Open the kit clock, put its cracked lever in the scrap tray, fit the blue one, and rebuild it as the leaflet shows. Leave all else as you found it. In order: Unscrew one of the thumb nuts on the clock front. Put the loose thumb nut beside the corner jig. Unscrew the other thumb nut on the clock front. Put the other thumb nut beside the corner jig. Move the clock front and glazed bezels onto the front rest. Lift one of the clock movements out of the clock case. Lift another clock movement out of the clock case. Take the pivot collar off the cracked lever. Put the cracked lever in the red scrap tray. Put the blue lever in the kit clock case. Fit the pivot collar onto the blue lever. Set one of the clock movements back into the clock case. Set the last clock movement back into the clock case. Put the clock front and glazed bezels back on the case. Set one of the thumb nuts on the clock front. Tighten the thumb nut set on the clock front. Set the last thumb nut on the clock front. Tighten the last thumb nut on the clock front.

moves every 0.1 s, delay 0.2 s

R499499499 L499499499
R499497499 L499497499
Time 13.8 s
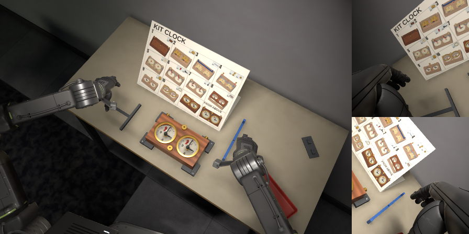C566 R549737325500600500527500596081t513490603i518589604m503590605r489590602l476588586e560678230 L444732375500600500474500404081t513510603i518411604m503410605r489410602l476412586e368689321

R499492499e500492502 L499492499e501493501
R499484499e500484502 L500484499e501484501
R499475499e500476501 L500475499e501476501
R500469499e499473501 L499468499e501473500
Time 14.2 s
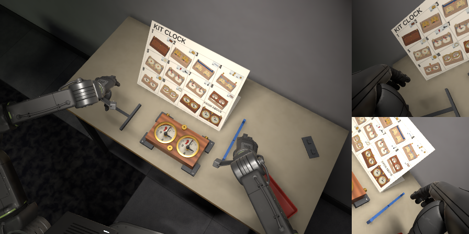C566 R549736325500600500526500596081t513490603i518589604m503590605r489590602l476588586e560677230 L444731375500600500474500404081t513510603i518411604m503410605r489410602l476412586e368689321

R500467499e499473500 L499467499e501473500
R499470499e499474501 L499470499e501474500
R499474499e500475501 L499475499e501475501
R499474499e500474502 L499475499e501475501
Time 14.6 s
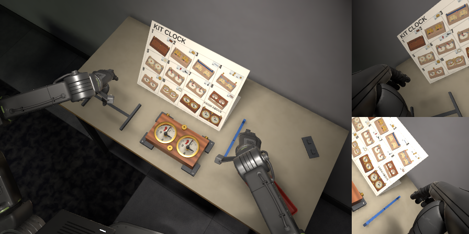C566 R549726325500600500527500596081t513490603i518589604m503590605r489590602l476588586e560669230 L444721375500600500474500404081t513510603i518411604m503410605r489410602l476412586e368680321

R499473499e500474501 L499474499e501474501
R499473499e500474501 L499473499e501474501
R499474499e500474502 L499474499e501475501
R500475499e500474502 L499475499e501475501
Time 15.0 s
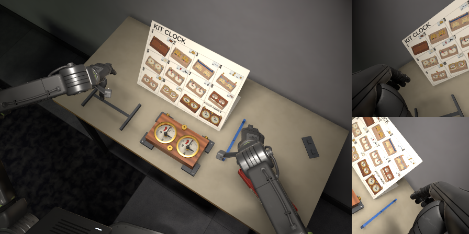C566 R549717325500600500527500596081t513490603i518589604m503590605r489590602l476588586e560660230 L444712375500600500474500404081t513510603i518411604m503410605r489410602l476412586e368672321

R500478499e500474502 L499479499e500476501
R499485499e501479503 L499485499e500481501
hold
hold
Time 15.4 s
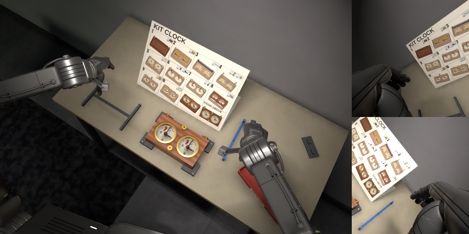C566 R549709325500600500526500596081t513490603i518589604m503590605r489590602l476588586e560651230 L444704375500600500474500404081t513510603i518411604m503410605r489410602l476412586e368663321

hold
hold
B500499499
B504493490
B510481474
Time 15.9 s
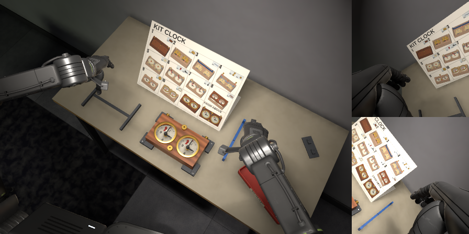C566 R549708325500600500526500596081t513490603i518589604m503590605r489590602l476588586e560648230 L444703375500600500474500404081t513510603i518411604m503410605r489410602l476412586e368660321

B516468458
B520458445
B522453438
B522453437
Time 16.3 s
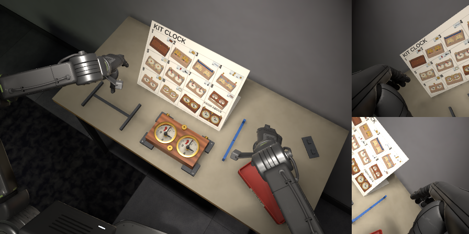C566 R561707319501600500533500594081t513490603i518589604m503590605r489590602l476588586e569648224 L460703377501600500467500406081t513510603i518411604m503410605r489410602l476412586e383660328

B520457443
B516466455
B511478471
B505491488
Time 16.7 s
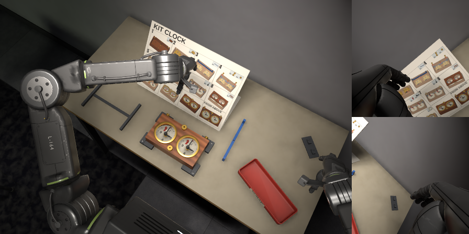C566 R601709299499600500550500587081t513490603i518589604m503590605r489590602l476588586e587648204 L512703373499600500450499413081t513510603i518411604m503410605r489410602l476412586e423660340

hold
hold
hold
hold
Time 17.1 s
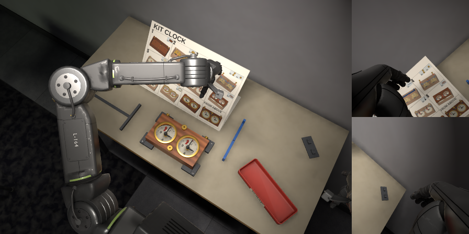C566 R610708292500600500554500584081t513490603i518589604m503590605r489590602l476588586e592648198 L525703371500600500446500416081t513510603i518411604m503410605r489410602l476412586e435660342

hold
hold
hold
R497498499
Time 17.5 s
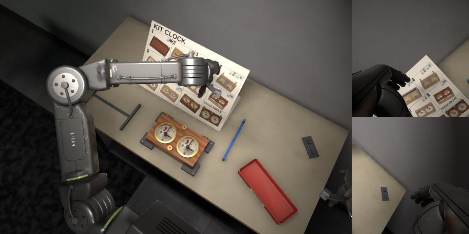C566 R609708292500600500554500584081t513490603i518589604m503590605r489590602l476588586e592648198 L524703371500600500446500416081t513510603i518411604m503410605r489410602l476412586e435660342

hold
hold
hold
hold
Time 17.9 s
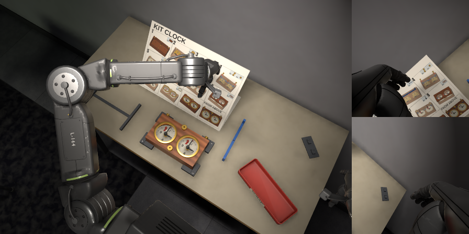C566 R609708292500600500554500584081t513490603i518589604m503590605r489590602l476588586e592648198 L524703371500600500446500416081t513510603i518411604m503410605r489410602l476412586e435660342

Li499500500m500507500r500502500
Li497500500m500525495r500521501l501508504
Li496500500m501545478r501546487l503534504
Li496500500m502545461r502551465l506553487
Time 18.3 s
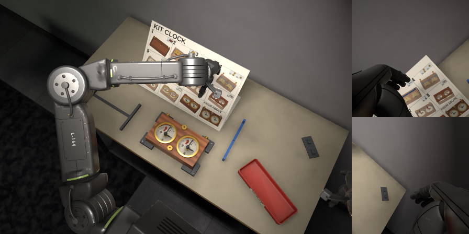C566 R609708292500600500554500584081t513490603i518589604m503590605r489590602l476588586e592648198 L524703371500600500446500416081t513510603i518411604m503412605r489410602l476412586e435660342

Lm501528463r502535454l505545465
Lm500510478r501513466l503524462
Lm501502492r501502488l500503477
Lm500500497r500500498l500499491
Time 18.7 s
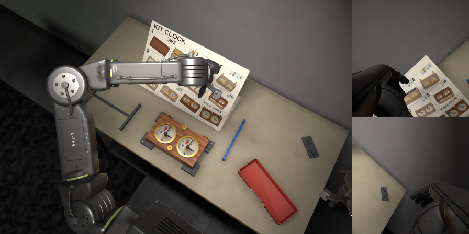C566 R609708292500600500554500584081t513490603i518589604m503590605r489590602l476588586e592648198 L524703371500600500446500416061t513510603i513412604m505462571r491465572l482464576e435660342

Lt500497501i500503501r500500498l500499496
Lt500492501i500509501
Lt500489501i500512501
Lt500488501i500511500r500500499
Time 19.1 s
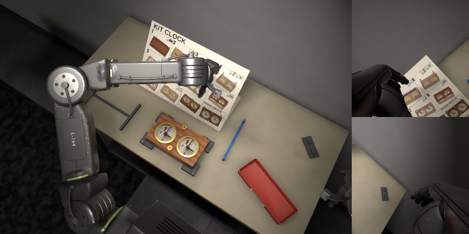C566 R609708292500600500554500584081t513490603i518589604m503590605r489590602l476588586e592648198 L524703371500600500446500416060t513510603i513413604m505463562r492466558l482467551e435660342

Lt500489500
Lt500489500i500506499
Lt500489500i500510500
Lt500490500i500511500
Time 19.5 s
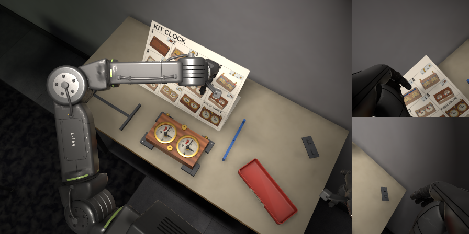C566 R609708292500600500554500584081t513490603i518589604m503590605r489590602l476588586e592648198 L524703371500600500446500416039t513497605i513427606m505463562r492466556l482467550e435660342

Lt500491500i500506500
Lt500486498i501514497m500500499r500500499l501500499
Lt500502500i500503500m501500500l501500500
Lt499500500m500500501
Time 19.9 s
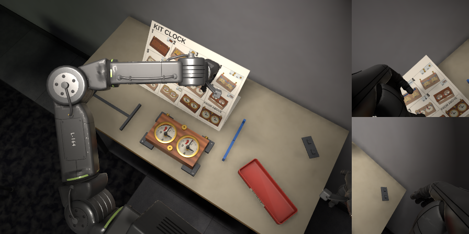C566 R609708292500600500554500584081t513490603i518589604m503590605r489590602l476588586e592648198 L524703371500600500446500416022t513485605i513437606m505463562r492466556l482467550e435660342

Lt500503500i499496501m500500501
Lt500499500
hold
hold
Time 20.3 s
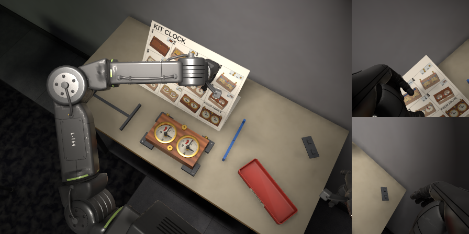C566 R609708292500600500554500584081t513490603i518589604m503590605r489590602l476588586e592648198 L524703371500600500446500416017t513481604i513440605m505463562r492466555l482467550e435660342

hold
hold
L498499499
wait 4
L498501499500501501500
L497504499500504504500
L495510499499508507500
L493515498499513511500
L490521498498518515500
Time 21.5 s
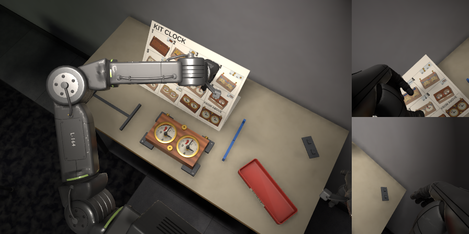C566 R609708292500600500554500584081t513490603i518589604m503590605r489590602l476588586e592648198 L524703371498600500445499417017t513481604i513440605m505463562r492466555l482467550e435660342

L488526498498523519500e507505503
L486530498497529521500e509506504
L484533498495534522500e510507504
L482535497493539523500e510510506
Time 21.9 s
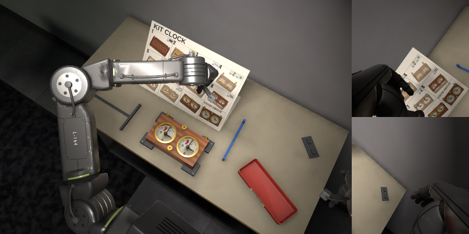C566 R609708292500600500554500584081t513490603i518589604m503590605r489590602l476588586e592648198 L520710371482598500431487429017t513481604i513440605m505463562r492466555l482467550e437662344

L481537497492543522500e511512506
L482537496490547521500e512512506
L482538496488550518500e513513506
L484537496486552515500e513514506
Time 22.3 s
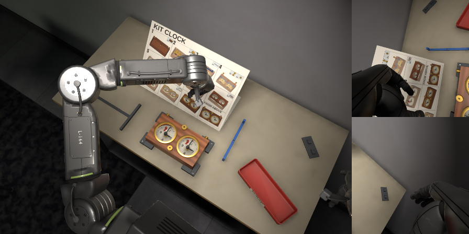C566 R609708292500600500554500584081t513490603i518589604m503590605r489590602l476588586e592648198 L514722370458590506414462465017t513481604i513440605m505463562r492466555l482467550e439665345

L485537496485553511500e512516506
L487536496484553507500e512516506
L489535495483553503500e511516505
L491533494483551500500e511516505
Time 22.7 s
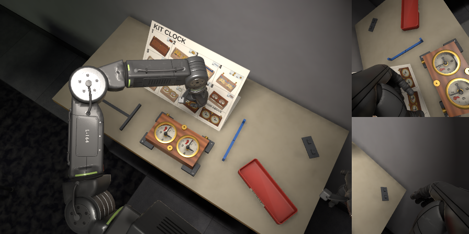C566 R609708292500600500554500584081t513490603i518589604m503590605r489590602l476588586e592648198 L509734369449583522420445524017t513481604i513440605m505463562r492466555l482467550e443669347

L493531494484548496500e511514504
L495529493484544494500e510515504
L497527493485540492500e509514503
L498523493486536490500e508513503
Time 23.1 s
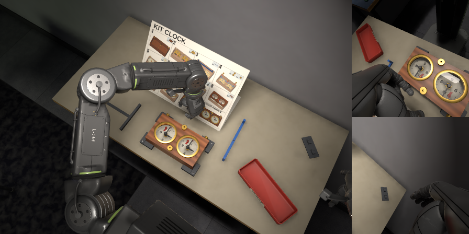C566 R609708292500600500554500584081t513490603i518589604m503590605r489590602l476588586e592648198 L506746368465588531452454575017t513481604i513440605m505463562r492466555l482467550e447675349

L499520493488531490500e507511502
L500516494490526490500e506510502
L500513494492520492500e507509502
L500509496494514494500e505506501
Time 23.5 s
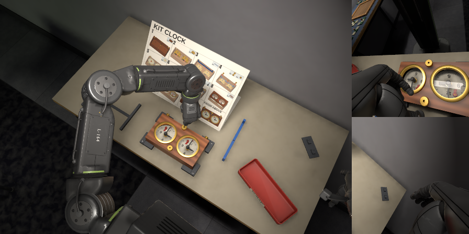C566 R609708292500600500554500584081t513490603i518589604m503590605r489590602l476588586e592648198 L506755366488596526486472595017t513481604i513440605m505463562r492466555l482467550e449679350

L499505497496509496500e504504501
hold
L499501499
L499500499
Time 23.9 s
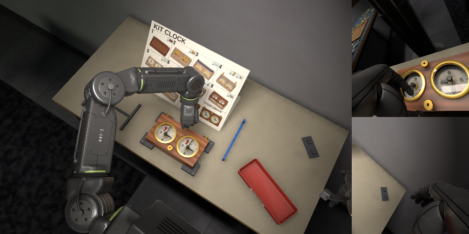C566 R609708292500600500554500584081t513490603i518589604m503590605r489590602l476588586e592648198 L507759364500598520504480598017t513481604i513440605m505463562r492466555l482467550e450681350

hold
hold
L499504499500515500500
L498510500500532500500
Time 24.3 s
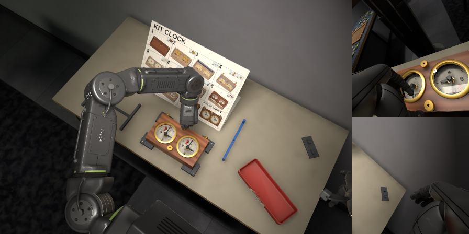C566 R609708292500600500554500584081t513490603i518589604m503590605r489590602l476588586e592648198 L507759364501598519505481598017t513481604i513440605m505463562r492466555l482467550e450681350

L498515500500548500500e525506498
L498519500500556500500e530499495
L499524500501553500500e529501495
L499528499501544500500e523508497
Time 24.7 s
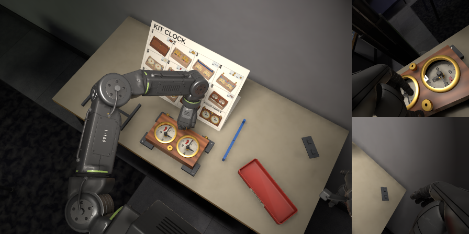C566 R609708292500600500554500584081t513490603i518589604m503590605r489590602l476588586e592648198 L507763364508598517541481589017t513481604i513440605m505463562r492466555l482467550e454683350

L499527499500528500500e516514499
L498523499e510514500
L498514500e505510500
Le503505500
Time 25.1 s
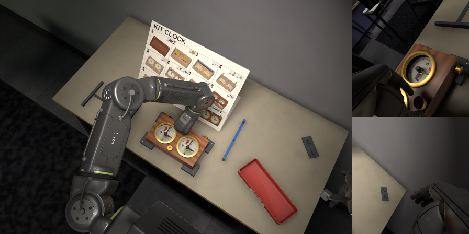C566 R609708292500600500554500584081t513490603i518589604m503590605r489590602l476588586e592648198 L507772364515598511578481560017t513481604i513440605m505463562r492466555l482467550e462685349

hold
L499500499
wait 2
L499500500t500495500i500505500
hold
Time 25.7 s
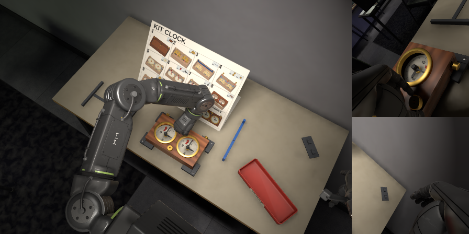C566 R609708292500600500554500584081t513490603i518589604m503590605r489590602l476588586e592648198 L507775364515598511579481559017t513481604i513440605m505463562r492466555l482467550e463687349

L499500500t500495500i500505500
L499501500t500496500i500505500
L499501500500499500500t500500499i500501500
L499501500500498500500t500493498i501509498m500500499l500500499
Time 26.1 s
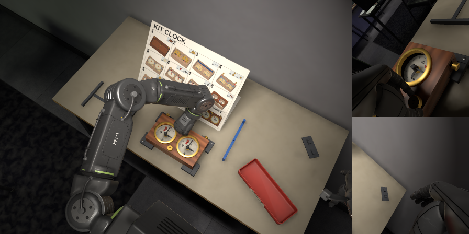C566 R609708292500600500554500584081t513490603i518589604m503590605r489590602l476588586e592648198 L507775364515598511578481559011t513477605i513444606m505463562r492466555l482467550e463687349

L499500500500494500500t501485495i502516494m500500497r500500498l500500498
L499500500500490500500t502480493i503521492
L499499499500485500500m500500497r500500497l501500498
L499499499501482499500t502480494m500500497l501500498
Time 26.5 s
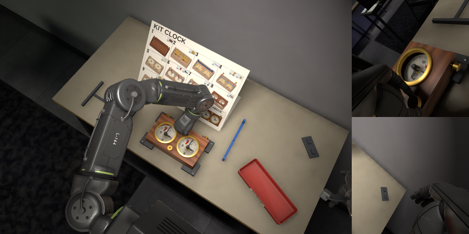C566 R609708292500600500554500584081t513490603i518589604m503590605r489590602l476588586e592648198 L507775364515598512576481562009t513476604i513446605m505463561r492467554l482467549e463687350

L500499499501480499500r500500498e496501501
L500499499500480500500t503480493m500500497r500500498l500500498
L500499499500480500500r500500498l500500498
L500500499500479500500
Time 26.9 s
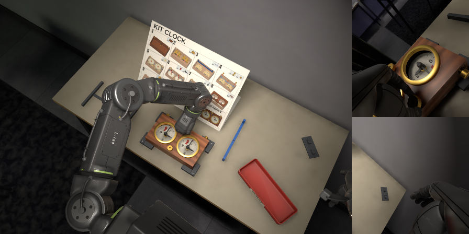C566 R609708292500600500554500584081t513490603i518589604m503590605r489590602l476588586e592648198 L507775364512598515561481577008t512475604i513446605m505463558r492467552l483467547e461688350

L500500499500479499500m500500498r500500498l500500498e495500501
L499500499500480499500
L499499500500486500500
L499499500500493500500m500499498r500499499l500499499
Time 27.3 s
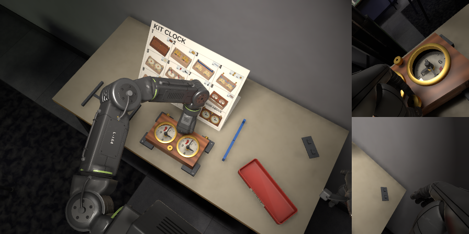C566 R609708292500600500554500584081t513490603i518589604m503590605r489590602l476588586e592648198 L507775364508598517541481589008t512475604i513446605m505463555r492467550l482467544e460689350

hold
hold
L500500499500487500500t504482493r500499499l500499499
L500500499500472500500t504483494i503517494e484509503
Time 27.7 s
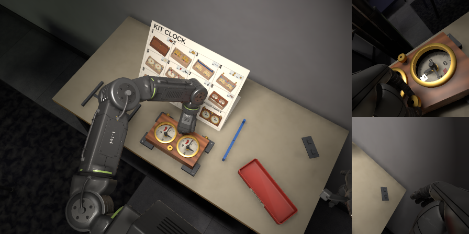C566 R609708292500600500554500584081t513490603i518589604m503590605r489590602l476588586e592648198 L507775364506598518533481593008t512475604i513446605m505462553r492466548l482466543e459688351

L501500499500454500500t503484495e472512504
L501499500500443499500t502484495i502515495r499499499e460515504
L501499500500436499500t502485495e456516503
L500499501500434499500
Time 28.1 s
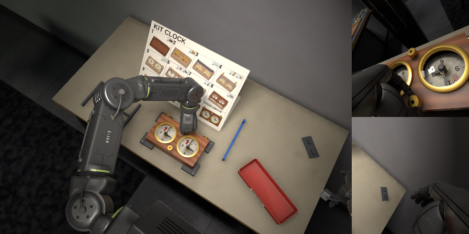C566 R609708292500600500554500584081t513490603i518589604m503590605r489590602l476588586e592648198 L507775364499598519499481598009t513475604i513446605m505462553r492465547l482465543e454690351

L500499501500433499500i502514495r500499500
L500499501500433499500t502486496e465495497
L500499502500433499500e468495496
L500499502500433499500e472500496
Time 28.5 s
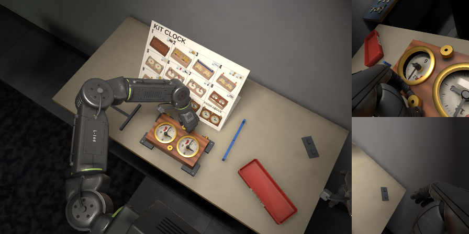C566 R609708292500600500554500584081t513490603i518589604m503590605r489590602l476588586e592649198 L507775364486598514430480569009t513475604i513445605m505462553r491464547l482465542e440693352

L499499501500433499500e475505496
L499499501500433499500
L499499501500433499500
L499499501501433499500
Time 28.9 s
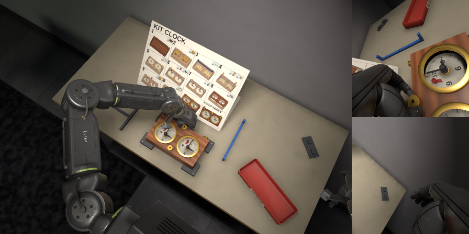C566 R609708292500600500554500584081t513490603i518589604m503590605r489590602l476588586e592648198 L507775364480598499402480499008t513475604i513445605m505462553r491464547l482465542e430693350

L499499501501433499500
L498499501502432499500
L498499501502432500500e521509504
L498499501501432500500e530504505
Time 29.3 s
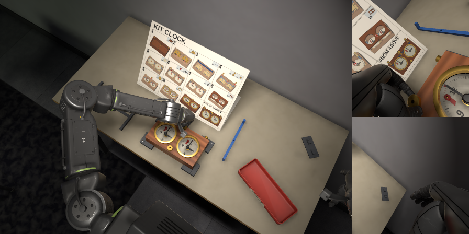C566 R609708292500600500554500584081t513490603i518589604m503590605r489590602l476588586e592648198 L507775364486598485432480430009t513475604i513445605m505462553r491464547l482465542e428694350

L498499500501433501500e537496505
Re500497502 L498499499501433501500e546484503
L497499499501433501500e554472500
L497499499501436501500e553469497
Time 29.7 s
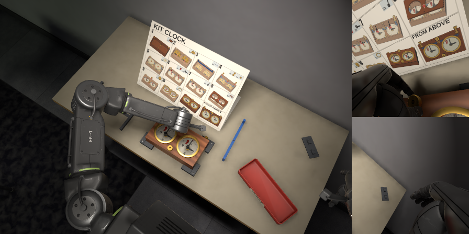C566 R609708292500600500554500584081t513490603i518589604m503590605r489590602l476588586e592648198 L507775364502598480503480402009t513475604i513446605m505462553r491464547l482465542e436696351

L497498499501454502500e541475495
hold
L499499499500491501500
hold
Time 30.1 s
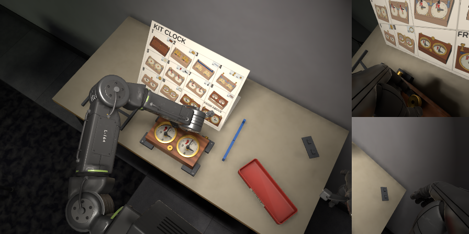C566 R609708292500600500554500584081t513490603i518589604m503590605r489590602l476588586e591648198 L507775364513598486563481424009t513475604i513446605m505462553r491464547l482465542e452687351

hold
hold
L499499500500501500500t500493498i501507498
L499499500500502500500t500501500i500501500
L499498500500508500500i500499500
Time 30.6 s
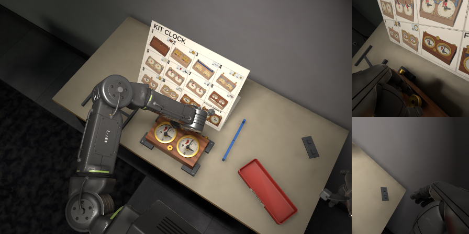C566 R609708292500600500554500584081t513490603i518589604m503590605r489590602l476588586e591648198 L507775364513598486566481427009t513475604i513446605m505462553r491464547l482465542e454685351

L499499500500516500500t500501500i500498500
L500499500500533500500t500501500i500498500
L500500500500549500500t500502500
L500499500500560500500e461512503
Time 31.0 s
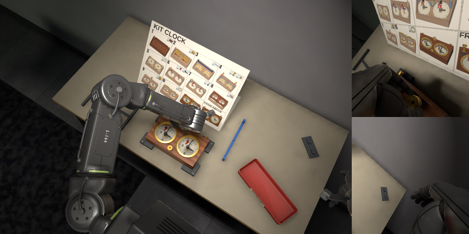C566 R609708292500600500554500584081t513490603i518589604m503590605r489590602l476588586e591648198 L507775364512598485560481422012t513477604i512444605m505462553r491464547l482465542e453685351

L501499499500564499500i500501500e453522502
L500499500500565499500t500502500i500499500m500501504r500500502l500501501e450526500
L500499500501566499500m500501506r500500503l500502504
L500499500501566499500r500501503e465512496
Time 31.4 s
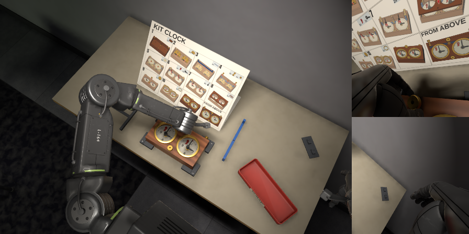C566 R609708292500600500554500584081t513490603i518589604m503590605r489590602l476588586e591648198 L507775364500598480502480402014t512479604i512443605m505462553r491464547l482465542e443687351

L500499499501566499500m500500502r500502505
L500499499500566499500m500500502e482507497
Re501502501 L500499499500566499500m500500502r500501504l501500501
L500499499500565498500r500500502l501500501
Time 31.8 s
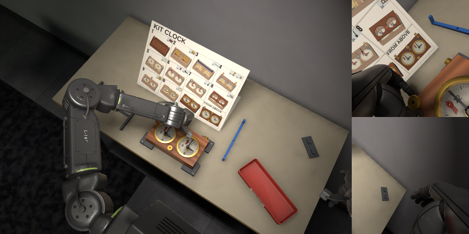C566 R609708292500600500554500584081t513490603i518589604m503590605r489590602l476588586e592648198 L507775364486598486433480429015t512480604i513441605m505463558r492465551l481467546e431692350

L500499499500565498500m500500502r500500502l501500501
L500498498499566498500m500500502l500500501
L500499497499566499500l500500501
L500499497499566499500m500500502l500500501e525517504
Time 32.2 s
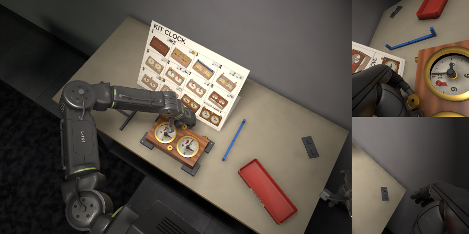C566 R609708292500600500554500584081t513490603i518589604m503590605r489590602l476588586e592648198 L507775365480598500402480496016t512480604i513441605m505464560r492466555l482467547e428694350

L499499497499566499500l500500501
L499499498499567499500l500500502e536505504
L499499498500567499500
L499499498500566500500e543489502
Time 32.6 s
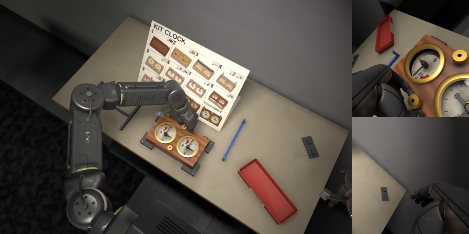C566 R609708292500600500554500584081t513490603i518589604m503590605r489590602l476588586e592648198 L507775364485598513427480566015t512480604i512441605m505464562r492466555l482467548e434700351

L498499499500566500500e547480501
L497498500501566501500e548474498
L497498501501566501500e540479496
L497498501501566501500e535479494
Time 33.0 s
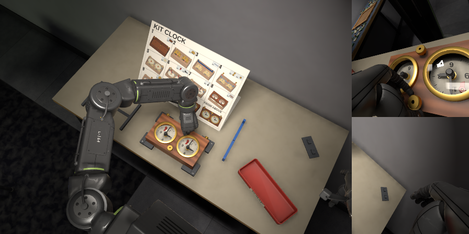C566 R609708292500600500554500584081t513490603i518589604m503590605r489590602l476588586e592648198 L507775364500598519495481598015t512480604i513441605m505464563r492466555l482467550e447698352

L497499501501562501500e530481494
L497499501501544501500
L498499501501524501500
hold
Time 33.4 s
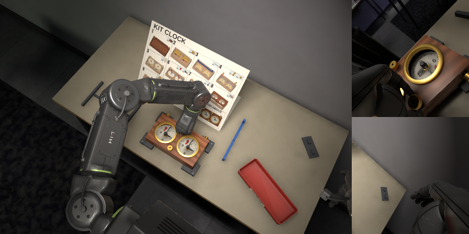C566 R609708292500600500554500584081t513490603i518589604m503590605r489590602l476588586e592648198 L507775364513598514564481574015t512480604i513441605m505464563r492466555l482467550e459691351

hold
hold
hold
Lt500495500i500504500
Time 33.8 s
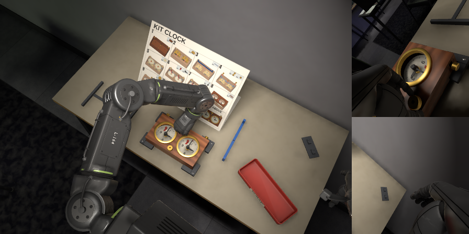C566 R609708292500600500554500584081t513490603i518589604m503590605r489590602l476588586e592648198 L507775364515598511578481559015t512480604i513441605m505464563r492466555l482467550e461689350

L499499499500499500500
Li500504500
L499499499500497500500t500496500i500499500
L499499499500491500500t500498499i500503499
L499499499500481500500t501493498i501508498m500500498r500500498l501500499
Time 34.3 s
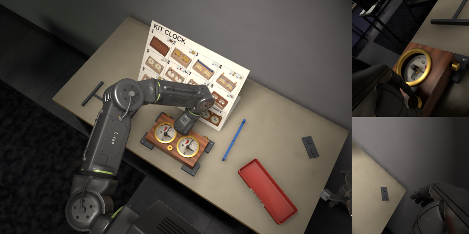C566 R609708292500600500554500584081t513490603i518589604m503590605r489590602l476588586e592648198 L507775364515598512578481560011t512477605i512443605m505464563r492466555l482467550e461689350

L500500499500465499500t501488496i502513496m500500497l501500498e493505502
L500500499500450499500r500500497
L500499499500440500500t502488497i502512497m500500497l501500498e483502503
L501499499500436500500m500500497r500500498l500500498
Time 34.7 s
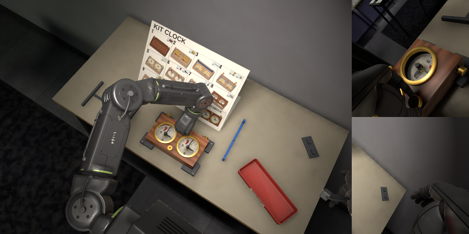C566 R609708292500600500554500584081t513490603i518589604m503590605r489590602l476588586e592648198 L507775364512598514565481574009t512475604i513445605m506464561r492466554l482467549e460690350

L501499499500435500500r500500498e470506504
L501500500500435499500m500500497r500500498l500500498e459511503
L500500500499434499500e457513502
L500500501499434499500m500500497r500500498l500499498
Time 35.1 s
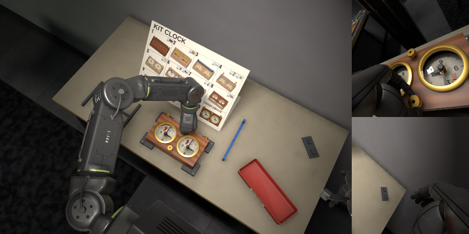C566 R609708292500600500554500584081t513490603i518589604m503590605r489590602l476588586e592648198 L507775364499598520500480598008t512475604i514445605m506464558r492466552l482467547e453690351

L500499501500434499500
L500499501500435499500e467498497
L500500501500435499500t503488496m500499499r500499498l500499498e469498496
L500500501500434499500e473502496
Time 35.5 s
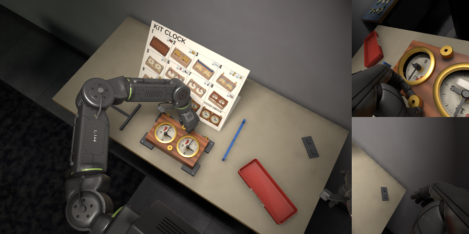C566 R609708292500600500554500584081t513490603i518589604m503590605r489590602l476588586e592648198 L507775364485598514431480570008t512475604i514445605m506464554r492466550l482466545e439692352

L499500501500434498500e477503496
L499500501501435498500
L499500501501435499500m500499499r500499499
L499500501501435499500
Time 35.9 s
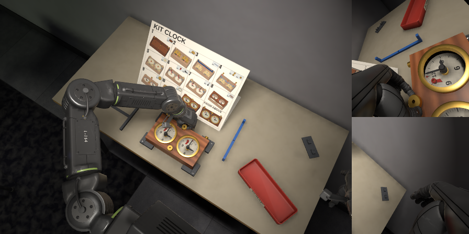C566 R609708292500600500554500584081t513490603i518589604m503590605r489590602l476588586e592648198 L507775364479598500402479502008t513475604i513445605m506463553r492465548l482465543e430692350

L499500501501434499500
L498499501501434499500
L498500501501434500500e521509505
L498500501501434500500e528505505
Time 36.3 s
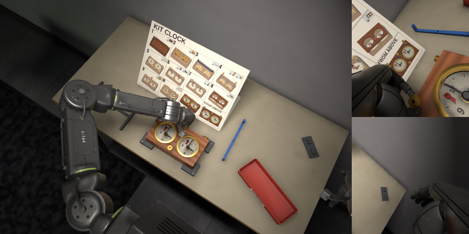C566 R609708292500600500554500584081t513490603i518589604m503590605r489590602l476588586e592648198 L507775364485598486428480433009t512475604i513445605m506462553r492465547l482465543e429693350

L498500499501434501500e539493504
L498500499501434501500e547481503
Re501501501 L498500499501435501500e554471500
L498499499501438502500e554470496
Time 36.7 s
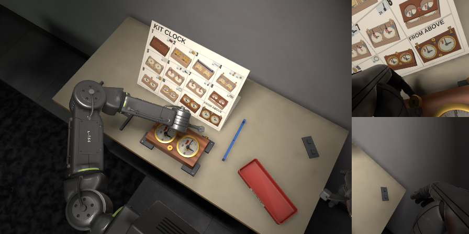C566 R609708292500600500554500584081t513490603i518589604m503590605r489590602l476588586e592648198 L507775364500598479495480402009t512475604i513446605m506462553r492465547l482465543e436695351

L498499499501456502500t504488497r499499500
L499499499501476501500
hold
hold
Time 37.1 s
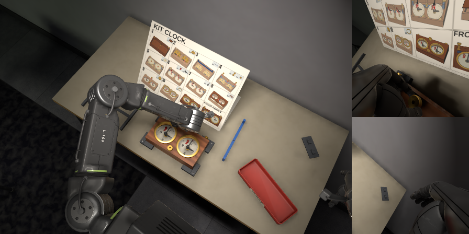C566 R609708292500600500554500584081t513490603i518589604m503590605r489590602l476588586e592648198 L507775364512598485560480422009t512475604i513446605m506462553r492464547l482465543e452686351

hold
hold
Lt502494499i500505499
L499499500500502500500t500501500i500501500
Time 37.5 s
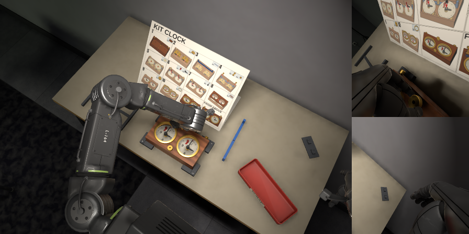C566 R609708292500600500554500584081t513490603i518589604m503590605r489590602l476588586e592648198 L507775364513598486566481427009t513476604i513446605m506462553r491464547l482465543e454686351

L499499500500507500500i500499500
L500499500500516500500t500502500i500499500e496496500
L500500500500533500500t500502500i500498500
L500500500500549500500
L500500499500560500500i500498500e461513503
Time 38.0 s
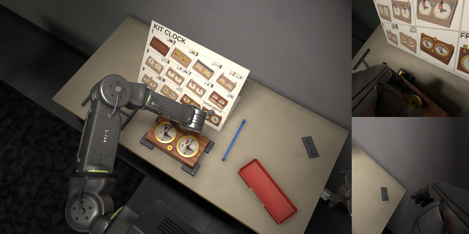C566 R609708292500600500554500584081t513490603i518589604m503590605r489590602l476588586e592648198 L507775364512598485560481422012t512478604i513444605m506462553r491464547l482465543e453685351

L501499499500564500500t500501500i500499500m500501502r500500501l500500501e450526502
L500499500500565500500t500501500i500499500m500501504r500500503l501502502e451526500
Re500502502 L499499501501566499500m500501505
L500499500501566499500m500500505r500502504l500501504e467510496
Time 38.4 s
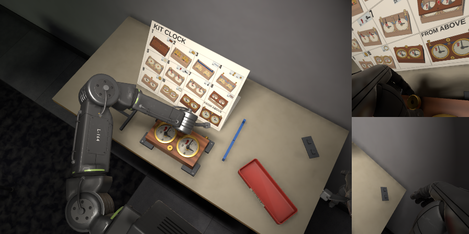C566 R609708292500600500554500584081t513490603i518589604m503590605r489590602l476588586e592648198 L508775364500598480502480402015t512479604i513442605m506462553r491464547l482465543e443687351

L500500499500566499500m500500505r500500503l500500503
Re500498502 L500499498500566499500t500501500m500500504r500502504l500500503e482506497
L500499499500566498500m500501503
L500499499500565498500m500500501r500501503l500500501
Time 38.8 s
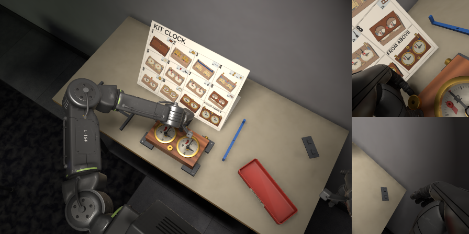C566 R609708292500600500554500584081t513490603i518589604m503590605r489590602l476588586e592648198 L507775364485598486433480429015t512480604i513442605m506463559r491465552l482467547e430692350

L500498499500565498500m500500501l500500501
L500498499500566498500l501500501
L500499498499566499500l501500501
L500499497499566499500l501500501
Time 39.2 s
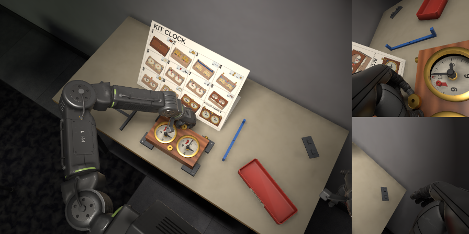C566 R609708292500600500554500584081t513490603i518589604m503590605r489590602l476588586e592648198 L507775364480598500402480496016t512480604i513441605m506463561r491466555l482467548e428694350

L499499497499566499500l500500501e529515504
L499499497499566499500e535508504
L498499498500567500500e538501503
L498499498500567500500e543489502
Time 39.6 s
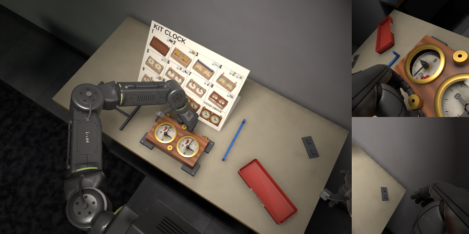C566 R609708292500600500554500584081t513490603i518589604m503590605r489590602l476588586e592648198 L507775364485598513427480566016t512480604i513441605m506463562r491466555l482467550e434700351

L498499499500566500500e546479501
L498499500501566500500e547475498
L497498501501566501500e541478496
L497498501501566501500e537481495
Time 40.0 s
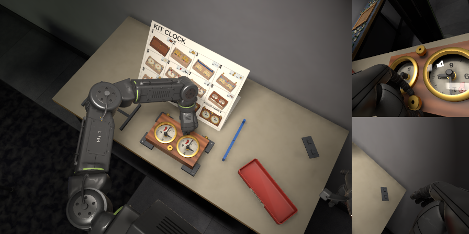C566 R609708292500600500554500584081t513490603i518589604m503590605r489590602l476588586e592648198 L507775364500598519495481598016t512480604i513441605m506463562r491466556l482467550e447698352

L497499501501562501500e529482494
L497499501501544501500
L498499501501524501500
L498499501
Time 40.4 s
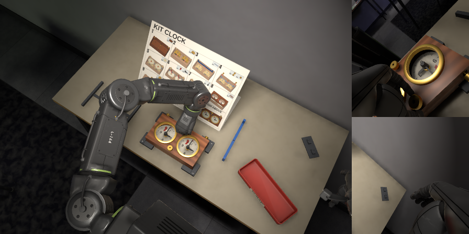C566 R609708292500600500554500584081t513490603i518589604m503590605r489590602l476588586e592648198 L507775364513598514564481574016t512480604i513441605m506463562r491466556l482467550e459691351

hold
hold
hold
Lt501495500i500505500
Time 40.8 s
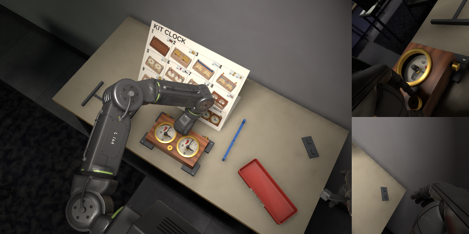C566 R609708292500600500554500584081t513490603i518589604m503590605r489590602l476588586e592648198 L507775364515598511578481559016t512480604i513441605m506463562r491466556l482467550e461689350

hold
L499499499500499500500i500505500
L499499499500497500500t500496500i500501500
L500499499500490500500t500497499i500506498
L500500499500481500500t500492498i501511497m500500498r500500498l500500498e500501500
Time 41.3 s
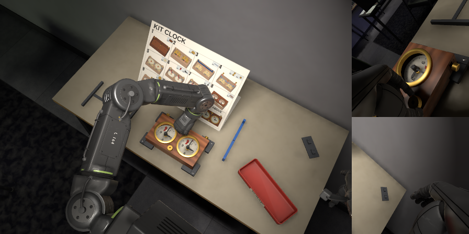C566 R609708292500600500554500584081t513490603i518589604m503590605r489590602l476588586e592648198 L507775364515598511578481559011t513477604i513444606m506463562r491466556l482467550e461689350

L500500499500465500500t501488496i502515495m500500497l501500498
L500499499500451499500r500500497
L501499499500441499500t502487497m500500497l501499498e482504504
L501499499500436500500m500500497r500500498
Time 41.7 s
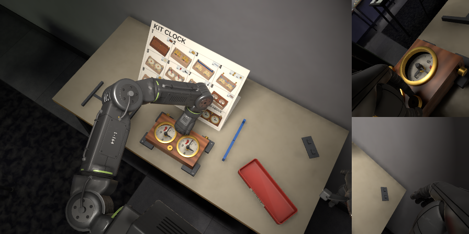C566 R609708292500600500554500584081t513490603i518589604m503590605r489590602l476588586e592648198 L507775364513598513569481570009t512476604i513446605m506463561r491466555l482467549e460689350

L501499500500435500500r500500498l500500498e467509504
L501499500500434500500m500500497r500500498l500500498
L501499501500434499500e457513502
L501499501500435499500t501488496m500500498r500500498l500499498
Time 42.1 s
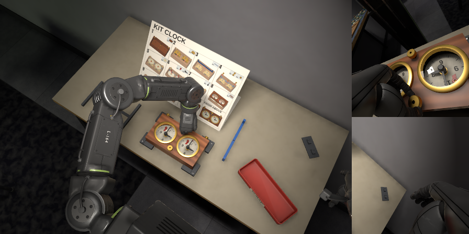C566 R609708292500600500554500584081t513490603i518589604m503590605r489590602l476588586e592648198 L507775364499598520500480598009t512476604i513446605m506463557r491466552l482466546e452691351

L500499502500435499500m500500498r500500498
L500499501500435499500e468497497
L500499502500434499500m500499498r500499498l500499499e470496496
L500500502500434498500e473501496
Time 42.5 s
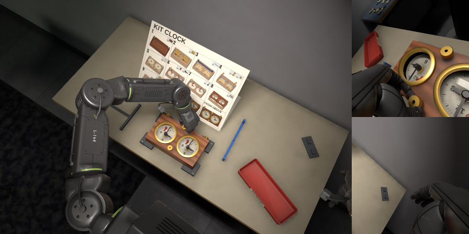C566 R609708292500600500554500584081t513490603i518589604m503590605r489590602l476588586e592648198 L507775364485598514431480570008t513475604i513445605m506463555r492466550l482466544e439693352

L499499501500435498500e477502496
L499499501501435498500
L499499501501435499500
L499499501501435499500r500499499
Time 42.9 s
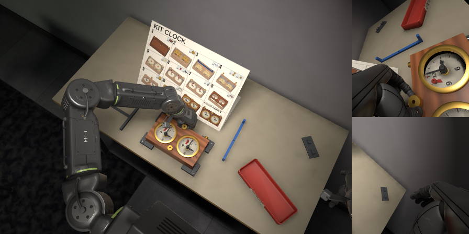C566 R609708292500600500554500584081t513490603i518589604m503590605r489590602l476588586e592648198 L507775364480598502403479511009t513475604i513445605m506462553r492465548l482465543e430692350

L498499501501435499500
L498499501501434500500
L498499501501434500500e522508504
L497500500501434500500e529505505
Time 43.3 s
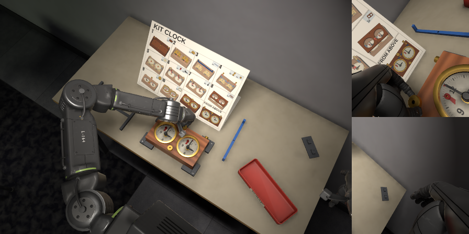C566 R609708292500600500554500584081t513490603i518589604m503590605r489590602l476588586e592648198 L507775364486598486428480433009t512475604i513445605m506462553r492464547l482465543e429693350

L497500499501435501500e538492504
L497500499501435501500e549480502
Re501502501 L497499499501435502500e553473500
L497499498501438502500e552471496
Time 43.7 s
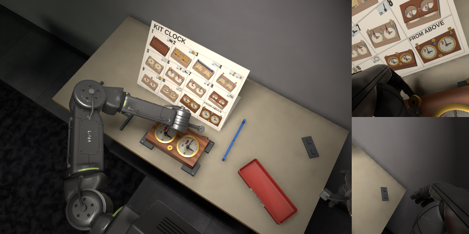C566 R609708292500600500554500584081t513490603i518589604m503590605r489590602l476588586e592648198 L507775364500598479495479402009t512475604i513446605m506462553r492464547l482465543e436694351

L498498498501455502500
hold
hold
hold
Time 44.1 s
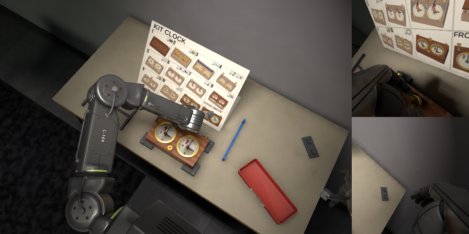C566 R609708292500600500554500584081t513490603i518589604m503590605r489590602l476588586e592648198 L507775365513598485560480422009t512475604i513446605m506462553r492464547l482465543e452686351

hold
hold
Lt502494498i501507498
L499499500500502500500t500501500i500501500
L499499500500507500500i500499500e499497500
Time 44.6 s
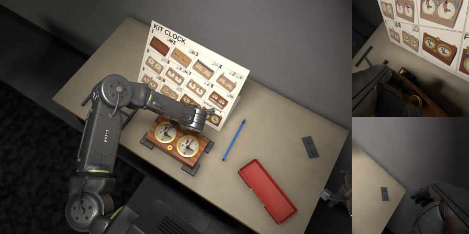C566 R609708292500600500554500584081t513490603i518589604m503590605r489590602l476588586e592648198 L507775365513598486566481427009t512475604i513446605m506462553r492464547l482465543e454685351

L499499500500516500500t500502500i500498500
L500500500500533500500t500502500i500498500e490493500
L500500500500549500500i500498500e478497501
L501500499500560500500e460513503
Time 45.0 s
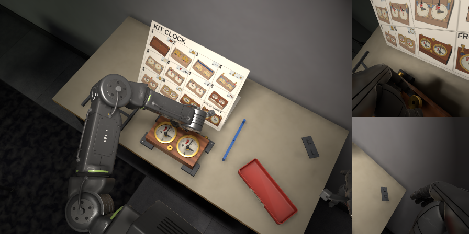C566 R609708292500600500554500584081t513490603i518589604m503590605r489590602l476588586e592648198 L507774365511598484557481420012t512478604i513443605m506462553r492464547l482465543e453684351

L501499499500564499500t500501500m500501503r500500501l500500501e450526502
Re500500502 L500499500500565499500i500499500m500501506r500503503l501502503e449526500
L499499501501565499500t501501500
L500498500501566499500m500500505r500501504l500501502e465511496
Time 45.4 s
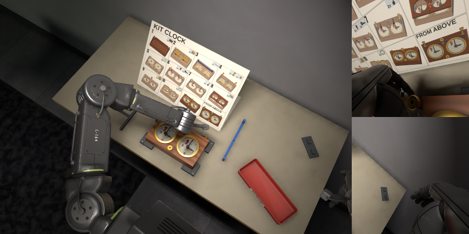C566 R609708292500600500554500584081t513490603i518589604m503590605r489590602l476588586e592649198 L508775364498598480493480402014t512479604i513442605m506463554r492464548l482465544e443687351

L500499499500566499500m499500504r500500503l500500501
L500499498500566499500l500500501e482509497
L500499499500566498500t500501500r500500502l500500501
L500499499500565498500m500500501r500500502l500500501
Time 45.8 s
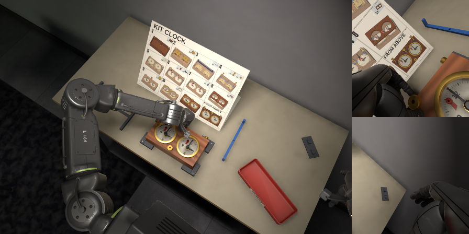C566 R609708292500600500554500584081t513490603i518589604m503590605r489590602l476588586e592648198 L507775364486598486433480429015t513480604i513441605m506463560r492466552l482467546e430692350

L500499500500565498500m500500501l500500501
L500499499500565499500r500500502l500500501
L500499498499566499500l500500501
L500499497499567499500l500500501
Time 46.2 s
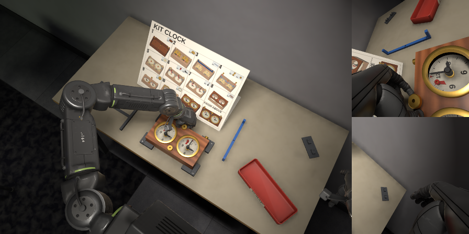C566 R609708292500600500554500584081t513490603i518589604m503590605r489590602l476588586e592648198 L507775365480598502402480505016t513480604i513441605m505464562r492467554l482467548e428694350

L499499497499567499500l501500502e529513504
L499499497499566499500e535505504
L498499498500566499500
L498498498500566500500e542489502
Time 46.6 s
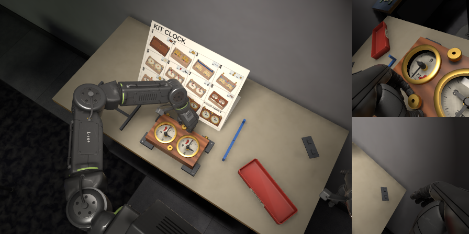C566 R609708292500600500554500584081t513490603i518589604m503590605r489590602l476588586e592648198 L507775364487598515434480573016t513480604i513441605m505464562r492467555l482467549e434700351

L498499499500566500500e546480501
L498499500501566501500e549474498
L497499501501566501500e542478496
L497498501501566501500e536478494
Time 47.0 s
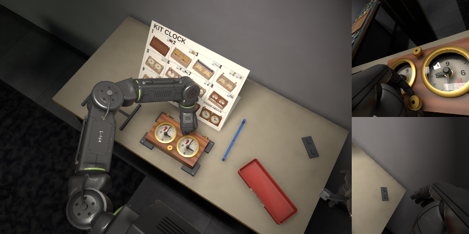C566 R609708292500600500554500584081t513490603i518589604m503590605r489590602l476588586e592648198 L507775364502598519504481598016t513480604i513441605m505464562r492467555l482467550e447698352

L497499501501563501500e531482494
L497499501501545501500
L497499501
hold
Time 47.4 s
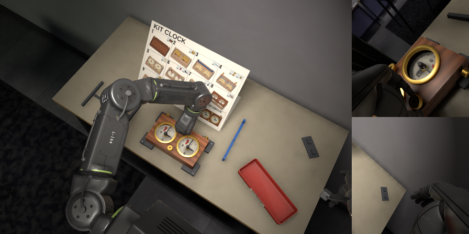C566 R609708292500600500554500584081t513490603i518589604m503590605r489590602l476588586e592648198 L507775364515598513570481569016t513480604i513441605m505464562r492467555l482467550e459690351

hold
hold
hold
Lt500496500i500505500
hold
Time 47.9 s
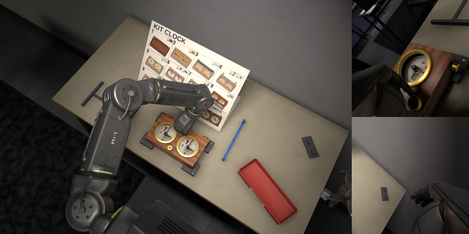C566 R609708292500600500554500584081t513490603i518589604m503590605r489590602l476588586e592648198 L507774364515598511578481560016t513480604i513441605m505464562r492467555l482467550e461688350

L499500499500499500500i500505500
L499500499500497500500t500497501i500501500
L500500499500491500500t500497501
L500500499500482500500t500498500i500505499
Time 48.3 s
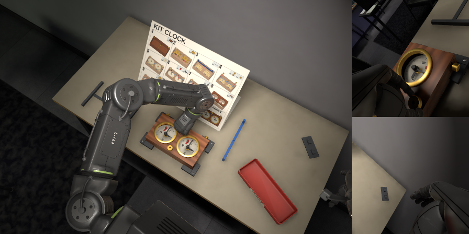C566 R609708292500600500554500584081t513490603i518589604m503590605r489590602l476588586e592648198 L507775364515598512578481560011t513477604i513444606m505464562r492467555l482467550e461688350

L500500499500466500500t501493497i501510497m500500498r500499498l500500499e494503501
L500499499500450500500t501488496i502515496m500500497r500500497l500500498
L500499499500440500500i502514496e481502503
L501499499500436499500i502514496m500500497r500500498l500500498
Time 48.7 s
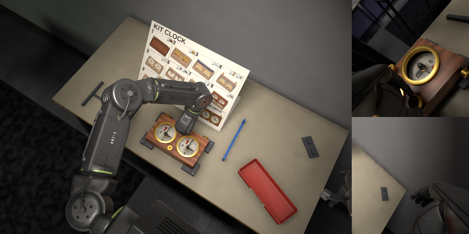C566 R609708292500600500554500584081t513490603i518589604m503590605r489590602l476588586e592648198 L507775364511598515559481578009t512476604i513445605m505463561r492466554l482467549e460689350

L501499500500435499500t502488497r500500498l501500498e465508504
L501499500500434499500m500500497r500500498e459515504
L501499501499434499500r500500498l500500498
L500499502500434499500
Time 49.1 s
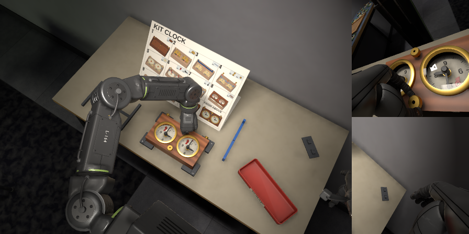C566 R609708292500600500554500584081t513490603i518589604m503590605r489590602l476588586e592648198 L507775364500598520500480598009t512476604i513446605m505463558r492466552l482467547e452690351

L500499502500434499500t502487496m500500498r500500498l500500498e464499498
L500499502500434499500e468496497
L500499502500434499500e470497496
L499499501500435499500m500499498r500499499l500499499e474500496
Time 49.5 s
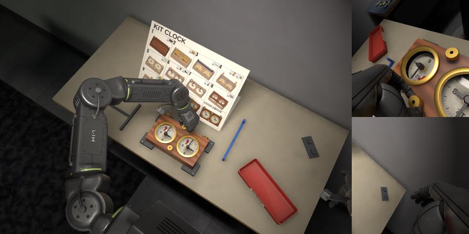C566 R609708292500600500554500584081t513490603i518589604m503590605r489590602l476588586e592648198 L507775364484598513425480563009t513476604i513446605m505463555r492467550l482467545e439692352

L499499501500435499500e477503496
L499499501500435498500
L499499501501434499500
L499499501501434499500t501489497r499499499l500499499
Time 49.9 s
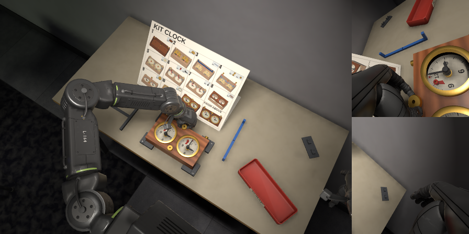C566 R609708292500600500554500584081t513490603i518589604m503590605r489590602l476588586e592648198 L507775364479598498402479493009t513475604i513445605m505462553r492466548l482466544e430692350

L499499501501434499500
L498498501502434499500
L498498501502434500500e522506504
L498499500502434500500e529503505
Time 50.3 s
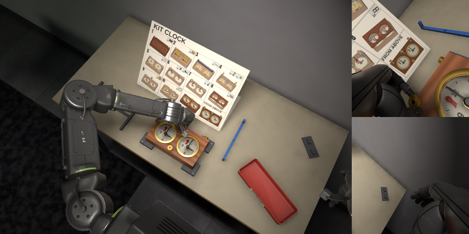C566 R609708292500600500554500584081t513490603i518589604m503590605r489590602l476588586e592648198 L507775364487598484435479427009t512475604i513445605m505462553r491465548l482465543e429693350

L498499499501435501500e536495504
L498499499501435501500e544485503
Re501502501 L498499498500435501500e553473500
L498498498501438501500e554468496
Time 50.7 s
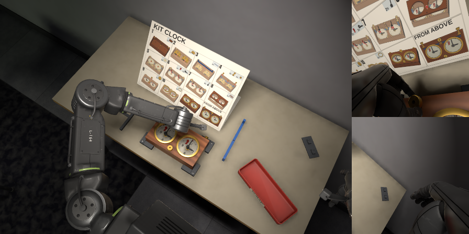C566 R609708292500600500554500584081t513490603i518589604m503590605r489590602l476588586e592648198 L507774365502598480505480402009t512476604i513446605m505462553r491465547l482465543e437695351

L498498499501455501500e540475495
hold
Lt503488496r500499499
L499499499500498501500
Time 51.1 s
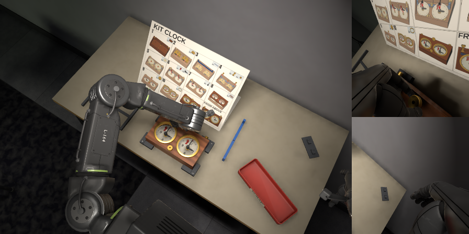C566 R609708292500600500554500584081t513490603i518589604m503590605r489590602l476588586e592648198 L507774365513598484560480422009t512476604i513446605m505462553r491465547l482465543e452686351

hold
hold
Lt501494498i501507498
L499499499500502500500t499500500i500501500
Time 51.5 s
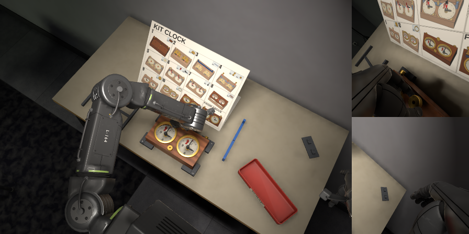C566 R609708292500600500554500584081t513490603i518589604m503590605r489590602l476588586e592648198 L507774365513598486566481427009t512476604i513446605m505462553r491464547l482465543e454684351

L500498500500507500500t500501500i500499500
L500499500500516500500t500502500i500499500
L500499500500533500500t500502500i500498500
L500500500500549499500t500503500i500497500
L500499500500560499500t500502500e460513503
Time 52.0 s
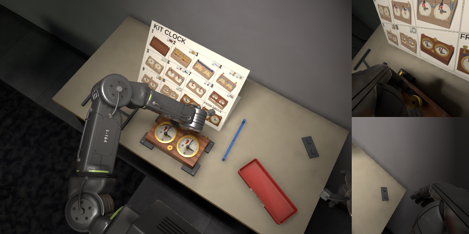C566 R609708292500600500554500584081t513490603i518589604m503590605r489590602l476588586e592648198 L507774365511598485560481422012t512477604i513444606m505462553r491464547l482465543e454684351

L501499499500564499500m500500502r500500501l500500501e451525502
L500499499501565499500m500501505r500501503l500501503e450527500
L500499500501566499500m500502506r500502506l501503504
L500499500501566499500m500501506r500501504l500501503e466511496
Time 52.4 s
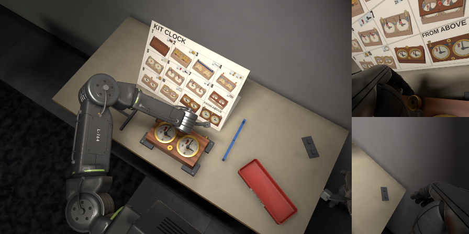C566 R609708292500600500554500584081t513490603i518589604m503590605r489590602l476588586e592648198 L508774364500598480503480402015t512480604i513441606m505462553r491464547l482465543e443687351

L500499499500566499500m500500502
L500499499500566499500t501501501m500500502r500500502l501501502e481509497
Re500499502 L500499499500566498500m500500502l501501503
L499499499500566498500
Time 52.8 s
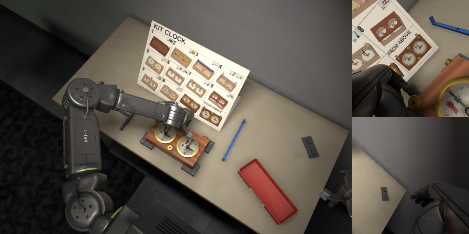C566 R609708292500600500554500584081t513490603i518589604m503590605r489590602l476588586e592649198 L507774364487598484440480422015t512480604i513441606m505464559r491466552l482467547e431691350

L500500499500565498500r500500502
L500498499500565498500m500499501l500500501
L500499497499566499500
L500499497499566499500r500500501e524515504
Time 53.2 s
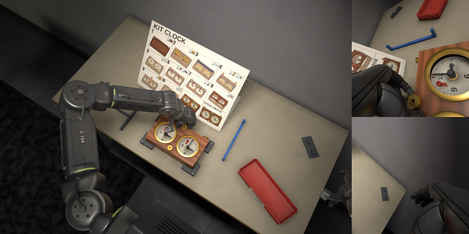C566 R609708292500600500554500584081t513490603i518589604m503590605r489590602l476588586e592648198 L507774364480598498403479487016t513481605i513441606m505464561r492466554l482467549e428694350

L499499497499567499500
L499499498499567499500e536505504
L499499498499566500500
L498499498500566500500e542490502
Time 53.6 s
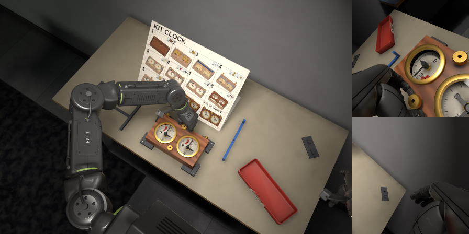C566 R609708292500600500554500584081t513490603i518589604m503590605r489590602l476588586e592649198 L507774365485598513427480566016t513481605i513441606m505463562r492466555l482467550e434700351

L498499498500566500500e546480501
L497499500501566500500e547473498
L497499501501566501500e542478496
L497499501501566501500e536479494
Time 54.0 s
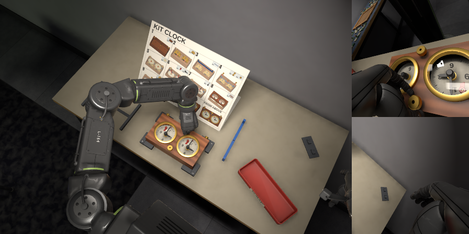C566 R609708292500600500554500584081t513490603i518589604m503590605r489590602l476588586e592648198 L507775364500598519494481598016t513481605i513441606m505463562r492466555l482467550e447698352

L497499501501562501500e529482494
L497498501501544501500
L498499501501524501500
hold
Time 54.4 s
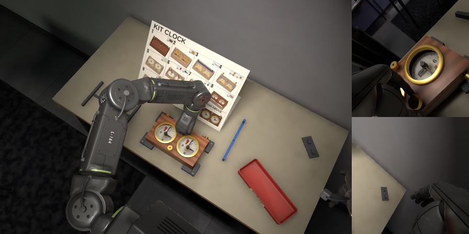C566 R609708292500600500554500584081t513490603i518589604m503590605r489590602l476588586e592648198 L507774364514598514564481575016t513481605i513441606m505463562r492466555l482467550e459690351

hold
hold
hold
Lt500493500i500507500
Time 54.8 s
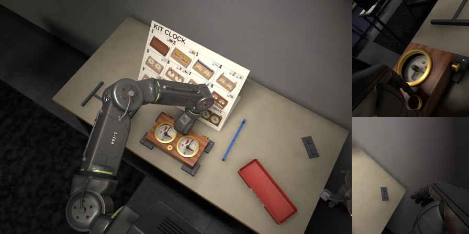C566 R609708292500600500554500584081t513490603i518589604m503590605r489590602l476588586e592648198 L507774364515598511578481559016t513481605i513441606m505463562r492466555l482467550e461689350

L499499499500499500500
Li500507500
L499499499500497500500t500498499i500504499
L499500499500491500500t500493498i501509498
L500500499500482500500t501488496i502514496m500500497r500500497l500500498e500501500
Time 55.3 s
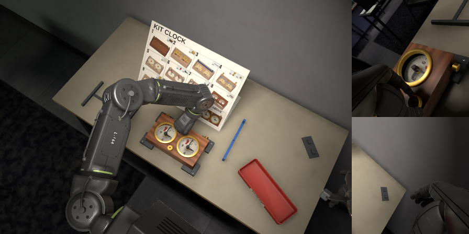C566 R609708292500600500554500584081t513490603i518589604m503590605r489590602l476588586e592648198 L507774364515598512578481560010t513476605i513444606m505463562r492466555l482467550e461689350

L500499499500465500500t501484495i502516494l501500498
L501499499500450500500e488503502
L501499499500440499500m500500497r500500498l501499498
L501499499500436499500i503515495r500500498
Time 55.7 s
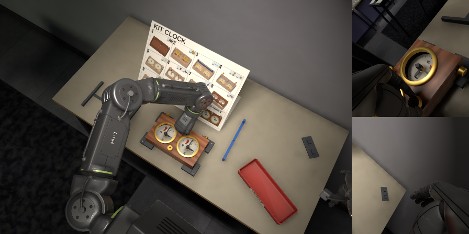C566 R609708292500600500554500584081t513490603i518589604m503590605r489590602l476588586e592648198 L507774364512598514565481574008t512475605i513445606m505463560r492466553l482467549e460689350

L501499499500435499500t502486496m500500497r500500498l500500498e465508504
L501499500499435500500e460513503
L501499500499435500500m500500497r500500498l500500498
L501499501500435499500
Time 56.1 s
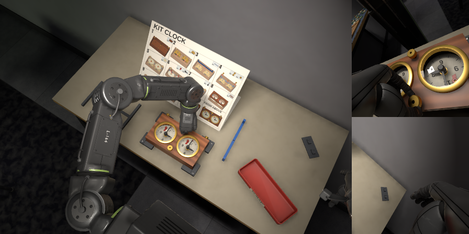C566 R609708292500600500554500584081t513490603i518589604m503590605r489590602l476588586e592648198 L507774364502598520509480598008t512475604i513445605m505463557r492466551l483467547e452690351

L500499501500435499500e464499498
L500499501500435499500m500499498r500499498l500499498e467499497
L500499501500434499500e469500496
L500499501500435499500e474501496
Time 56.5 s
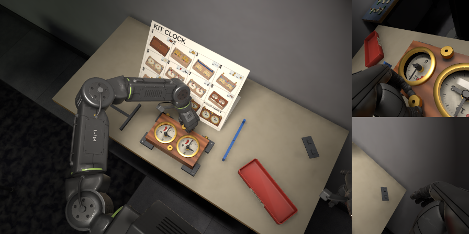C566 R609708292500600500554500584081t513490603i518589604m503590605r489590602l476588586e592648198 L507774364486598514431480570008t513475605i514445606m505463554r492466549l482467545e439692352

L499499501500435499500e478501496
L499499501500435499500r500499499l500499499
L499499501500434499500
L499499501501434499500
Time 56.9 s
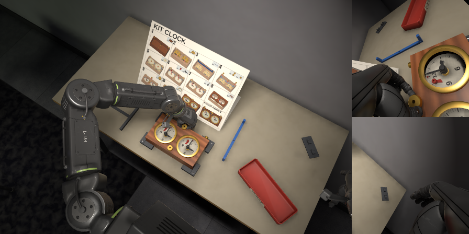C566 R609708292500600500554500584081t513490603i518589604m503590605r489590602l476588586e592648198 L507774364480598500402480502009t513475605i514445606m505462553r492465548l482466543e430692350

L499499501501434499500
L498499501502434500500
L498499501501434500500e522509505
L498499501501434501500t504486495e530502504
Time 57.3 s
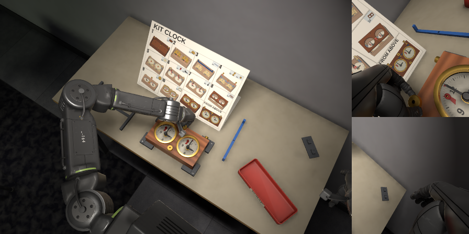C566 R609708292500600500554500584081t513490603i518589604m503590605r489590602l476588586e592648198 L507774364484598487422480440009t512475605i514445606m505462553r492464547l482465542e429693350

L498499500501435501500e538496504
L498499499501435501500e545484503
L498499498501435502500e552474500
L498498498501438502500e551472497
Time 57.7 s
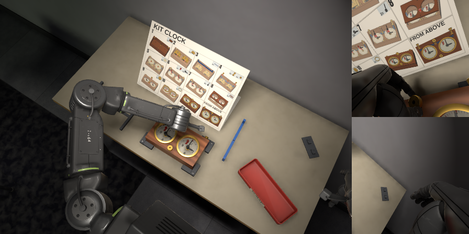C566 R609708292500600500554500584081t513490603i518589604m503590605r489590602l476588586e592648198 L507774365500598480496480402009t513476604i514446605m505462553r492464547l482465542e437694351

L498498499501456502500e538480496
L499498499501476502500
L499498499500491501500
hold
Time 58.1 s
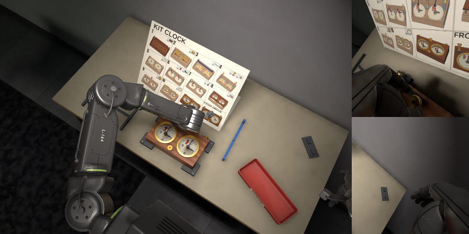C566 R609708292500600500554500584081t513490603i518589604m503590605r489590602l476588586e592648198 L507774364513598485560480422009t513475604i514446605m505462553r492464547l482465542e451686351

hold
hold
Lt502493498i500508498
L499499500500502500500t499500500i500501500
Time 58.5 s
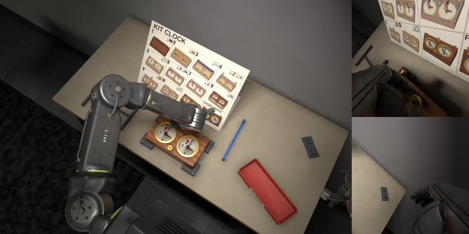C566 R609708292500600500554500584081t513490603i518589604m503590605r489590602l476588586e592648198 L507774364513598486566480427009t513475604i514446606m505462553r492464547l482465542e453686351

L500499500500508500500t500501500i500499500
L500499500500517500500t500502500i501499500
L500499500500533500500t501502500i501498500e490494500
L500500500501549500500t500503500i500498500
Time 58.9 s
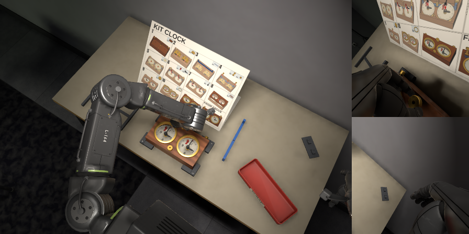C566 R609708292500600500554500584081t513490603i518589604m503590605r489590602l476588586e592648198 L507774365513598485564481425011t513477604i513444606m505462553r492464547l482465542e453685351

L500500499501560500500i500498500e465507502
L500500499501564500500m500501504r500502502l500501501e453521502
L500499499501565500500t500501500i499499499m500502506r500502505l500502504e449528500
L499499500501566499500t500501500m500502506r500502505
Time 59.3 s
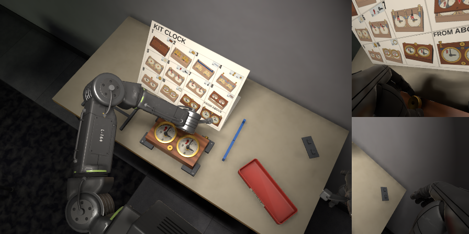C566 R609708292500600500554500584081t513490603i518589604m503590605r489590602l476588586e592648198 L507774365504598481521481404015t513479604i514442606m505462553r492464547l482465542e447684351

L500499500501566498500m500500505l501501505e462512495
Re501500502 L500499499501566498500m500499504
L500499498501566498500r500500502l501500503e479505496
L500498499501566498500e488509498
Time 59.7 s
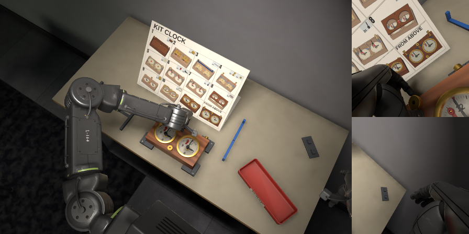C566 R609708292500600500554500584081t513490603i518589604m503590605r489590602l476588586e592649198 L507774364490598484448481417015t513480604i513441605m505464559r492467552l482467546e432691350

L499500499500565498500r500500502
L500499499500565498500l500500501
L500499499499565498500r500500501
L500499498499566498500r500500501
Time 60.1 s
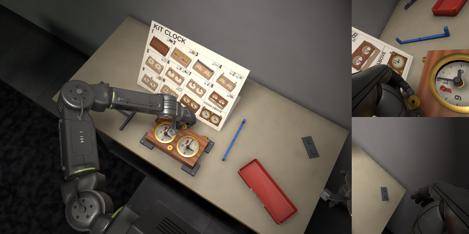C566 R609708292500600500554500584081t513490603i518589604m503590605r489590602l476588586e592648198 L507774364482598496404481477016t513480604i513441605m505463562r492467554l482467549e427693349

L499499498498566498500
L499499497498567498500e531513504
L499499497498567498500e537507504
L499499498499566499500e544498504
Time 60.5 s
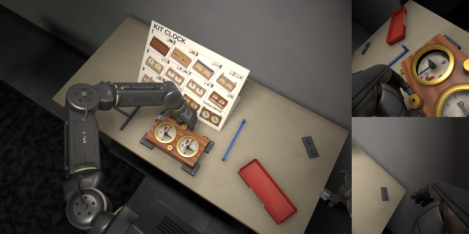C566 R609708292500600500554500584081t513490603i518589604m503590605r489590602l476588586e592648198 L507774365485598509415482550016t513480604i513441605m505463562r492467555l482467550e431700350

L499499498499566500500e548489502
Re500499502 L498499499500566500500e552480500
L498499500500566500500e554474496
L498499501500566501500e553468492
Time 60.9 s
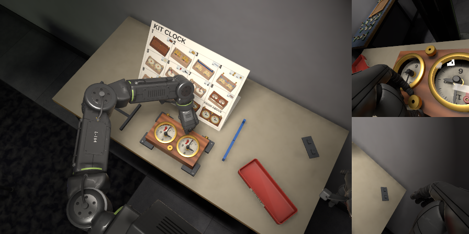C566 R609708292500600500554500584081t513490603i518589604m503590605r489590602l476588586e592648198 L507774364497599515475485596016t513480604i513441605m505463562r492467555l482467550e444700352

L498498501500566501500e552467489
L497498501501563502500e542474489
L497498501501545502500
hold
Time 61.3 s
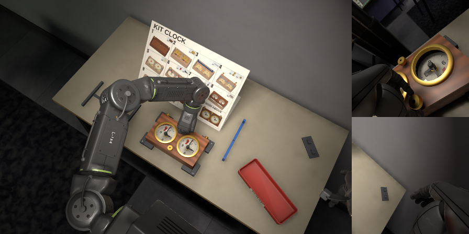C566 R609708292500600500554500584081t513490603i518589604m503590605r489590602l476588586e592648198 L507774364507599513541486590016t513480604i513441605m505463562r492467555l482467550e461690350

hold
hold
hold
L499499500500500500500
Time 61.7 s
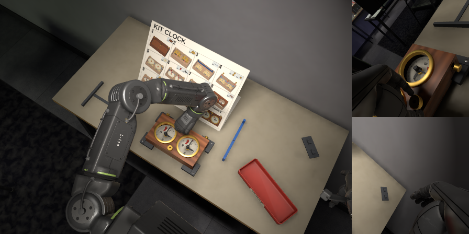C566 R609708292500600500554500584081t513490603i518589604m503590605r489590602l476588586e592648198 L507774364511599508579486560016t513480604i513441605m505463562r492467555l482467550e466686348

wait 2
Lt500496500i500503500
hold
L499500499500499500500t500496500i500503500
L499500499500497500500t500496500i500503500
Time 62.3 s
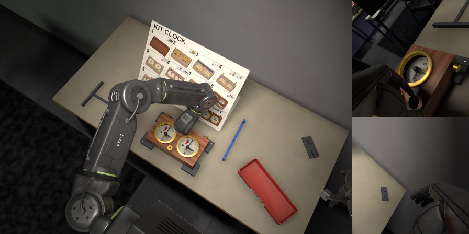C566 R609708292500600500554500584081t513490603i518589604m503590605r489590602l476588586e592648198 L507774364511599508579486560014t513479604i513442605m505463562r492467555l482467550e467686348

L499500499500491500500i500504500e501499499
L499499499500482500500t500501500i499500500
L499499499500466500500t500496499i500503499
L500499499500452499500t501491498i501507498m500500498r500499498l500500498
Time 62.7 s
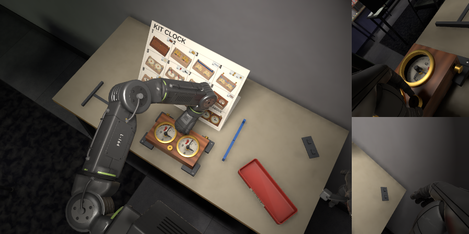C566 R609708292500600500554500584081t513490603i518589604m503590605r489590602l476588586e592648198 L507774364510599509575486565010t513476605i513444605m505463562r492467555l482467550e467686348

L500500499500443499500t501488497i502511497m500500497r500500497e472513508
L500500499500440500500e465515508
L500499500500438500500t502489497i501511497m500500497r500500498l501500498e457516507
L500500500499438500500r500500498e453517505
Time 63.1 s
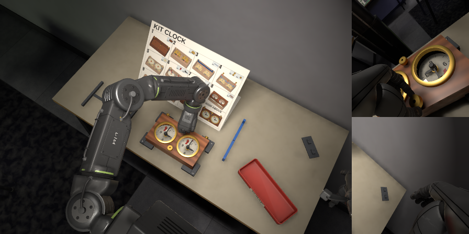C566 R609708292500600500554500584081t513490603i518589604m503590605r489590602l476588586e592648198 L507774364504599514530486594008t512475604i513445605m506463560r492466553l482467548e461688350

L500499500500438499500m500500497r500500498l501500498e451515503
L500499500500438499500t503489497r500500498l500500498
L500499500500438499500
L500499500500437499500m500500498r500500498l500500498e464497497
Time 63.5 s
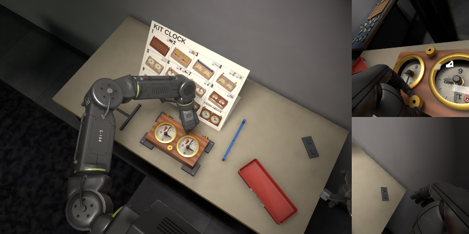C566 R609708292500600500554500584081t513490603i518589604m503590605r489590602l476588586e592648198 L507774364493599513460485590008t512475604i513445605m506463557r492467551l483467546e447693352

L500500500500437499500e464497495
L500499500500438498500e469500495
L500499500500439498500m500500498r499499499l500499499e475496495
L500499500500440498500e481502496
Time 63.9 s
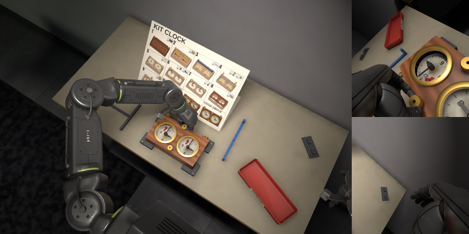C566 R609708292500600500554500584081t513490603i518589604m503590605r489590602l476588586e592648198 L507774364486599507414484548008t512475604i513445605m506463555r492467549l482467544e433692351

L500499500500440498500e484511497
L500499500501439499500
L500499500501438499500m500499499r500499499l500499499
L500499501502438499500e508511502
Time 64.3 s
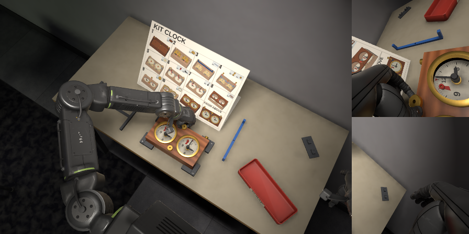C566 R609708292500600500554500584081t513490603i518589604m503590605r489590602l476588586e592648198 L507774364485599495406484471008t513475604i513445605m506463553r491466548l482466544e426693349

L500499500502438499500
L500499500502440499500e527503506
L500499500502456499500
L500499500502476500500
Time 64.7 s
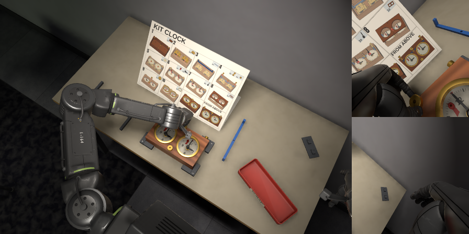C566 R609708292500600500554500584081t513490603i518589604m503590605r489590602l476588586e592648198 L507774364492599487449485415009t513475604i513445605m506462552r492465547l482465543e427697349

hold
hold
hold
hold
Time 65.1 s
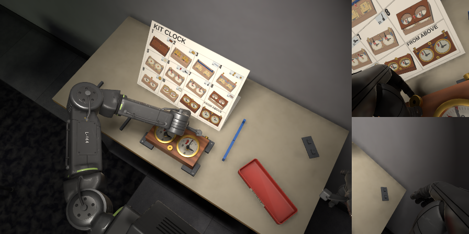C566 R609708292500600500554500584081t513490603i518589604m503590605r489590602l476588586e592648198 L507774364497599486476486404009t513475604i513446605m506462552r492465547l482465543e432697351

L500499500
L500497499500500500500
L500495499
L500493499
L499494499i501507498r500499500
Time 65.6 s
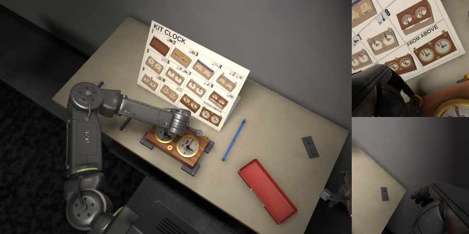C566 R609708292500600500554500584081t513490603i518589604m503590605r489590602l476588586e592648198 L507773364497599486477486404008t513475604i513446605m506462552r492465547l482465543e432697351

L499494499t500495499m500500501
L499495499t499501500i500502500m500501502r500499501l500500501
L499496499t499502501r500500501
Lt499500500i500502500m500501502r500500502l500501502
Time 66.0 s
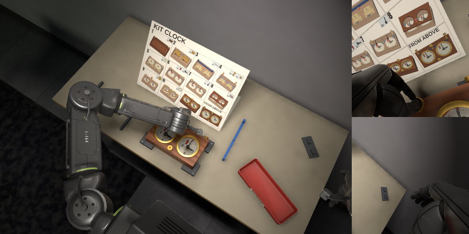C566 R609708292500600500554500584081t513490603i518589604m503590605r489590602l476588586e592648198 L507771365497599486476486404000t514465602i514452603m506462552r492464547l482465543e432696351

Lt499504502i499496502m499501509r500502508l501502507
Lt499501502i499499502
Lt499505502i499496502
Lt500511501i500491500m500500502
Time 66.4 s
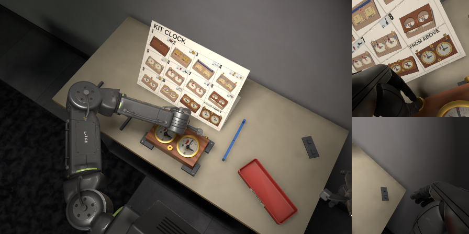C566 R609708292500600500554500584081t513490603i518589604m503590605r489590602l476588586e592648198 L507771364497599486476486404000t513468603i513451604m505464558r492466552l482467547e432696351

Lt500512500i499490500m500499501
hold
Lt500505500
hold
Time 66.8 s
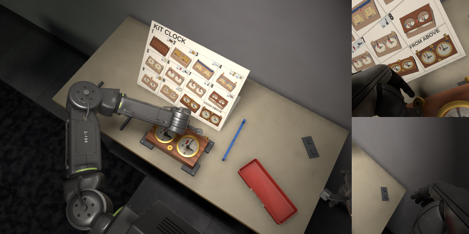C566 R609708292500600500554500584081t513490603i518589604m503590605r489590602l476588586e592648198 L507771364497599486476486404013t513478605i513442605m505464563r492466556l482467550e432696351

Li500499500
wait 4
L499502499
L499506499
L499509500
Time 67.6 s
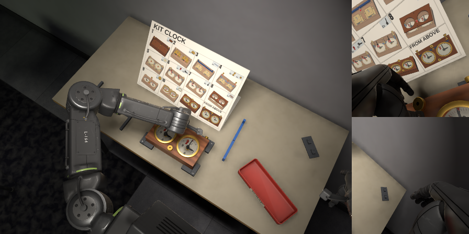C566 R609708292500600500554500584081t513490603i518589604m503590605r489590602l476588586e592648198 L507771365497599486476486404018t512482605i513440606m505463563r492466556l482467550e432696351

L499510500
L499507500
hold
hold
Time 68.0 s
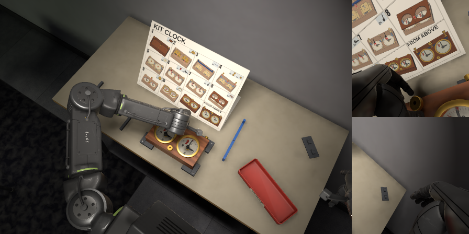C566 R609708292500600500554500584081t513490603i518589604m503590605r489590602l476588586e591648198 L507774365497599486476486404018t512482605i513440606m505463563r492466556l482467550e432697351

hold
L499500499500501500500t500499500i500501500
L499500498500503500500
L499500498500508500500
L499499499500516500500
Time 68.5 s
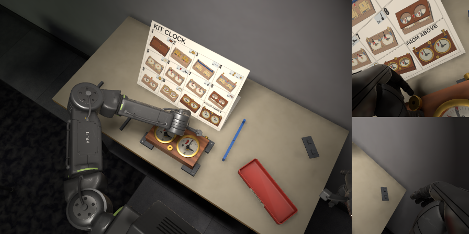C566 R609708292500600500554500584081t513490603i518589604m503590605r489590602l476588586e592648198 L507774365497599486476486404017t512481605i513440606m505463563r492466556l482467550e432698351

L500499499500532500500
L500499499500547500500e483492497
L500500499500557500500
L500499499500561499500
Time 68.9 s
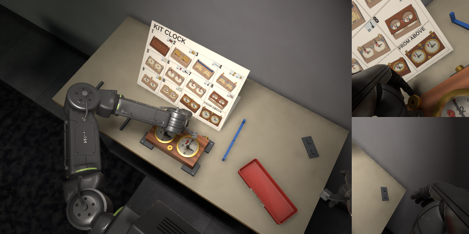C566 R609708292500600500554500584081t513490603i518589604m503590605r489590602l476588586e592648198 L507775364493599487453485413016t512481605i513441606m505463563r492466556l482467550e430698350

Re500500503 L500499499500561499500e497486499
L500498500500560498500e501496500
L501498500500560498500
L501498500500561498500
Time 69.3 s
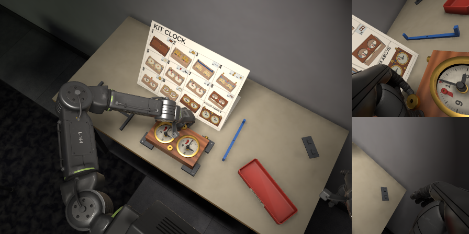C566 R609708292500600500554500584081t513490603i518589604m503590605r489590602l476588586e592648198 L507775364485599494408484464016t512481605i513441606m505463563r492466556l482467550e426694349

L500498498500562499500
L500498498499563499500
L499499497499563499500
L500499498499564499500e534512504
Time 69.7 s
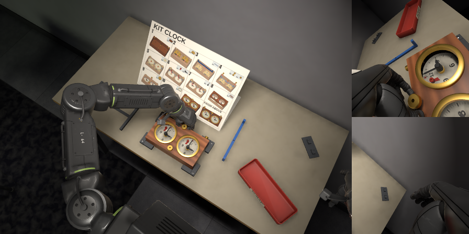C566 R609708292500600500554500584081t513490603i518589604m503590605r489590602l476588586e591648198 L507775365485599506407484533016t512481605i513441606m505463563r492466556l482467550e427697350

L499499498499563499500e539506504
L499499498500563500500e546495504
L499499498500563500500e549484502
L499499499501563501500e552476500
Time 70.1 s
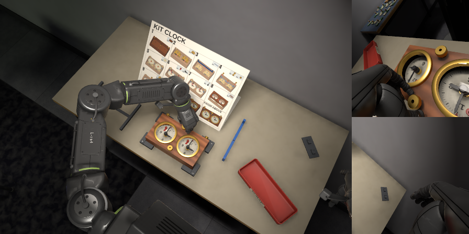C566 R609708292500600500554500584081t513490603i518589604m503590605r489590602l476588586e591648198 L507775364493599512446486583016t512481605i513441606m505463563r492466556l482467550e437702351

Re501501502 L498499501501563501500e553472496
L498498501501563501500e552468492
L497498502501563501500e548470490
L497498502501560501500e538474489
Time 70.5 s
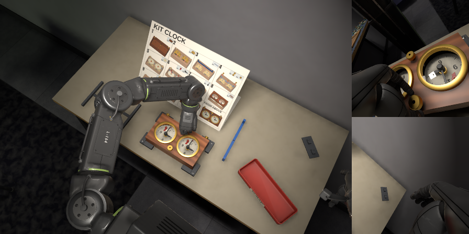C566 R609708292500600500554500584081t513490603i518589604m503590605r489590602l476588586e591648198 L507775364504599513525486596016t512481605i513441606m505463563r492466556l482467550e453696352

L497499501501544501500
L497499501501524501500
L498499501501509501500
hold
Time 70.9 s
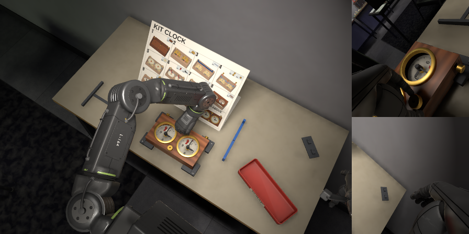C566 R609708292500600500554500584081t513490603i518589604m503590605r489590602l476588586e591648198 L507774364511599508576486563016t512481605i513441606m505463563r492466556l482467550e466687349

hold
hold
Lt500494500i500506500
hold
L498500500500499500500i500506500
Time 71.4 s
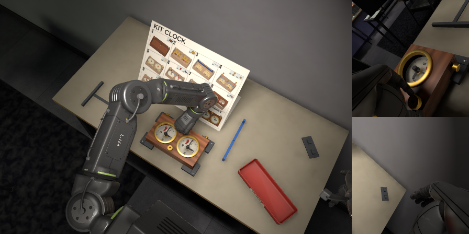C566 R609708292500600500554500584081t513490603i518589604m503590605r489590602l476588586e591648198 L507774364511599508579486559016t512481605i513441606m505463563r492466556l482467550e467686348

L498500500500497500500t500495500i500502500
L499500499500491500500t501496499i501506498m500500499r500500499
L499500499500482500500t501491498i501511497m500500497r500500498l500500498e498503501
L499500499500468500500t501488496i502515495
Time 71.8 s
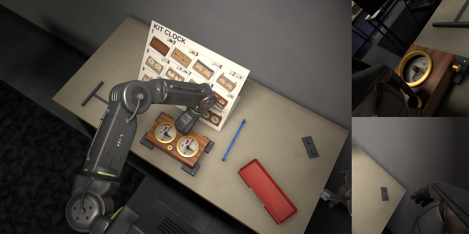C566 R609708292500600500554500584081t513490603i518589604m503590605r489590602l476588586e591648198 L507774364511599509578486560010t512477605i513444606m505463563r492466556l482467550e467686348

L499500499500455499500i502513496m500500497r500500497
L500500499500447499500t501487496i502514496m500500497l501500498
L500499500500444499500r500500498e468514508
L500499500500443500500m500500497r500500498l501500498e461516507
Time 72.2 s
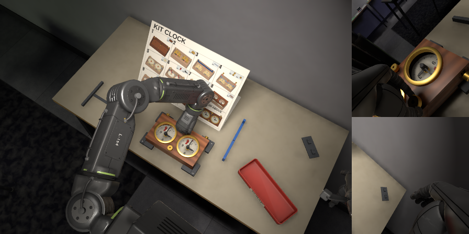C566 R609708292500600500554500584081t513490603i518589604m503590605r489590602l476588586e592648198 L507775364507599512555486582009t513476605i513446605m505463560r492466554l482467549e464688349

L500499500500443500500e458517506
L500500500500443499500m500500497r500500498l500500498e456515504
L500499501500443499500
L500499501500443499500m500500498r500500498l500500498
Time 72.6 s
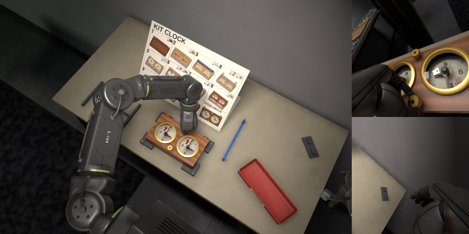C566 R609708292500600500554500584081t513490603i518589604m503590605r489590602l476588586e592648198 L507775364498599514493485599008t513475604i513446606m505463557r492466551l483467546e452692352

L500499501500442499500m500500498r500500498e463501498
L500500501500442499500
L499499501500446498500e469499496
L499499500500462498500
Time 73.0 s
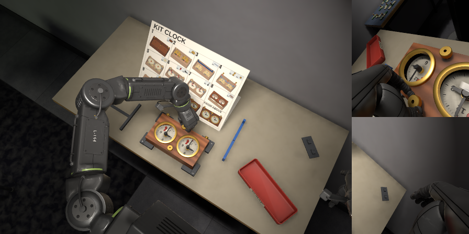C566 R609708292500600500554500584081t513490603i518589604m503590605r489590602l476588586e592648198 L507775364489599511433485573008t513475604i512446606m505463554r492466549l482467545e439693352

L499499500500480498500
hold
hold
hold
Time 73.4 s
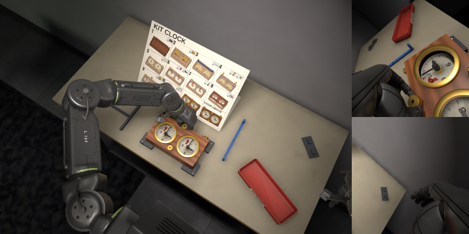C566 R609708292500600500554500584081t513490603i518589604m503590605r489590602l476588586e592648198 L507774364487599505407486534008t513475604i512445606m505463553r492467548l482467544e431692350

L499500499500500500500
hold
L499499500
L499497500
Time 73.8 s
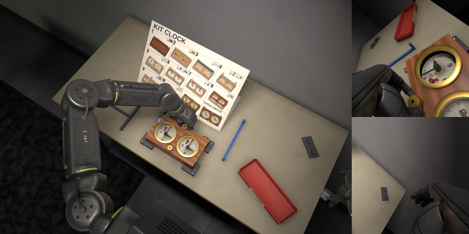C566 R609708292500600500554500584081t513490603i518589604m503590605r489590602l476588586e591648198 L507774364487599504406486531008t513475604i512446606m505463553r492467548l482467544e430692350

L499495500
L499493499t499488497m500499499r500499499l500499499
L499493499
L499493499
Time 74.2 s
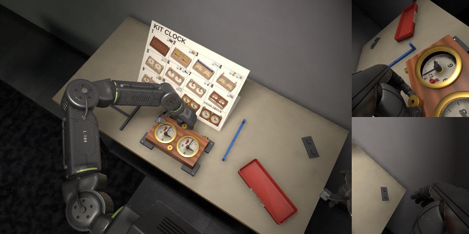C566 R609708292500600500554500584081t513490603i518589604m503590605r489590602l476588586e591648198 L507774365487599504406486531008t513475604i512446606m505463553r492467548l482467544e430692350

L499494499
Lt501487496r499499499l500499500
hold
hold
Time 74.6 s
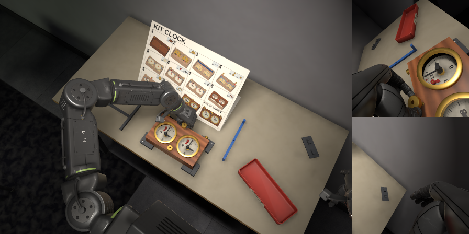C566 R609708292500600500554500584081t513490603i518589604m503590605r489590602l476588586e591648198 L507772365487599504406486531009t511476605i513446606m505462552r492466548l482466543e429691350

L500491503500493500500
L501484508500485500500e496495499
L502484516500473500500e493495498
L503491521500464499500e496498499
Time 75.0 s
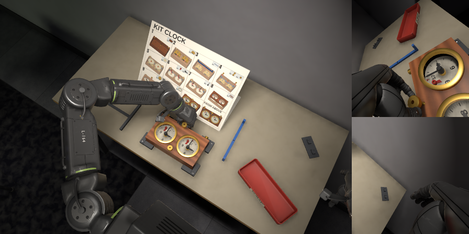C566 R609708292500600500554500584081t513490603i518589604m503590605r489590602l476588586e591648198 L507770365487599504405486527009t511475604i513446606m505462552r491465547l482465543e429691350

L504498525500457499500e499503500
L505505526501456499500t502487497r500499500e504502501
L505522522501462499500e510512503
L504539516501472499500e513523504
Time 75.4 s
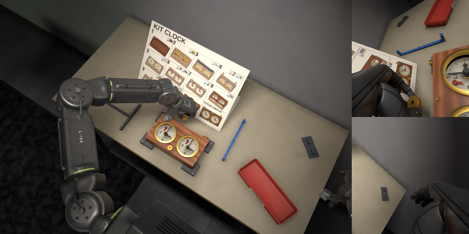C566 R609708292500600500554500584081t513490603i518589604m503590605r489590602l476588586e591648198 L508768372486599497402486486009t511475604i513446606m505462552r491465547l482465543e427690349

L502548509501483499500
L500547503
L499537500
L499525499
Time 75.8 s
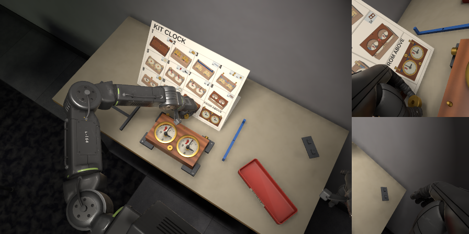C566 R609708292500600500554500584081t513490603i518589604m503590605r489590602l476588586e591649198 L510780378488599494411487456009t512475605i513446606m505462552r491464547l482465543e431696350

L499513499
hold
hold
hold
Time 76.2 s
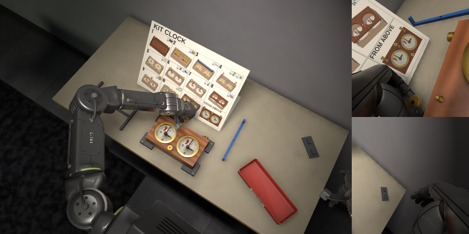C566 R609708292500600500554500584081t513490603i518589604m503590605r489590602l476588586e591649198 L510788378489599494412487455009t512475605i513446606m505462552r491464547l482465543e434701351

Lt502490497i502510497
Lt501497499i501503499
L499499499t500501500i500499500
Lt499501500
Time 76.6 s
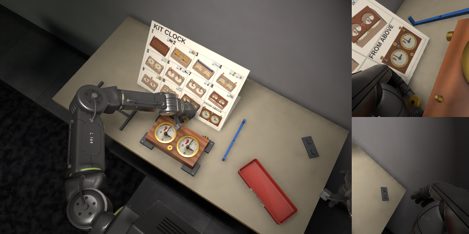C566 R609708292500600500554500584081t513490603i518589604m503590605r489590602l476588586e591649198 L510789378489599494412487455009t512476605i513446606m505462552r491464547l482465543e434701351

Lt499502500i499498500
Lt500502500i500498500
Lt500505500i500495500m500500501r500501501l500500501
Lm500503503r500501504l500501503
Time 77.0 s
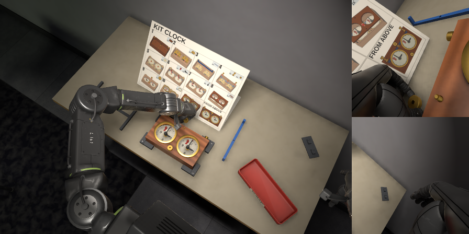C566 R609708292500600500554500584081t513490603i518589604m503590605r489590602l476588586e591649198 L509788378489599494412487455013t512478605i512444606m505462552r491464547l482465543e434701351

Li500497500m500502506r500501503
Lt501501500m500501507r500501506l501502503
Lm500499506r500501504l501501503
Li500501500m500500502r500501504
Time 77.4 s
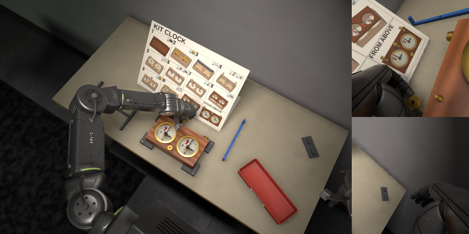C566 R609708292500600500554500584081t513490603i518589604m503590605r489590602l476588586e591649198 L509788378489599494412487455018t512482605i512439606m505464557r491465550l482466546e434701351

Lm500500502r500500502
L500499499m500500502l500500502
L500496499r500500501
L500486499
L499473499500501500500
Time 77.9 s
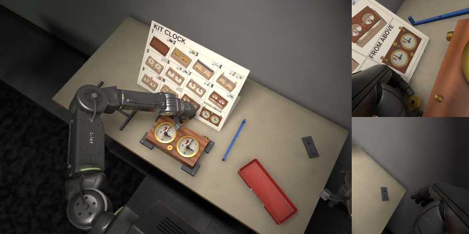C566 R609708292500600500554500584081t513490603i518589604m503590605r489590602l476588586e591649198 L509788378489599494412487455018t513482605i513440606m505464561r492466555l482467549e434701351

L499456498500504500500e488478499
L497447495500510500500e485475497
L494453489500527501500
L491468482500544501500
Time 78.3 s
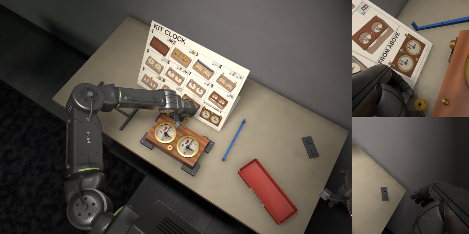C566 R609708292500600500554500584081t513490603i518589604m503590605r489590602l476588586e591648198 L509781378489599495411487456018t513482605i513440606m505464562r492466555l482467550e431698350

L490483477499556501500
L489492475499562501500
L488497475499564501500
L488499474499564501500e512509503
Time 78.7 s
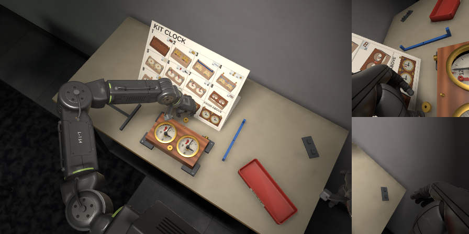C566 R609708292500600500554500584081t513490603i518589604m503590605r489590602l476588586e592648198 L507768373486599500401486495018t513482605i513440606m505464562r492466555l482467550e426694349

L488499474500564501500e518506504
L488499474500564501500e520503504
L487499475500564501500e523497505
Re501502501 L487500475500564501500e527485504
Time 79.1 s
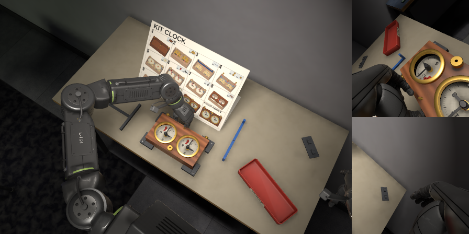C566 R609708292500600500554500584081t513490603i518589604m503590605r489590602l476588586e591648198 L504768366488599509419484556018t513482605i513440606m505464562r492466555l482467550e428698350

L487500475500564501500e531475504
L487499475501564501500e530470502
L486500475501563501500e529469500
L485500476501563501500e526471498
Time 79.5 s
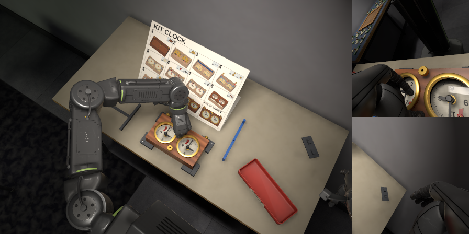C566 R609708292500600500554500584081t513490603i518589604m503590605r489590602l476588586e592649198 L500768357499599517488483598018t513482605i513440606m505464562r492466555l482467550e435694351

L486500477501563501500e525472497
L486501478501562500500e520479497
L488508481500553500500e516489498
L490516485500541500500
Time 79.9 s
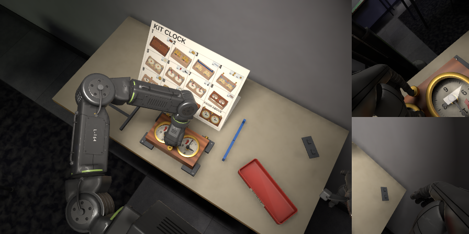C566 R609708292500600500554500584081t513490603i518589604m503590605r489590602l476588586e592649198 L496768349511598515557481580018t513482605i513440606m505464562r492466555l482467550e443684351

L494519491500525501500
L497518496
L498512498500504500500
hold
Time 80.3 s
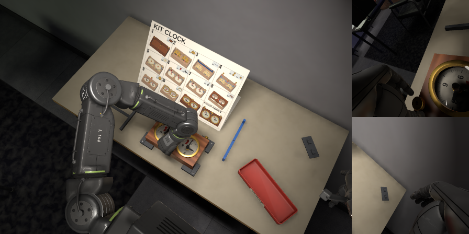C566 R609708292500600500554500584081t513490603i518589604m503590605r489590602l476588586e592649198 L493771343518598508588481543018t513482605i513440606m505464562r492466555l482467550e448682351

hold
L499500499
hold
hold
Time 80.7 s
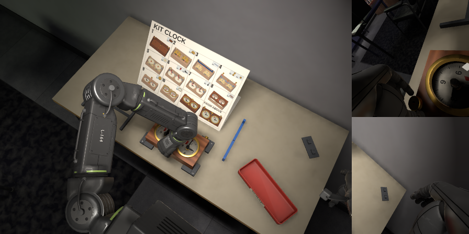C566 R609708292500600500554500584081t513490603i518589604m503590605r489590602l476588586e592649198 L493775343518598507591481537018t513482605i513440606m505464562r492466555l482467550e449684351

hold
L500500500t500496500i500505500
Lt500493500i500507500
L500501500500499500500i500507500
Lt500494499i501508499
Lt500498499i501505499
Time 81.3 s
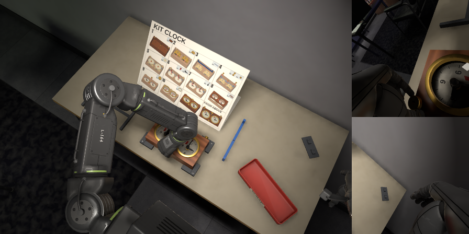C566 R609708292500600500554500584081t513490603i518589604m503590605r489590602l476588586e592649198 L493775343518598507591481537013t513479605i513443606m505464562r492466555l482467550e449684351

L499501499500499500500t501490497i502512496m500500499r500500499l500500499
L500500499500495500500t501483494i503519493m500500497r500500497l500500498
L500500499500490500500t502478492i504523491l501500498
L500500499500485500500m500500497l501500498
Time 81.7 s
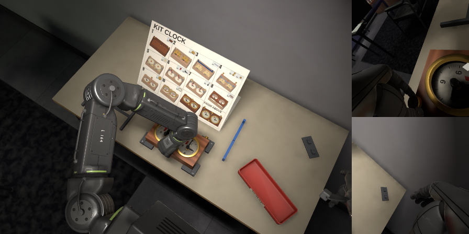C566 R609708292500600500554500584081t513490603i518589604m503590605r489590602l476588586e592649198 L493775343517598507591481538010t513477605i513446606m505464562r492466555l482467550e449684351

L500500499500482500500m500500497r500500498l501499498
L500500499500480499500r500500498e497500500
L500500499501479499500m500500497r500500498l500500498
L500499499501479500500
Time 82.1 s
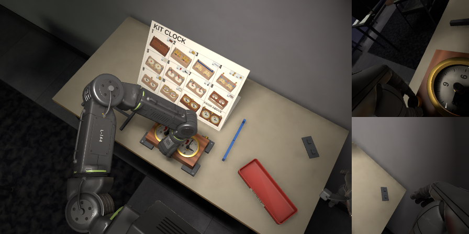C566 R609708292500600500554500584081t513490603i518589604m503590605r489590602l476588586e592649198 L493776343516598509586482548008t513476604i513447605m505463559r492466553l482467548e448685351

L500499499500479500500m500500497r500500498l500500498
L500500500500480500500
L500500500500481499500
L500500500500486499500t503479493m500499498r500499498l500499498
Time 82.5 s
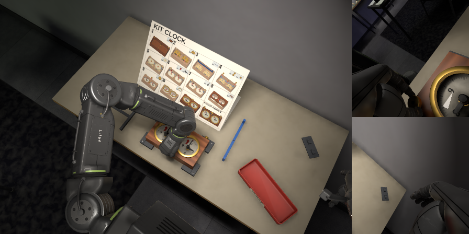C566 R609708292500600500554500584081t513490603i518589604m503590605r489590602l476588586e592649198 L493775343513598514569481570008t512476604i513447606m505463555r492467550l482467545e446685351

hold
hold
hold
L500500499501487500500t504480493i503521492r500499499l500499500
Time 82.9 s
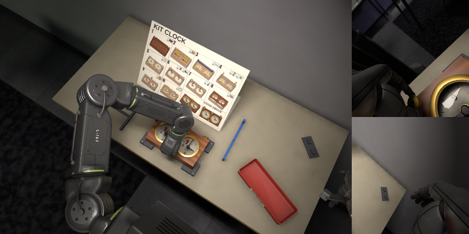C566 R609708292500600500554500584081t513490603i518589604m503590605r489590602l476588586e592649198 L493775343511598515556481581008t512475604i513447606m506463553r492466548l482466543e444686351

L500500499501472500500t504482494i503520493
L500500499500455500500i503519493e475513500
L501500500500443499500t502483495i503518494r499499500e461521498
L501500500500436499500t502484495e454522495
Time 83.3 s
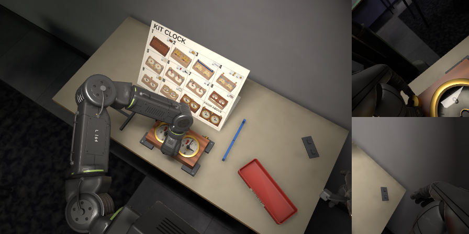C566 R609708292500600500554500584081t513490603i518589604m503590605r489590602l476588586e592649198 L493775343508598517544481588009t513476604i513446606m506462553r492465547l482465543e442687351

Re500500501 L500500501500433499500t501484495i503517494
L500499501500433499500e460508491
L500499501500433500500t502485495e462507490
L500500501500433499500
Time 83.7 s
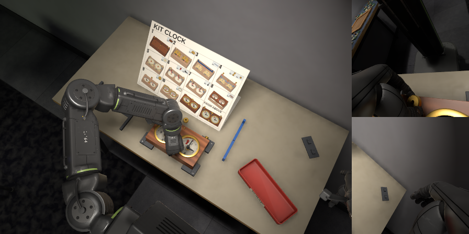C566 R609708292500600500554500584081t513490603i518589604m503590605r489590602l476588586e592649198 L493776343495598519477480595009t513475604i513446606m506462553r491464547l482465543e429692350

L500500502500433499500e468507489
L500499502500433499500
L499499501500433499500
L499499501501432499500t501487496
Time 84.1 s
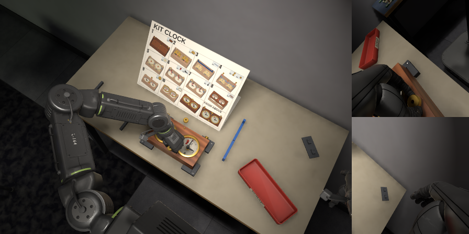C566 R609708292500600500554500584081t513490603i518589604m503590605r489590602l476588586e592648198 L493776343483598512422480559008t513475604i513445606m506462553r491464547l482465543e417694346

L499499501501432498500
L499498501501432498500
L498498502502432498500
L498498501502432499500e520511508
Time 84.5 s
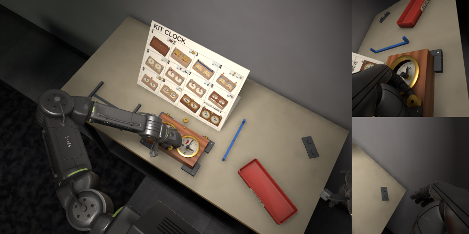C566 R609708292500600500554500584081t513490603i518589604m503590605r489590602l476588586e592648198 L493776343480598494405479476008t513474604i513445606m506462553r491464547l482465543e411697344

L498499501501432500500e531506512
L498499500501433500500e541493516
L498499499501433500500e553480518
L498499499501433501500e563462516
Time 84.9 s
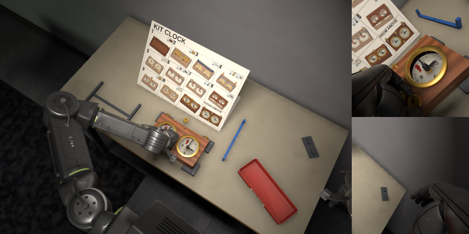C566 R609708292500600500554500584081t513490603i518589604m503590605r489590602l476588586e592648198 L493775343490598482451480415009t513475604i513446606m506462553r491464547l482465543e416701346

L497498499501437502500e563457511
L497497500502455502500e547468505
L497498500502475502500
L498498500
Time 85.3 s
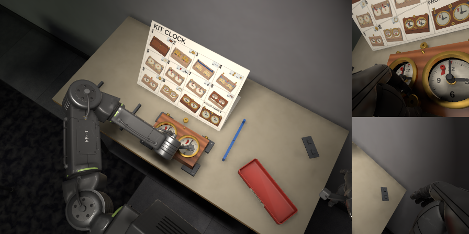C566 R609708292500600500554500584081t513490603i518589604m503590605r489590602l476588586e591648198 L493776343505598480516479404008t512475604i513446606m506462553r491464547l482465543e434692351

hold
hold
hold
L499499499500501500500t501492498i501508498e502495500
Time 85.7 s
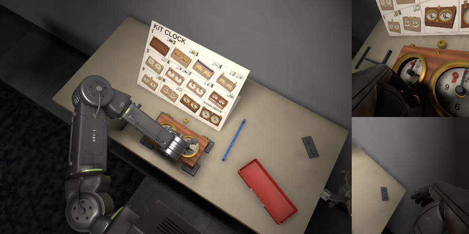C566 R609708292500600500554500584081t513490603i518589604m503590605r489590602l476588586e591648198 L493775343509598483545481413009t513476604i513446606m506462553r491464547l482465543e440688351

L500498499500503500500t500499500i500499500e505494499
L500498499500508500500t500501500e502493499
L500499499500516500500t500502500i500499500
L500499500500533500500t500502500i500499500e488492498
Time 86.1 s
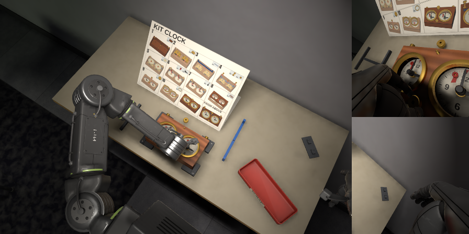C566 R609708292500600500554500584081t513490603i518589604m503590605r489590602l476588586e591648198 L493775343509598483544481412010t513477604i513446606m506462553r491464547l482465543e441687351

L500499500500549500500t500503500i500498500
L501499499499560500500t500503500i500497500e460505495
L501499498499564500500m500500502r500501501l500501501e446522492
L500500498500565499500t500501500m500501505r500501504l500500502e441531488
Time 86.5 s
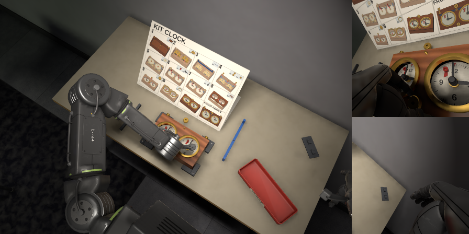C566 R609708292500600500554500584081t513490603i518589604m503590605r489590602l476588586e591648198 L493775343502598481513481403013t513479605i513443606m506462553r491464547l482465543e437684351

L499500499501566499500m500502506r500501503l500501503e444531485
L499500500501566499500i500500499m500501506r500501506l501502505e454525485
L499499500500566499500m500500505e468516488
L500499499500566499500l500500502
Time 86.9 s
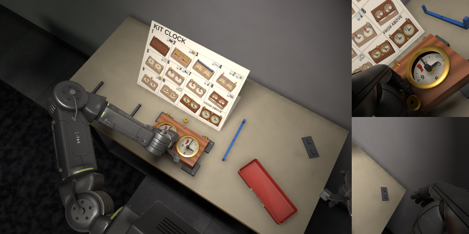C566 R609708292500600500554500584081t513490603i518589604m503590605r489590602l476588586e591648198 L494775343489598483451480415016t513481605i513441606m506463556r491465549l481465544e420692347

L500499499499566498500r500500502l500500501e494500497
L501499499499565498500m500500501l500500501e502502502
L500499499499565498500
L500499498499566499500
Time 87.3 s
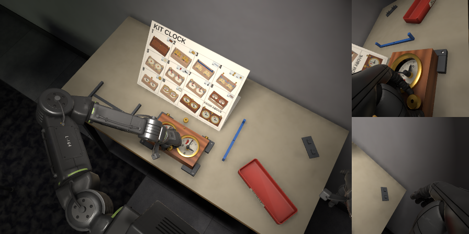C566 R609708292500600500554500584081t513490603i518589604m503590605r489590602l476588586e591648198 L493775343479598497404479484016t513481605i513441605m506464561r491466554l482466548e412695344

L500498497499566499500l501500501
L500498497499566499500
L499499497499566499500e532502511
L499499497499566500500
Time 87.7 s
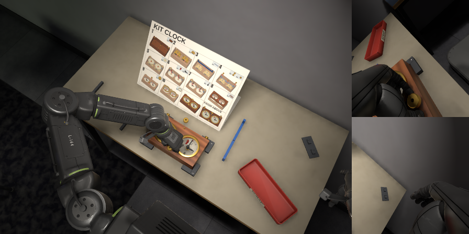C566 R609708292500600500554500584081t513490603i518589604m503590605r489590602l476588586e591648198 L493775343482598510415479548016t513481605i513441605m506464562r491466555l482467549e416696346

L498499498499566500500e537497510
L498499499500566501500e538495509
L498499499500566501500e542485507
L498499500500566501500e544478505
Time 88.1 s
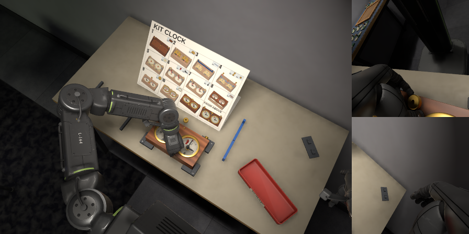C566 R609708292500600500554500584081t513490603i518589604m503590605r489590602l476588586e591648198 L493775343497598519482481596016t513481605i513441605m506464562r491466555l482467550e427697349

L498499501500566501500e545471502
L497499501501566501500e538476500
L498499501501562501500e536474497
L498499501501544501500
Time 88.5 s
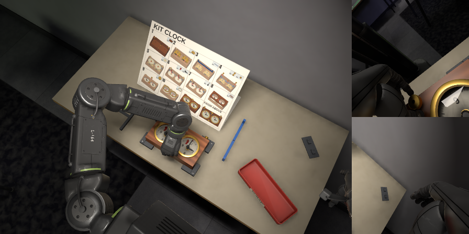C566 R609708292500600500554500584081t513490603i518589604m503590605r489590602l476588586e591648198 L493775343510598516547481586016t513481605i513441605m506464562r491466555l482467550e440691352

L498499501501524501500
hold
hold
L499500499500500500500
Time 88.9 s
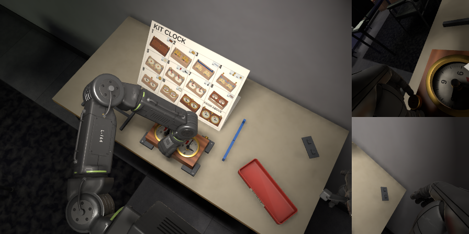C566 R609708292500600500554500584081t513490603i518589604m503590605r489590602l476588586e591649198 L493775343518598508590481539016t513481605i513441605m506464562r491466555l482467550e449684351

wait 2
Lt500497500i500502500
Lt500495500i500504500
L499500500500499500500t500495500
L499500500500497500500t500495500i500504500
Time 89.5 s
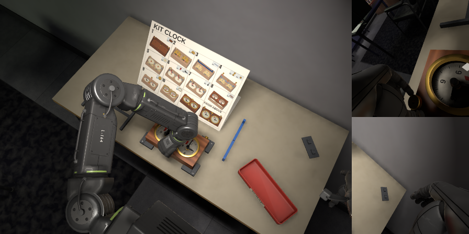C566 R609708292500600500554500584081t513490603i518589604m503590605r489590602l476588586e591649198 L493775343517598507591481537016t513481605i513441605m506464562r491466555l482467550e449684351

L499500499500491500500t500496500i500504500e501498500
L499499499500482500500t500497499i500503499
L500499499500465500500t501492497i501507498m500500499r500500498l500500498
L500500498500450500500t502487496i502512496m500500497e484505501
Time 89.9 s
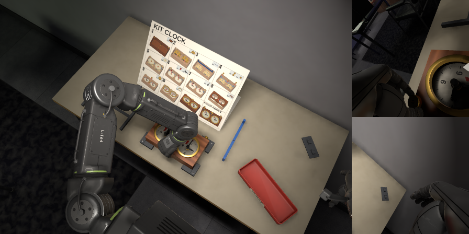C566 R609708292500600500554500584081t513490603i518589604m503590605r489590602l476588586e591649198 L493775343517598508589481541010t512476605i513444605m506464562r491466555l482467550e449684351

L500500498500440499500r500500497
L500499499500436499500m500500497l501500498e467511500
L501499499500435499500t502487496m500500497r500500498e458519499
L501499499500435500500r500500498l501500498e455523497
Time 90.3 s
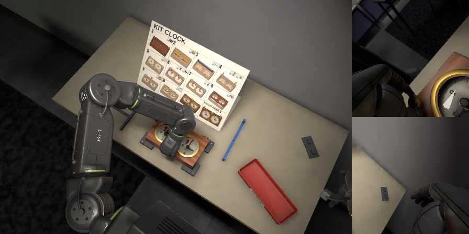C566 R609708292500600500554500584081t513490603i518589604m503590605r489590602l476588586e591649198 L493775343511598516559481579008t512475604i513445605m506464560r491466553l482467548e445685351

L501499500500435500500m500500497r500500498l500500498
L500499500500434499500
L501499500500434499500t503487496m500500497r500500498l500500498e461508491
L501499500500434499500
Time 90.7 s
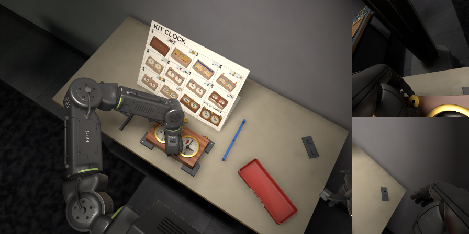C566 R609708292500600500554500584081t513490603i518589604m503590605r489590602l476588586e591649198 L493775343497598520488480597008t512475604i513445605m506464556r492466551l483467546e431691350

L500500501500435499500e465508489
L500500501500435499500i501512497m500499499r500499498l500499499
L500499501500435499500
L500499501501435499500
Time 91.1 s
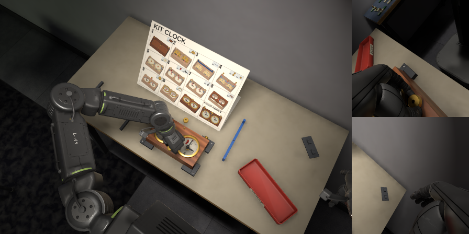C566 R609708292500600500554500584081t513490603i518589604m503590605r489590602l476588586e591648198 L493775343485598513429480568008t512475604i513445605m506464554r492466549l482467544e419693347

L500499501501435499500
L500500501501435498500
L499499501502434498500
L499499501502434499500
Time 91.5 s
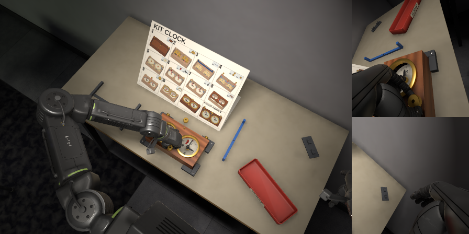C566 R609708292500600500554500584081t513490603i518589604m503590605r489590602l476588586e591648198 L493775343479598497403479490008t513475604i512445605m506463553r492466548l482466544e412695344

L499499501502434499500e521510509
L499500501501434500500e531507512
L499500500501434500500e540494516
Re500499502 L499500499501435500500e553479517
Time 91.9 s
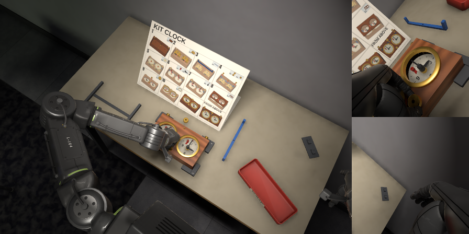C566 R609708292500600500554500584081t513490603i518589604m503590605r489590602l476588586e591648198 L493775343487598484437480425008t513475604i513445605m506463553r492466548l482466544e414700345

L498499499501435501500e564461515
L498499500501438502500e564460510
L498499500501456502500e545469505
L498499500501476502500
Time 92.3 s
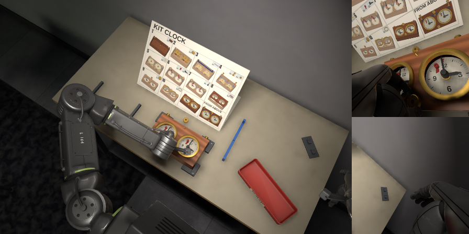C566 R609708292500600500554500584081t513490603i518589604m503590605r489590602l476588586e591648198 L493775343503598480507479402008t512475604i513445605m506463553r492466548l482466544e429695350

hold
hold
hold
hold
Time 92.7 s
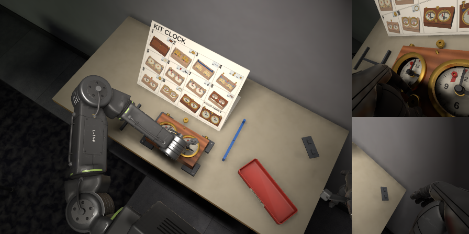C566 R609708292500600500554500584081t513490603i518589604m503590605r489590602l476588586e591648198 L493775343509598483545481413008t512475604i513445605m506463553r492466548l482466544e440688351

Lt501494499i501506499
L499499500500502500500t500499500i500499500e505494499
L500499500500508500500t500501500
L500500500500516500500t500501500i500498500
L500500500500533500500t500502500i500498500
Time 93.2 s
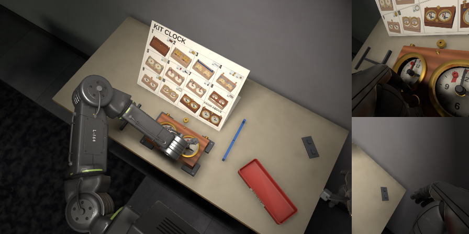C566 R609708292500600500554500584081t513490603i518589604m503590605r489590602l476588586e591648198 L493775343508598483544481412010t512476604i513445605m506463553r492466548l482466544e440687351

L500500500500549500500i500498500
L501499498500560499500i500499500e461504495
L500499498500564499500e447517492
L500499498500566499500t500501500m500500502r500500501l500500501e440528488
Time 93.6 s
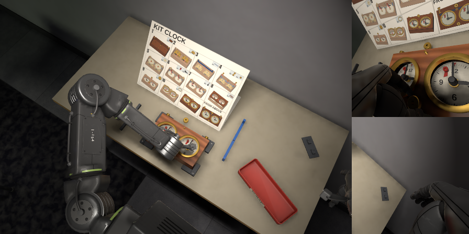C566 R609708292500600500554500584081t513490603i518589604m503590605r489590602l476588586e591648198 L493775343502598481514481403013t512479605i513443605m506463553r492466548l482466544e437685351

L500500499500566499500i500499500m500500505r500501503l501502502e444532485
L499500500501566499500m500501506l500501504e455527485
L499500500501566499500t500501500m500501506r500499504e469516488
L500499499500566499500r500500504l500500503e482507493
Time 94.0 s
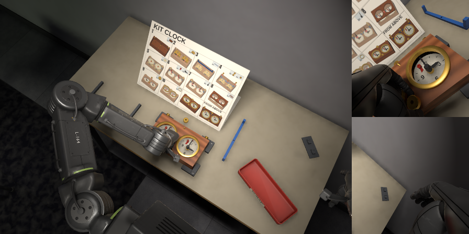C566 R609708292500600500554500584081t513490603i518589604m503590605r489590602l476588586e591648198 L494775343489598483451480415014t512479604i513442605m506463554r492466548l482466544e420692347

L500499499500566498500
L501499498499566498500m499500502r500501502l501501502e502501501
L500499499499565498500r500500502l500500501
L500499498499565499500l500500501
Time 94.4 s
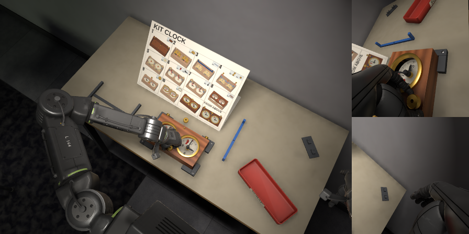C566 R609708292500600500554500584081t513490603i518589604m503590605r489590602l476588586e591648198 L493775343479598497404479484015t512480604i513441605m506464561r492466554l482467548e412696344

L500499497499566499500m500499501
L500498497499566499500
L499499497499566499500e532502511
L499499497499566500500
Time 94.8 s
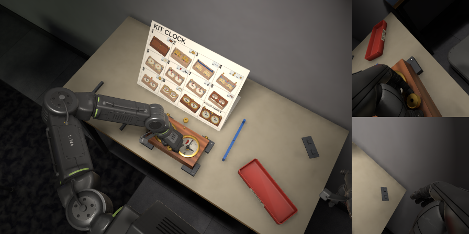C566 R609708292500600500554500584081t513490603i518589604m503590605r489590602l476588586e591648198 L493775343483598512419480556015t512480604i513441605m505464562r492466555l482467549e416697346

L498499498499566500500e537497510
L498499499500566501500e539494509
L498499500500566501500e542487507
L498500500500566501500e543478505
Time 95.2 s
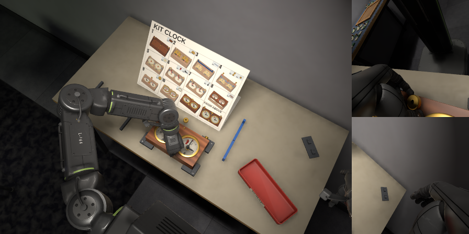C566 R609708292500600500554500584081t513490603i518589604m503590605r489590602l476588586e591648198 L493775343497598519482481596015t512480604i513441605m505463562r492466555l482467550e427697349

L498499500500566501500e546471502
L498499501501566501500e540474500
L498499501501563501500e535474498
L498499501501545501500e527480497
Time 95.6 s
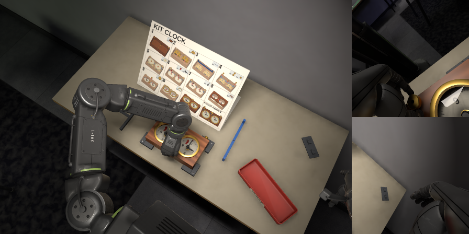C566 R609708292500600500554500584081t513490603i518589604m503590605r489590602l476588586e591648198 L493776343511598515555481582015t512480604i513441605m505463562r492466555l482467550e440691352

hold
hold
L499499500500502500500
hold
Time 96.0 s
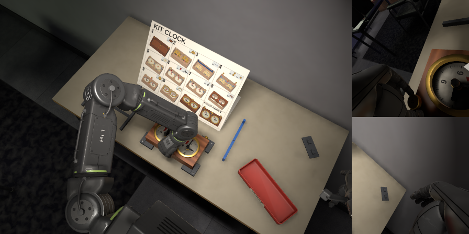C566 R609708292500600500554500584081t513490603i518589604m503590605r489590602l476588586e591648198 L493775343518598508590481539015t512480604i513441605m505463562r492466555l482467550e449684351

hold
hold
Lt500495500i500505500
L499500499500499500500
Lt500495500
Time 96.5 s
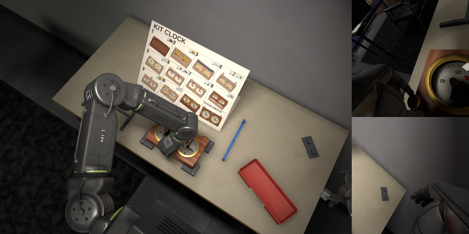C566 R609708292500600500554500584081t513490603i518589604m503590605r489590602l476588586e591648198 L493775343518598507591481537015t512480604i513441605m505463562r492466555l482467550e450684351

L499500499500497500500t500496500i500500499
L499500499500491500500t501497499i501504499
L499500499500482500500t501492498i501509498m500500498r500500498l500500499
L499499499500465500500t502487496i502514497m500500497l501500498e490504501
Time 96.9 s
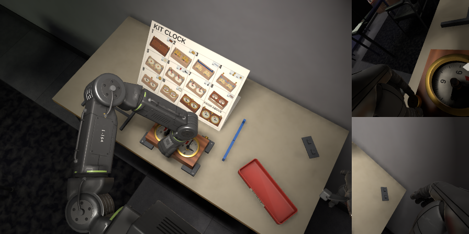C566 R609708292500600500554500584081t513490603i518589604m503590605r489590602l476588586e591648198 L493775343517598507590481538010t512476605i513444605m505463563r492466555l482467550e450684351

L500499499500450500500r500500497
L500499499500440500500t502486496i502513496m500500497l501499498e478506501
L501499499500436499500m500500497r500500498l501500498e467511500
L501499499500435499500r500500498e459519499
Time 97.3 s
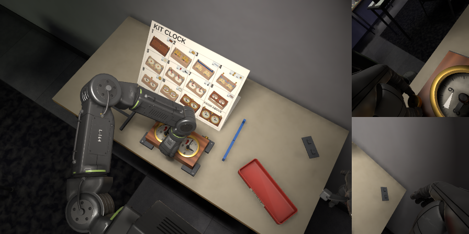C566 R609708292500600500554500584081t513490603i518589604m503590605r489590602l476588586e591648198 L493775343512598514566481573009t512476604i513446605m505463560r492466553l483467548e447685351

L501500499500434499500i501513496m500500497r500500498l500500498e455526497
L500499500500434500500
L500499500500434500500t503486496m500500498r500500498l500500498
L501499500500435499500m500500498r500500498l500500498
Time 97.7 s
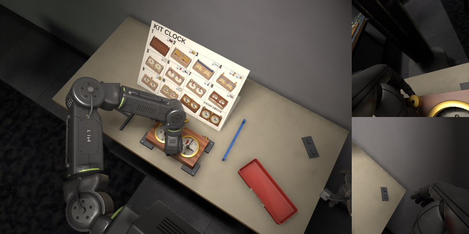C566 R609708292500600500554500584081t513490603i518589604m503590605r489590602l476588586e591648198 L493775343499598519497481598008t512476604i513446605m505463556r492466551l483467546e434690351

L501499501500435499500e466507490
L500499501500435499500e466510489
L500499501500435499500m500499498r500499499l500499499
L500499501501435499500
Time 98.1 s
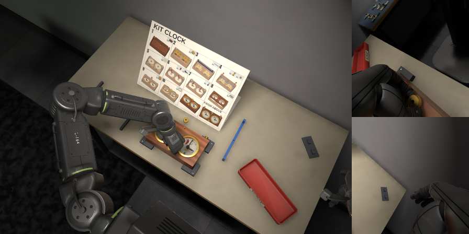C566 R609708292500600500554500584081t513490603i518589604m503590605r489590602l476588586e591648198 L493775343485598513429480568008t512475604i513446605m505463554r492466549l482467544e422693348

L500499501501435499500
L500499501501434498500
L500499501501434498500r499499499l500499500
L499499501501434498500
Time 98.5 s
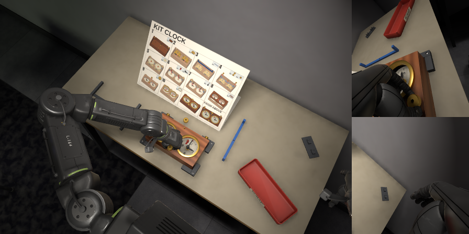C566 R609708292500600500554500584081t513490603i518589604m503590605r489590602l476588586e591648198 L493775343479598499402479500008t512474604i513445605m505462552r492466548l482466543e413695345

L499499501501434499500e511512505
L499499501502434499500
L499499501502434500500e531507512
L499499500502435500500e542496515
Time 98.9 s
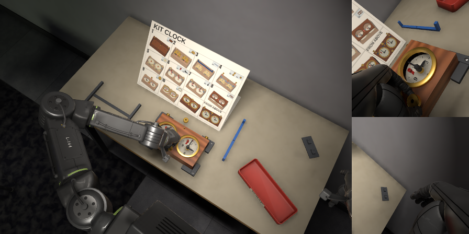C566 R609708292500600500554500584081t513490603i518589604m503590605r489590602l476588586e591648198 L493776343486598485431479431008t512475604i513445605m505462552r491465547l482465543e412700344

Re501499502 L499499499501435500500e553477517
L498499499501435501500e563463515
L498498500501438501500e563458510
L498498500502456502500
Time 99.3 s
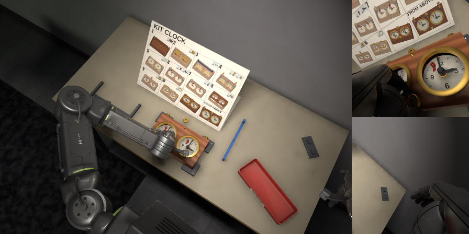C566 R609708292500600500554500584081t513490603i518589604m503590605r489590602l476588586e591648198 L493776343501598479498479402008t512474604i513445605m505462552r491465547l482465543e424699348

L498498500502476502500e525483502
hold
hold
hold
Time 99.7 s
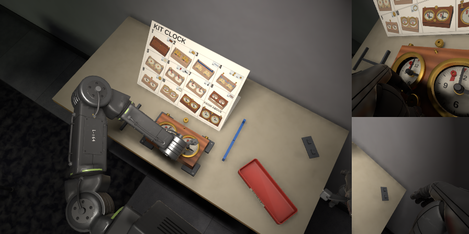C566 R609708292500600500554500584081t513490603i518589604m503590605r489590602l476588586e591648198 L493776343509598483544481412008t512474604i513445605m505462552r491465547l482465543e439689351

hold
Lt501494498i501507498e502497500
L499499500500502500500t499500500i500500501e505493499
L500499500500508500500t500501500i500499500
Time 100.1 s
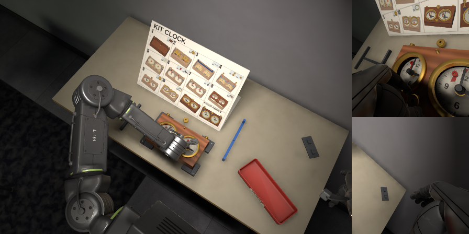C566 R609708292500600500554500584081t513490603i518589604m503590605r489590602l476588586e591648198 L493775343509598483545481413008t512475604i513445605m505462552r491465547l482465543e440688351

L500499500500516500500t500501500i500498500
L500499500500533500500t500501500i500498499
L500499500500549500500t500502500i500497500
L500499499500560500500t500503500i500498500e461505495
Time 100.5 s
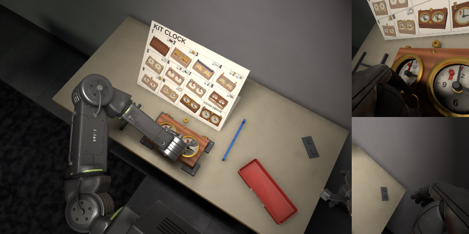C566 R609708292500600500554500584081t513490603i518589604m503590605r489590602l476588586e591648198 L493775343506598482534481408012t512477604i512443606m505462552r491465547l482465543e440686351

L500500498500564500500e449519492
L500500498500565499500m500501502r500500501l500500501e443529488
L500500499500566499500m500501505l501502502e444531485
L500499500500566499500m500500506r500501505l500502505e453525485
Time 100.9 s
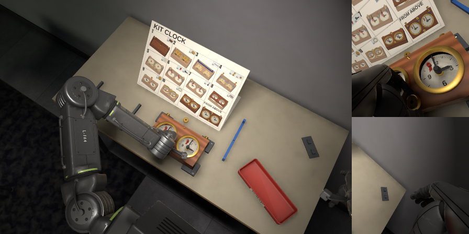C566 R609708292500600500554500584081t513490603i518589604m503590605r489590602l476588586e591648198 L494775343493598481468480407016t512480605i512441606m505462552r491465547l482465543e429687350

L499499499500566499500m500500505r500501504l500501503
L500499499500566498500m500500505l500500502e482506493
L500499499500566498500m500501503r500500502l500500501e493503498
L501499499500566498500m500501503
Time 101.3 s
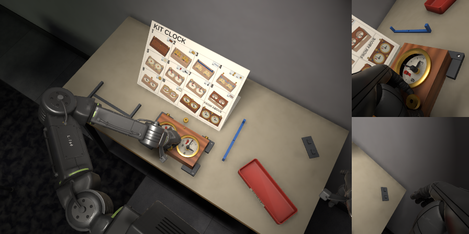C566 R609708292500600500554500584081t513490603i518589604m503590605r489590602l476588586e591648198 L493775343481598491412479456016t512480604i513441606m505463558r491466552l482467547e414695345

L500499498499566498500m500500502r500500502l500500501
L500498498499566499500r500500502l501500501
L500498497499566499500l501500501
L500499497499566499500l500500501
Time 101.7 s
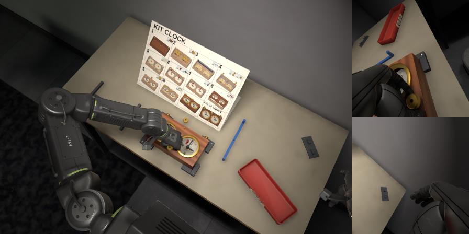C566 R609708292500600500554500584081t513490603i518589604m503590605r489590602l476588586e591648198 L493776343481598507407480531015t512480604i513441606m505464562r491466553l482467548e413695345

L499499497499566499500r500500501l500500501
L498499498499566500500l500500501e533503510
L498499498499566500500e537497510
L498499499500566501500e540493509
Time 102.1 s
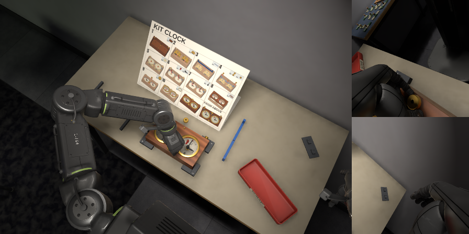C566 R609708292500600500554500584081t513490603i518589604m503590605r489590602l476588586e591648198 L493775343490598517447480582015t512480604i513441606m505464562r491466555l482467549e421697348

L498500499500566501500e542488507
L498500500500566501500e542479505
L498499501500566501500e545471502
L498499501501566501500e539474500
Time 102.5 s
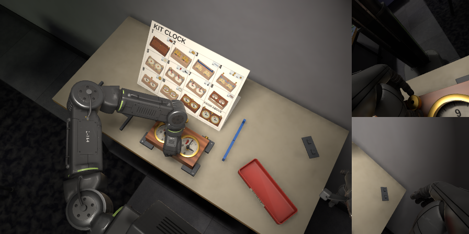C566 R609708292500600500554500584081t513490603i518589604m503590605r489590602l476588586e591648198 L493775343506598518529481594015t512480604i513441606m505464562r491466555l482467549e433695351

L498498501501562501500e534477498
L498499501501544501500
L498499500501524501500
hold
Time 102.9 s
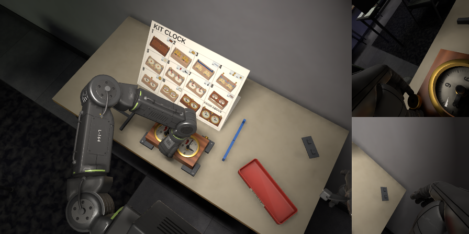C566 R609708292500600500554500584081t513490603i518589604m503590605r489590602l476588586e591648198 L493775343517598509585481549015t512480604i513441606m505464562r491466555l482467549e446687351

hold
hold
hold
Lt501495500i500506500
L499500500500499500500
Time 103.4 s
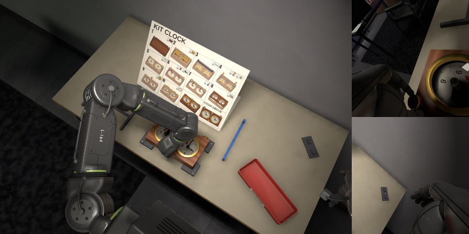C566 R609708292500600500554500584081t513490603i518589604m503590605r489590602l476588586e591648198 L493775343517598507591481537015t512480604i513441606m505464562r491466555l482467549e449685351

Li500506500
L499500500500497500500t501500500i500502500
L499500499500491500500t500495499i501507498m500500499
L499500499500482500500t501490497i502512496m500500497r500500498l501500498
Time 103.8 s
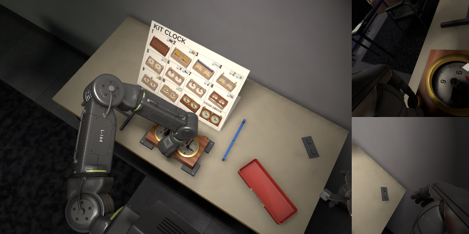C566 R609708292500600500554500584081t513490603i518589604m503590605r489590602l476588586e591648198 L493775343517598508591481538010t512477605i512445606m505464562r491466555l482467549e449685351

L500499499500465499500t501486496i502515495e489504501
L500499499500450499500i502513496m500500497r500500498
L501499498500440499500t502486496i502514496m500500497r500500498l500500498e479503500
L501499499500436500500r500500498
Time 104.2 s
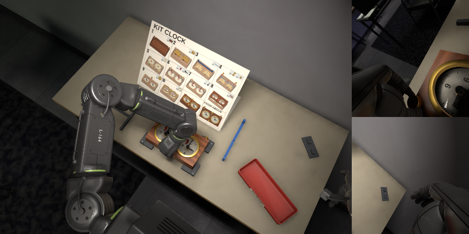C566 R609708292500600500554500584081t513490603i518589604m503590605r489590602l476588586e591648198 L493775343515598512577481561008t512476604i513446605m506463560r492466554l482467548e447686351

L501498499500435500500m500500497r500500498l500500498e464511498
L501498499500435500500e459518497
L501498499500434499500t503487496m500500497r500500498l501499498
L501498500500434499500e457513492
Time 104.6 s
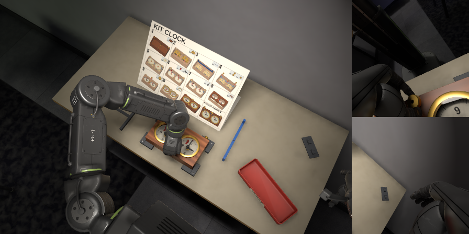C566 R609708292500600500554500584081t513490603i518589604m503590605r489590602l476588586e591648198 L493776343502598520516480597008t512475604i513446606m506463557r492466552l482467546e438688351

L501498500500434499500
Re500501501 L501498500500435499500m500499498r500499498l500500499e462509489
L500498500500435499500
L500498500500435498500e469509489
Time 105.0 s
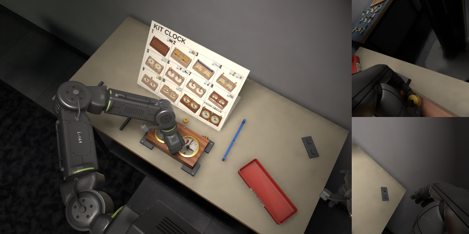C566 R609708292500600500554500584081t513490603i518589604m503590605r489590602l476588586e591648198 L493775343488598516443479580008t512475604i513446606m506463554r492466550l483466544e424693349

L500498500500435498500
L500498501500435498500t502488497r500499498l500499499
L500498500500435499500
L500498500501434499500
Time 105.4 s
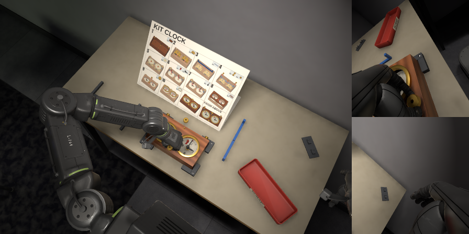C566 R609708292500600500554500584081t513490603i518589604m503590605r489590602l476588586e591648198 L493775343480598503404479518008t512475604i513446606m506462553r492465548l482466544e414695345

L500498501502434499500
L499498501502434499500
L499498501502434499500e521509509
L499498500502434499500e529506512
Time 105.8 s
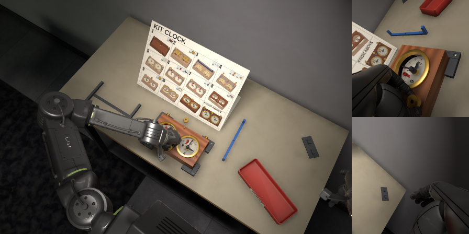C566 R609708292500600500554500584081t513490603i518589604m503590605r489590602l476588586e591648198 L493775343483598488419479446008t512475604i513446606m506462553r492464547l482465543e411699343

L499498500502435500500e540493516
L499498499501435500500e553477518
L498498499501435501500e563458516
L498498499502438501500e564455511
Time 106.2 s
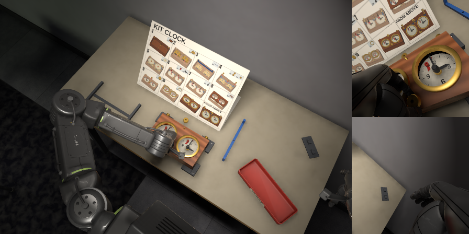C566 R609708292500600500554500584081t513490603i518589604m503590605r489590602l476588586e591648198 L493775343496598480480480404008t512475604i513446606m506462553r492464547l482465543e419702347

L498497500502456502500e547466505
L498497500502476502500
hold
hold
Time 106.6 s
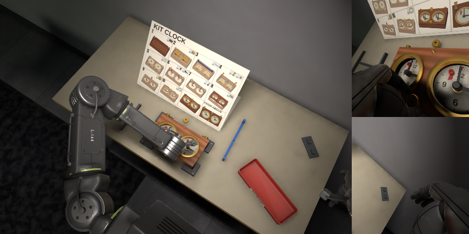C566 R609708292500600500554500584081t513490603i518589604m503590605r489590602l476588586e591648198 L493775343509598482541480411008t511475604i513446606m506462553r492464547l482465543e438689351

hold
hold
Lt501494498i501507498e502495500
L500498499500502500500t500499500i500501500
L500498499500507500500t500501500i500499500
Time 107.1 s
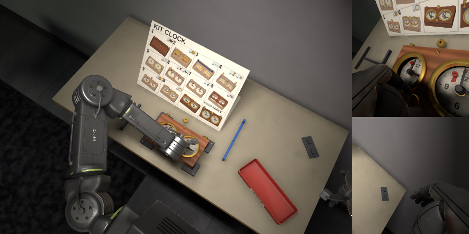C566 R609708292500600500554500584081t513490603i518589604m503590605r489590602l476588586e591648198 L493775343509598483545481413008t512475604i513446606m506462553r492464547l482465543e440688351

L500499499500516500500t500501500i500499500e497493499
L500499500500533500500t500502500i500499500
L500499500500549500500t500503500i500498500
L501499499500560500500t500505500i500496499m500501504r500500502l500500502e462506495
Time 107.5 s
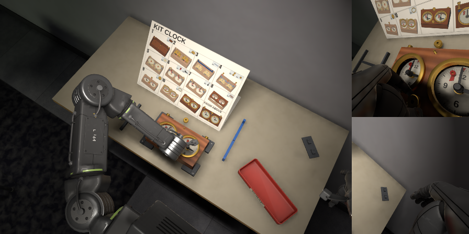C566 R609708292500600500554500584081t513490603i518589604m503590605r489590602l476588586e591648198 L493775343507598482538481409011t512477605i512443606m506462553r492464547l482465543e440686351

L501499498500564500500t500503500i500497499m500500505r500501503l500501502e446519493
L500500498500566499500t501501500i500499499m500500506r500502506l500502505e440531488
L499500499500566499500m500500505l500501503e443530485
L499500500500566499500m500501504r500500503e453525485
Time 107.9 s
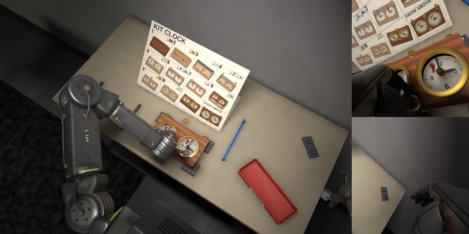C566 R609708292500600500554500584081t513490603i518589604m503590605r489590602l476588586e591648198 L494775343495598481477480405016t512481605i512440605m506463556r492465548l482465544e430687350

L499499500500566499500m499500502r500500503l500500501e468515488
L500499499500566498500m499500502r500500502l500500501e482507493
L500499499500565498500
L500499498500565498500r500500501l500500501e503501501
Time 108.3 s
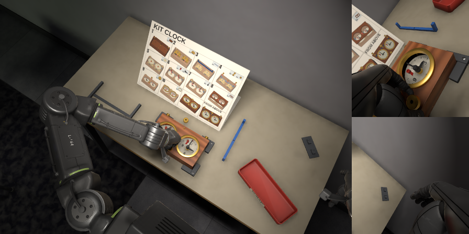C566 R609708292500600500554500584081t513490603i518589604m503590605r489590602l476588586e591648198 L493775343482598489417479448016t513480605i512441605m506464561r492466553l482467547e414695345

L500499498499565499500m500500501l501500502
L500499498499566499500
L500499497498566499500
L500499497498566499500
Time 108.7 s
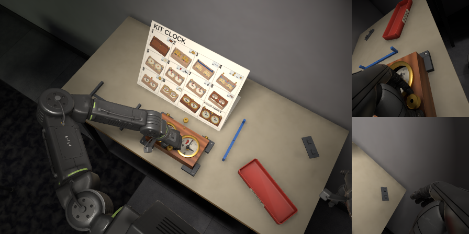C566 R609708292500600500554500584081t513490603i518589604m503590605r489590602l476588586e591648198 L493775343480598505404479521016t513480605i512440605m505463562r492466555l482467549e413695345

L499499497499566499500e532503511
L499499498499566500500
L498499498499566500500e537497510
L498499499500566501500e538495509
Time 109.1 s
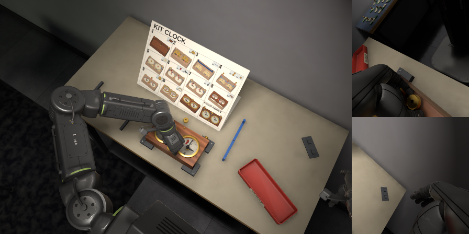C566 R609708292500600500554500584081t513490603i518589604m503590605r489590602l476588586e591648198 L493775343490598517447480582016t513480605i512440605m505464562r492466555l482467550e421697348

L498499499500566501500e541488507
Re502502501 L498499500500566501500e543479505
L498499500500566501500e545470502
L498499501500566501500e540474500
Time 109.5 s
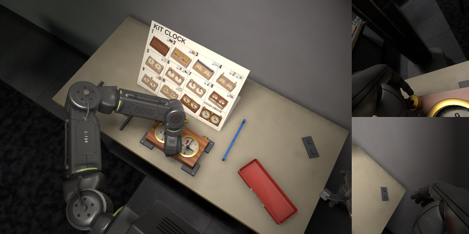C566 R609708292500600500554500584081t513490603i518589604m503590605r489590602l476588586e591648198 L493775343504598519520481596016t513480605i512440605m505464562r492466555l482467550e433696351

L498499501501562501500e537473497
L498499501501544501500
L498499500501524501500
hold
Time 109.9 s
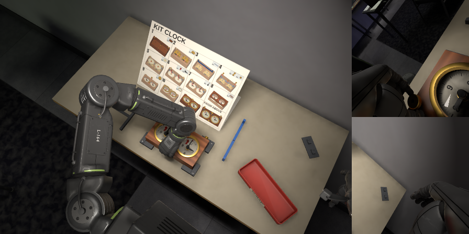C566 R609708292500600500554500584081t513490603i518589604m503590605r489590602l476588586e591648198 L493775343516598510581481555016t513480605i512440605m505464562r492466555l482467550e446687351

L499500500500502500500
hold
hold
Lt500495500i500504500
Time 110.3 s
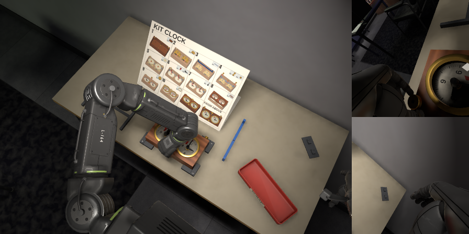C566 R609708292500600500554500584081t513490603i518589604m503590605r489590602l476588586e591649198 L493775343517598507591481537016t513480605i512440605m505464562r492466555l482467550e449684351

hold
L499500499500499500500t500495500i500504500
L499500499500497500500t500496500i500504500
L499499499500491500500t500501500i500505500
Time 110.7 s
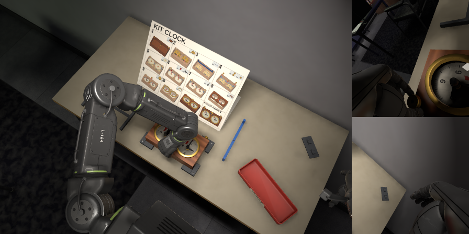C566 R609708292500600500554500584081t513490603i518589604m503590605r489590602l476588586e591649198 L493775343518598507591481537011t513477605i513443605m505464562r492466555l482467550e449684351

L499499499500482500500t500495499e498499500
L499499499500465500500t501490497i502508498m500500498r500500498l500500498
L500500498500450500500t502485495i502512496m500500497
L500500498500440500500r500500497e477506501
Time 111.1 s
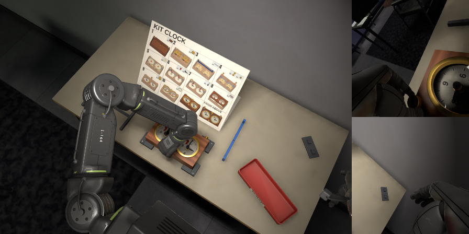C566 R609708292500600500554500584081t513490603i518589604m503590605r489590602l476588586e591649198 L493775343516598510585481550010t512476605i512445606m505464562r492466555l482467550e449684351

L500499498500436500500t502485496i501513496m500500497l500500498e470513501
L501498499500435499500t502485496m500500497r500500498e459518499
L501498499500434499500r500500498l500500498e454526497
L501499499500434499500
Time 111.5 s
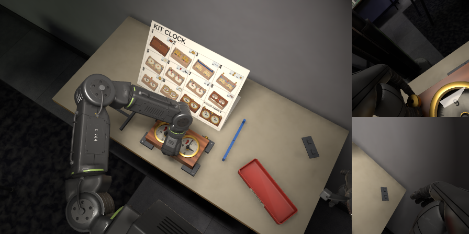C566 R609708292500600500554500584081t513490603i518589604m503590605r489590602l476588586e591648198 L493775343506598518534481592008t512475604i513446605m505463559r492466552l482467547e442686351

L501498500500434499500m500500497r500500498l500499498
L501499500500435499500
L501498500500435499500t503485496r500500498l500499498e466504490
L501498500500435499500t503486496m500499498r500499498e467507489
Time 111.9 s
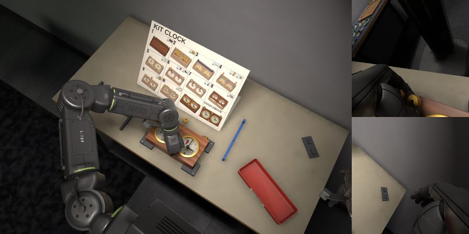C566 R609708292500600500554500584081t513490603i518589604m503590605r489590602l476588586e592648198 L493775343491598518460480589008t512474604i513445605m505463556r492466550l482466545e427693350

L500498500500435499500
L500498500500435499500
L500498500500435498500
L500498500500435498500r499499499l500499499
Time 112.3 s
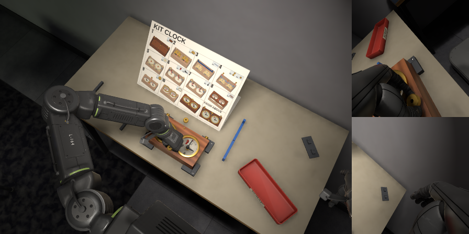C566 R609708292500600500554500584081t513490603i518589604m503590605r489590602l476588586e591648198 L493775343480598508409479536008t513474604i512445605m505462553r492465548l482465544e416694346

L500498501501434498500
L500498501501434499500
L500498501501434499500
L500498501501434499500e521510509
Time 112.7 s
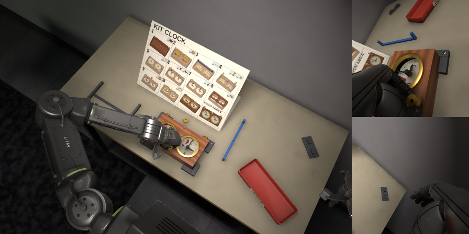C566 R609708292500600500554500584081t513490603i518589604m503590605r489590602l476588586e591648198 L493775343481598492410479463008t512474604i512445606m505462553r491465547l482465543e411697343

L499498501502434500500e530504513
L499498501502434500500e542493516
L499499500501435501500e553479518
L498499500501435501500e563461515
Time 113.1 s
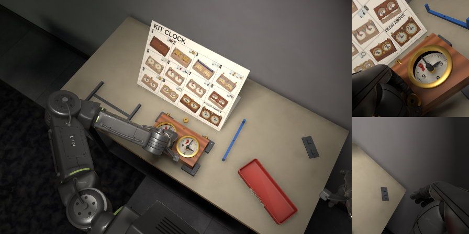C566 R609708292500600500554500584081t513490603i518589604m503590605r489590602l476588586e591648198 L493775343493598481462480410008t513474605i512445605m505462553r491465547l482465543e416701346

L498498500501438502500e564457510
L498497501502455502500
L498497501e527482501
Le512493500
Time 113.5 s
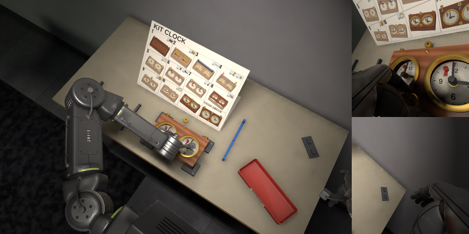C566 R609708292500600500554500584081t513490603i518589604m503590605r489590602l476588586e591648198 L493775343508598481533479408007t512474604i512445605m505462553r491465547l482465543e434691351

hold
hold
hold
Lt501493498i501507498
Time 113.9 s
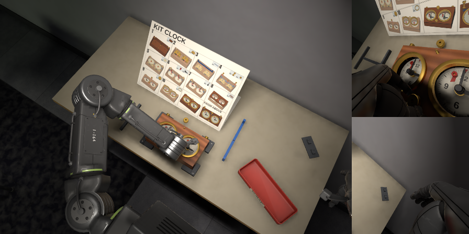C566 R609708292500600500554500584081t513490603i518589604m503590605r489590602l476588586e591648198 L493775343509598483545481413008t513474605i512445606m505462553r491465547l482465543e440687351

L499498500500501500500t499500500i500500501e504494499
L499499500500507500500t500501500i500499500e502492499
L500499500500516500500t500501500i500498500
L500499500500533500500t500501499i500498499
L500499500501549500500t500502500i500497500
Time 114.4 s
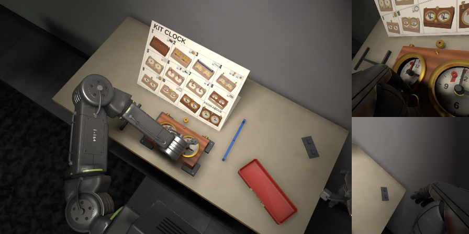C566 R609708292500600500554500584081t513490603i518589604m503590605r489590602l476588586e591648198 L493775343508598483543481412011t512476605i512443606m505462553r491465547l482465543e441686351

L500500499501560500500t500504500i500497500e463506495
L501500498501564500500i500498500e448519493
L500500498501566500500m500500502r500500501l500500501e442531488
L500499499501566499500i500501500m500501505r500500503l500502502e443530485
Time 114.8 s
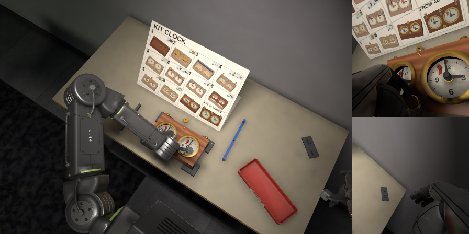C566 R609708292500600500554500584081t513490603i518589604m503590605r489590602l476588586e591648198 L494775343499598481496481402014t512478605i512441606m505462553r491465547l482465543e434685350

L499499499501566498500m500502506r500501503l501502505e450526484
L499499499501566498500m500501506r500501506l500501503e464517486
L499500499500566498500m500500504r500501504l501502503
L500499499500566498500m500499503r500500503l501501502e492502497
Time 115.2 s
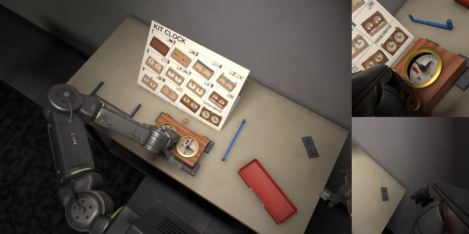C566 R609708292500600500554500584081t513490603i518589604m503590605r489590602l476588586e591648198 L494775343485598487429481433016t512481605i512440606m505464557r491465550l482466545e416694346

L500499500499565497500r500500502l501501502
L500499499499565497500
L500499499499566497500m500500501l500500501
L500498498499566498500r500500501l500500501
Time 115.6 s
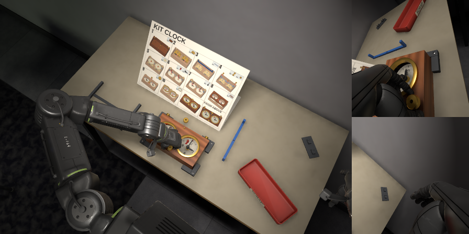C566 R609708292500600500554500584081t513490603i518589604m503590605r489590602l476588586e591648198 L493775343481598501402481502016t512481605i512441606m505464561r491466554l482468548e411695344

L500499497498566499500
L500499497498566499500
L499499497498566500500e538501512
L499499498498566500500
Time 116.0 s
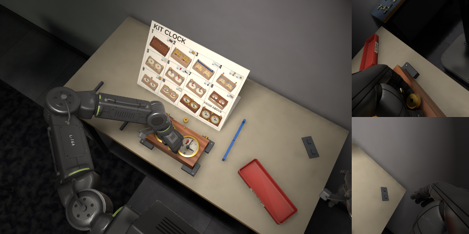C566 R609708292500600500554500584081t513490603i518589604m503590605r489590602l476588586e591648198 L493775343488598513431483570016t512481605i512441606m505464562r492466555l482468549e418697347

L499499499499566500500e544491510
Re500498502 L499499499499566501500e548482508
L498499499499566501500e552472505
L498499500500566501500e548474502
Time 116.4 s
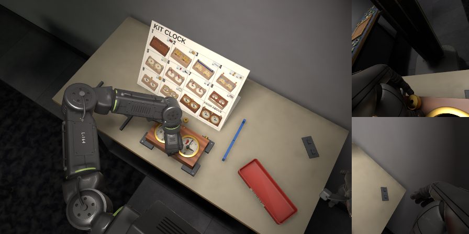C566 R609708292500600500554500584081t513490603i518589604m503590605r489590602l476588586e591648198 L493775343501599515500485599016t512481605i512441606m505464562r492466555l482468550e430697350

L498499501500566501500e547471498
L498499501500563502500
L498499501501545502500e526485497
hold
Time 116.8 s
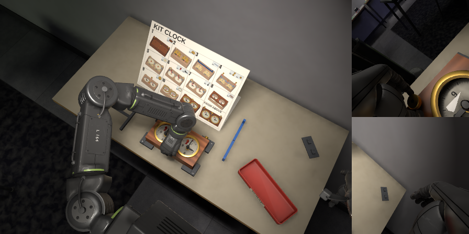C566 R609708292500600500554500584081t513490603i518589604m503590605r489590602l476588586e591648198 L493775343511599510570485570016t512481605i512441606m505464562r492466555l482468550e445688352

hold
hold
hold
L499499499500500500500
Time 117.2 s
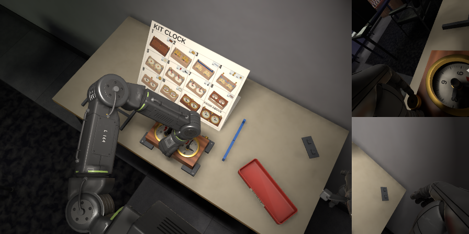C566 R609708292500600500554500584081t513490603i518589604m503590605r489590602l476588586e591648198 L493775343513599505591486539016t512481605i512441606m505464562r492466555l482468550e452685351

Lt500494500i500507500
hold
L499499500500499500500t500494500i500507500
Lt500494499i500502499
L499500500500494500500t501495499i501507498
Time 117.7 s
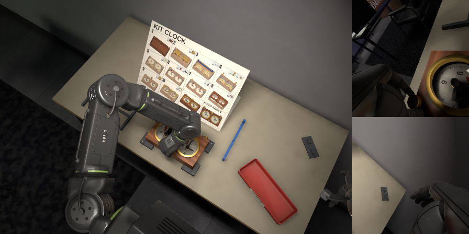C566 R609708292500600500554500584081t513490603i518589604m503590605r489590602l476588586e591648198 L493775343513599505592486538012t512478605i512443606m505464562r492466555l482468550e452684351

L499500500500487500500t502491497i502512496m500500498r500500498l500499499
L499500499500474500500t502488496i503516495m500500497l501500498e493503501
L499499499500459500500r500500497
L500499499500447500500i502514496m500500497l501500498e479504501
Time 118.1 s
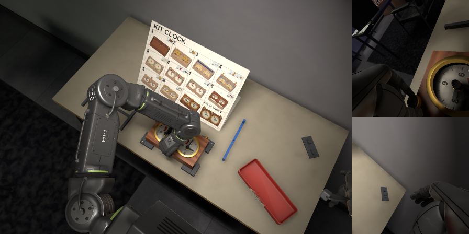C566 R609708292500600500554500584081t513490603i518589604m503590605r489590602l476588586e591648198 L493775343512599506590486541009t512476605i512445606m505463562r492466555l482468550e451685351

L500499499500441500500m500500497r500500498l501500498
L500499499500438499500r500500498
L501499499500438499500t503488497m500500497r500500498l500500498e457518499
L500499499500437499500e451520496
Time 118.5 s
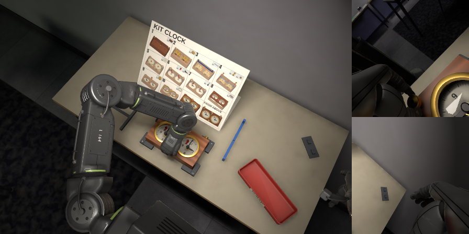C566 R609708292500600500554500584081t513490603i518589604m503590605r489590602l476588586e591648198 L493775343507599512554486583008t511475604i513446606m505463558r492466552l483467547e445686351

L500498500500437500500m500500498r500500498l500500498e453521494
L500499500500437500500m500500498r500500498l500499498
L500499500500438499500
L500499500500438499500e460505488
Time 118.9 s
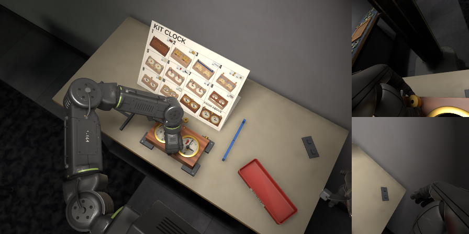C566 R609708292500600500554500584081t513490603i518589604m503590605r489590602l476588586e591648198 L493775343497599514484485598008t512475604i513446606m505463555r492466550l482467545e430692350

L500498500500438498500m500499499r500499499l500499499e463508487
L500498500500437498500
Re500500501 L500498500500437498500e471509487
L500498500500438498500
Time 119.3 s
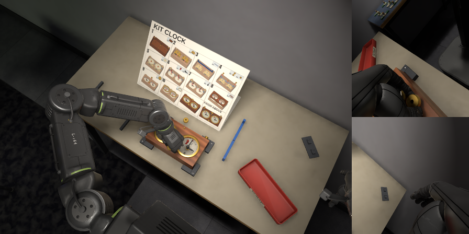C566 R609708292500600500554500584081t513490603i518589604m503590605r489590602l476588586e591648198 L493775343488599509423484562007t513475604i513448605m505463554r492466549l482466543e417694346

L500498499500438498500r500499499l500499500
L501499500500438498500
L501499500501437499500
L501499501501437499500
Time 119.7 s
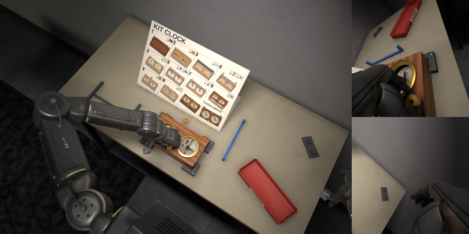C566 R609708292500600500554500584081t513490603i518589604m503590605r489590602l476588586e591648198 L493775343484599499401484495007t513475604i513448605m506462553r492465548l482465543e409697342

L500498501502437499500e520513509
L500498500502448499500
L500498500502468499500e517502508
hold
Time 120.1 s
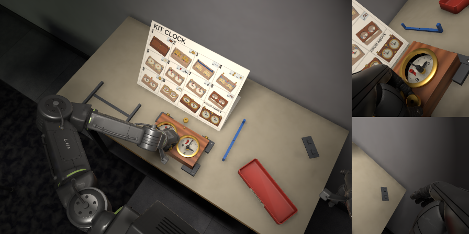C566 R609708292500600500554500584081t513490603i518589604m503590605r489590602l476588586e591648198 L493775343489599489431484430007t513475605i513448605m506462553r492464547l482465543e411702343

Li501510497
hold
hold
hold
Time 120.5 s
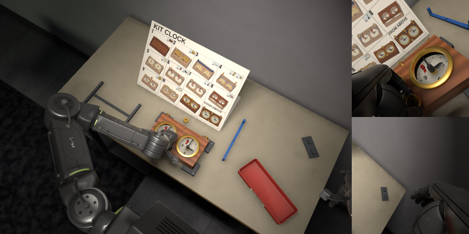C566 R609708292500600500554500584081t513490603i518589604m503590605r489590602l476588586e591648198 L493775343493599487453486413008t513476605i513449605m506462553r492464547l482465543e415703345

L501497500
L501495500
L500493500
L500493500
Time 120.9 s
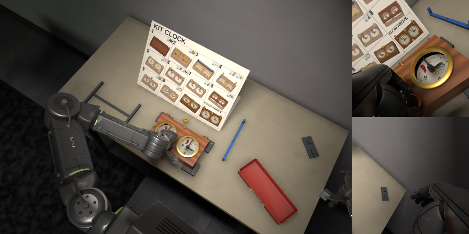C566 R609708292500600500554500584081t513490603i518589604m503590605r489590602l476588586e591648198 L493775343493599488453486413008t513476605i513449605m506462553r492464547l482465543e415703345

L500494499
L499494499
L499495499
Lt501487496
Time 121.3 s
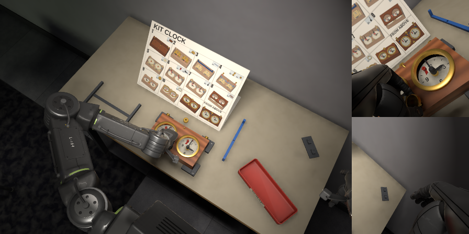C566 R609708292500600500554500584081t513490603i518589604m503590605r489590602l476588586e591648198 L493773343493599488453486413008t513476605i513449605m506462553r492464547l482465543e414702345

hold
hold
L495491505500503500500
L489484512499507501500
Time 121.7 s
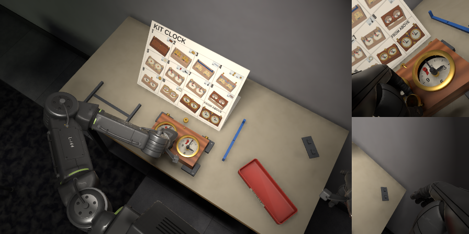C566 R609708292500600500554500584081t513490603i518589604m503590605r489590602l476588586e591648198 L493772343493599488453486413007t513475604i513448605m506462553r492464547l482465543e414702345

L478485526498514503500
L468491538498520505500
L461497548498525506500
L459499551499527506500
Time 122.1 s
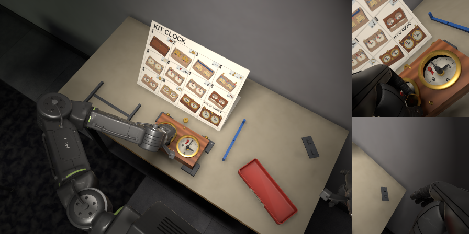C566 R609708292500600500554500584081t513490603i518589604m503590605r489590602l476588586e591648198 L490768347491599487447484417007t513475604i513448605m506462553r492464547l482465543e409699342

L459501552499527506500
L460505549500526506500
L467521539501522505500e499500500
L477539528501516504500
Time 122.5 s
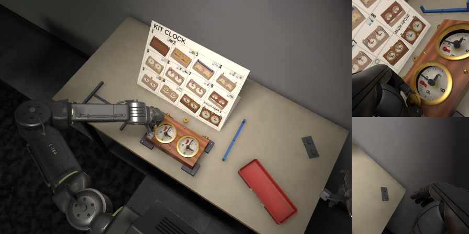C566 R609708292500600500554500584081t513490603i518589604m503590605r489590602l476588586e591648198 L476768364480597489426478437007t513475604i513448605m506462553r492464547l482465543e398698335

L487548515
L494548506501504502500
L498537500
L499525498
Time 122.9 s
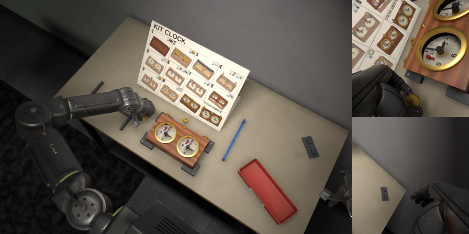C566 R609708292500600500554500584081t513490603i518589604m503590605r489590602l476588586e591648198 L467778375474596494416474453007t513475604i513448605m506462553r492464547l482465543e399698336

L499513498
hold
hold
hold
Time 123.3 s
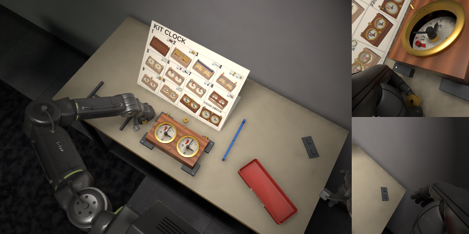C566 R609708292500600500554500584081t513490603i518589604m503590605r489590602l476588586e591648198 L466789376473596495415473454007t513475604i513448605m506462553r492464547l482465543e402701338

Lt500494498i501506498
L501499499t500499500i500501500
Lt500501500i500499500
Lt500501500i500498500
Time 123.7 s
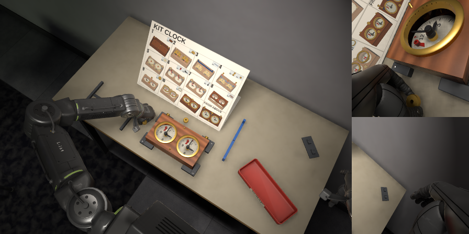C566 R609708292500600500554500584081t513490603i518589604m503590605r489590602l476588586e591648198 L466789376473596495415473454008t513476604i513448605m506462553r492464547l482465543e402702338

Lt500501500i500497500
Lt500502500i499497500
Lt500508500i500489500m500500502r500500501l500502502
Lt500513500i500482500m500503504r500502505l500501502
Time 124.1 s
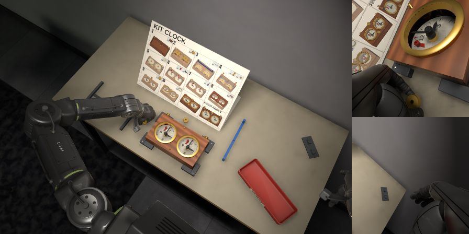C566 R609708292500600500554500584081t513490603i518589604m503590605r489590602l476588586e591648198 L467789375473596495415473454011t513478605i513447605m506462553r492464547l482465543e402702338

Lt500513500i501477499m500501506l500502505
Lt500508500i500478499m500500505r500501503l500501503
Li500481499m500499505r500500502
Li500484499r500500502l500500501
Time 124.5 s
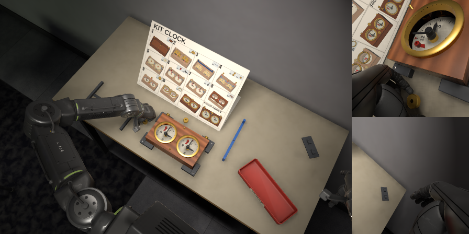C566 R609708292500600500554500584081t513490603i518589604m503590605r489590602l476588586e591648198 L467788375473596495415474454028t513490605i513435605m506464558r492466552l482466546e402701338

Li500485499l501500501
Lm500500501r500500503l501500503
hold
L499502500
L499495500
L499484500i499487499
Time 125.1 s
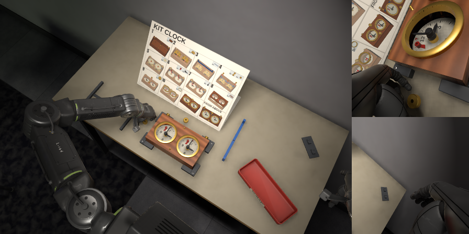C566 R609708292500600500554500584081t513490603i518589604m503590605r489590602l476588586e591648198 L467788375473596495415474454033t513492605i513429605m506463562r492466555l482467550e402701338

L501467498500499500500i499493500
L504450494500498498500i500508502
L513448484501493495500i500512502
L526461472503486491500i500512501
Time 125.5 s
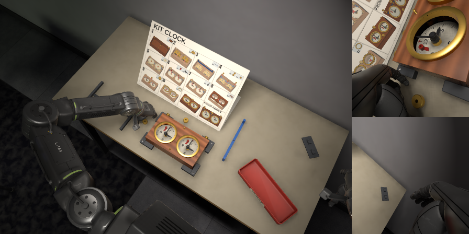C566 R609708292500600500554500584081t513490603i518589604m503590605r489590602l476588586e591648198 L467784376473596495415474454040t513492605i512416604m506463562r492466556l482467550e400700337

L538478461505479487500
L546491455507476485500e510502508
L548497452509475484500
L549499450510476484500
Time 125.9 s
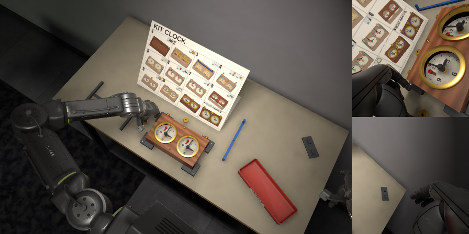C566 R609708292500600500554500584081t513490603i518589604m503590605r489590602l476588586e591648198 L474770368482598495420483442033t513492605i512429606m506463562r492466556l482467550e396698334

L543501456509479485500
L533507467507484488500
L520510480505490492500
L509508490
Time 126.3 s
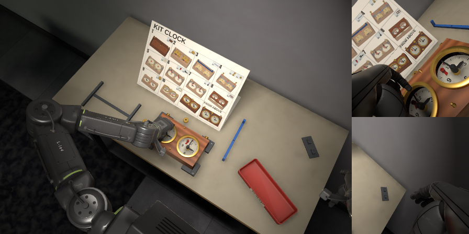C566 R609708292500600500554500584081t513490603i518589604m503590605r489590602l476588586e591648198 L491769353499600504438502421033t513492605i512429605m506463562r492466556l482467550e405702340

L503503496501498498500
hold
hold
hold
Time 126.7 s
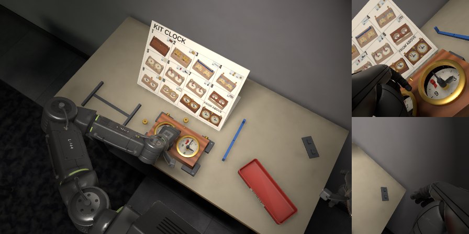C566 R609708292500600500554500584081t513490603i518589604m503590605r489590602l476588586e591648198 L497772348505600508446510416033t513492605i512429605m506463562r492466556l482467550e412706343

hold
hold
L499500500
hold
L499500500
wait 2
Lt500501500i500499500m500500501
Lt500505500i502494500m499499510
Lt500511500i504488500m498490528
Lt500516499i505484499m499465540
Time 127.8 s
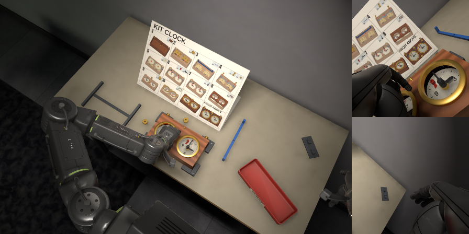C566 R609708292500600500554500584081t513490603i518589604m503590605r489590602l476588586e591648198 L497772348505600508446510416033t513492605i512429605m506463562r492466556l482467550e412706343

Lt500515498i506487498m500453532
Li504493499m501460516
Lt500504499m502474503
hold
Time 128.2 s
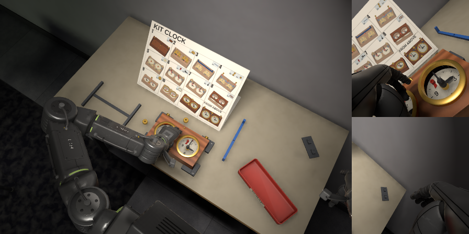C566 R609708292500600500554500584081t513490603i518589604m503590605r489590602l476588586e591648198 L497772348505600508446510416069t513507604i517413605m504436603r492466556l482467550e412706343

hold
L499508499t500497501i500503501m500502500
L499516499e506504502
L499519499t500497501
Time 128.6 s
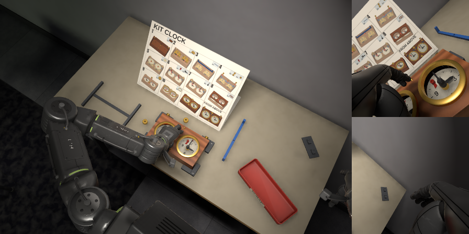C566 R609708292500600500554500584081t513490603i518589604m503590605r489590602l476588586e591648198 L497772348505600508446510416081t513511603i520411604m506411606r492466556l482467550e412706343

L500516499
hold
L499504499
hold
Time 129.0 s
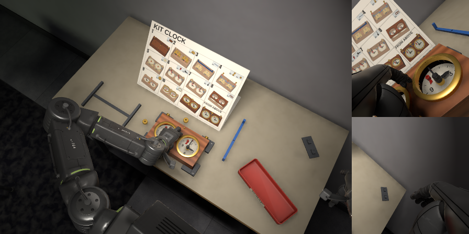C566 R609708292500600500554500584081t513490603i518589604m503590605r489590602l476588586e591648198 L497778348505600508446510416081t513508604i520413605m506413606r492466556l482467550e413708344

Lm500501500
hold
hold
Lt500495500i500505500m500506500
hold
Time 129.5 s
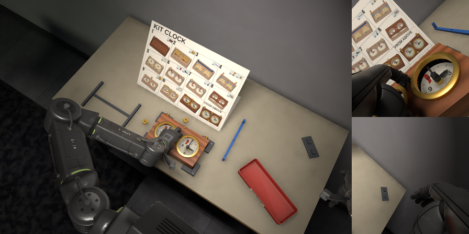C566 R609708292500600500554500584081t513490603i518589604m503590605r489590602l476588586e591648198 L497778348506599509446511416081t513507604i520413605m505413605r492466556l482467550e413708344

Lt500495500i500505500m500506501
Lt500501500i501505500m500507501
Li501505500
hold
hold
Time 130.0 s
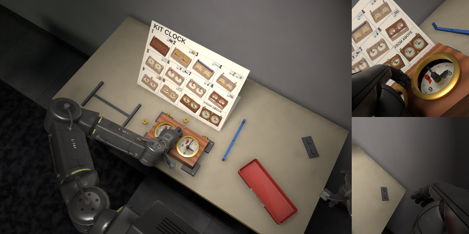C566 R609708292500600500554500584081t513490603i518589604m503590605r489590602l476588586e591648198 L497778348506599509446511416076t513505604i520419605m506414604r492466556l482467550e413708344

Lm499507501
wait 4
Lt500498501i500503501m500502501
Lt500493501i500506501m499505501r500500499l500500499
Lt500488502i500508501m499507501r500500497l500500498
hold
Ll501500498
Lt500490501r500500498l501500498
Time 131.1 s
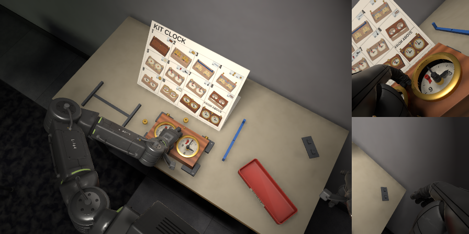C566 R609708292500600500554500584081t513490603i518589604m503590605r489590602l476588586e591648198 L497778348506599509446511416073t513503605i519421605m506415605r492466554l482467549e413708344

Lr500500498
Lr500500498l500500498
hold
Lr500500498l500500498
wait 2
L499500499r499499498l500499498
L499496499
L499493499
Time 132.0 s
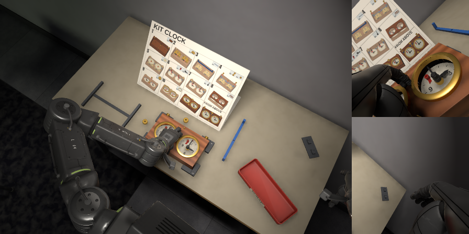C566 R609708292500600500554500584081t513490603i518589604m503590605r489590602l476588586e591648198 L497778348506599509446511416072t513503605i519421605m506415605r492466550l483467545e413708343

L499489499
L499484499
L499480499m499506500r500499499l500499500
L500481499i501505500m499507500
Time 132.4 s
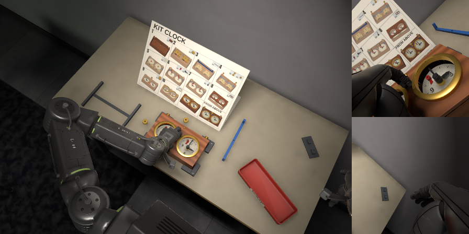C566 R609708292500600500554500584081t513490603i518589604m503590605r489590602l476588586e591648198 L497776348505600508446510416070t513502605i519423605m506417605r491466548l482466543e413708343

L500487499t500490501r500499499
Lr500499499
hold
hold
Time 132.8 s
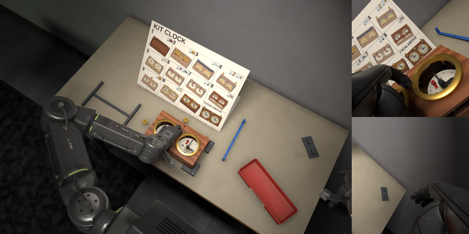C566 R609708292500600500554500584081t513490603i518589604m503590605r489590602l476588586e591648198 L497771348505600508446510416069t513503605i519425605m506417605r491465547l482465543e411705343

L499498499
L499497499
hold
hold
hold
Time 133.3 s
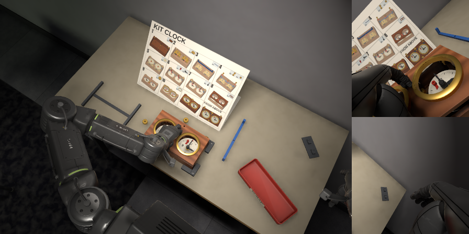C566 R609708292500600500554500584081t513490603i518589604m503590605r489590602l476588586e591648198 L497770348505600508446510416069t513502605i519425605m507417605r492464547l482465543e411705343

L490496505
L478495512500501499500
L463495522
L451497529
L443498533501500498500
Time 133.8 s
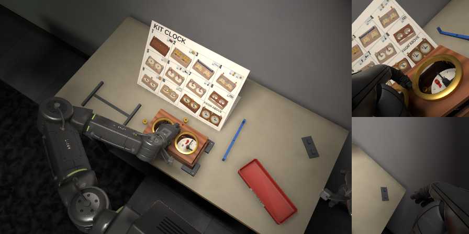C566 R609708292500600500554500584081t513490603i518589604m503590605r489590602l476588586e591648198 L495770349505600508446510416069t513502605i519425605m507417605r492464547l482465543e408704341

L441499535
L440499535
L441498536500499499500
L440499536500499498500
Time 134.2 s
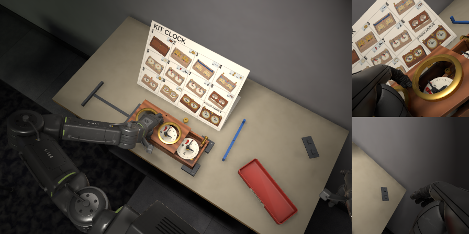C566 R609708292500600500554500584081t513490603i518589604m503590605r489590602l476588586e591648198 L476769360507599508446511417069t513502605i519425605m507417605r492464547l482465543e390701328

L441498536
L440498535e485494474
L441499535501500499500e489496480
L441498535501500498500
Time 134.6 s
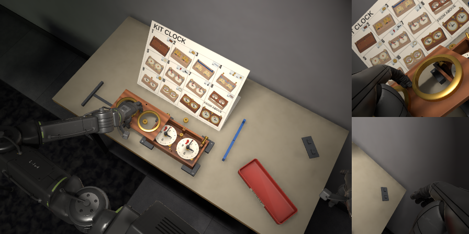C566 R609708292500600500554500584081t513490603i518589604m503590605r489590602l476588586e591648198 L456769373509599507446511417069t513502605i519425605m507417605r492464547l482465543e380698315

L442501535
L450513530
L462527524501499499500
L476535514
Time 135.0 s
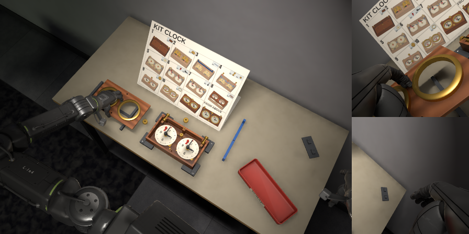C566 R609708292500600500554500584081t513490603i518589604m503590605r489590602l476588586e591647198 L438770383510599507446512417069t513502605i519425605m507417605r492464547l482465543e377696310

L488533507
L495523501
hold
hold
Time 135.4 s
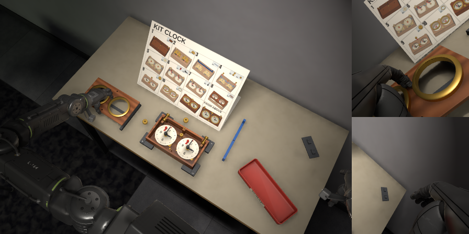C566 R609708292500600500554500584081t513490603i518589604m503590605r489590602l476588586e591647198 L426780391512599508447513416069t513502605i519425605m507417605r492464547l482465543e380697314

hold
hold
hold
hold
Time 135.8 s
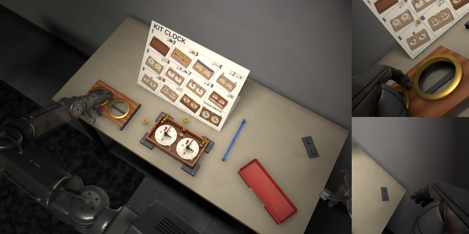C566 R609708292500600500554500584081t513490603i518589604m503590605r489590602l476588586e591647198 L425783391511599508447513416069t513502605i519425605m507417605r492464547l482465543e381698316

hold
L501498498
hold
L501497498
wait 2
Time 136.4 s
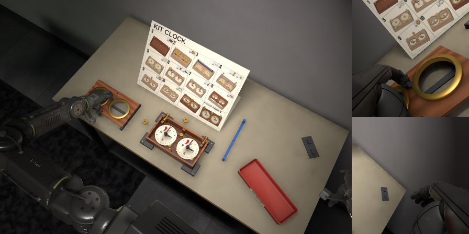C566 R609708292500600500554500584081t513490603i518589604m503590605r489590602l476588586e591647198 L426783391511599508447513416069t513502605i519425605m507417605r492464547l482465543e381698316

hold
L500505499
L500511499
L500511499
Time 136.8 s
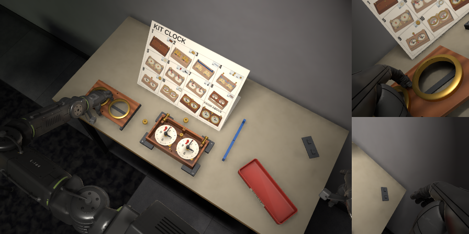C566 R609708292500600500554500584081t513490603i518589604m503590605r489590602l476588586e591647198 L426783391511599508447513416069t513502605i519425605m507417605r492464547l482465543e381698316

hold
hold
hold
L500499499
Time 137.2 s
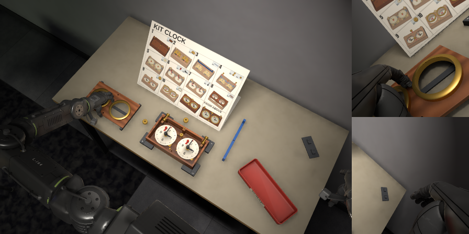C566 R609708292500600500554500584081t513490603i518589604m503590605r489590602l476588586e591647198 L426786391511599508447513416069t513502605i519425605m507417605r492464547l482465543e382699317

L500499499500501499500
hold
hold
hold
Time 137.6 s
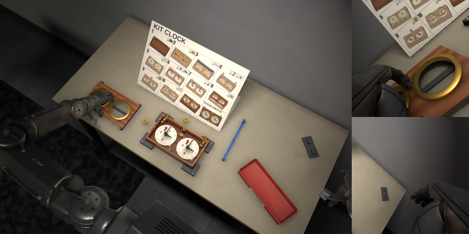C566 R609708292500600500554500584081t513490603i518589604m503590605r489590602l476588586e591647198 L426786391512599508447513416069t513502605i519425605m507417605r492464547l482465543e382699317

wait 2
Lt499492501i501502500m499505500r500500501
Lt499498501i501496501m499501501r500502502l501501503
Lt499505499i501492500m499496500r500501505l501503504
Lt499506499i501491500m499495500r500502507l500501504
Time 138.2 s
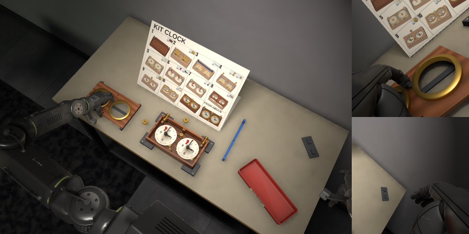C566 R609708292500600500554500584081t513490603i518589604m503590605r489590602l476588586e591647198 L426786391512599508446513417069t514502605i519425605m507417605r492464547l482465543e382699317

Lt499507498i501491498m498495499l500501502
Lt500504499i501492498m498496500l500500501
Li501496499m499499500r500500502l500500501
Li500499500l500500501
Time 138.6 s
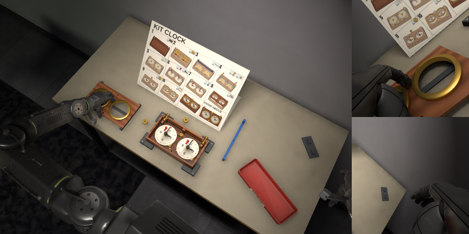C566 R609708292500600500554500584081t513490603i518589604m503590605r489590602l476588586e591647198 L426786391512599508446513417081t512508604i519415605m506413605r492466553l482467547e382699317

Ll500500501
Ll500500501
Ll500500501
hold
L500494499l501500501
L500486499
L500479499
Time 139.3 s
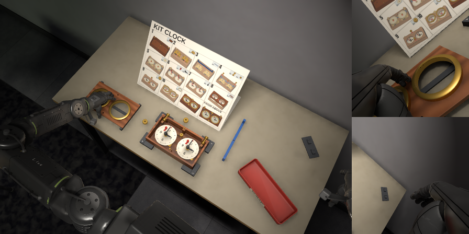C566 R609708292500600500554500584081t513490603i518589604m503590605r489590602l476588586e591647198 L426786391512599508446513417081t513510604i520412604m505411605r492466555l482467549e382699317

L499477499
L500480499
hold
L501494499
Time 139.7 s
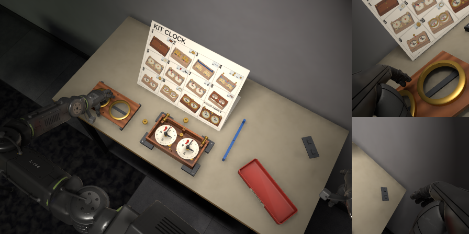C566 R609708292500600500554500584081t513490603i518589604m503590605r489590602l476588586e591647198 L426781391512599508446513417081t513510604i520412604m505411605r492466556l482467550e380697315

hold
hold
hold
hold
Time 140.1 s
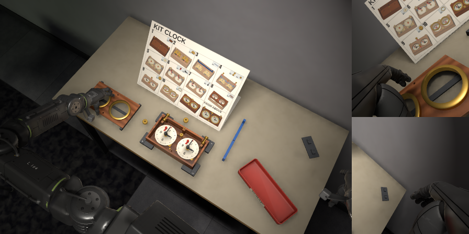C566 R609708292500600500554500584081t513490603i518589604m503590605r489590602l476588586e591647198 L426778391512599508446513417081t513510604i520412604m505411605r492466556l482467550e379697314

Li499500500m500506500
Li497500500m499528495
Li495499500m499546477
Lt500501500i494499500m500543462
Li498500500m499526466
Lm500510478
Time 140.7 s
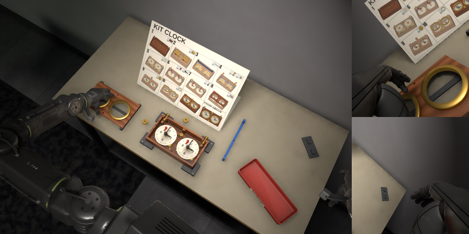C566 R609708292500600500554500584081t513490603i518589604m503590605r489590602l476588586e591647198 L426778391512599508446513417072t513510604i517411604m506438600r492466556l482467550e379697313

Li498499500m501502492
Lm501500496
L500497499t500493501i498502500m500500498
L503488497t500488501i499507501
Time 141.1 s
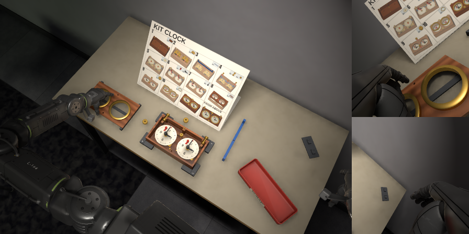C566 R609708292500600500554500584081t513490603i518589604m503590605r489590602l476588586e591647198 L426778391512599508446513417061t513510603i515411604m505464565r492466556l482467550e379697313

L509479494500502501500t500485501i500511501
L525478485500507501500t500487500i500510500
L541484477499511502500t500488500
L553492471499514502500t500486500i500506499
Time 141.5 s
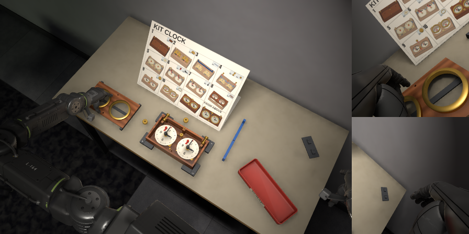C566 R609708292500600500554500584081t513490603i518589604m503590605r489590602l476588586e591647198 L427776391512599508446513417049t513502604i513418606m505464563r492466556l482467550e379696312

L558496468499515502500t500486500i500510500
L560498467499516502500i500511500
L560499466499516503500t500498500i500511500
L560499467499516503500t500498500i500506500
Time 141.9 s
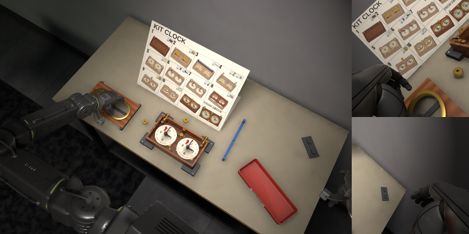C566 R609708292500600500554500584081t513490603i518589604m503590605r489590602l476588586e591647198 L443771382510599505434511426025t513484605i513430606m505464563r492466556l482467550e379695313

L559499466499516503500i500506500
L559500466499516502500t500496499i500504499m500500499
L559499467499516502500t500499500i500503500m500499500
L560499467499516502500t500497499i500504499e531510533
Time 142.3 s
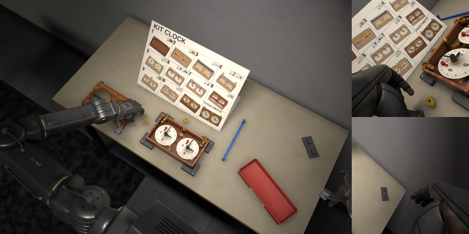C566 R609708292500600500554500584081t513490603i518589604m503590605r489590602l476588586e591647198 L463771371507600502421507439016t513480605i513440606m505464563r492466556l482467550e384698320

L559499467500516503500t500494499i500508499m500500498r500500498l500500499e536512533
L559499467500516503500t500501500i499500500m500501500r500499500l500500501e540509534
L559500466500516503500t500502501m500500501r500499500
L558499467500516502500m500500501r500500501l500500501
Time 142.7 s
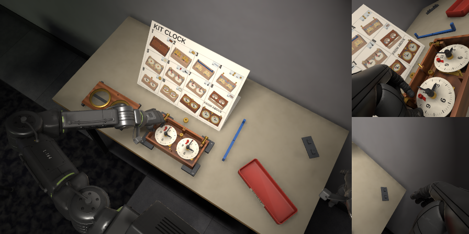C566 R609708292500600500554500584081t513490603i518589604m503590605r489590602l476588586e591647198 L484771361504600500411504455010t513477604i513445605m505463562r492466555l482467550e393702331

L555501468500515502500i500498500
L542507475500512501500
L527514483500508501500
L512513492
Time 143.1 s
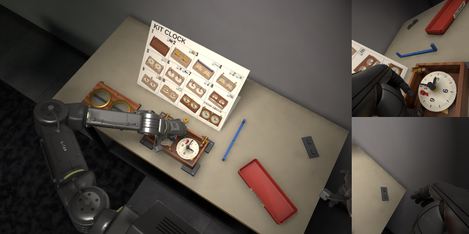C566 R609708292500600500554500584081t513490603i518589604m503590605r489590602l476588586e591648198 L504771350501600500404501472012t513479605i512444605m505463562r492466556l482467550e409706342

L504507496
hold
hold
hold
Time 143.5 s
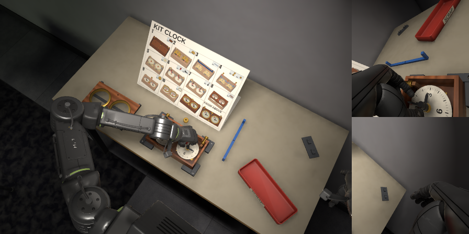C566 R609708292500600500554500584081t513490603i518589604m503590605r489590602l476588586e591648198 L511775346499600500402499479013t513479605i513443605m505463562r492466556l482467550e416709345

hold
L499500500
hold
L498500501
hold
L499500500
hold
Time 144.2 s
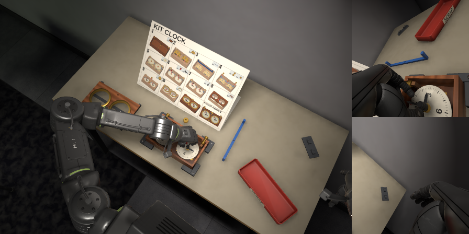C566 R609708292500600500554500584081t513490603i518589604m503590605r489590602l476588586e591648198 L511775346500600500402500479013t513479605i513443605m505463562r492466556l482467550e416709345

hold
L500507499
L500515498
L500518498
L499515499
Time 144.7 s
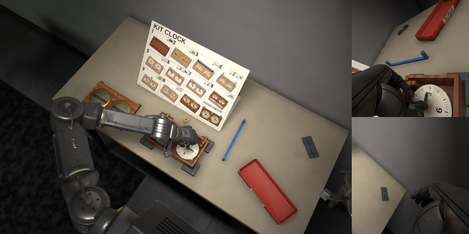C566 R609708292500600500554500584081t513490603i518589604m503590605r489590602l476588586e591648198 L510776346500600500402500479013t513479605i513443605m505463562r492466556l482467550e416709345

L499510499
hold
hold
hold
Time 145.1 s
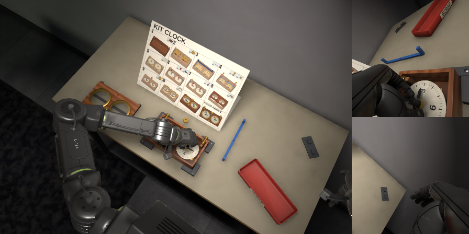C566 R609708292500600500554500584081t513490603i518589604m503590605r489590602l476588586e591648198 L511781346500600500402500479013t513479605i513443605m505463562r492466556l482467550e417712345

hold
Lt500493500i500504500
hold
Li500504500
Lt500494500i501505500
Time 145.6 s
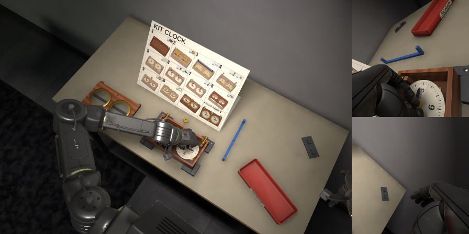C566 R609708292500600500554500584081t513490603i518589604m503590605r489590602l476588586e591648198 L511782346500600500402500479009t513476605i513445605m505464562r492466556l482467550e417712344

Lt500499499
Li501505500
Lt500494498i500504499l500500499
Lt501489497i501508497m500500498r500500498l500500498
Lt501488497m500500497
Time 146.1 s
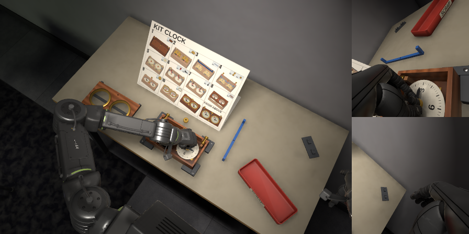C566 R609708292500600500554500584081t513490603i518589604m503590605r489590602l476588586e591648198 L511782346500600500402500479004t513473605i514449606m505464562r492466556l482467550e417712345

Li501508497r500500497l501500498
Lm500500497l501500498
Lm500500497r500500498
Lr500500498l500500498
Lt501491498i501507498m500500497r500500498l500500498
Lt501494499i501504499r500500498
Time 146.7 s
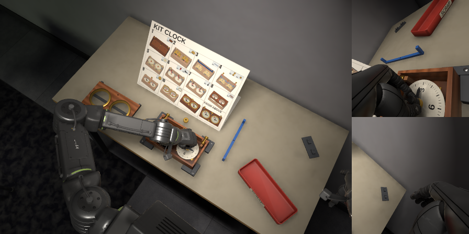C566 R609708292500600500554500584081t513490603i518589604m503590605r489590602l476588586e591648198 L511782346500600500402500479002t513471604i513449605m505463557r492466552l483467547e417712344

Lt501495499r500499499l500499499
L499497500m500500501
L500494500
L500491500
L500489499
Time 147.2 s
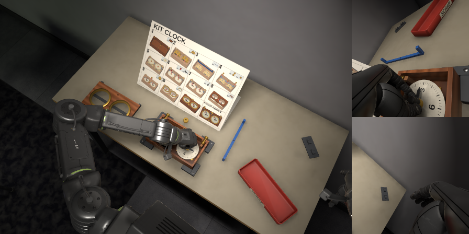C566 R609708292500600500554500584081t513490603i518589604m503590605r489590602l476588586e591648198 L510782346500600500402500479003t513472605i514449605m505463556r492466550l482466545e417712344

L499483499
L499474499
L499468499t501493498i500506498l500500501
L500466499e495484501
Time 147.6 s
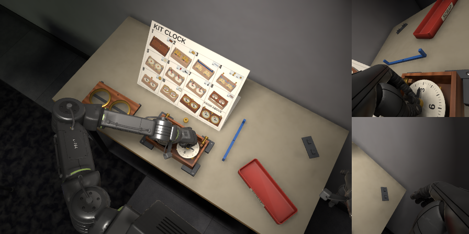C566 R609708292500600500554500584081t513490603i518589604m503590605r489590602l476588586e591648198 L511777346500600500402500479003t513471605i514449606m505463557r492466550l482466545e417711345

L499472499t501492498i501508498m500500499r499499499l500500499e498486501
L500482499t501491497m500499498e498491501
Lt501490497i502509497r500499498e500496501
Lm500500498r500499498l500499498
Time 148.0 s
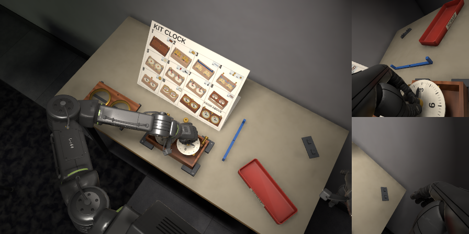C566 R609708292500600500554500584081t513490603i518589604m503590605r489590602l476588586e591647198 L510767346500600500402500479002t513471605i513449606m505463556r492465550l482466545e415706345

Lt500491497i501510496m500500498
L499499499
hold
hold
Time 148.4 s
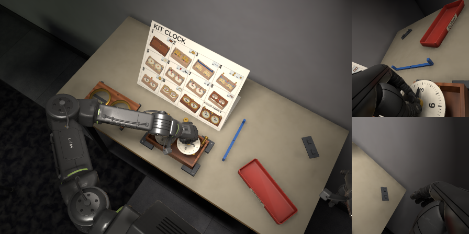C566 R609708292500600500554500584081t513490603i518589604m503590605r489590602l476588586e591648198 L511766346500600500402500479002t513471605i513449605m505463554r492464548l482465543e415705345

hold
L507497490
L515494480500500499500
L527494465
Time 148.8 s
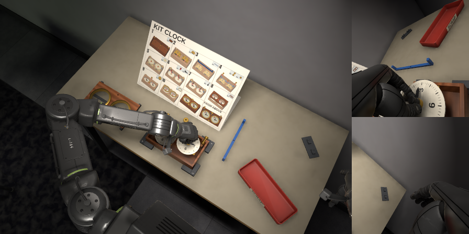C566 R609708292500600500554500584081t513490603i518589604m503590605r489590602l476588586e591648198 L511766346500600500402500479003t513471605i513449605m505463553r492464548l482465543e415705345

L536496454
L541499447500500498500e551516511
L542501446e557518508
L538511451e554522503
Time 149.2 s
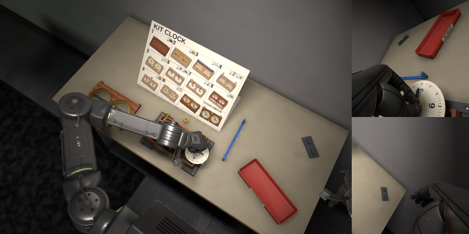C566 R609708292500600500554500584081t513490603i518589604m503590605r489590602l476588586e591648198 L520765334500600500402500479003t513471605i513449605m505463553r492464548l482465543e423708347

L531524459500500498500e547528497
L519537474
L508543487
L500538496
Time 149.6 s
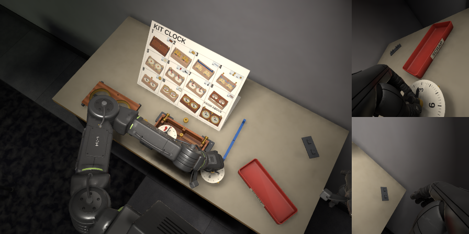C566 R609708292500600500554500584081t513490603i518589604m503590605r489590602l476588586e591647198 L533770319502600500402502479003t513471605i513449605m505463553r492464548l482465543e441715349

L498527499
L498514500
hold
hold
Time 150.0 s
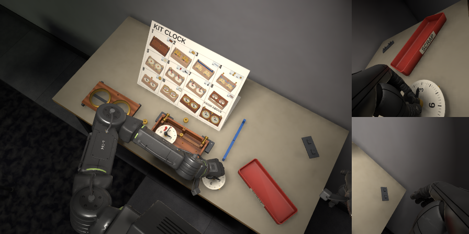C566 R609708292500600500554500584081t513490603i518589604m503590605r489590602l476588586e591648198 L535782317503600500402502479003t513471605i513449605m505463553r492464548l482465543e445724347

hold
hold
L498500500t501495499i501504499
L499499500t500501500i500501500
Li500499500
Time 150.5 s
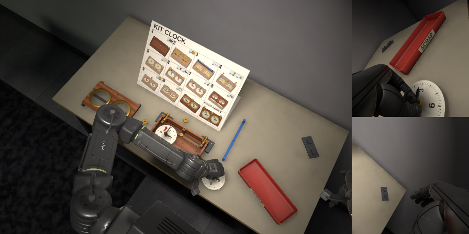C566 R609708292500600500554500584081t513490603i518589604m503590605r489590602l476588586e591648198 L535783317503600500402503479003t513471605i513449605m505463553r492464548l482465543e444725346

Lt500502500i500499500
Lt500502500i500498500
Lt500503500i500497500
Lt500506500i500495500m500500502r500500501l500501502
Lt500505500i500497500m500501506r500500503
Lm500501507r500501504l501502505
Lm500501506l500501503
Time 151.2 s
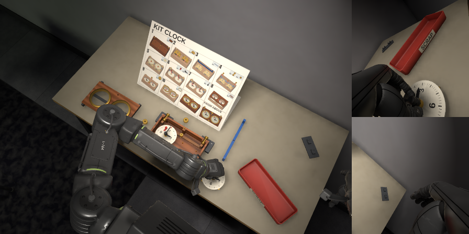C566 R609708292500600500554500584081t513490603i518589604m503590605r489590602l476588586e591648198 L535783317503600500402503479011t513477605i513444605m505463554r492464548l482465544e444724346

Lm500501503r500502504l500500503
Lm500500502l500500502
L498493499r500501503
L498483499m500499501
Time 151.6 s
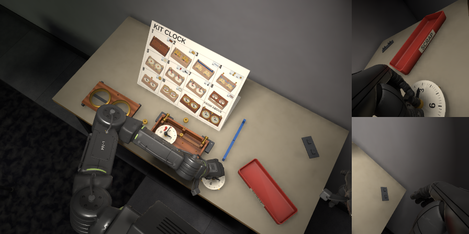C566 R609708292500600500554500584081t513490603i518589604m503590605r489590602l476588586e591648198 L535783317503600500402503479013t513479605i513443605m505464560r492465552l482467547e444724346

L494473504m500499501l501500501
L486467514r500500501
L474470525500500501500e468470507
L463481534e455470503
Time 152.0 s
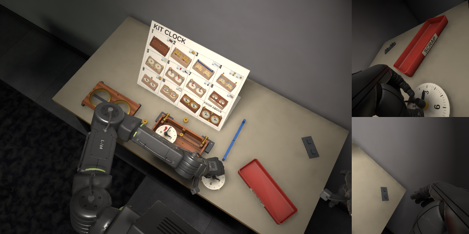C566 R609708292500600500554500584081t513490603i518589604m503590605r489590602l476588586e591648198 L534777318503600500402503479013t513479605i513443605m505463562r492466555l482467549e444722347

L457491540
L454497543500500501500
L454499544
L454500544
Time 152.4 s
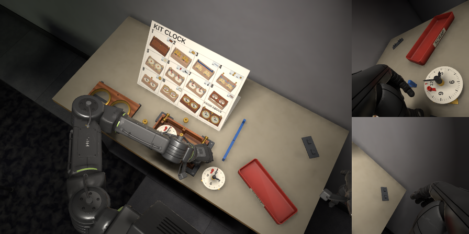C566 R609708292500600500554500584081t513490603i518589604m503590605r489590602l476588586e591647198 L522771329502600500402502479013t513479605i513443605m505463562r492466556l482467550e430713348

L454500544500500501500
L454499545
L454499544
L455500543500500501500
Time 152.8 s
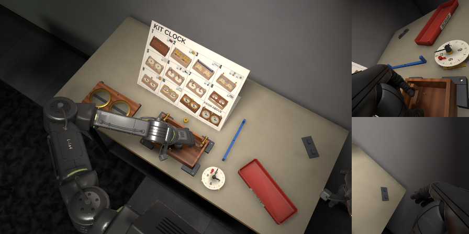C566 R609708292500600500554500584081t513490603i518589604m503590605r489590602l476588586e591647198 L506771344501600500402501479013t513479605i513443605m505463562r492466556l482467550e412707343

L462505536
L474512524
L485515513501500501500
hold
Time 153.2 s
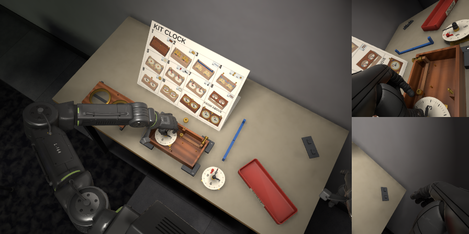C566 R609708292500600500554500584081t513490603i518589604m503590605r489590602l476588586e591647198 L491772358501600499402501479013t513479605i513443605m505463562r492466556l482467550e401703337

hold
hold
hold
hold
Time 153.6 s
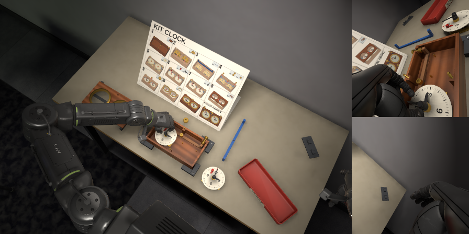C566 R609708292500600500554500584081t513490603i518589604m503590605r489590602l476588586e591647198 L489776360500600500402500479013t513479605i513443605m505463562r492466556l482467550e400703336

hold
hold
L501499499
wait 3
L499507498
L499515498e504502503
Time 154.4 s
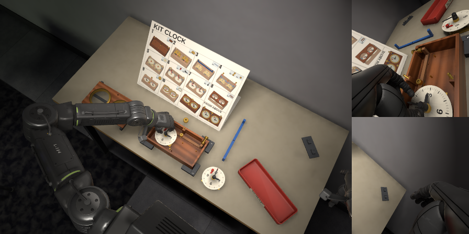C566 R609708292500600500554500584081t513490603i518589604m503590605r489590602l476588586e591647198 L489775360500600500402500479013t513479605i513443605m505463562r492466556l482467550e400703337

L499518498e506503504
L499515499
L499509499
hold
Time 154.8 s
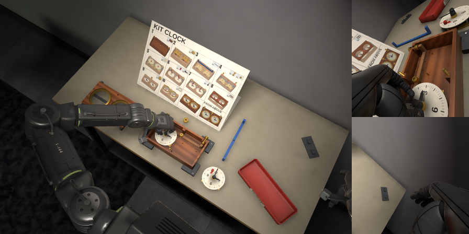C566 R609708292500600500554500584081t513490603i518589604m503590605r489590602l476588586e591648198 L489780360500600500402500479013t513479605i513443605m505463562r492466556l482467550e401704337

hold
hold
Lt500496500i500502500
Lt500494500i500505500
hold
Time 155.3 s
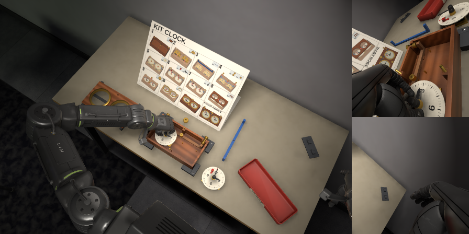C566 R609708292500600500554500584081t513490603i518589604m503590605r489590602l476588586e591648198 L489782360500600500402500479013t513479605i513443605m505463562r492466556l482467550e402705338

Lt500494500i500505500
Lt500494500i500505500
Lt500499499i500505500
L500500499t500496499i500502499
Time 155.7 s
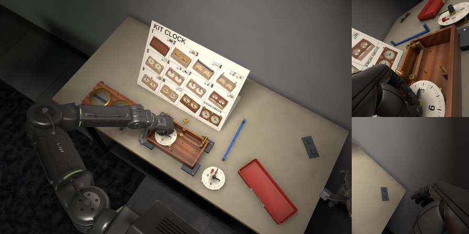C566 R609708292500600500554500584081t513490603i518589604m503590605r489590602l476588586e591648198 L489782360500600500402500479005t513473605i513448606m505463562r492466556l482467550e402705338

Lt500492497i501506497m500500499r500500499
Lt501488497i502509497m500500497r500500497l500500498
hold
Lm500500497
Lt501490497m500500497r500500498l501500498
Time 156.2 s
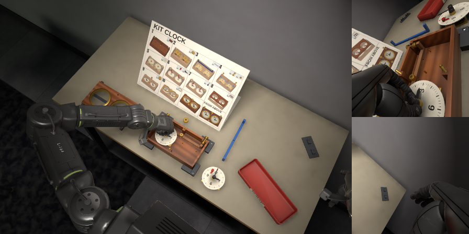C566 R609708292500600500554500584081t513490603i518589604m503590605r489590602l476588586e591648198 L489782360500600500402500479003t513472605i513450605m505463561r492466555l482467549e402705338

Li501509497r500500498
Lm500500497r500500498l500500498
hold
Lm500500498r500500498l500500498
L500499499m500500498r500500498
L500496499
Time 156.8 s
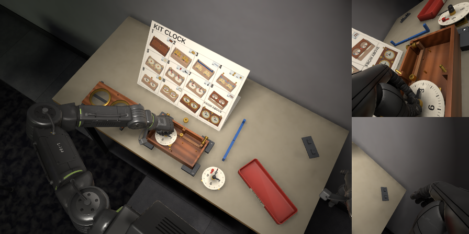C566 R609708292500600500554500584081t513490603i518589604m503590605r489590602l476588586e591648198 L489782360500600500402500479003t513472605i513450605m506463556r492467551l482467546e402705338

L500493499
L500489499m500499498r500499499l500499499
L500486499t501493498i501506498m500499499
L499479499t501495499i500504499m500500501r500498500l500499500
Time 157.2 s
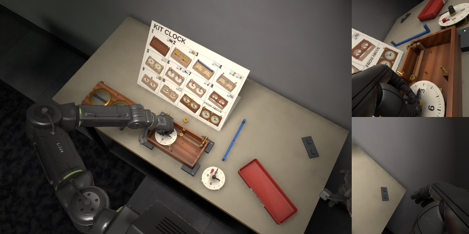C566 R609708292500600500554500584081t513490603i518589604m503590605r489590602l476588586e591648198 L489781360500600500402500479003t513471605i513450605m506463554r492467549l482467544e402704338

L499471499m500501503l500500501
L499466499t501494498i501506498r500499501
L500467499t500493498i501507498
L500477499t500492497i501508497
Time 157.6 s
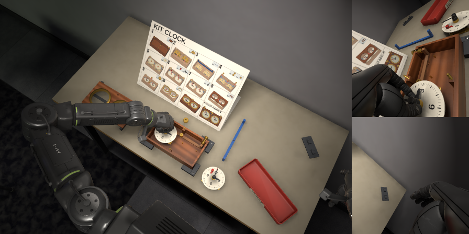C566 R609708292500600500554500584081t513490603i518589604m503590605r489590602l476588586e591648198 L489773360500600500402500479003t513472605i513449606m506463555r492465549l482466544e400703336

Lt500491497i501509497m500500499r499500499
L500495499m500499498l500499499
Lt501491497r500499498
Lm500499498
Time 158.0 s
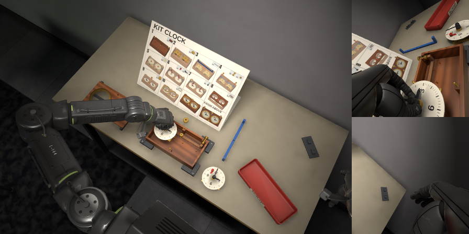C566 R609708292500600500554500584081t513490603i518589604m503590605r489590602l476588586e591648198 L489766360500600500402500479003t513471605i513449605m506463555r492465549l482466545e398700335

Lr500499499l500500499
L498499500
L493497508500497500500
L485495519500495500500
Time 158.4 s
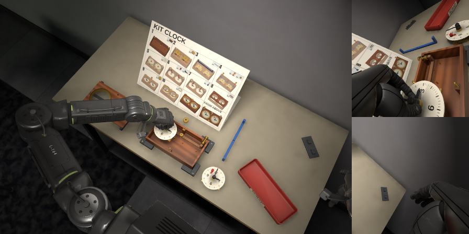C566 R609708292500600500554500584081t513490603i518589604m503590605r489590602l476588586e591648198 L489766360500600500402500479003t513471604i513449605m506462553r492464547l482465543e398700335

L475495533500491499500
L467496544500488499500
L461498551501486499500
L459498554501485500500
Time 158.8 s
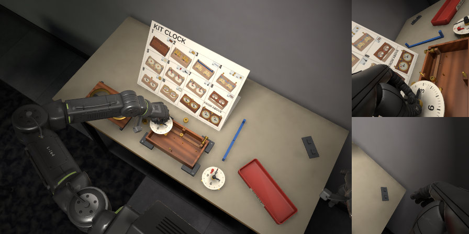C566 R609708292500600500554500584081t513490603i518589604m503590605r489590602l476588586e591648198 L483765367500600500404500473003t513471604i513449605m506462553r491464547l481465543e396700334

L459498555501485500500
L459498555501485500500
L459499555501485500500e504497505
L459499555501485500500
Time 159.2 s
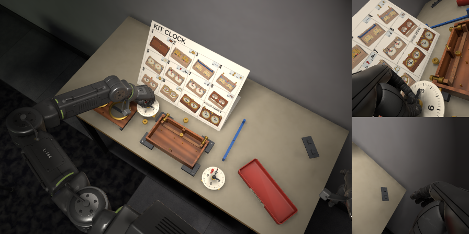C566 R609708292500600500554500584081t513490603i518589604m503590605r489590602l476588586e591648198 L470765386501600500410501457003t513471604i513449605m506462553r491464547l481465543e393700331

L459498555502484500500
L459498555502484500500
L459498555502485500500
L460501554501485500500
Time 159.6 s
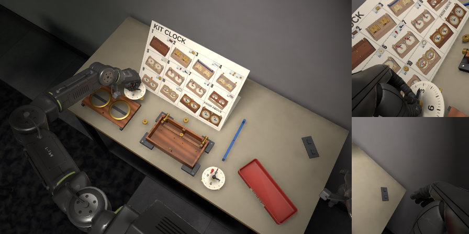C566 R609708292500600500554500584081t513490603i518589604m503590605r489590602l476588586e591648198 L457765402501600500418501443003t513471604i513449605m506462553r491464547l481465543e395699333

L466512547501487500500
L473526537501489500500
L483538522
L492543510
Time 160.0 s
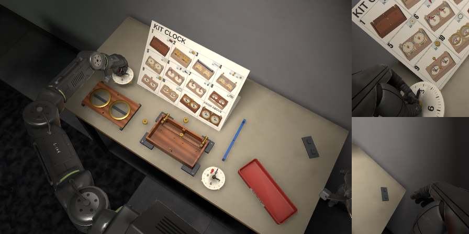C566 R609708292500600500554500584081t513490603i518589604m503590605r489590602l476588586e591648198 L442767422502600501430502429003t513471604i513449605m506462553r491464547l481465543e402702338

L498537502
L500526499501499501500
hold
L500504499
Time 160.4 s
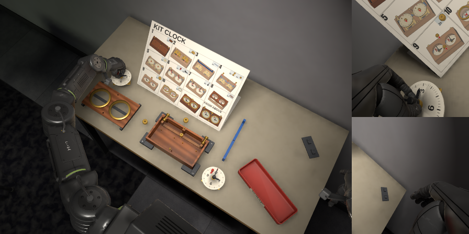C566 R609708292500600500554500584081t513490603i518589604m503590605r489590602l476588586e591648198 L439780427502600501433502426003t513471604i513449605m506462553r491464547l481465543e410710342

hold
hold
L501499498
hold
hold
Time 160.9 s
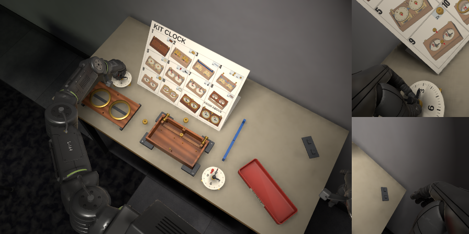C566 R609708292500600500554500584081t513490603i518589604m503590605r489590602l476588586e591648198 L439783427501600502433502426003t513471604i513449605m506462553r491464547l481465543e412712342

hold
L500499499t500496499i501505499
Lt500501500i500501500
Li500499500
Lt500501500i500498500
Lt500502500i500498500
Lt500503500i499497500
Lt500504500i499497500
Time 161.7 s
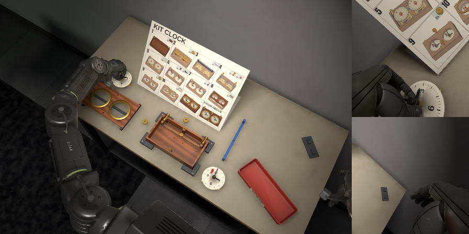C566 R609708292500600500554500584081t513490603i518589604m503590605r489590602l476588586e591648198 L439783427501600502433502426006t513473605i513448606m506462553r491464547l481465543e412712342

L500498499m500501503r500502502l501501502
Lr500501503l501502503
Li500499500m500501506r500501503l501502505
Ll500500503
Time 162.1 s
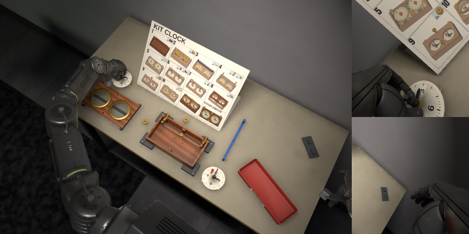C566 R609708292500600500554500584081t513490603i518589604m503590605r489590602l476588586e591648198 L439783427501600502433502426011t513477605i512444606m506463554r492465548l482466544e412712342

Lr500502503l500500502
Lm499499503r500502503l500500501
Lm499500502l500500501
L500492498r500500502l500500501
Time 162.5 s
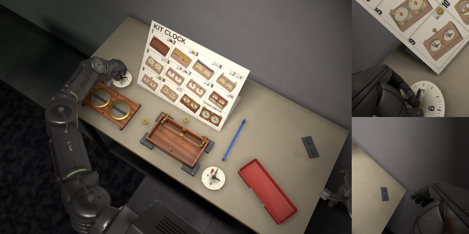C566 R609708292500600500554500584081t513490603i518589604m503590605r489590602l476588586e591648198 L439783427501600502433502426011t513477605i512444606m506463559r492466552l482467548e412712342

L500480498m500500501l500500501
L507471491501504501500m500500501l500500501e484479495
L519469479503512502500r500499501e478476492
L532475465505520503500m500500501l501500501
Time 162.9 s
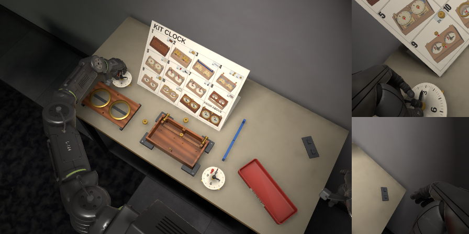C566 R609708292500600500554500584081t513490603i518589604m503590605r489590602l476588586e591648198 L439780427501600502433502426011t513477605i513443606m505463561r492467554l482467549e411711342

L541485454506526504500
L546493448507529504500
L548498447507530503500
L549499446507531502500
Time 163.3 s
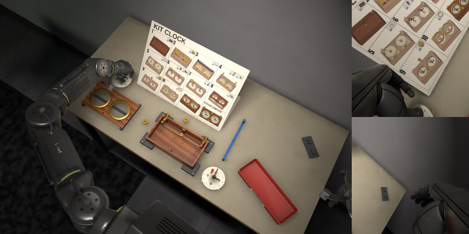C566 R609708292500600500554500584081t513490603i518589604m503590605r489590602l476588586e591648198 L450772416498600508418503443011t513477605i513443606m505463562r492466555l482467550e402704338

L549499446507531502500
L549499446508531501500e499497500
L549500446508531500500
L548500446508531500500
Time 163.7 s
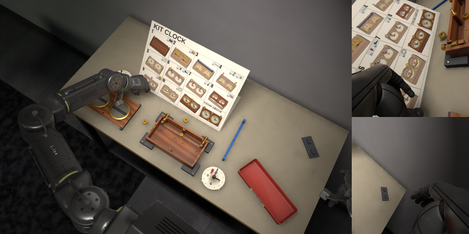C566 R609708292500600500554500584081t513490603i518589604m503590605r489590602l476588586e591647198 L467772399499598518403503475011t513477605i513443606m505463562r492466555l482467550e398703335

L548500446508531499500
L548500446508532498500
L548500446508532497500
L547502447507531496500
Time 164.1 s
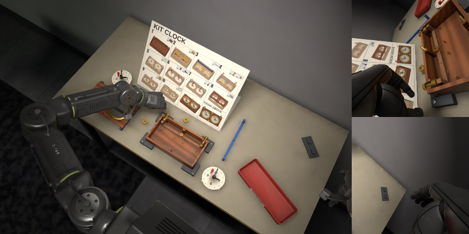C566 R609708292500600500554500584081t513490603i518589604m503590605r489590602l476588586e591648198 L481772384505596526400504507011t513477605i513443606m505463562r492466555l482467550e400703336

L545506449507529496500
L536513458505524496500e524511512
L523522473503515497500
L511523486
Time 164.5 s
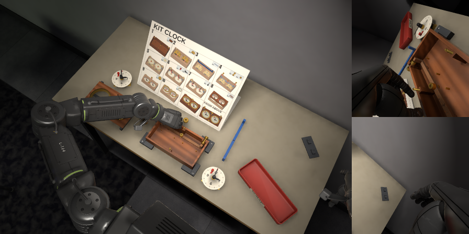C566 R609708292500600500554500584081t513490603i518589604m503590605r489590602l476588586e591648198 L500773365521593531411505546011t513477605i513443606m505463562r492466555l482467550e405705340

L503516494500503499500
L500506498
hold
hold
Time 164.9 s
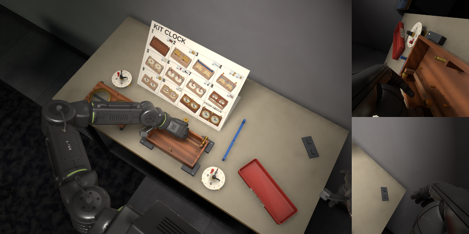C566 R609708292500600500554500584081t513490603i518589604m503590605r489590602l476588586e591647198 L504780360525592530416505554011t513477605i513443606m505463562r492466555l482467550e410709342

hold
R500499498
R504500496501502501500
R510501490502506502500
R518503483504510504500
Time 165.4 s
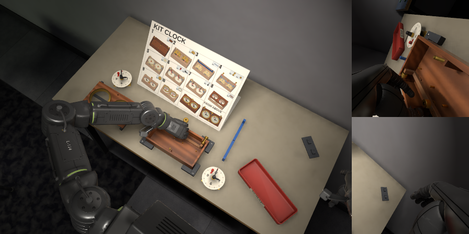C566 R609708292500600500554500584081t513490603i518589604m503590605r489590602l476588586e591648198 L504780360526592530416506555011t513477605i513443606m505463562r492466555l482467550e410709342

R526507476506514506500e507523476
R531513470507517509500e510533471
R534522467508521512500e512542469
R532532467509523515500e513551469
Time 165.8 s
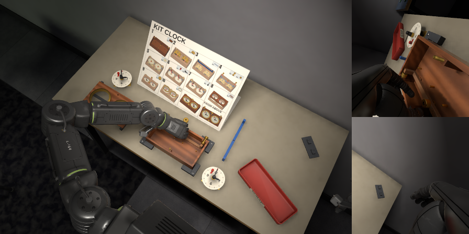C566 R616709286494600505564499577081t513490603i518589604m503590605r489590602l476588586e592652193 L504780360526592530416506555011t513477605i513443606m505463562r492466555l482467550e410709342

R526544472509523518500e515562474
R516557482509522522500e516571481
R503567496508519524500e517580492
R487574515507515526500
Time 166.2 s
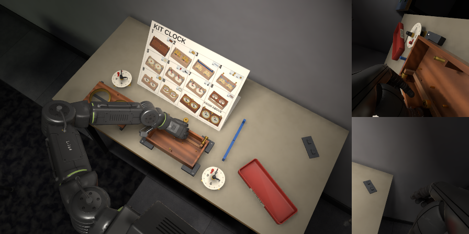C566 R626721277479596519581506558081t513490603i518589604m503590605r489590602l476588586e597668182 L504780360526592530416506555011t513477605i513443606m505463562r492466555l482467550e410709342

R468576536504510525500e519589526
R448573557502505524500e518586546
R428562575500499521500e516577566
R411549587498493516500e512563584
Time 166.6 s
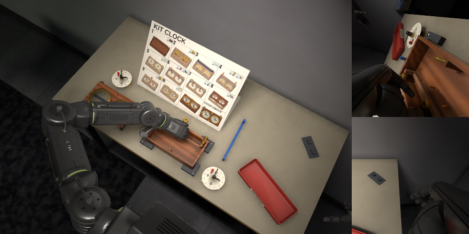C566 R623742280458585531586526545081t513490603i518589604m503590605r489590602l476588586e603696182 L504780360526592530416505555011t513477605i513443606m505463562r492466555l482467550e410709342

R398534590496488509500e507546598
R389521587495484501500e500526608
R386510579495482493500e493507612
R390502567497481486500e484489611
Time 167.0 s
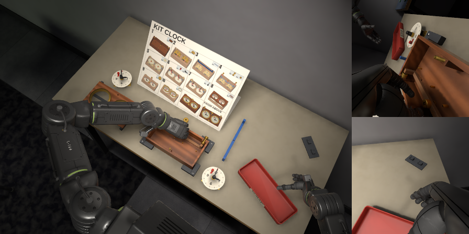C566 R590762311438575524574545550081t513490603i518589604m503590605r489590602l476588586e607720208 L504780360525592530416505554011t513477605i513443606m505463562r492466555l482467550e410709342

R399497554499481479500e476473606
R412494542501483473500e468460598
R428493533504485469500e462454586
R444492526506487467500e457449574
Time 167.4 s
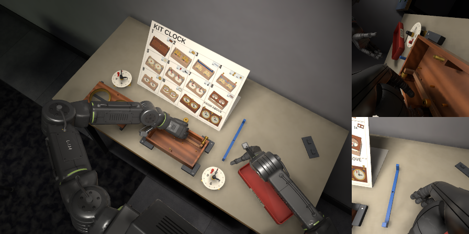C566 R553764333448585508568535564081t513490603i518589604m503590605r489590602l476588586e602719245 L504780360526592530416506554011t513477605i513443606m505463562r492466555l482467550e410709342

R459491521508488467500e454450561
R472490518510490468500e455451548 Le502500501
R482489515511491471500e457455537
R489489513511493475500e461462528
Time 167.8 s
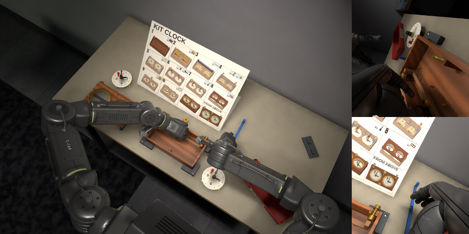C566 R535762342483598509565504576081t513490603i518589604m503590605r489590602l476588586e588702272 L504780360526592530416506554011t513477605i513443606m505463562r492466555l482467550e410709342

R494488511510494479500e467469520
R497489508508495484500e473476514
R499493505506497489500e481485509
R500495502
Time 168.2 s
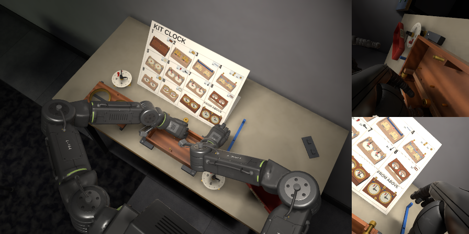C566 R532758348510597522556477580081t513490603i518589604m503590605r489590602l476588586e574689283 L504780360526592530416506555011t513477605i513443606m505463562r492466555l482467550e410709342

hold
R500499499500500499500
hold
hold
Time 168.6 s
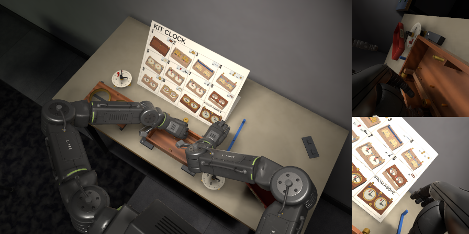C566 R532757349516595526552469580081t513490603i518589604m503590605r489590602l476588586e570684285 L504780360526592530416506555011t513477605i513443606m505463562r492466555l482467550e410709342

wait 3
R501499498
R501498497
hold
hold
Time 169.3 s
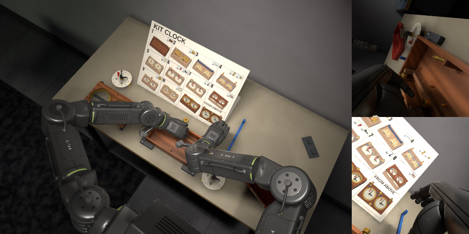C566 R532757349517595525552469580081t513490603i518589604m503590605r489590602l476588586e570685285 L504780360526592530416506555011t513477605i513443606m505463562r492466555l482467550e410709342

hold
R493510503t500503501i500497501m500497500r500497500l500498501 L501499499501500501500
R486521508501499500500t500505501i500495501m500495500r500495500l500497502e491528508
R479536513m500495500r500495500e483545512 Le502500501
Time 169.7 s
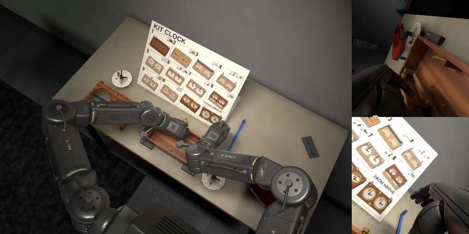C566 R533757349517595525552469580081t513490603i518589604m503590605r489590602l476588586e570684285 L504780360526592530416506555011t513477605i513443606m505463562r492466555l482467550e410709342

R476547515t500505500i500495500m500495500r500495500e480557510
R481553511t500507501i500497500m500498500l500497502e480563506
R488554506t501524501i500488501m500494500e488565497
R495545501t500501500i500499500m500498500e494556492
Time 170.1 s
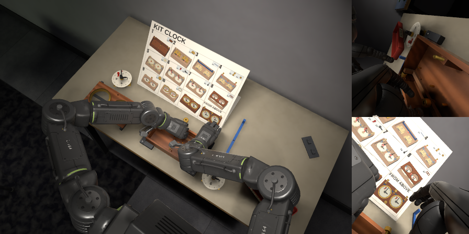C566 R526769354517595526551469580075t513496604i518582605m503584605r490584602l476585587e565696288 L504780360525592530416505555011t513477605i513443606m505463562r492466555l482467550e411709342

R500533499t500495499i500502500m500499500e498543490
R503519501e500528492
R505510504e500519494
R505504506e500513496
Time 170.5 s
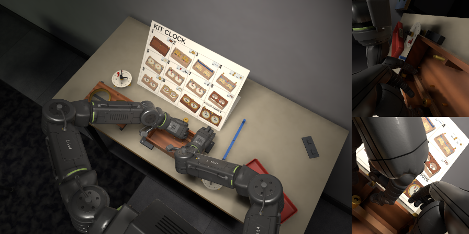C566 R524784355517595526551469580067t513501605i518580606m503581605r490582602l476582589e562715287 L504780360525592531416505555011t513477605i513443606m505463562r492466555l482467550e411709342

R506501507e501509496
R505501505
Rt500503501
Rt500504501
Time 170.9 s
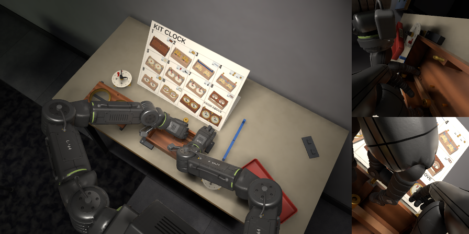C566 R525785357516595526551469580075t512494604i518582606m503581605r490582602l476582589e562720285 L504780360525592531416505555011t513477605i513443606m505463562r492466555l482467550e411709342

Rt500506501
hold
Rt500507502
Rt500507502 L501503499
Rt501508502 L501510500
L501514500
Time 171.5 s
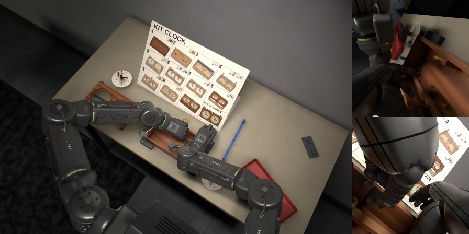C566 R525785357516595526551470580075t512494604i518582606m503581605r490582602l476582589e562721285 L504780360525592531416505555011t513477605i513443606m505463562r492466555l482467550e411709342

Rt501508501 L500514500
L501510500
Rt501509501 L500506499
hold
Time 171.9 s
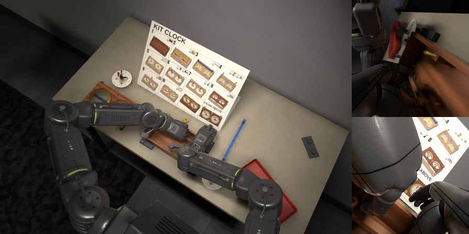C566 R525785357516595526551470580074t512495604i518582606m503581605r490582602l476582589e562721285 L504784360525592531416505555011t513477605i513443606m505463562r492466555l482467550e412711342

hold
Rt501509501
hold
Rt501510501 Lt501497500i501504500
Lt501495500i501506500
Li501506500
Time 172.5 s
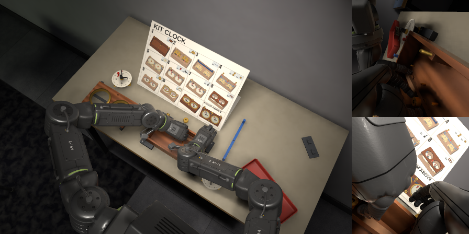C566 R525785357516595526551470580073t513496604i518582606m503581605r490582602l476582589e562721285 L504785360525592531416505555011t512477604i513443606m505463562r492466555l482467550e412711342

Lt500495500i500507500
Rt501510501 Lt501495500i500501499
Lt501495500
Lt501498499i501507498
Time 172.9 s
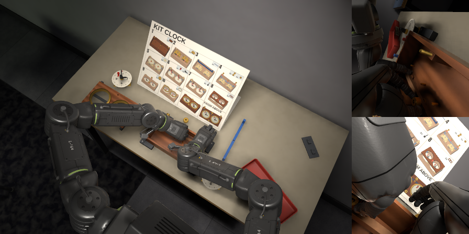C566 R525785357516595526551470580073t513496604i518582606m503581605r490582602l476582589e562721285 L504785360525592531416504555005t512473605i513448606m505463562r492466555l482467550e412711342

Rt500511501 Lt501494498i501512497m500500499r500500499l500500499
Lt501490496i502517495m500500497r500500497l500500498
Lt502489496
Lm500500497l501500498
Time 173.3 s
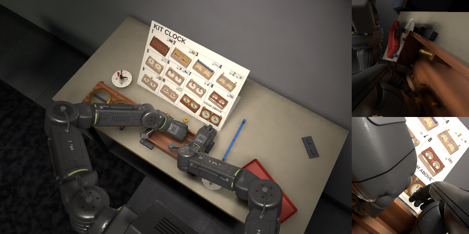C566 R525785357516595526551470580073t513496604i518582606m503581605r490582602l476582589e562721285 L504785360525592531416505555003t512471605i513449606m505463562r492466555l482467550e412711342

Lm500500497r500500498l501500498
Rt500511502 Lr500500498
Lm500500497r500500498l500500498
hold
Rt501512502 Lm500500498r500500498l500500498
Lm500500498r500500498
hold
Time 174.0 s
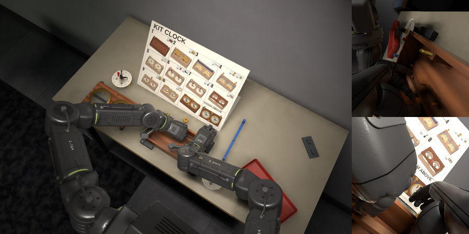C566 R525785357516595526551470580072t513497605i518582606m503581605r490582602l476582589e562721285 L504785360525592531416505555002t512471604i513450606m505463556r492466550l482467546e412711342

Rt501511501 Lm500500498r500499498l500499499
hold
hold
Li502512497m500499499l501500502
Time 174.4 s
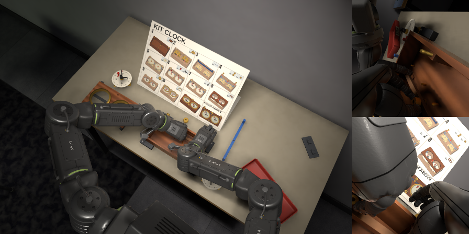C566 R525785357516595526551470580072t513497605i518582606m503581605r490582602l476582589e562721285 L504785360525592531416505555002t512471604i513450606m505463554r492466549l482467544e412711342

hold
hold
Ll501501501
hold
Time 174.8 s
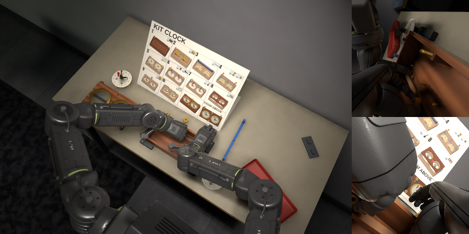C566 R525785357516595526551470580072t513497605i518582606m503581605r490582602l476582589e562721285 L504785360525592531416505555003t512471604i513449606m505462553r492465548l483466545e412711342

Ll501501501
hold
Rt500510500
hold
hold
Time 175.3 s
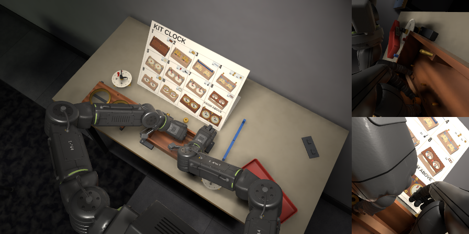C566 R525785357516595526551470580072t513497605i518582606m503581605r490582602l476582589e562721285 L504785360525592531416505555003t512471604i513449607m505462553r492465548l483467546e412711342

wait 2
R499500495
R496500491t500509502
R496500491e499497502
R497499494e498495503 L501499499
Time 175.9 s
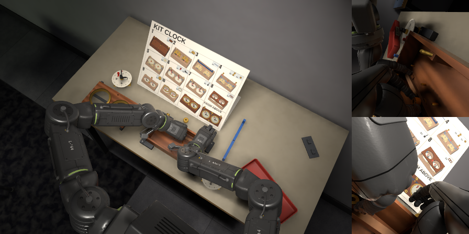C566 R525785357516595526551469580070t513498604i518582606m503581605r490582602l476582589e562721285 L504785360525592530416505555003t512471604i513449607m505462553r492465548l483467546e412711342

R499494496t500501500e498487506 L500497499
R500487498t500497500e499479507 L500493499
R500482498t500496499e499474508 L500489499
R500482498t500494499e499476507 L501487498
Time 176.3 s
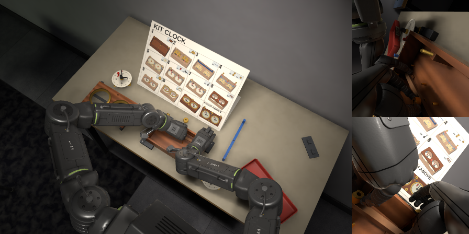C566 R524785355517595526551469580063t513506606i518582606m503581605r490582602l476582589e562720286 L504785360525592530416505555003t512471604i513449607m505462553r492465548l483467546e412711342

R500487498t500494499e500484504 L500490498
Rt500495499e498492503
L501497499
hold
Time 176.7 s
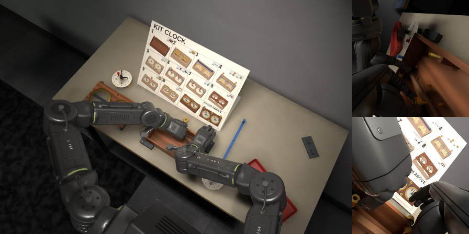C566 R524780355517595527551469580068t513501605i518582606m503581605r490582602l476582589e562712288 L504782360525592530416505555003t513471604i513450607m505462553r492465548l483467546e411710342

hold
hold
R500490499e501492501 L490499498
R501482500501500499500e499480504 L479500496
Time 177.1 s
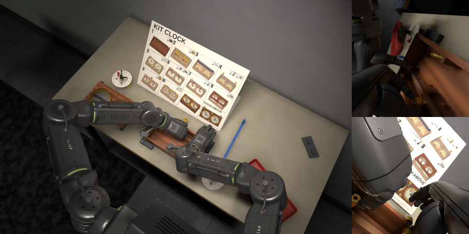C566 R524779355517595526551469580072t513497604i518582606m503581605r490582602l476582589e562711288 L504781360525592530416505555003t513471604i513450607m505462553r492465548l483467546e411709342

R504479500507500496500e490465509 L466501495501500499500
R508483498512500492500e479457512 L459502494
R511488497515500490500e464454514 L464510495501500499500
R513491497515501490500e458459512 L477518496
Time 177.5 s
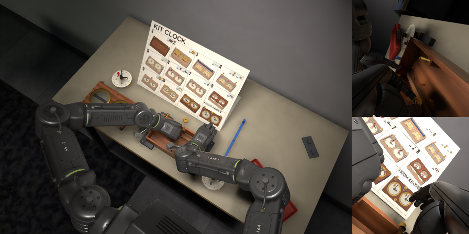C566 R525774355519593530550464579072t513497604i518582606m503581605r490582602l476582589e562705289 L497782360525592531416505555003t513471604i513450607m505462553r492465548l483467546e406709340

R511494498511501493500e466473508 L490520498
L497515499
L500508499
hold
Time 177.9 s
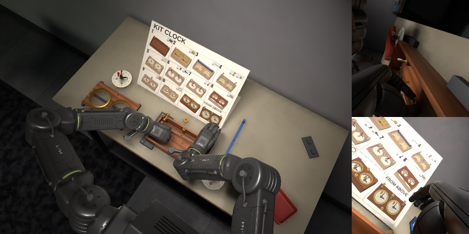C566 R528772355528585545546448571072t513497604i518582606m503581605r490582602l476582589e550691293 L489787359526591531416505555003t513471604i513450607m505462553r492465548l483467546e400709336

L500500498
hold
hold
hold
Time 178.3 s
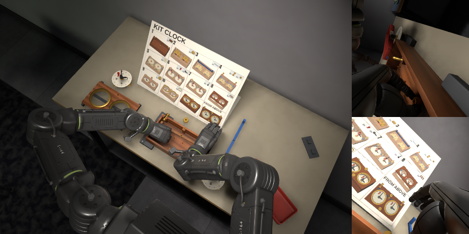C566 R529771355528585545546447571072t513497604i518582606m503581605r490582602l476582589e548690293 L489788359526591532416505555003t513471604i513450607m505462553r492465548l483467546e401710336

Lt501495498i501506498l500500501
Lt501500500i500501500l500500501
Lt500501500i500499500l500500499
L500499499t500501500i500498500l500500499
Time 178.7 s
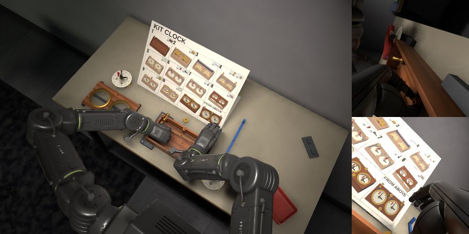C566 R529771355528585545546447571072t513497604i518582606m503581605r490582602l476582589e548690293 L489788359526591531416505555003t513472604i513449606m505462553r492465548l483467546e401710336

Lt500502500i500498500
Lt500503500i500497500
Lt500506500i499495499m500502503r500500502l500500501
Lt500507500i499497499m500501503r500501505
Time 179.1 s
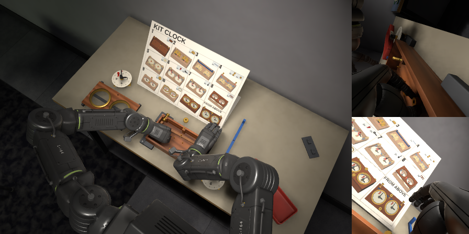C566 R529771355528585545546447571072t513497604i518582606m503581605r490582602l476582589e548690293 L489788359526591531416505555006t513473604i513447607m505462553r492465547l482467546e401710336

Lt500507500m500500505r500500504
Li500501499m500500503r500500503l500500501
Lm500502504r500500502l500500501
L501498498t500500501m500501504l500500501
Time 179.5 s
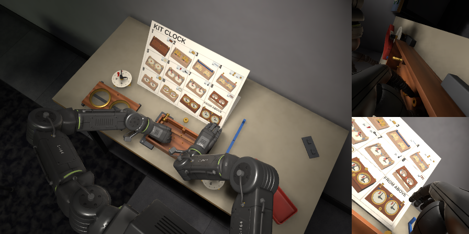C566 R529771355529585545546447571072t513497604i518582606m503581605r490582602l476582589e548690293 L489788359526591531416505555014t512480604i512443606m505463557r492466551l482467547e401710336

L501493498t500498500m500501503r499500502l500500501
L500484498t500497500m500500502l500500501
L500473501499499501500t500496500r500500502l500500501
L499461505496499502500m500499501r500500502l500500501
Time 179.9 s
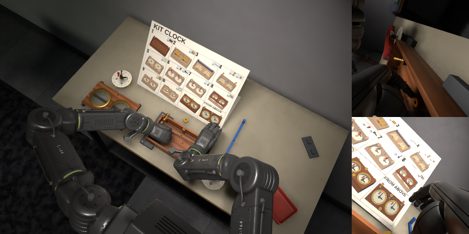C566 R529771355529585545546447571072t513497604i518582606m503581605r490582602l476582589e548690293 L489787358526591531416505555013t512480604i513445605m505464561r492466553l482467548e401710336

R500501499 L498461514489499507500l501500501
R501505500 L495470528480499512500m500499501
R502507500 L495482535475499515500t500499500
R502507500 L495489533475499514500l500500501
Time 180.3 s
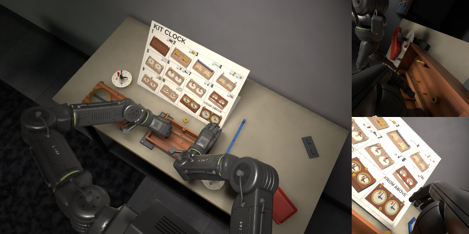C566 R529772355529585545546447571072t513497604i518582606m503581605r490582602l476582589e548690293 L488776361521594525416505553010t512477604i513445605m506464562r492466555l482467549e399706335

R501506500 L497492524481500511500e533501519
R500505499
R500504498 L500497504496500503500
L500499500
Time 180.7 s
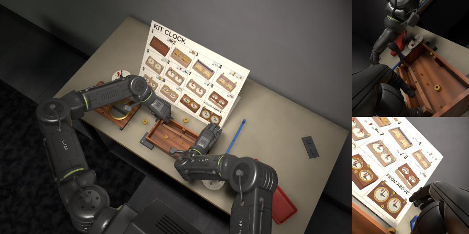C566 R529774356528585545546447571071t512498604i518582606m503581605r490582602l476582589e548692293 L486773371507600499414507551010t512477604i513445605m506464562r492466556l482467550e409706341

Rt501498500
hold
Rt502496500
hold
L500500499
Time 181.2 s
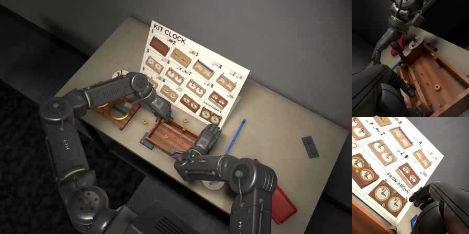C566 R529775355528585545546447571070t512499605i518582606m503581605r490582602l476582589e548693293 L485772372505600497414506551010t512477604i513445605m506463562r492466556l482467550e411706343

Rt502495500 L500504499
L500508499
L500510499
Rt503494499 L500509499
Rt503494498 L500506499
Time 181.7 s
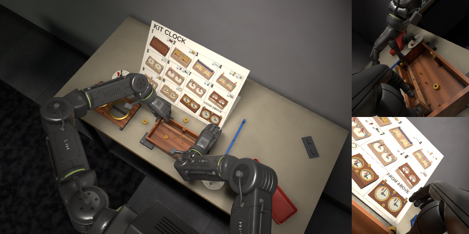C566 R529774355528585545546447571070t512499606i518582606m503581605r490582602l476582589e548693293 L485774372505600497414506551010t512477604i513445605m506463562r492466556l482467550e411706343

hold
hold
Rt503494498
hold
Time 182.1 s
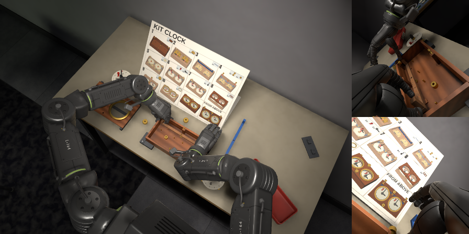C566 R529774355528585544546447571071t512498605i518582606m503581605r490582602l476582589e548693293 L485776372505600497414506551010t512477604i513445605m506463562r492466556l482467550e412708343

Rt503494498
Lt500495500i500504500
Rt503493499
Lt500495500
Lt500495500i500504500
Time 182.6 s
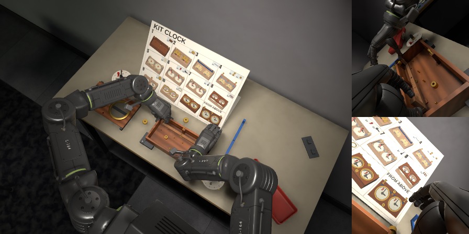C566 R529775355528585545546447571071t512498604i518582606m503581605r490582602l476582589e548693293 L485776372505600497414506551009t512476605i513445605m506463562r492466556l482467550e412708343

Lt500495500i500504500
Li500504500
Rt504493499 Lt500498500i500501500
Lt501495498i501505498r500500499l500500499
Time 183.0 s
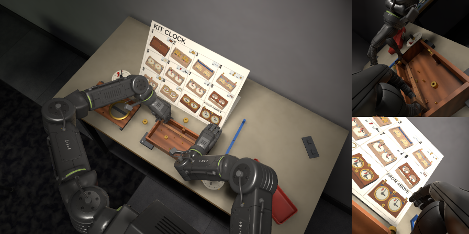C566 R529775355528585545546447571072t512497604i518582606m503581605r490582602l476582589e548693293 L485776372505600497414506551002t513470605i513449605m506463562r492466556l482467550e412708343

Lt501491496i502509496m500500498r500500497l500500498
Lt501489496i502511496m500500497l501500498
Ll501500498
Rt504494499 Lm500500497r500500498l501499498
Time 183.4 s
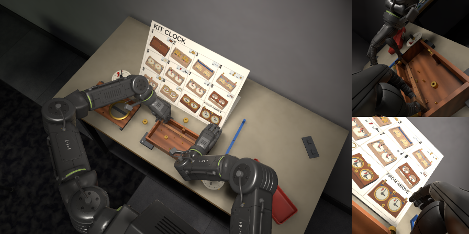C566 R529774355528585545546447571072t512497604i518582606m503581605r490582602l476582589e548693293 L485776372505600497414506551000t513468604i514451605m506463561r492466554l482467549e412708343

Lm500500497r500500498
Lr500500498l500500498
hold
Lm500500497r500500498l500500498
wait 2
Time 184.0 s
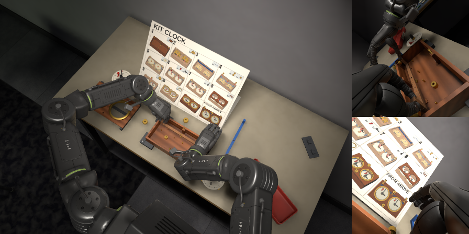C566 R529774355528585544546447571072t512497604i518582606m503581605r490582602l476582589e548693293 L485776372505600497414506551000t513468604i514451605m506463557r492466551l482467546e412708343

Lr500500498l501500502
Ll501500502
hold
Ll501501501
Rt505494499
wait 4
R501490497
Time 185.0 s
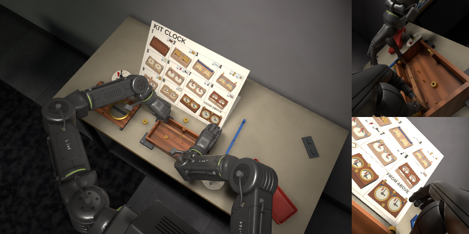C566 R529774355528585544546447571071t513498605i518582606m503581605r490582602l476582589e548693293 L485776372505600497414506551000t513468604i514451605m506463554r492466548l483468547e412708343

R504478492e502478498
R515468479500500500500t501498500e507460494
R526467465498500501500t497503501e514451489
R539473455496500502500t496505501e534459482 L500498498499500498500
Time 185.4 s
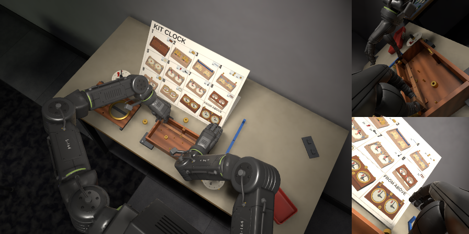C566 R530771354528585545546447571077t517492604i518582606m503581605r490582602l476582589e549690293 L485776372505600497414506551000t513468604i514451605m506463554r492466548l483468547e412708343

R548481453493501504500e557473473 L499498499498500497500
R553488453492501505500e574487464 L498499501497500495500
R554491454491500506500e582497453 L498499502496500494500
R554492454491500506500e581502443 L497499501496500493500
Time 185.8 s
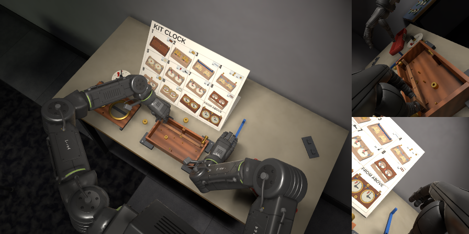C566 R543762340526588540548452574072t513497605i518582606m503581605r490582602l476582589e559676288 L485776372508600495414509551000t513468604i513451605m506463554r492466548l483468547e411708343

R554492454491500506500e569496438 L496498500496500493500
R555493454491500506500e559494432 L497496500496500493500
R554493454491500506500e556499422 L497492500497500494500
R554493454490500506500e552508411 L498484499498500496500
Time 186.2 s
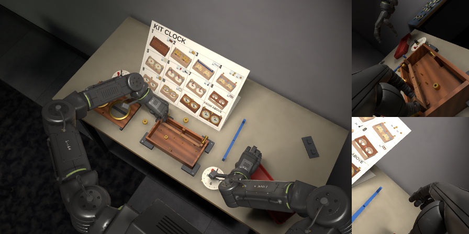C566 R562760325519593531550464578072t513497605i518582606m503581605r490582602l476582589e586675271 L484776372516598490416518550000t513468604i513451605m506463554r492466548l483468547e411709342

R554492454491500506500e544516403 L499475498499500498500
R554493454491500506500e533521399 L500470496
R554492454491500506500e521525398 L499471497
R554493454491500506500e509530402 L499480497
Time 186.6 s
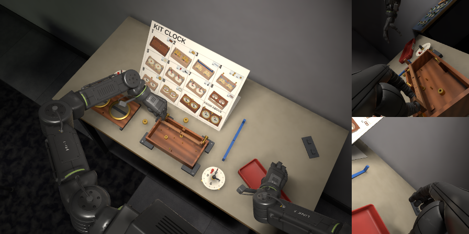C566 R580757310513597520552476582072t513497605i518582606m503581605r490582602l476582589e604676242 L484770373520597488416523550000t513468604i514451605m506463554r492466548l483468547e409709341

R554493455491500506500e499531410
R553493456492500506500e491533421 L499496499
R551493458492500506500e486529435
R544494463493500504500e487523453
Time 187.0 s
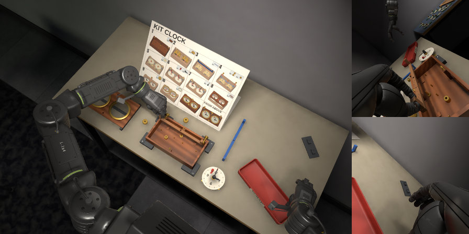C566 R599755295506599510553489584072t513497605i518582606m503581605r490582602l476582589e610685208 L484764372520597488416523550000t512468604i514451605m506463554r492466548l483468547e407706341

R533495471494500503500e490516469
R520496482
hold
hold
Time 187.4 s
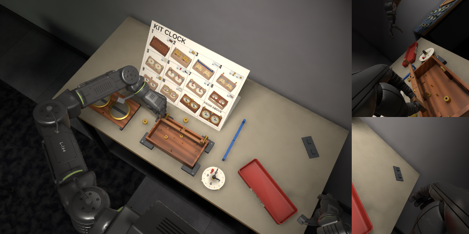C566 R613753283500600502554498584072t513497605i518582606m503581605r490582602l476582589e606694189 L484764372520597488416523550000t512468604i514451605m506463554r492466548l483468547e407706341

R500500499
hold
hold
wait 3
R499500500
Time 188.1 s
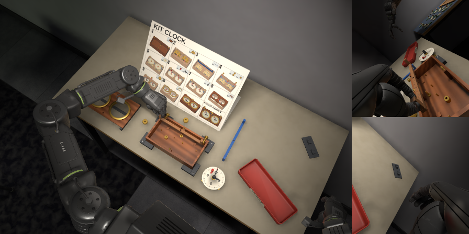C566 R614753282500600501554499584072t513497605i518582606m503581605r490582602l476582589e605695187 L484764372520597488416523550000t512468604i514451605m506463554r492466548l483468547e407706341

hold
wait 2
R499499499 L512499493499501500500
L525500485499503500500
L541500476499505500500
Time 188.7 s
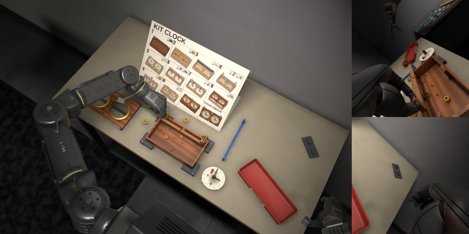C566 R614753282500600501554499584072t513497605i518582606m503581605r490582602l476582589e605695187 L484764372520597488416523550000t512468604i514451605m506463554r492466548l483468547e407706341

L552500470500507500500e529504513
L559500466500508499500e536503515
L561500465500508499500
L561500465499508499500
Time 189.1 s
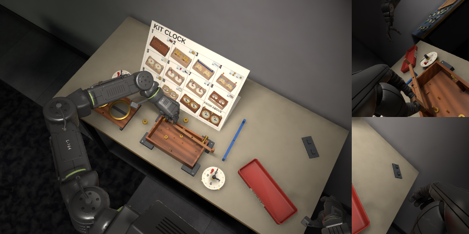C566 R614753282500600501554499584072t513497605i518582606m503581605r490582602l476582589e605695187 L498764364519597486420524555000t512468604i514451605m506463554r492466548l483468547e413707344

L561500464499508500500
L561500464499508500500e554505510
L562500464499508499500e556504507
L561500465500508499500
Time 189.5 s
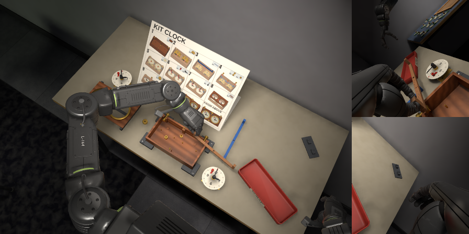C566 R614753282500600501554499584072t513497605i518582606m503581605r490582602l476582589e605695187 L519764353517597483425524562000t512468604i514451605m506463554r492466548l483468547e428709348

L561500464500508499500
L561500464500508499500
L561500464499508500500e566506489
L562500465499508500500e567504483
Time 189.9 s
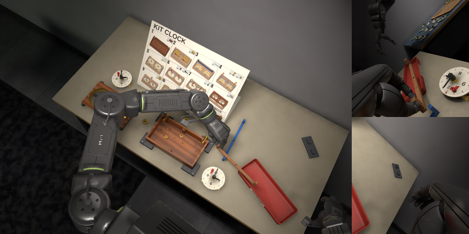C566 R614753282500600501554499584072t513497605i518582606m503581605r490582602l476582589e605695187 L541765341515597481432525569000t512468604i514451605m506463554r492466548l483468547e447711350

L561501465500507499500e568505478
L556509468500507499500e566508472
L548518472500506499500
L531527481
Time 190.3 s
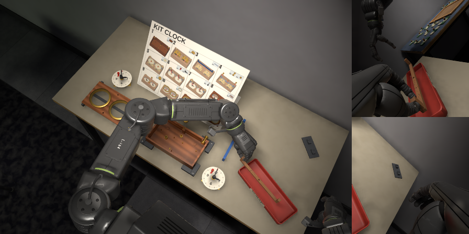C566 R615753282500600501554499584072t513497605i518582606m503581605r490582602l476582589e605695187 L562765329513597478439525575000t512468604i514451605m506463554r492466548l483468547e470713346

L514529490
L503522497
hold
hold
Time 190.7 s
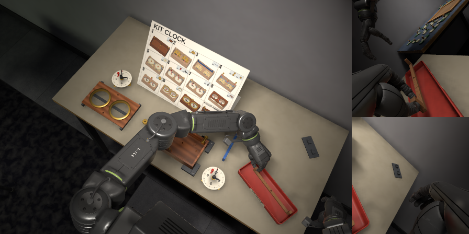C566 R615753282500600501554499584072t513497605i518582606m503581605r490582602l476582589e605695187 L573773323512597477442526578000t512468604i514451605m506463554r492466548l483468547e486718337

hold
hold
hold
hold
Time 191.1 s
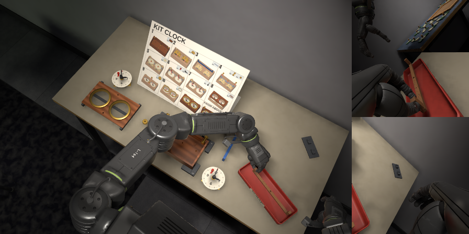C566 R614753282500600501554499584072t513497605i518582606m503581605r490582602l476582589e605695187 L573776323513597477442526577000t512468604i514451605m506463554r492466548l483468547e487720336

L498499500
L497499501
hold
hold
hold
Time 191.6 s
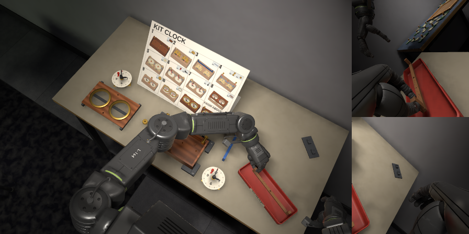C566 R614753282500600501554499584072t513497605i518582606m503581605r490582602l476582589e605695187 L573776323513597477442526577000t512468604i514451605m506463554r492466548l483468547e487720336

L498499500
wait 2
L498510498
L497520497501499500500
L497524497
L498520498
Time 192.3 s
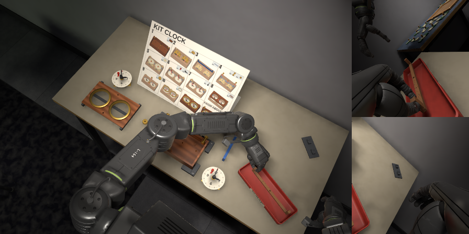C566 R614753282500600501554499584072t513497605i518582606m503581605r490582602l476582589e605695187 L572777324513597477442526577000t512468604i514451605m506463554r492466548l483468547e487720336

L498512499
hold
hold
hold
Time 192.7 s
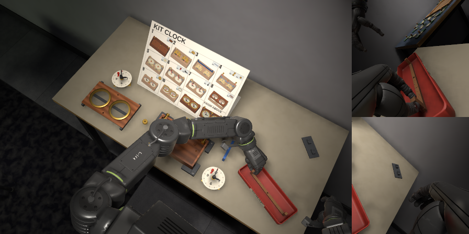C566 R614753282500600501554499584072t513497605i518582606m503581605r490582602l476582589e605695187 L572784323513597478441525577000t512468604i514451605m506463554r492466548l483468547e487724333

L499500500
Le501510494
Le500517491
Le499522488
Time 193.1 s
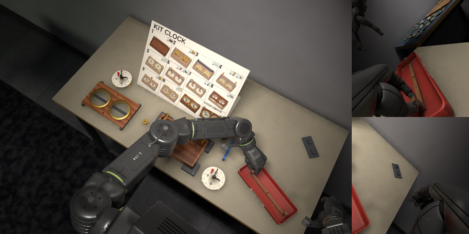C566 R614753282500600501554499584072t513497605i518582606m503581605r490582602l476582589e605695187 L572784323513597478441525577000t512468604i514451605m506463554r492466548l483468547e487724333

Le500522486
Le502522484
Le503521483
Le505519482
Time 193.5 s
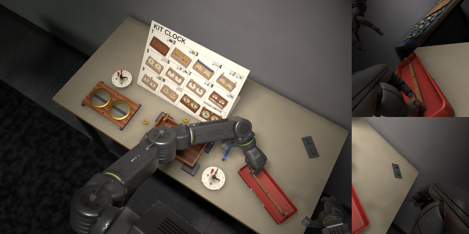C566 R614753282500600501554499584072t513497605i518582606m503581605r490582602l476582589e605695187 L572784323513597478442525577000t512468604i514451605m506463554r492466548l483468547e487731330

Le506517481
hold
hold
hold
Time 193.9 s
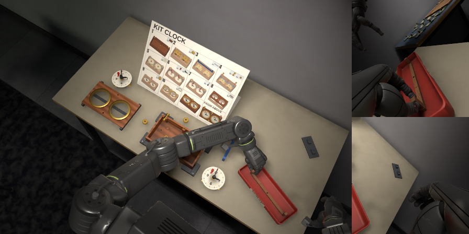C566 R614753282500600501554499584072t513497605i518582606m503581605r490582602l476582589e605695187 L572784323513597478442525577000t512468604i514451605m506463554r492466548l483468547e488738324

hold
L499500499500500500500t501491497i501509497l500501501
Lt501496499i501504499
Lt500501500i500499500l500499500
L498499500l500499499
Lt500502500i500499500
Lt500502500i499498500
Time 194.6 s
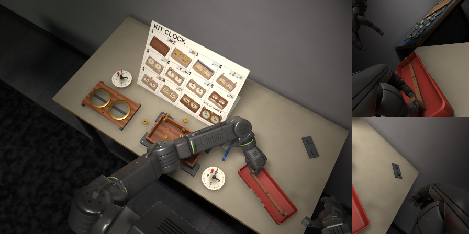C566 R614753282500600501554499584072t513497605i518582606m503581605r490582602l476582589e605695187 L572784323512597478441525577000t512469604i513449605m506463554r492466548l482467547e488739323

L499499499t500504500i499496500l501500500
Lt500506500i499496500m500499503r500500503l500500501
Li500498500m500500504l500500502
Lt501504500r500500506l500500502
Lm500502504l500500502
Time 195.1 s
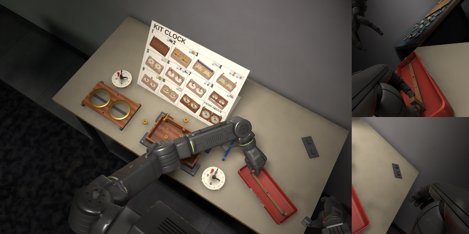C566 R614753282500600501554499584072t513497605i518582606m503581605r490582602l476582589e605695187 L572784323512597478441525577007t512473604i513445605m506463556r492466549l482467547e488739323

Lm500501503
L498498500m500501503r500500502l500500501
L498490500l500500501e498495507
L498480500m499499501e494491512
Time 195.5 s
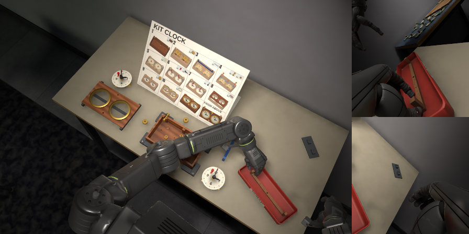C566 R614753282500600501554499584072t513497605i518582606m503581605r490582602l476582589e605695187 L572784323512597478441525577009t513476604i513445606m506464560r492466554l482467549e488739323

L496469501500494500500m499499501e482492521
L492462502500486500500e469493528
L486468504500475500500e453501529
L480481505500465500500
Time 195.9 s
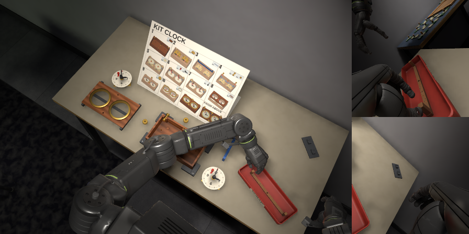C566 R615753282500600501554499584072t513497605i518582606m503581605r490582602l476582589e605695187 L572777324513597479438524575009t513476604i513445606m505464561r492466555l482467550e485737326

L477493506500458500500
L477497507500455500500
L477498507500455500500
L478498507500455500500
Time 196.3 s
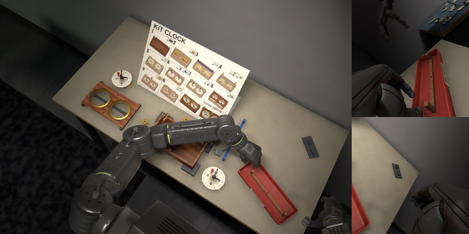C566 R614753282500600501554499584072t513497605i518582606m503581605r490582602l476582589e605695187 L566771326519597488413522544009t513476604i513445606m505464562r492466555l482467550e468739335

L479499507500455499500e473524485
L479499508501454500500
L479499510501453500500e491526477
L479498510501453500500e500523477
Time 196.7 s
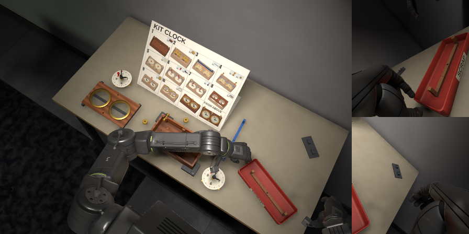C566 R614753282500600501554499584072t513497605i518582606m503581605r490582602l476582589e605695187 L559771329522598499403522495009t513476604i513445606m505464562r492466555l482467550e454744334

L482498509501460500500
L487499506500471500500
L491500504500480501500
L495499501500485501500e509496503
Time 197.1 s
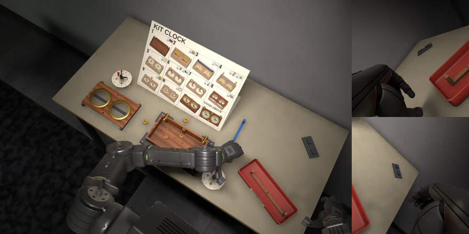C566 R614753282500600501554499584072t513497605i518582606m503581605r490582602l476582589e605695187 L552771332520597510417522449009t513476604i513445606m505464562r492466555l482467550e452753327

L496499500500487501500e509467532
L499497495500489500500e517429559
L494501500499487501500e528390570
L487508506499479502500e550363556
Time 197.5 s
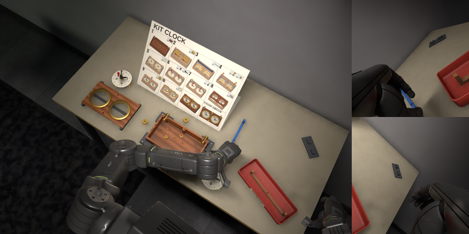C566 R614753282500600501554499584072t513497605i518582606m503581605r490582602l476582589e605695187 L551770332517598514428522434009t513476604i513445606m505464562r492466555l482467550e454752327

L479513515499470504500e566360527
L479516519500471503500e563396501
L485519517501480503500e540448492
L492517510501490502500e521485492
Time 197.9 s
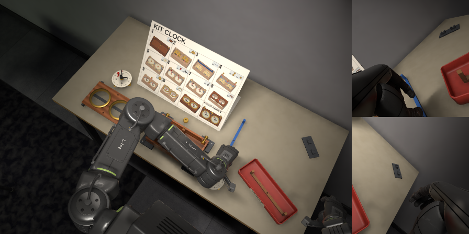C566 R614753282500600501554499584072t513497605i518582606m503581605r490582602l476582589e605695187 L548774332514598516445521419009t513476604i513445606m505464562r492466555l482467550e468713347

L496512504
hold
hold
hold
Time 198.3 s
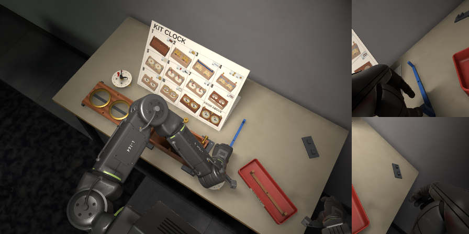C566 R614753282500600501554499584072t513497605i518582606m503581605r490582602l476582589e605695187 L545779336510598518456521413009t513476604i513445606m505464562r492466555l482467550e478700345

hold
hold
L498500500
L499506500
L499512500
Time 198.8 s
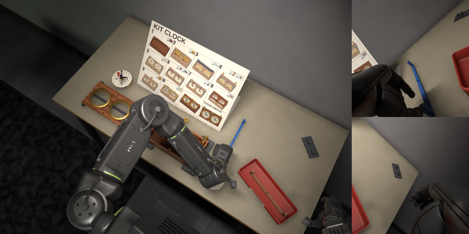C566 R614753282500600501554499584072t513497605i518582606m503581605r490582602l476582589e605695187 L546779336509598518455521413009t513476604i513445606m505464562r492466555l482467550e479700344

L499515500
L499514500
L499509500
hold
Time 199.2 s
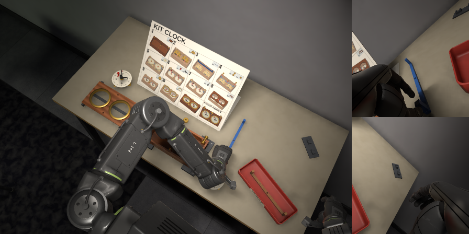C566 R614753282500600501554499584072t513497605i518582606m503581605r490582602l476582589e605695187 L546783336509598518455520413009t513476604i513445606m505464562r492466555l482467550e479703344

hold
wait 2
Lt500496500i500505500
hold
Li500506500
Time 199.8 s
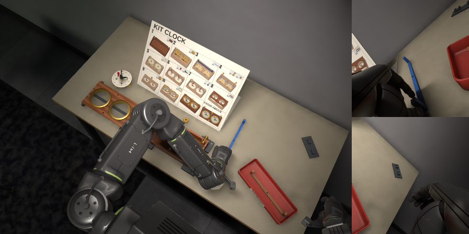C566 R614753282500600501554499584072t513497605i518582606m503581605r490582602l476582589e605695187 L546785336509598518455521413009t513476604i513445606m505464562r492466555l482467550e479705344

Lt500496500i501506500
Li501506500
Lt500497500i501506499
Lt500499500i500504499
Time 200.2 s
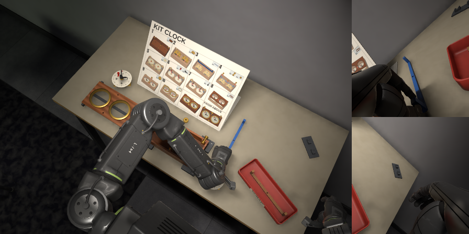C566 R614753282500600501554499584072t513497605i518582606m503581605r490582602l476582589e605695187 L546785336509598518455521413003t513473604i513450606m505464562r492466555l482467550e479705344

Lt500494498i501507497m500500499r500500499l501500499
Lt501489496i502511495m501500497r500500497l501500498
hold
Lt501488496i502511496m500500497l501500498
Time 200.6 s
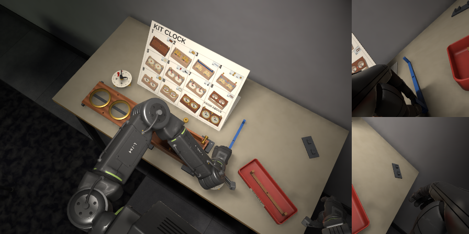C566 R614753282500600501554499584072t513497605i518582606m503581605r490582602l476582589e605695187 L546785336509598518455521413000t513471604i514454606m505464561r492466555l482467549e479705344

Lm500500497r500500498l501500498
Lt501489497r500500498
Lm500500497r500500498l500500498
hold
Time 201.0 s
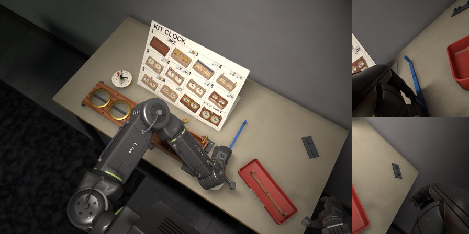C566 R614753282500600501554499584072t513497605i518582606m503581605r490582602l476582589e605695187 L546785336509598518455521413000t513470604i514454605m505464558r492467552l483467547e479705344

Lm500500498r500500498l500500498
hold
Lm500499498r500499498
hold
hold
Lt502490496l501500502
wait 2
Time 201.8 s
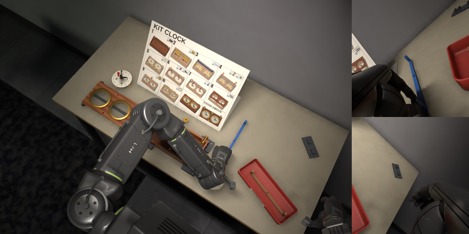C566 R614753282500600501554499584072t513497605i518582606m503581605r490582602l476582589e605695187 L546785336509598518455521413000t513470604i514453606m505462553r492466548l483467544e479705344

Lr499500499l501500502
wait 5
L499495500
L499490500
L499482500e499486502
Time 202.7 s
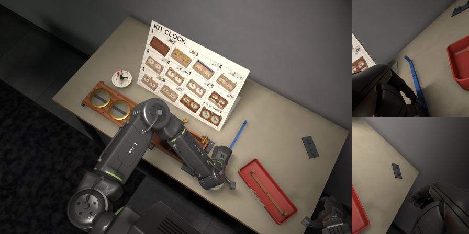C566 R614753282500600501554499584072t513497605i518582606m503581605r490582602l476582589e605695187 L546785336509598518455521413000t513470604i514454606m505462553r492466548l483468547e479705344

L498474499e497482503
L499464500e497474503
L499458500e498467501
L499460500e500462499
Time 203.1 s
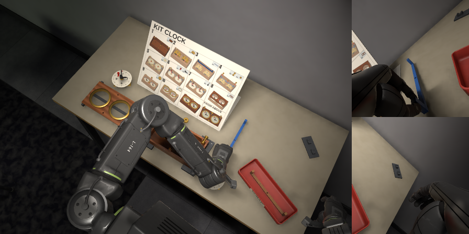C566 R614753282500600501554499584072t513497605i518582606m503581605r490582602l476582589e605695187 L546779336509598518455521413000t513470604i514453606m505462553r492466548l483468547e479701344

L499467499e503463496
L499479499e503474496
hold
hold
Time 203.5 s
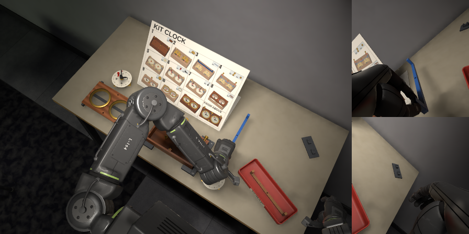C566 R614753282500600501554499584072t513497605i518582606m503581605r490582602l476582589e605695187 L546766336510598518455521413000t513470604i514453606m505462553r492466548l483468547e478689345

hold
hold
L489492496498507501500e490485502
L480484493496514503500e476475506
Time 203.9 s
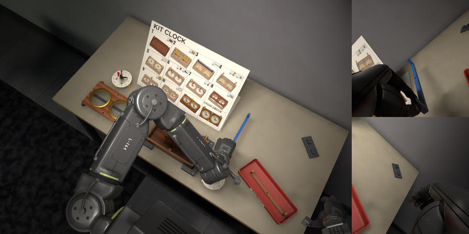C566 R614753282500600501554499584072t513497605i518582606m503581605r490582602l476582589e605695187 L546765336509598518455520413000t513470604i514453606m505462553r492466548l483468547e478686344

L469476489494522505500e459467509
L462472487492527506500e445464509
L458470485491531508500e436467507
L456470486492533508500e426477506
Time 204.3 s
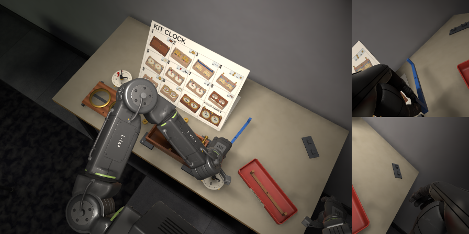C566 R614753282500600501554499584072t513497605i518582606m503581605r490582602l476582589e605695187 L539759333508599512441515421000t513470604i514453606m505462553r492466548l483468547e472679346

L454473492494535508500e418492504
L452478500495536507500e412505500
L452486511497536505500e412515495
L454495521498535501500e418522489
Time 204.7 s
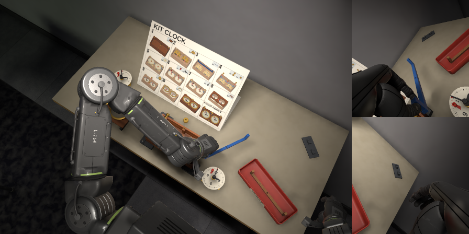C566 R614753282500600501554499584072t513497605i518582606m503581605r490582602l476582589e605695187 L524750329501600502414502449000t513470604i514453606m505462553r492466548l483468547e448671348

L459504531499531498500e429527486
L464511538500527495500e441532485
L468515541500524493500e453536486
L470517543500522493500e464536488
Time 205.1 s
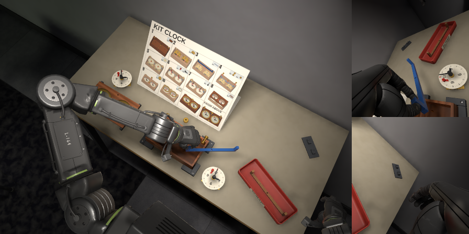C566 R614753282500600501554499584072t513497605i518582606m503581605r490582602l476582589e605695187 L509749336499600500401499486000t513470604i514453606m505462553r492466548l483468547e420677345

L470519543500522493500e474533490
L470519543500521493500e484527493
L470519543500521492500e493523497
L471518543499521492500
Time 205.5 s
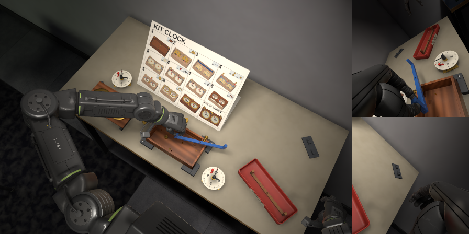C566 R614753282500600501554499584072t513497605i518582606m503581605r490582602l476582589e605694187 L499755351507600498401507512000t513470604i514453606m505462553r492466548l483468547e406689340

L471518542498521493500
L473519540498521493500
L480521530499516494500
L487522519500510496500
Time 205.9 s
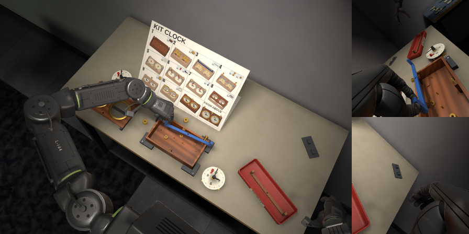C566 R614753282500600501554499584072t513497605i518582606m503581605r490582602l476582589e605695187 L489762366514599494408516535000t513470604i514453606m505462553r492466548l483468547e404696340

L494516509500505498500
L497509503
hold
hold
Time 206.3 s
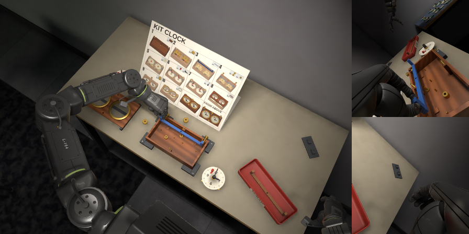C566 R614753282500600501554499584072t513497605i518582606m503581605r490582602l476582589e605695187 L485768372518598490414521546000t513470604i514453606m505462553r492466548l483468547e409701342

hold
hold
hold
L500499499
hold
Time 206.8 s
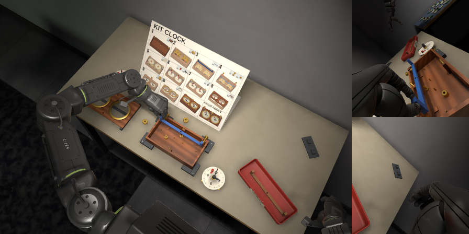C566 R614753282500600501554499584072t513497605i518582606m503581605r490582602l476582589e605695187 L485769372518598490414520546000t513470604i514453606m505462553r492466548l483468547e410701343

hold
L501507499500501499500
L502514499499501499500
L502518500
L502516501
L501510501
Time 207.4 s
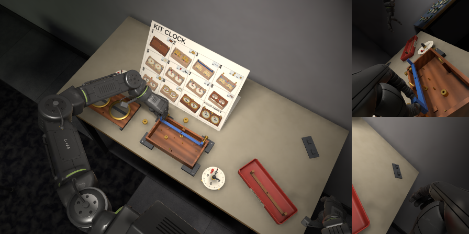C566 R614753282500600501554499584072t513497605i518582606m503581605r490582602l476582589e605695187 L485771372518598490414521547000t513470604i514453606m505462553r492466548l483468547e411703343

hold
hold
hold
hold
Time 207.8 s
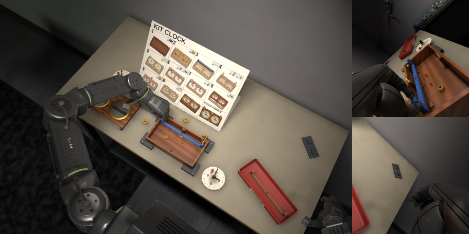C566 R614753282500600501554499584072t513497605i518582606m503581605r490582602l476582589e605695187 L486775373519598489414521547000t513470604i514453606m505462553r492466548l483468547e413705344

L499500500
L499501500
L499502500
L499503499
L499503499
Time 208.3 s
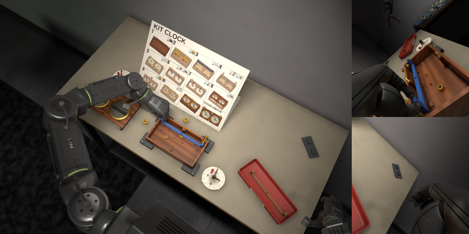C566 R614753282500600501554499584072t513497605i518582606m503581605r490582602l476582589e605695187 L486776373519598489414521547000t513470604i514453606m505462553r492466548l483468547e413705344

L499504499
L499504499
L499504499
hold
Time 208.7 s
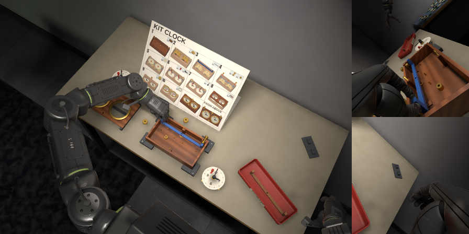C566 R614753282500600501554499584072t513497605i518582606m503581605r490582602l476582589e605695187 L486777373519598489414521547000t513470604i514453606m505462553r492466548l483468547e413706344

hold
L500499500
hold
hold
hold
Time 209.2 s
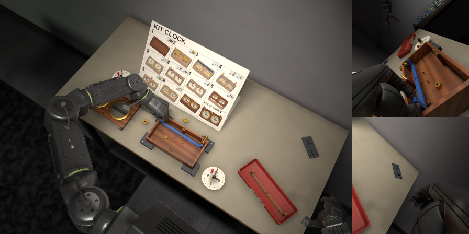C566 R614753282500600501554499584072t513497605i518582606m503581605r490582602l476582589e605695187 L486778373519598489414521547000t513470604i514453606m505462553r492466548l483468547e413706344

Lt501495498i501506498l500500501
Lt501500500i500501500l500500501
Lt500501500i500499500l501500500
Lt500501500i500498500l501500500
L499499499t500502500i500498500
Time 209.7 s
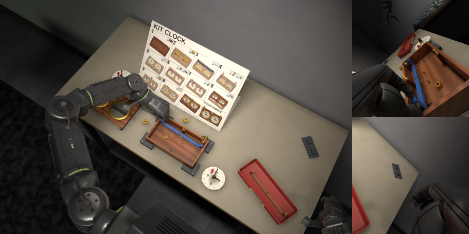C566 R614753282500600501554499584072t513497605i518582606m503581605r490582602l476582589e605695187 L486778373519598489414521547001t513471604i514453606m505462553r492466548l483468547e414706344

Lt500503500i500498500
Lt500507500i499492499m500500502r500500503l500500501
Lt500505500i499493499m500502504r500501503
Lt500503500m500501506l500500501
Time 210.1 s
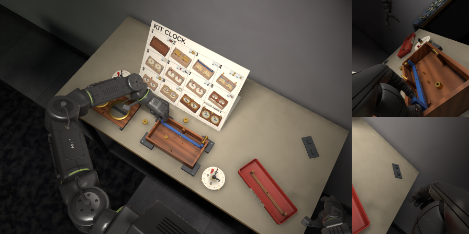C566 R614753282500600501554499584072t513497605i518582606m503581605r490582602l476582589e605695187 L486778373519598489414521547004t513473604i514450606m505462553r491466548l483468547e413706344

Lt499501501i499498500m500500505r500500504l500500501
Lt499501501i499500500m500500503l500500501
L500499499m500500502l500500501
L500499499m500500502r500500502
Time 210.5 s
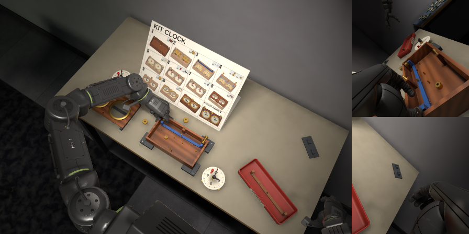C566 R614753282500600501554499584072t513497605i518582606m503581605r490582602l476582589e605695187 L486778373519598489414521547011t513477604i513443605m505464559r492467551l482468548e413706344

Lr500500502l500499501
L500497494504500500500t499501500m500500502
L501493484512500499500
L503495469523501497500
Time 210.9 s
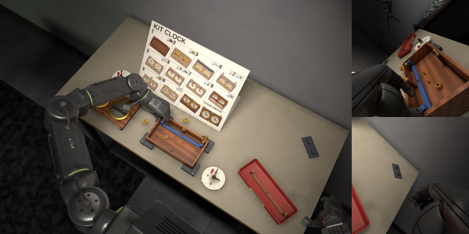C566 R614753282500600501554499584072t513497605i518582606m503581605r490582602l476582589e605695187 L486778373519598490414521547011t513477605i513443605m505464561r492466555l482467550e413706344

L505503455534501495500
L507511455533502493500
L506519468522502494500t501499500
L504520484510502496500
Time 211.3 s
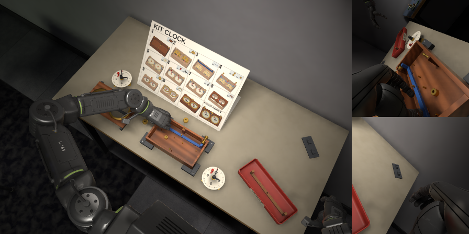C566 R614753282500600501554499584072t513497605i518582606m503581605r490582602l476582589e605695187 L487778364520596517415509552012t512478605i513443605m505464562r492466555l482467550e404703339

L501515494
L500507498501500499500
hold
R499499498500500500500
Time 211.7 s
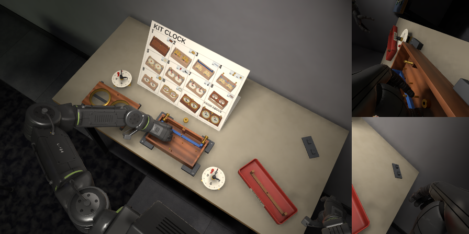C566 R614753282500600501554499584072t513497605i518582606m503581605r490582602l476582589e605695187 L489784358525592530416505554011t513477605i513443605m505464562r492466555l482467550e401704337

hold
L499500500
L499505500
L499511500
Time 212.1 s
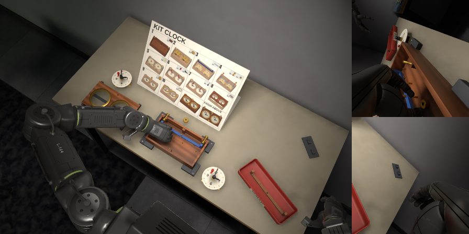C566 R614753282500600501554500584072t513497605i518582606m503581605r490582602l476582589e605695187 L489784358525592530416505554011t513477605i513443605m505464562r492466555l482467550e401704337

L500513500
L500512500
hold
L499503499
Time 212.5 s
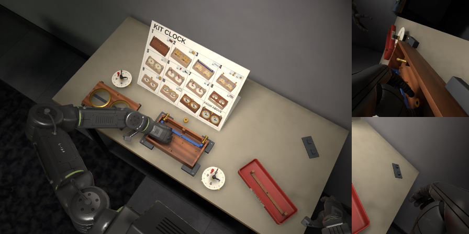C566 R614753282500600500554500584072t513497605i518582606m503581605r490582602l476582589e605695187 L489787358525592530416505554011t513477605i513443605m505464562r492466555l482467550e402706337

L499501499
Lt500501500
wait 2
Lt500496500i500505500
hold
Lt501496500
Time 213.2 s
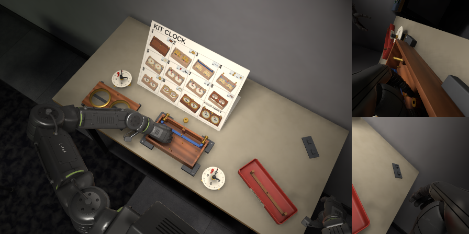C566 R614753282500600501554500584072t513497605i518582606m503581605r490582602l476582589e605695187 L489788358525592531416505554011t512477604i513443605m505464562r492466555l482467550e402707338

Lt501495500i501505500
Li500505500
Lt501495500
Lt501497499i500503499
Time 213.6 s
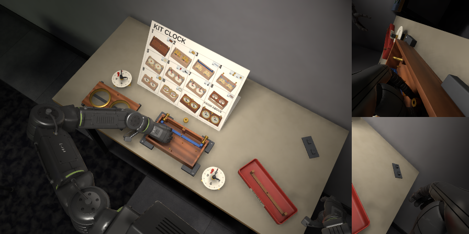C566 R614753282500600501554500584072t513497605i518582606m503581605r490582602l476582589e605695187 L489788359525592531416505554005t511474604i513448605m505464562r492466555l482467550e402707338

Lt502492497i501507497m500500498r500500499l500500499
Lt503489496i502510496m500500497r500500497l501500498
Li501509497
Lm500500497l501500498
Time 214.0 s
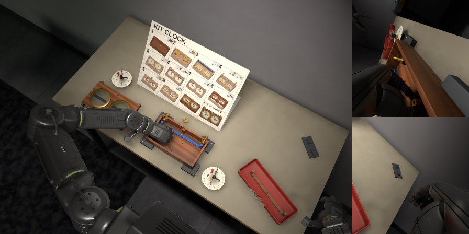C566 R614753282500600501554500584072t513497605i518582606m503581605r490582602l476582589e605695187 L489788359525592531416505554003t511473604i513451605m506464562r492466555l482467550e403707338

Lt502490497i501509497m500500497r500500498l500500498
Lt502493499i501507498r500500498l500500498
Lt502496500i501504499m500500497r500500498l500500498
Lm500499498r500499498
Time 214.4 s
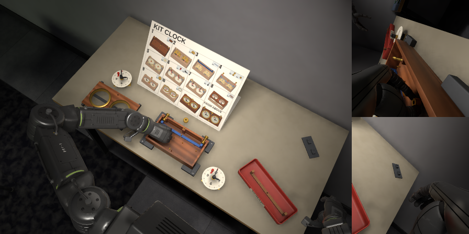C566 R614753282500600501554500584072t513497605i518582606m503581605r490582602l476582589e605695187 L489789359525592530416505554003t512472604i513451605m506464558r492466552l482467547e403707338

Lt502495498i501506498r500499499l500499499
L499499499t502493498i501507498
L499496499i501508498r500499499l500499499
L499492499t501495499i500505499
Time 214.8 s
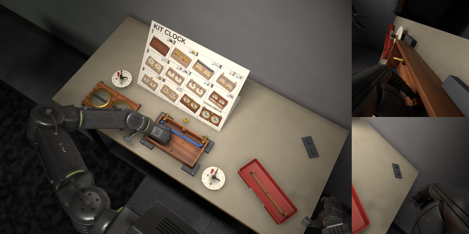C566 R614753282500600501554500584072t513497605i518582606m503581605r490582602l476582589e605695187 L489788358525592530416505554003t512473604i513450605m506463556r492466550l482466545e403707338

L500489500m500500501r500499500
L500486500r500500501l500500501
L500485499i501505498e498490500
L500487499e499493500
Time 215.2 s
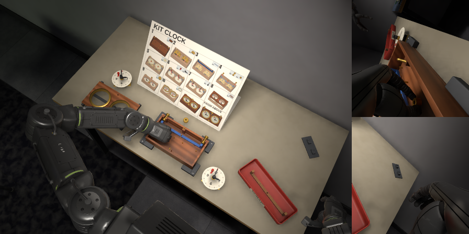C566 R614753282500600501554500584072t513497605i518582606m503581605r490582602l476582589e605695187 L489786358525592530416505554004t512473604i513450606m506463556r492465549l482466545e402706337

hold
hold
hold
hold
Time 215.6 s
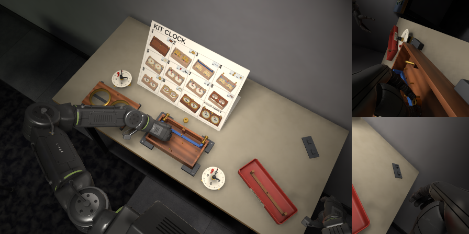C566 R614753282500600501554500584072t513497605i518582606m503581605r490582602l476582589e605695187 L489782358525592530416505554004t512473604i513450605m506463556r492465550l482466546e401703337

L508498500
L518498501499500501500
L530499502
L536499503499500502500
L534499502499500502500
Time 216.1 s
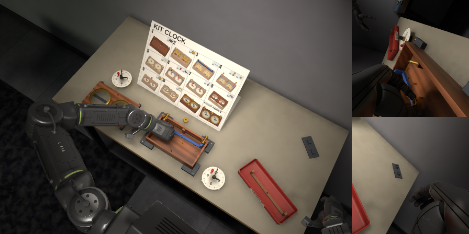C566 R614753282500600501554500584072t513497605i518582606m503581605r490582602l476582589e605695187 L492782359525592530416505554004t512473604i513450605m506463556r492465550l482466546e403703338

L527499502499500501500i501506498
L517499500t500493498i501507498
Lt500495499i501505499
hold
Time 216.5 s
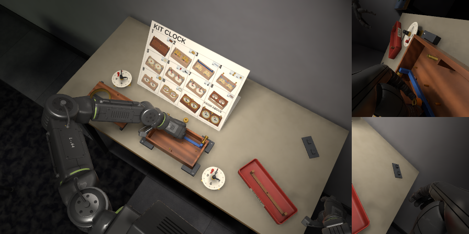C566 R614753282500600500554500584072t513497605i518582606m503581605r490582602l476582589e605695187 L503782360523593528416504554004t512473605i513450605m506463556r492465550l482466546e413704344

hold
hold
hold
L499500500500500499500
L498501500
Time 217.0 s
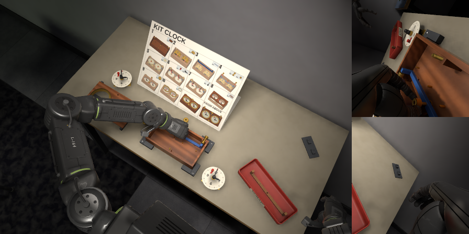C566 R614753282500600501554500584072t513497605i518582606m503581605r490582602l476582589e605695187 L505782360523593528416504554004t512473605i514450606m506463556r492465550l482466546e415704345

L498502500
L499502500500500499500
L499503499
L499503499
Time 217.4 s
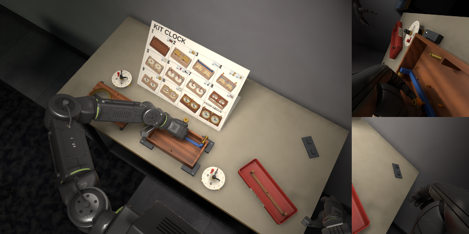C566 R614753282500600501554500584072t513497605i518582606m503581605r490582602l476582589e605695187 L504783360524593528416505554004t512473605i514450606m506463556r492465550l482466546e414705345

L499504499e502500501
L499503499e505501502
L500503499e503501501
L500503499e503502501
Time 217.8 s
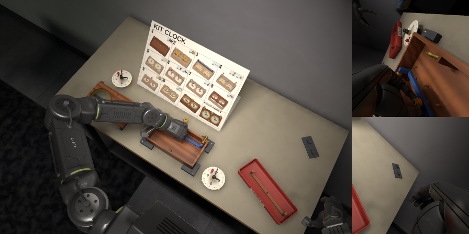C566 R614753282500600501554500584072t513497605i518582606m503581605r490582602l476582589e605695187 L504784360524593528416506554004t512473605i514450606m506463556r492465550l482466546e414705344

Le503502501
hold
hold
Lt501496499i500504499
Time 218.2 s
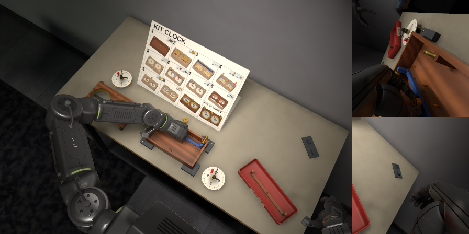C566 R614753282500600501554500584072t513497605i518582606m503581605r490582602l476582589e605695187 L504785360524593528416506554004t512473605i514450606m506463556r492465550l482466546e415706345

Lt500499500i500501500
Lt500501500i500499500
Lt500502500i500499500
Lt500502500i500498500
Lt500502500i500498500
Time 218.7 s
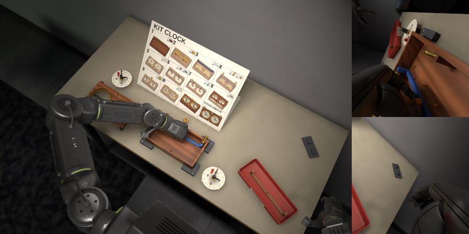C566 R614753282500600501554500584072t513497605i518582606m503581605r490582602l476582589e605695187 L504785360524593528416506554005t512474605i514449606m506463556r492465550l482466546e415705345

hold
Lt501500500m500501502r500500502l500501502
Lm500501503r500501504
Lt501499500i499500500m500500504l501501502
Lm500500504l501501502
L497497499501500499500m500500502r500500502l500500501
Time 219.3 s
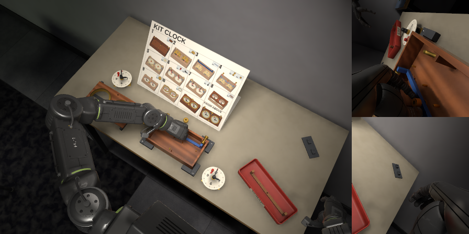C566 R614753282500600501554500584072t513497605i518582606m503581605r490582602l476582589e605695187 L504785360524593528416506554008t512476605i514447606m506463558r492465552l482466547e415706345

L496494499502500499500m500500502l500500502
L496493499503500499500
L498494499
L499496499
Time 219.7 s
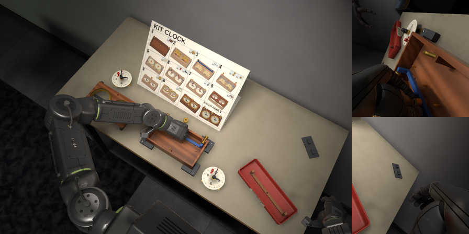C566 R614753282500600501554500584072t513497605i518582606m503581605r490582602l476582589e605695187 L504784360525592529416506554007t512475605i513447606m506463561r492466555l482467549e414705344

hold
hold
hold
Lt500494500i501507500
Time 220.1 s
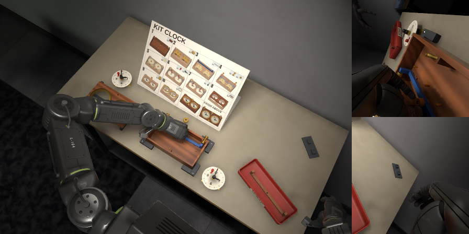C566 R614753282500600501554500584072t513497605i518582606m503581605r490582602l476582589e605695187 L504783360525592531416505554007t512475605i513447606m506463562r492466556l482467550e413704344

hold
Lt500494500i501508500
Lt500494500i501507499
Lt500494500
Lt500496499
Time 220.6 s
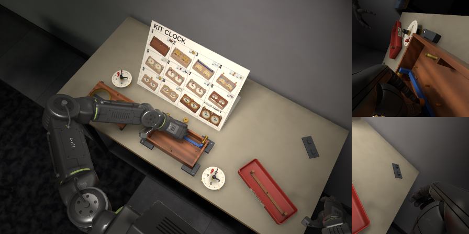C566 R614753282500600501554500584072t513497605i518582606m503581605r490582602l476582589e605695187 L504783360525592531416505554000t512470605i514453606m506463562r492466556l482467550e413704344

Lt501495498i501507498m500500499r500500499l500500499
Lt501495498m500500497r500500497l500500498
L499500500t501494498i502508497
L499501500t501493498i502508497m500500497l500500498
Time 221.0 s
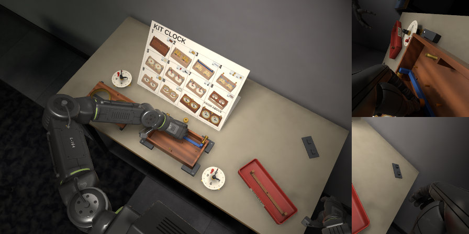C566 R614753282500600501554500584072t513497605i518582606m503581605r490582602l476582589e605695187 L504783360525592530416505554000t512466605i514456606m506463562r492466555l482467550e413704344

Li501509497m500500497r500500498l501500498
Lr500500498
L499501500m500500498r500500498l500499498
Lm500500498
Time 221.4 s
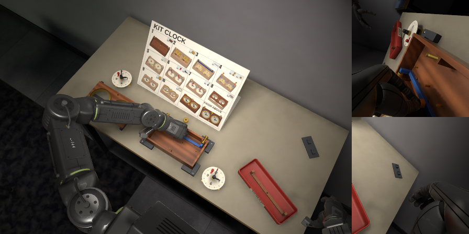C566 R614753282500600501554500584072t513497605i518582606m503581605r490582602l476582589e605695187 L504783360525592530416505554000t513465604i515457606m506463558r492466552l482467547e413704344

Lr499499499
hold
Lr500499499l501500501
hold
hold
Ll501501500
hold
hold
Ll501500501
hold
Ll501500501
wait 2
L499502500
L499503500
L499505500
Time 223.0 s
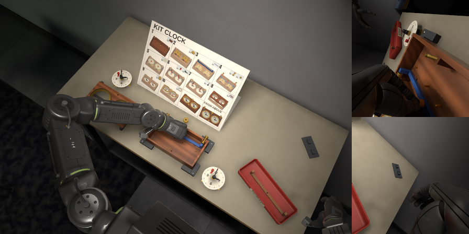C566 R614753282500600501554500584072t513497605i518582606m503581605r490582602l476582589e605695187 L504783360525592530416505554000t513465605i514457605m506463556r492465550l483467547e414704344

L499506500
L498506501i501505499
L498507501
L499508501t501496499
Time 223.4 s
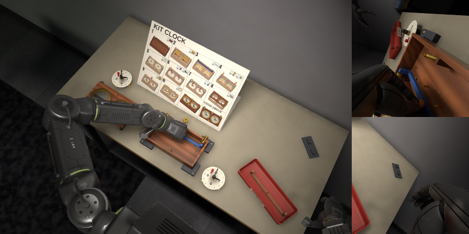C566 R614753282500600501554500584072t513497605i518582606m503581605r490582602l476582589e605695187 L504783360525592531416505554000t512465605i514457605m506463556r492465550l483467547e414705344

L499508500t501497499i501506498
hold
Li500503499
hold
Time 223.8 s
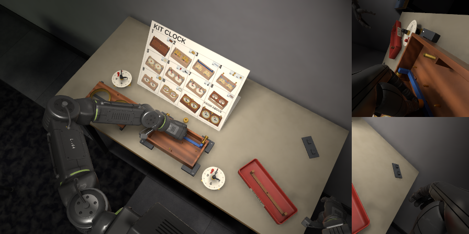C566 R614753282500600501554499584072t513497605i518582606m503581605r490582602l476582589e605695188 L504784360526592531416505554000t511465604i514457605m506463556r492465550l483467547e414705344

L498508501
hold
hold
hold
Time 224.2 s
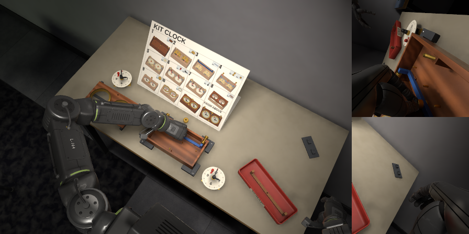C566 R614753281500600501554499584072t513497605i518582606m503581605r490582602l476582589e605695188 L504784360526592531416505554000t511465604i514457605m506463556r492465550l483467547e414705344

L499509501
L499510501
L499510501
hold
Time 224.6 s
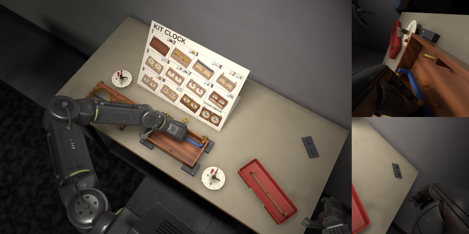C566 R614753281500600501554499584072t513497605i518582606m503581605r490582602l476582589e605695188 L504784360526592531416505554000t511465604i514457605m506463556r492465550l483467547e414705344

hold
L498507501t501498500i500502500
L498504501t500499500i500499500
L499501501t500501500
L500497500t500503500i500499500
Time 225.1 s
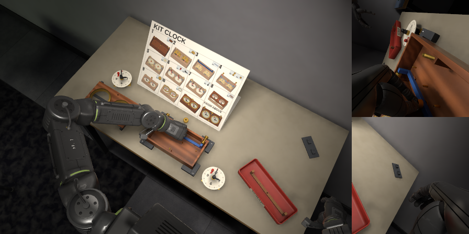C566 R614753281500600501554499584072t513497605i518582606m503581605r490582602l476582589e605695188 L504784360526592531416505554000t511465604i514457606m506463556r492465550l483467547e414705344

L503489495498497501500t500504500i500499500
L508481488497494502500t500505500i499498500
L515480478496489504500t501509500i499491500m500500503r500500502l500500501e514474508
L520485470494486505500t502512500i499488500m500500504e520481509
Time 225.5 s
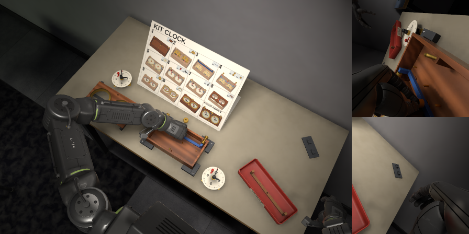C566 R614753282500600500554500584072t513497605i518582606m503581605r490582602l476582589e605695188 L504783360525592530416505553000t511467604i514455606m506463556r492465550l483467547e414704344

L525490465492483505500t501508501m500500502r499500503l499500502e518500507
L530491458490479505500t501505500m500500502e521517506
L535490452488475505500i500498500m499500502
L540488448487471504500r500500502l500500501
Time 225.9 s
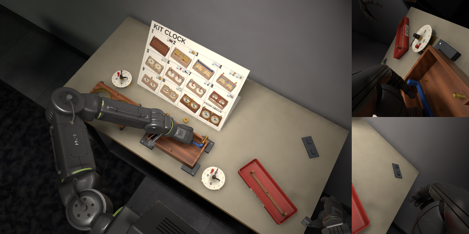C566 R614753282500600501554500584072t513497605i518582606m503581605r490582602l476582589e605695187 L510778351515595527409503541011t512477604i513445606m506463559r492465552l483467548e419698347

L542488446486470503500m500500502l500500501
L542489445486470501500m500500502
L540491446486471500500r500501501e554529500
L530501457488476500500
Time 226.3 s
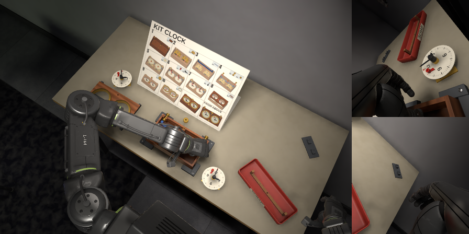C566 R614753282500600500554500584072t513497605i518582606m503581605r490582602l476582589e605695187 L522775334503599515401501510013t512478604i513443606m505463561r491465554l482467549e430708349

L519512472492484499500
L508515486
L502510494
hold
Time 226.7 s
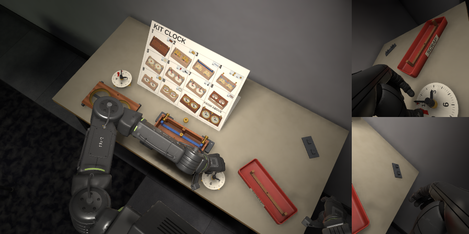C566 R615753282500600501554500584072t513497605i518582606m503581605r490582602l476582589e605695187 L534774318499600501402500481013t512478604i513442606m505463562r491466555l482467550e445717349

L499501499500500500500
hold
hold
hold
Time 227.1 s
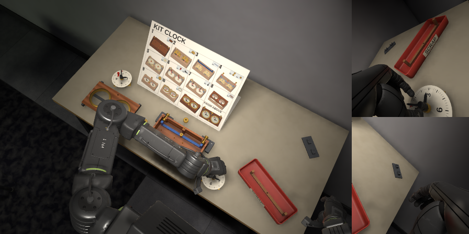C566 R614753282500600501554500584072t513497605i518582606m503581605r490582602l476582589e605695187 L535777317500600500402500479013t512479604i513442606m505463562r491466555l482467550e446720348

hold
L498500500
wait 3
L498507500
L498514499
L498517499
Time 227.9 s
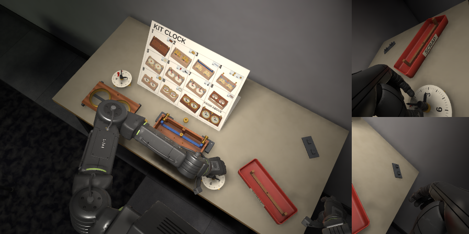C566 R614753282500600501554500584072t513497605i518582606m503581605r490582602l476582589e605695187 L535777317500600500402500479013t512479604i513442606m505463562r491466555l482467550e446720348

L499515499
L499510500
hold
hold
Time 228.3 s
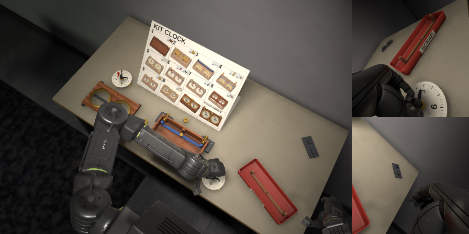C566 R614753282500600501554500584072t513497605i518582606m503581605r490582602l476582589e605695187 L535782317500600500402500479013t512479604i513442606m505463562r491466555l482467550e446723347

hold
hold
Lt500496500i500506499
hold
Lt500496500i500506500
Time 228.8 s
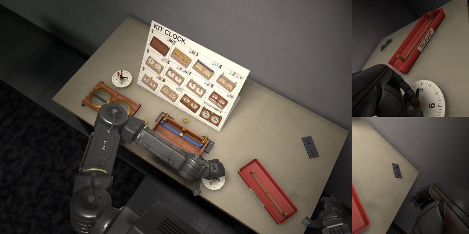C566 R614753282500600501554500584072t513497605i518582606m503581605r490582602l476582589e605695187 L535783317500600500402500479013t512478604i513442606m505463562r491466555l482467550e446724347

Lt500497500i500504500
Lt500497500i500504500
Lt500497500i500500499
Lt500496500
Lt501498499i501504499
Lt501495498i501508498m500500498r500500498l500500498
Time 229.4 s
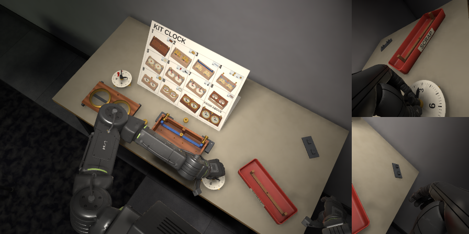C566 R614753282500600501554500584072t513497605i518582606m503581605r490582602l476582589e605695187 L535783317500600500402500479005t512473604i513449605m505463562r491466555l482467550e446724347

Lt501497499i501507499m500500497
Lt500497499r500500498
Lt500496499m500500497r500500498l501500498
Lr500500498
Lm500500497
Lr500499498l500499499
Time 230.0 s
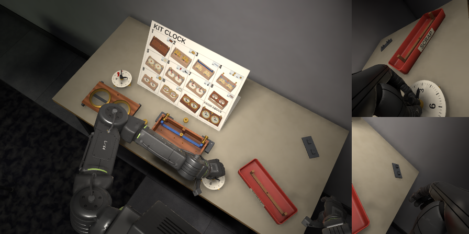C566 R614753282500600501554500584072t513497605i518582606m503581605r490582602l476582589e605695187 L535783317500600500402500479004t513473604i513450605m505463559r491466552l482467547e446723347

Ll500499499
Lt501495499
Ll500500499
Lm500500499
Lr500500499
Lt501494498i501506498
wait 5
Lm500500499r500499499l501500501
hold
hold
Ll501501501
hold
hold
hold
hold
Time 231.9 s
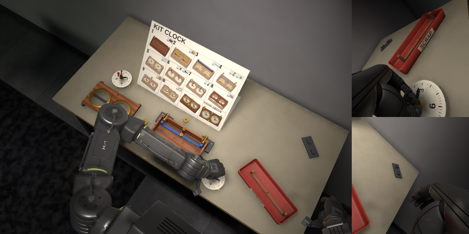C566 R614753282500600501554500584072t513497605i518582606m503581605r490582602l476582589e605695187 L535783317500600500402500479004t513473604i513450605m505463555r492464549l483467546e446724347

hold
L499495499
L499488499
L499474500
L498462500e501476508
L498457500
L499461499
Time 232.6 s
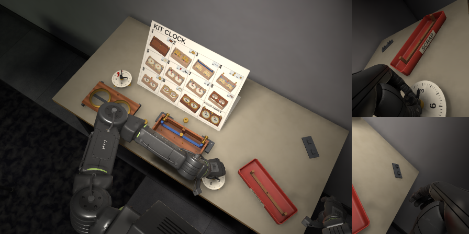C566 R614753282500600501554500584072t513497605i518582606m503581605r490582602l476582589e605695187 L535781317500600500402500479004t513473604i513450605m505463555r492464549l483467546e446722347

L499474499
L499487499
hold
hold
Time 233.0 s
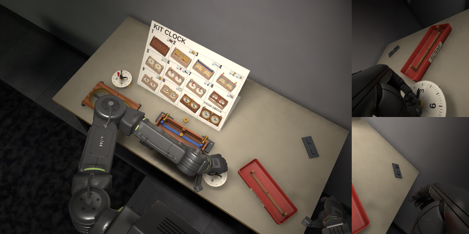C566 R614753282500600501554500584072t513497605i518582606m503581605r490582602l476582589e605695187 L535767317500600500402500479004t513473604i513450605m505463555r492464549l483467546e446714350

hold
hold
L491498510500501500500
L482498521
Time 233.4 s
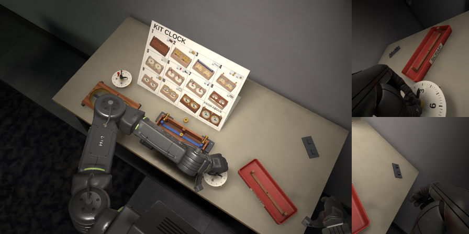C566 R614753282500600501554500584072t513497605i518582606m503581605r490582602l476582589e605695187 L535766317500600500402500479004t513473604i513450605m505463555r492464549l483467546e447714350

L471498534
L463498543500501500500
L459498549e445482494
L458499550500501500500e447481491
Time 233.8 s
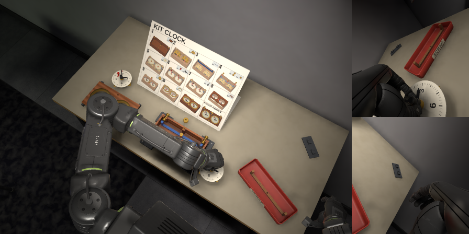C566 R615753282500600501554500584072t513497605i518582606m503581605r490582602l476582589e605695187 L530766322500600500402500480004t513473604i513450605m505463555r492464549l483467546e439712350

L461504548500501500500e455483490
L466510541
L477518528
L488523514
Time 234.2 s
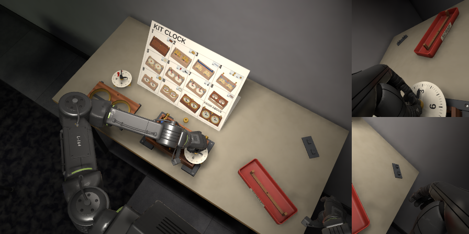C566 R614753282500600501554500584072t513497605i518582606m503581605r490582602l476582589e605695187 L516767339500600500402500481004t513473604i513450605m505463555r492464549l483467546e421706347

L495525504
L498522500
L499515499
hold
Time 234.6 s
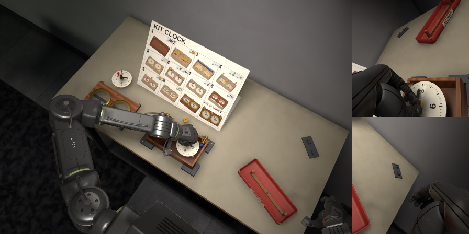C566 R614753282500600501554500584072t513497605i518582606m503581605r490582602l476582589e605695187 L511774346500600500402500482004t513473604i513450605m505463555r492464549l483467546e416707345

hold
hold
hold
hold
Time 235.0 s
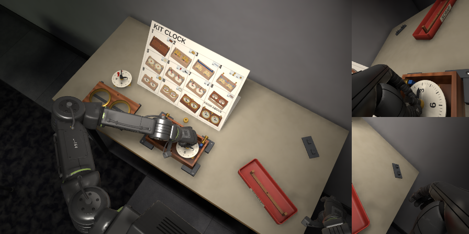C566 R614753282500600501554500584072t513497605i518582606m503581605r490582602l476582589e605695187 L511778346500600500402500482004t513473604i513450605m505463555r492464549l483467546e417709345

hold
L500498499
hold
hold
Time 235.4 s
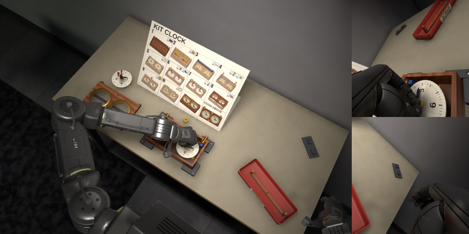C566 R614753282500600501554500584072t513497605i518582606m503581605r490582602l476582589e605695187 L511778346500600500402500481004t513473604i513450605m505463555r492464549l483467546e417709345

L500499499
hold
hold
L499499499
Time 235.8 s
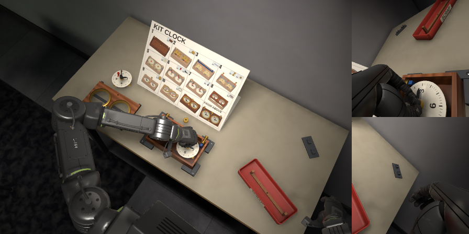C566 R614753282500600501554500584072t513497605i518582606m503581605r490582602l476582589e605695187 L511778346500600500402500482004t513473604i513450605m505463555r492464549l483467546e417709345

hold
hold
hold
hold
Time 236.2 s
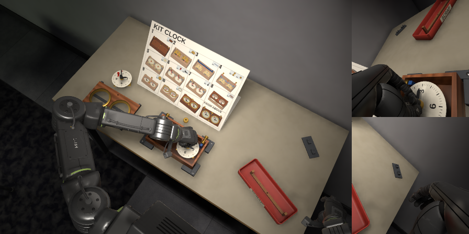C566 R614753282500600501554500584072t513497605i518582606m503581605r490582602l476582589e605695187 L511778346500600500402500481004t513473604i513450605m505463555r492464549l483467546e417709345

hold
hold
hold
hold
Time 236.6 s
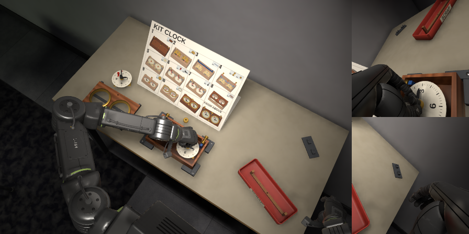C566 R614753282500600501554500584072t513497605i518582606m503581605r490582602l476582589e605695187 L511778346500600500402500481004t513473604i513450605m505463555r492464549l483467546e417709345

hold
hold
hold
hold
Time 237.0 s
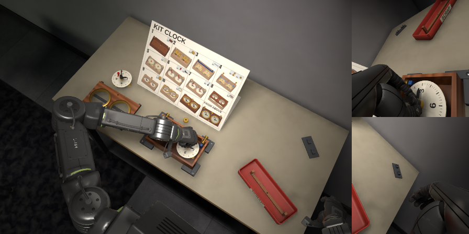C566 R614753282500600501554500584072t513497605i518582606m503581605r490582602l476582589e605695187 L511778346500600500402500481004t513473604i513450605m505463555r492464549l483467546e417709345

hold
hold
hold
hold
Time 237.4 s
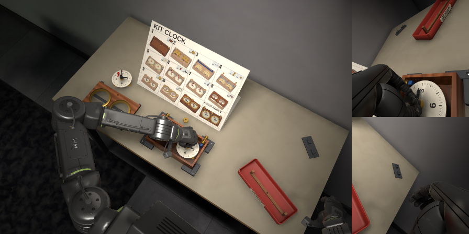C566 R614753282500600501554500584072t513497605i518582606m503581605r490582602l476582589e605695187 L511778346500600500402500481004t513473604i513450605m505463555r492464549l483467546e417709345

L499499499500502500500
L499499500500504500500
L499500500500506500500
L499500500500507499500
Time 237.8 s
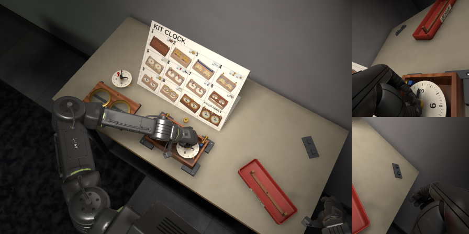C566 R614753282500600501554500584072t513497605i518582606m503581605r490582602l476582589e605695187 L511778346500600500402500482004t513473604i513450605m505463555r492464549l483467546e417709345

L499500500500506500500
L499499500500505500500
hold
hold
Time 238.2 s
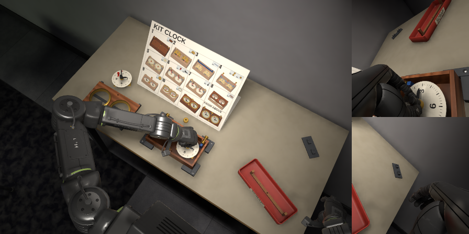C566 R614753282500600501554500584072t513497605i518582606m503581605r490582602l476582589e605695187 L511778346500600500401500489004t513473604i513450605m505463555r492464549l483467546e417708345

L499499499
hold
hold
hold
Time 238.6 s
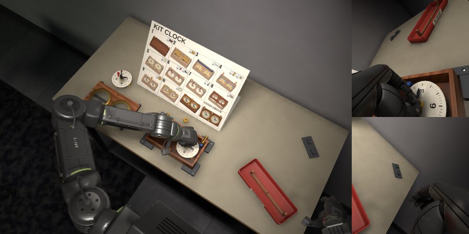C566 R614753282500600501554500584072t513497605i518582606m503581605r490582602l476582589e605695187 L511778346500600500400500492004t513473604i513450605m505463555r492464549l483467546e418708346

hold
hold
L499500499
L500501498500501500500
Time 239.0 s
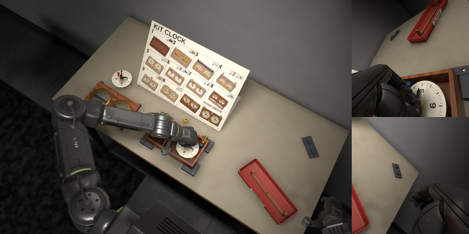C566 R614753282500600501554500584072t513497605i518582606m503581605r490582602l476582589e605695187 L511778346500600500400500492004t513473604i513450605m505463555r492464549l483467546e418708346

L500503498
L499504499
L499504500
L499504499
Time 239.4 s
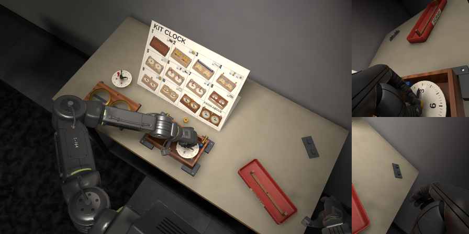C566 R614753282500600501554500584072t513497605i518582606m503581605r490582602l476582589e605695187 L511779346500600500400500492004t513473604i513450605m505463555r492464549l483467546e418708346

L499504499
L499504499
L499504499
L499504499
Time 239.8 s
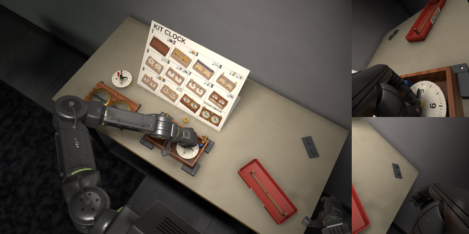C566 R614753282500600501554500584072t513497605i518582606m503581605r490582602l476582589e605695187 L511780346500600500400500493004t513473604i513450605m505463555r492464549l483467546e418709346

hold
hold
L499499499
hold
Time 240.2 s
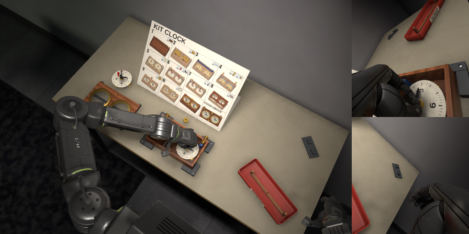C566 R614753282500600501554500584072t513497605i518582606m503581605r490582602l476582589e605695187 L511782346500600500400500493004t513473604i513450605m505463555r492464549l483467546e419710346

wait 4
Lt501495499i501505499l500501501
Lt500498499i500502499
Lt500501500i500499500l500499500
L500499499t500501500l500499499
Lt500502500i500498500
Lt500502500i500498500
Lt500504500i500496500
Lt500503500i500496500m500500501r500500501l501500501
Lt500502500i499496500m500500502l500500501
Lr500503503l500500503
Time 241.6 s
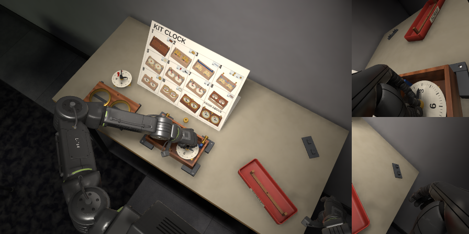C566 R614753282500600501554500584072t513497605i518582606m503581605r490582602l476582589e605695187 L511782346500600500400500493008t513476604i513447605m505463555r492464549l482467546e419710346

Lm500502504r500502503l500500503
L499499500m500502504r500501503
L499498500r500500502
L499489500m500500502r500500502l500500501
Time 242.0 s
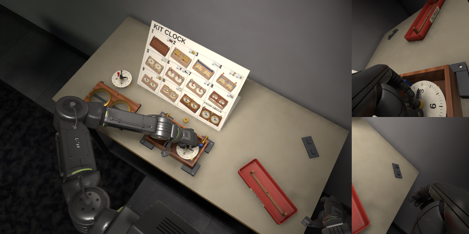C566 R614753282500600501554500584072t513497605i518582606m503581605r490582602l476582589e605695187 L511782346500600500400500493012t513478604i513443605m505464557r492467551l482467548e419710346

L497478501
L488472512500496500500m500499501r500500502
L475473526500492500500m500499501
L464481540500489500500
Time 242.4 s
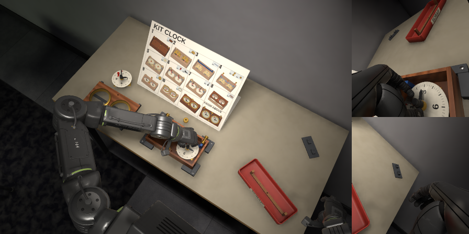C566 R614753282500600501554500584072t513497605i518582606m503581605r490582602l476582589e605695187 L511780346500600500400500493012t513478604i513443605m505465560r492466554l482467550e418708346

L457490547500488499500m500499501
L454497551500487500500
L453499552500486500500m500499501
L453499553500486500500
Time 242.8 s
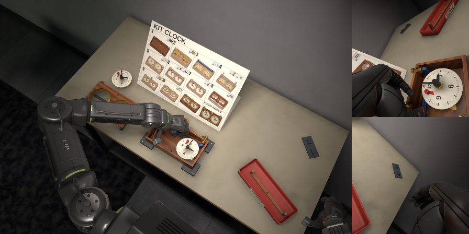C566 R614753282500600501554500584072t513497605i518582606m503581605r490582602l476582589e605695187 L501772357500600500402500482012t513478604i513443605m506464561r492466555l482467550e408704342

L453499552500485500500
L453500552500485500500e488495492
L453500552500486500500
L453500553501486500500
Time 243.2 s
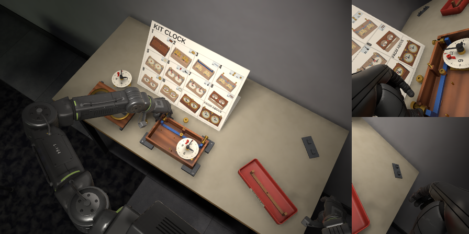C566 R614753282500600501554500584072t513497605i518582606m503581605r490582602l476582589e605695187 L485771375500600499406500466012t513478604i513443605m506463562r492466555l482467550e400702337

L454499553501486500500
L454499552501486501500
L453500552500486501500
L453500552501486501500
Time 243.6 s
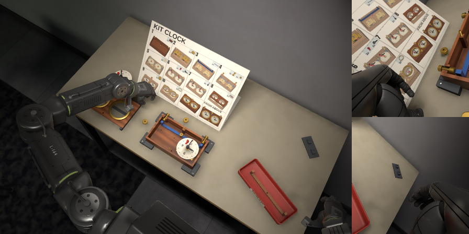C566 R614753282500600501554500584072t513497605i518582606m503581605r490582602l476582589e605695187 L469772393501600499413500451013t513478604i513443605m506463562r492466555l482467550e398702335

L454500552501485500500
L454501551501485500500e520506514
L456503550501486500500
L465509539501489501500
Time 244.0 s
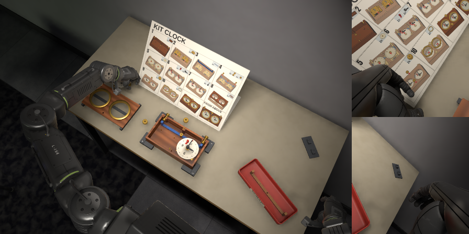C566 R614753282500600501554500584072t513497605i518582606m503581605r490582602l476582589e605695187 L453772411501600499422500437013t513478604i513443605m506463562r492466555l482467550e400703337

L478518524501493501500
L490518511
L497512503
hold
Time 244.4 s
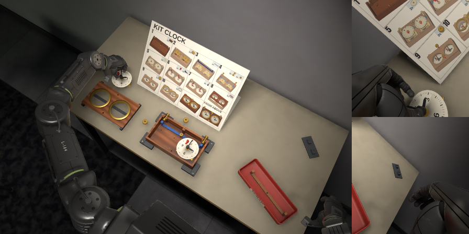C566 R614753282500600501554500584072t513497605i518582606m503581605r490582602l476582589e605695187 L441774425501600499431500428013t513478604i513443605m506463562r492466555l482467550e409707341

hold
hold
hold
L500507500
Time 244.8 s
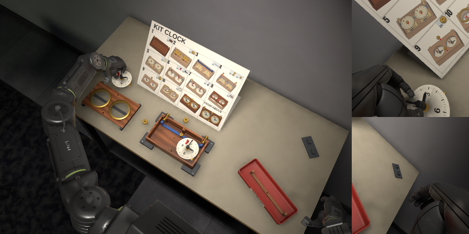C566 R614753282500600501554500584072t513497605i518582606m503581605r490582602l476582589e605695187 L439778427501600500432500426013t513478604i513443605m506463562r492466555l482467550e411709342

L499514500
L499517500
L499515500
L500509499500499500500
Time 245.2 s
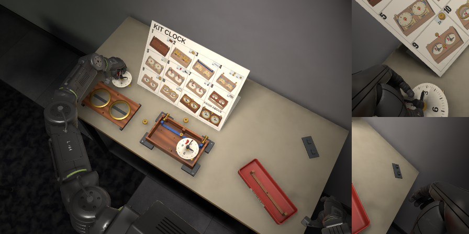C566 R614753282500600501554500584072t513497605i518582606m503581605r490582602l476582589e605695187 L439781427501600500432500426013t513478604i513443605m506463562r492466555l482467550e412711342

hold
hold
hold
Lt500498500i500502500
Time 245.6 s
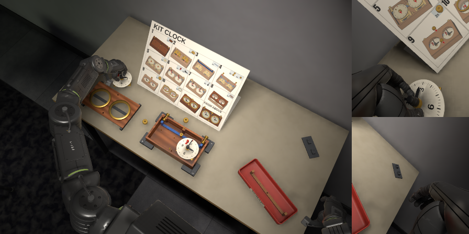C566 R614753282500600500554500584072t513497605i518582606m503581605r490582602l476582589e605695187 L439784427501600500433500426013t513478604i513443605m506463562r492466555l482467550e414713343

Lt500496500i501505500
hold
Lt499497500i500505500
Lt500497500i500505500
Li500501500
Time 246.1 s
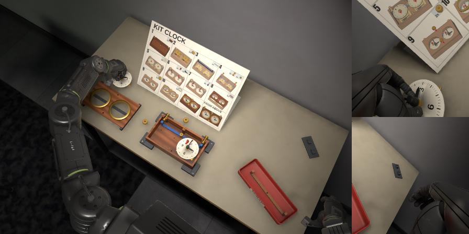C566 R614753282500600500554500584072t513497605i518582606m503581605r490582602l476582589e605695187 L439784427500600500433500426008t513475604i513447605m506463562r492466555l482467550e414713343

Lt500497501
Lt500498499i501505498
Lt500493498i501510497m500500497r500500498l500500498
Lt501493497i502511497l501500498
Lr500500497
Lt501493498m500500497l501499498
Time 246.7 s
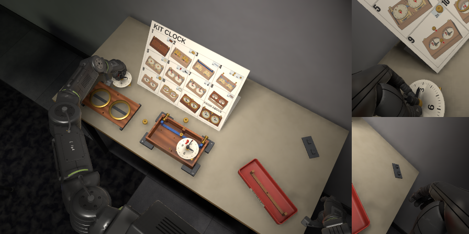C566 R614753282500600501554500584072t513497605i518582606m503581605r490582602l476582589e605695187 L439784427500600500433500426005t513473604i513449605m506463562r492466555l482467550e414713343

Li501508497r500500498
Lm500500497r500500498l500500498
Lm500500497r500500498l500500498
hold
Lm500500498r500500498l500500498
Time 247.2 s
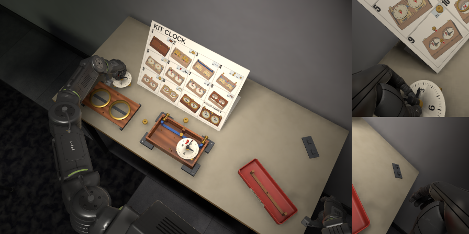C566 R614753282500600501554500584072t513497605i518582606m503581605r490582602l476582589e605695187 L439784427500600500433500426004t512473604i514450605m506463557r492466551l482466546e414713343

Lt502492498m500500498r500499498
hold
hold
Li501508498m500499499l501500502
Lt501493498
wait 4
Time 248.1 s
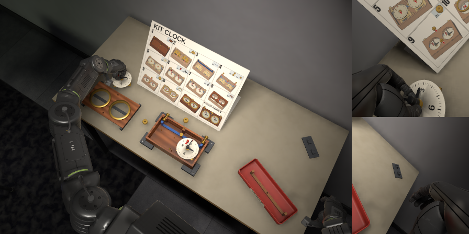C566 R614753282500600501554500584072t513497605i518582606m503581605r490582602l476582589e605695187 L439784427500600500433500426004t513473604i514450605m506462553r492466549l483467546e414713343

Ll501501501
Li501509497
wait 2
L500495499
L499488499
L499474499
L500461499
L500456499
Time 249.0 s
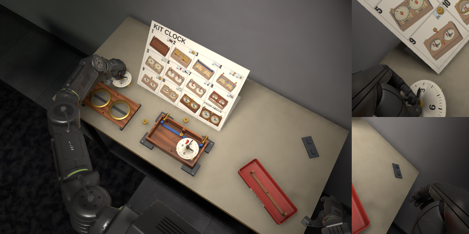C566 R614753282500600500554500584072t513497605i518582606m503581605r490582602l476582589e605695187 L439782427500600500433500426004t513473604i513450605m506462553r492466549l483467547e413713343

L500460498
L500473498
L500486499
hold
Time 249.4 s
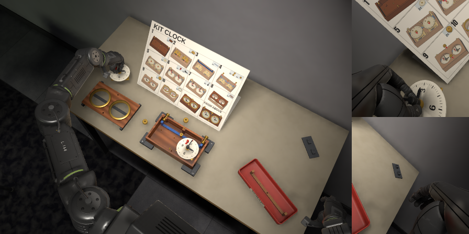C566 R614753282500600501554500584072t513497605i518582606m503581605r490582602l476582589e605695187 L439769427500600500433500426004t513473604i513451605m506462553r492466549l483467547e408706341

hold
hold
hold
hold
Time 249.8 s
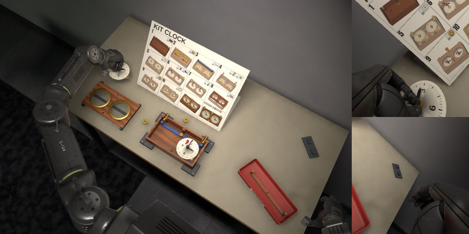C566 R614753282500600500554500584072t513497605i518582606m503581605r490582602l476582589e605695187 L439767427500600500433500426004t513473604i513451605m506462553r492466549l483467547e407705341

hold
L500498498
hold
hold
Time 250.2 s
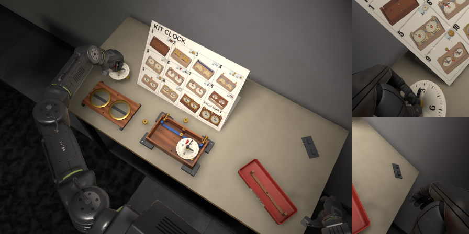C566 R614753282500600500554500584072t513497605i518582606m503581605r490582602l476582589e605695187 L439767427500600500433500426004t513473604i513451605m506462553r492466549l483467547e407705341

hold
L508498488500503500500
L517498475500506500500e485491493
L528498460500510500500
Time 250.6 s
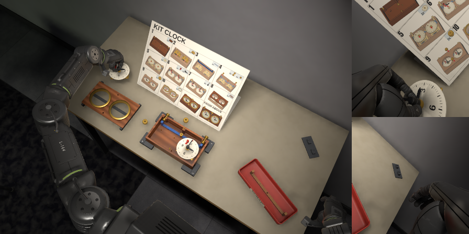C566 R614753282500600500554500584072t513497605i518582606m503581605r490582602l476582589e605695187 L439767427500600500433500426004t513473604i513451605m506462553r492466549l483467547e407705341

L536497450500513500500
L541497443500515499500
L543497441500516499500
L543497440499516499500
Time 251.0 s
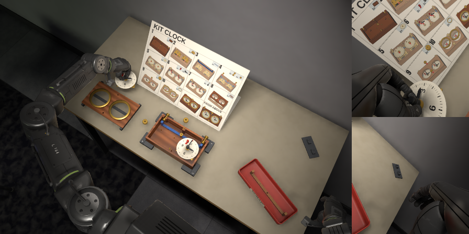C566 R614753282500600500554500584072t513497605i518582606m503581605r490582602l476582589e605695187 L448767414500600500425500434004t513473604i513451605m506462553r492466549l483468547e401702337

L543498440499516500500
L543498440499516500500
L543498440499516499500
L543497440499516499500
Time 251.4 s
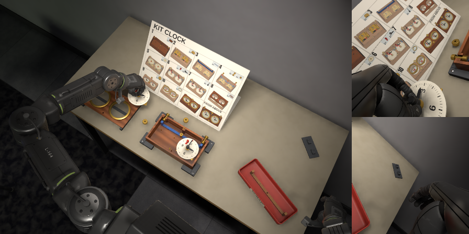C566 R614753282500600500554500584072t513497605i518582606m503581605r490582602l476582589e605695187 L463767395500600500414500449004t513473604i513451605m506462553r492466549l483468547e395700332

L543497440499516499500e505499505
L543498441500515500500e509499508
L541499444500514500500e513499511
L532507456499512500500e514504511
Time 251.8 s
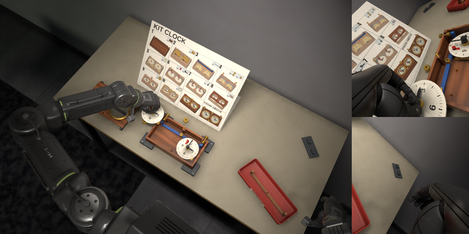C566 R614753282500600500554500584072t513497605i518582606m503581605r490582602l476582589e605695187 L478766375500600500406500466004t513473604i513451605m506462553r492466549l483468547e394700332

L520515471499508499500e512505509
L510514484
L503508493
hold
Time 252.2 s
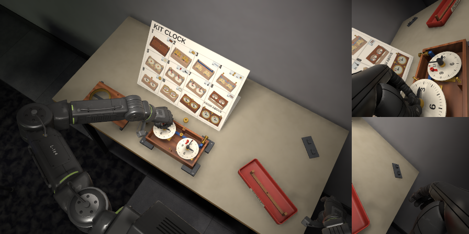C566 R614753282500600501554500584072t513497605i518582606m503581605r490582602l476582589e605695187 L488769361500600500403500478004t513473604i513451605m506462553r492466549l483468547e398701335

hold
hold
hold
hold
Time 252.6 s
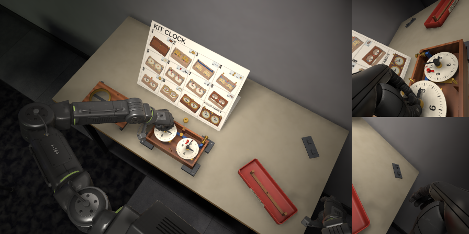C566 R614753282500600501554500584072t513497605i518582606m503581605r490582602l476582589e605695187 L489771360501600500402501478004t513473604i513451605m506462553r492466549l483468547e399702336

hold
L499499500
hold
hold
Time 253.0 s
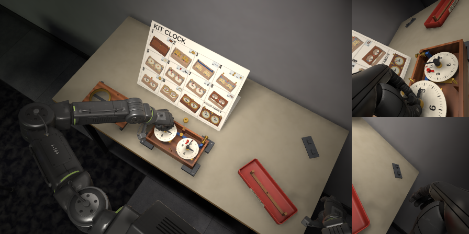C566 R614753282500600500554500584072t513497605i518582606m503581605r490582602l476582589e605695187 L489771361501600500402501478004t513473604i513451605m506462553r492466549l483468547e399702336

hold
L499506499500501500500
L499513498
L499518498
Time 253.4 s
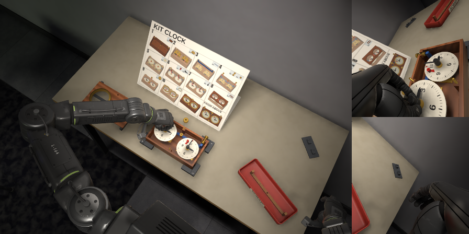C566 R614753282500600500554500584072t513497605i518582606m503581605r490582602l476582589e605695187 L489771361501600500402501478004t513473604i513451605m506462553r492466549l483468547e399702336

L500517498
L500512498
hold
hold
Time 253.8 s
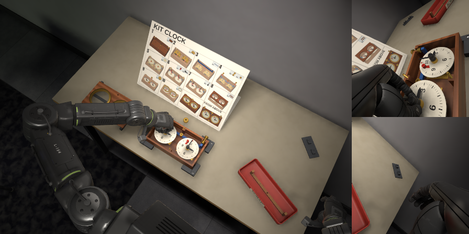C566 R614753282500600500554500584072t513497605i518582606m503581605r490582602l476582589e605695187 L489777360501600499402500479004t513473604i513451605m506462553r492466549l483468547e400703337

hold
hold
hold
hold
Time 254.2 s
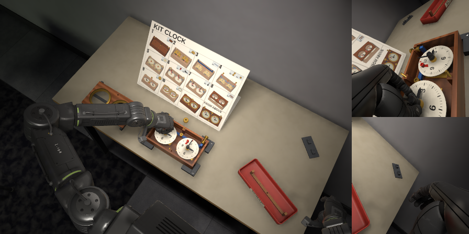C566 R614753282500600501554500584072t513497605i518582606m503581605r490582602l476582589e605695187 L489778360501600499402501479004t513473604i513451605m506462553r492466549l483468547e401704337

hold
hold
hold
L499500500500501500500
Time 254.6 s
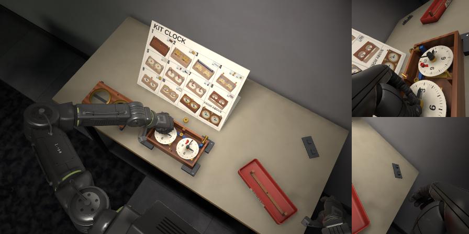C566 R614753282500600500554500584072t513497605i518582606m503581605r490582602l476582589e605695187 L489778360501600499402501479004t513473604i513451605m506462553r492466549l483468547e401704337

L499502500
L499503500
L500504499
L500505499
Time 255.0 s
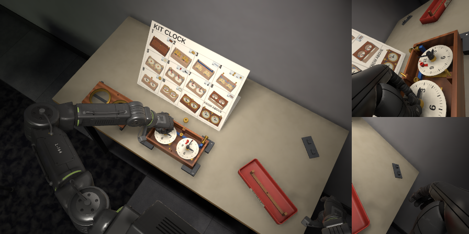C566 R614753282500600501554500584072t513497605i518582606m503581605r490582602l476582589e605695187 L489778360501600499402500480004t513473604i513451605m506462553r492466549l483468547e401704337

L500505499
L499505499
L499505499
L499505499
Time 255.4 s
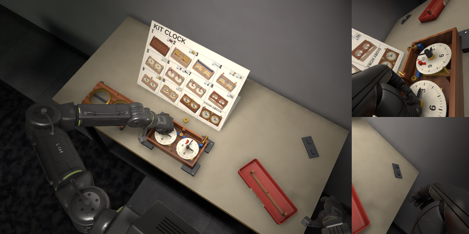C566 R614753282500600500554500584072t513497605i518582606m503581605r490582602l476582589e605695187 L489780360501600499402500480004t513473604i513451605m506462553r492466549l483468547e402704337

hold
L500502499
hold
hold
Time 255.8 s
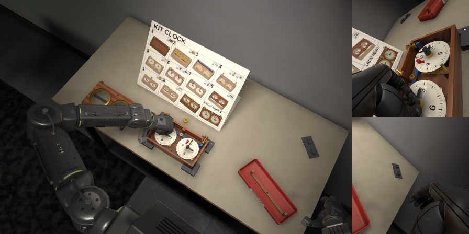C566 R614753282500600501554500584072t513497605i518582606m503581605r490582602l476582589e605695187 L489782360501600499402500480004t513473604i513451605m506462553r492466549l483468547e402705337

L499499499
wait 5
Lt501496499i501505499
Lt500499500i500501500
L500499499t500501500i500499500
Lt500502500i500499500
Lt500502500i500498500
Lt500503500i500497500
Lt500507500i499491500m500501502r500500502l500500501
Lt500513500i499486500m500501503r500500503
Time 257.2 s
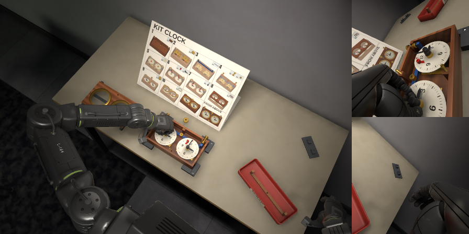C566 R614753282500600501554500584072t513497605i518582606m503581605r490582602l476582589e605695187 L489782360501600499402500480007t513475604i513449606m506462553r492466549l483468547e402705337

Lt500516500i499483500m500501506
Lt500511500m500501506l500500501
Lm499500505r499500502l500500501
Lm499500504l500500501
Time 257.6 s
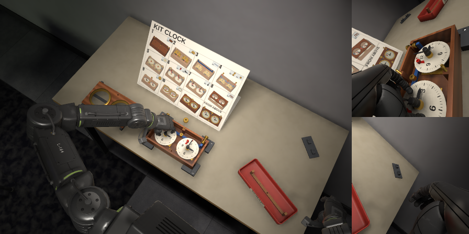C566 R614753282500600501554500584072t513497605i518582606m503581605r490582602l476582589e605695187 L489782360501600499402500480028t513489604i512433606m506463557r492466551l483468548e402705337

Ll500500501
Lr500500502l500500501
hold
Lr500500502
L499495500
L499485500
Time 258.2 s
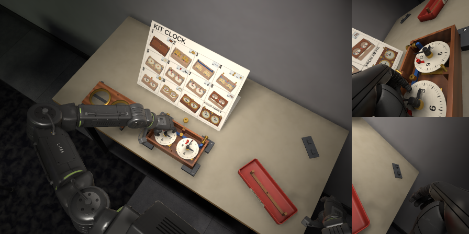C566 R614753282500600501554500584072t513497605i518582606m503581605r490582602l476582589e605695187 L489782360501600499402500480033t513492604i512429606m505463562r492466554l482468550e402705337

L495473502501498500500
L484464507501494500500
L470465513501490499500
L456476519500485498500
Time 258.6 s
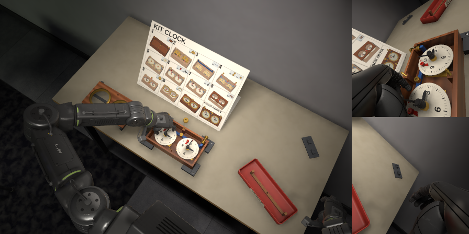C566 R614753282500600500554500584072t513497605i518582606m503581605r490582602l476582589e605695187 L488776361501600500402501479033t513492604i512429606m505463562r491466555l482468550e401704337

L447488524500481498500
L443496527501479498500
L442499528501479498500
L441500528502479498500
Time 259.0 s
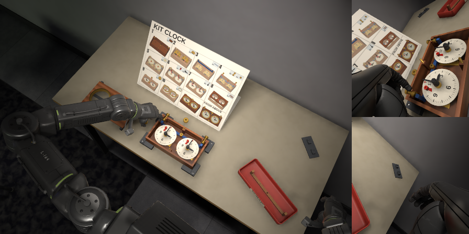C566 R614753282500600501554500584072t513497605i518582606m503581605r490582602l476582589e605695187 L474769368503600501408503462033t513492604i512429606m505463562r491466555l482468550e390700328

L441500528502479498500
L440499528502479498500
L441499527502479498500
Re500499501 L441499527502479499500e489498481
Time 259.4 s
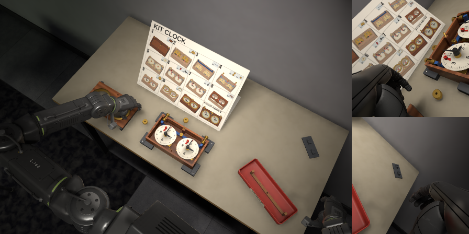C566 R614753282500600501554500584072t513497605i518582606m503581605r490582602l476582589e605695187 L456769376505600503418506442033t513492604i512429606m505463562r491466555l482468550e382698318

L444504526502479499500e492499486
L449515524502481499500e497501494
L460526518502485499500e503503503
L475530511
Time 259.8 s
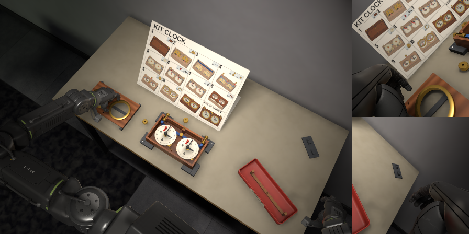C566 R614753282500600501554500584072t513497605i518582606m503581605r490582602l476582589e605695187 L434769387506600506437509422033t513492604i512429606m505463562r491466555l482468550e378696311

L488527505
L496517501
hold
hold
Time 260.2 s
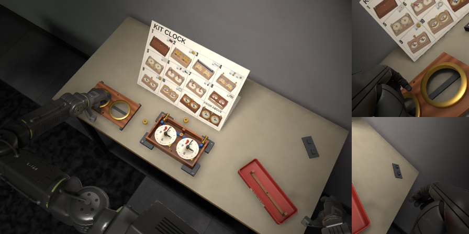C566 R614753282500600500554500584072t513497605i518582606m503581605r490582602l476582589e605694188 L426779391506599508446510417033t513492604i512429606m505463562r491466555l482468550e379697313

hold
hold
Lt500501500i501498500m500500502
Lt500506501i503492501m500498515
Lt500513501i505486500m499486533
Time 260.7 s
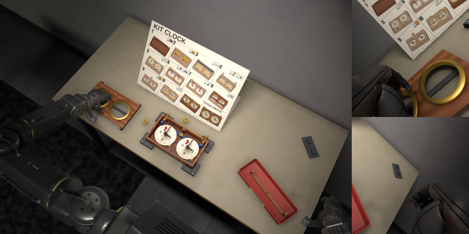C566 R614753282500600501554500584072t513497605i518582606m503581605r490582602l476582589e605694188 L426780391506599509446510417033t513492604i512429606m505463562r491466555l482468550e380698314

Lt500516499i505485498m500459539
Lt500513498i505490498m500456529
Lm501462511
Lm501478501
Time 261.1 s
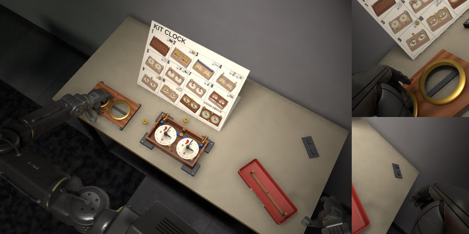C566 R614753282500600500554500584072t513497605i518582606m503581605r490582602l476582589e605694188 L426780391506599509446510417065t512506605i517415605m504441601r491466555l482468550e380698314

Lm501489499
Lt500499501i500503501m501499500
L500506499t500497501
L500514500t500492502i500505501m500505500r500500499l500499499
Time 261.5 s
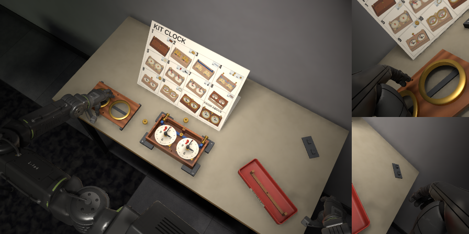C566 R614753282500600500554500584072t513497605i518582606m503581605r490582602l476582589e605694188 L426780391506599509446510417081t512511603i520411604m505411605r491466555l482468550e380698314

L500518500t500498501i500501500m500499500r500500501l500500501
L499517500m500500499l500500501
L500511499m500499500
hold
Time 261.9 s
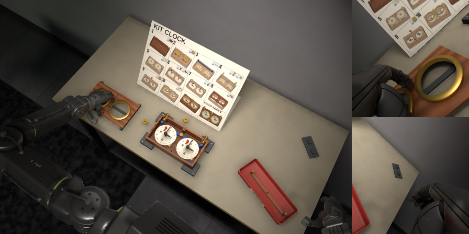C566 R614753282500600501554500584072t513497605i518582606m503581605r490582602l476582589e605694188 L426784391506599509446510417077t513505605i520416606m505415605r491466555l482467549e381698316

hold
hold
hold
Lt500497500i500503500m500503500
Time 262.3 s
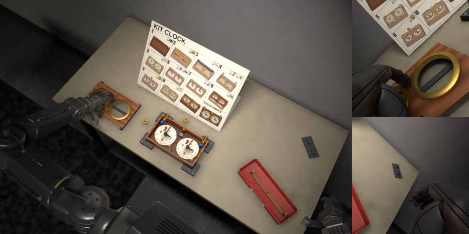C566 R614753282500600501554500584072t513497605i518582606m503581605r490582602l476582589e605694188 L426786391506599509446511417081t513508604i520414605m506413605r491466556l482467550e382699317

Lt500494500i500506500m500506500
hold
Lt500495500i500505500m500506500
Lt500500501m500507500
Lm499507501
hold
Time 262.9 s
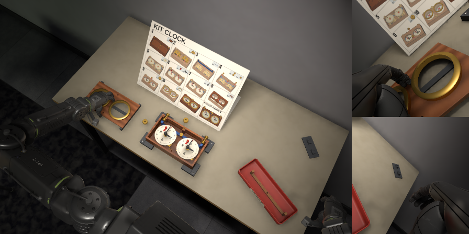C566 R614753282500600500554500584072t513497605i518582606m503581605r490582602l476582589e605694188 L426786391506599509446511417074t513504604i519419605m506414604r491466556l482467550e382699317

Lt500495501i501503501m499503501
Lt500490501i500505501m500505501r500500498l500500498
Lt500486501i500507501m500507501l501500498
Lr500500497
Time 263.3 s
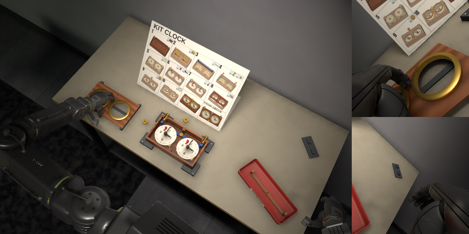C566 R614753282500600501554500584072t513497605i518582606m503581605r490582602l476582589e605694188 L426786391506599509446511417074t513505605i519421605m506416605r491466556l482467550e382699317

Ll501499498
Lr500500498
Lr500500498l501500498
Lr500500498l500500498
hold
Lr500500498l500500498
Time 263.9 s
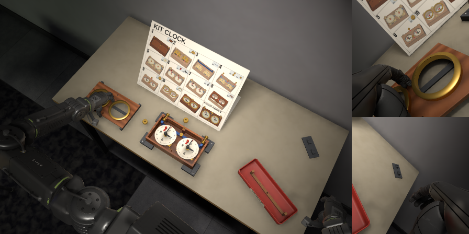C566 R614753282500600501554500584072t513497605i518582606m503581605r490582602l476582589e605694188 L426786391506599509446511417071t513503605i519422606m506417605r492466551l483467546e382699317

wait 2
L500498499r500499498l500499499
L500494499
L500491499
L500487499
L500483499r500499499l500499499
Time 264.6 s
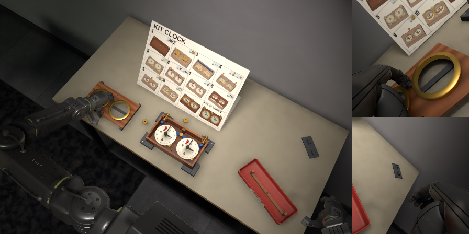C566 R614753282500600500554500584072t513497605i518582606m503581605r490582602l476582589e605694188 L426786391506599509446511417070t513503605i519423606m507417605r492466549l482466544e381699317

L500479499
L500482499
hold
hold
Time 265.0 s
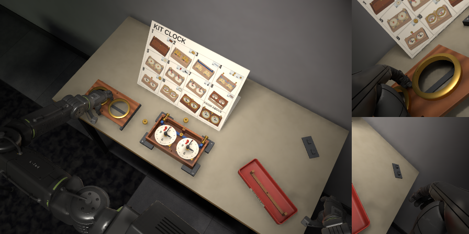C566 R614753282500600500554500584072t513497605i518582606m503581605r490582602l476582589e605694187 L426781391506599508446510417069t513502605i518424606m507418605r492464548l482465543e380698315

hold
hold
hold
hold
hold
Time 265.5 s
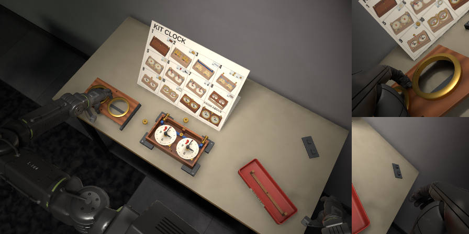C566 R614753282500600500554500584072t513497605i518582606m503581605r490582602l476582589e605694188 L426779391506599508446510417069t513502605i518424606m507418605r492464547l482465543e379697314

L501486499
L504474497
L517470489
L532474478
L546484470500500499500
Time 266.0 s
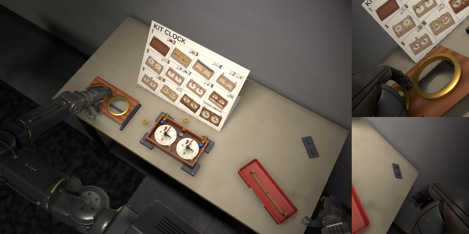C566 R614753282500600500554500584072t513497605i518582606m503581605r490582602l476582589e605694188 L426774391506599508446510417068t513502605i518424606m507418606r492464547l482465543e379697312

L553491466
L557497464
L558498464500500498500
L557498464
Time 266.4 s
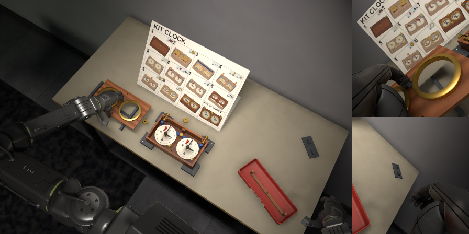C566 R614753282500600500554500584072t513497605i518582606m503581605r490582602l476582589e605694188 L442769381506600508446510417068t513502605i518424606m507418606r492464547l482465543e378696310

L557498464
L557498464500500498500
L558499463
L557499463500501498500
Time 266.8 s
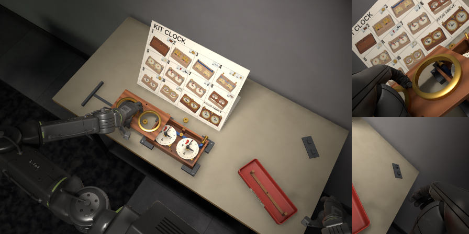C566 R614753282500600500554500584072t513497605i518582606m503581605r490582602l476582589e605694188 L462769369507599508446511417068t513502605i518424606m507418606r492464547l482465543e381698317

L557499463e541510541
L556499464501501498500e547508542
L553499466e553509540
L542505473e545510531
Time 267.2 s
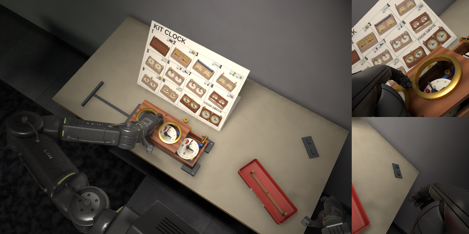C566 R614753282500600500554500584072t513497605i518582606m503581605r490582602l476582589e605694188 L482769357508599508446512417068t513502605i518424606m507418606r492464547l482465543e392702329

L529510480e534511521
L515509489e519508511
Le508506504
L500501498500500499500
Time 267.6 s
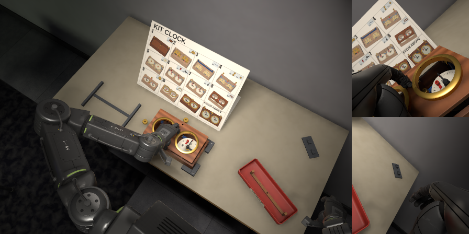C566 R614753282500600500554500584072t513497605i518582606m503581605r490582602l476582589e605694187 L496771349509599509446513417068t513502605i518425606m507418606r492464547l482465543e407705341

hold
L499499500
hold
hold
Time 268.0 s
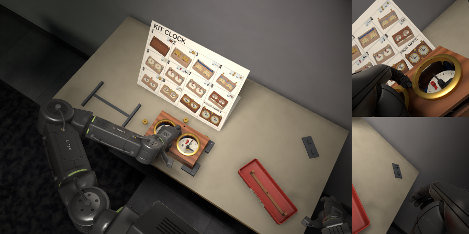C566 R614753282500600501554500584072t513497605i518582606m503581605r490582602l476582589e605695187 L496772348510599509446513417068t513502605i518425606m507418606r492464547l482465543e409707342

hold
L498500500500500499500
L498501500499501497500
L498502500
L499503500
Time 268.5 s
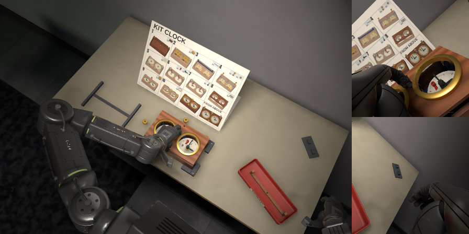C566 R614753282500600501554500584072t513497605i518582606m503581605r490582602l476582589e605695187 L496772348510599509446513417068t513502605i518425606m507418606r492464547l482465543e409706342

L499504500
L499505500
L499505499
L499505499
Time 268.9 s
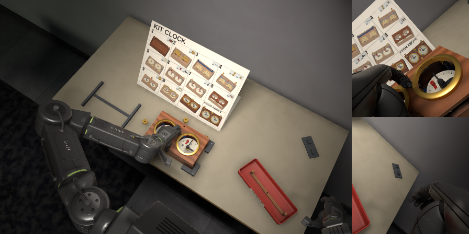C566 R614753282500600501554500584072t513497605i518582606m503581605r490582602l476582589e605695187 L496773349512599508445513417068t513502605i518425606m507418606r492464547l482465543e408707341

L500505499
L500504499
L500504499
L499504500
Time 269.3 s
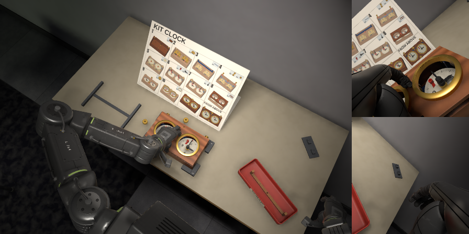C566 R614753282500600501554500584072t513497605i518582606m503581605r490582602l476582589e605695187 L496775349512599508445513417068t513502605i518425606m507418606r492464547l482465543e408708341

L499505500
L499505500
hold
hold
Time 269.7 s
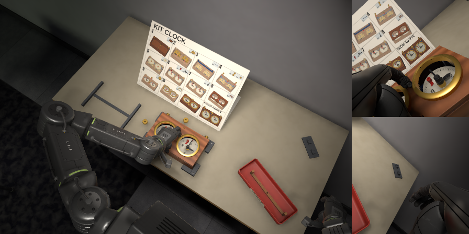C566 R614753282500600501554500584072t513497605i518582606m503581605r490582602l476582589e605695187 L496777349513599508445513417068t513502605i518425606m507418606r492464547l482465543e409709341

L499500499
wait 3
Lt500493501i501500500m498503500r500500501l500500501
Lt500500501i502494500m498499500
Lt500506500i502490500m498495500r500501505l501503505
L499499500t500507499m498495500r500501504l501502506
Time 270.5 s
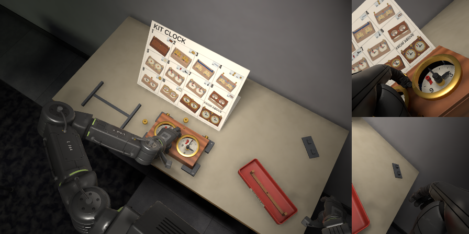C566 R614753282500600501554500584072t513497605i518582606m503581605r490582602l476582589e605695187 L496778349513599508445513417069t513502605i518424606m507417605r492464548l482465543e409709341

Lt500507498i502491498m498495500
Lt500503499r500500502
Li500498499
L500498499r500500502l500500501
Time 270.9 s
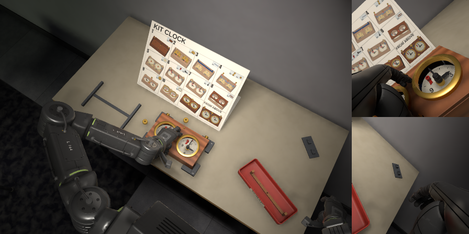C566 R614753282500600501554500584072t513497605i518582606m503581605r490582602l476582589e605695187 L496778349513599508445513417081t513509604i520413605m505412606r492465552l482467549e409709341

L500492499
L500484499m500500499
L499479499i500497499m500501500r500501501
L499477499m501501500
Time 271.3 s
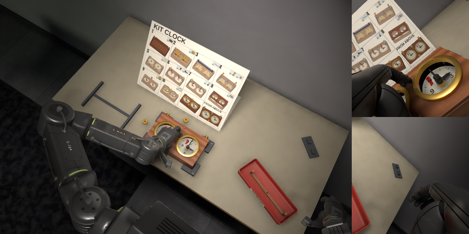C566 R614753282500600501554500584072t513497605i518582606m503581605r490582602l476582589e605695187 L496777349513599508445513417081t513509604i520415606m505411605r492465554l482467550e409709341

L499483499
Lr500500501
hold
hold
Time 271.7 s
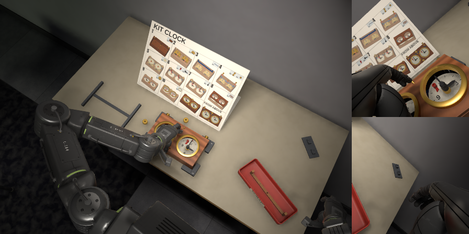C566 R614753282500600501554500584072t513497605i518582606m503581605r490582602l476582589e605695187 L496770349513599508445513417081t513509604i520414605m505412605r492466555l482467550e407706340

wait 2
Li499498499m499511500
Lt500501500i496497499m498533491
Li494497499m499548471
Lt500501500i494497499m501539459
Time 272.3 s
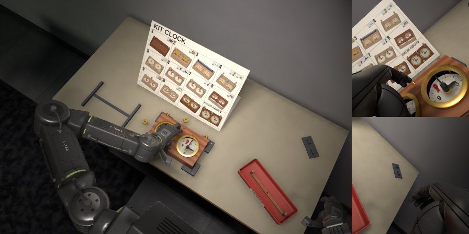C566 R614753282500600501554500584072t513497605i518582606m503581605r490582602l476582589e605695187 L496770349513599508445513417081t513509604i519414605m505417605r492466556l482467550e407706340

Lm501520466
hold
hold
hold
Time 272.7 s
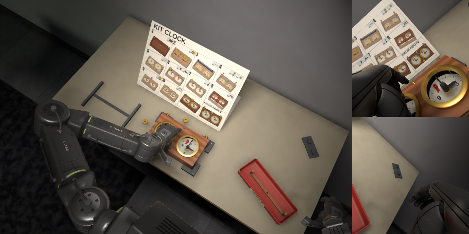C566 R614753282500600501554500584072t513497605i518582606m503581605r490582602l476582589e605695187 L496770349513599508445513417060t513510603i513413604m505463565r492466556l482467550e407706340

L504495509499495501500t500496501i500505501e510495506
L509492520497490503500t500491501i500510501e520493511
L517492536493481506500t500487501i500512500e535492518
L523495548490475508500t500487500i500508499e546492521
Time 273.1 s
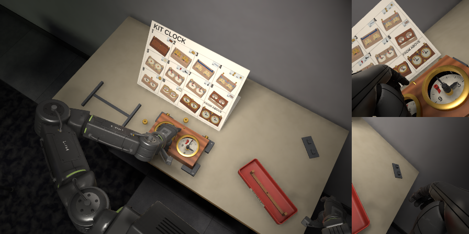C566 R614753282500600501554500584072t513497605i518582606m503581605r490582602l476582589e605695187 L497769350512599507448512416056t513508604i513417606m505463563r492466556l482467550e407706341

L527498556487470509500t500489500i500507499e555493521
L528501557487469508500t500488500i500510500e562488519
L523516547489474506500t500487500i500513500e553497513
L516531534493482503500t500497500i500503500e542508507
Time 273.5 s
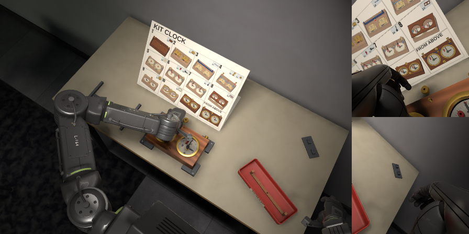C566 R614753282500600500554500584072t513497605i518582606m503581605r490582602l476582589e605694188 L504768367502600497474497404035t513493604i513428605m505463563r492466556l482467550e421703347

L508538518496490501500t500493499i500506499m500500498r500500498l500500498e529514503
L502535508t500501500i500503500m501500500r499500500l501500500e516517500
L499523502t500497500l501500500e510511500
L499511500501500500500t499500500i500501500m500500501r500500501l500500501e503508499
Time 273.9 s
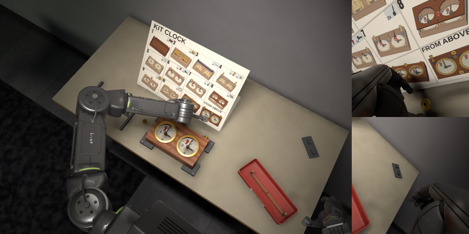C566 R614753282500600501554500584072t513497605i518582606m503581605r490582602l476582589e605694187 L509778377499599487494487401022t513485604i513437605m505463562r492466555l482467549e436704351

L499504499t500494499i500505499m500500499r500500499l500500499e503502500
Lt500499500i500501500m499500500r501500500l499500500e502501500
Lt500496500i500504500m500500499r500500499l500500499
Lt500500501i500498501m500500501r500500501l500500501
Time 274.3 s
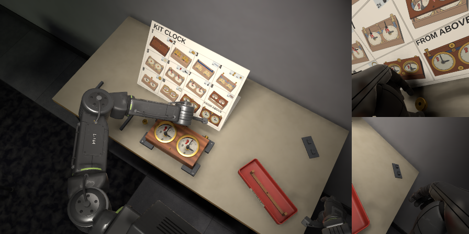C566 R614753282500600501554500584072t513497605i518582606m503581605r490582602l476582589e605694187 L509782377499599487495487401017t513482604i513441605m505464562r492466555l482467550e438707351

L499503500
L499511501t500501500
L499516501
L499516500
L499512499
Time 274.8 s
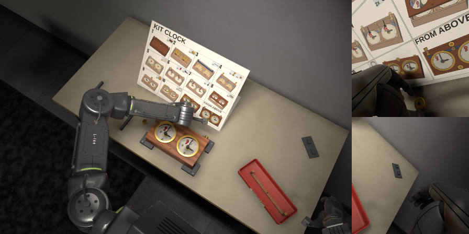C566 R614753282500600501554500584072t513497605i518582606m503581605r490582602l476582589e605695187 L510784378499599488495488401017t513481605i513440606m505464562r492466556l482467550e438707351

hold
hold
hold
hold
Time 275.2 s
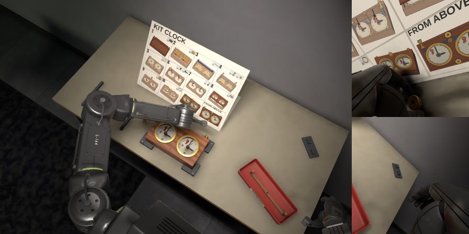C566 R614753282500600501554500584072t513497605i518582606m503581605r490582602l476582589e605695187 L510788378499599488495488401017t513481604i513440606m505464563r492466556l482467550e439710350

Lt500495500i500506500
L499499500
Lt500495500i500506500
Lt500496500i500507499
Lt500499500i500503499
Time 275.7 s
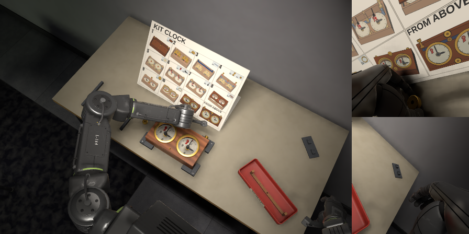C566 R614753282500600501554500584072t513497605i518582606m503581605r490582602l476582589e605695187 L510789378499599488495488401011t513478604i513444606m505464563r492466556l482467550e439710350

Lt501494499i501508498m500500499r500500499l500500499
Lt501489496i502512496m500500497r500500497l501500498
Lt501486496i502514496
Lm500500497l501500498
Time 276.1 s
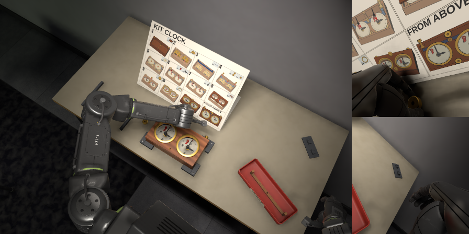C566 R614753282500600501554500584072t513497605i518582606m503581605r490582602l476582589e605695187 L509789378499599488495488401010t513478605i513447605m505464562r492466555l482467550e439710350

Lt501486496m500500497r500500498l501500498
Li502514495r500500498
Lm500500497r500500498l500500498
hold
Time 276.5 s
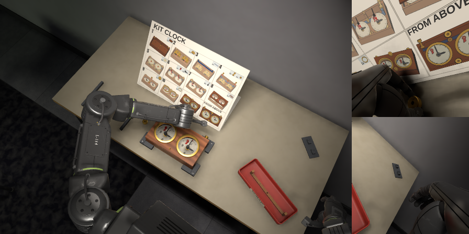C566 R614753282500600501554500584072t513497605i518582606m503581605r490582602l476582589e605695187 L509789378499599488495488401009t513476604i513447606m505463558r492466552l483467547e439710350

Lm500500497r500500498l500500498
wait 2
L499497499i502513496m500499498r500499498l500499498
L499492499
L499485500
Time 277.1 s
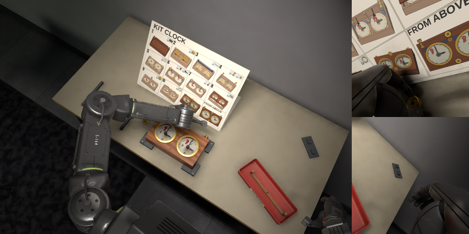C566 R614753282500600501554500584072t513497605i518582606m503581605r490582602l476582589e605695187 L509789378499599488495488401009t513477604i513447605m506463554r492467550l482467545e439710350

L499478500
L499479500r500499499l500499499
L499485499
hold
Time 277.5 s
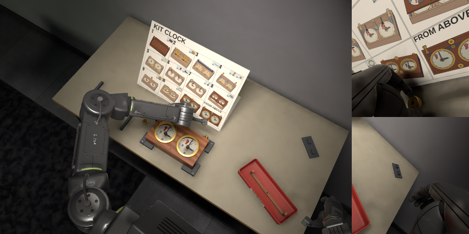C566 R614753282500600501554500584072t513497605i518582606m503581605r490582602l476582589e605695187 L509784378499599488495488401009t513476604i513447606m506462553r492466548l482466543e438708351

hold
hold
L499490500
L499478499500499500500e498488501
L499465496500494500500e503474503
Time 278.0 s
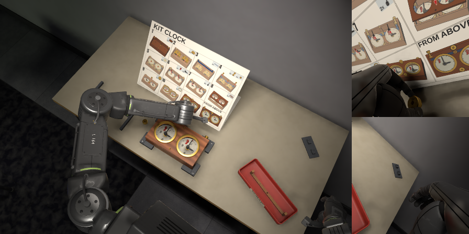C566 R614753282500600501554500584072t513497605i518582606m503581605r490582602l476582589e605695187 L509781378499599488495488401009t513476604i513447606m506462553r492465547l482465542e437707351

L498460491501486501500e509465504
Re500501501 L496468483501473502500e522462503
L495481476500460504500e542454500
L494494471500451505500e556451496
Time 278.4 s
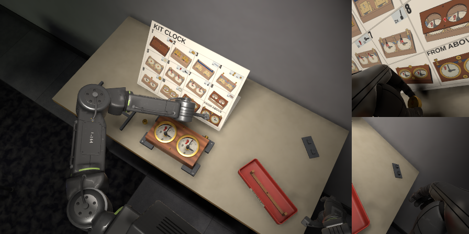C566 R614753282500600500554500584072t513497605i518582606m503581605r490582602l476582589e605695187 L509772377500599488501488401009t513476604i513447606m506462553r492465547l482465542e437700351

L493500472501450506500e560455491
L493507479501461505500e552468489
L495513488501475503500e538484491
L496512494500487502500e522496495
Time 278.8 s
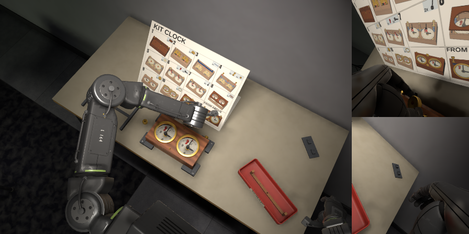C566 R614753282500600500554500584072t513497605i518582606m503581605r490582602l476582589e605694187 L508768368502599489549489413009t513476604i513447606m506462553r492465547l482465542e452685351

Le511501498
L498503499
hold
hold
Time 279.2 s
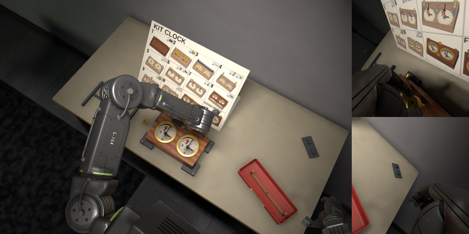C566 R614753282500600501554500584072t513497605i518582606m503581605r490582602l476582589e605695187 L507772365502599490567491426009t513476604i513447606m506462553r492465547l482465542e462681349

hold
hold
L499500500501500501500e508496497
L499501500e510494496
L499503500501500501500e511495496
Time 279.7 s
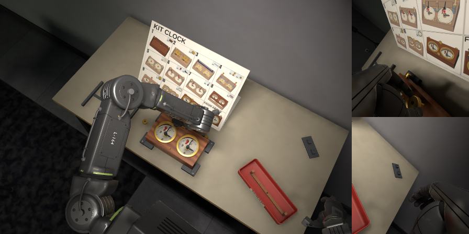C566 R614753282500600501554500584072t513497605i518582606m503581605r490582602l476582589e605695187 L507772365501599489567491427009t513476604i513447606m506462553r492465547l482465542e462681349

L498504500e507499498
L498504500e506502499
L498505500
L499505500
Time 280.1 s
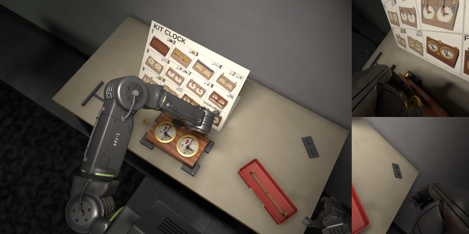C566 R615753282500600501554500584072t513497605i518582606m503581605r490582602l476582589e605695187 L507773365500600490568493427009t513476604i513447606m506462553r492465547l482465542e465679348

L499504500
hold
hold
Lt500490498i502511497r499499500
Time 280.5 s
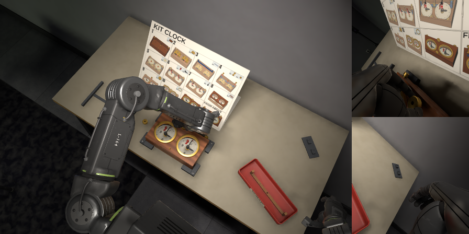C566 R614753282500600501554500584072t513497605i518582606m503581605r490582602l476582589e605695187 L507775365500600490567493427009t513476604i513447606m506462553r492465547l482465542e466680348

Lt500497499i501504499r500499500
Lt500501500i500499500r500501500
Lt500501500r500501500
Lt500501500i499498500
Lt500502500i499497500
Lt500503500i500496500
hold
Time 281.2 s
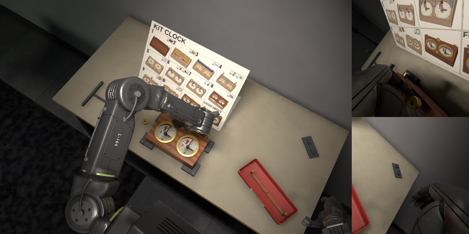C566 R614753282500600501554500584072t513497605i518582606m503581605r490582602l476582589e605695187 L507775365500600490568493427012t512479604i513446606m506462553r492465547l482465542e466680348

Lt500501500i500497500m500500502r500500502l500500502
Lt500499500m500500505r500501505l500501502
Lr500501504l500502505
Lm500500505l500501503
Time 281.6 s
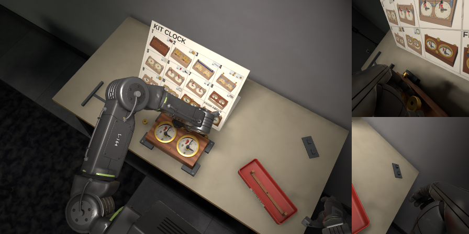C566 R614753282500600501554500584072t513497605i518582606m503581605r490582602l476582589e605695187 L507775365500600490568493427017t512481604i513442606m506462553r492465548l482465543e466680348

L499500499500500499500r500500502
L498499499499500496500l500500501
L498498499498500493500m500500502r500500502l500500501
L497498499496500491500r500500502
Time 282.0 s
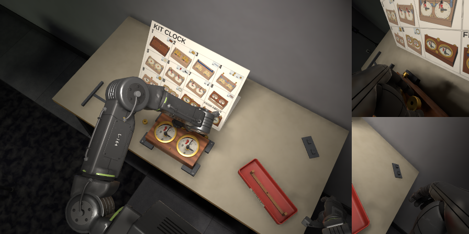C566 R614753282500600501554500584072t513497605i518582606m503581605r490582602l476582589e605695187 L507775365500600490567493427016t512480604i512440606m506463559r492466552l482467547e466680348

L497498499496500490500l501500501
L498498500497500493500m500500501r500500502l501501502
Ll500500501
Ll500500501
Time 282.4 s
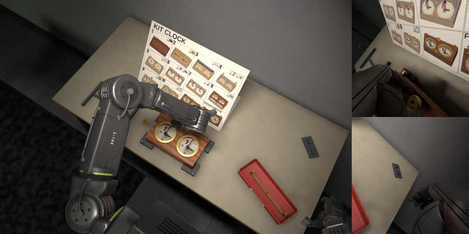C566 R614753282500600501554500584072t513497605i518582606m503581605r490582602l476582589e605695187 L507775365509599487567484427016t512480604i512440606m506463561r492466554l482467548e460680349

Lm500501501l500500501
hold
hold
L499500499t500495500i500507500
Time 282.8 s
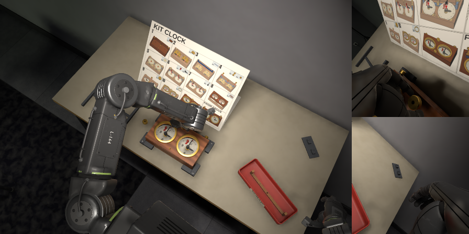C566 R615753282500600501554500584072t513497605i518582606m503581605r490582602l476582589e605695187 L507774365512598486566481427016t512480604i512440606m506463562r492466555l482467550e458680349

hold
L499500499500501499500i500507499
L499500499500503499500i500502499
L499499499500509500500t500496499i501508498
L500499500500518500500t501491497i502513496m500500498r500500498l500500498e491502502
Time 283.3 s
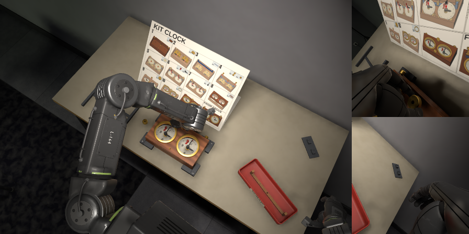C566 R614753282500600501554500584072t513497605i518582606m503581605r490582602l476582589e605695187 L507774365512598486566481427010t512477605i512444606m506464562r492466556l482467550e458680349

L500500500500535500500t502487496i503517495m500500497l501500498e477509505
L501500500500550500500t501488496r500500497e460522508
L501500499500560499500m500500497l501499498e447531507
L501499499500564499500m500500497r500500498e445532504
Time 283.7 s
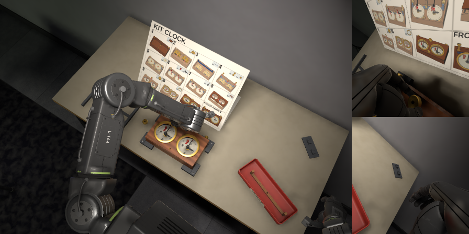C566 R614753282500600501554500584072t513497605i518582606m503581605r490582602l476582589e605695187 L507774365510598484555481419009t513476604i512445606m506464561r492466555l482467549e455680350

L501499500500565499500r500500498l500500498e451525500
L501499499500566499500m500500497r500500498l500500498e460517497
L501500499500566499500
L500499498500566499500t502487497i502514496m500500497r500500498l500500498e477506496
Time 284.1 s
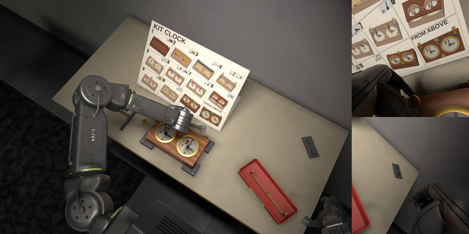C566 R614753282500600501554500584072t513497605i518582606m503581605r490582602l476582589e605694187 L507775365496598481482480404009t512476604i513446606m506464557r492466552l483466547e438690351

L500499498500565499500e483507497
L500499498500565498500
L499499498500565498500i502515495m500499499r500499498l500499499
L499500498500565499500
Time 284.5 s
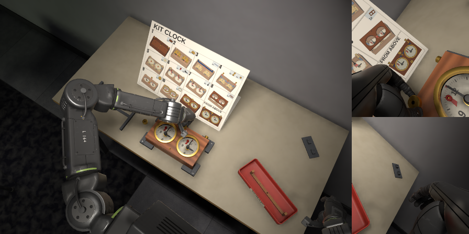C566 R614753282500600501554500584072t513497605i518582606m503581605r490582602l476582589e605695187 L507775365483598489419479445009t513476604i513446606m506464554r492466550l482467544e429692350

L499500498500565499500
L499500497499566499500t498488496r499499499l500499499
L498500497498566499500
L498500498498566500500e531512504
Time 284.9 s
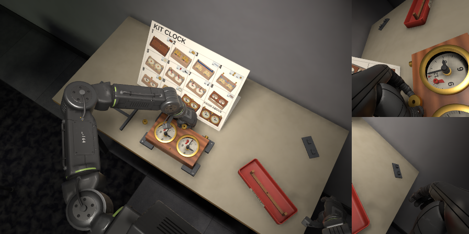C566 R614753282500600501554500584072t513497605i518582606m503581605r490582602l476582589e605694187 L507775365480598502402480506009t515476604i513446606m506463553r492465548l482466543e429696350

L498500498499566500500
L498499498499566500500e539499503
L497500498499566500500e542490502
L497500499500566501500e547479501
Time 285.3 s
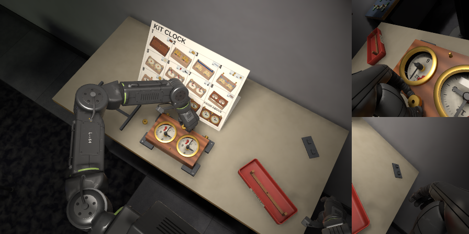C566 R614753282500600501554500584072t513497605i518582606m503581605r490582602l476582589e605695187 L507775364489598516442480579009t514475604i512445606m506463553r491465547l482465543e437701351

Re501499502 L497499500500565501500e547475498
L497499501500565501500e543478496
L497499501501565501500e538480495
L498499501501562501500e531482494
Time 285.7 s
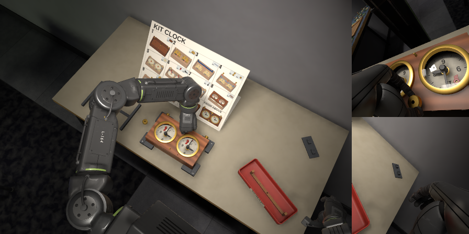C566 R614753282500600501554500584072t513497605i518582606m503581605r490582602l476582589e605694187 L507775364504598519514481597009t513476604i513446605m506463553r491465547l482465543e451696352

L498499501501544502500
L498499501500524502500
hold
hold
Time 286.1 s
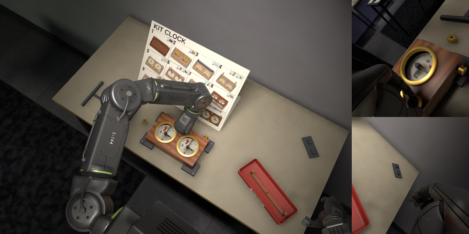C566 R614753282500600501554500584072t513497605i518582606m503581605r490582602l476582589e605695187 L507775364515598512573480565009t513476604i513446606m506463553r491465547l482465543e460689350

hold
hold
L500500499t500494498i501508498
L500500499501498500500t500499500i500500501
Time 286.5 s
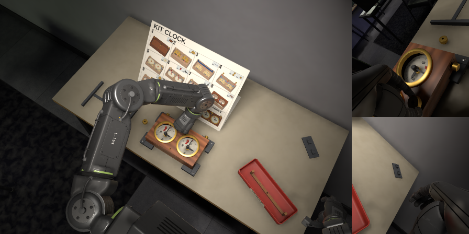C566 R614753282500600501554500584072t513497605i518582606m503581605r490582602l476582589e605695187 L507775364515598511578482559009t512476604i513446606m506463553r491465547l482465543e461689350

L500499499501492499500t500501500i500499500
L500499499500484499500t500502500i500499500
L500500499500467500500t500502500i500499499e494503501
L500500499500451500500t500503500i500498499
L500500499500440500500t500502500i500498499e483502503
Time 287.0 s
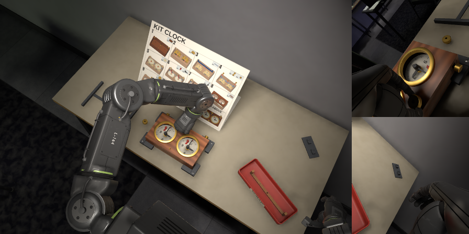C566 R614753282500600501554500584072t513497605i518582606m503581605r490582602l476582589e605695187 L507775364514598513573481565012t512477604i512443606m506463553r491465547l482465543e461689350

L500499499500436499500t500501500
L500499499499435500500i500498500m500501503r500500501l500501502e468508504
L500499499499434499500t500501500i500499500m500500505r500501503l500501503e459514504
L500499500499434499500l501502504e456513502
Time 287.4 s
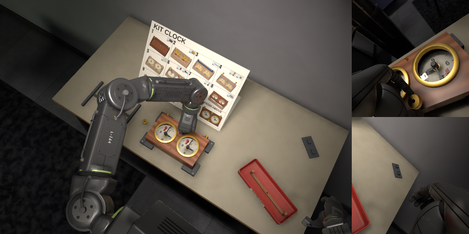C566 R615753282500600501554500584072t513497605i518582606m503581605r490582602l476582589e605695187 L507775364504598519521480596015t512479604i512441605m506463553r491465547l482465543e456690351

L500499501500434499500m499500505r500501505l501501504
L500499501500434499500m499500504l500500503e463500498
L500499501500434499500m499500502r500500504l500500503e467498497
L500499501500434499500i500501500m500500502r500500502e469498496
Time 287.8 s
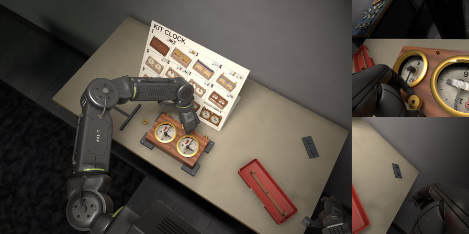C566 R614753282500600501554500584072t513497605i518582606m503581605r490582602l476582589e605695187 L507775364491598517456480588016t512480604i512440605m506463558r491466550l482467546e442693352

L500499500500434499500r500500502e473501496
L500499500500435498500e477502496
L500499500500435498500m500500501
L500498501500434498500
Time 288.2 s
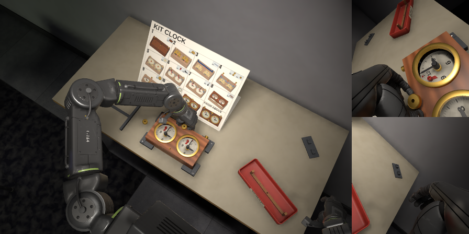C566 R614753282500600501554500584072t513497605i518582606m503581605r490582602l476582589e605695187 L507775365480598505405479522016t512480604i513440605m505463561r491466555l482467549e432692350

L500498501501434499500l500500501
L500498501501434499500
L500499501501434499500
L499499501501433500500e521508504
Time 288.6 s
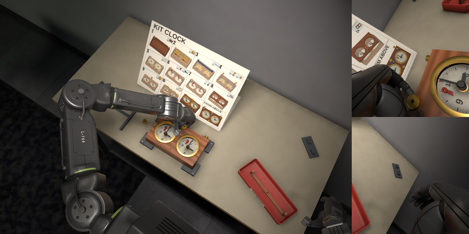C566 R614753282500600501554500584072t513497605i518582606m503581605r490582602l476582589e605695187 L507775364483598489416479449015t512480604i513441605m505464562r491466555l482467550e428692350

L498500501501433500500e529504505
L497500500501434501500e537495504
L497500499501434501500e545484503
Re500500501 L497500498501434502500e555472499
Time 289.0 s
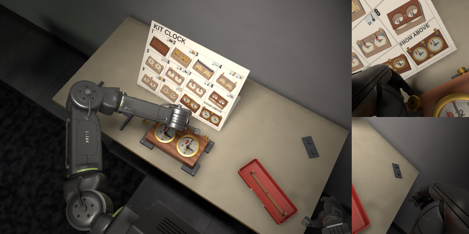C566 R614753282500600500554500584072t513497605i518582606m503581605r490582602l476582589e605695187 L507775365496598480476480405015t512480604i513441605m505464562r491466555l482467550e434695351

L497498498501437502500e552470496
L498498499501455502500
L498497500
hold
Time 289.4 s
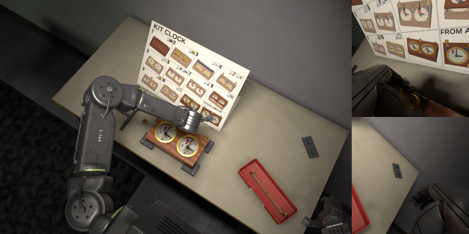C566 R614753282500600501554500584072t513497605i518582606m503581605r490582602l476582589e605694187 L507775364511598483549480415015t512480604i513441605m505464562r491466555l482467550e449688351

hold
hold
L499499499500500500500
hold
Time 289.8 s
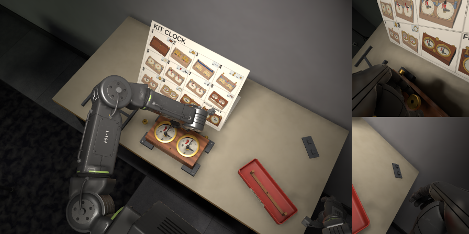C566 R614753282500600501554500584072t513497605i518582606m503581605r490582602l476582589e605695187 L507775365513598486566481427015t512480604i513441605m505464562r491466555l482467550e454686351

hold
L498500500t500496500i500504500
hold
L498500500500501500500i500504500
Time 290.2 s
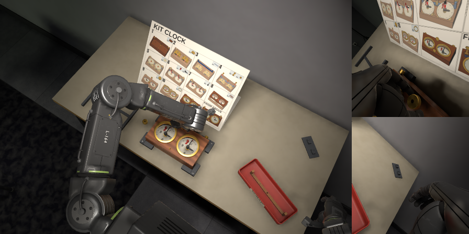C566 R614753282500600501554500584072t513497605i518582606m503581605r490582602l476582589e605695187 L507775364513598486566481427015t512480604i513441605m505464562r491466555l482467550e454686351

L499499500500503500500t500497500i500499500
L499499500500509500500t500497500i500499500
L500500500500518500500t501500500i500502500e496495500
L500500500500535500500t501495499i501508499m500500499r500500499l501500499
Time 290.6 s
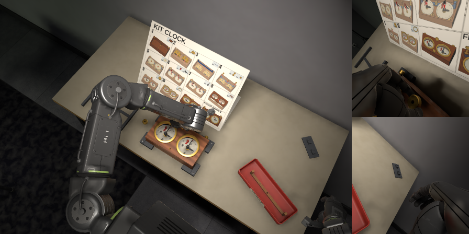C566 R614753282500600501554500584072t513497605i518582606m503581605r490582602l476582589e605695187 L507775365512598486564481425011t512477604i513443605m505464562r491466555l482467550e453686351

L500500500500550500500t501490497i502513497m500500497r500500497l501500498
L500500499500560499500t501488496i502514496e459514503
L500499499500564499500t500487496i502514496m500500497l501500498e451522502
L500499500500565499500m500500497r500500498l501500498e450526499
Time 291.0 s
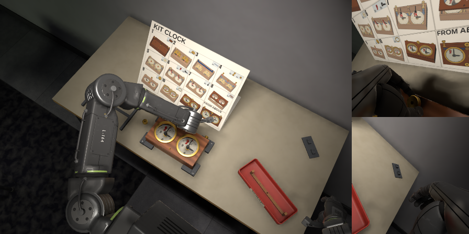C566 R615753282500600501554500584072t513497605i518582606m503581605r490582602l476582589e605695187 L507775365506598482536481409009t514476604i513445605m505464561r491466554l482467550e450684351

Re501501501 L500499500500565499500r500500498
L500499499500565499500m500500497r500500498l500500498e467511496
L500499499500566499500
L499500499500566499500t499488496i502513496m500500498r500500498l500500498
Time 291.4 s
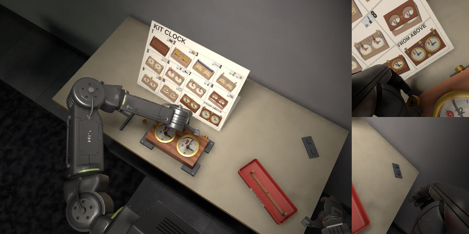C566 R614753282500600501554500584072t513497605i518582606m503581605r490582602l476582589e605695187 L507775364490598482455480413008t514475604i513446605m505463557r492466552l483467547e435691351

L499499499500566499500m500500498r500500498
L499499500500565498500
L499499500500565498500t499488497m500499498r500499498l500499498
L499499500500565498500
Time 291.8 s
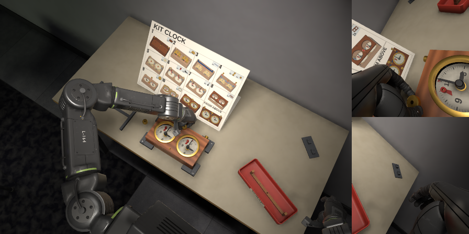C566 R614753282500600501554500584072t513497605i518582606m503581605r490582602l476582589e605694187 L507775364480598494407479470008t514475604i513445605m505463554r492466549l482467545e429691350

L499499499499565499500
L499500499499566499500
L499500499498566499500e528514503
L499500499499566499500t497488496r500499499l500499499e536507504
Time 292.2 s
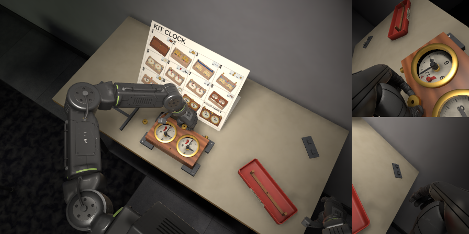C566 R614753282500600501554500584072t513497605i518582606m503581605r490582602l476582589e605694187 L507775364482598509412479543008t515475604i513445605m505462553r492466548l482466543e431697350

L499499499499566500500e540500503
L499500499499566500500e542491501
Re501499501 L498499499500566501500e545483500
L499499500500566501500e546478497
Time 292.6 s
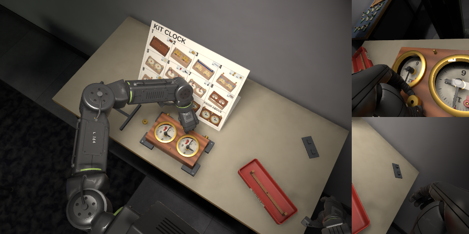C566 R614753282500600501554500584072t513497605i518582606m503581605r490582602l476582589e605694187 L507775364494598519467481592008t514475604i513445605m505462553r492465547l482465542e440700352

L499499500500566501500e541478495
L499499500500565501500e536480494
L498499500500562501500e531482494
L499499500500544501500
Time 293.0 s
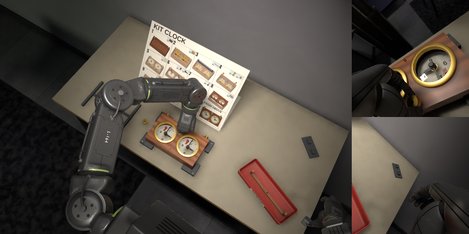C566 R614753282500600500554500584072t513497605i518582606m503581605r490582602l476582589e605694187 L507775365509598518541480589008t514475604i513445605m505462553r492465547l482465542e454694351

L499499499500524501500
hold
hold
hold
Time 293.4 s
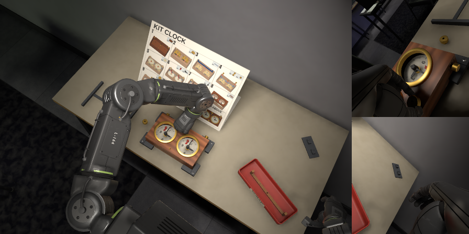C566 R614753282500600500554500584072t513497605i518582606m503581605r490582602l476582589e605695187 L507775365515598512578481560008t513475604i513445605m505462553r492465547l482465542e461689350

Lt499491497i501510497r500499500
L500500498500498500500t499497499i500503499r500499500
L500500498500492500500t500501500i500499500r500501500
L501500498500484500500t500501500i500498500r500501500
L501499498500467499500t500502500i500498500e494505502
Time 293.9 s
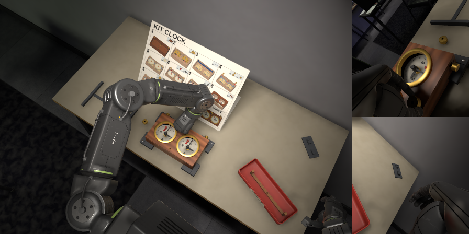C566 R614753282500600501554500584072t513497605i518582606m503581605r490582602l476582589e605695187 L507775365515598512578481560010t513476604i513445605m505462553r492464547l482465542e462689350

L501499499500451499500t500502500i500498500
L500499499500440500500t500502500i501498500e481503503
L500500499500435500500i500499500
L500500500500434500500t500501500m500501503r500500501l500501502
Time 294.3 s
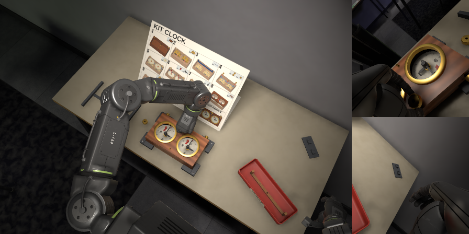C566 R615753282500600501554500584072t513497605i518582606m503581605r490582602l476582589e605695187 L507775364509598517547481586013t513478604i513442605m505462553r492465547l482465542e459690350

L500499500499434499500t499501500m500501506r500501505l500502504e460513504
L500499500499434499500t499501500m500502506r500501504l500501503e455514502
L500499501499434499500m500500505l501501505
L500499501500434499500t500501500m500500504r500499503
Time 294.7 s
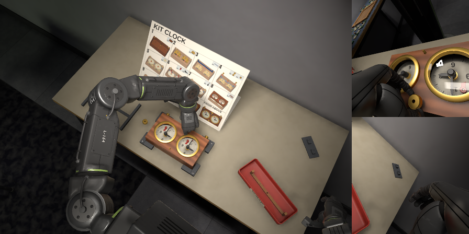C566 R614753282500600501554500584072t513497605i518582606m503581605r490582602l476582589e605695187 L507775364494598519474480595014t513479604i513441605m505464557r492466550l482466545e450691352

L500499501500434499500m500500502r500500503e466498497
L500499500500434499500m500500502e469496496
L500499500500434499500r500500502l500500501e472503496
L500498500500434498500l500500501e477502496
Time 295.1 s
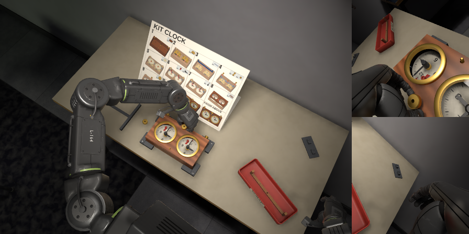C566 R614753282500600501554500584072t513497605i518582606m503581605r490582602l476582589e605695187 L507775365482598510415479549015t513480604i513441605m505464561r492466553l482467549e437692351

L500498501501434498500r500500502
L500498501501434498500
L500499501501434499500
L500499501501434499500
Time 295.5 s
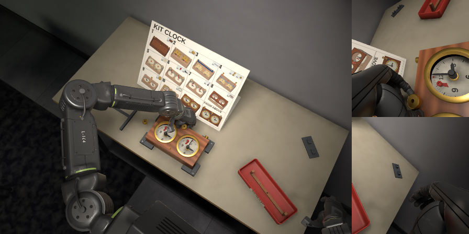C566 R614753282500600501554500584072t513497605i518582606m503581605r490582602l476582589e605695187 L507775365480598497403479485015t513480604i513441605m505464562r492466555l482467550e429692350

L499499501501434499500
L498499501501434499500e520509504
L497499501501434500500e529504504
L498499500501434501500e538497504
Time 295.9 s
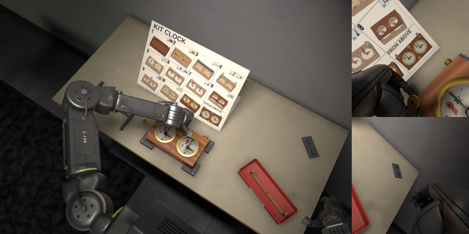C566 R614753282500600501554500584072t513497605i518582606m503581605r490582602l476582589e605695187 L507775364490598482449480416015t513480604i513441605m505464562r492466556l482467550e430694350

L498500499501434501500e545485503
L498500498501434501500e552474500
L497499499501437501500e551472497
L497498499501455502500
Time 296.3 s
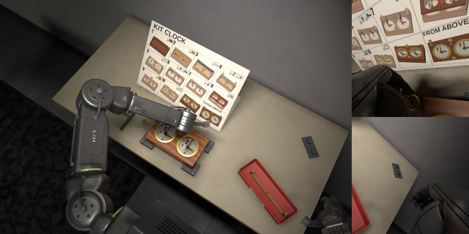C566 R614753282500600500554500584072t513497605i518582606m503581605r490582602l476582589e605695187 L507775365506598480523480405015t513480604i513441605m505464562r492466556l482467550e440694352

Le521489497
L498498500500491501500
L498499500
hold
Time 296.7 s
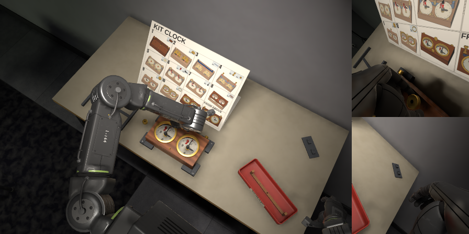C566 R615753282500600501554500584072t513497605i518582606m503581605r490582602l476582589e605695187 L507775364513598486565481426015t513480604i513441605m505464562r492466556l482467550e453687351

hold
Lt500496500i500505500
L499499500500501500500
Li500505500
L499499500500503500500t500496500i500500499
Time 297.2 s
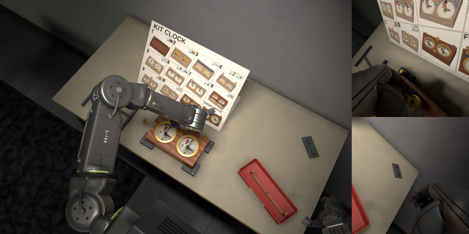C566 R614753282500600501554500584072t513497605i518582606m503581605r490582602l476582589e605695187 L507775365513598486566481427014t513480604i513442605m505464562r492466556l482467550e454686351

L499500499500509500500t500501500i500503499
L499500499500518500500t500496499i500507498r500500499
L499500500500535500500t500496499i501508499m500500498r500500497l500500498e489493500
L500500500500550500500t500495499m500500497e477497501
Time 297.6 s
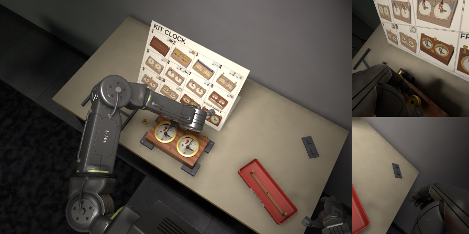C566 R614753282500600501554500584072t513497605i518582606m503581605r490582602l476582589e605695187 L507775365512598485561481423011t513477604i513444605m506464562r492466556l482467550e453686351

L501500499500560500500e462512502
Re501499502 L501499499500564500500t500494498i501508498m500500497r500500498l501500498e452523502
L500499500500565499500t500493498i501510497m500500497r500500498e450526499
Re501497502 L500499500500565499500t500492498i501511497r500500498l501500498
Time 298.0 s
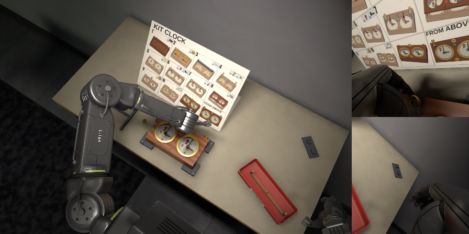C566 R614753282500600501554500584072t513497605i518582606m503581605r490582602l476582589e605695187 L507775365501598481509481402009t513476604i513445606m506464559r492466553l482467548e446686351

L500500499500565499500t500490497i502512496m500500497r499500498l500500498e467511496
L500499498500566499500t499488497i502512496r499500498
L499500498500566499500i502513496m500500497r500500498l500500498
L499499499500565498500r500499498l500499498
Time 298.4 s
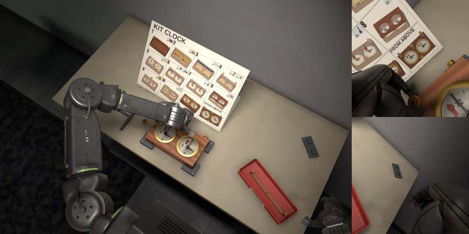C566 R614753282500600501554500584072t513497605i518582606m503581605r490582602l476582589e605695187 L507775365487598485439480424009t514476604i513446605m506464556r492466551l483467545e432691351

L499499499500565498500t500489497m500499498
L499499499500565499500
L499499499500565499500
L499500499499565499500t498489497m500499500r500499499l500499499
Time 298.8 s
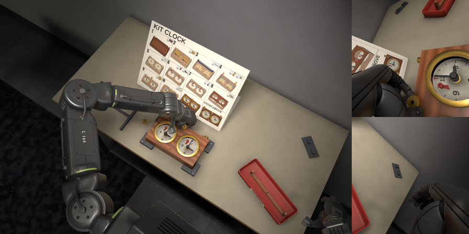C566 R614753282500600501554500584072t513497605i518582606m503581605r490582602l476582589e605695187 L507775364480598498403480488009t514475604i513446605m506463553r492465548l482466543e429692350

L498500499498566499500
L498500499498566499500e530516504
L498500499498566500500e535506503
L498499499499566500500e540499503
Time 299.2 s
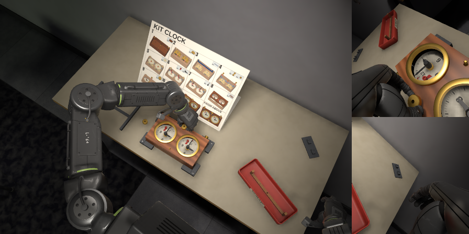C566 R614753282500600501554500584072t513497605i518582606m503581605r490582602l476582589e605695187 L507775364484598513422480559009t515475604i512445605m506462553r492464548l482465543e432699351

L498499499499566500500e544491502
Re500500502 L498499499500565500500e545483500
L498499500500565501500e545478497
L498499500500565501500t498490497i503515495e541481496
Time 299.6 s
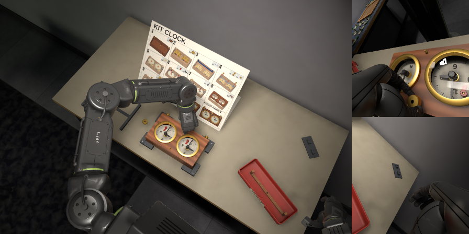C566 R614753282500600501554500584072t513497605i518582606m503581605r490582602l476582589e605694187 L507775364498598519486481597009t514475604i512445605m506462553r492464547l482465543e444699352

L498499501500566501500e537480494
L498499501500562501500e531482494
L498499501500544501500
L499499500500524501500
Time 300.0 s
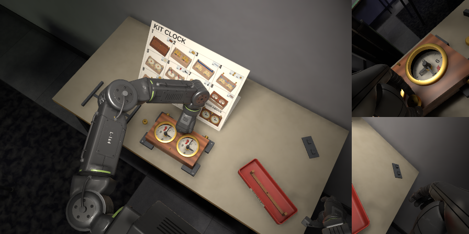C566 R614753282500600501554500584072t513497605i518582606m503581605r490582602l476582589e605695187 L507775365512598515558480579009t513475604i513445605m506462553r492464547l482465543e457692351

hold
hold
hold
hold
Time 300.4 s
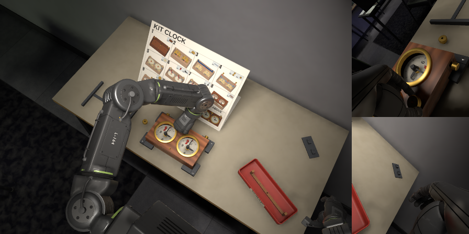C566 R614753282500600501554500584072t513497605i518582606m503581605r490582602l476582589e605695187 L507775365515598511578481559009t512476604i514446605m506462553r492464547l482465543e461689350

L499500499500499500500t500495499i501507498
L499500499500498500500t499500500i500501500
L500500499500492500500t500501500i500499500
L500500499500484500500t500501500i500498500
L500500499501467500500t500502500i500498500e493503501
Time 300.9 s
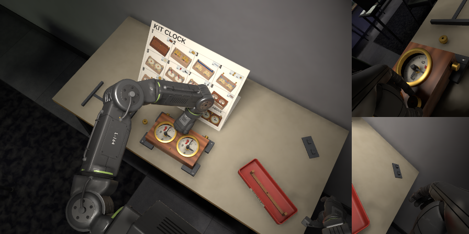C566 R614753282500600501554500584072t513497605i518582606m503581605r490582602l476582589e605695187 L507775365515598511578481560011t512477604i514445605m506462553r492464547l482465543e462689350

L500499499501451500500t500502500i500498500
L500499499500440500500e481503503
L500499499499436499500
L500500499499435499500t500501500m500501503r500500501l500501503
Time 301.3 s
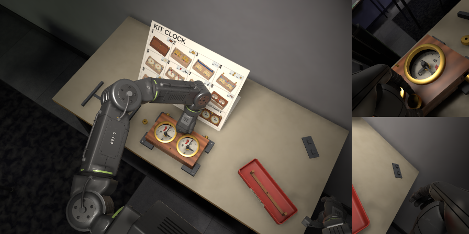C566 R615753282500600501554500584072t513497605i518582606m503581605r490582602l476582589e605695187 L507775364509598517547481586014t512479604i514442606m506462553r492464547l482465543e460690350

L500500499500434499500t500501500i499499500m500500505r500501505e462510504
L500499500500434499500m500500505l500502505e456512502
L500499501500434499500t500501500m500500505r500501503l500501502
L500498501500434499500m499501504r500500502l500500501e461502498
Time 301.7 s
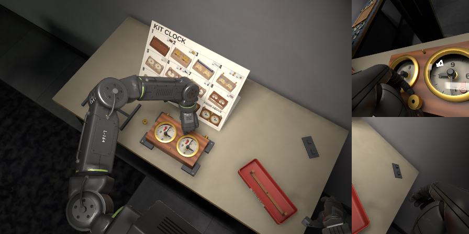C566 R614753282500600501554500584072t513497605i518582606m503581605r490582602l476582589e605695187 L507775364494598519474480595015t512479604i513441606m506463556r492465550l482466545e450691352

L500499501499434499500m499501504r500500502l500500501e466499497
L500499500500434499500e469497496
L500499501500434498500r500500502e474498496
L500499500500434498500l501500501e477502496
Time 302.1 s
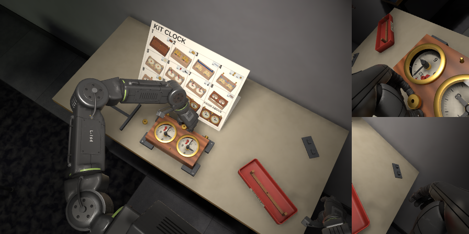C566 R614753282500600501554500584072t513497605i518582606m503581605r490582602l476582589e605695187 L507775365482598510415479549015t512480604i513441606m505464561r492466553l482467547e437693351

L500498500500434498500r500501502l501500502
L500498500500434499500
L500498501501434499500
L500499501501434499500
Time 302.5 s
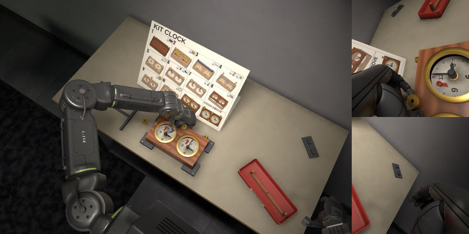C566 R614753282500600501554500584072t513497605i518582606m503581605r490582602l476582589e605695187 L507775365480598495405479475015t512480604i513441606m505464562r492466555l482467549e429693350

L499499501502434499500
L498499501502434499500e520510504
L497499501501434500500e528504504
L498500500501434500500e536496504
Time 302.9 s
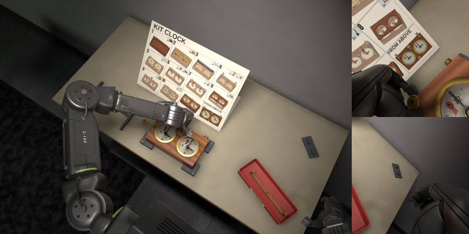C566 R614753282500600501554500584072t513497605i518582606m503581605r490582602l476582589e605695187 L507775364490598483449480416015t512480604i513441606m505464562r492467556l482467550e430694350

L498500499500434501500e545485503
L498500498500434501500e553474500
L497499499501437502500e552472497
L497498499501455502500
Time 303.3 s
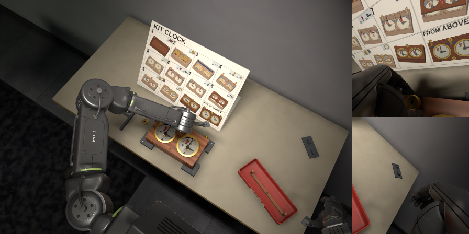C566 R614753282500600501554500584072t513497605i518582606m503581605r490582602l476582589e605694187 L507775365506598480523480405015t512480604i513441606m505464562r492467556l482467550e440694352

hold
L498498499500491501500
L498499500
hold
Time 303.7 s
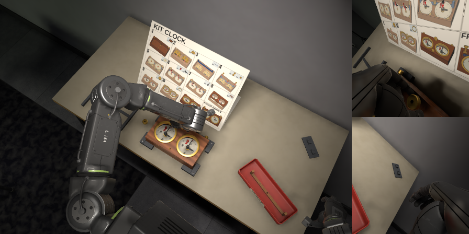C566 R615753282500600501554500584072t513497605i518582606m503581605r490582602l476582589e605695187 L507775364513598486565481426015t512480604i513441606m505464562r492467556l482467550e453687351

hold
L499500500500501500500t501496500i500506500
L498500500
L498500500500501500500t500496500i500506500e503496499
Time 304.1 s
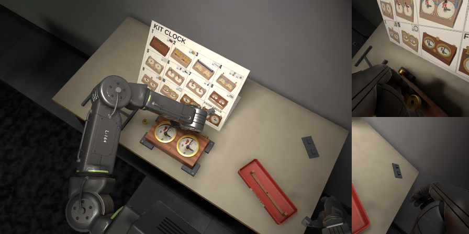C566 R614753282500600501554500584072t513497605i518582606m503581605r490582602l476582589e605695187 L507775365513598486566481427015t512480604i513441606m505464562r492467556l482467550e453687351

L498499500500503500500t500496500i500501499e503496499
L499499499500509500500t500498500i500505499e498498500
L499499499500518500500t500492498i501510497m500500498r500500498l500500499
L500500500500535500500t501488496i502515496l500500498e486496501
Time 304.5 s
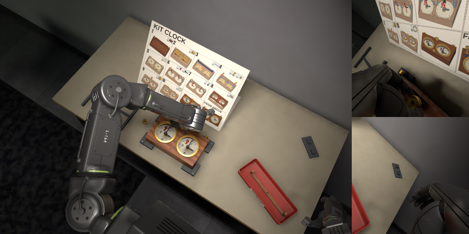C566 R614753282500600500554500584072t513497605i518582606m503581605r490582602l476582589e605695187 L507775365512598486564481425011t513477605i513444606m505464562r492467556l482467550e453686351

L500500500500550500500t501488496m500500497r500500497e477498501
L501499499500560500500t500487496i502514496m500500497l501500498e462512502
L501499499500564499500r500500498l501500498e453521501
L500499499500565499500m500500497r500500498e453524499
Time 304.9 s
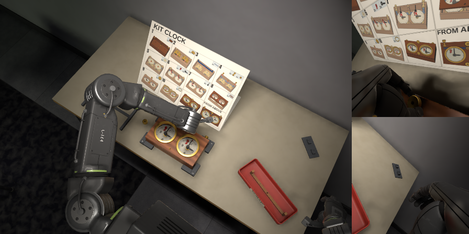C566 R614753282500600501554500584072t513497605i518582606m503581605r490582602l476582589e605694187 L507775365505598481527481406009t513476604i513446605m505463560r492467553l482467548e449685351

L500499500500565499500i503515495r500500498l500500498
L500499499500565499500e469510496
L500499499500565499500m500500498r500500498l500500498
L500499499500565499500
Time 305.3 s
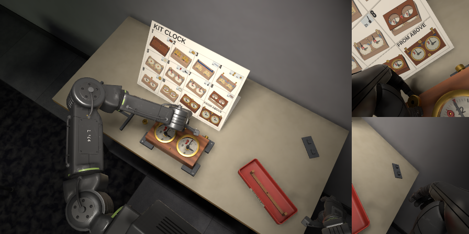C566 R614753282500600501554500584072t513497605i518582606m503581605r490582602l476582589e605694187 L507775365490598483454480413009t513476604i513446606m505463557r492467551l483467546e435691351

L499499498500565499500m500500498r500500498
L499499499500565498500
L499498499500565498500m500499498r500499498l500499499
L499498499499565498500
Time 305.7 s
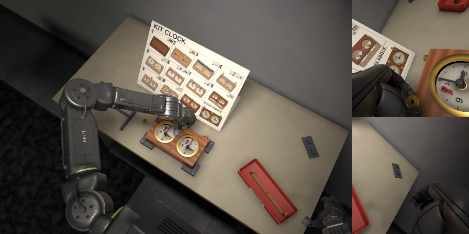C566 R614753282500600501554500584072t513497605i518582606m503581605r490582602l476582589e605694187 L507775364480598494407479470008t513475604i514446606m505463555r492467549l483467544e429691350

L498499498499565499500
L498499498498566499500
L498499498499566500500t499489497r499499499l500499499e530514504
L498499498499566500500e536508504
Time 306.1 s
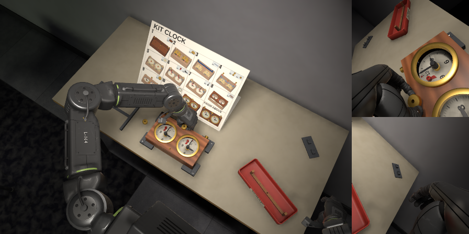C566 R614753282500600501554500584072t513497605i518582606m503581605r490582602l476582589e605694187 L507775365482598510412480543009t514475604i514445606m505462553r492466548l482466543e431697350

L498499498499566500500e539502503
L498499499499566500500e544491502
L497499499499565501500e545482500
Re501498502 L497498500499565501500e546477498
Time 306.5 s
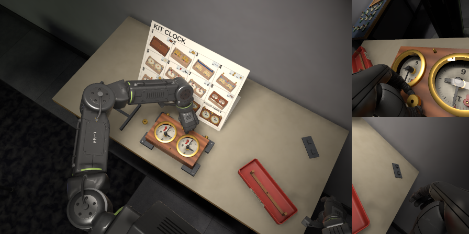C566 R614753282500600501554500584072t513497605i518582606m503581605r490582602l476582589e605695187 L507776364494598519468480593008t513475604i514445606m505462553r491465547l482465543e440700352

L497498500500565501500e540480496
L497498501500565501500e536482495
L497499501500562501500e529483494
L498498501500544501500
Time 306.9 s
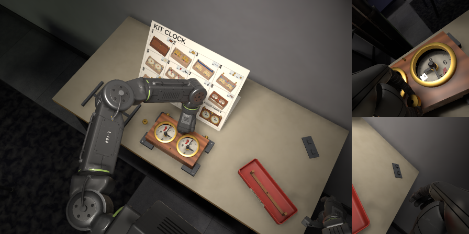C566 R614753282500600500554500584072t513497605i518582606m503581605r490582602l476582589e605694187 L507776365507598518533480592009t513475604i514445606m505462553r491465547l482465542e454694351

hold
L498499500500508501500t501490497i501513496r500499500
Lt501492498i501512497
Lt501490497i501513496
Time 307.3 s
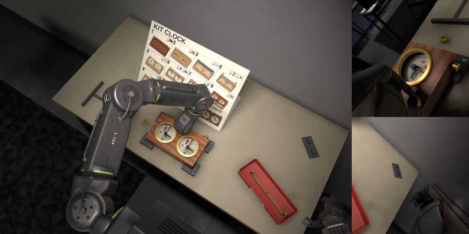C566 R615753282500600501554500584072t513497605i518582606m503581605r490582602l476582589e605695187 L507775365515598511578481560009t513475604i514445606m505462553r491465547l482465542e461689350

Lt501494499i501509498r500499500
Lt500497499i500505499
Lt500499500i501500500r500501500
L500499499500495500500t500501500i500499500r500501500
L500499499500489500500t500501500i500498500
L500499499500476500500t500502500i500498500e497501500
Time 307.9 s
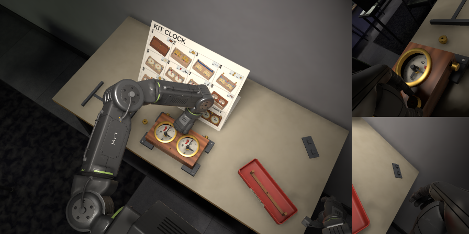C566 R614753282500600501554500584072t513497605i518582606m503581605r490582602l476582589e605695187 L507775365515598511578481559011t512477604i513445606m505462553r492465547l482465542e461689350

L500499499501459499500t500503500i500498500
L500499499501445499500t500502500i500498500
L500500499500437500500e480504504
L500500499499435500500m500501503r500500501l500500502
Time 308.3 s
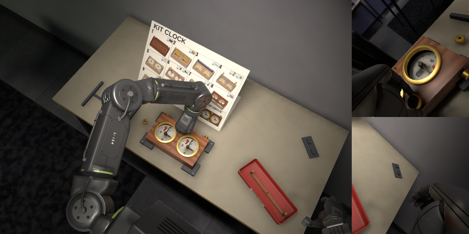C566 R615753282500600501554500584072t513497605i518582606m503581605r490582602l476582589e605695187 L507775365511598516555481581014t512479604i513442606m505462553r492465547l482465542e460690350

L500500500499434500500m500500505r500501505l500501502e466510504
L500499500500434499500t500501500m500500505r500501504l501502505e455515503
L500499500500434499500m500500502l500501503
L500499501500434499500m500501504r500500502l501502503
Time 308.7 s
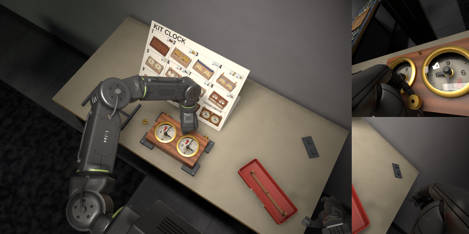C566 R614753282500600501554500584072t513497605i518582606m503581605r490582602l476582589e605695187 L507775365496598519484480597015t512480604i513441606m505463556r492466550l482466544e452691352

L500499501500434499500m500500504l500501502e465496497
L500499501500434499500m500500504r500500502l500501502e467496496
L500499500500434498500r500500502e470500496
L500499500500434498500l500500501e474503496
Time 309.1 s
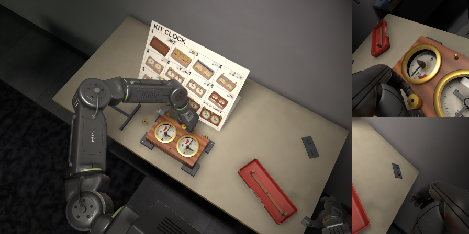C566 R614753282500600501554500584072t513497605i518582606m503581605r490582602l476582589e605695187 L507775365483598512420479557016t512480604i513441606m505464561r492466552l482468548e438693351

L500498500500434498500i500500499m500500501r500500502l500500501e482503497
L500499501500434498500
L500499501501434498500
L500499501501434499500
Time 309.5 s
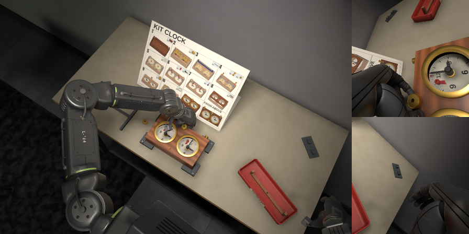C566 R614753282500600501554500584072t513497605i518582606m503581605r490582602l476582589e605695187 L507775365480598497403479484016t512480604i513441605m505463562r492466555l482468549e429693350

L499499501501434499500e511509503
L499499501501434499500
L498499501501434500500e526505505
L497500500501434501500e533502506
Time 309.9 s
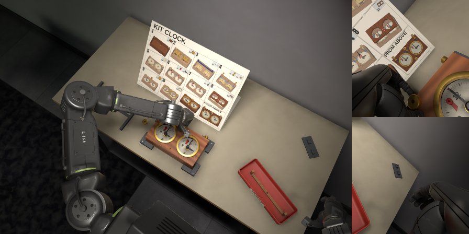C566 R614753282500600501554500584072t513497605i518582606m503581605r490582602l476582589e605694187 L507775365487598485434480427016t512480604i513441605m505463562r492466555l482468550e429695350

Re499501501 L498499499501434501500e542490504
L498499499501434501500e549478502
L497499499501434502500e556468498
L497498499501445502500e550469495
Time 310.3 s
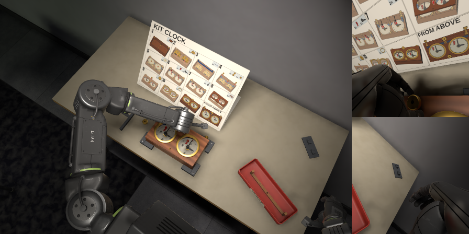C566 R614753282500600501554500584072t513497605i518582606m503581605r490582602l476582589e605695187 L507775365504598480513480403016t512480604i513441605m505463562r492466555l482468550e438695351

L497498500501466502500
hold
L497499500500495501500
hold
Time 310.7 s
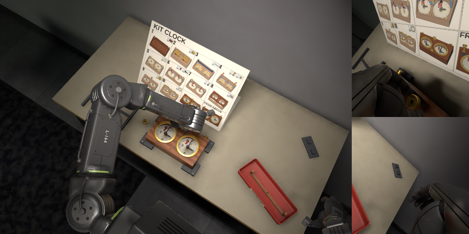C566 R615753282500600501554500584072t513497605i518582606m503581605r490582602l476582589e605695187 L507775365513598486564481426016t512480604i513441605m505463562r492466555l482468550e453686351

hold
Lt501497500i500501500
L499499500500501500500t501495500i500503500
L499499500500502500500t500495500
L499499500500503500500t500496500i500503500
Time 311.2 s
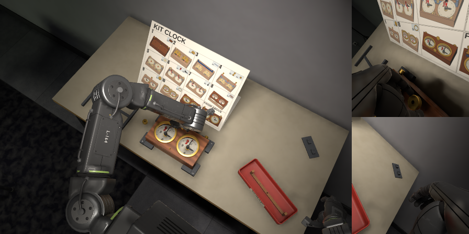C566 R614753282500600501554500584072t513497605i518582606m503581605r490582602l476582589e605695187 L507775365513598486566481427015t513479604i513441605m505463562r492466555l482468550e454685351

L499499500500509500500t500501500i500503500
L499500500500518500500i500504500
L499500500500535500500e489493500
L500500500500550500500t500497499i500501499e474501502
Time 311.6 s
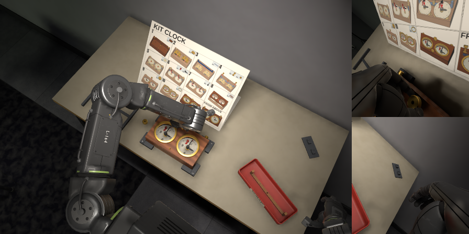C566 R614753282500600501554500584072t513497605i518582606m503581605r490582602l476582589e605695187 L507775365512598485561481423011t513478605i513444605m505463562r492466555l482468550e454685351

L501499499500560499500t501491498i501506498m500500499r500500499l501499499e458516503
L501499499500564499500t501486497i502511497m500500497r500500497l501499498e449528502
L500499500500565499500i502513497
L500499500501565499500t500489497i502513496m500500497l501500498e460517497
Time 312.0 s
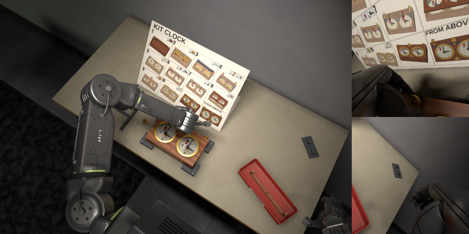C566 R614753282500600501554500584072t513497605i518582606m503581605r490582602l476582589e605695187 L507775365501598480509480402009t513476604i513445605m505463562r492466555l482467549e446686351

L500499499501565499500t500488496m500500497r500500498l500500498
L500499499500565499500r500500498e474506496
L499499499500566499500m500500497r500500498l500500498e483507497
L499499499500566499500
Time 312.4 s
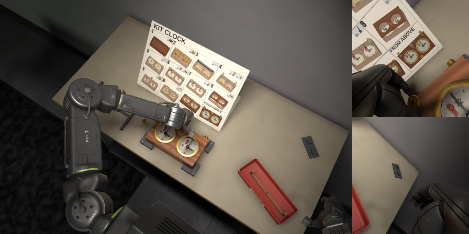C566 R614753282500600501554500584072t513497605i518582606m503581605r490582602l476582589e605695187 L507775365489598484446480418008t514476604i513446605m505463559r492466552l483467547e432692351

L499499499500565498500m500500497r500500498l500499498
L499499499500565498500
L499499499499565499500
L499499499499566499500t498490497m500499498r500499498l500499499
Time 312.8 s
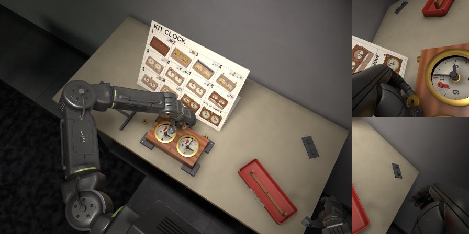C566 R614753282500600501554500584072t513497605i518582606m503581605r490582602l476582589e605694187 L507775365480598498403480488008t514475604i513445605m505463555r492466550l482466545e428693350

L499499498499566499500
L498499498498566499500e530513504
L498499498499566500500
L498499499499566500500r499499499l500500499e538502503
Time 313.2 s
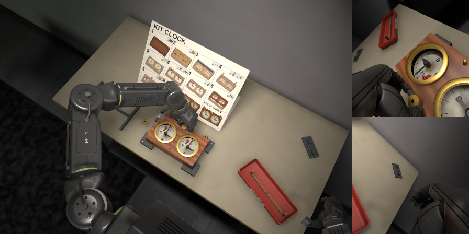C566 R614753282500600501554500584072t513497605i518582606m503581605r490582602l476582589e605694187 L507775365483598511417480552008t514474604i513444605m505462553r492465548l482465543e432699350

L498499499499565500500e542490502
L498499499499565501500e548479501
Re500499501 L498498500500565501500e547474498
L498498500500566501500e543478496
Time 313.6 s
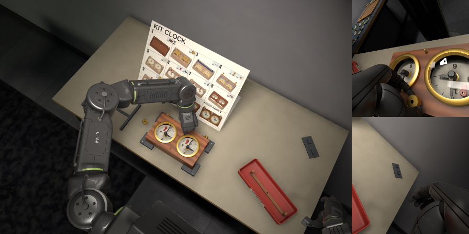C566 R614753282500600500554500584072t513497605i518582606m503581605r490582602l476582589e605695187 L507776364498598519486481597009t513475604i513445605m505462553r491465547l482465543e443700352

L497498501500566501500e535479494
L497498501500562501500e531481494
L498498501500544501500
hold
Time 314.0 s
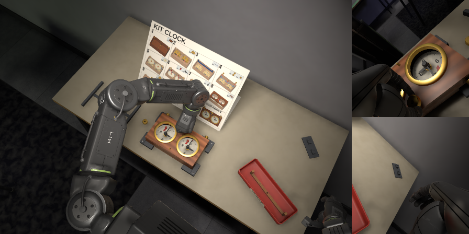C566 R614753282500600500554500584072t513497605i518582606m503581605r490582602l476582589e605695187 L507775365512598515558481579009t513475604i513445605m505462553r491464547l482465542e457693351

hold
L499499499501502500500
hold
Lt501489497r500499500
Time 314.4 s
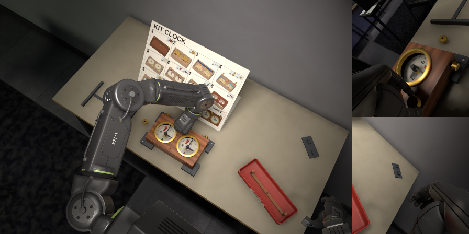C566 R614753282500600501554500584072t513497605i518582606m503581605r490582602l476582589e605695187 L507775365515598511578481560009t512475604i513445605m505462553r491464547l482465542e461689350

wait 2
Lt501491498i501510498
L499499499500499500500t500497499i500503499
L499499499500493500500t500501500i500499500
L499499499500484500500t500501500i500499500
L500499499500467499500t500502500i500498500e493505502
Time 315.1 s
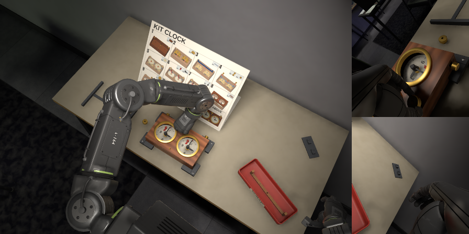C566 R614753282500600501554500584072t513497605i518582606m503581605r490582602l476582589e605695187 L507775365515598512578481559009t513476604i513445605m505462553r491464547l482465542e462689350

L500499499500451499500
L500499499500440500500e482503503
L500499499499436500500
L500499499500435500500t500502500m500501502r500501502l500500501e469506504
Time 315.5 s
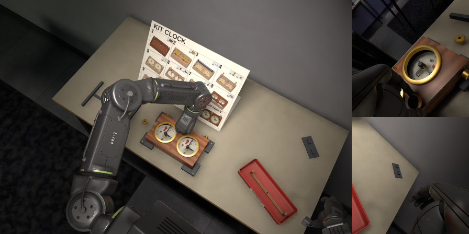C566 R614753282500600501554500584072t513497605i518582606m503581605r490582602l476582589e605695187 L507775365511598516555480581013t513478604i513442605m505462553r491464547l482465542e459690351

L500500499500435499500m500501505r500502503l501502502e461512504
L500500500500435499500r500501502l501502504e456514502
L500499501499435499500i500499500m500500505r500502503l500501503
L500499501499434499500t500501500m500500502r500501505l500500505
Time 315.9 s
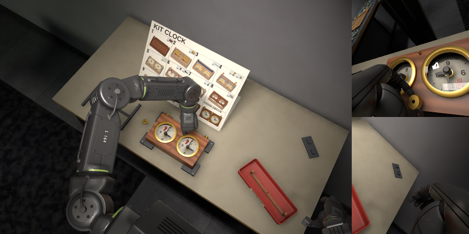C566 R614753282500600501554500584072t513497605i518582606m503581605r490582602l476582589e605695187 L507775364496598520484480597014t513479604i513442605m505463555r491465548l482466543e450692352

L500499501500434499500m500500502e468494497
L500499500500435499500m500500502e469496496
L500499500500435498500r500500502e472502496
L500499500500435498500m500500502e476504496
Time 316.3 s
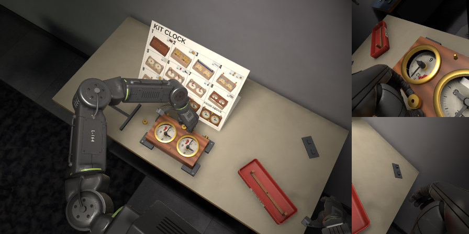C566 R614753282500600501554500584072t513497605i518582606m503581605r490582602l476582589e605695187 L507775365483598512421479558015t512480604i513441605m505463559r491466553l482467548e437693351

L500499500501435498500m500500502l500500501
L500498500501435498500
L500499501501435499500
L500499501501435499500
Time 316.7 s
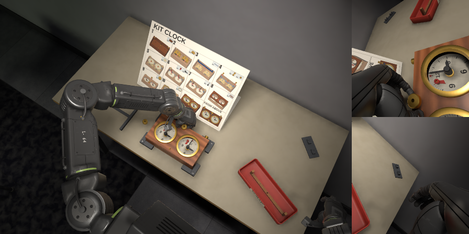C566 R614753282500600501554500584072t513497605i518582606m503581605r490582602l476582589e605695187 L507775365480598497403479487015t512480604i513441605m505464561r491466555l482467549e429693350

L499499501501434499500
L499499501501434499500e519510504
L498499501501434500500e528504504
L498499500501434501500e536497504
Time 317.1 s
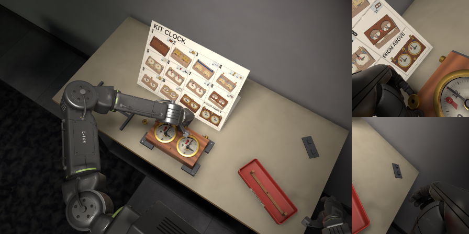C566 R614753282500600501554500584072t513497605i518582606m503581605r490582602l476582589e605695187 L507775365488598484439480423015t512480604i513441605m505464562r491466555l482467550e429694350

L498499499501438501500e543485503
Re501499501 L498499499501456501500
hold
L497499500
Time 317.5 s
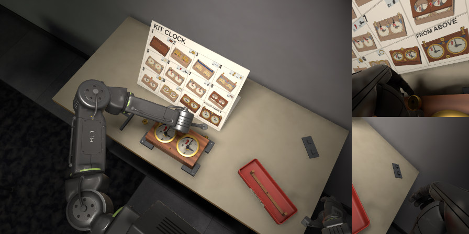C566 R614753282500600500554500584072t513497605i518582606m503581605r490582602l476582589e605695187 L507775365503598480510480403015t512480604i513441605m505464562r491466555l482467550e439694352

L497500499500498501500
hold
hold
Lt500496500i499503500
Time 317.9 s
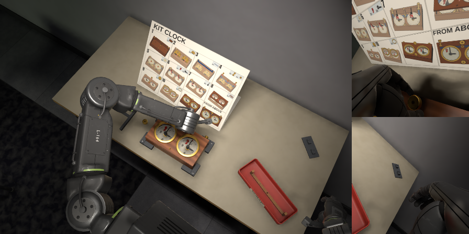C566 R614753282500600501554500584072t513497605i518582606m503581605r490582602l476582589e605695187 L507775365506598482529481406015t512480604i513441605m505464562r491466555l482467550e444691352

hold
L499500500500501500500t500496500i500504500
L499500500500503500500t500496500i500504500
L499500500500509500500t500501500i500504500
L500500499500518500500t500498500i500502500
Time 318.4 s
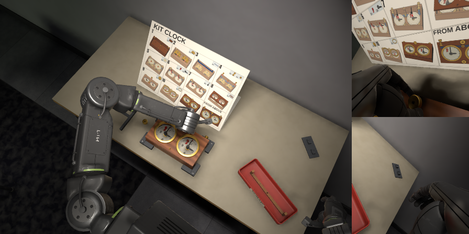C566 R614753282500600501554500584072t513497605i518582606m503581605r490582602l476582589e605695187 L507775365506598482529481406012t513477604i512443605m505464562r491466555l482467550e444691352

L500500499500535500500t501492498i502507498m500500499r500500499l501500499
L501500499500550499500t501485496i502513496m500500497r500500497l501500498
L500499499500560499500t501484495i502515495
L500499499500563499500t501484495i502516495m500500497l501500498e467505496
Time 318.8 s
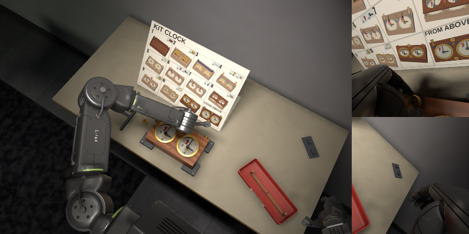C566 R614753282500600501554500584072t513497605i518582606m503581605r490582602l476582589e605695187 L507775365501598481510481402010t513477604i513444605m505464562r491466555l482467550e442691352

L500499499500564499500m500500497r500500498l500500498
L500499499500565499500r500500498e476508496
L500499499500565499500m500500497r500500498l500500498
L500499498500565499500
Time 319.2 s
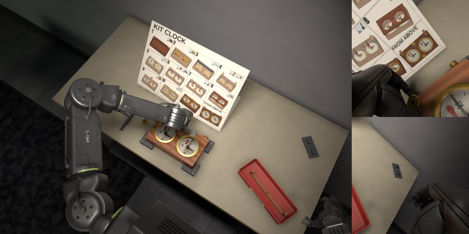C566 R614753282500600500554500584072t513497605i518582606m503581605r490582602l476582589e605695187 L507775364488598484444480420008t514475604i513445605m506463558r492467552l482467547e432692350

L500499499500564499500t500485495m500500497r500500498l500499498
L499499499500564499500
L499499499500565499500
L499499498499566499500t498485495m500499499r500499498l500499498
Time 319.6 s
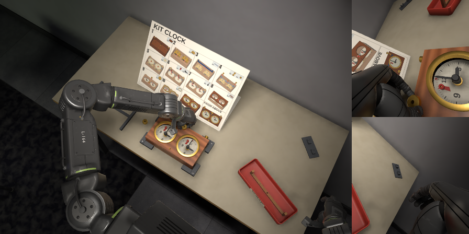C566 R614753282500600501554500584072t513497605i518582606m503581605r490582602l476582589e605695187 L507775364480598496404479481008t514475604i513445605m506463555r492467550l482467545e428693350

L499499498498566499500
L498499498498565499500e530513504
L498499498499565499500e535506504
L498499499499565500500t498486495r500499499e539501503
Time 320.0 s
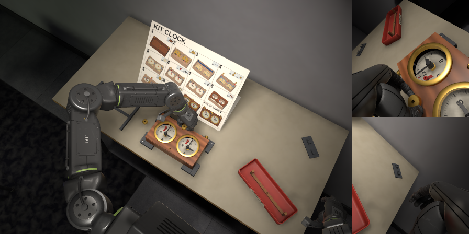C566 R614753282500600501554500584072t513497605i518582606m503581605r490582602l476582589e605695187 L507775364483598512418480553008t515475604i512445605m506463553r492466548l482465543e432700351

L498499499500565501500e544489502
Re500498502 L498499499500565501500e546481500
L498499499500565501500e545478498
L498499500500565501500e543479496
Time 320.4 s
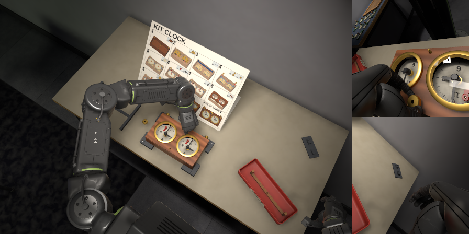C566 R614753282500600501554500584072t513497605i518582606m503581605r490582602l476582589e605695187 L507775364495598519468481593008t514475604i512445605m506463553r492465547l482465543e444700352

L498499500500565501500e536479494
L498499501500562501500e532482494
L498499501500544501500t496486495i503517494r500499500
L498499500500524501500
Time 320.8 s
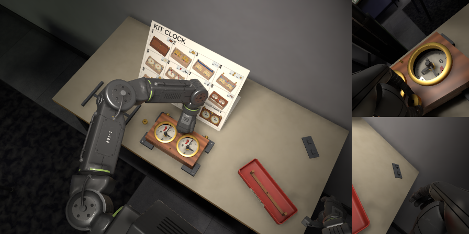C566 R614753282500600501554500584072t513497605i518582606m503581605r490582602l476582589e605694187 L507776364511598516550480584008t515475604i512445605m506463553r492465547l482465543e457692351

Lt494486496
hold
hold
hold
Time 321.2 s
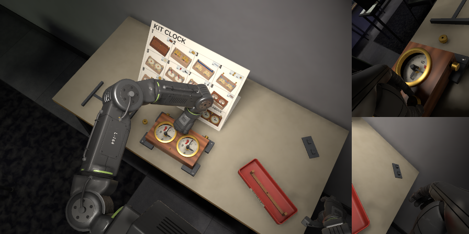C566 R614753282500600501554500584072t513497605i518582606m503581605r490582602l476582589e605694187 L507776365516598511578481560008t516474604i513446605m506463553r492464547l482465543e461689350

L500498499t496493498i501508498
Lt500500499i500501500
L500498499501500500500t500501500i500499500
L499496499501499500500t500502500i500499500
L498487499500496500500t499502500i500499500e500490499
L495478500500489500500t499503500i500498500e497483499
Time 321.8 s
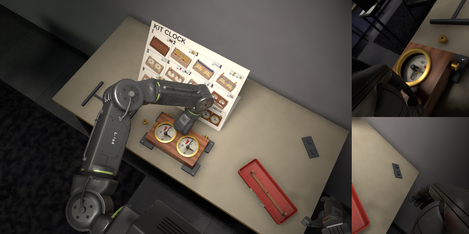C566 R614753282500600501554500584072t513497605i518582606m503581605r490582602l476582589e605694187 L507775365515598511578481559010t517476604i512444605m506462553r492464547l482465543e461689350

L488478502500473500500i500497500e488482500
L482484505499456501500t498503500m500501503r500501502l500500501e477490502
L477492506498445501500t498503500m500501506r500502505l500501503e469498504
L476497507498441500500t497502500m500501506r500500504l501503504
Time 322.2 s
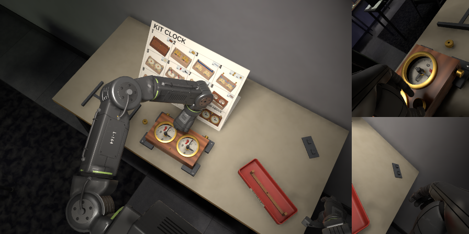C566 R615753282500600501554500584072t513497605i518582606m503581605r490582602l476582589e605695187 L506770365514598514570481569014t516478604i512442605m506462553r492464547l482465543e459684350

L475500507498439500500t498502500m500500505r500501503l501502504e452511504
L476500507498439500500m500500502r500500502l500500503e444516501
L476499507498439500500m500500502l500500502e441520498
L475499507499439499500m500500502r500500502l500500502e438519493
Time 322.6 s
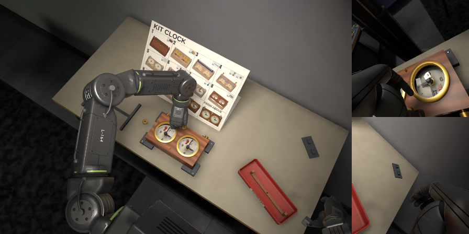C566 R614753282500600501554500584072t513497605i518582606m503581605r490582602l476582589e605695187 L498768367502598518512482598016t513481604i512440605m506464559r492465551l482467547e447684351

L475499508499439499500e438519488
L475499508499439499500r500500502e444512485
L475499508499439499500l500500501e448508482
L476499508499439498500e451505479
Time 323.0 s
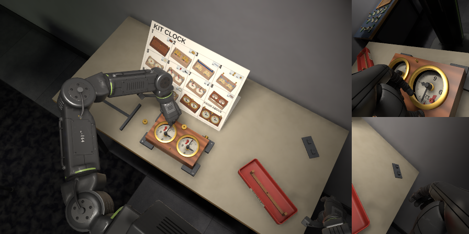C566 R614753282500600501554500584072t513497605i518582606m503581605r490582602l476582589e605695187 L489768370491599514444483581017t513481604i512440605m506464562r492466553l482467549e426690349

L476499507499439498500r500500501e453507477
L475499507500439498500e456507475
L475499507500439498500e462507476
L476499507500439498500e467507478
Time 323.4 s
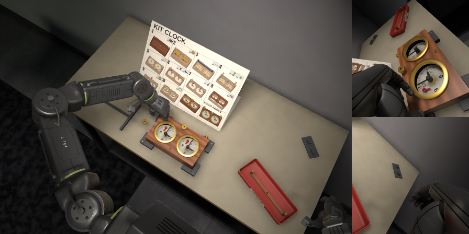C566 R614753282500600501554500584072t513497605i518582606m503581605r490582602l476582589e605695187 L481768372485599504404484524017t513482604i512440605m506464562r492466555l482467550e408693342

L476500507500439498500
L477503507501440498500
L480517506502450498500
L485533504502463499500
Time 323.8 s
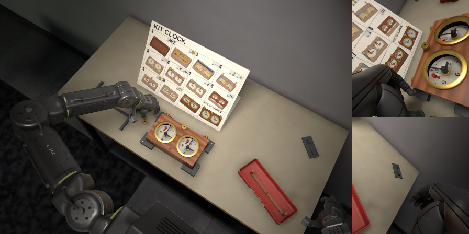C566 R614753282500600501554500584072t513497605i518582606m503581605r490582602l476582589e605695187 L472768374487599493412486455017t513482604i512440605m506464562r492466555l482467550e396695334

L491540502501478500500
L496537501
L499524500
L499511499
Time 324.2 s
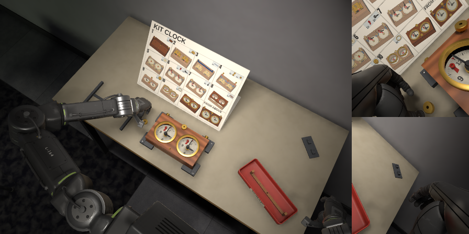C566 R614753282500600501554500584072t513497605i518582606m503581605r490582602l476582589e605695187 L467777376493599490443488419017t513482604i512440605m506464562r492466555l482467550e395698332

hold
hold
hold
hold
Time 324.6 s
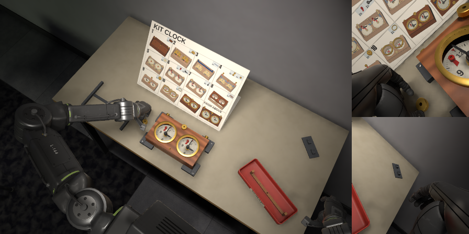C566 R614753282500600500554500584072t513497605i518582606m503581605r490582602l476582589e605695187 L467783376493599490446488417017t513482604i512440605m506464562r492466555l482467550e397699334

L500507500
L500514499
L499517499
L499515499
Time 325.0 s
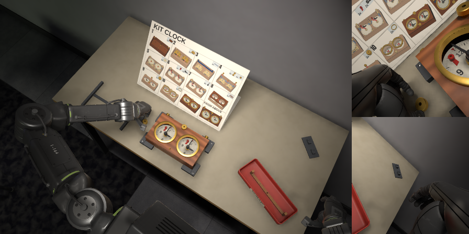C566 R614753282500600501554500584072t513497605i518582606m503581605r490582602l476582589e605695187 L467784376493599490446488417017t513482604i512440605m506464562r492466555l482467550e397699334

L499509499
hold
hold
hold
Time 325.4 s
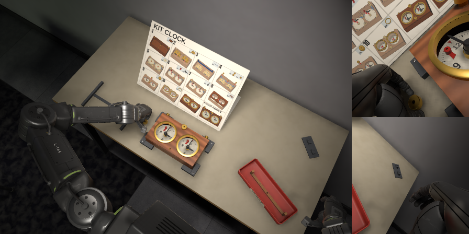C566 R614753282500600500554500584072t513497605i518582606m503581605r490582602l476582589e605695187 L467789376493599490446488417017t513482604i512440605m506464562r492466555l482467550e399701336

Lt499498500i500504500
Lt499496500i500506500
hold
Lt500496500i500506500
Lt501496500i501506500
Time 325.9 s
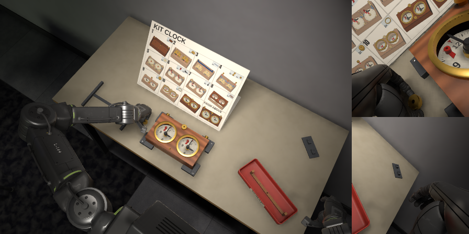C566 R614753282500600501554500584072t513497605i518582606m503581605r490582602l476582589e605695187 L467789376493599490446488417013t512479604i512444606m506464562r492466555l482467550e399701336

Lt501500500i500502499
L500500499t501495499i501507498
Lt501490497i502511496m500500498r500500497l501500498
Lt501486496i502513496m500500497
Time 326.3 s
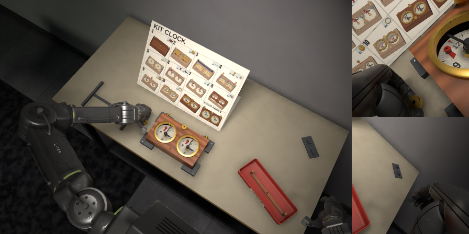C566 R614753282500600501554500584072t513497605i518582606m503581605r490582602l476582589e605695187 L467789376493599490446488417011t513479605i513446606m506464562r492466555l482467550e399701336

hold
Lt500486497i502513496m500500497r500500498l501500498
Lm500500497r499500498
Lr499500498l500500498
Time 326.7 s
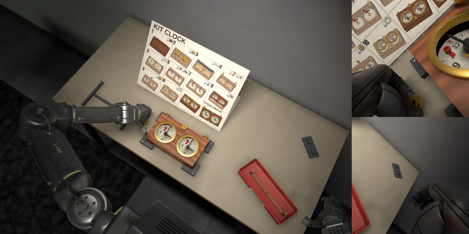C566 R614753282500600501554500584072t513497605i518582606m503581605r490582602l476582589e605695187 L467789376493599490446488417009t513477604i513448605m506464559r492466553l483467548e399701336

Lt501487496m500500497r500500498l500500498
hold
Lt502487496m500500497r500499498l500500498
L499499499
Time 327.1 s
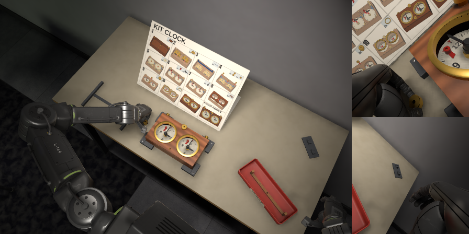C566 R614753282500600501554500584072t513497605i518582606m503581605r490582602l476582589e605695187 L467789376493599490446488417009t512477604i513448605m506463556r492466550l482467546e399701336

L499495499
L500489499m500499499r500499498l500499499
L500481500
L500477500
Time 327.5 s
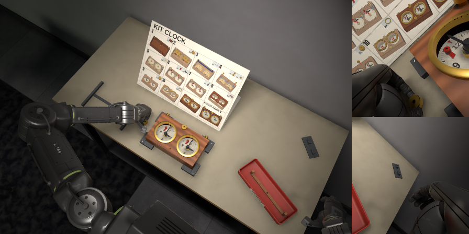C566 R614753282500600500554500584072t513497605i518582606m503581605r490582602l476582589e605695187 L467788376493599490446488417008t512476604i513447605m506463554r492465549l482467544e399701336

L500481499
hold
hold
hold
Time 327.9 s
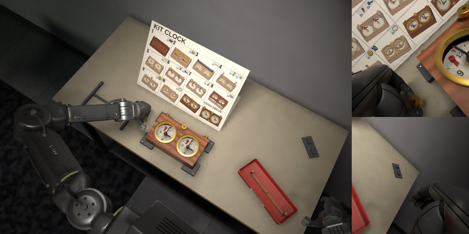C566 R614753282500600501554500584072t513497605i518582606m503581605r490582602l476582589e605695187 L467782376493599490446488417009t512476604i513447605m506462553r492464547l482466543e396699334

hold
L499487499
L500474498500499499500
L506463491500492499500
L513461481501484499500
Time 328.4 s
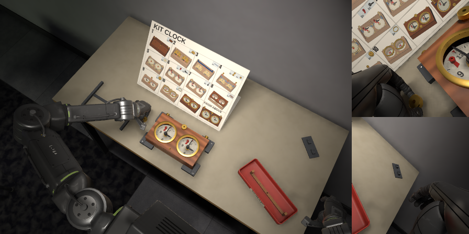C566 R614753282500600500554500584072t513497605i518582606m503581605r490582602l476582589e605695187 L467781376493599490446488417009t512476604i513447605m506462553r492464547l482466543e396699333

L524471467501471499500
L531484457502462499500
L532494457502461499500
L529498462502466499500e545498531
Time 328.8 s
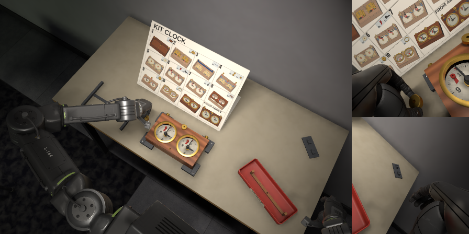C566 R614753282500600501554500584072t513497605i518582606m503581605r490582602l476582589e605695187 L471769371496599489460489409009t512476604i513447605m506462553r492464547l482466543e395698332

Re501500500 L527500465501470499500e559477532
L527500463501470499500e584449533
L529500459502464500500e613431527
L526503462504463502500e619438514
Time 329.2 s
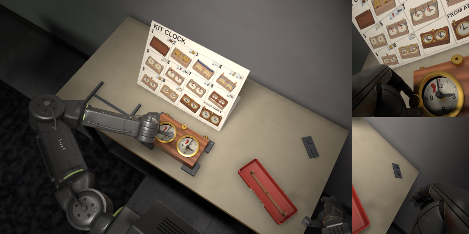C566 R614753282500600500554500584072t513497605i518582606m503581605r490582602l476582589e605695187 L482768357502600490500490400009t513476604i513447605m506462553r492464547l482466543e409696342

L518510472504470502500e595466503
L510514483502482502500e558491499
L503511492e528501499
L500506497500497500500
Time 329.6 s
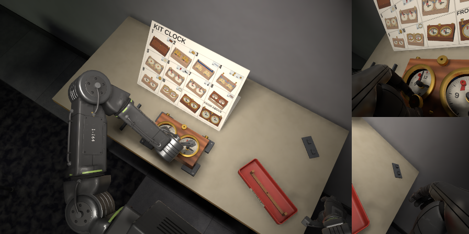C566 R614753282500600500554500584072t513497605i518582606m503581605r490582602l476582589e605695187 L491769346505600494534492406009t513476604i513447605m506462553r492464547l482466543e444678350

L499502499
hold
hold
hold
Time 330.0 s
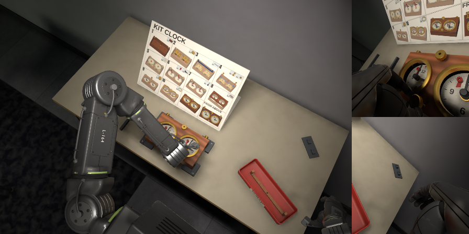C566 R614753282500600501554500584072t513497605i518582606m503581605r490582602l476582589e605695187 L492772343505600496545494411009t513476604i513447605m506462553r492464547l482466543e451678350

L498500500498500502500
L498501501497500503500e506494498
L499502501497500503500
L499504500e511493497
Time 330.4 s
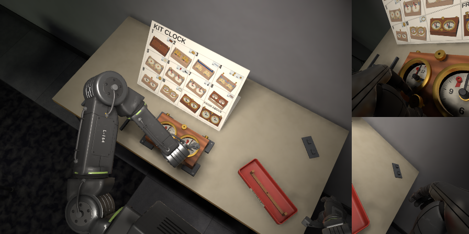C566 R614753282500600501554500584072t513497605i518582606m503581605r490582602l476582589e605695187 L493772343504600495545494411009t513476604i513447605m506462553r492464547l482466543e451678350

L499504499e509497498
L499505500e506499499
L499505500
L499505500
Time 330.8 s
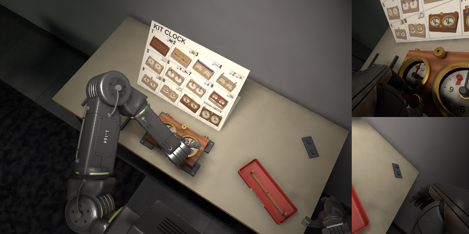C566 R614753282500600501554500584072t513497605i518582606m503581605r490582602l476582589e605695187 L492774343501600492545493411009t513476604i513447605m506462553r492464547l482466543e454676349

hold
hold
L499500500
hold
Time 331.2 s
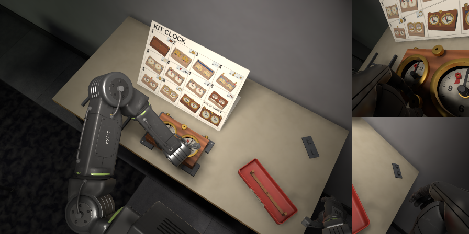C566 R614753282500600501554500584072t513497605i518582606m503581605r490582602l476582589e605695187 L492775343501600493545493411009t512477604i513448605m506462553r492464547l482466543e455677349

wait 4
Lt502489497i502510497l500499500
Lt501496499i501504499
Lt500501500i500499500l500501500
Lt500501500l500501500
Lt500502500i500498500
Lt500502500i500498500
Lt500503500i500496500
hold
Lt500501500i499497500m500501504r500502502l501500503
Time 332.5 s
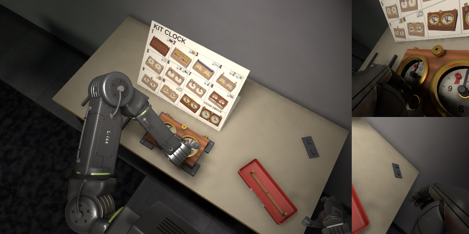C566 R614753282500600501554500584072t513497605i518582606m503581605r490582602l476582589e605695187 L492775343501600492545493411014t512480604i513445606m506462553r492464547l481467543e455677349

Li500498500m500501506r500502505
Lm499501506r500500504l501501505
Lm499500505r500500503
Lr500500502l500500503
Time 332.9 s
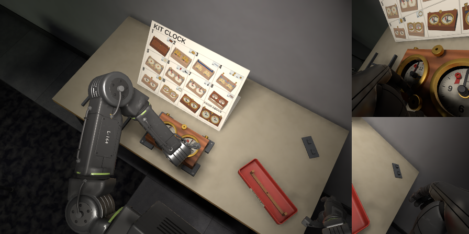C566 R614753282500600501554500584072t513497605i518582606m503581605r490582602l476582589e605695187 L492775343501600492545493411016t512481604i513441606m506464557r492466550l482467546e455677349

L499499500497500498500m500500502l500500501
L499499501495499496500r500500502l500500501
L499499502493499495500
L499498502493499494500r500500502
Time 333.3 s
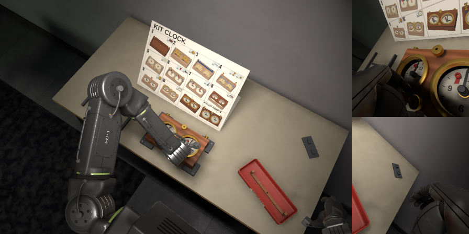C566 R615753282500600501554500584072t513497605i518582606m503581605r490582602l476582589e605695187 L493775343502600491545491411016t512481604i513441606m505464561r492466553l482467549e455677349

L500499501494500495500
hold
hold
hold
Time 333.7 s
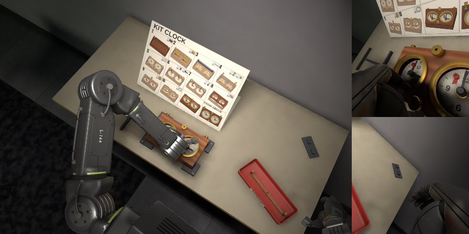C566 R614753282500600501554500584072t513497605i518582606m503581605r490582602l476582589e605695187 L493775344508598483545481413016t512481604i513441605m505464561r492466555l482468549e448677349

Lt501498500i500502500m500500501l500500501
L499500499500501500500t501495500i500505500
Li500506500
L499500499500503500500t500496500i500506500
L499499500500509500500t500501500e493503501
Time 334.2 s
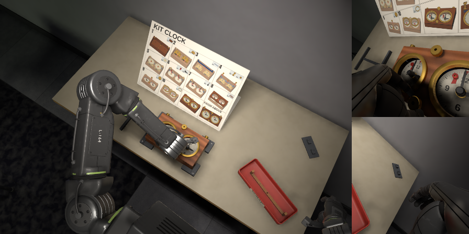C566 R614753282500600501554500584072t513497605i518582606m503581605r490582602l476582589e605695187 L493775344509598483544481413012t513479604i513444606m505464562r492466555l482468550e447677349

L499499500500518500500t500496499i501506498l500500499e485507502
L500500499500535500500t501490497i502510496m500500498r500500498l501500498e470515503
L500500499500550499500t501486496i502514495m500500497e453525501
L501500499500560499500i502513496r500500497l501500498e439534498
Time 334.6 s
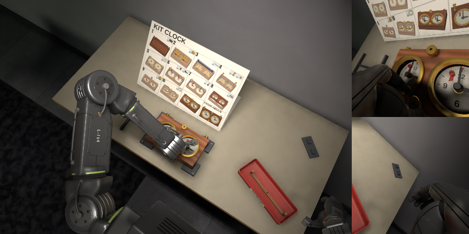C566 R614753282500600501554500584072t513497605i518582606m503581605r490582602l476582589e605695187 L493775344506598481532481407010t513478604i513446606m505464562r492466555l482468550e445677350

L500499499500564499500m500500497l501500498e434539492
L500499499501565499500m500500497r500500498e438538487
L500499499501565499500t500489497r500500498l500500498e445531485
L500500499501565499500m500500497r500500498l500500498e458523486
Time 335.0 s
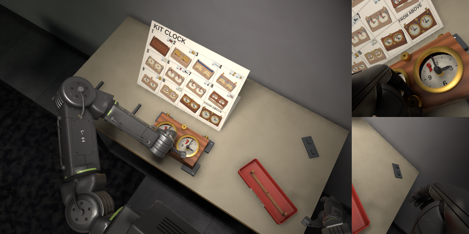C566 R614753282500600501554500584072t513497605i518582606m503581605r490582602l476582589e605695187 L493775343492598481466479408009t513476604i513446605m505464558r492466552l483467547e428687349

L499500499500566499500e472513489
L499500499500566498500m500500497r500500498l500500498e484506494
L499499499499566498500
L499499499499565498500
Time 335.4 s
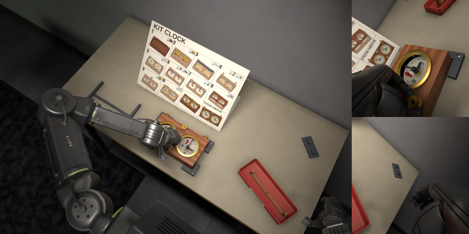C566 R614753282500600501554500584072t513497605i518582606m503581605r490582602l476582589e605695187 L493775343482598490416479450009t514476604i513446605m505464555r492466550l483467545e413696345

L499499499499565498500t499490497m500499499r499499499l500499499
L498499499499565499500
L498500498499565499500
L498500499499566499500
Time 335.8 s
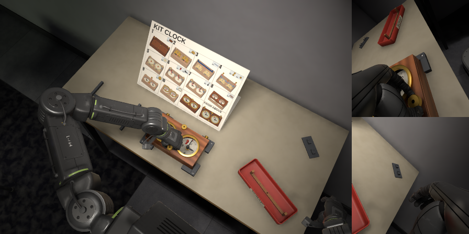C566 R615753282500600501554500584072t513497605i518582606m503581605r490582602l476582589e605695187 L493775343481598507407480532008t514475604i513445606m505463553r492466549l482467544e413695345

L498500499499566499500i502515495m500499500r500499499l500499499
L497499499499566500500e535501511
L497499500500566500500e537497510
L497499500500566501500
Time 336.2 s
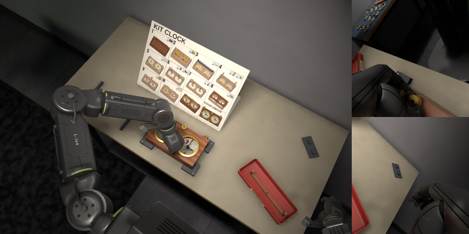C566 R614753282500600501554500584072t513497605i518582606m503581605r490582602l476582589e605695187 L493775343492598517456481588009t514475604i513445606m505462553r491465548l482466543e421697348

Re500500502 L498500500500566501500e540488507
L498500501500565501500e543477505
L498499501500565501500e544472503
L498499502501566501500e540473500
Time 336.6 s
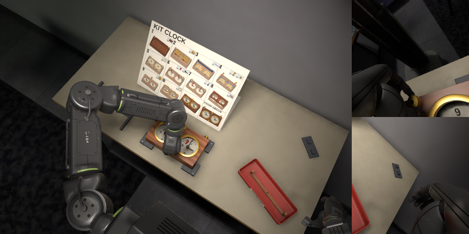C566 R614753282500600500554500584072t513497605i518582606m503581605r490582602l476582589e605695187 L493775343507598518530481594009t513476604i513446605m505462553r491465547l482466543e432696351

L498499502501562501500
L498499502500544501500e521487498
L499499501500524501500
Lt499492498i502513496r500499499l500499500
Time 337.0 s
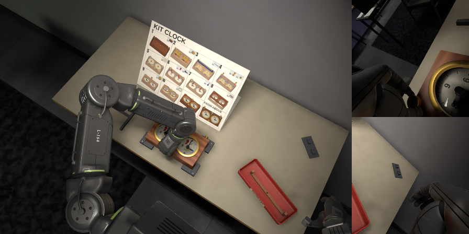C566 R614753282500600501554500584072t513497605i518582606m503581605r490582602l476582589e605695187 L493775343517598509585481549009t513476604i513446605m505462553r491465547l482466543e445687351

Lt500490498i503514496
hold
Lt500489497
L499500500t500495499i500507498
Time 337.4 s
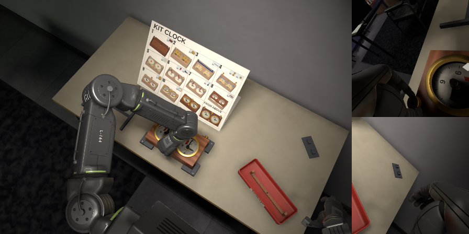C566 R614753282500600501554500584072t513497605i518582606m503581605r490582602l476582589e605695187 L493775343517598507591481537010t512476604i513446605m505462553r492464547l482465543e448685351

L499500500500499499500t501500500i499500500
L499500500500495499500t501501500i499499500
L499500500500489500500t501502500i500498500
L499500499500476500500t501502500i500498500
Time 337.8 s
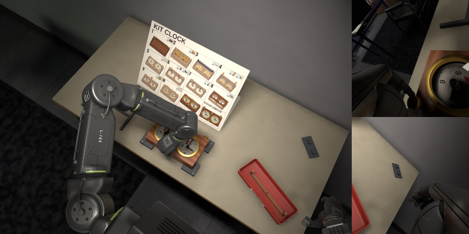C566 R614753282500600501554500584072t513497605i518582606m503581605r490582602l476582589e605695187 L493775343518598507591481538011t511477604i513445606m505462553r492464547l482465543e448685351

L500500498500459500500t500502500
L500500498500444500500t500501500e481507501
L500500499500437500500
L500499499500435500500i500499500m500501501r500501501l500501501
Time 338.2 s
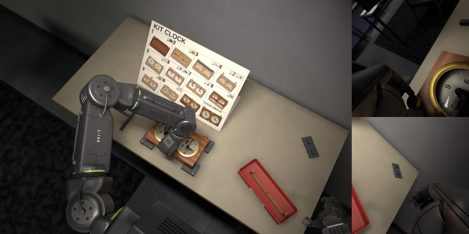C566 R614753282500600501554500584072t513497605i518582606m503581605r490582602l476582589e605695187 L493775343516598511579481558014t512479604i513442606m505462553r492464547l482465543e445687351

L501499499500434500500m500501503l500501502
L501499499499434500500e459515495
L501500500499434499500r500500501
L500500500500434499500m500500501r500500501l501500501
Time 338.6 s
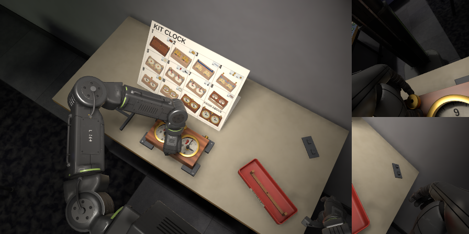C566 R614753282500600501554500584072t513497605i518582606m503581605r490582602l476582589e605695187 L493775343501598520508480598014t512479604i513441606m505463555r492465548l481466544e436689351

L500499500500434499500t501501500m500500503r500501503l501501502e462508490
L500499500500434499500r500501504
L501499501500434499500t500501500r500501502l500501502e468508489
L500499501500435499500r500500502
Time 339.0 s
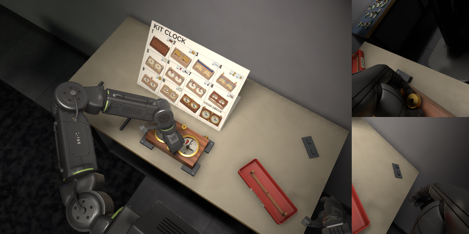C566 R614753282500600501554500584072t513497605i518582606m503581605r490582602l476582589e605695187 L493775343487598515437480575015t512479604i513441606m505463557r492465550l482466545e423693348

L500499501500435499500
L500499500500435498500
L500499500500434498500
L500499500501434499500
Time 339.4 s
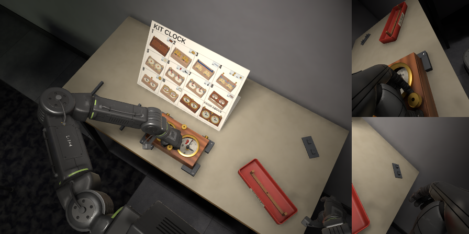C566 R614753282500600501554500584072t513497605i518582606m503581605r490582602l476582589e605695187 L493775344480598504404479519016t512480604i513441606m505463558r492466552l482467547e413695345

L500499501501434499500m500500502r500500501l501500501e507512503
L500499502501434499500m500501503r500500502
L499499502501433499500l501501502e526508510
L498499501501433500500m500500502r500500502l500500501e534503513
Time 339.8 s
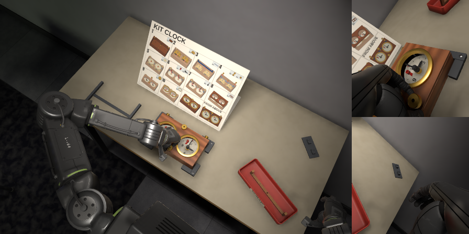C566 R614753282500600501554500584072t513497605i518582606m503581605r490582602l476582589e605695187 L493775343484598487423479439015t512480604i513441606m505463559r492466553l482467547e411698344

L498499500501434500500l500500502e544493515
Re500500501 L498499498501435501500e557474516
L498499499501435502500e564459514
L497498500502446502500e557462508
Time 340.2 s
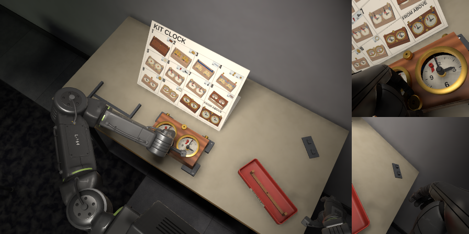C566 R614753282500600501554500584072t513497605i518582606m503581605r490582602l476582589e605695187 L493775344499598479489479403015t512480604i513441606m506464562r492466555l482467549e420700347

L497498501502466502500
hold
L497499500500495501500
Li499499500
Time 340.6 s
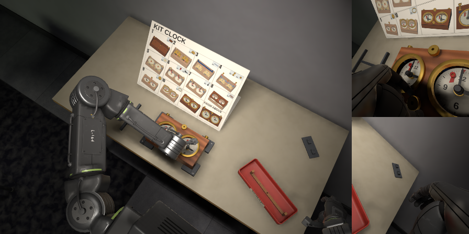C566 R615753282500600501554500584072t513497605i518582606m503581605r490582602l476582589e605695187 L493775344509598483543481412015t512480604i513442606m506463562r492466555l482467550e438689351

Li499498500
Lt500498500i499503500
Lt500496500i500505500e503495500
L499500499500501500500i500506500
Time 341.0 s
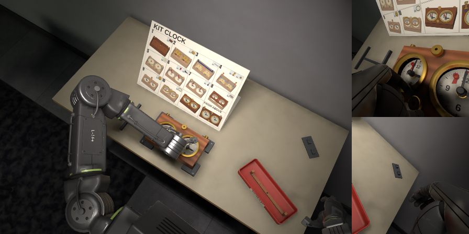C566 R614753282500600501554500584072t513497605i518582606m503581605r490582602l476582589e605695187 L493775344509598483545481413015t512480604i513442605m506463562r492466555l482467550e439688351

Lt500501500i501506500e508491499
L499500499500503500500t501498500i501503499
L499500500500509500500t501493499i501508498m500500499r500500499l500500499
L500500500500519500500t501487497i502512496m500500497r500500497l500500498e496493499
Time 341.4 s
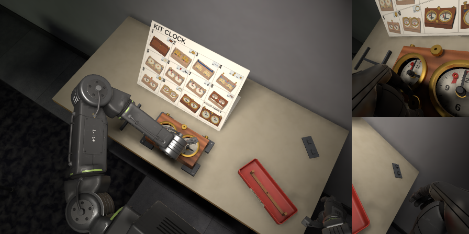C566 R614753282500600501554500584072t513497605i518582606m503581605r490582602l476582589e605695187 L493775344509598483544481412012t512479604i513446606m506463562r492466555l482467550e440687351

L500500500500535500500t501487496i502514495l501500498
L501500499500550500500t501485496i503514495m500500497l501500498e472502497
L501500499500560500500i502514495m500500497r500500498l501500498e453516495
L501500498500564500500r500500498e443530491
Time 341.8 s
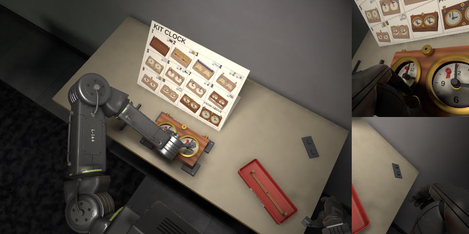C566 R614753282500600501554500584072t513497605i518582606m503581605r490582602l476582589e605695187 L493775344504598481519481404010t513477604i513447605m506463559r492466553l482467548e439684351

L500499499500565499500t501487497m500500497r500500498l500500498e442534486
L499499499500565499500e447529484
L499499499500565498500m500500498r500500498l500500498e459520485
L499500498500565498500t499488496m500500498r500500498
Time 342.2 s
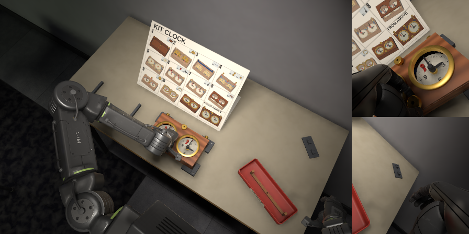C566 R614753282500600500554500584072t513497605i518582606m503581605r490582602l476582589e605695187 L493775343489598483449479417009t513477604i513447605m506463556r492466551l483467546e422691348

L499500498500565498500e485504494
L499500498500565498500
L499499498500565499500t498489497m500499499r499499499l500499499
L499499499500565499500
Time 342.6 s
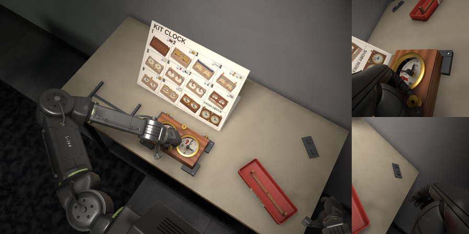C566 R614753282500600501554500584072t513497605i518582606m503581605r490582602l476582589e605695187 L493775343480598495405480476009t514476604i513446605m506463554r492466549l482467544e412695344

L498499499499565499500
L498499499499565499500
L498499499498566499500m500500499r500499499l500499499
L498499499498566500500e531504511
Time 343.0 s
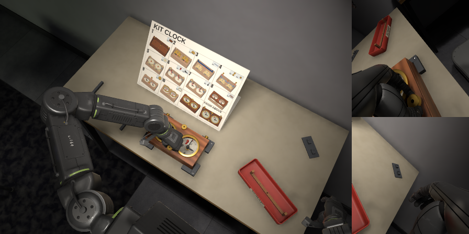C566 R615753282500600501554500584072t513497605i518582606m503581605r490582602l476582589e605695187 L493775343483598511415480549008t514475604i512445606m506462553r491465548l482466544e415695345

L497499499499566500500
L497499499499565500500e536498510
L497499500499565501500e538495508
L498499500500566501500e541487507
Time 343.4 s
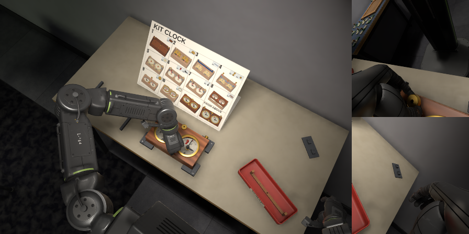C566 R614753282500600501554500584072t513497605i518582606m503581605r490582602l476582589e605695187 L493775343496598519473481594008t513474604i512445606m506462552r491464547l482465543e424697349

L498499500500566501500e543480505
L498499501500566501500e541476503
Re501499501 L498499501500565501500e540473500
L498499501500562501500
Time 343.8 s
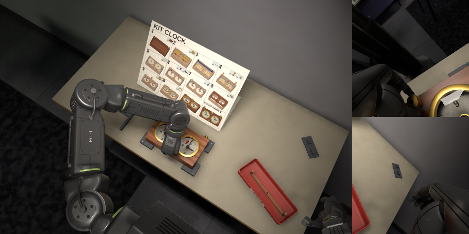C566 R614753282500600501554500584072t513497605i518582606m503581605r490582602l476582589e605695187 L493775343510598517547480586009t512475604i512445606m506462552r491464547l482465543e436693351

L498499501501544501500e522486498
hold
hold
hold
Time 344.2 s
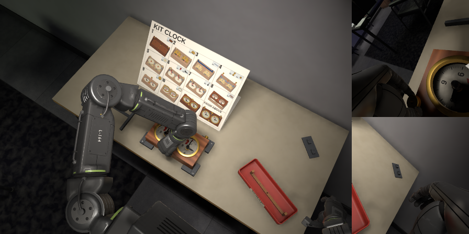C566 R614753282500600501554500584072t513497605i518582606m503581605r490582602l476582589e605695187 L493775343518598507589481541009t512475604i513446605m506462552r491464547l482465543e446686351

hold
Lt500492498i502512497
L499500500500498500500t500497499i501504499
L499500500500493500500t500501500i500499500
L499500500500484500500t500501500i500499500
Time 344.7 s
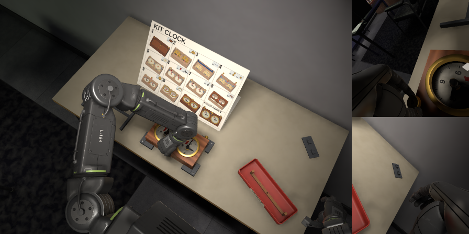C566 R614753282500600501554500584072t513497605i518582606m503581605r490582602l476582589e605695187 L493775343518598507591481538009t512476604i513446605m506462552r491464547l482465543e448685351

L499500499500467500500t500502500i500498500
L500500498500451500500t500502500i500498500e484506501
L500499498500440500500t500503500i500497500
L500499499500436500500t500502500e474502499
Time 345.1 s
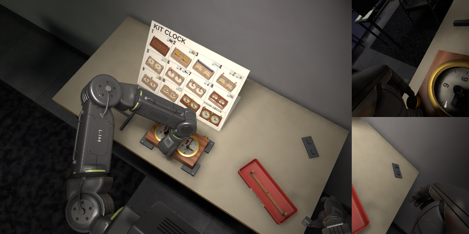C566 R614753282500600501554500584072t513497605i518582606m503581605r490582602l476582589e605695187 L493775343515598512579481559012t512478604i512443606m506462552r491464547l482465543e446686351

L500499499499435499500t501501500m500501504r500502502l500501501e466509498
L501500499499434499500t501501500m500500506r500502505l500502505e458516496
L501500499499434499500m499499506r500501504l500501504
L500500500500434500500m499500505r500500503e457515492
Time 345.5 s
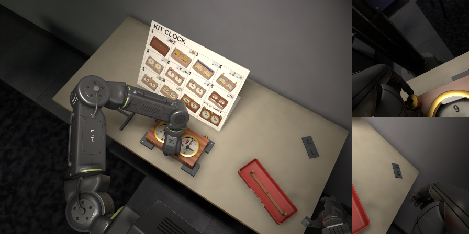C566 R614753282500600501554500584072t513497605i518582606m503581605r490582602l476582589e605695187 L493775343503598519518481596015t512480604i512440606m506463554r491465548l482466543e438688351

L500499501500434500500m500500502r500500502l501501502
L500499500500434499500m500500502l501501502
L501499500500434499500m500500502r500500502l501501502e466506489
L501499500500435499500r500500502e468509489
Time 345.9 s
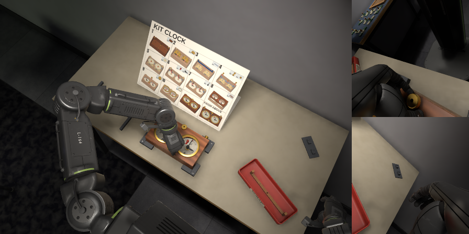C566 R614753282500600501554500584072t513497605i518582606m503581605r490582602l476582589e605696187 L493775344488598516445480581016t512480604i513440606m505463559r492466552l482467548e424693349

L500499500500435499500l500500501
L500499501500434498500m500500501r500500502
L500499501500434498500
L500499501501434498500l500500501
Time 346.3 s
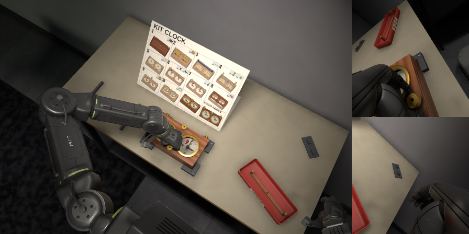C566 R614753282500600501554500584072t513497605i518582606m503581605r490582602l476582589e605695187 L493775344480598505406479529016t512480604i513440606m505463561r492466554l482468549e414695345

L500499501501434499500
L500499501502434499500
L500499501502434499500e520510509
L499499501502434499500e529506512
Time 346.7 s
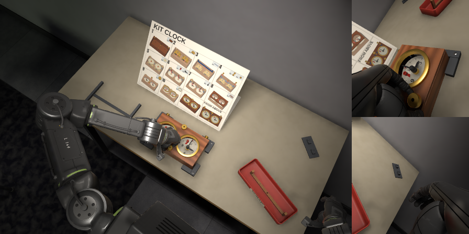C566 R614753282500600501554500584072t513497605i518582606m503581605r490582602l476582589e605695187 L493775343483598488418479446016t512480604i513440606m505463562r492466556l482468550e410699343

L499499500501434500500e540494516
L498499499500434500500e552479518
L498499499501435501500e564462516
L497498500501438502500e563457511
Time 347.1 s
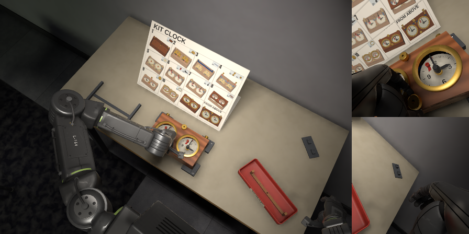C566 R614753282500600500554500584072t513497605i518582606m503581605r490582602l476582589e605695187 L493776343497598480479479404016t512480604i513440606m505463562r492466556l482468550e418701347

L497498501502455502500i500500499e545468506
hold
L497498501
hold
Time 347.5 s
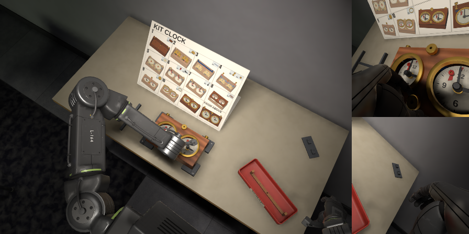C566 R615753282500600500554500584072t513497605i518582606m503581605r490582602l476582589e605695187 L493775343509598482541480411015t512480604i513442605m505463562r492466556l482468550e437690351

Li499499501
hold
Lt500496501i499502501
Lt500496500i500505500e506495499
L499500499500501500500t500495500i500506500
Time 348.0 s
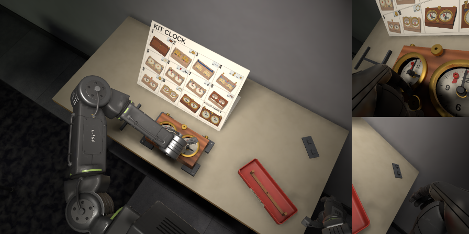C566 R614753282500600501554500584072t513497605i518582606m503581605r490582602l476582589e605695187 L493775344509598483545481413015t512480604i513442605m505463562r492466556l482468550e439688351

Lt500499500i501506500e509490499
L499500499500506500500t500498499i500502499
L500500500500513500500t501493498i501507497r500500499l501499499
L500500500500526500500t501487497i502512496m500500497r500500497l501500498
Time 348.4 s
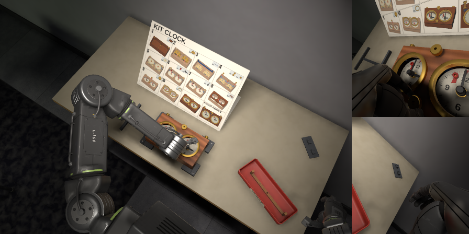C566 R614753282500600501554500584072t513497605i518582606m503581605r490582602l476582589e605695187 L493775344509598483544481412011t512478605i512445606m505463562r492466556l482468550e440686351

L500499500500542500500t501485496i502514496
L500499499500556500500l501500498e460508496
L501499499500563500500m500500497r500500498l501500498e447522493
L500500498500565499500t501487496r500500498e440532488
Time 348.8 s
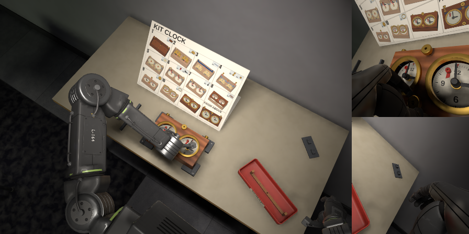C566 R614753282500600501554500584072t513497605i518582606m503581605r490582602l476582589e605695187 L493775344504598481520481404009t513477604i513447605m505463560r492466553l482467549e438684351

L500499499500565499500m500500497r500500498l500500498e444531485
L499499499500565499500e453525485
L500499499500565499500t500489497m500500498r500500498l500500498e466515487
L499499498500565498500
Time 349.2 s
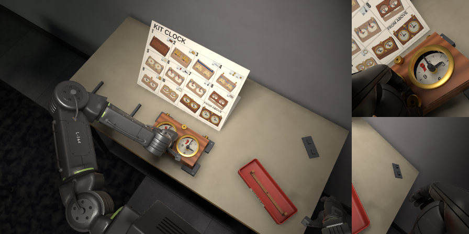C566 R614753282500600501554500584072t513497605i518582606m503581605r490582602l476582589e605695187 L493775343491598482457480412009t513476604i513446606m505463557r492466552l483467547e420692347

L499499498500566498500t499489497m500500498r500500498l500499498e491501495
L499499498500565498500
L499499498499565498500
L499499499499565499500t499491497i503515495m500499498r500499499l500499499
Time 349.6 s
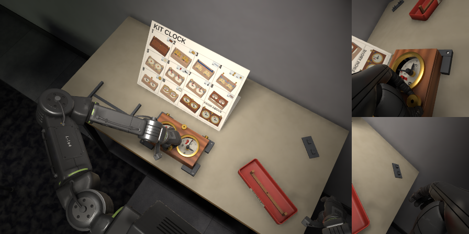C566 R614753282500600501554500584072t513497605i518582606m503581605r490582602l476582589e605695187 L493776343480598495405479476008t514475604i512446606m505463555r492467550l482467545e412695344

L499499499499566499500
L499498498499566499500
L498499498499566499500e529504511
L498499498499566500500t499492498r500499499l500499500
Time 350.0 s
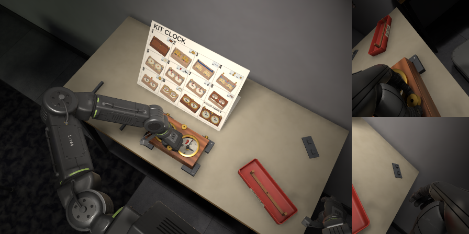C566 R614753282500600501554500584072t513497605i518582606m503581605r490582602l476582589e605695187 L493776343482598511415479549008t514474604i513445606m505462553r492466548l482466543e416695346

L498499498499566500500e536499511
L497498499499565501500e537497509
L497498499499565501500i502516495r499499499e536493507
L497498500499565501500e539487506
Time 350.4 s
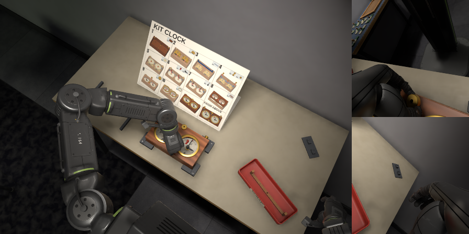C566 R614753282500600501554500584072t513497605i518582606m503581605r490582602l476582589e605695187 L493776343495598520474480594008t512474604i514446606m505462552r492465547l482465543e426697349

L498499500500566501500e541479504
L498499501500566501500t502490498e542474501
L498499501500565501500e537474499
L498498501500553501500
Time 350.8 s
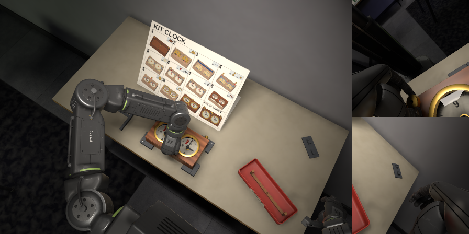C566 R614753282500600501554500584072t513497605i518582606m503581605r490582602l476582589e605694187 L493776343510598517547481586009t512475604i514446606m505462552r491464547l482465543e438693351

L498498501500533501500
hold
hold
hold
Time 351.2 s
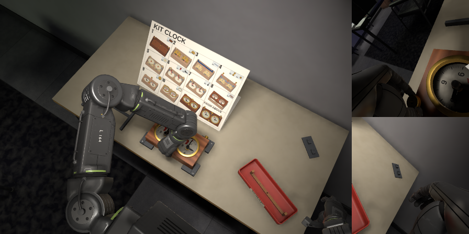C566 R615753282500600501554500584072t513497605i518582606m503581605r490582602l476582589e605695187 L493776343517598508589481541009t512476604i514447606m505462552r491464547l482465543e447686351

Lt502488497i501514495
Lt502491497i501511496
Lt501497499i501504499
L499499500500498499500t500501500i501500500
L499499500500492500500t500502500i501499500e499499500
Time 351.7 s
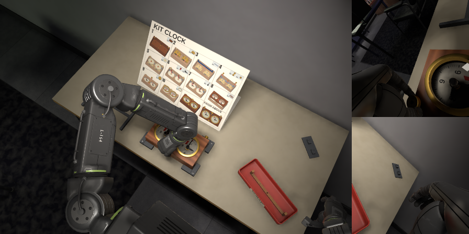C566 R614753282500600501554500584072t513497605i518582606m503581605r490582602l476582589e605695187 L493776343517598507591481537009t512476604i513446606m505462552r491464547l482465543e448686351

L499499499500483500500t500502500i500499500
L499499499500467500500t500502500i500498500e493501500
L500499498500451500500t500504500i500496500
L500500498500440500500t500503500
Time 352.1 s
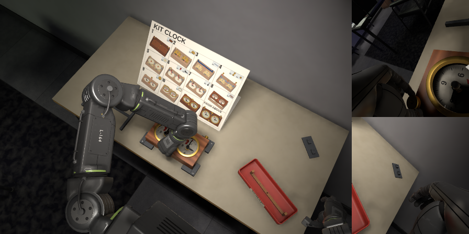C566 R614753282500600501554500584072t513497605i518582606m503581605r490582602l476582589e605695187 L493775343516598509586481548013t512478604i514444606m505462552r491464547l482465543e447686351

L500500498500436500500m500500501r500500501l500500501
L500500499499434499500t501500500m500501504r500501503l500502502e463514498
Re501498502 L500499499499434499500i499500499m500501505l501503503e459517496
L500499500499434499500m500500505r500502505l500501503
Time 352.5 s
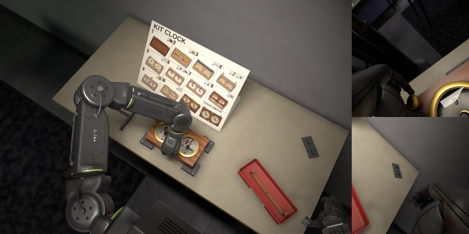C566 R614753282500600501554500584072t513497605i518582606m503581605r490582602l476582589e605695187 L493775343507598518536481591017t512481604i514440606m505462553r491464547l481465543e441688351

L500499500500434500500m500500505r500500504l500500502
L500500500500434500500m500500504r500500503l500500502e463509491
L501500500500434499500m500500502r500500503
L501499501500434499500m500500502r500500502l501500501e466508489
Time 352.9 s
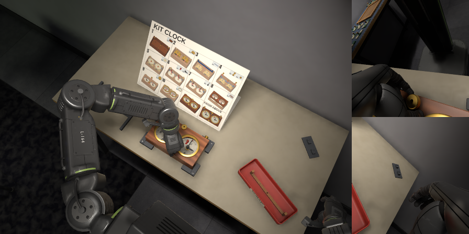C566 R614753282500600501554500584072t513497605i518582606m503581605r490582602l476582589e605695187 L493775343494598518471481594017t512481604i513440605m505462558r491466552l481467546e428692350

L500499501500434499500l501500501e469510489
L500499500500435499500r500500501l501500501
L500499500500435498500i500501500m500501501l500500501
L500499500501434498500l500500502
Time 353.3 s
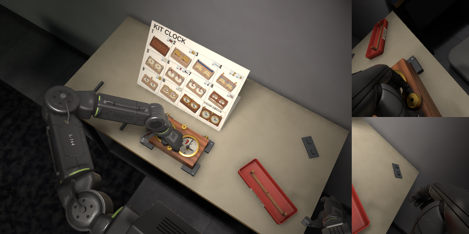C566 R614753282500600501554500584072t513497605i518582606m503581605r490582602l476582589e605695187 L493776344480598507410479537017t512481604i513440605m506463561r491466555l482467548e416695346

L500499501501434498500
L500499502501434499500
L500499502501434499500
L499499501502434499500e520509509
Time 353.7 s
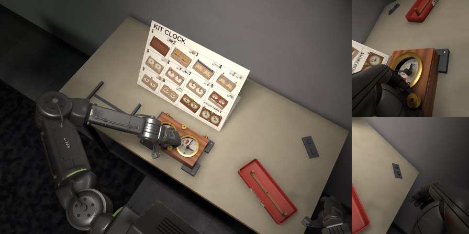C566 R614753282500600501554500584072t513497605i518582606m503581605r490582602l476582589e605695187 L493776343481598492409479464016t512481604i513441605m506464562r491466555l482467550e410698343

L499499501502434500500
L499499500502434500500e540495516
L499499499501434500500e552480518
Re500500501 L498499499501434501500e564460517
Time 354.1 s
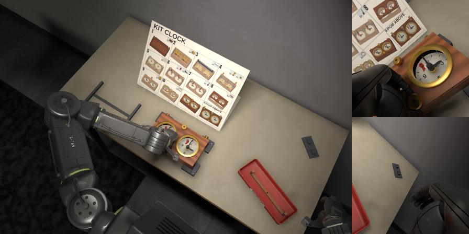C566 R614753282500600500554500584072t513497605i518582606m503581605r490582602l476582589e605695187 L493776344492598481461480410016t512481604i513441605m506464562r491466555l482467550e415702345

L497499500501438501500e564456511
L497498501502455502500
hold
Li499498501
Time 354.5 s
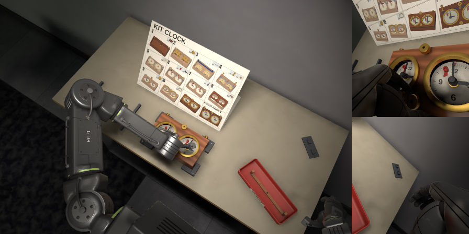C566 R614753282500600500554500584072t513497605i518582606m503581605r490582602l476582589e605695187 L493776343506598480525479405015t512481604i513442605m506464562r491466555l482467550e433692351

hold
hold
Li500499500
Lt500495500i500506500e503495500
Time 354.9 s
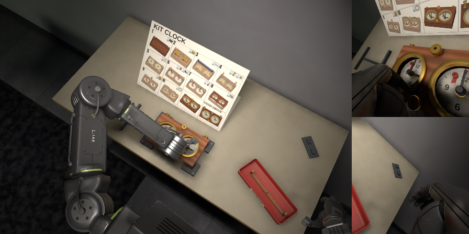C566 R614753282500600501554500584072t513497605i518582606m503581605r490582602l476582589e605695187 L493775343509598483545481413015t512481604i512442605m506464562r491466555l482467550e439689351

hold
Le505491500
L499499499500501500500t501500500e507491499
L499499499500506500500t501495499i501507498l500500499e504490499
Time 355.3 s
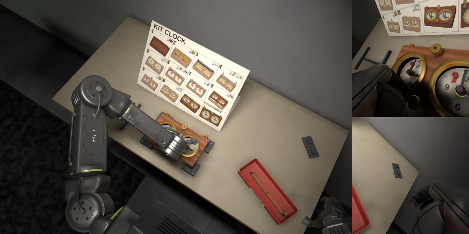C566 R614753282500600501554500584072t513497605i518582606m503581605r490582602l476582589e605695187 L493775343509598483545481413011t512478605i512445606m506464562r491466555l482467550e440688351

L500499499500513500500t501490497i502512496m500500498r500500498l500500498
L500499500500526500500t501486496i503515495m500500497l501500498
L500499500500543500500r500500498l501500498
L501499499500556499500i502515495m500500497r500500498l501499498e461508496
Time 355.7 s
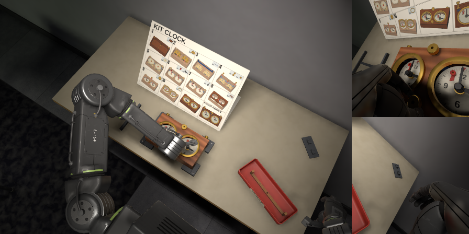C566 R614753282500600500554500584072t513497605i518582606m503581605r490582602l476582589e605695187 L493775343507598482536481409009t513477604i513446605m506464561r491466554l482467549e441685351

L501499499500563499500m500500497r500500498e445521493
L501499499500564499500r500500498l500500498e438531489
L500498499500565499500t500488497m500500497r500500498l500500498e441532485
L500498499501565499500e453524484
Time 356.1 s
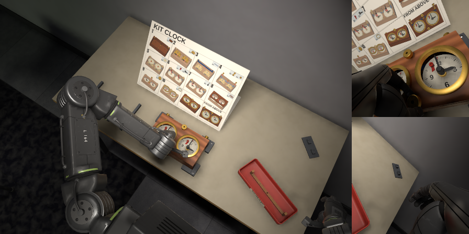C566 R614753282500600501554500584072t513497605i518582606m503581605r490582602l476582589e605695187 L493776343495598481474480405008t513476604i513447605m506464558r491466552l482466547e430687350

L499498499501565499500m500500497r500500498l500500498e465514487
L499498499501565498500e478506491
L500498498500565498500m500499498r500499498l500499498
L500498498499565498500e502497500
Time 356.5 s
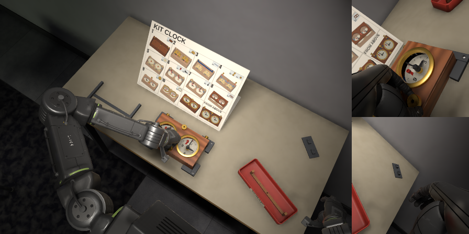C566 R614753282500600501554500584072t513497605i518582606m503581605r490582602l476582589e605695187 L493776343482598490416479450008t514475604i513446606m506464555r492466550l482466545e414696345

L500498499499565499500
L499498499499565499500
L499498498499565499500t498490497r500499499
L498498498499566499500e525504510
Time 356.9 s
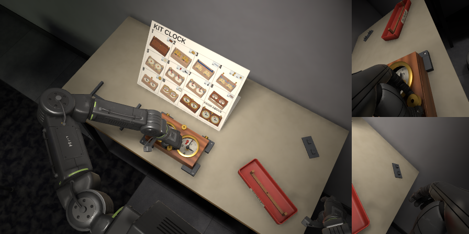C566 R614753282500600501554500584072t513497605i518582606m503581605r490582602l476582589e605695187 L493776343480598505405479523008t514475604i513446606m506463553r492465548l482465543e413695344

L498498498499566499500
L498498499498566500500e533501511
L498498499498566500500e536498510
L498498499499565500500
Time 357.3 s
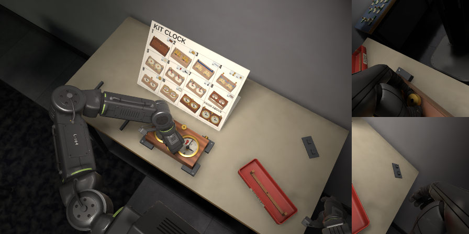C566 R614753282500600501554500584072t513497605i518582606m503581605r490582602l476582589e605695187 L493776343490598517448480583008t513474604i512445606m506463553r492464547l482465543e420696347

L498498499500565500500e537495507
Re501499502 L498498500500565501500e540486506
L498498501500566501500e542477504
L498498501500566501500e543472501
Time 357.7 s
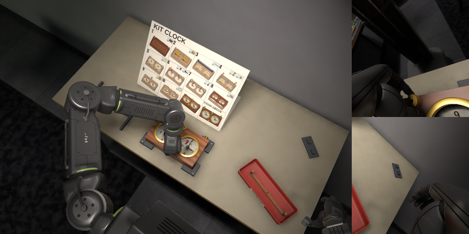C566 R614753282500600501554500584072t513497605i518582606m503581605r490582602l476582589e605695187 L493776343505598519520480596008t512474604i512445606m506463553r492464547l482465543e431696350

L497498501500566501500e537474499
L497498501501554502500
L498498501500533502500
hold
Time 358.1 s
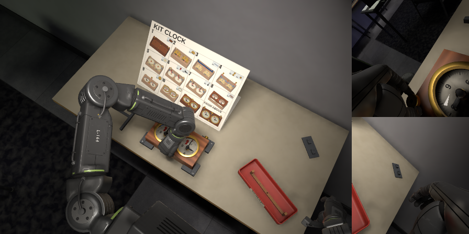C566 R614753282500600501554500584072t513497605i518582606m503581605r490582602l476582589e605695187 L493776343517598510581480555008t512474604i512445606m506463553r492464547l482465543e444688351

L499498500500504500500
hold
hold
Lt501493498i502512496
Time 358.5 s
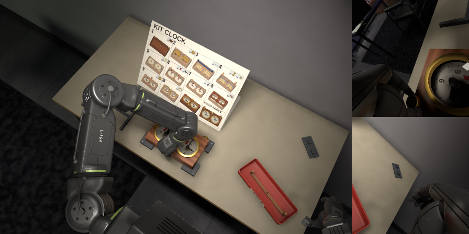C566 R614753282500600501554500584072t513497605i518582606m503581605r490582602l476582589e605695187 L493776343518598507591481537008t511475604i512446606m506463553r492464547l482465543e448686351

L498498499500498500500t501498499i501504499
L498498499500492500500t500501500i500499500e499499500
L499498499500483500500t500501500i500499500
L499499499500467500500t500501500i500498500e494501500
L499499498500451500500t500502500i500498500
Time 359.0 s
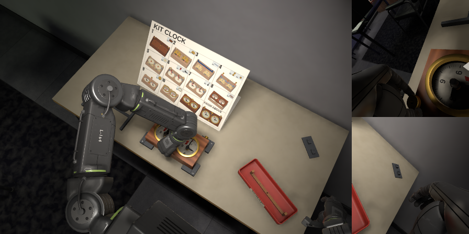C566 R614753282500600501554500584072t513497605i518582606m503581605r490582602l476582589e605695187 L493776343518598508589481541011t511477604i512444606m506463553r492464547l482465543e447686351

L500499498500440500500t500503500i500497500
L500499499500435500500t500502500i500497500
L501500499499434500500t501502500m500501504r500501504l500501503e466514499
L501500499499434500500i500500499m500501506r500501503e461519497
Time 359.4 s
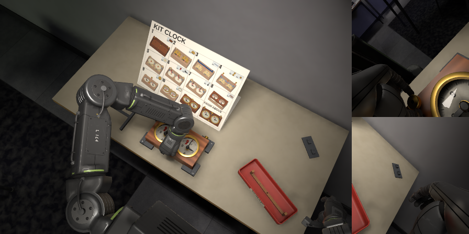C566 R614753282500600501554500584072t513497605i518582606m503581605r490582602l476582589e605695187 L493775343511598516553480582014t511479604i512441606m506463553r492464547l482465543e443687351

L500500499499434500500m500501506l500501505
L500500500500434499500m499500505r500502503e459514492
L500499501500434499500m499500504r500502503l501501503
L500499500500434499500m500500502l501501502e463508489
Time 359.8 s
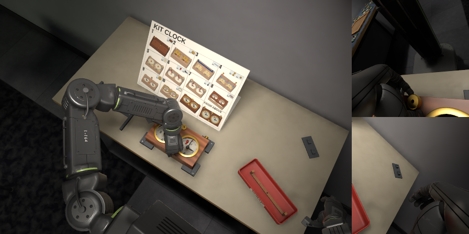C566 R614753282500600501554500584072t513497605i518582606m503581605r490582602l476582589e605694187 L493775343495598519480481596015t512480604i512441605m506464559r492465551l482466547e431692350

L500499501500434499500m500500502r500500502l500500501
L501499500500434499500l500500501e469508489
L501499500500434498500
L500499500500434498500r500499501
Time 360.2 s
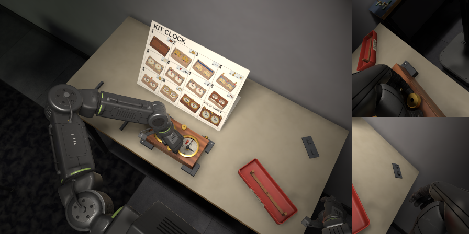C566 R614753282500600501554500584072t513497605i518582606m503581605r490582602l476582589e605695187 L493776343483598511418479554015t512480604i513440605m505464562r492467554l482467549e418694347

L500499501500435498500
L500499501500435499500
L500499501501434499500r500500501
L500499501501434499500
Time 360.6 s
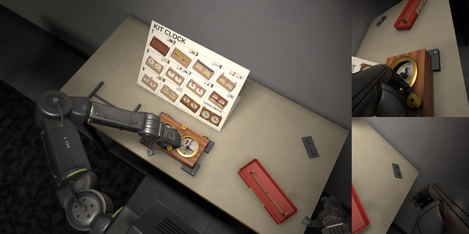C566 R614753282500600501554500584072t513497605i518582606m503581605r490582602l476582589e605695187 L493776343480598496404480482015t512480604i513441605m505464562r492466555l482467550e411697343

L499499501502434499500e520511508
L499499501501434500500e528507512
L498499500501434500500e539494516
L499499499501434500500e553480518
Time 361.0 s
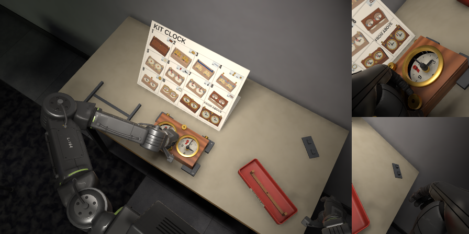C566 R614753282500600501554500584072t513497605i518582606m503581605r490582602l476582589e605695187 L493776343487598484436480426015t512480604i513440605m505464562r492466556l482467550e413701344

L498499499501434501500e563462516
L497498500501437502500e566456511
L496498501502455502500
L496498502502476502500e527482501
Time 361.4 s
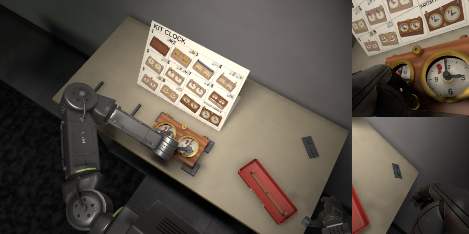C566 R614753282500600500554500584072t513497605i518582606m503581605r490582602l476582589e605695187 L493776343505598479516479404015t512480604i513441605m505464562r492466556l482467550e427697350

L497499501i500499501
hold
hold
hold
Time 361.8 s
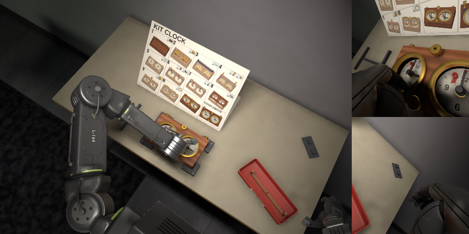C566 R615753282500600501554500584072t513497605i518582606m503581605r490582602l476582589e605695187 L493775343509598483544481412015t512480604i513442605m505464562r492466556l482467550e439688351

Lt501496501i500505500
Le504495500
L499500499500501500500i500506500
L499500499500503500500t500500499i500504500e507491499
L500500499500509500500t500494498i500506498m500499499r500500499e504491499
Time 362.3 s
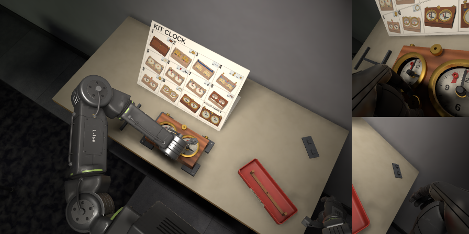C566 R614753282500600501554500584072t513497605i518582606m503581605r490582602l476582589e605695187 L493775343509598483544481412011t512478605i513445606m505464562r492466556l482467550e440688351

L500499500500518500500t501489497i502511496m500500498r500500498l500500498
L500499500500535500500t501485496i502514495m500500497r500500497l501500498
L500499499500550500500e469504497
L501499499500560500500m500500497r500500498l501499498e452516495
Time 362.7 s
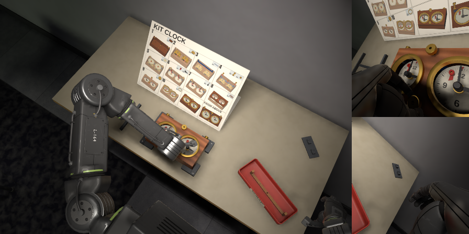C566 R614753282500600501554500584072t513497605i518582606m503581605r490582602l476582589e605695187 L493776343506598482532481407010t513477604i513447605m505463561r492466554l482467549e441685351

L501499499500564500500m500500497r500500498e441529491
L500499499500565499500r500500498l500500498e441533486
L499499499500565499500e446529484
L499499499500565499500m500500497r500500498l500500498e459520484
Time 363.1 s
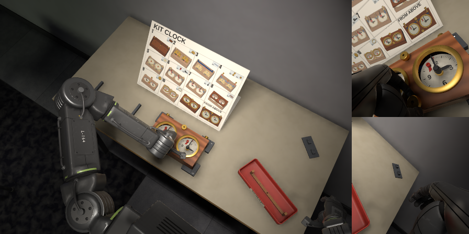C566 R614753282500600501554500584072t513497605i518582606m503581605r490582602l476582589e605695187 L493776343492598481466480408009t513476604i513446605m505464558r492466552l483466547e428689349

L499499498500566499500e472510489
L499498498500566498500e485504494
L499498498500565498500t499489497m500499498r500499498l500499498
L500498499499565498500
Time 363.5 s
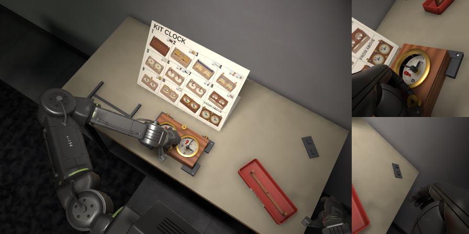C566 R614753282500600501554500584072t513497605i518582606m503581605r490582602l476582589e605695187 L493776343481598492411479459008t514475604i512445606m505464555r492467550l482466545e413696344

L499498499499565498500
L499498499499565499500
L499498498499565499500t498491497i503516495r499499499l500499499
L499498498499566499500e527504511
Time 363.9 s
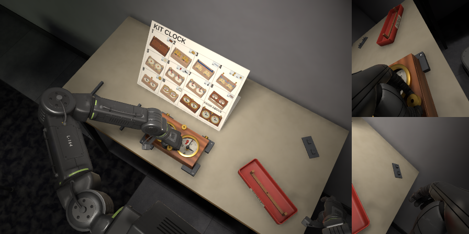C566 R614753282500600501554500584072t513497605i518582606m503581605r490582602l476582589e605695187 L493776343480598505405480523008t514474604i512445606m505463553r492466548l482466543e413695345

L498498498499566499500
L498498499499566500500e535501511
L498499499499565501500e538498510
L498498499499565501500
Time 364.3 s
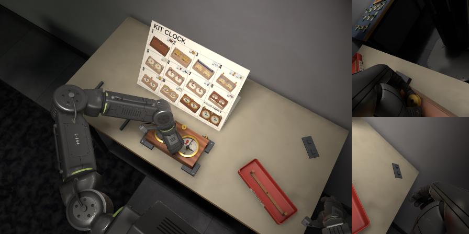C566 R614753282500600501554500584072t513497605i518582606m503581605r490582602l476582589e605695187 L493776343492598518456480588008t512474604i513444606m505463553r491465547l482465542e421696348

Re501500501 L498498500500566501500e539490507
L498498500500566501500e543481505
L497498501500566501500e540476503
L498498501500565501500e539473500
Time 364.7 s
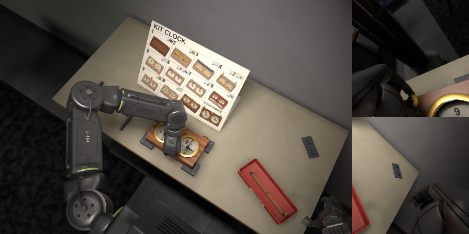C566 R614753282500600500554500584072t513497605i518582606m503581605r490582602l476582589e605695187 L493776343507598518530480593008t512475604i513445606m505463553r491465547l482465542e433695351

L498498501500562501500e534476498
L498498501500544501500
hold
hold
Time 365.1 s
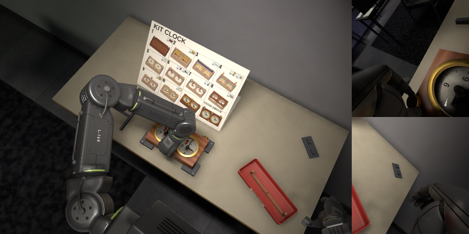C566 R614753282500600500554500584072t513497605i518582606m503581605r490582602l476582589e605695187 L493776343518598509585480548009t511475604i513445606m505463553r491465547l482465542e445687351

L499498500501502500500t502489498r500499500
hold
hold
L499499500500500500500
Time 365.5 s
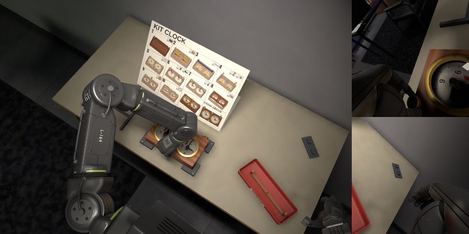C566 R614753282500600501554500584072t513497605i518582606m503581605r490582602l476582589e605695187 L493776343518598507591481537009t511476604i513446606m505463553r491465547l482465542e448685351

L499499500
hold
Lt501494499i501508498
L499499500500499500500t500501500i500501500
L499499500500495500500i500499500
L499499500500489500500t500502500i500498500
L499500499500476500500t500502500i500498500
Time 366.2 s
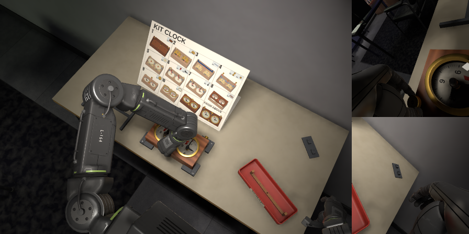C566 R614753282500600501554500584072t513497605i518582606m503581605r490582602l476582589e605695187 L493775343518598507591481537011t512477605i513444606m505463553r491464547l482465542e448685351

L499500498500459500500t500503500i500498500e487505501
L500500498500445500500t500503500i500497500
L500499498500438500500i500498500m500501502r500500501l500501501e478505500
L500499499500435500500t501501500m500500505r500501504l500502504
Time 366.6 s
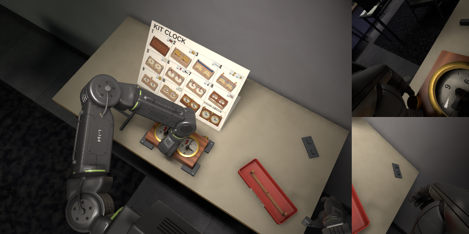C566 R614753282500600501554500584072t513497605i518582606m503581605r490582602l476582589e605695187 L493775343514598513574481564014t511479605i513442606m505463553r491464547l482465542e446686351

L500499499500435499500m500501506r500501503l500501503e460516497
Re500500502 L501499500500435499500m500500505r500502505l501501505
L500500500499435499500m500500504r500500503e456517493
Re500497502 L501499500499435499500m500500503r500499503l501501503
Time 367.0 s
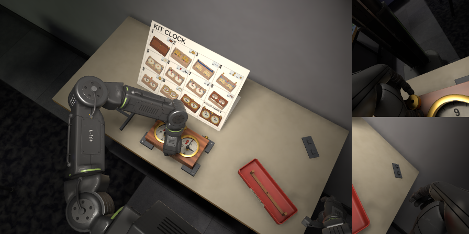C566 R614753282500600501554500584072t513497605i518582606m503581605r490582602l476582589e605695187 L493775343502598520510480598016t512480605i513440606m505463558r492465550l482466545e437689351

L500500500499434499500r500500502l500501502e461509490
L501499500500435499500l500500501e463510489
L500500500500435499500l500500501
L500499501500435499500r500501501e470510489
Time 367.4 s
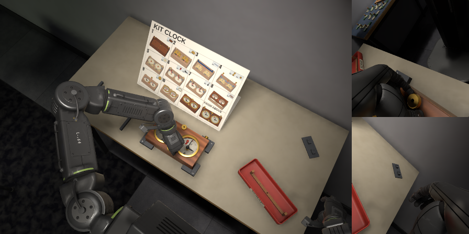C566 R614753282500600501554500584072t513497605i518582606m503581605r490582602l476582589e605695187 L493775343487598515439480577016t512480605i513440606m505464562r492465554l482467549e423692348

L500499501500435499500
L500499501500435499500i499501499
L500499500500435499500
L500499501501434499500
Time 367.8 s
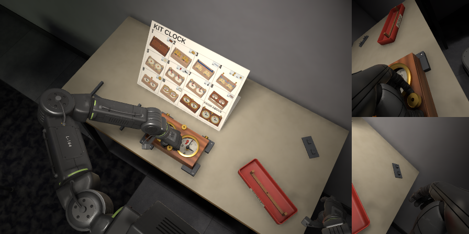C566 R614753282500600501554500584072t513497605i518582606m503581605r490582602l476582589e605695187 L493776343480598502403479513016t512480605i513440606m505464562r492466555l482467550e413696344

L500499501501434499500
L500499501502434499500e513513506
L499499501502435499500e523508510
L499499500502435499500e531504513
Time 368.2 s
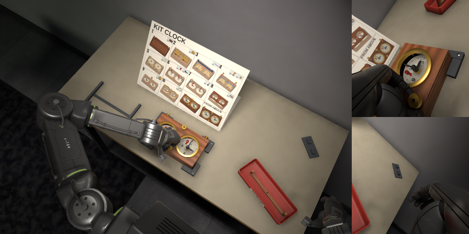C566 R614753282500600501554500584072t513497605i518582606m503581605r490582602l476582589e605695187 L493776343484598487422479442015t512480605i512441605m505464562r492467555l482467550e411700343

L499499500501435500500e541493516
L498499500501446500500e541483515
L498499500501467501500
L498499500501485501500
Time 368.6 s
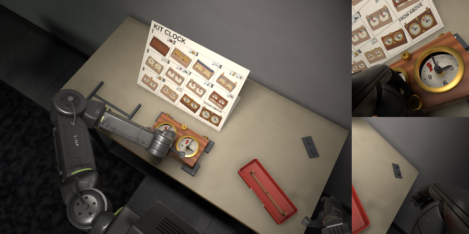C566 R614753282500600501554500584072t513497605i518582606m503581605r490582602l476582589e605695187 L493775343498598480484480403015t512480605i512441605m505464562r492467555l482467550e419701347

hold
hold
Li500499501
Lt500496500i500501501
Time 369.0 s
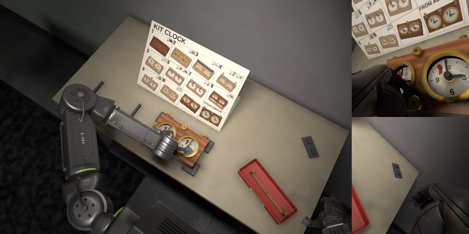C566 R614753282500600501554500584072t513497605i518582606m503581605r490582602l476582589e605695187 L493775343502598481504481402015t512480605i513442605m505464562r492467555l482467550e426698349

L499500499t500494500i500504501e504496501
L499500499500501500500i500506500e505494501
Lt500500499i500507500e504491501
L499499499500503500500t500497499i500504499
L499499499500509500500t501490497i501509497r500500499
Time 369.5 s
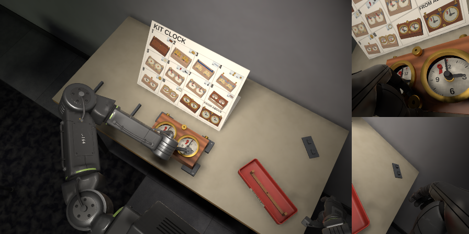C566 R614753282500600501554500584072t513497605i518582606m503581605r490582602l476582589e605695187 L493775343501598481504481402012t512478605i513444606m505464562r492467555l482467550e427697350

L500499499500518500500t502483496i503515495m500500497r500500498l500500498
L500500499500534500500t502481494i503518493r500500497l501500498
L501499499500550500500e471501491
L501499499500560500500m500500497r500500498l501500498e464505489
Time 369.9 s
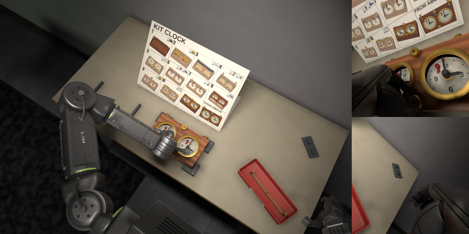C566 R614753282500600500554500584072t513497605i518582606m503581605r490582602l476582589e605695187 L493775343499598481495481402009t513477604i513446606m505463562r492466555l482467549e426695349

L500499498500564500500t501483495r500500498e465507487
L500499498500564499500m500500497r500500498l500500498
L500500498500565499500e480502491
L500499498500565499500t500484495m500500497r500500498l500500498e488501496
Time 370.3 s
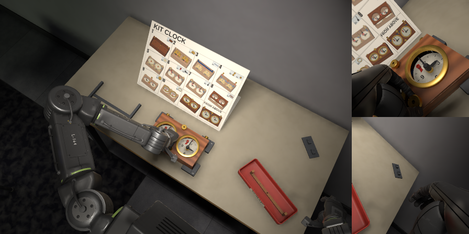C566 R614753282500600501554500584072t513497605i518582606m503581605r490582602l476582589e605695187 L493775343487598485438480424008t513476604i513446605m506463558r492467552l483467547e416696346

L499499498500565499500
L499499498499564498500
L499500498499564499500m500499498r500499498l500499499
L499500498499564499500
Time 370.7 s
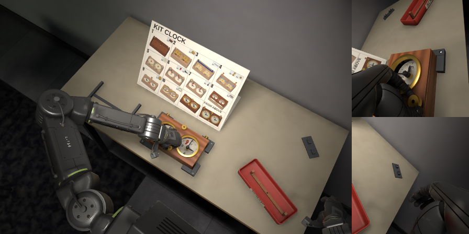C566 R614753282500600501554500584072t513497605i518582606m503581605r490582602l476582589e605695187 L493775343480598498403479489008t513475604i512445606m506463555r492467550l482467545e412696344

L498500498499565499500
L498499498499565500500
L497499498499565500500
L497500498499565501500t499485495r500499499l500499499e533504510
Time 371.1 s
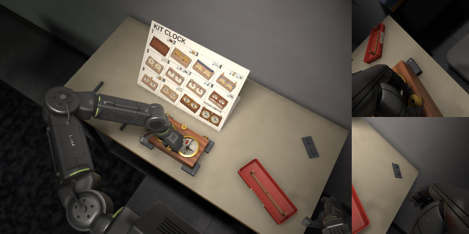C566 R614753282500600501554500584072t513497605i518582606m503581605r490582602l476582589e605695187 L493775343485598513421480559008t514474604i512445606m506462553r492466548l482466544e417696346

L497500499499565501500e538496511
L497500499500565501500
Re500500502 L497499500500565501500e540486507
L497500500500565501500t497486495r499499500e542479505
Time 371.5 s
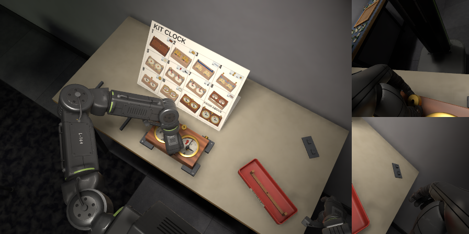C566 R614753282500600501554500584072t513497605i518582606m503581605r490582602l476582589e605695187 L493776343497598519484481597008t514474604i512445606m506462553r492465547l482465543e427697349

L498499501500565500500t496485495i504519493e545471502
L499500501500565500500e540473500
L499499501500562501500t493486495i503518494
L500499499501544501500
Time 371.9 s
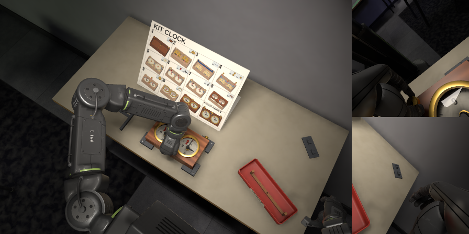C566 R614753282500600501554500584072t513497605i518582606m503581605r490582602l476582589e605695187 L492776343512598516556481581007t517474604i513447605m506462553r491464547l482465543e440691351

L501499497t493487495i500512496
L502499496500508500500
hold
hold
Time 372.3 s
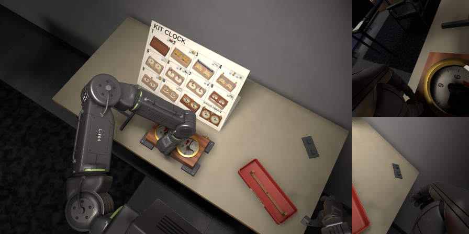C566 R614753282500600500554500584072t513497605i518582606m503581605r490582602l476582589e605695187 L492776344517598508590481539001t517471603i514452604m506462553r491464547l482465543e447686351

hold
L500499498t492490496i502513495
hold
hold
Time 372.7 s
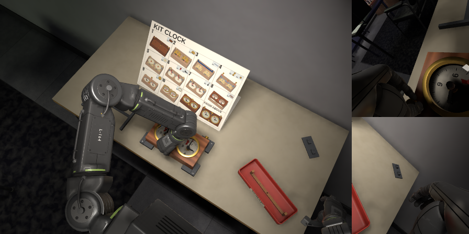C566 R614753282500600500554500584072t513497605i518582606m503581605r490582602l476582589e605695187 L492776344517598507591481537001t517470603i514451605m506462553r491464547l482465543e447686351

Lt493489496i500508496
hold
Lt496492497i500505498
L502499493t499498499i501502500
L502498492t500501500i501500500e507495499
Lt500502500i501499500
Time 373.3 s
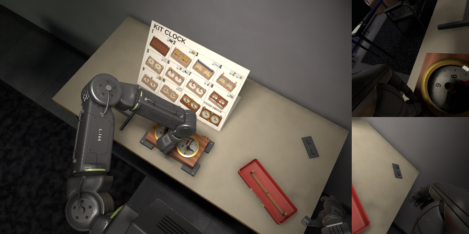C566 R614753282500600500554500584072t513497605i518582606m503581605r490582602l476582589e605695187 L492776345517598507591481537000t514470603i514455603m506462553r491464547l482465543e447686351

L502499494t499502500i500498500
Lt498502500i500498500
Lt497507500i499492501m500501502r500500501l500500501
Lt495515500i498482501m500500505l500500503
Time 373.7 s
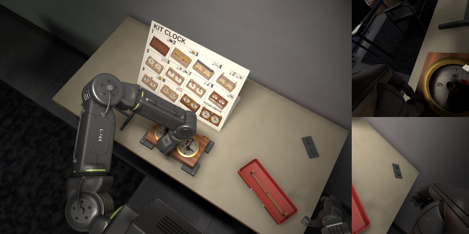C566 R614753282500600500554500584072t513497605i518582606m503581605r490582602l476582589e605695187 L492775344517598507591481537002t517472603i516453604m506462553r491464547l482465543e448685351

L501499496t494523500i497474500m500500505r500502505l500501503
Lt496524499i497473499m500500505r500501503l501502504
Lt499513500i498486500m500500505r501502504l500501503
Lt501504500i500497500r500501503
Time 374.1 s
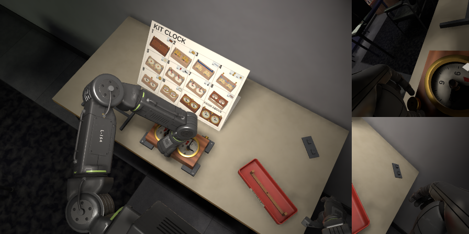C566 R614753282500600501554500584072t513497605i518582606m503581605r490582602l476582589e605695187 L493775343517598507591481537023t513485604i514437605m506463557r491465549l481465545e448685351

Lt501498501i500503501m499500503l500500501
Lr500500502l501500501
L499496499l501501502e503494499
L499487500r500500501l500500501e500487498
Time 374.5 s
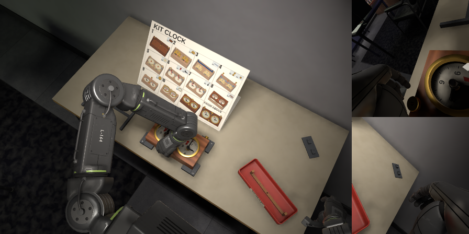C566 R614753282500600500554500584072t513497605i518582606m503581605r490582602l476582589e605695187 L493775343518598507591481537042t512498604i513424605m506463561r492467553l481467548e448685351

L498476500500497500500r500500501l500500501
L495468499500486501500
L491466498499474502500
L489471498499463502500e475489497
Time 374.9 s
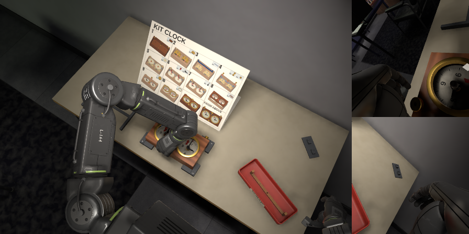C566 R614753282500600501554500584072t513497605i518582606m503581605r490582602l476582589e605695187 L493772343518598507591481538040t512497605i512425605m505463562r492467555l482467549e448682350

L487477499498457502500e473494497
L487481499497455502500e470496496
L487482499496454502500e467498495
L487483499496454502500
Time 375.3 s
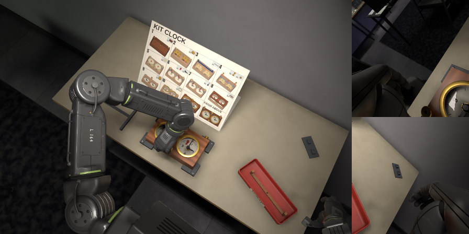C566 R614753282500600501554500584072t513497605i518582606m503581605r490582602l476582589e605695187 L489761343512599512571483568040t512497605i512425605m505463562r492467555l482467550e440677349

L486483499496454501500
L486483499497454501500
L486484499497456500500
L488486499497461500500
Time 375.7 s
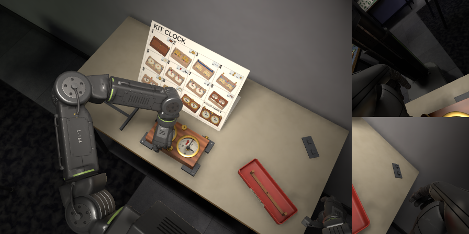C566 R614753282500600501554500584072t513497605i518582606m503581605r490582602l476582589e605695187 L486756343504599512532487594040t512497605i512425605m505463562r492467555l482467550e427677347

L490489499497469500500
L494493499498481500500
hold
hold
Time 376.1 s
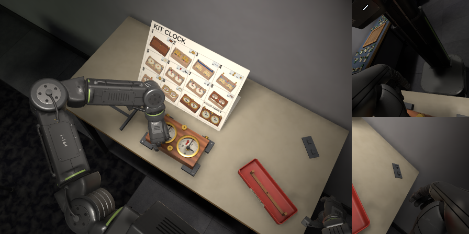C566 R614753282500600501554500584072t513497605i518582606m503581605r490582602l476582589e605695187 L481751342498600509478490597040t512497605i512425605m505463562r492467555l482467550e413679342

hold
hold
hold
hold
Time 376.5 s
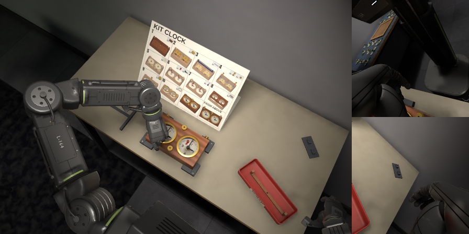C566 R614753282500600500554500584072t513497605i518582606m503581605r490582602l476582589e605695187 L480750342497600508471491595040t512497605i512425605m505463562r492467555l482467550e411680341

hold
hold
hold
hold
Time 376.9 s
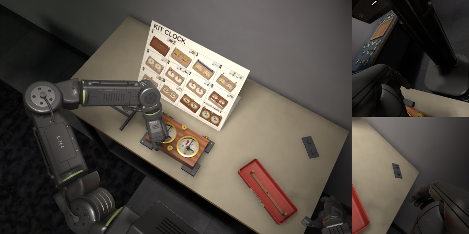C566 R614753282500600501554500584072t513497605i518582606m503581605r490582602l476582589e605695187 L480750342497600508471491595040t512497605i512425605m505463562r492467555l482467550e411680341

hold
hold
hold
hold
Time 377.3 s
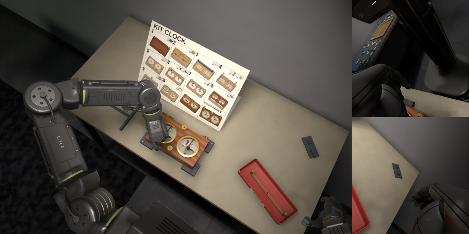C566 R614753282500600501554500584072t513497605i518582606m503581605r490582602l476582589e605695187 L480750342497600508471491595040t512497605i512425605m505463562r492467555l482467550e411680341

done
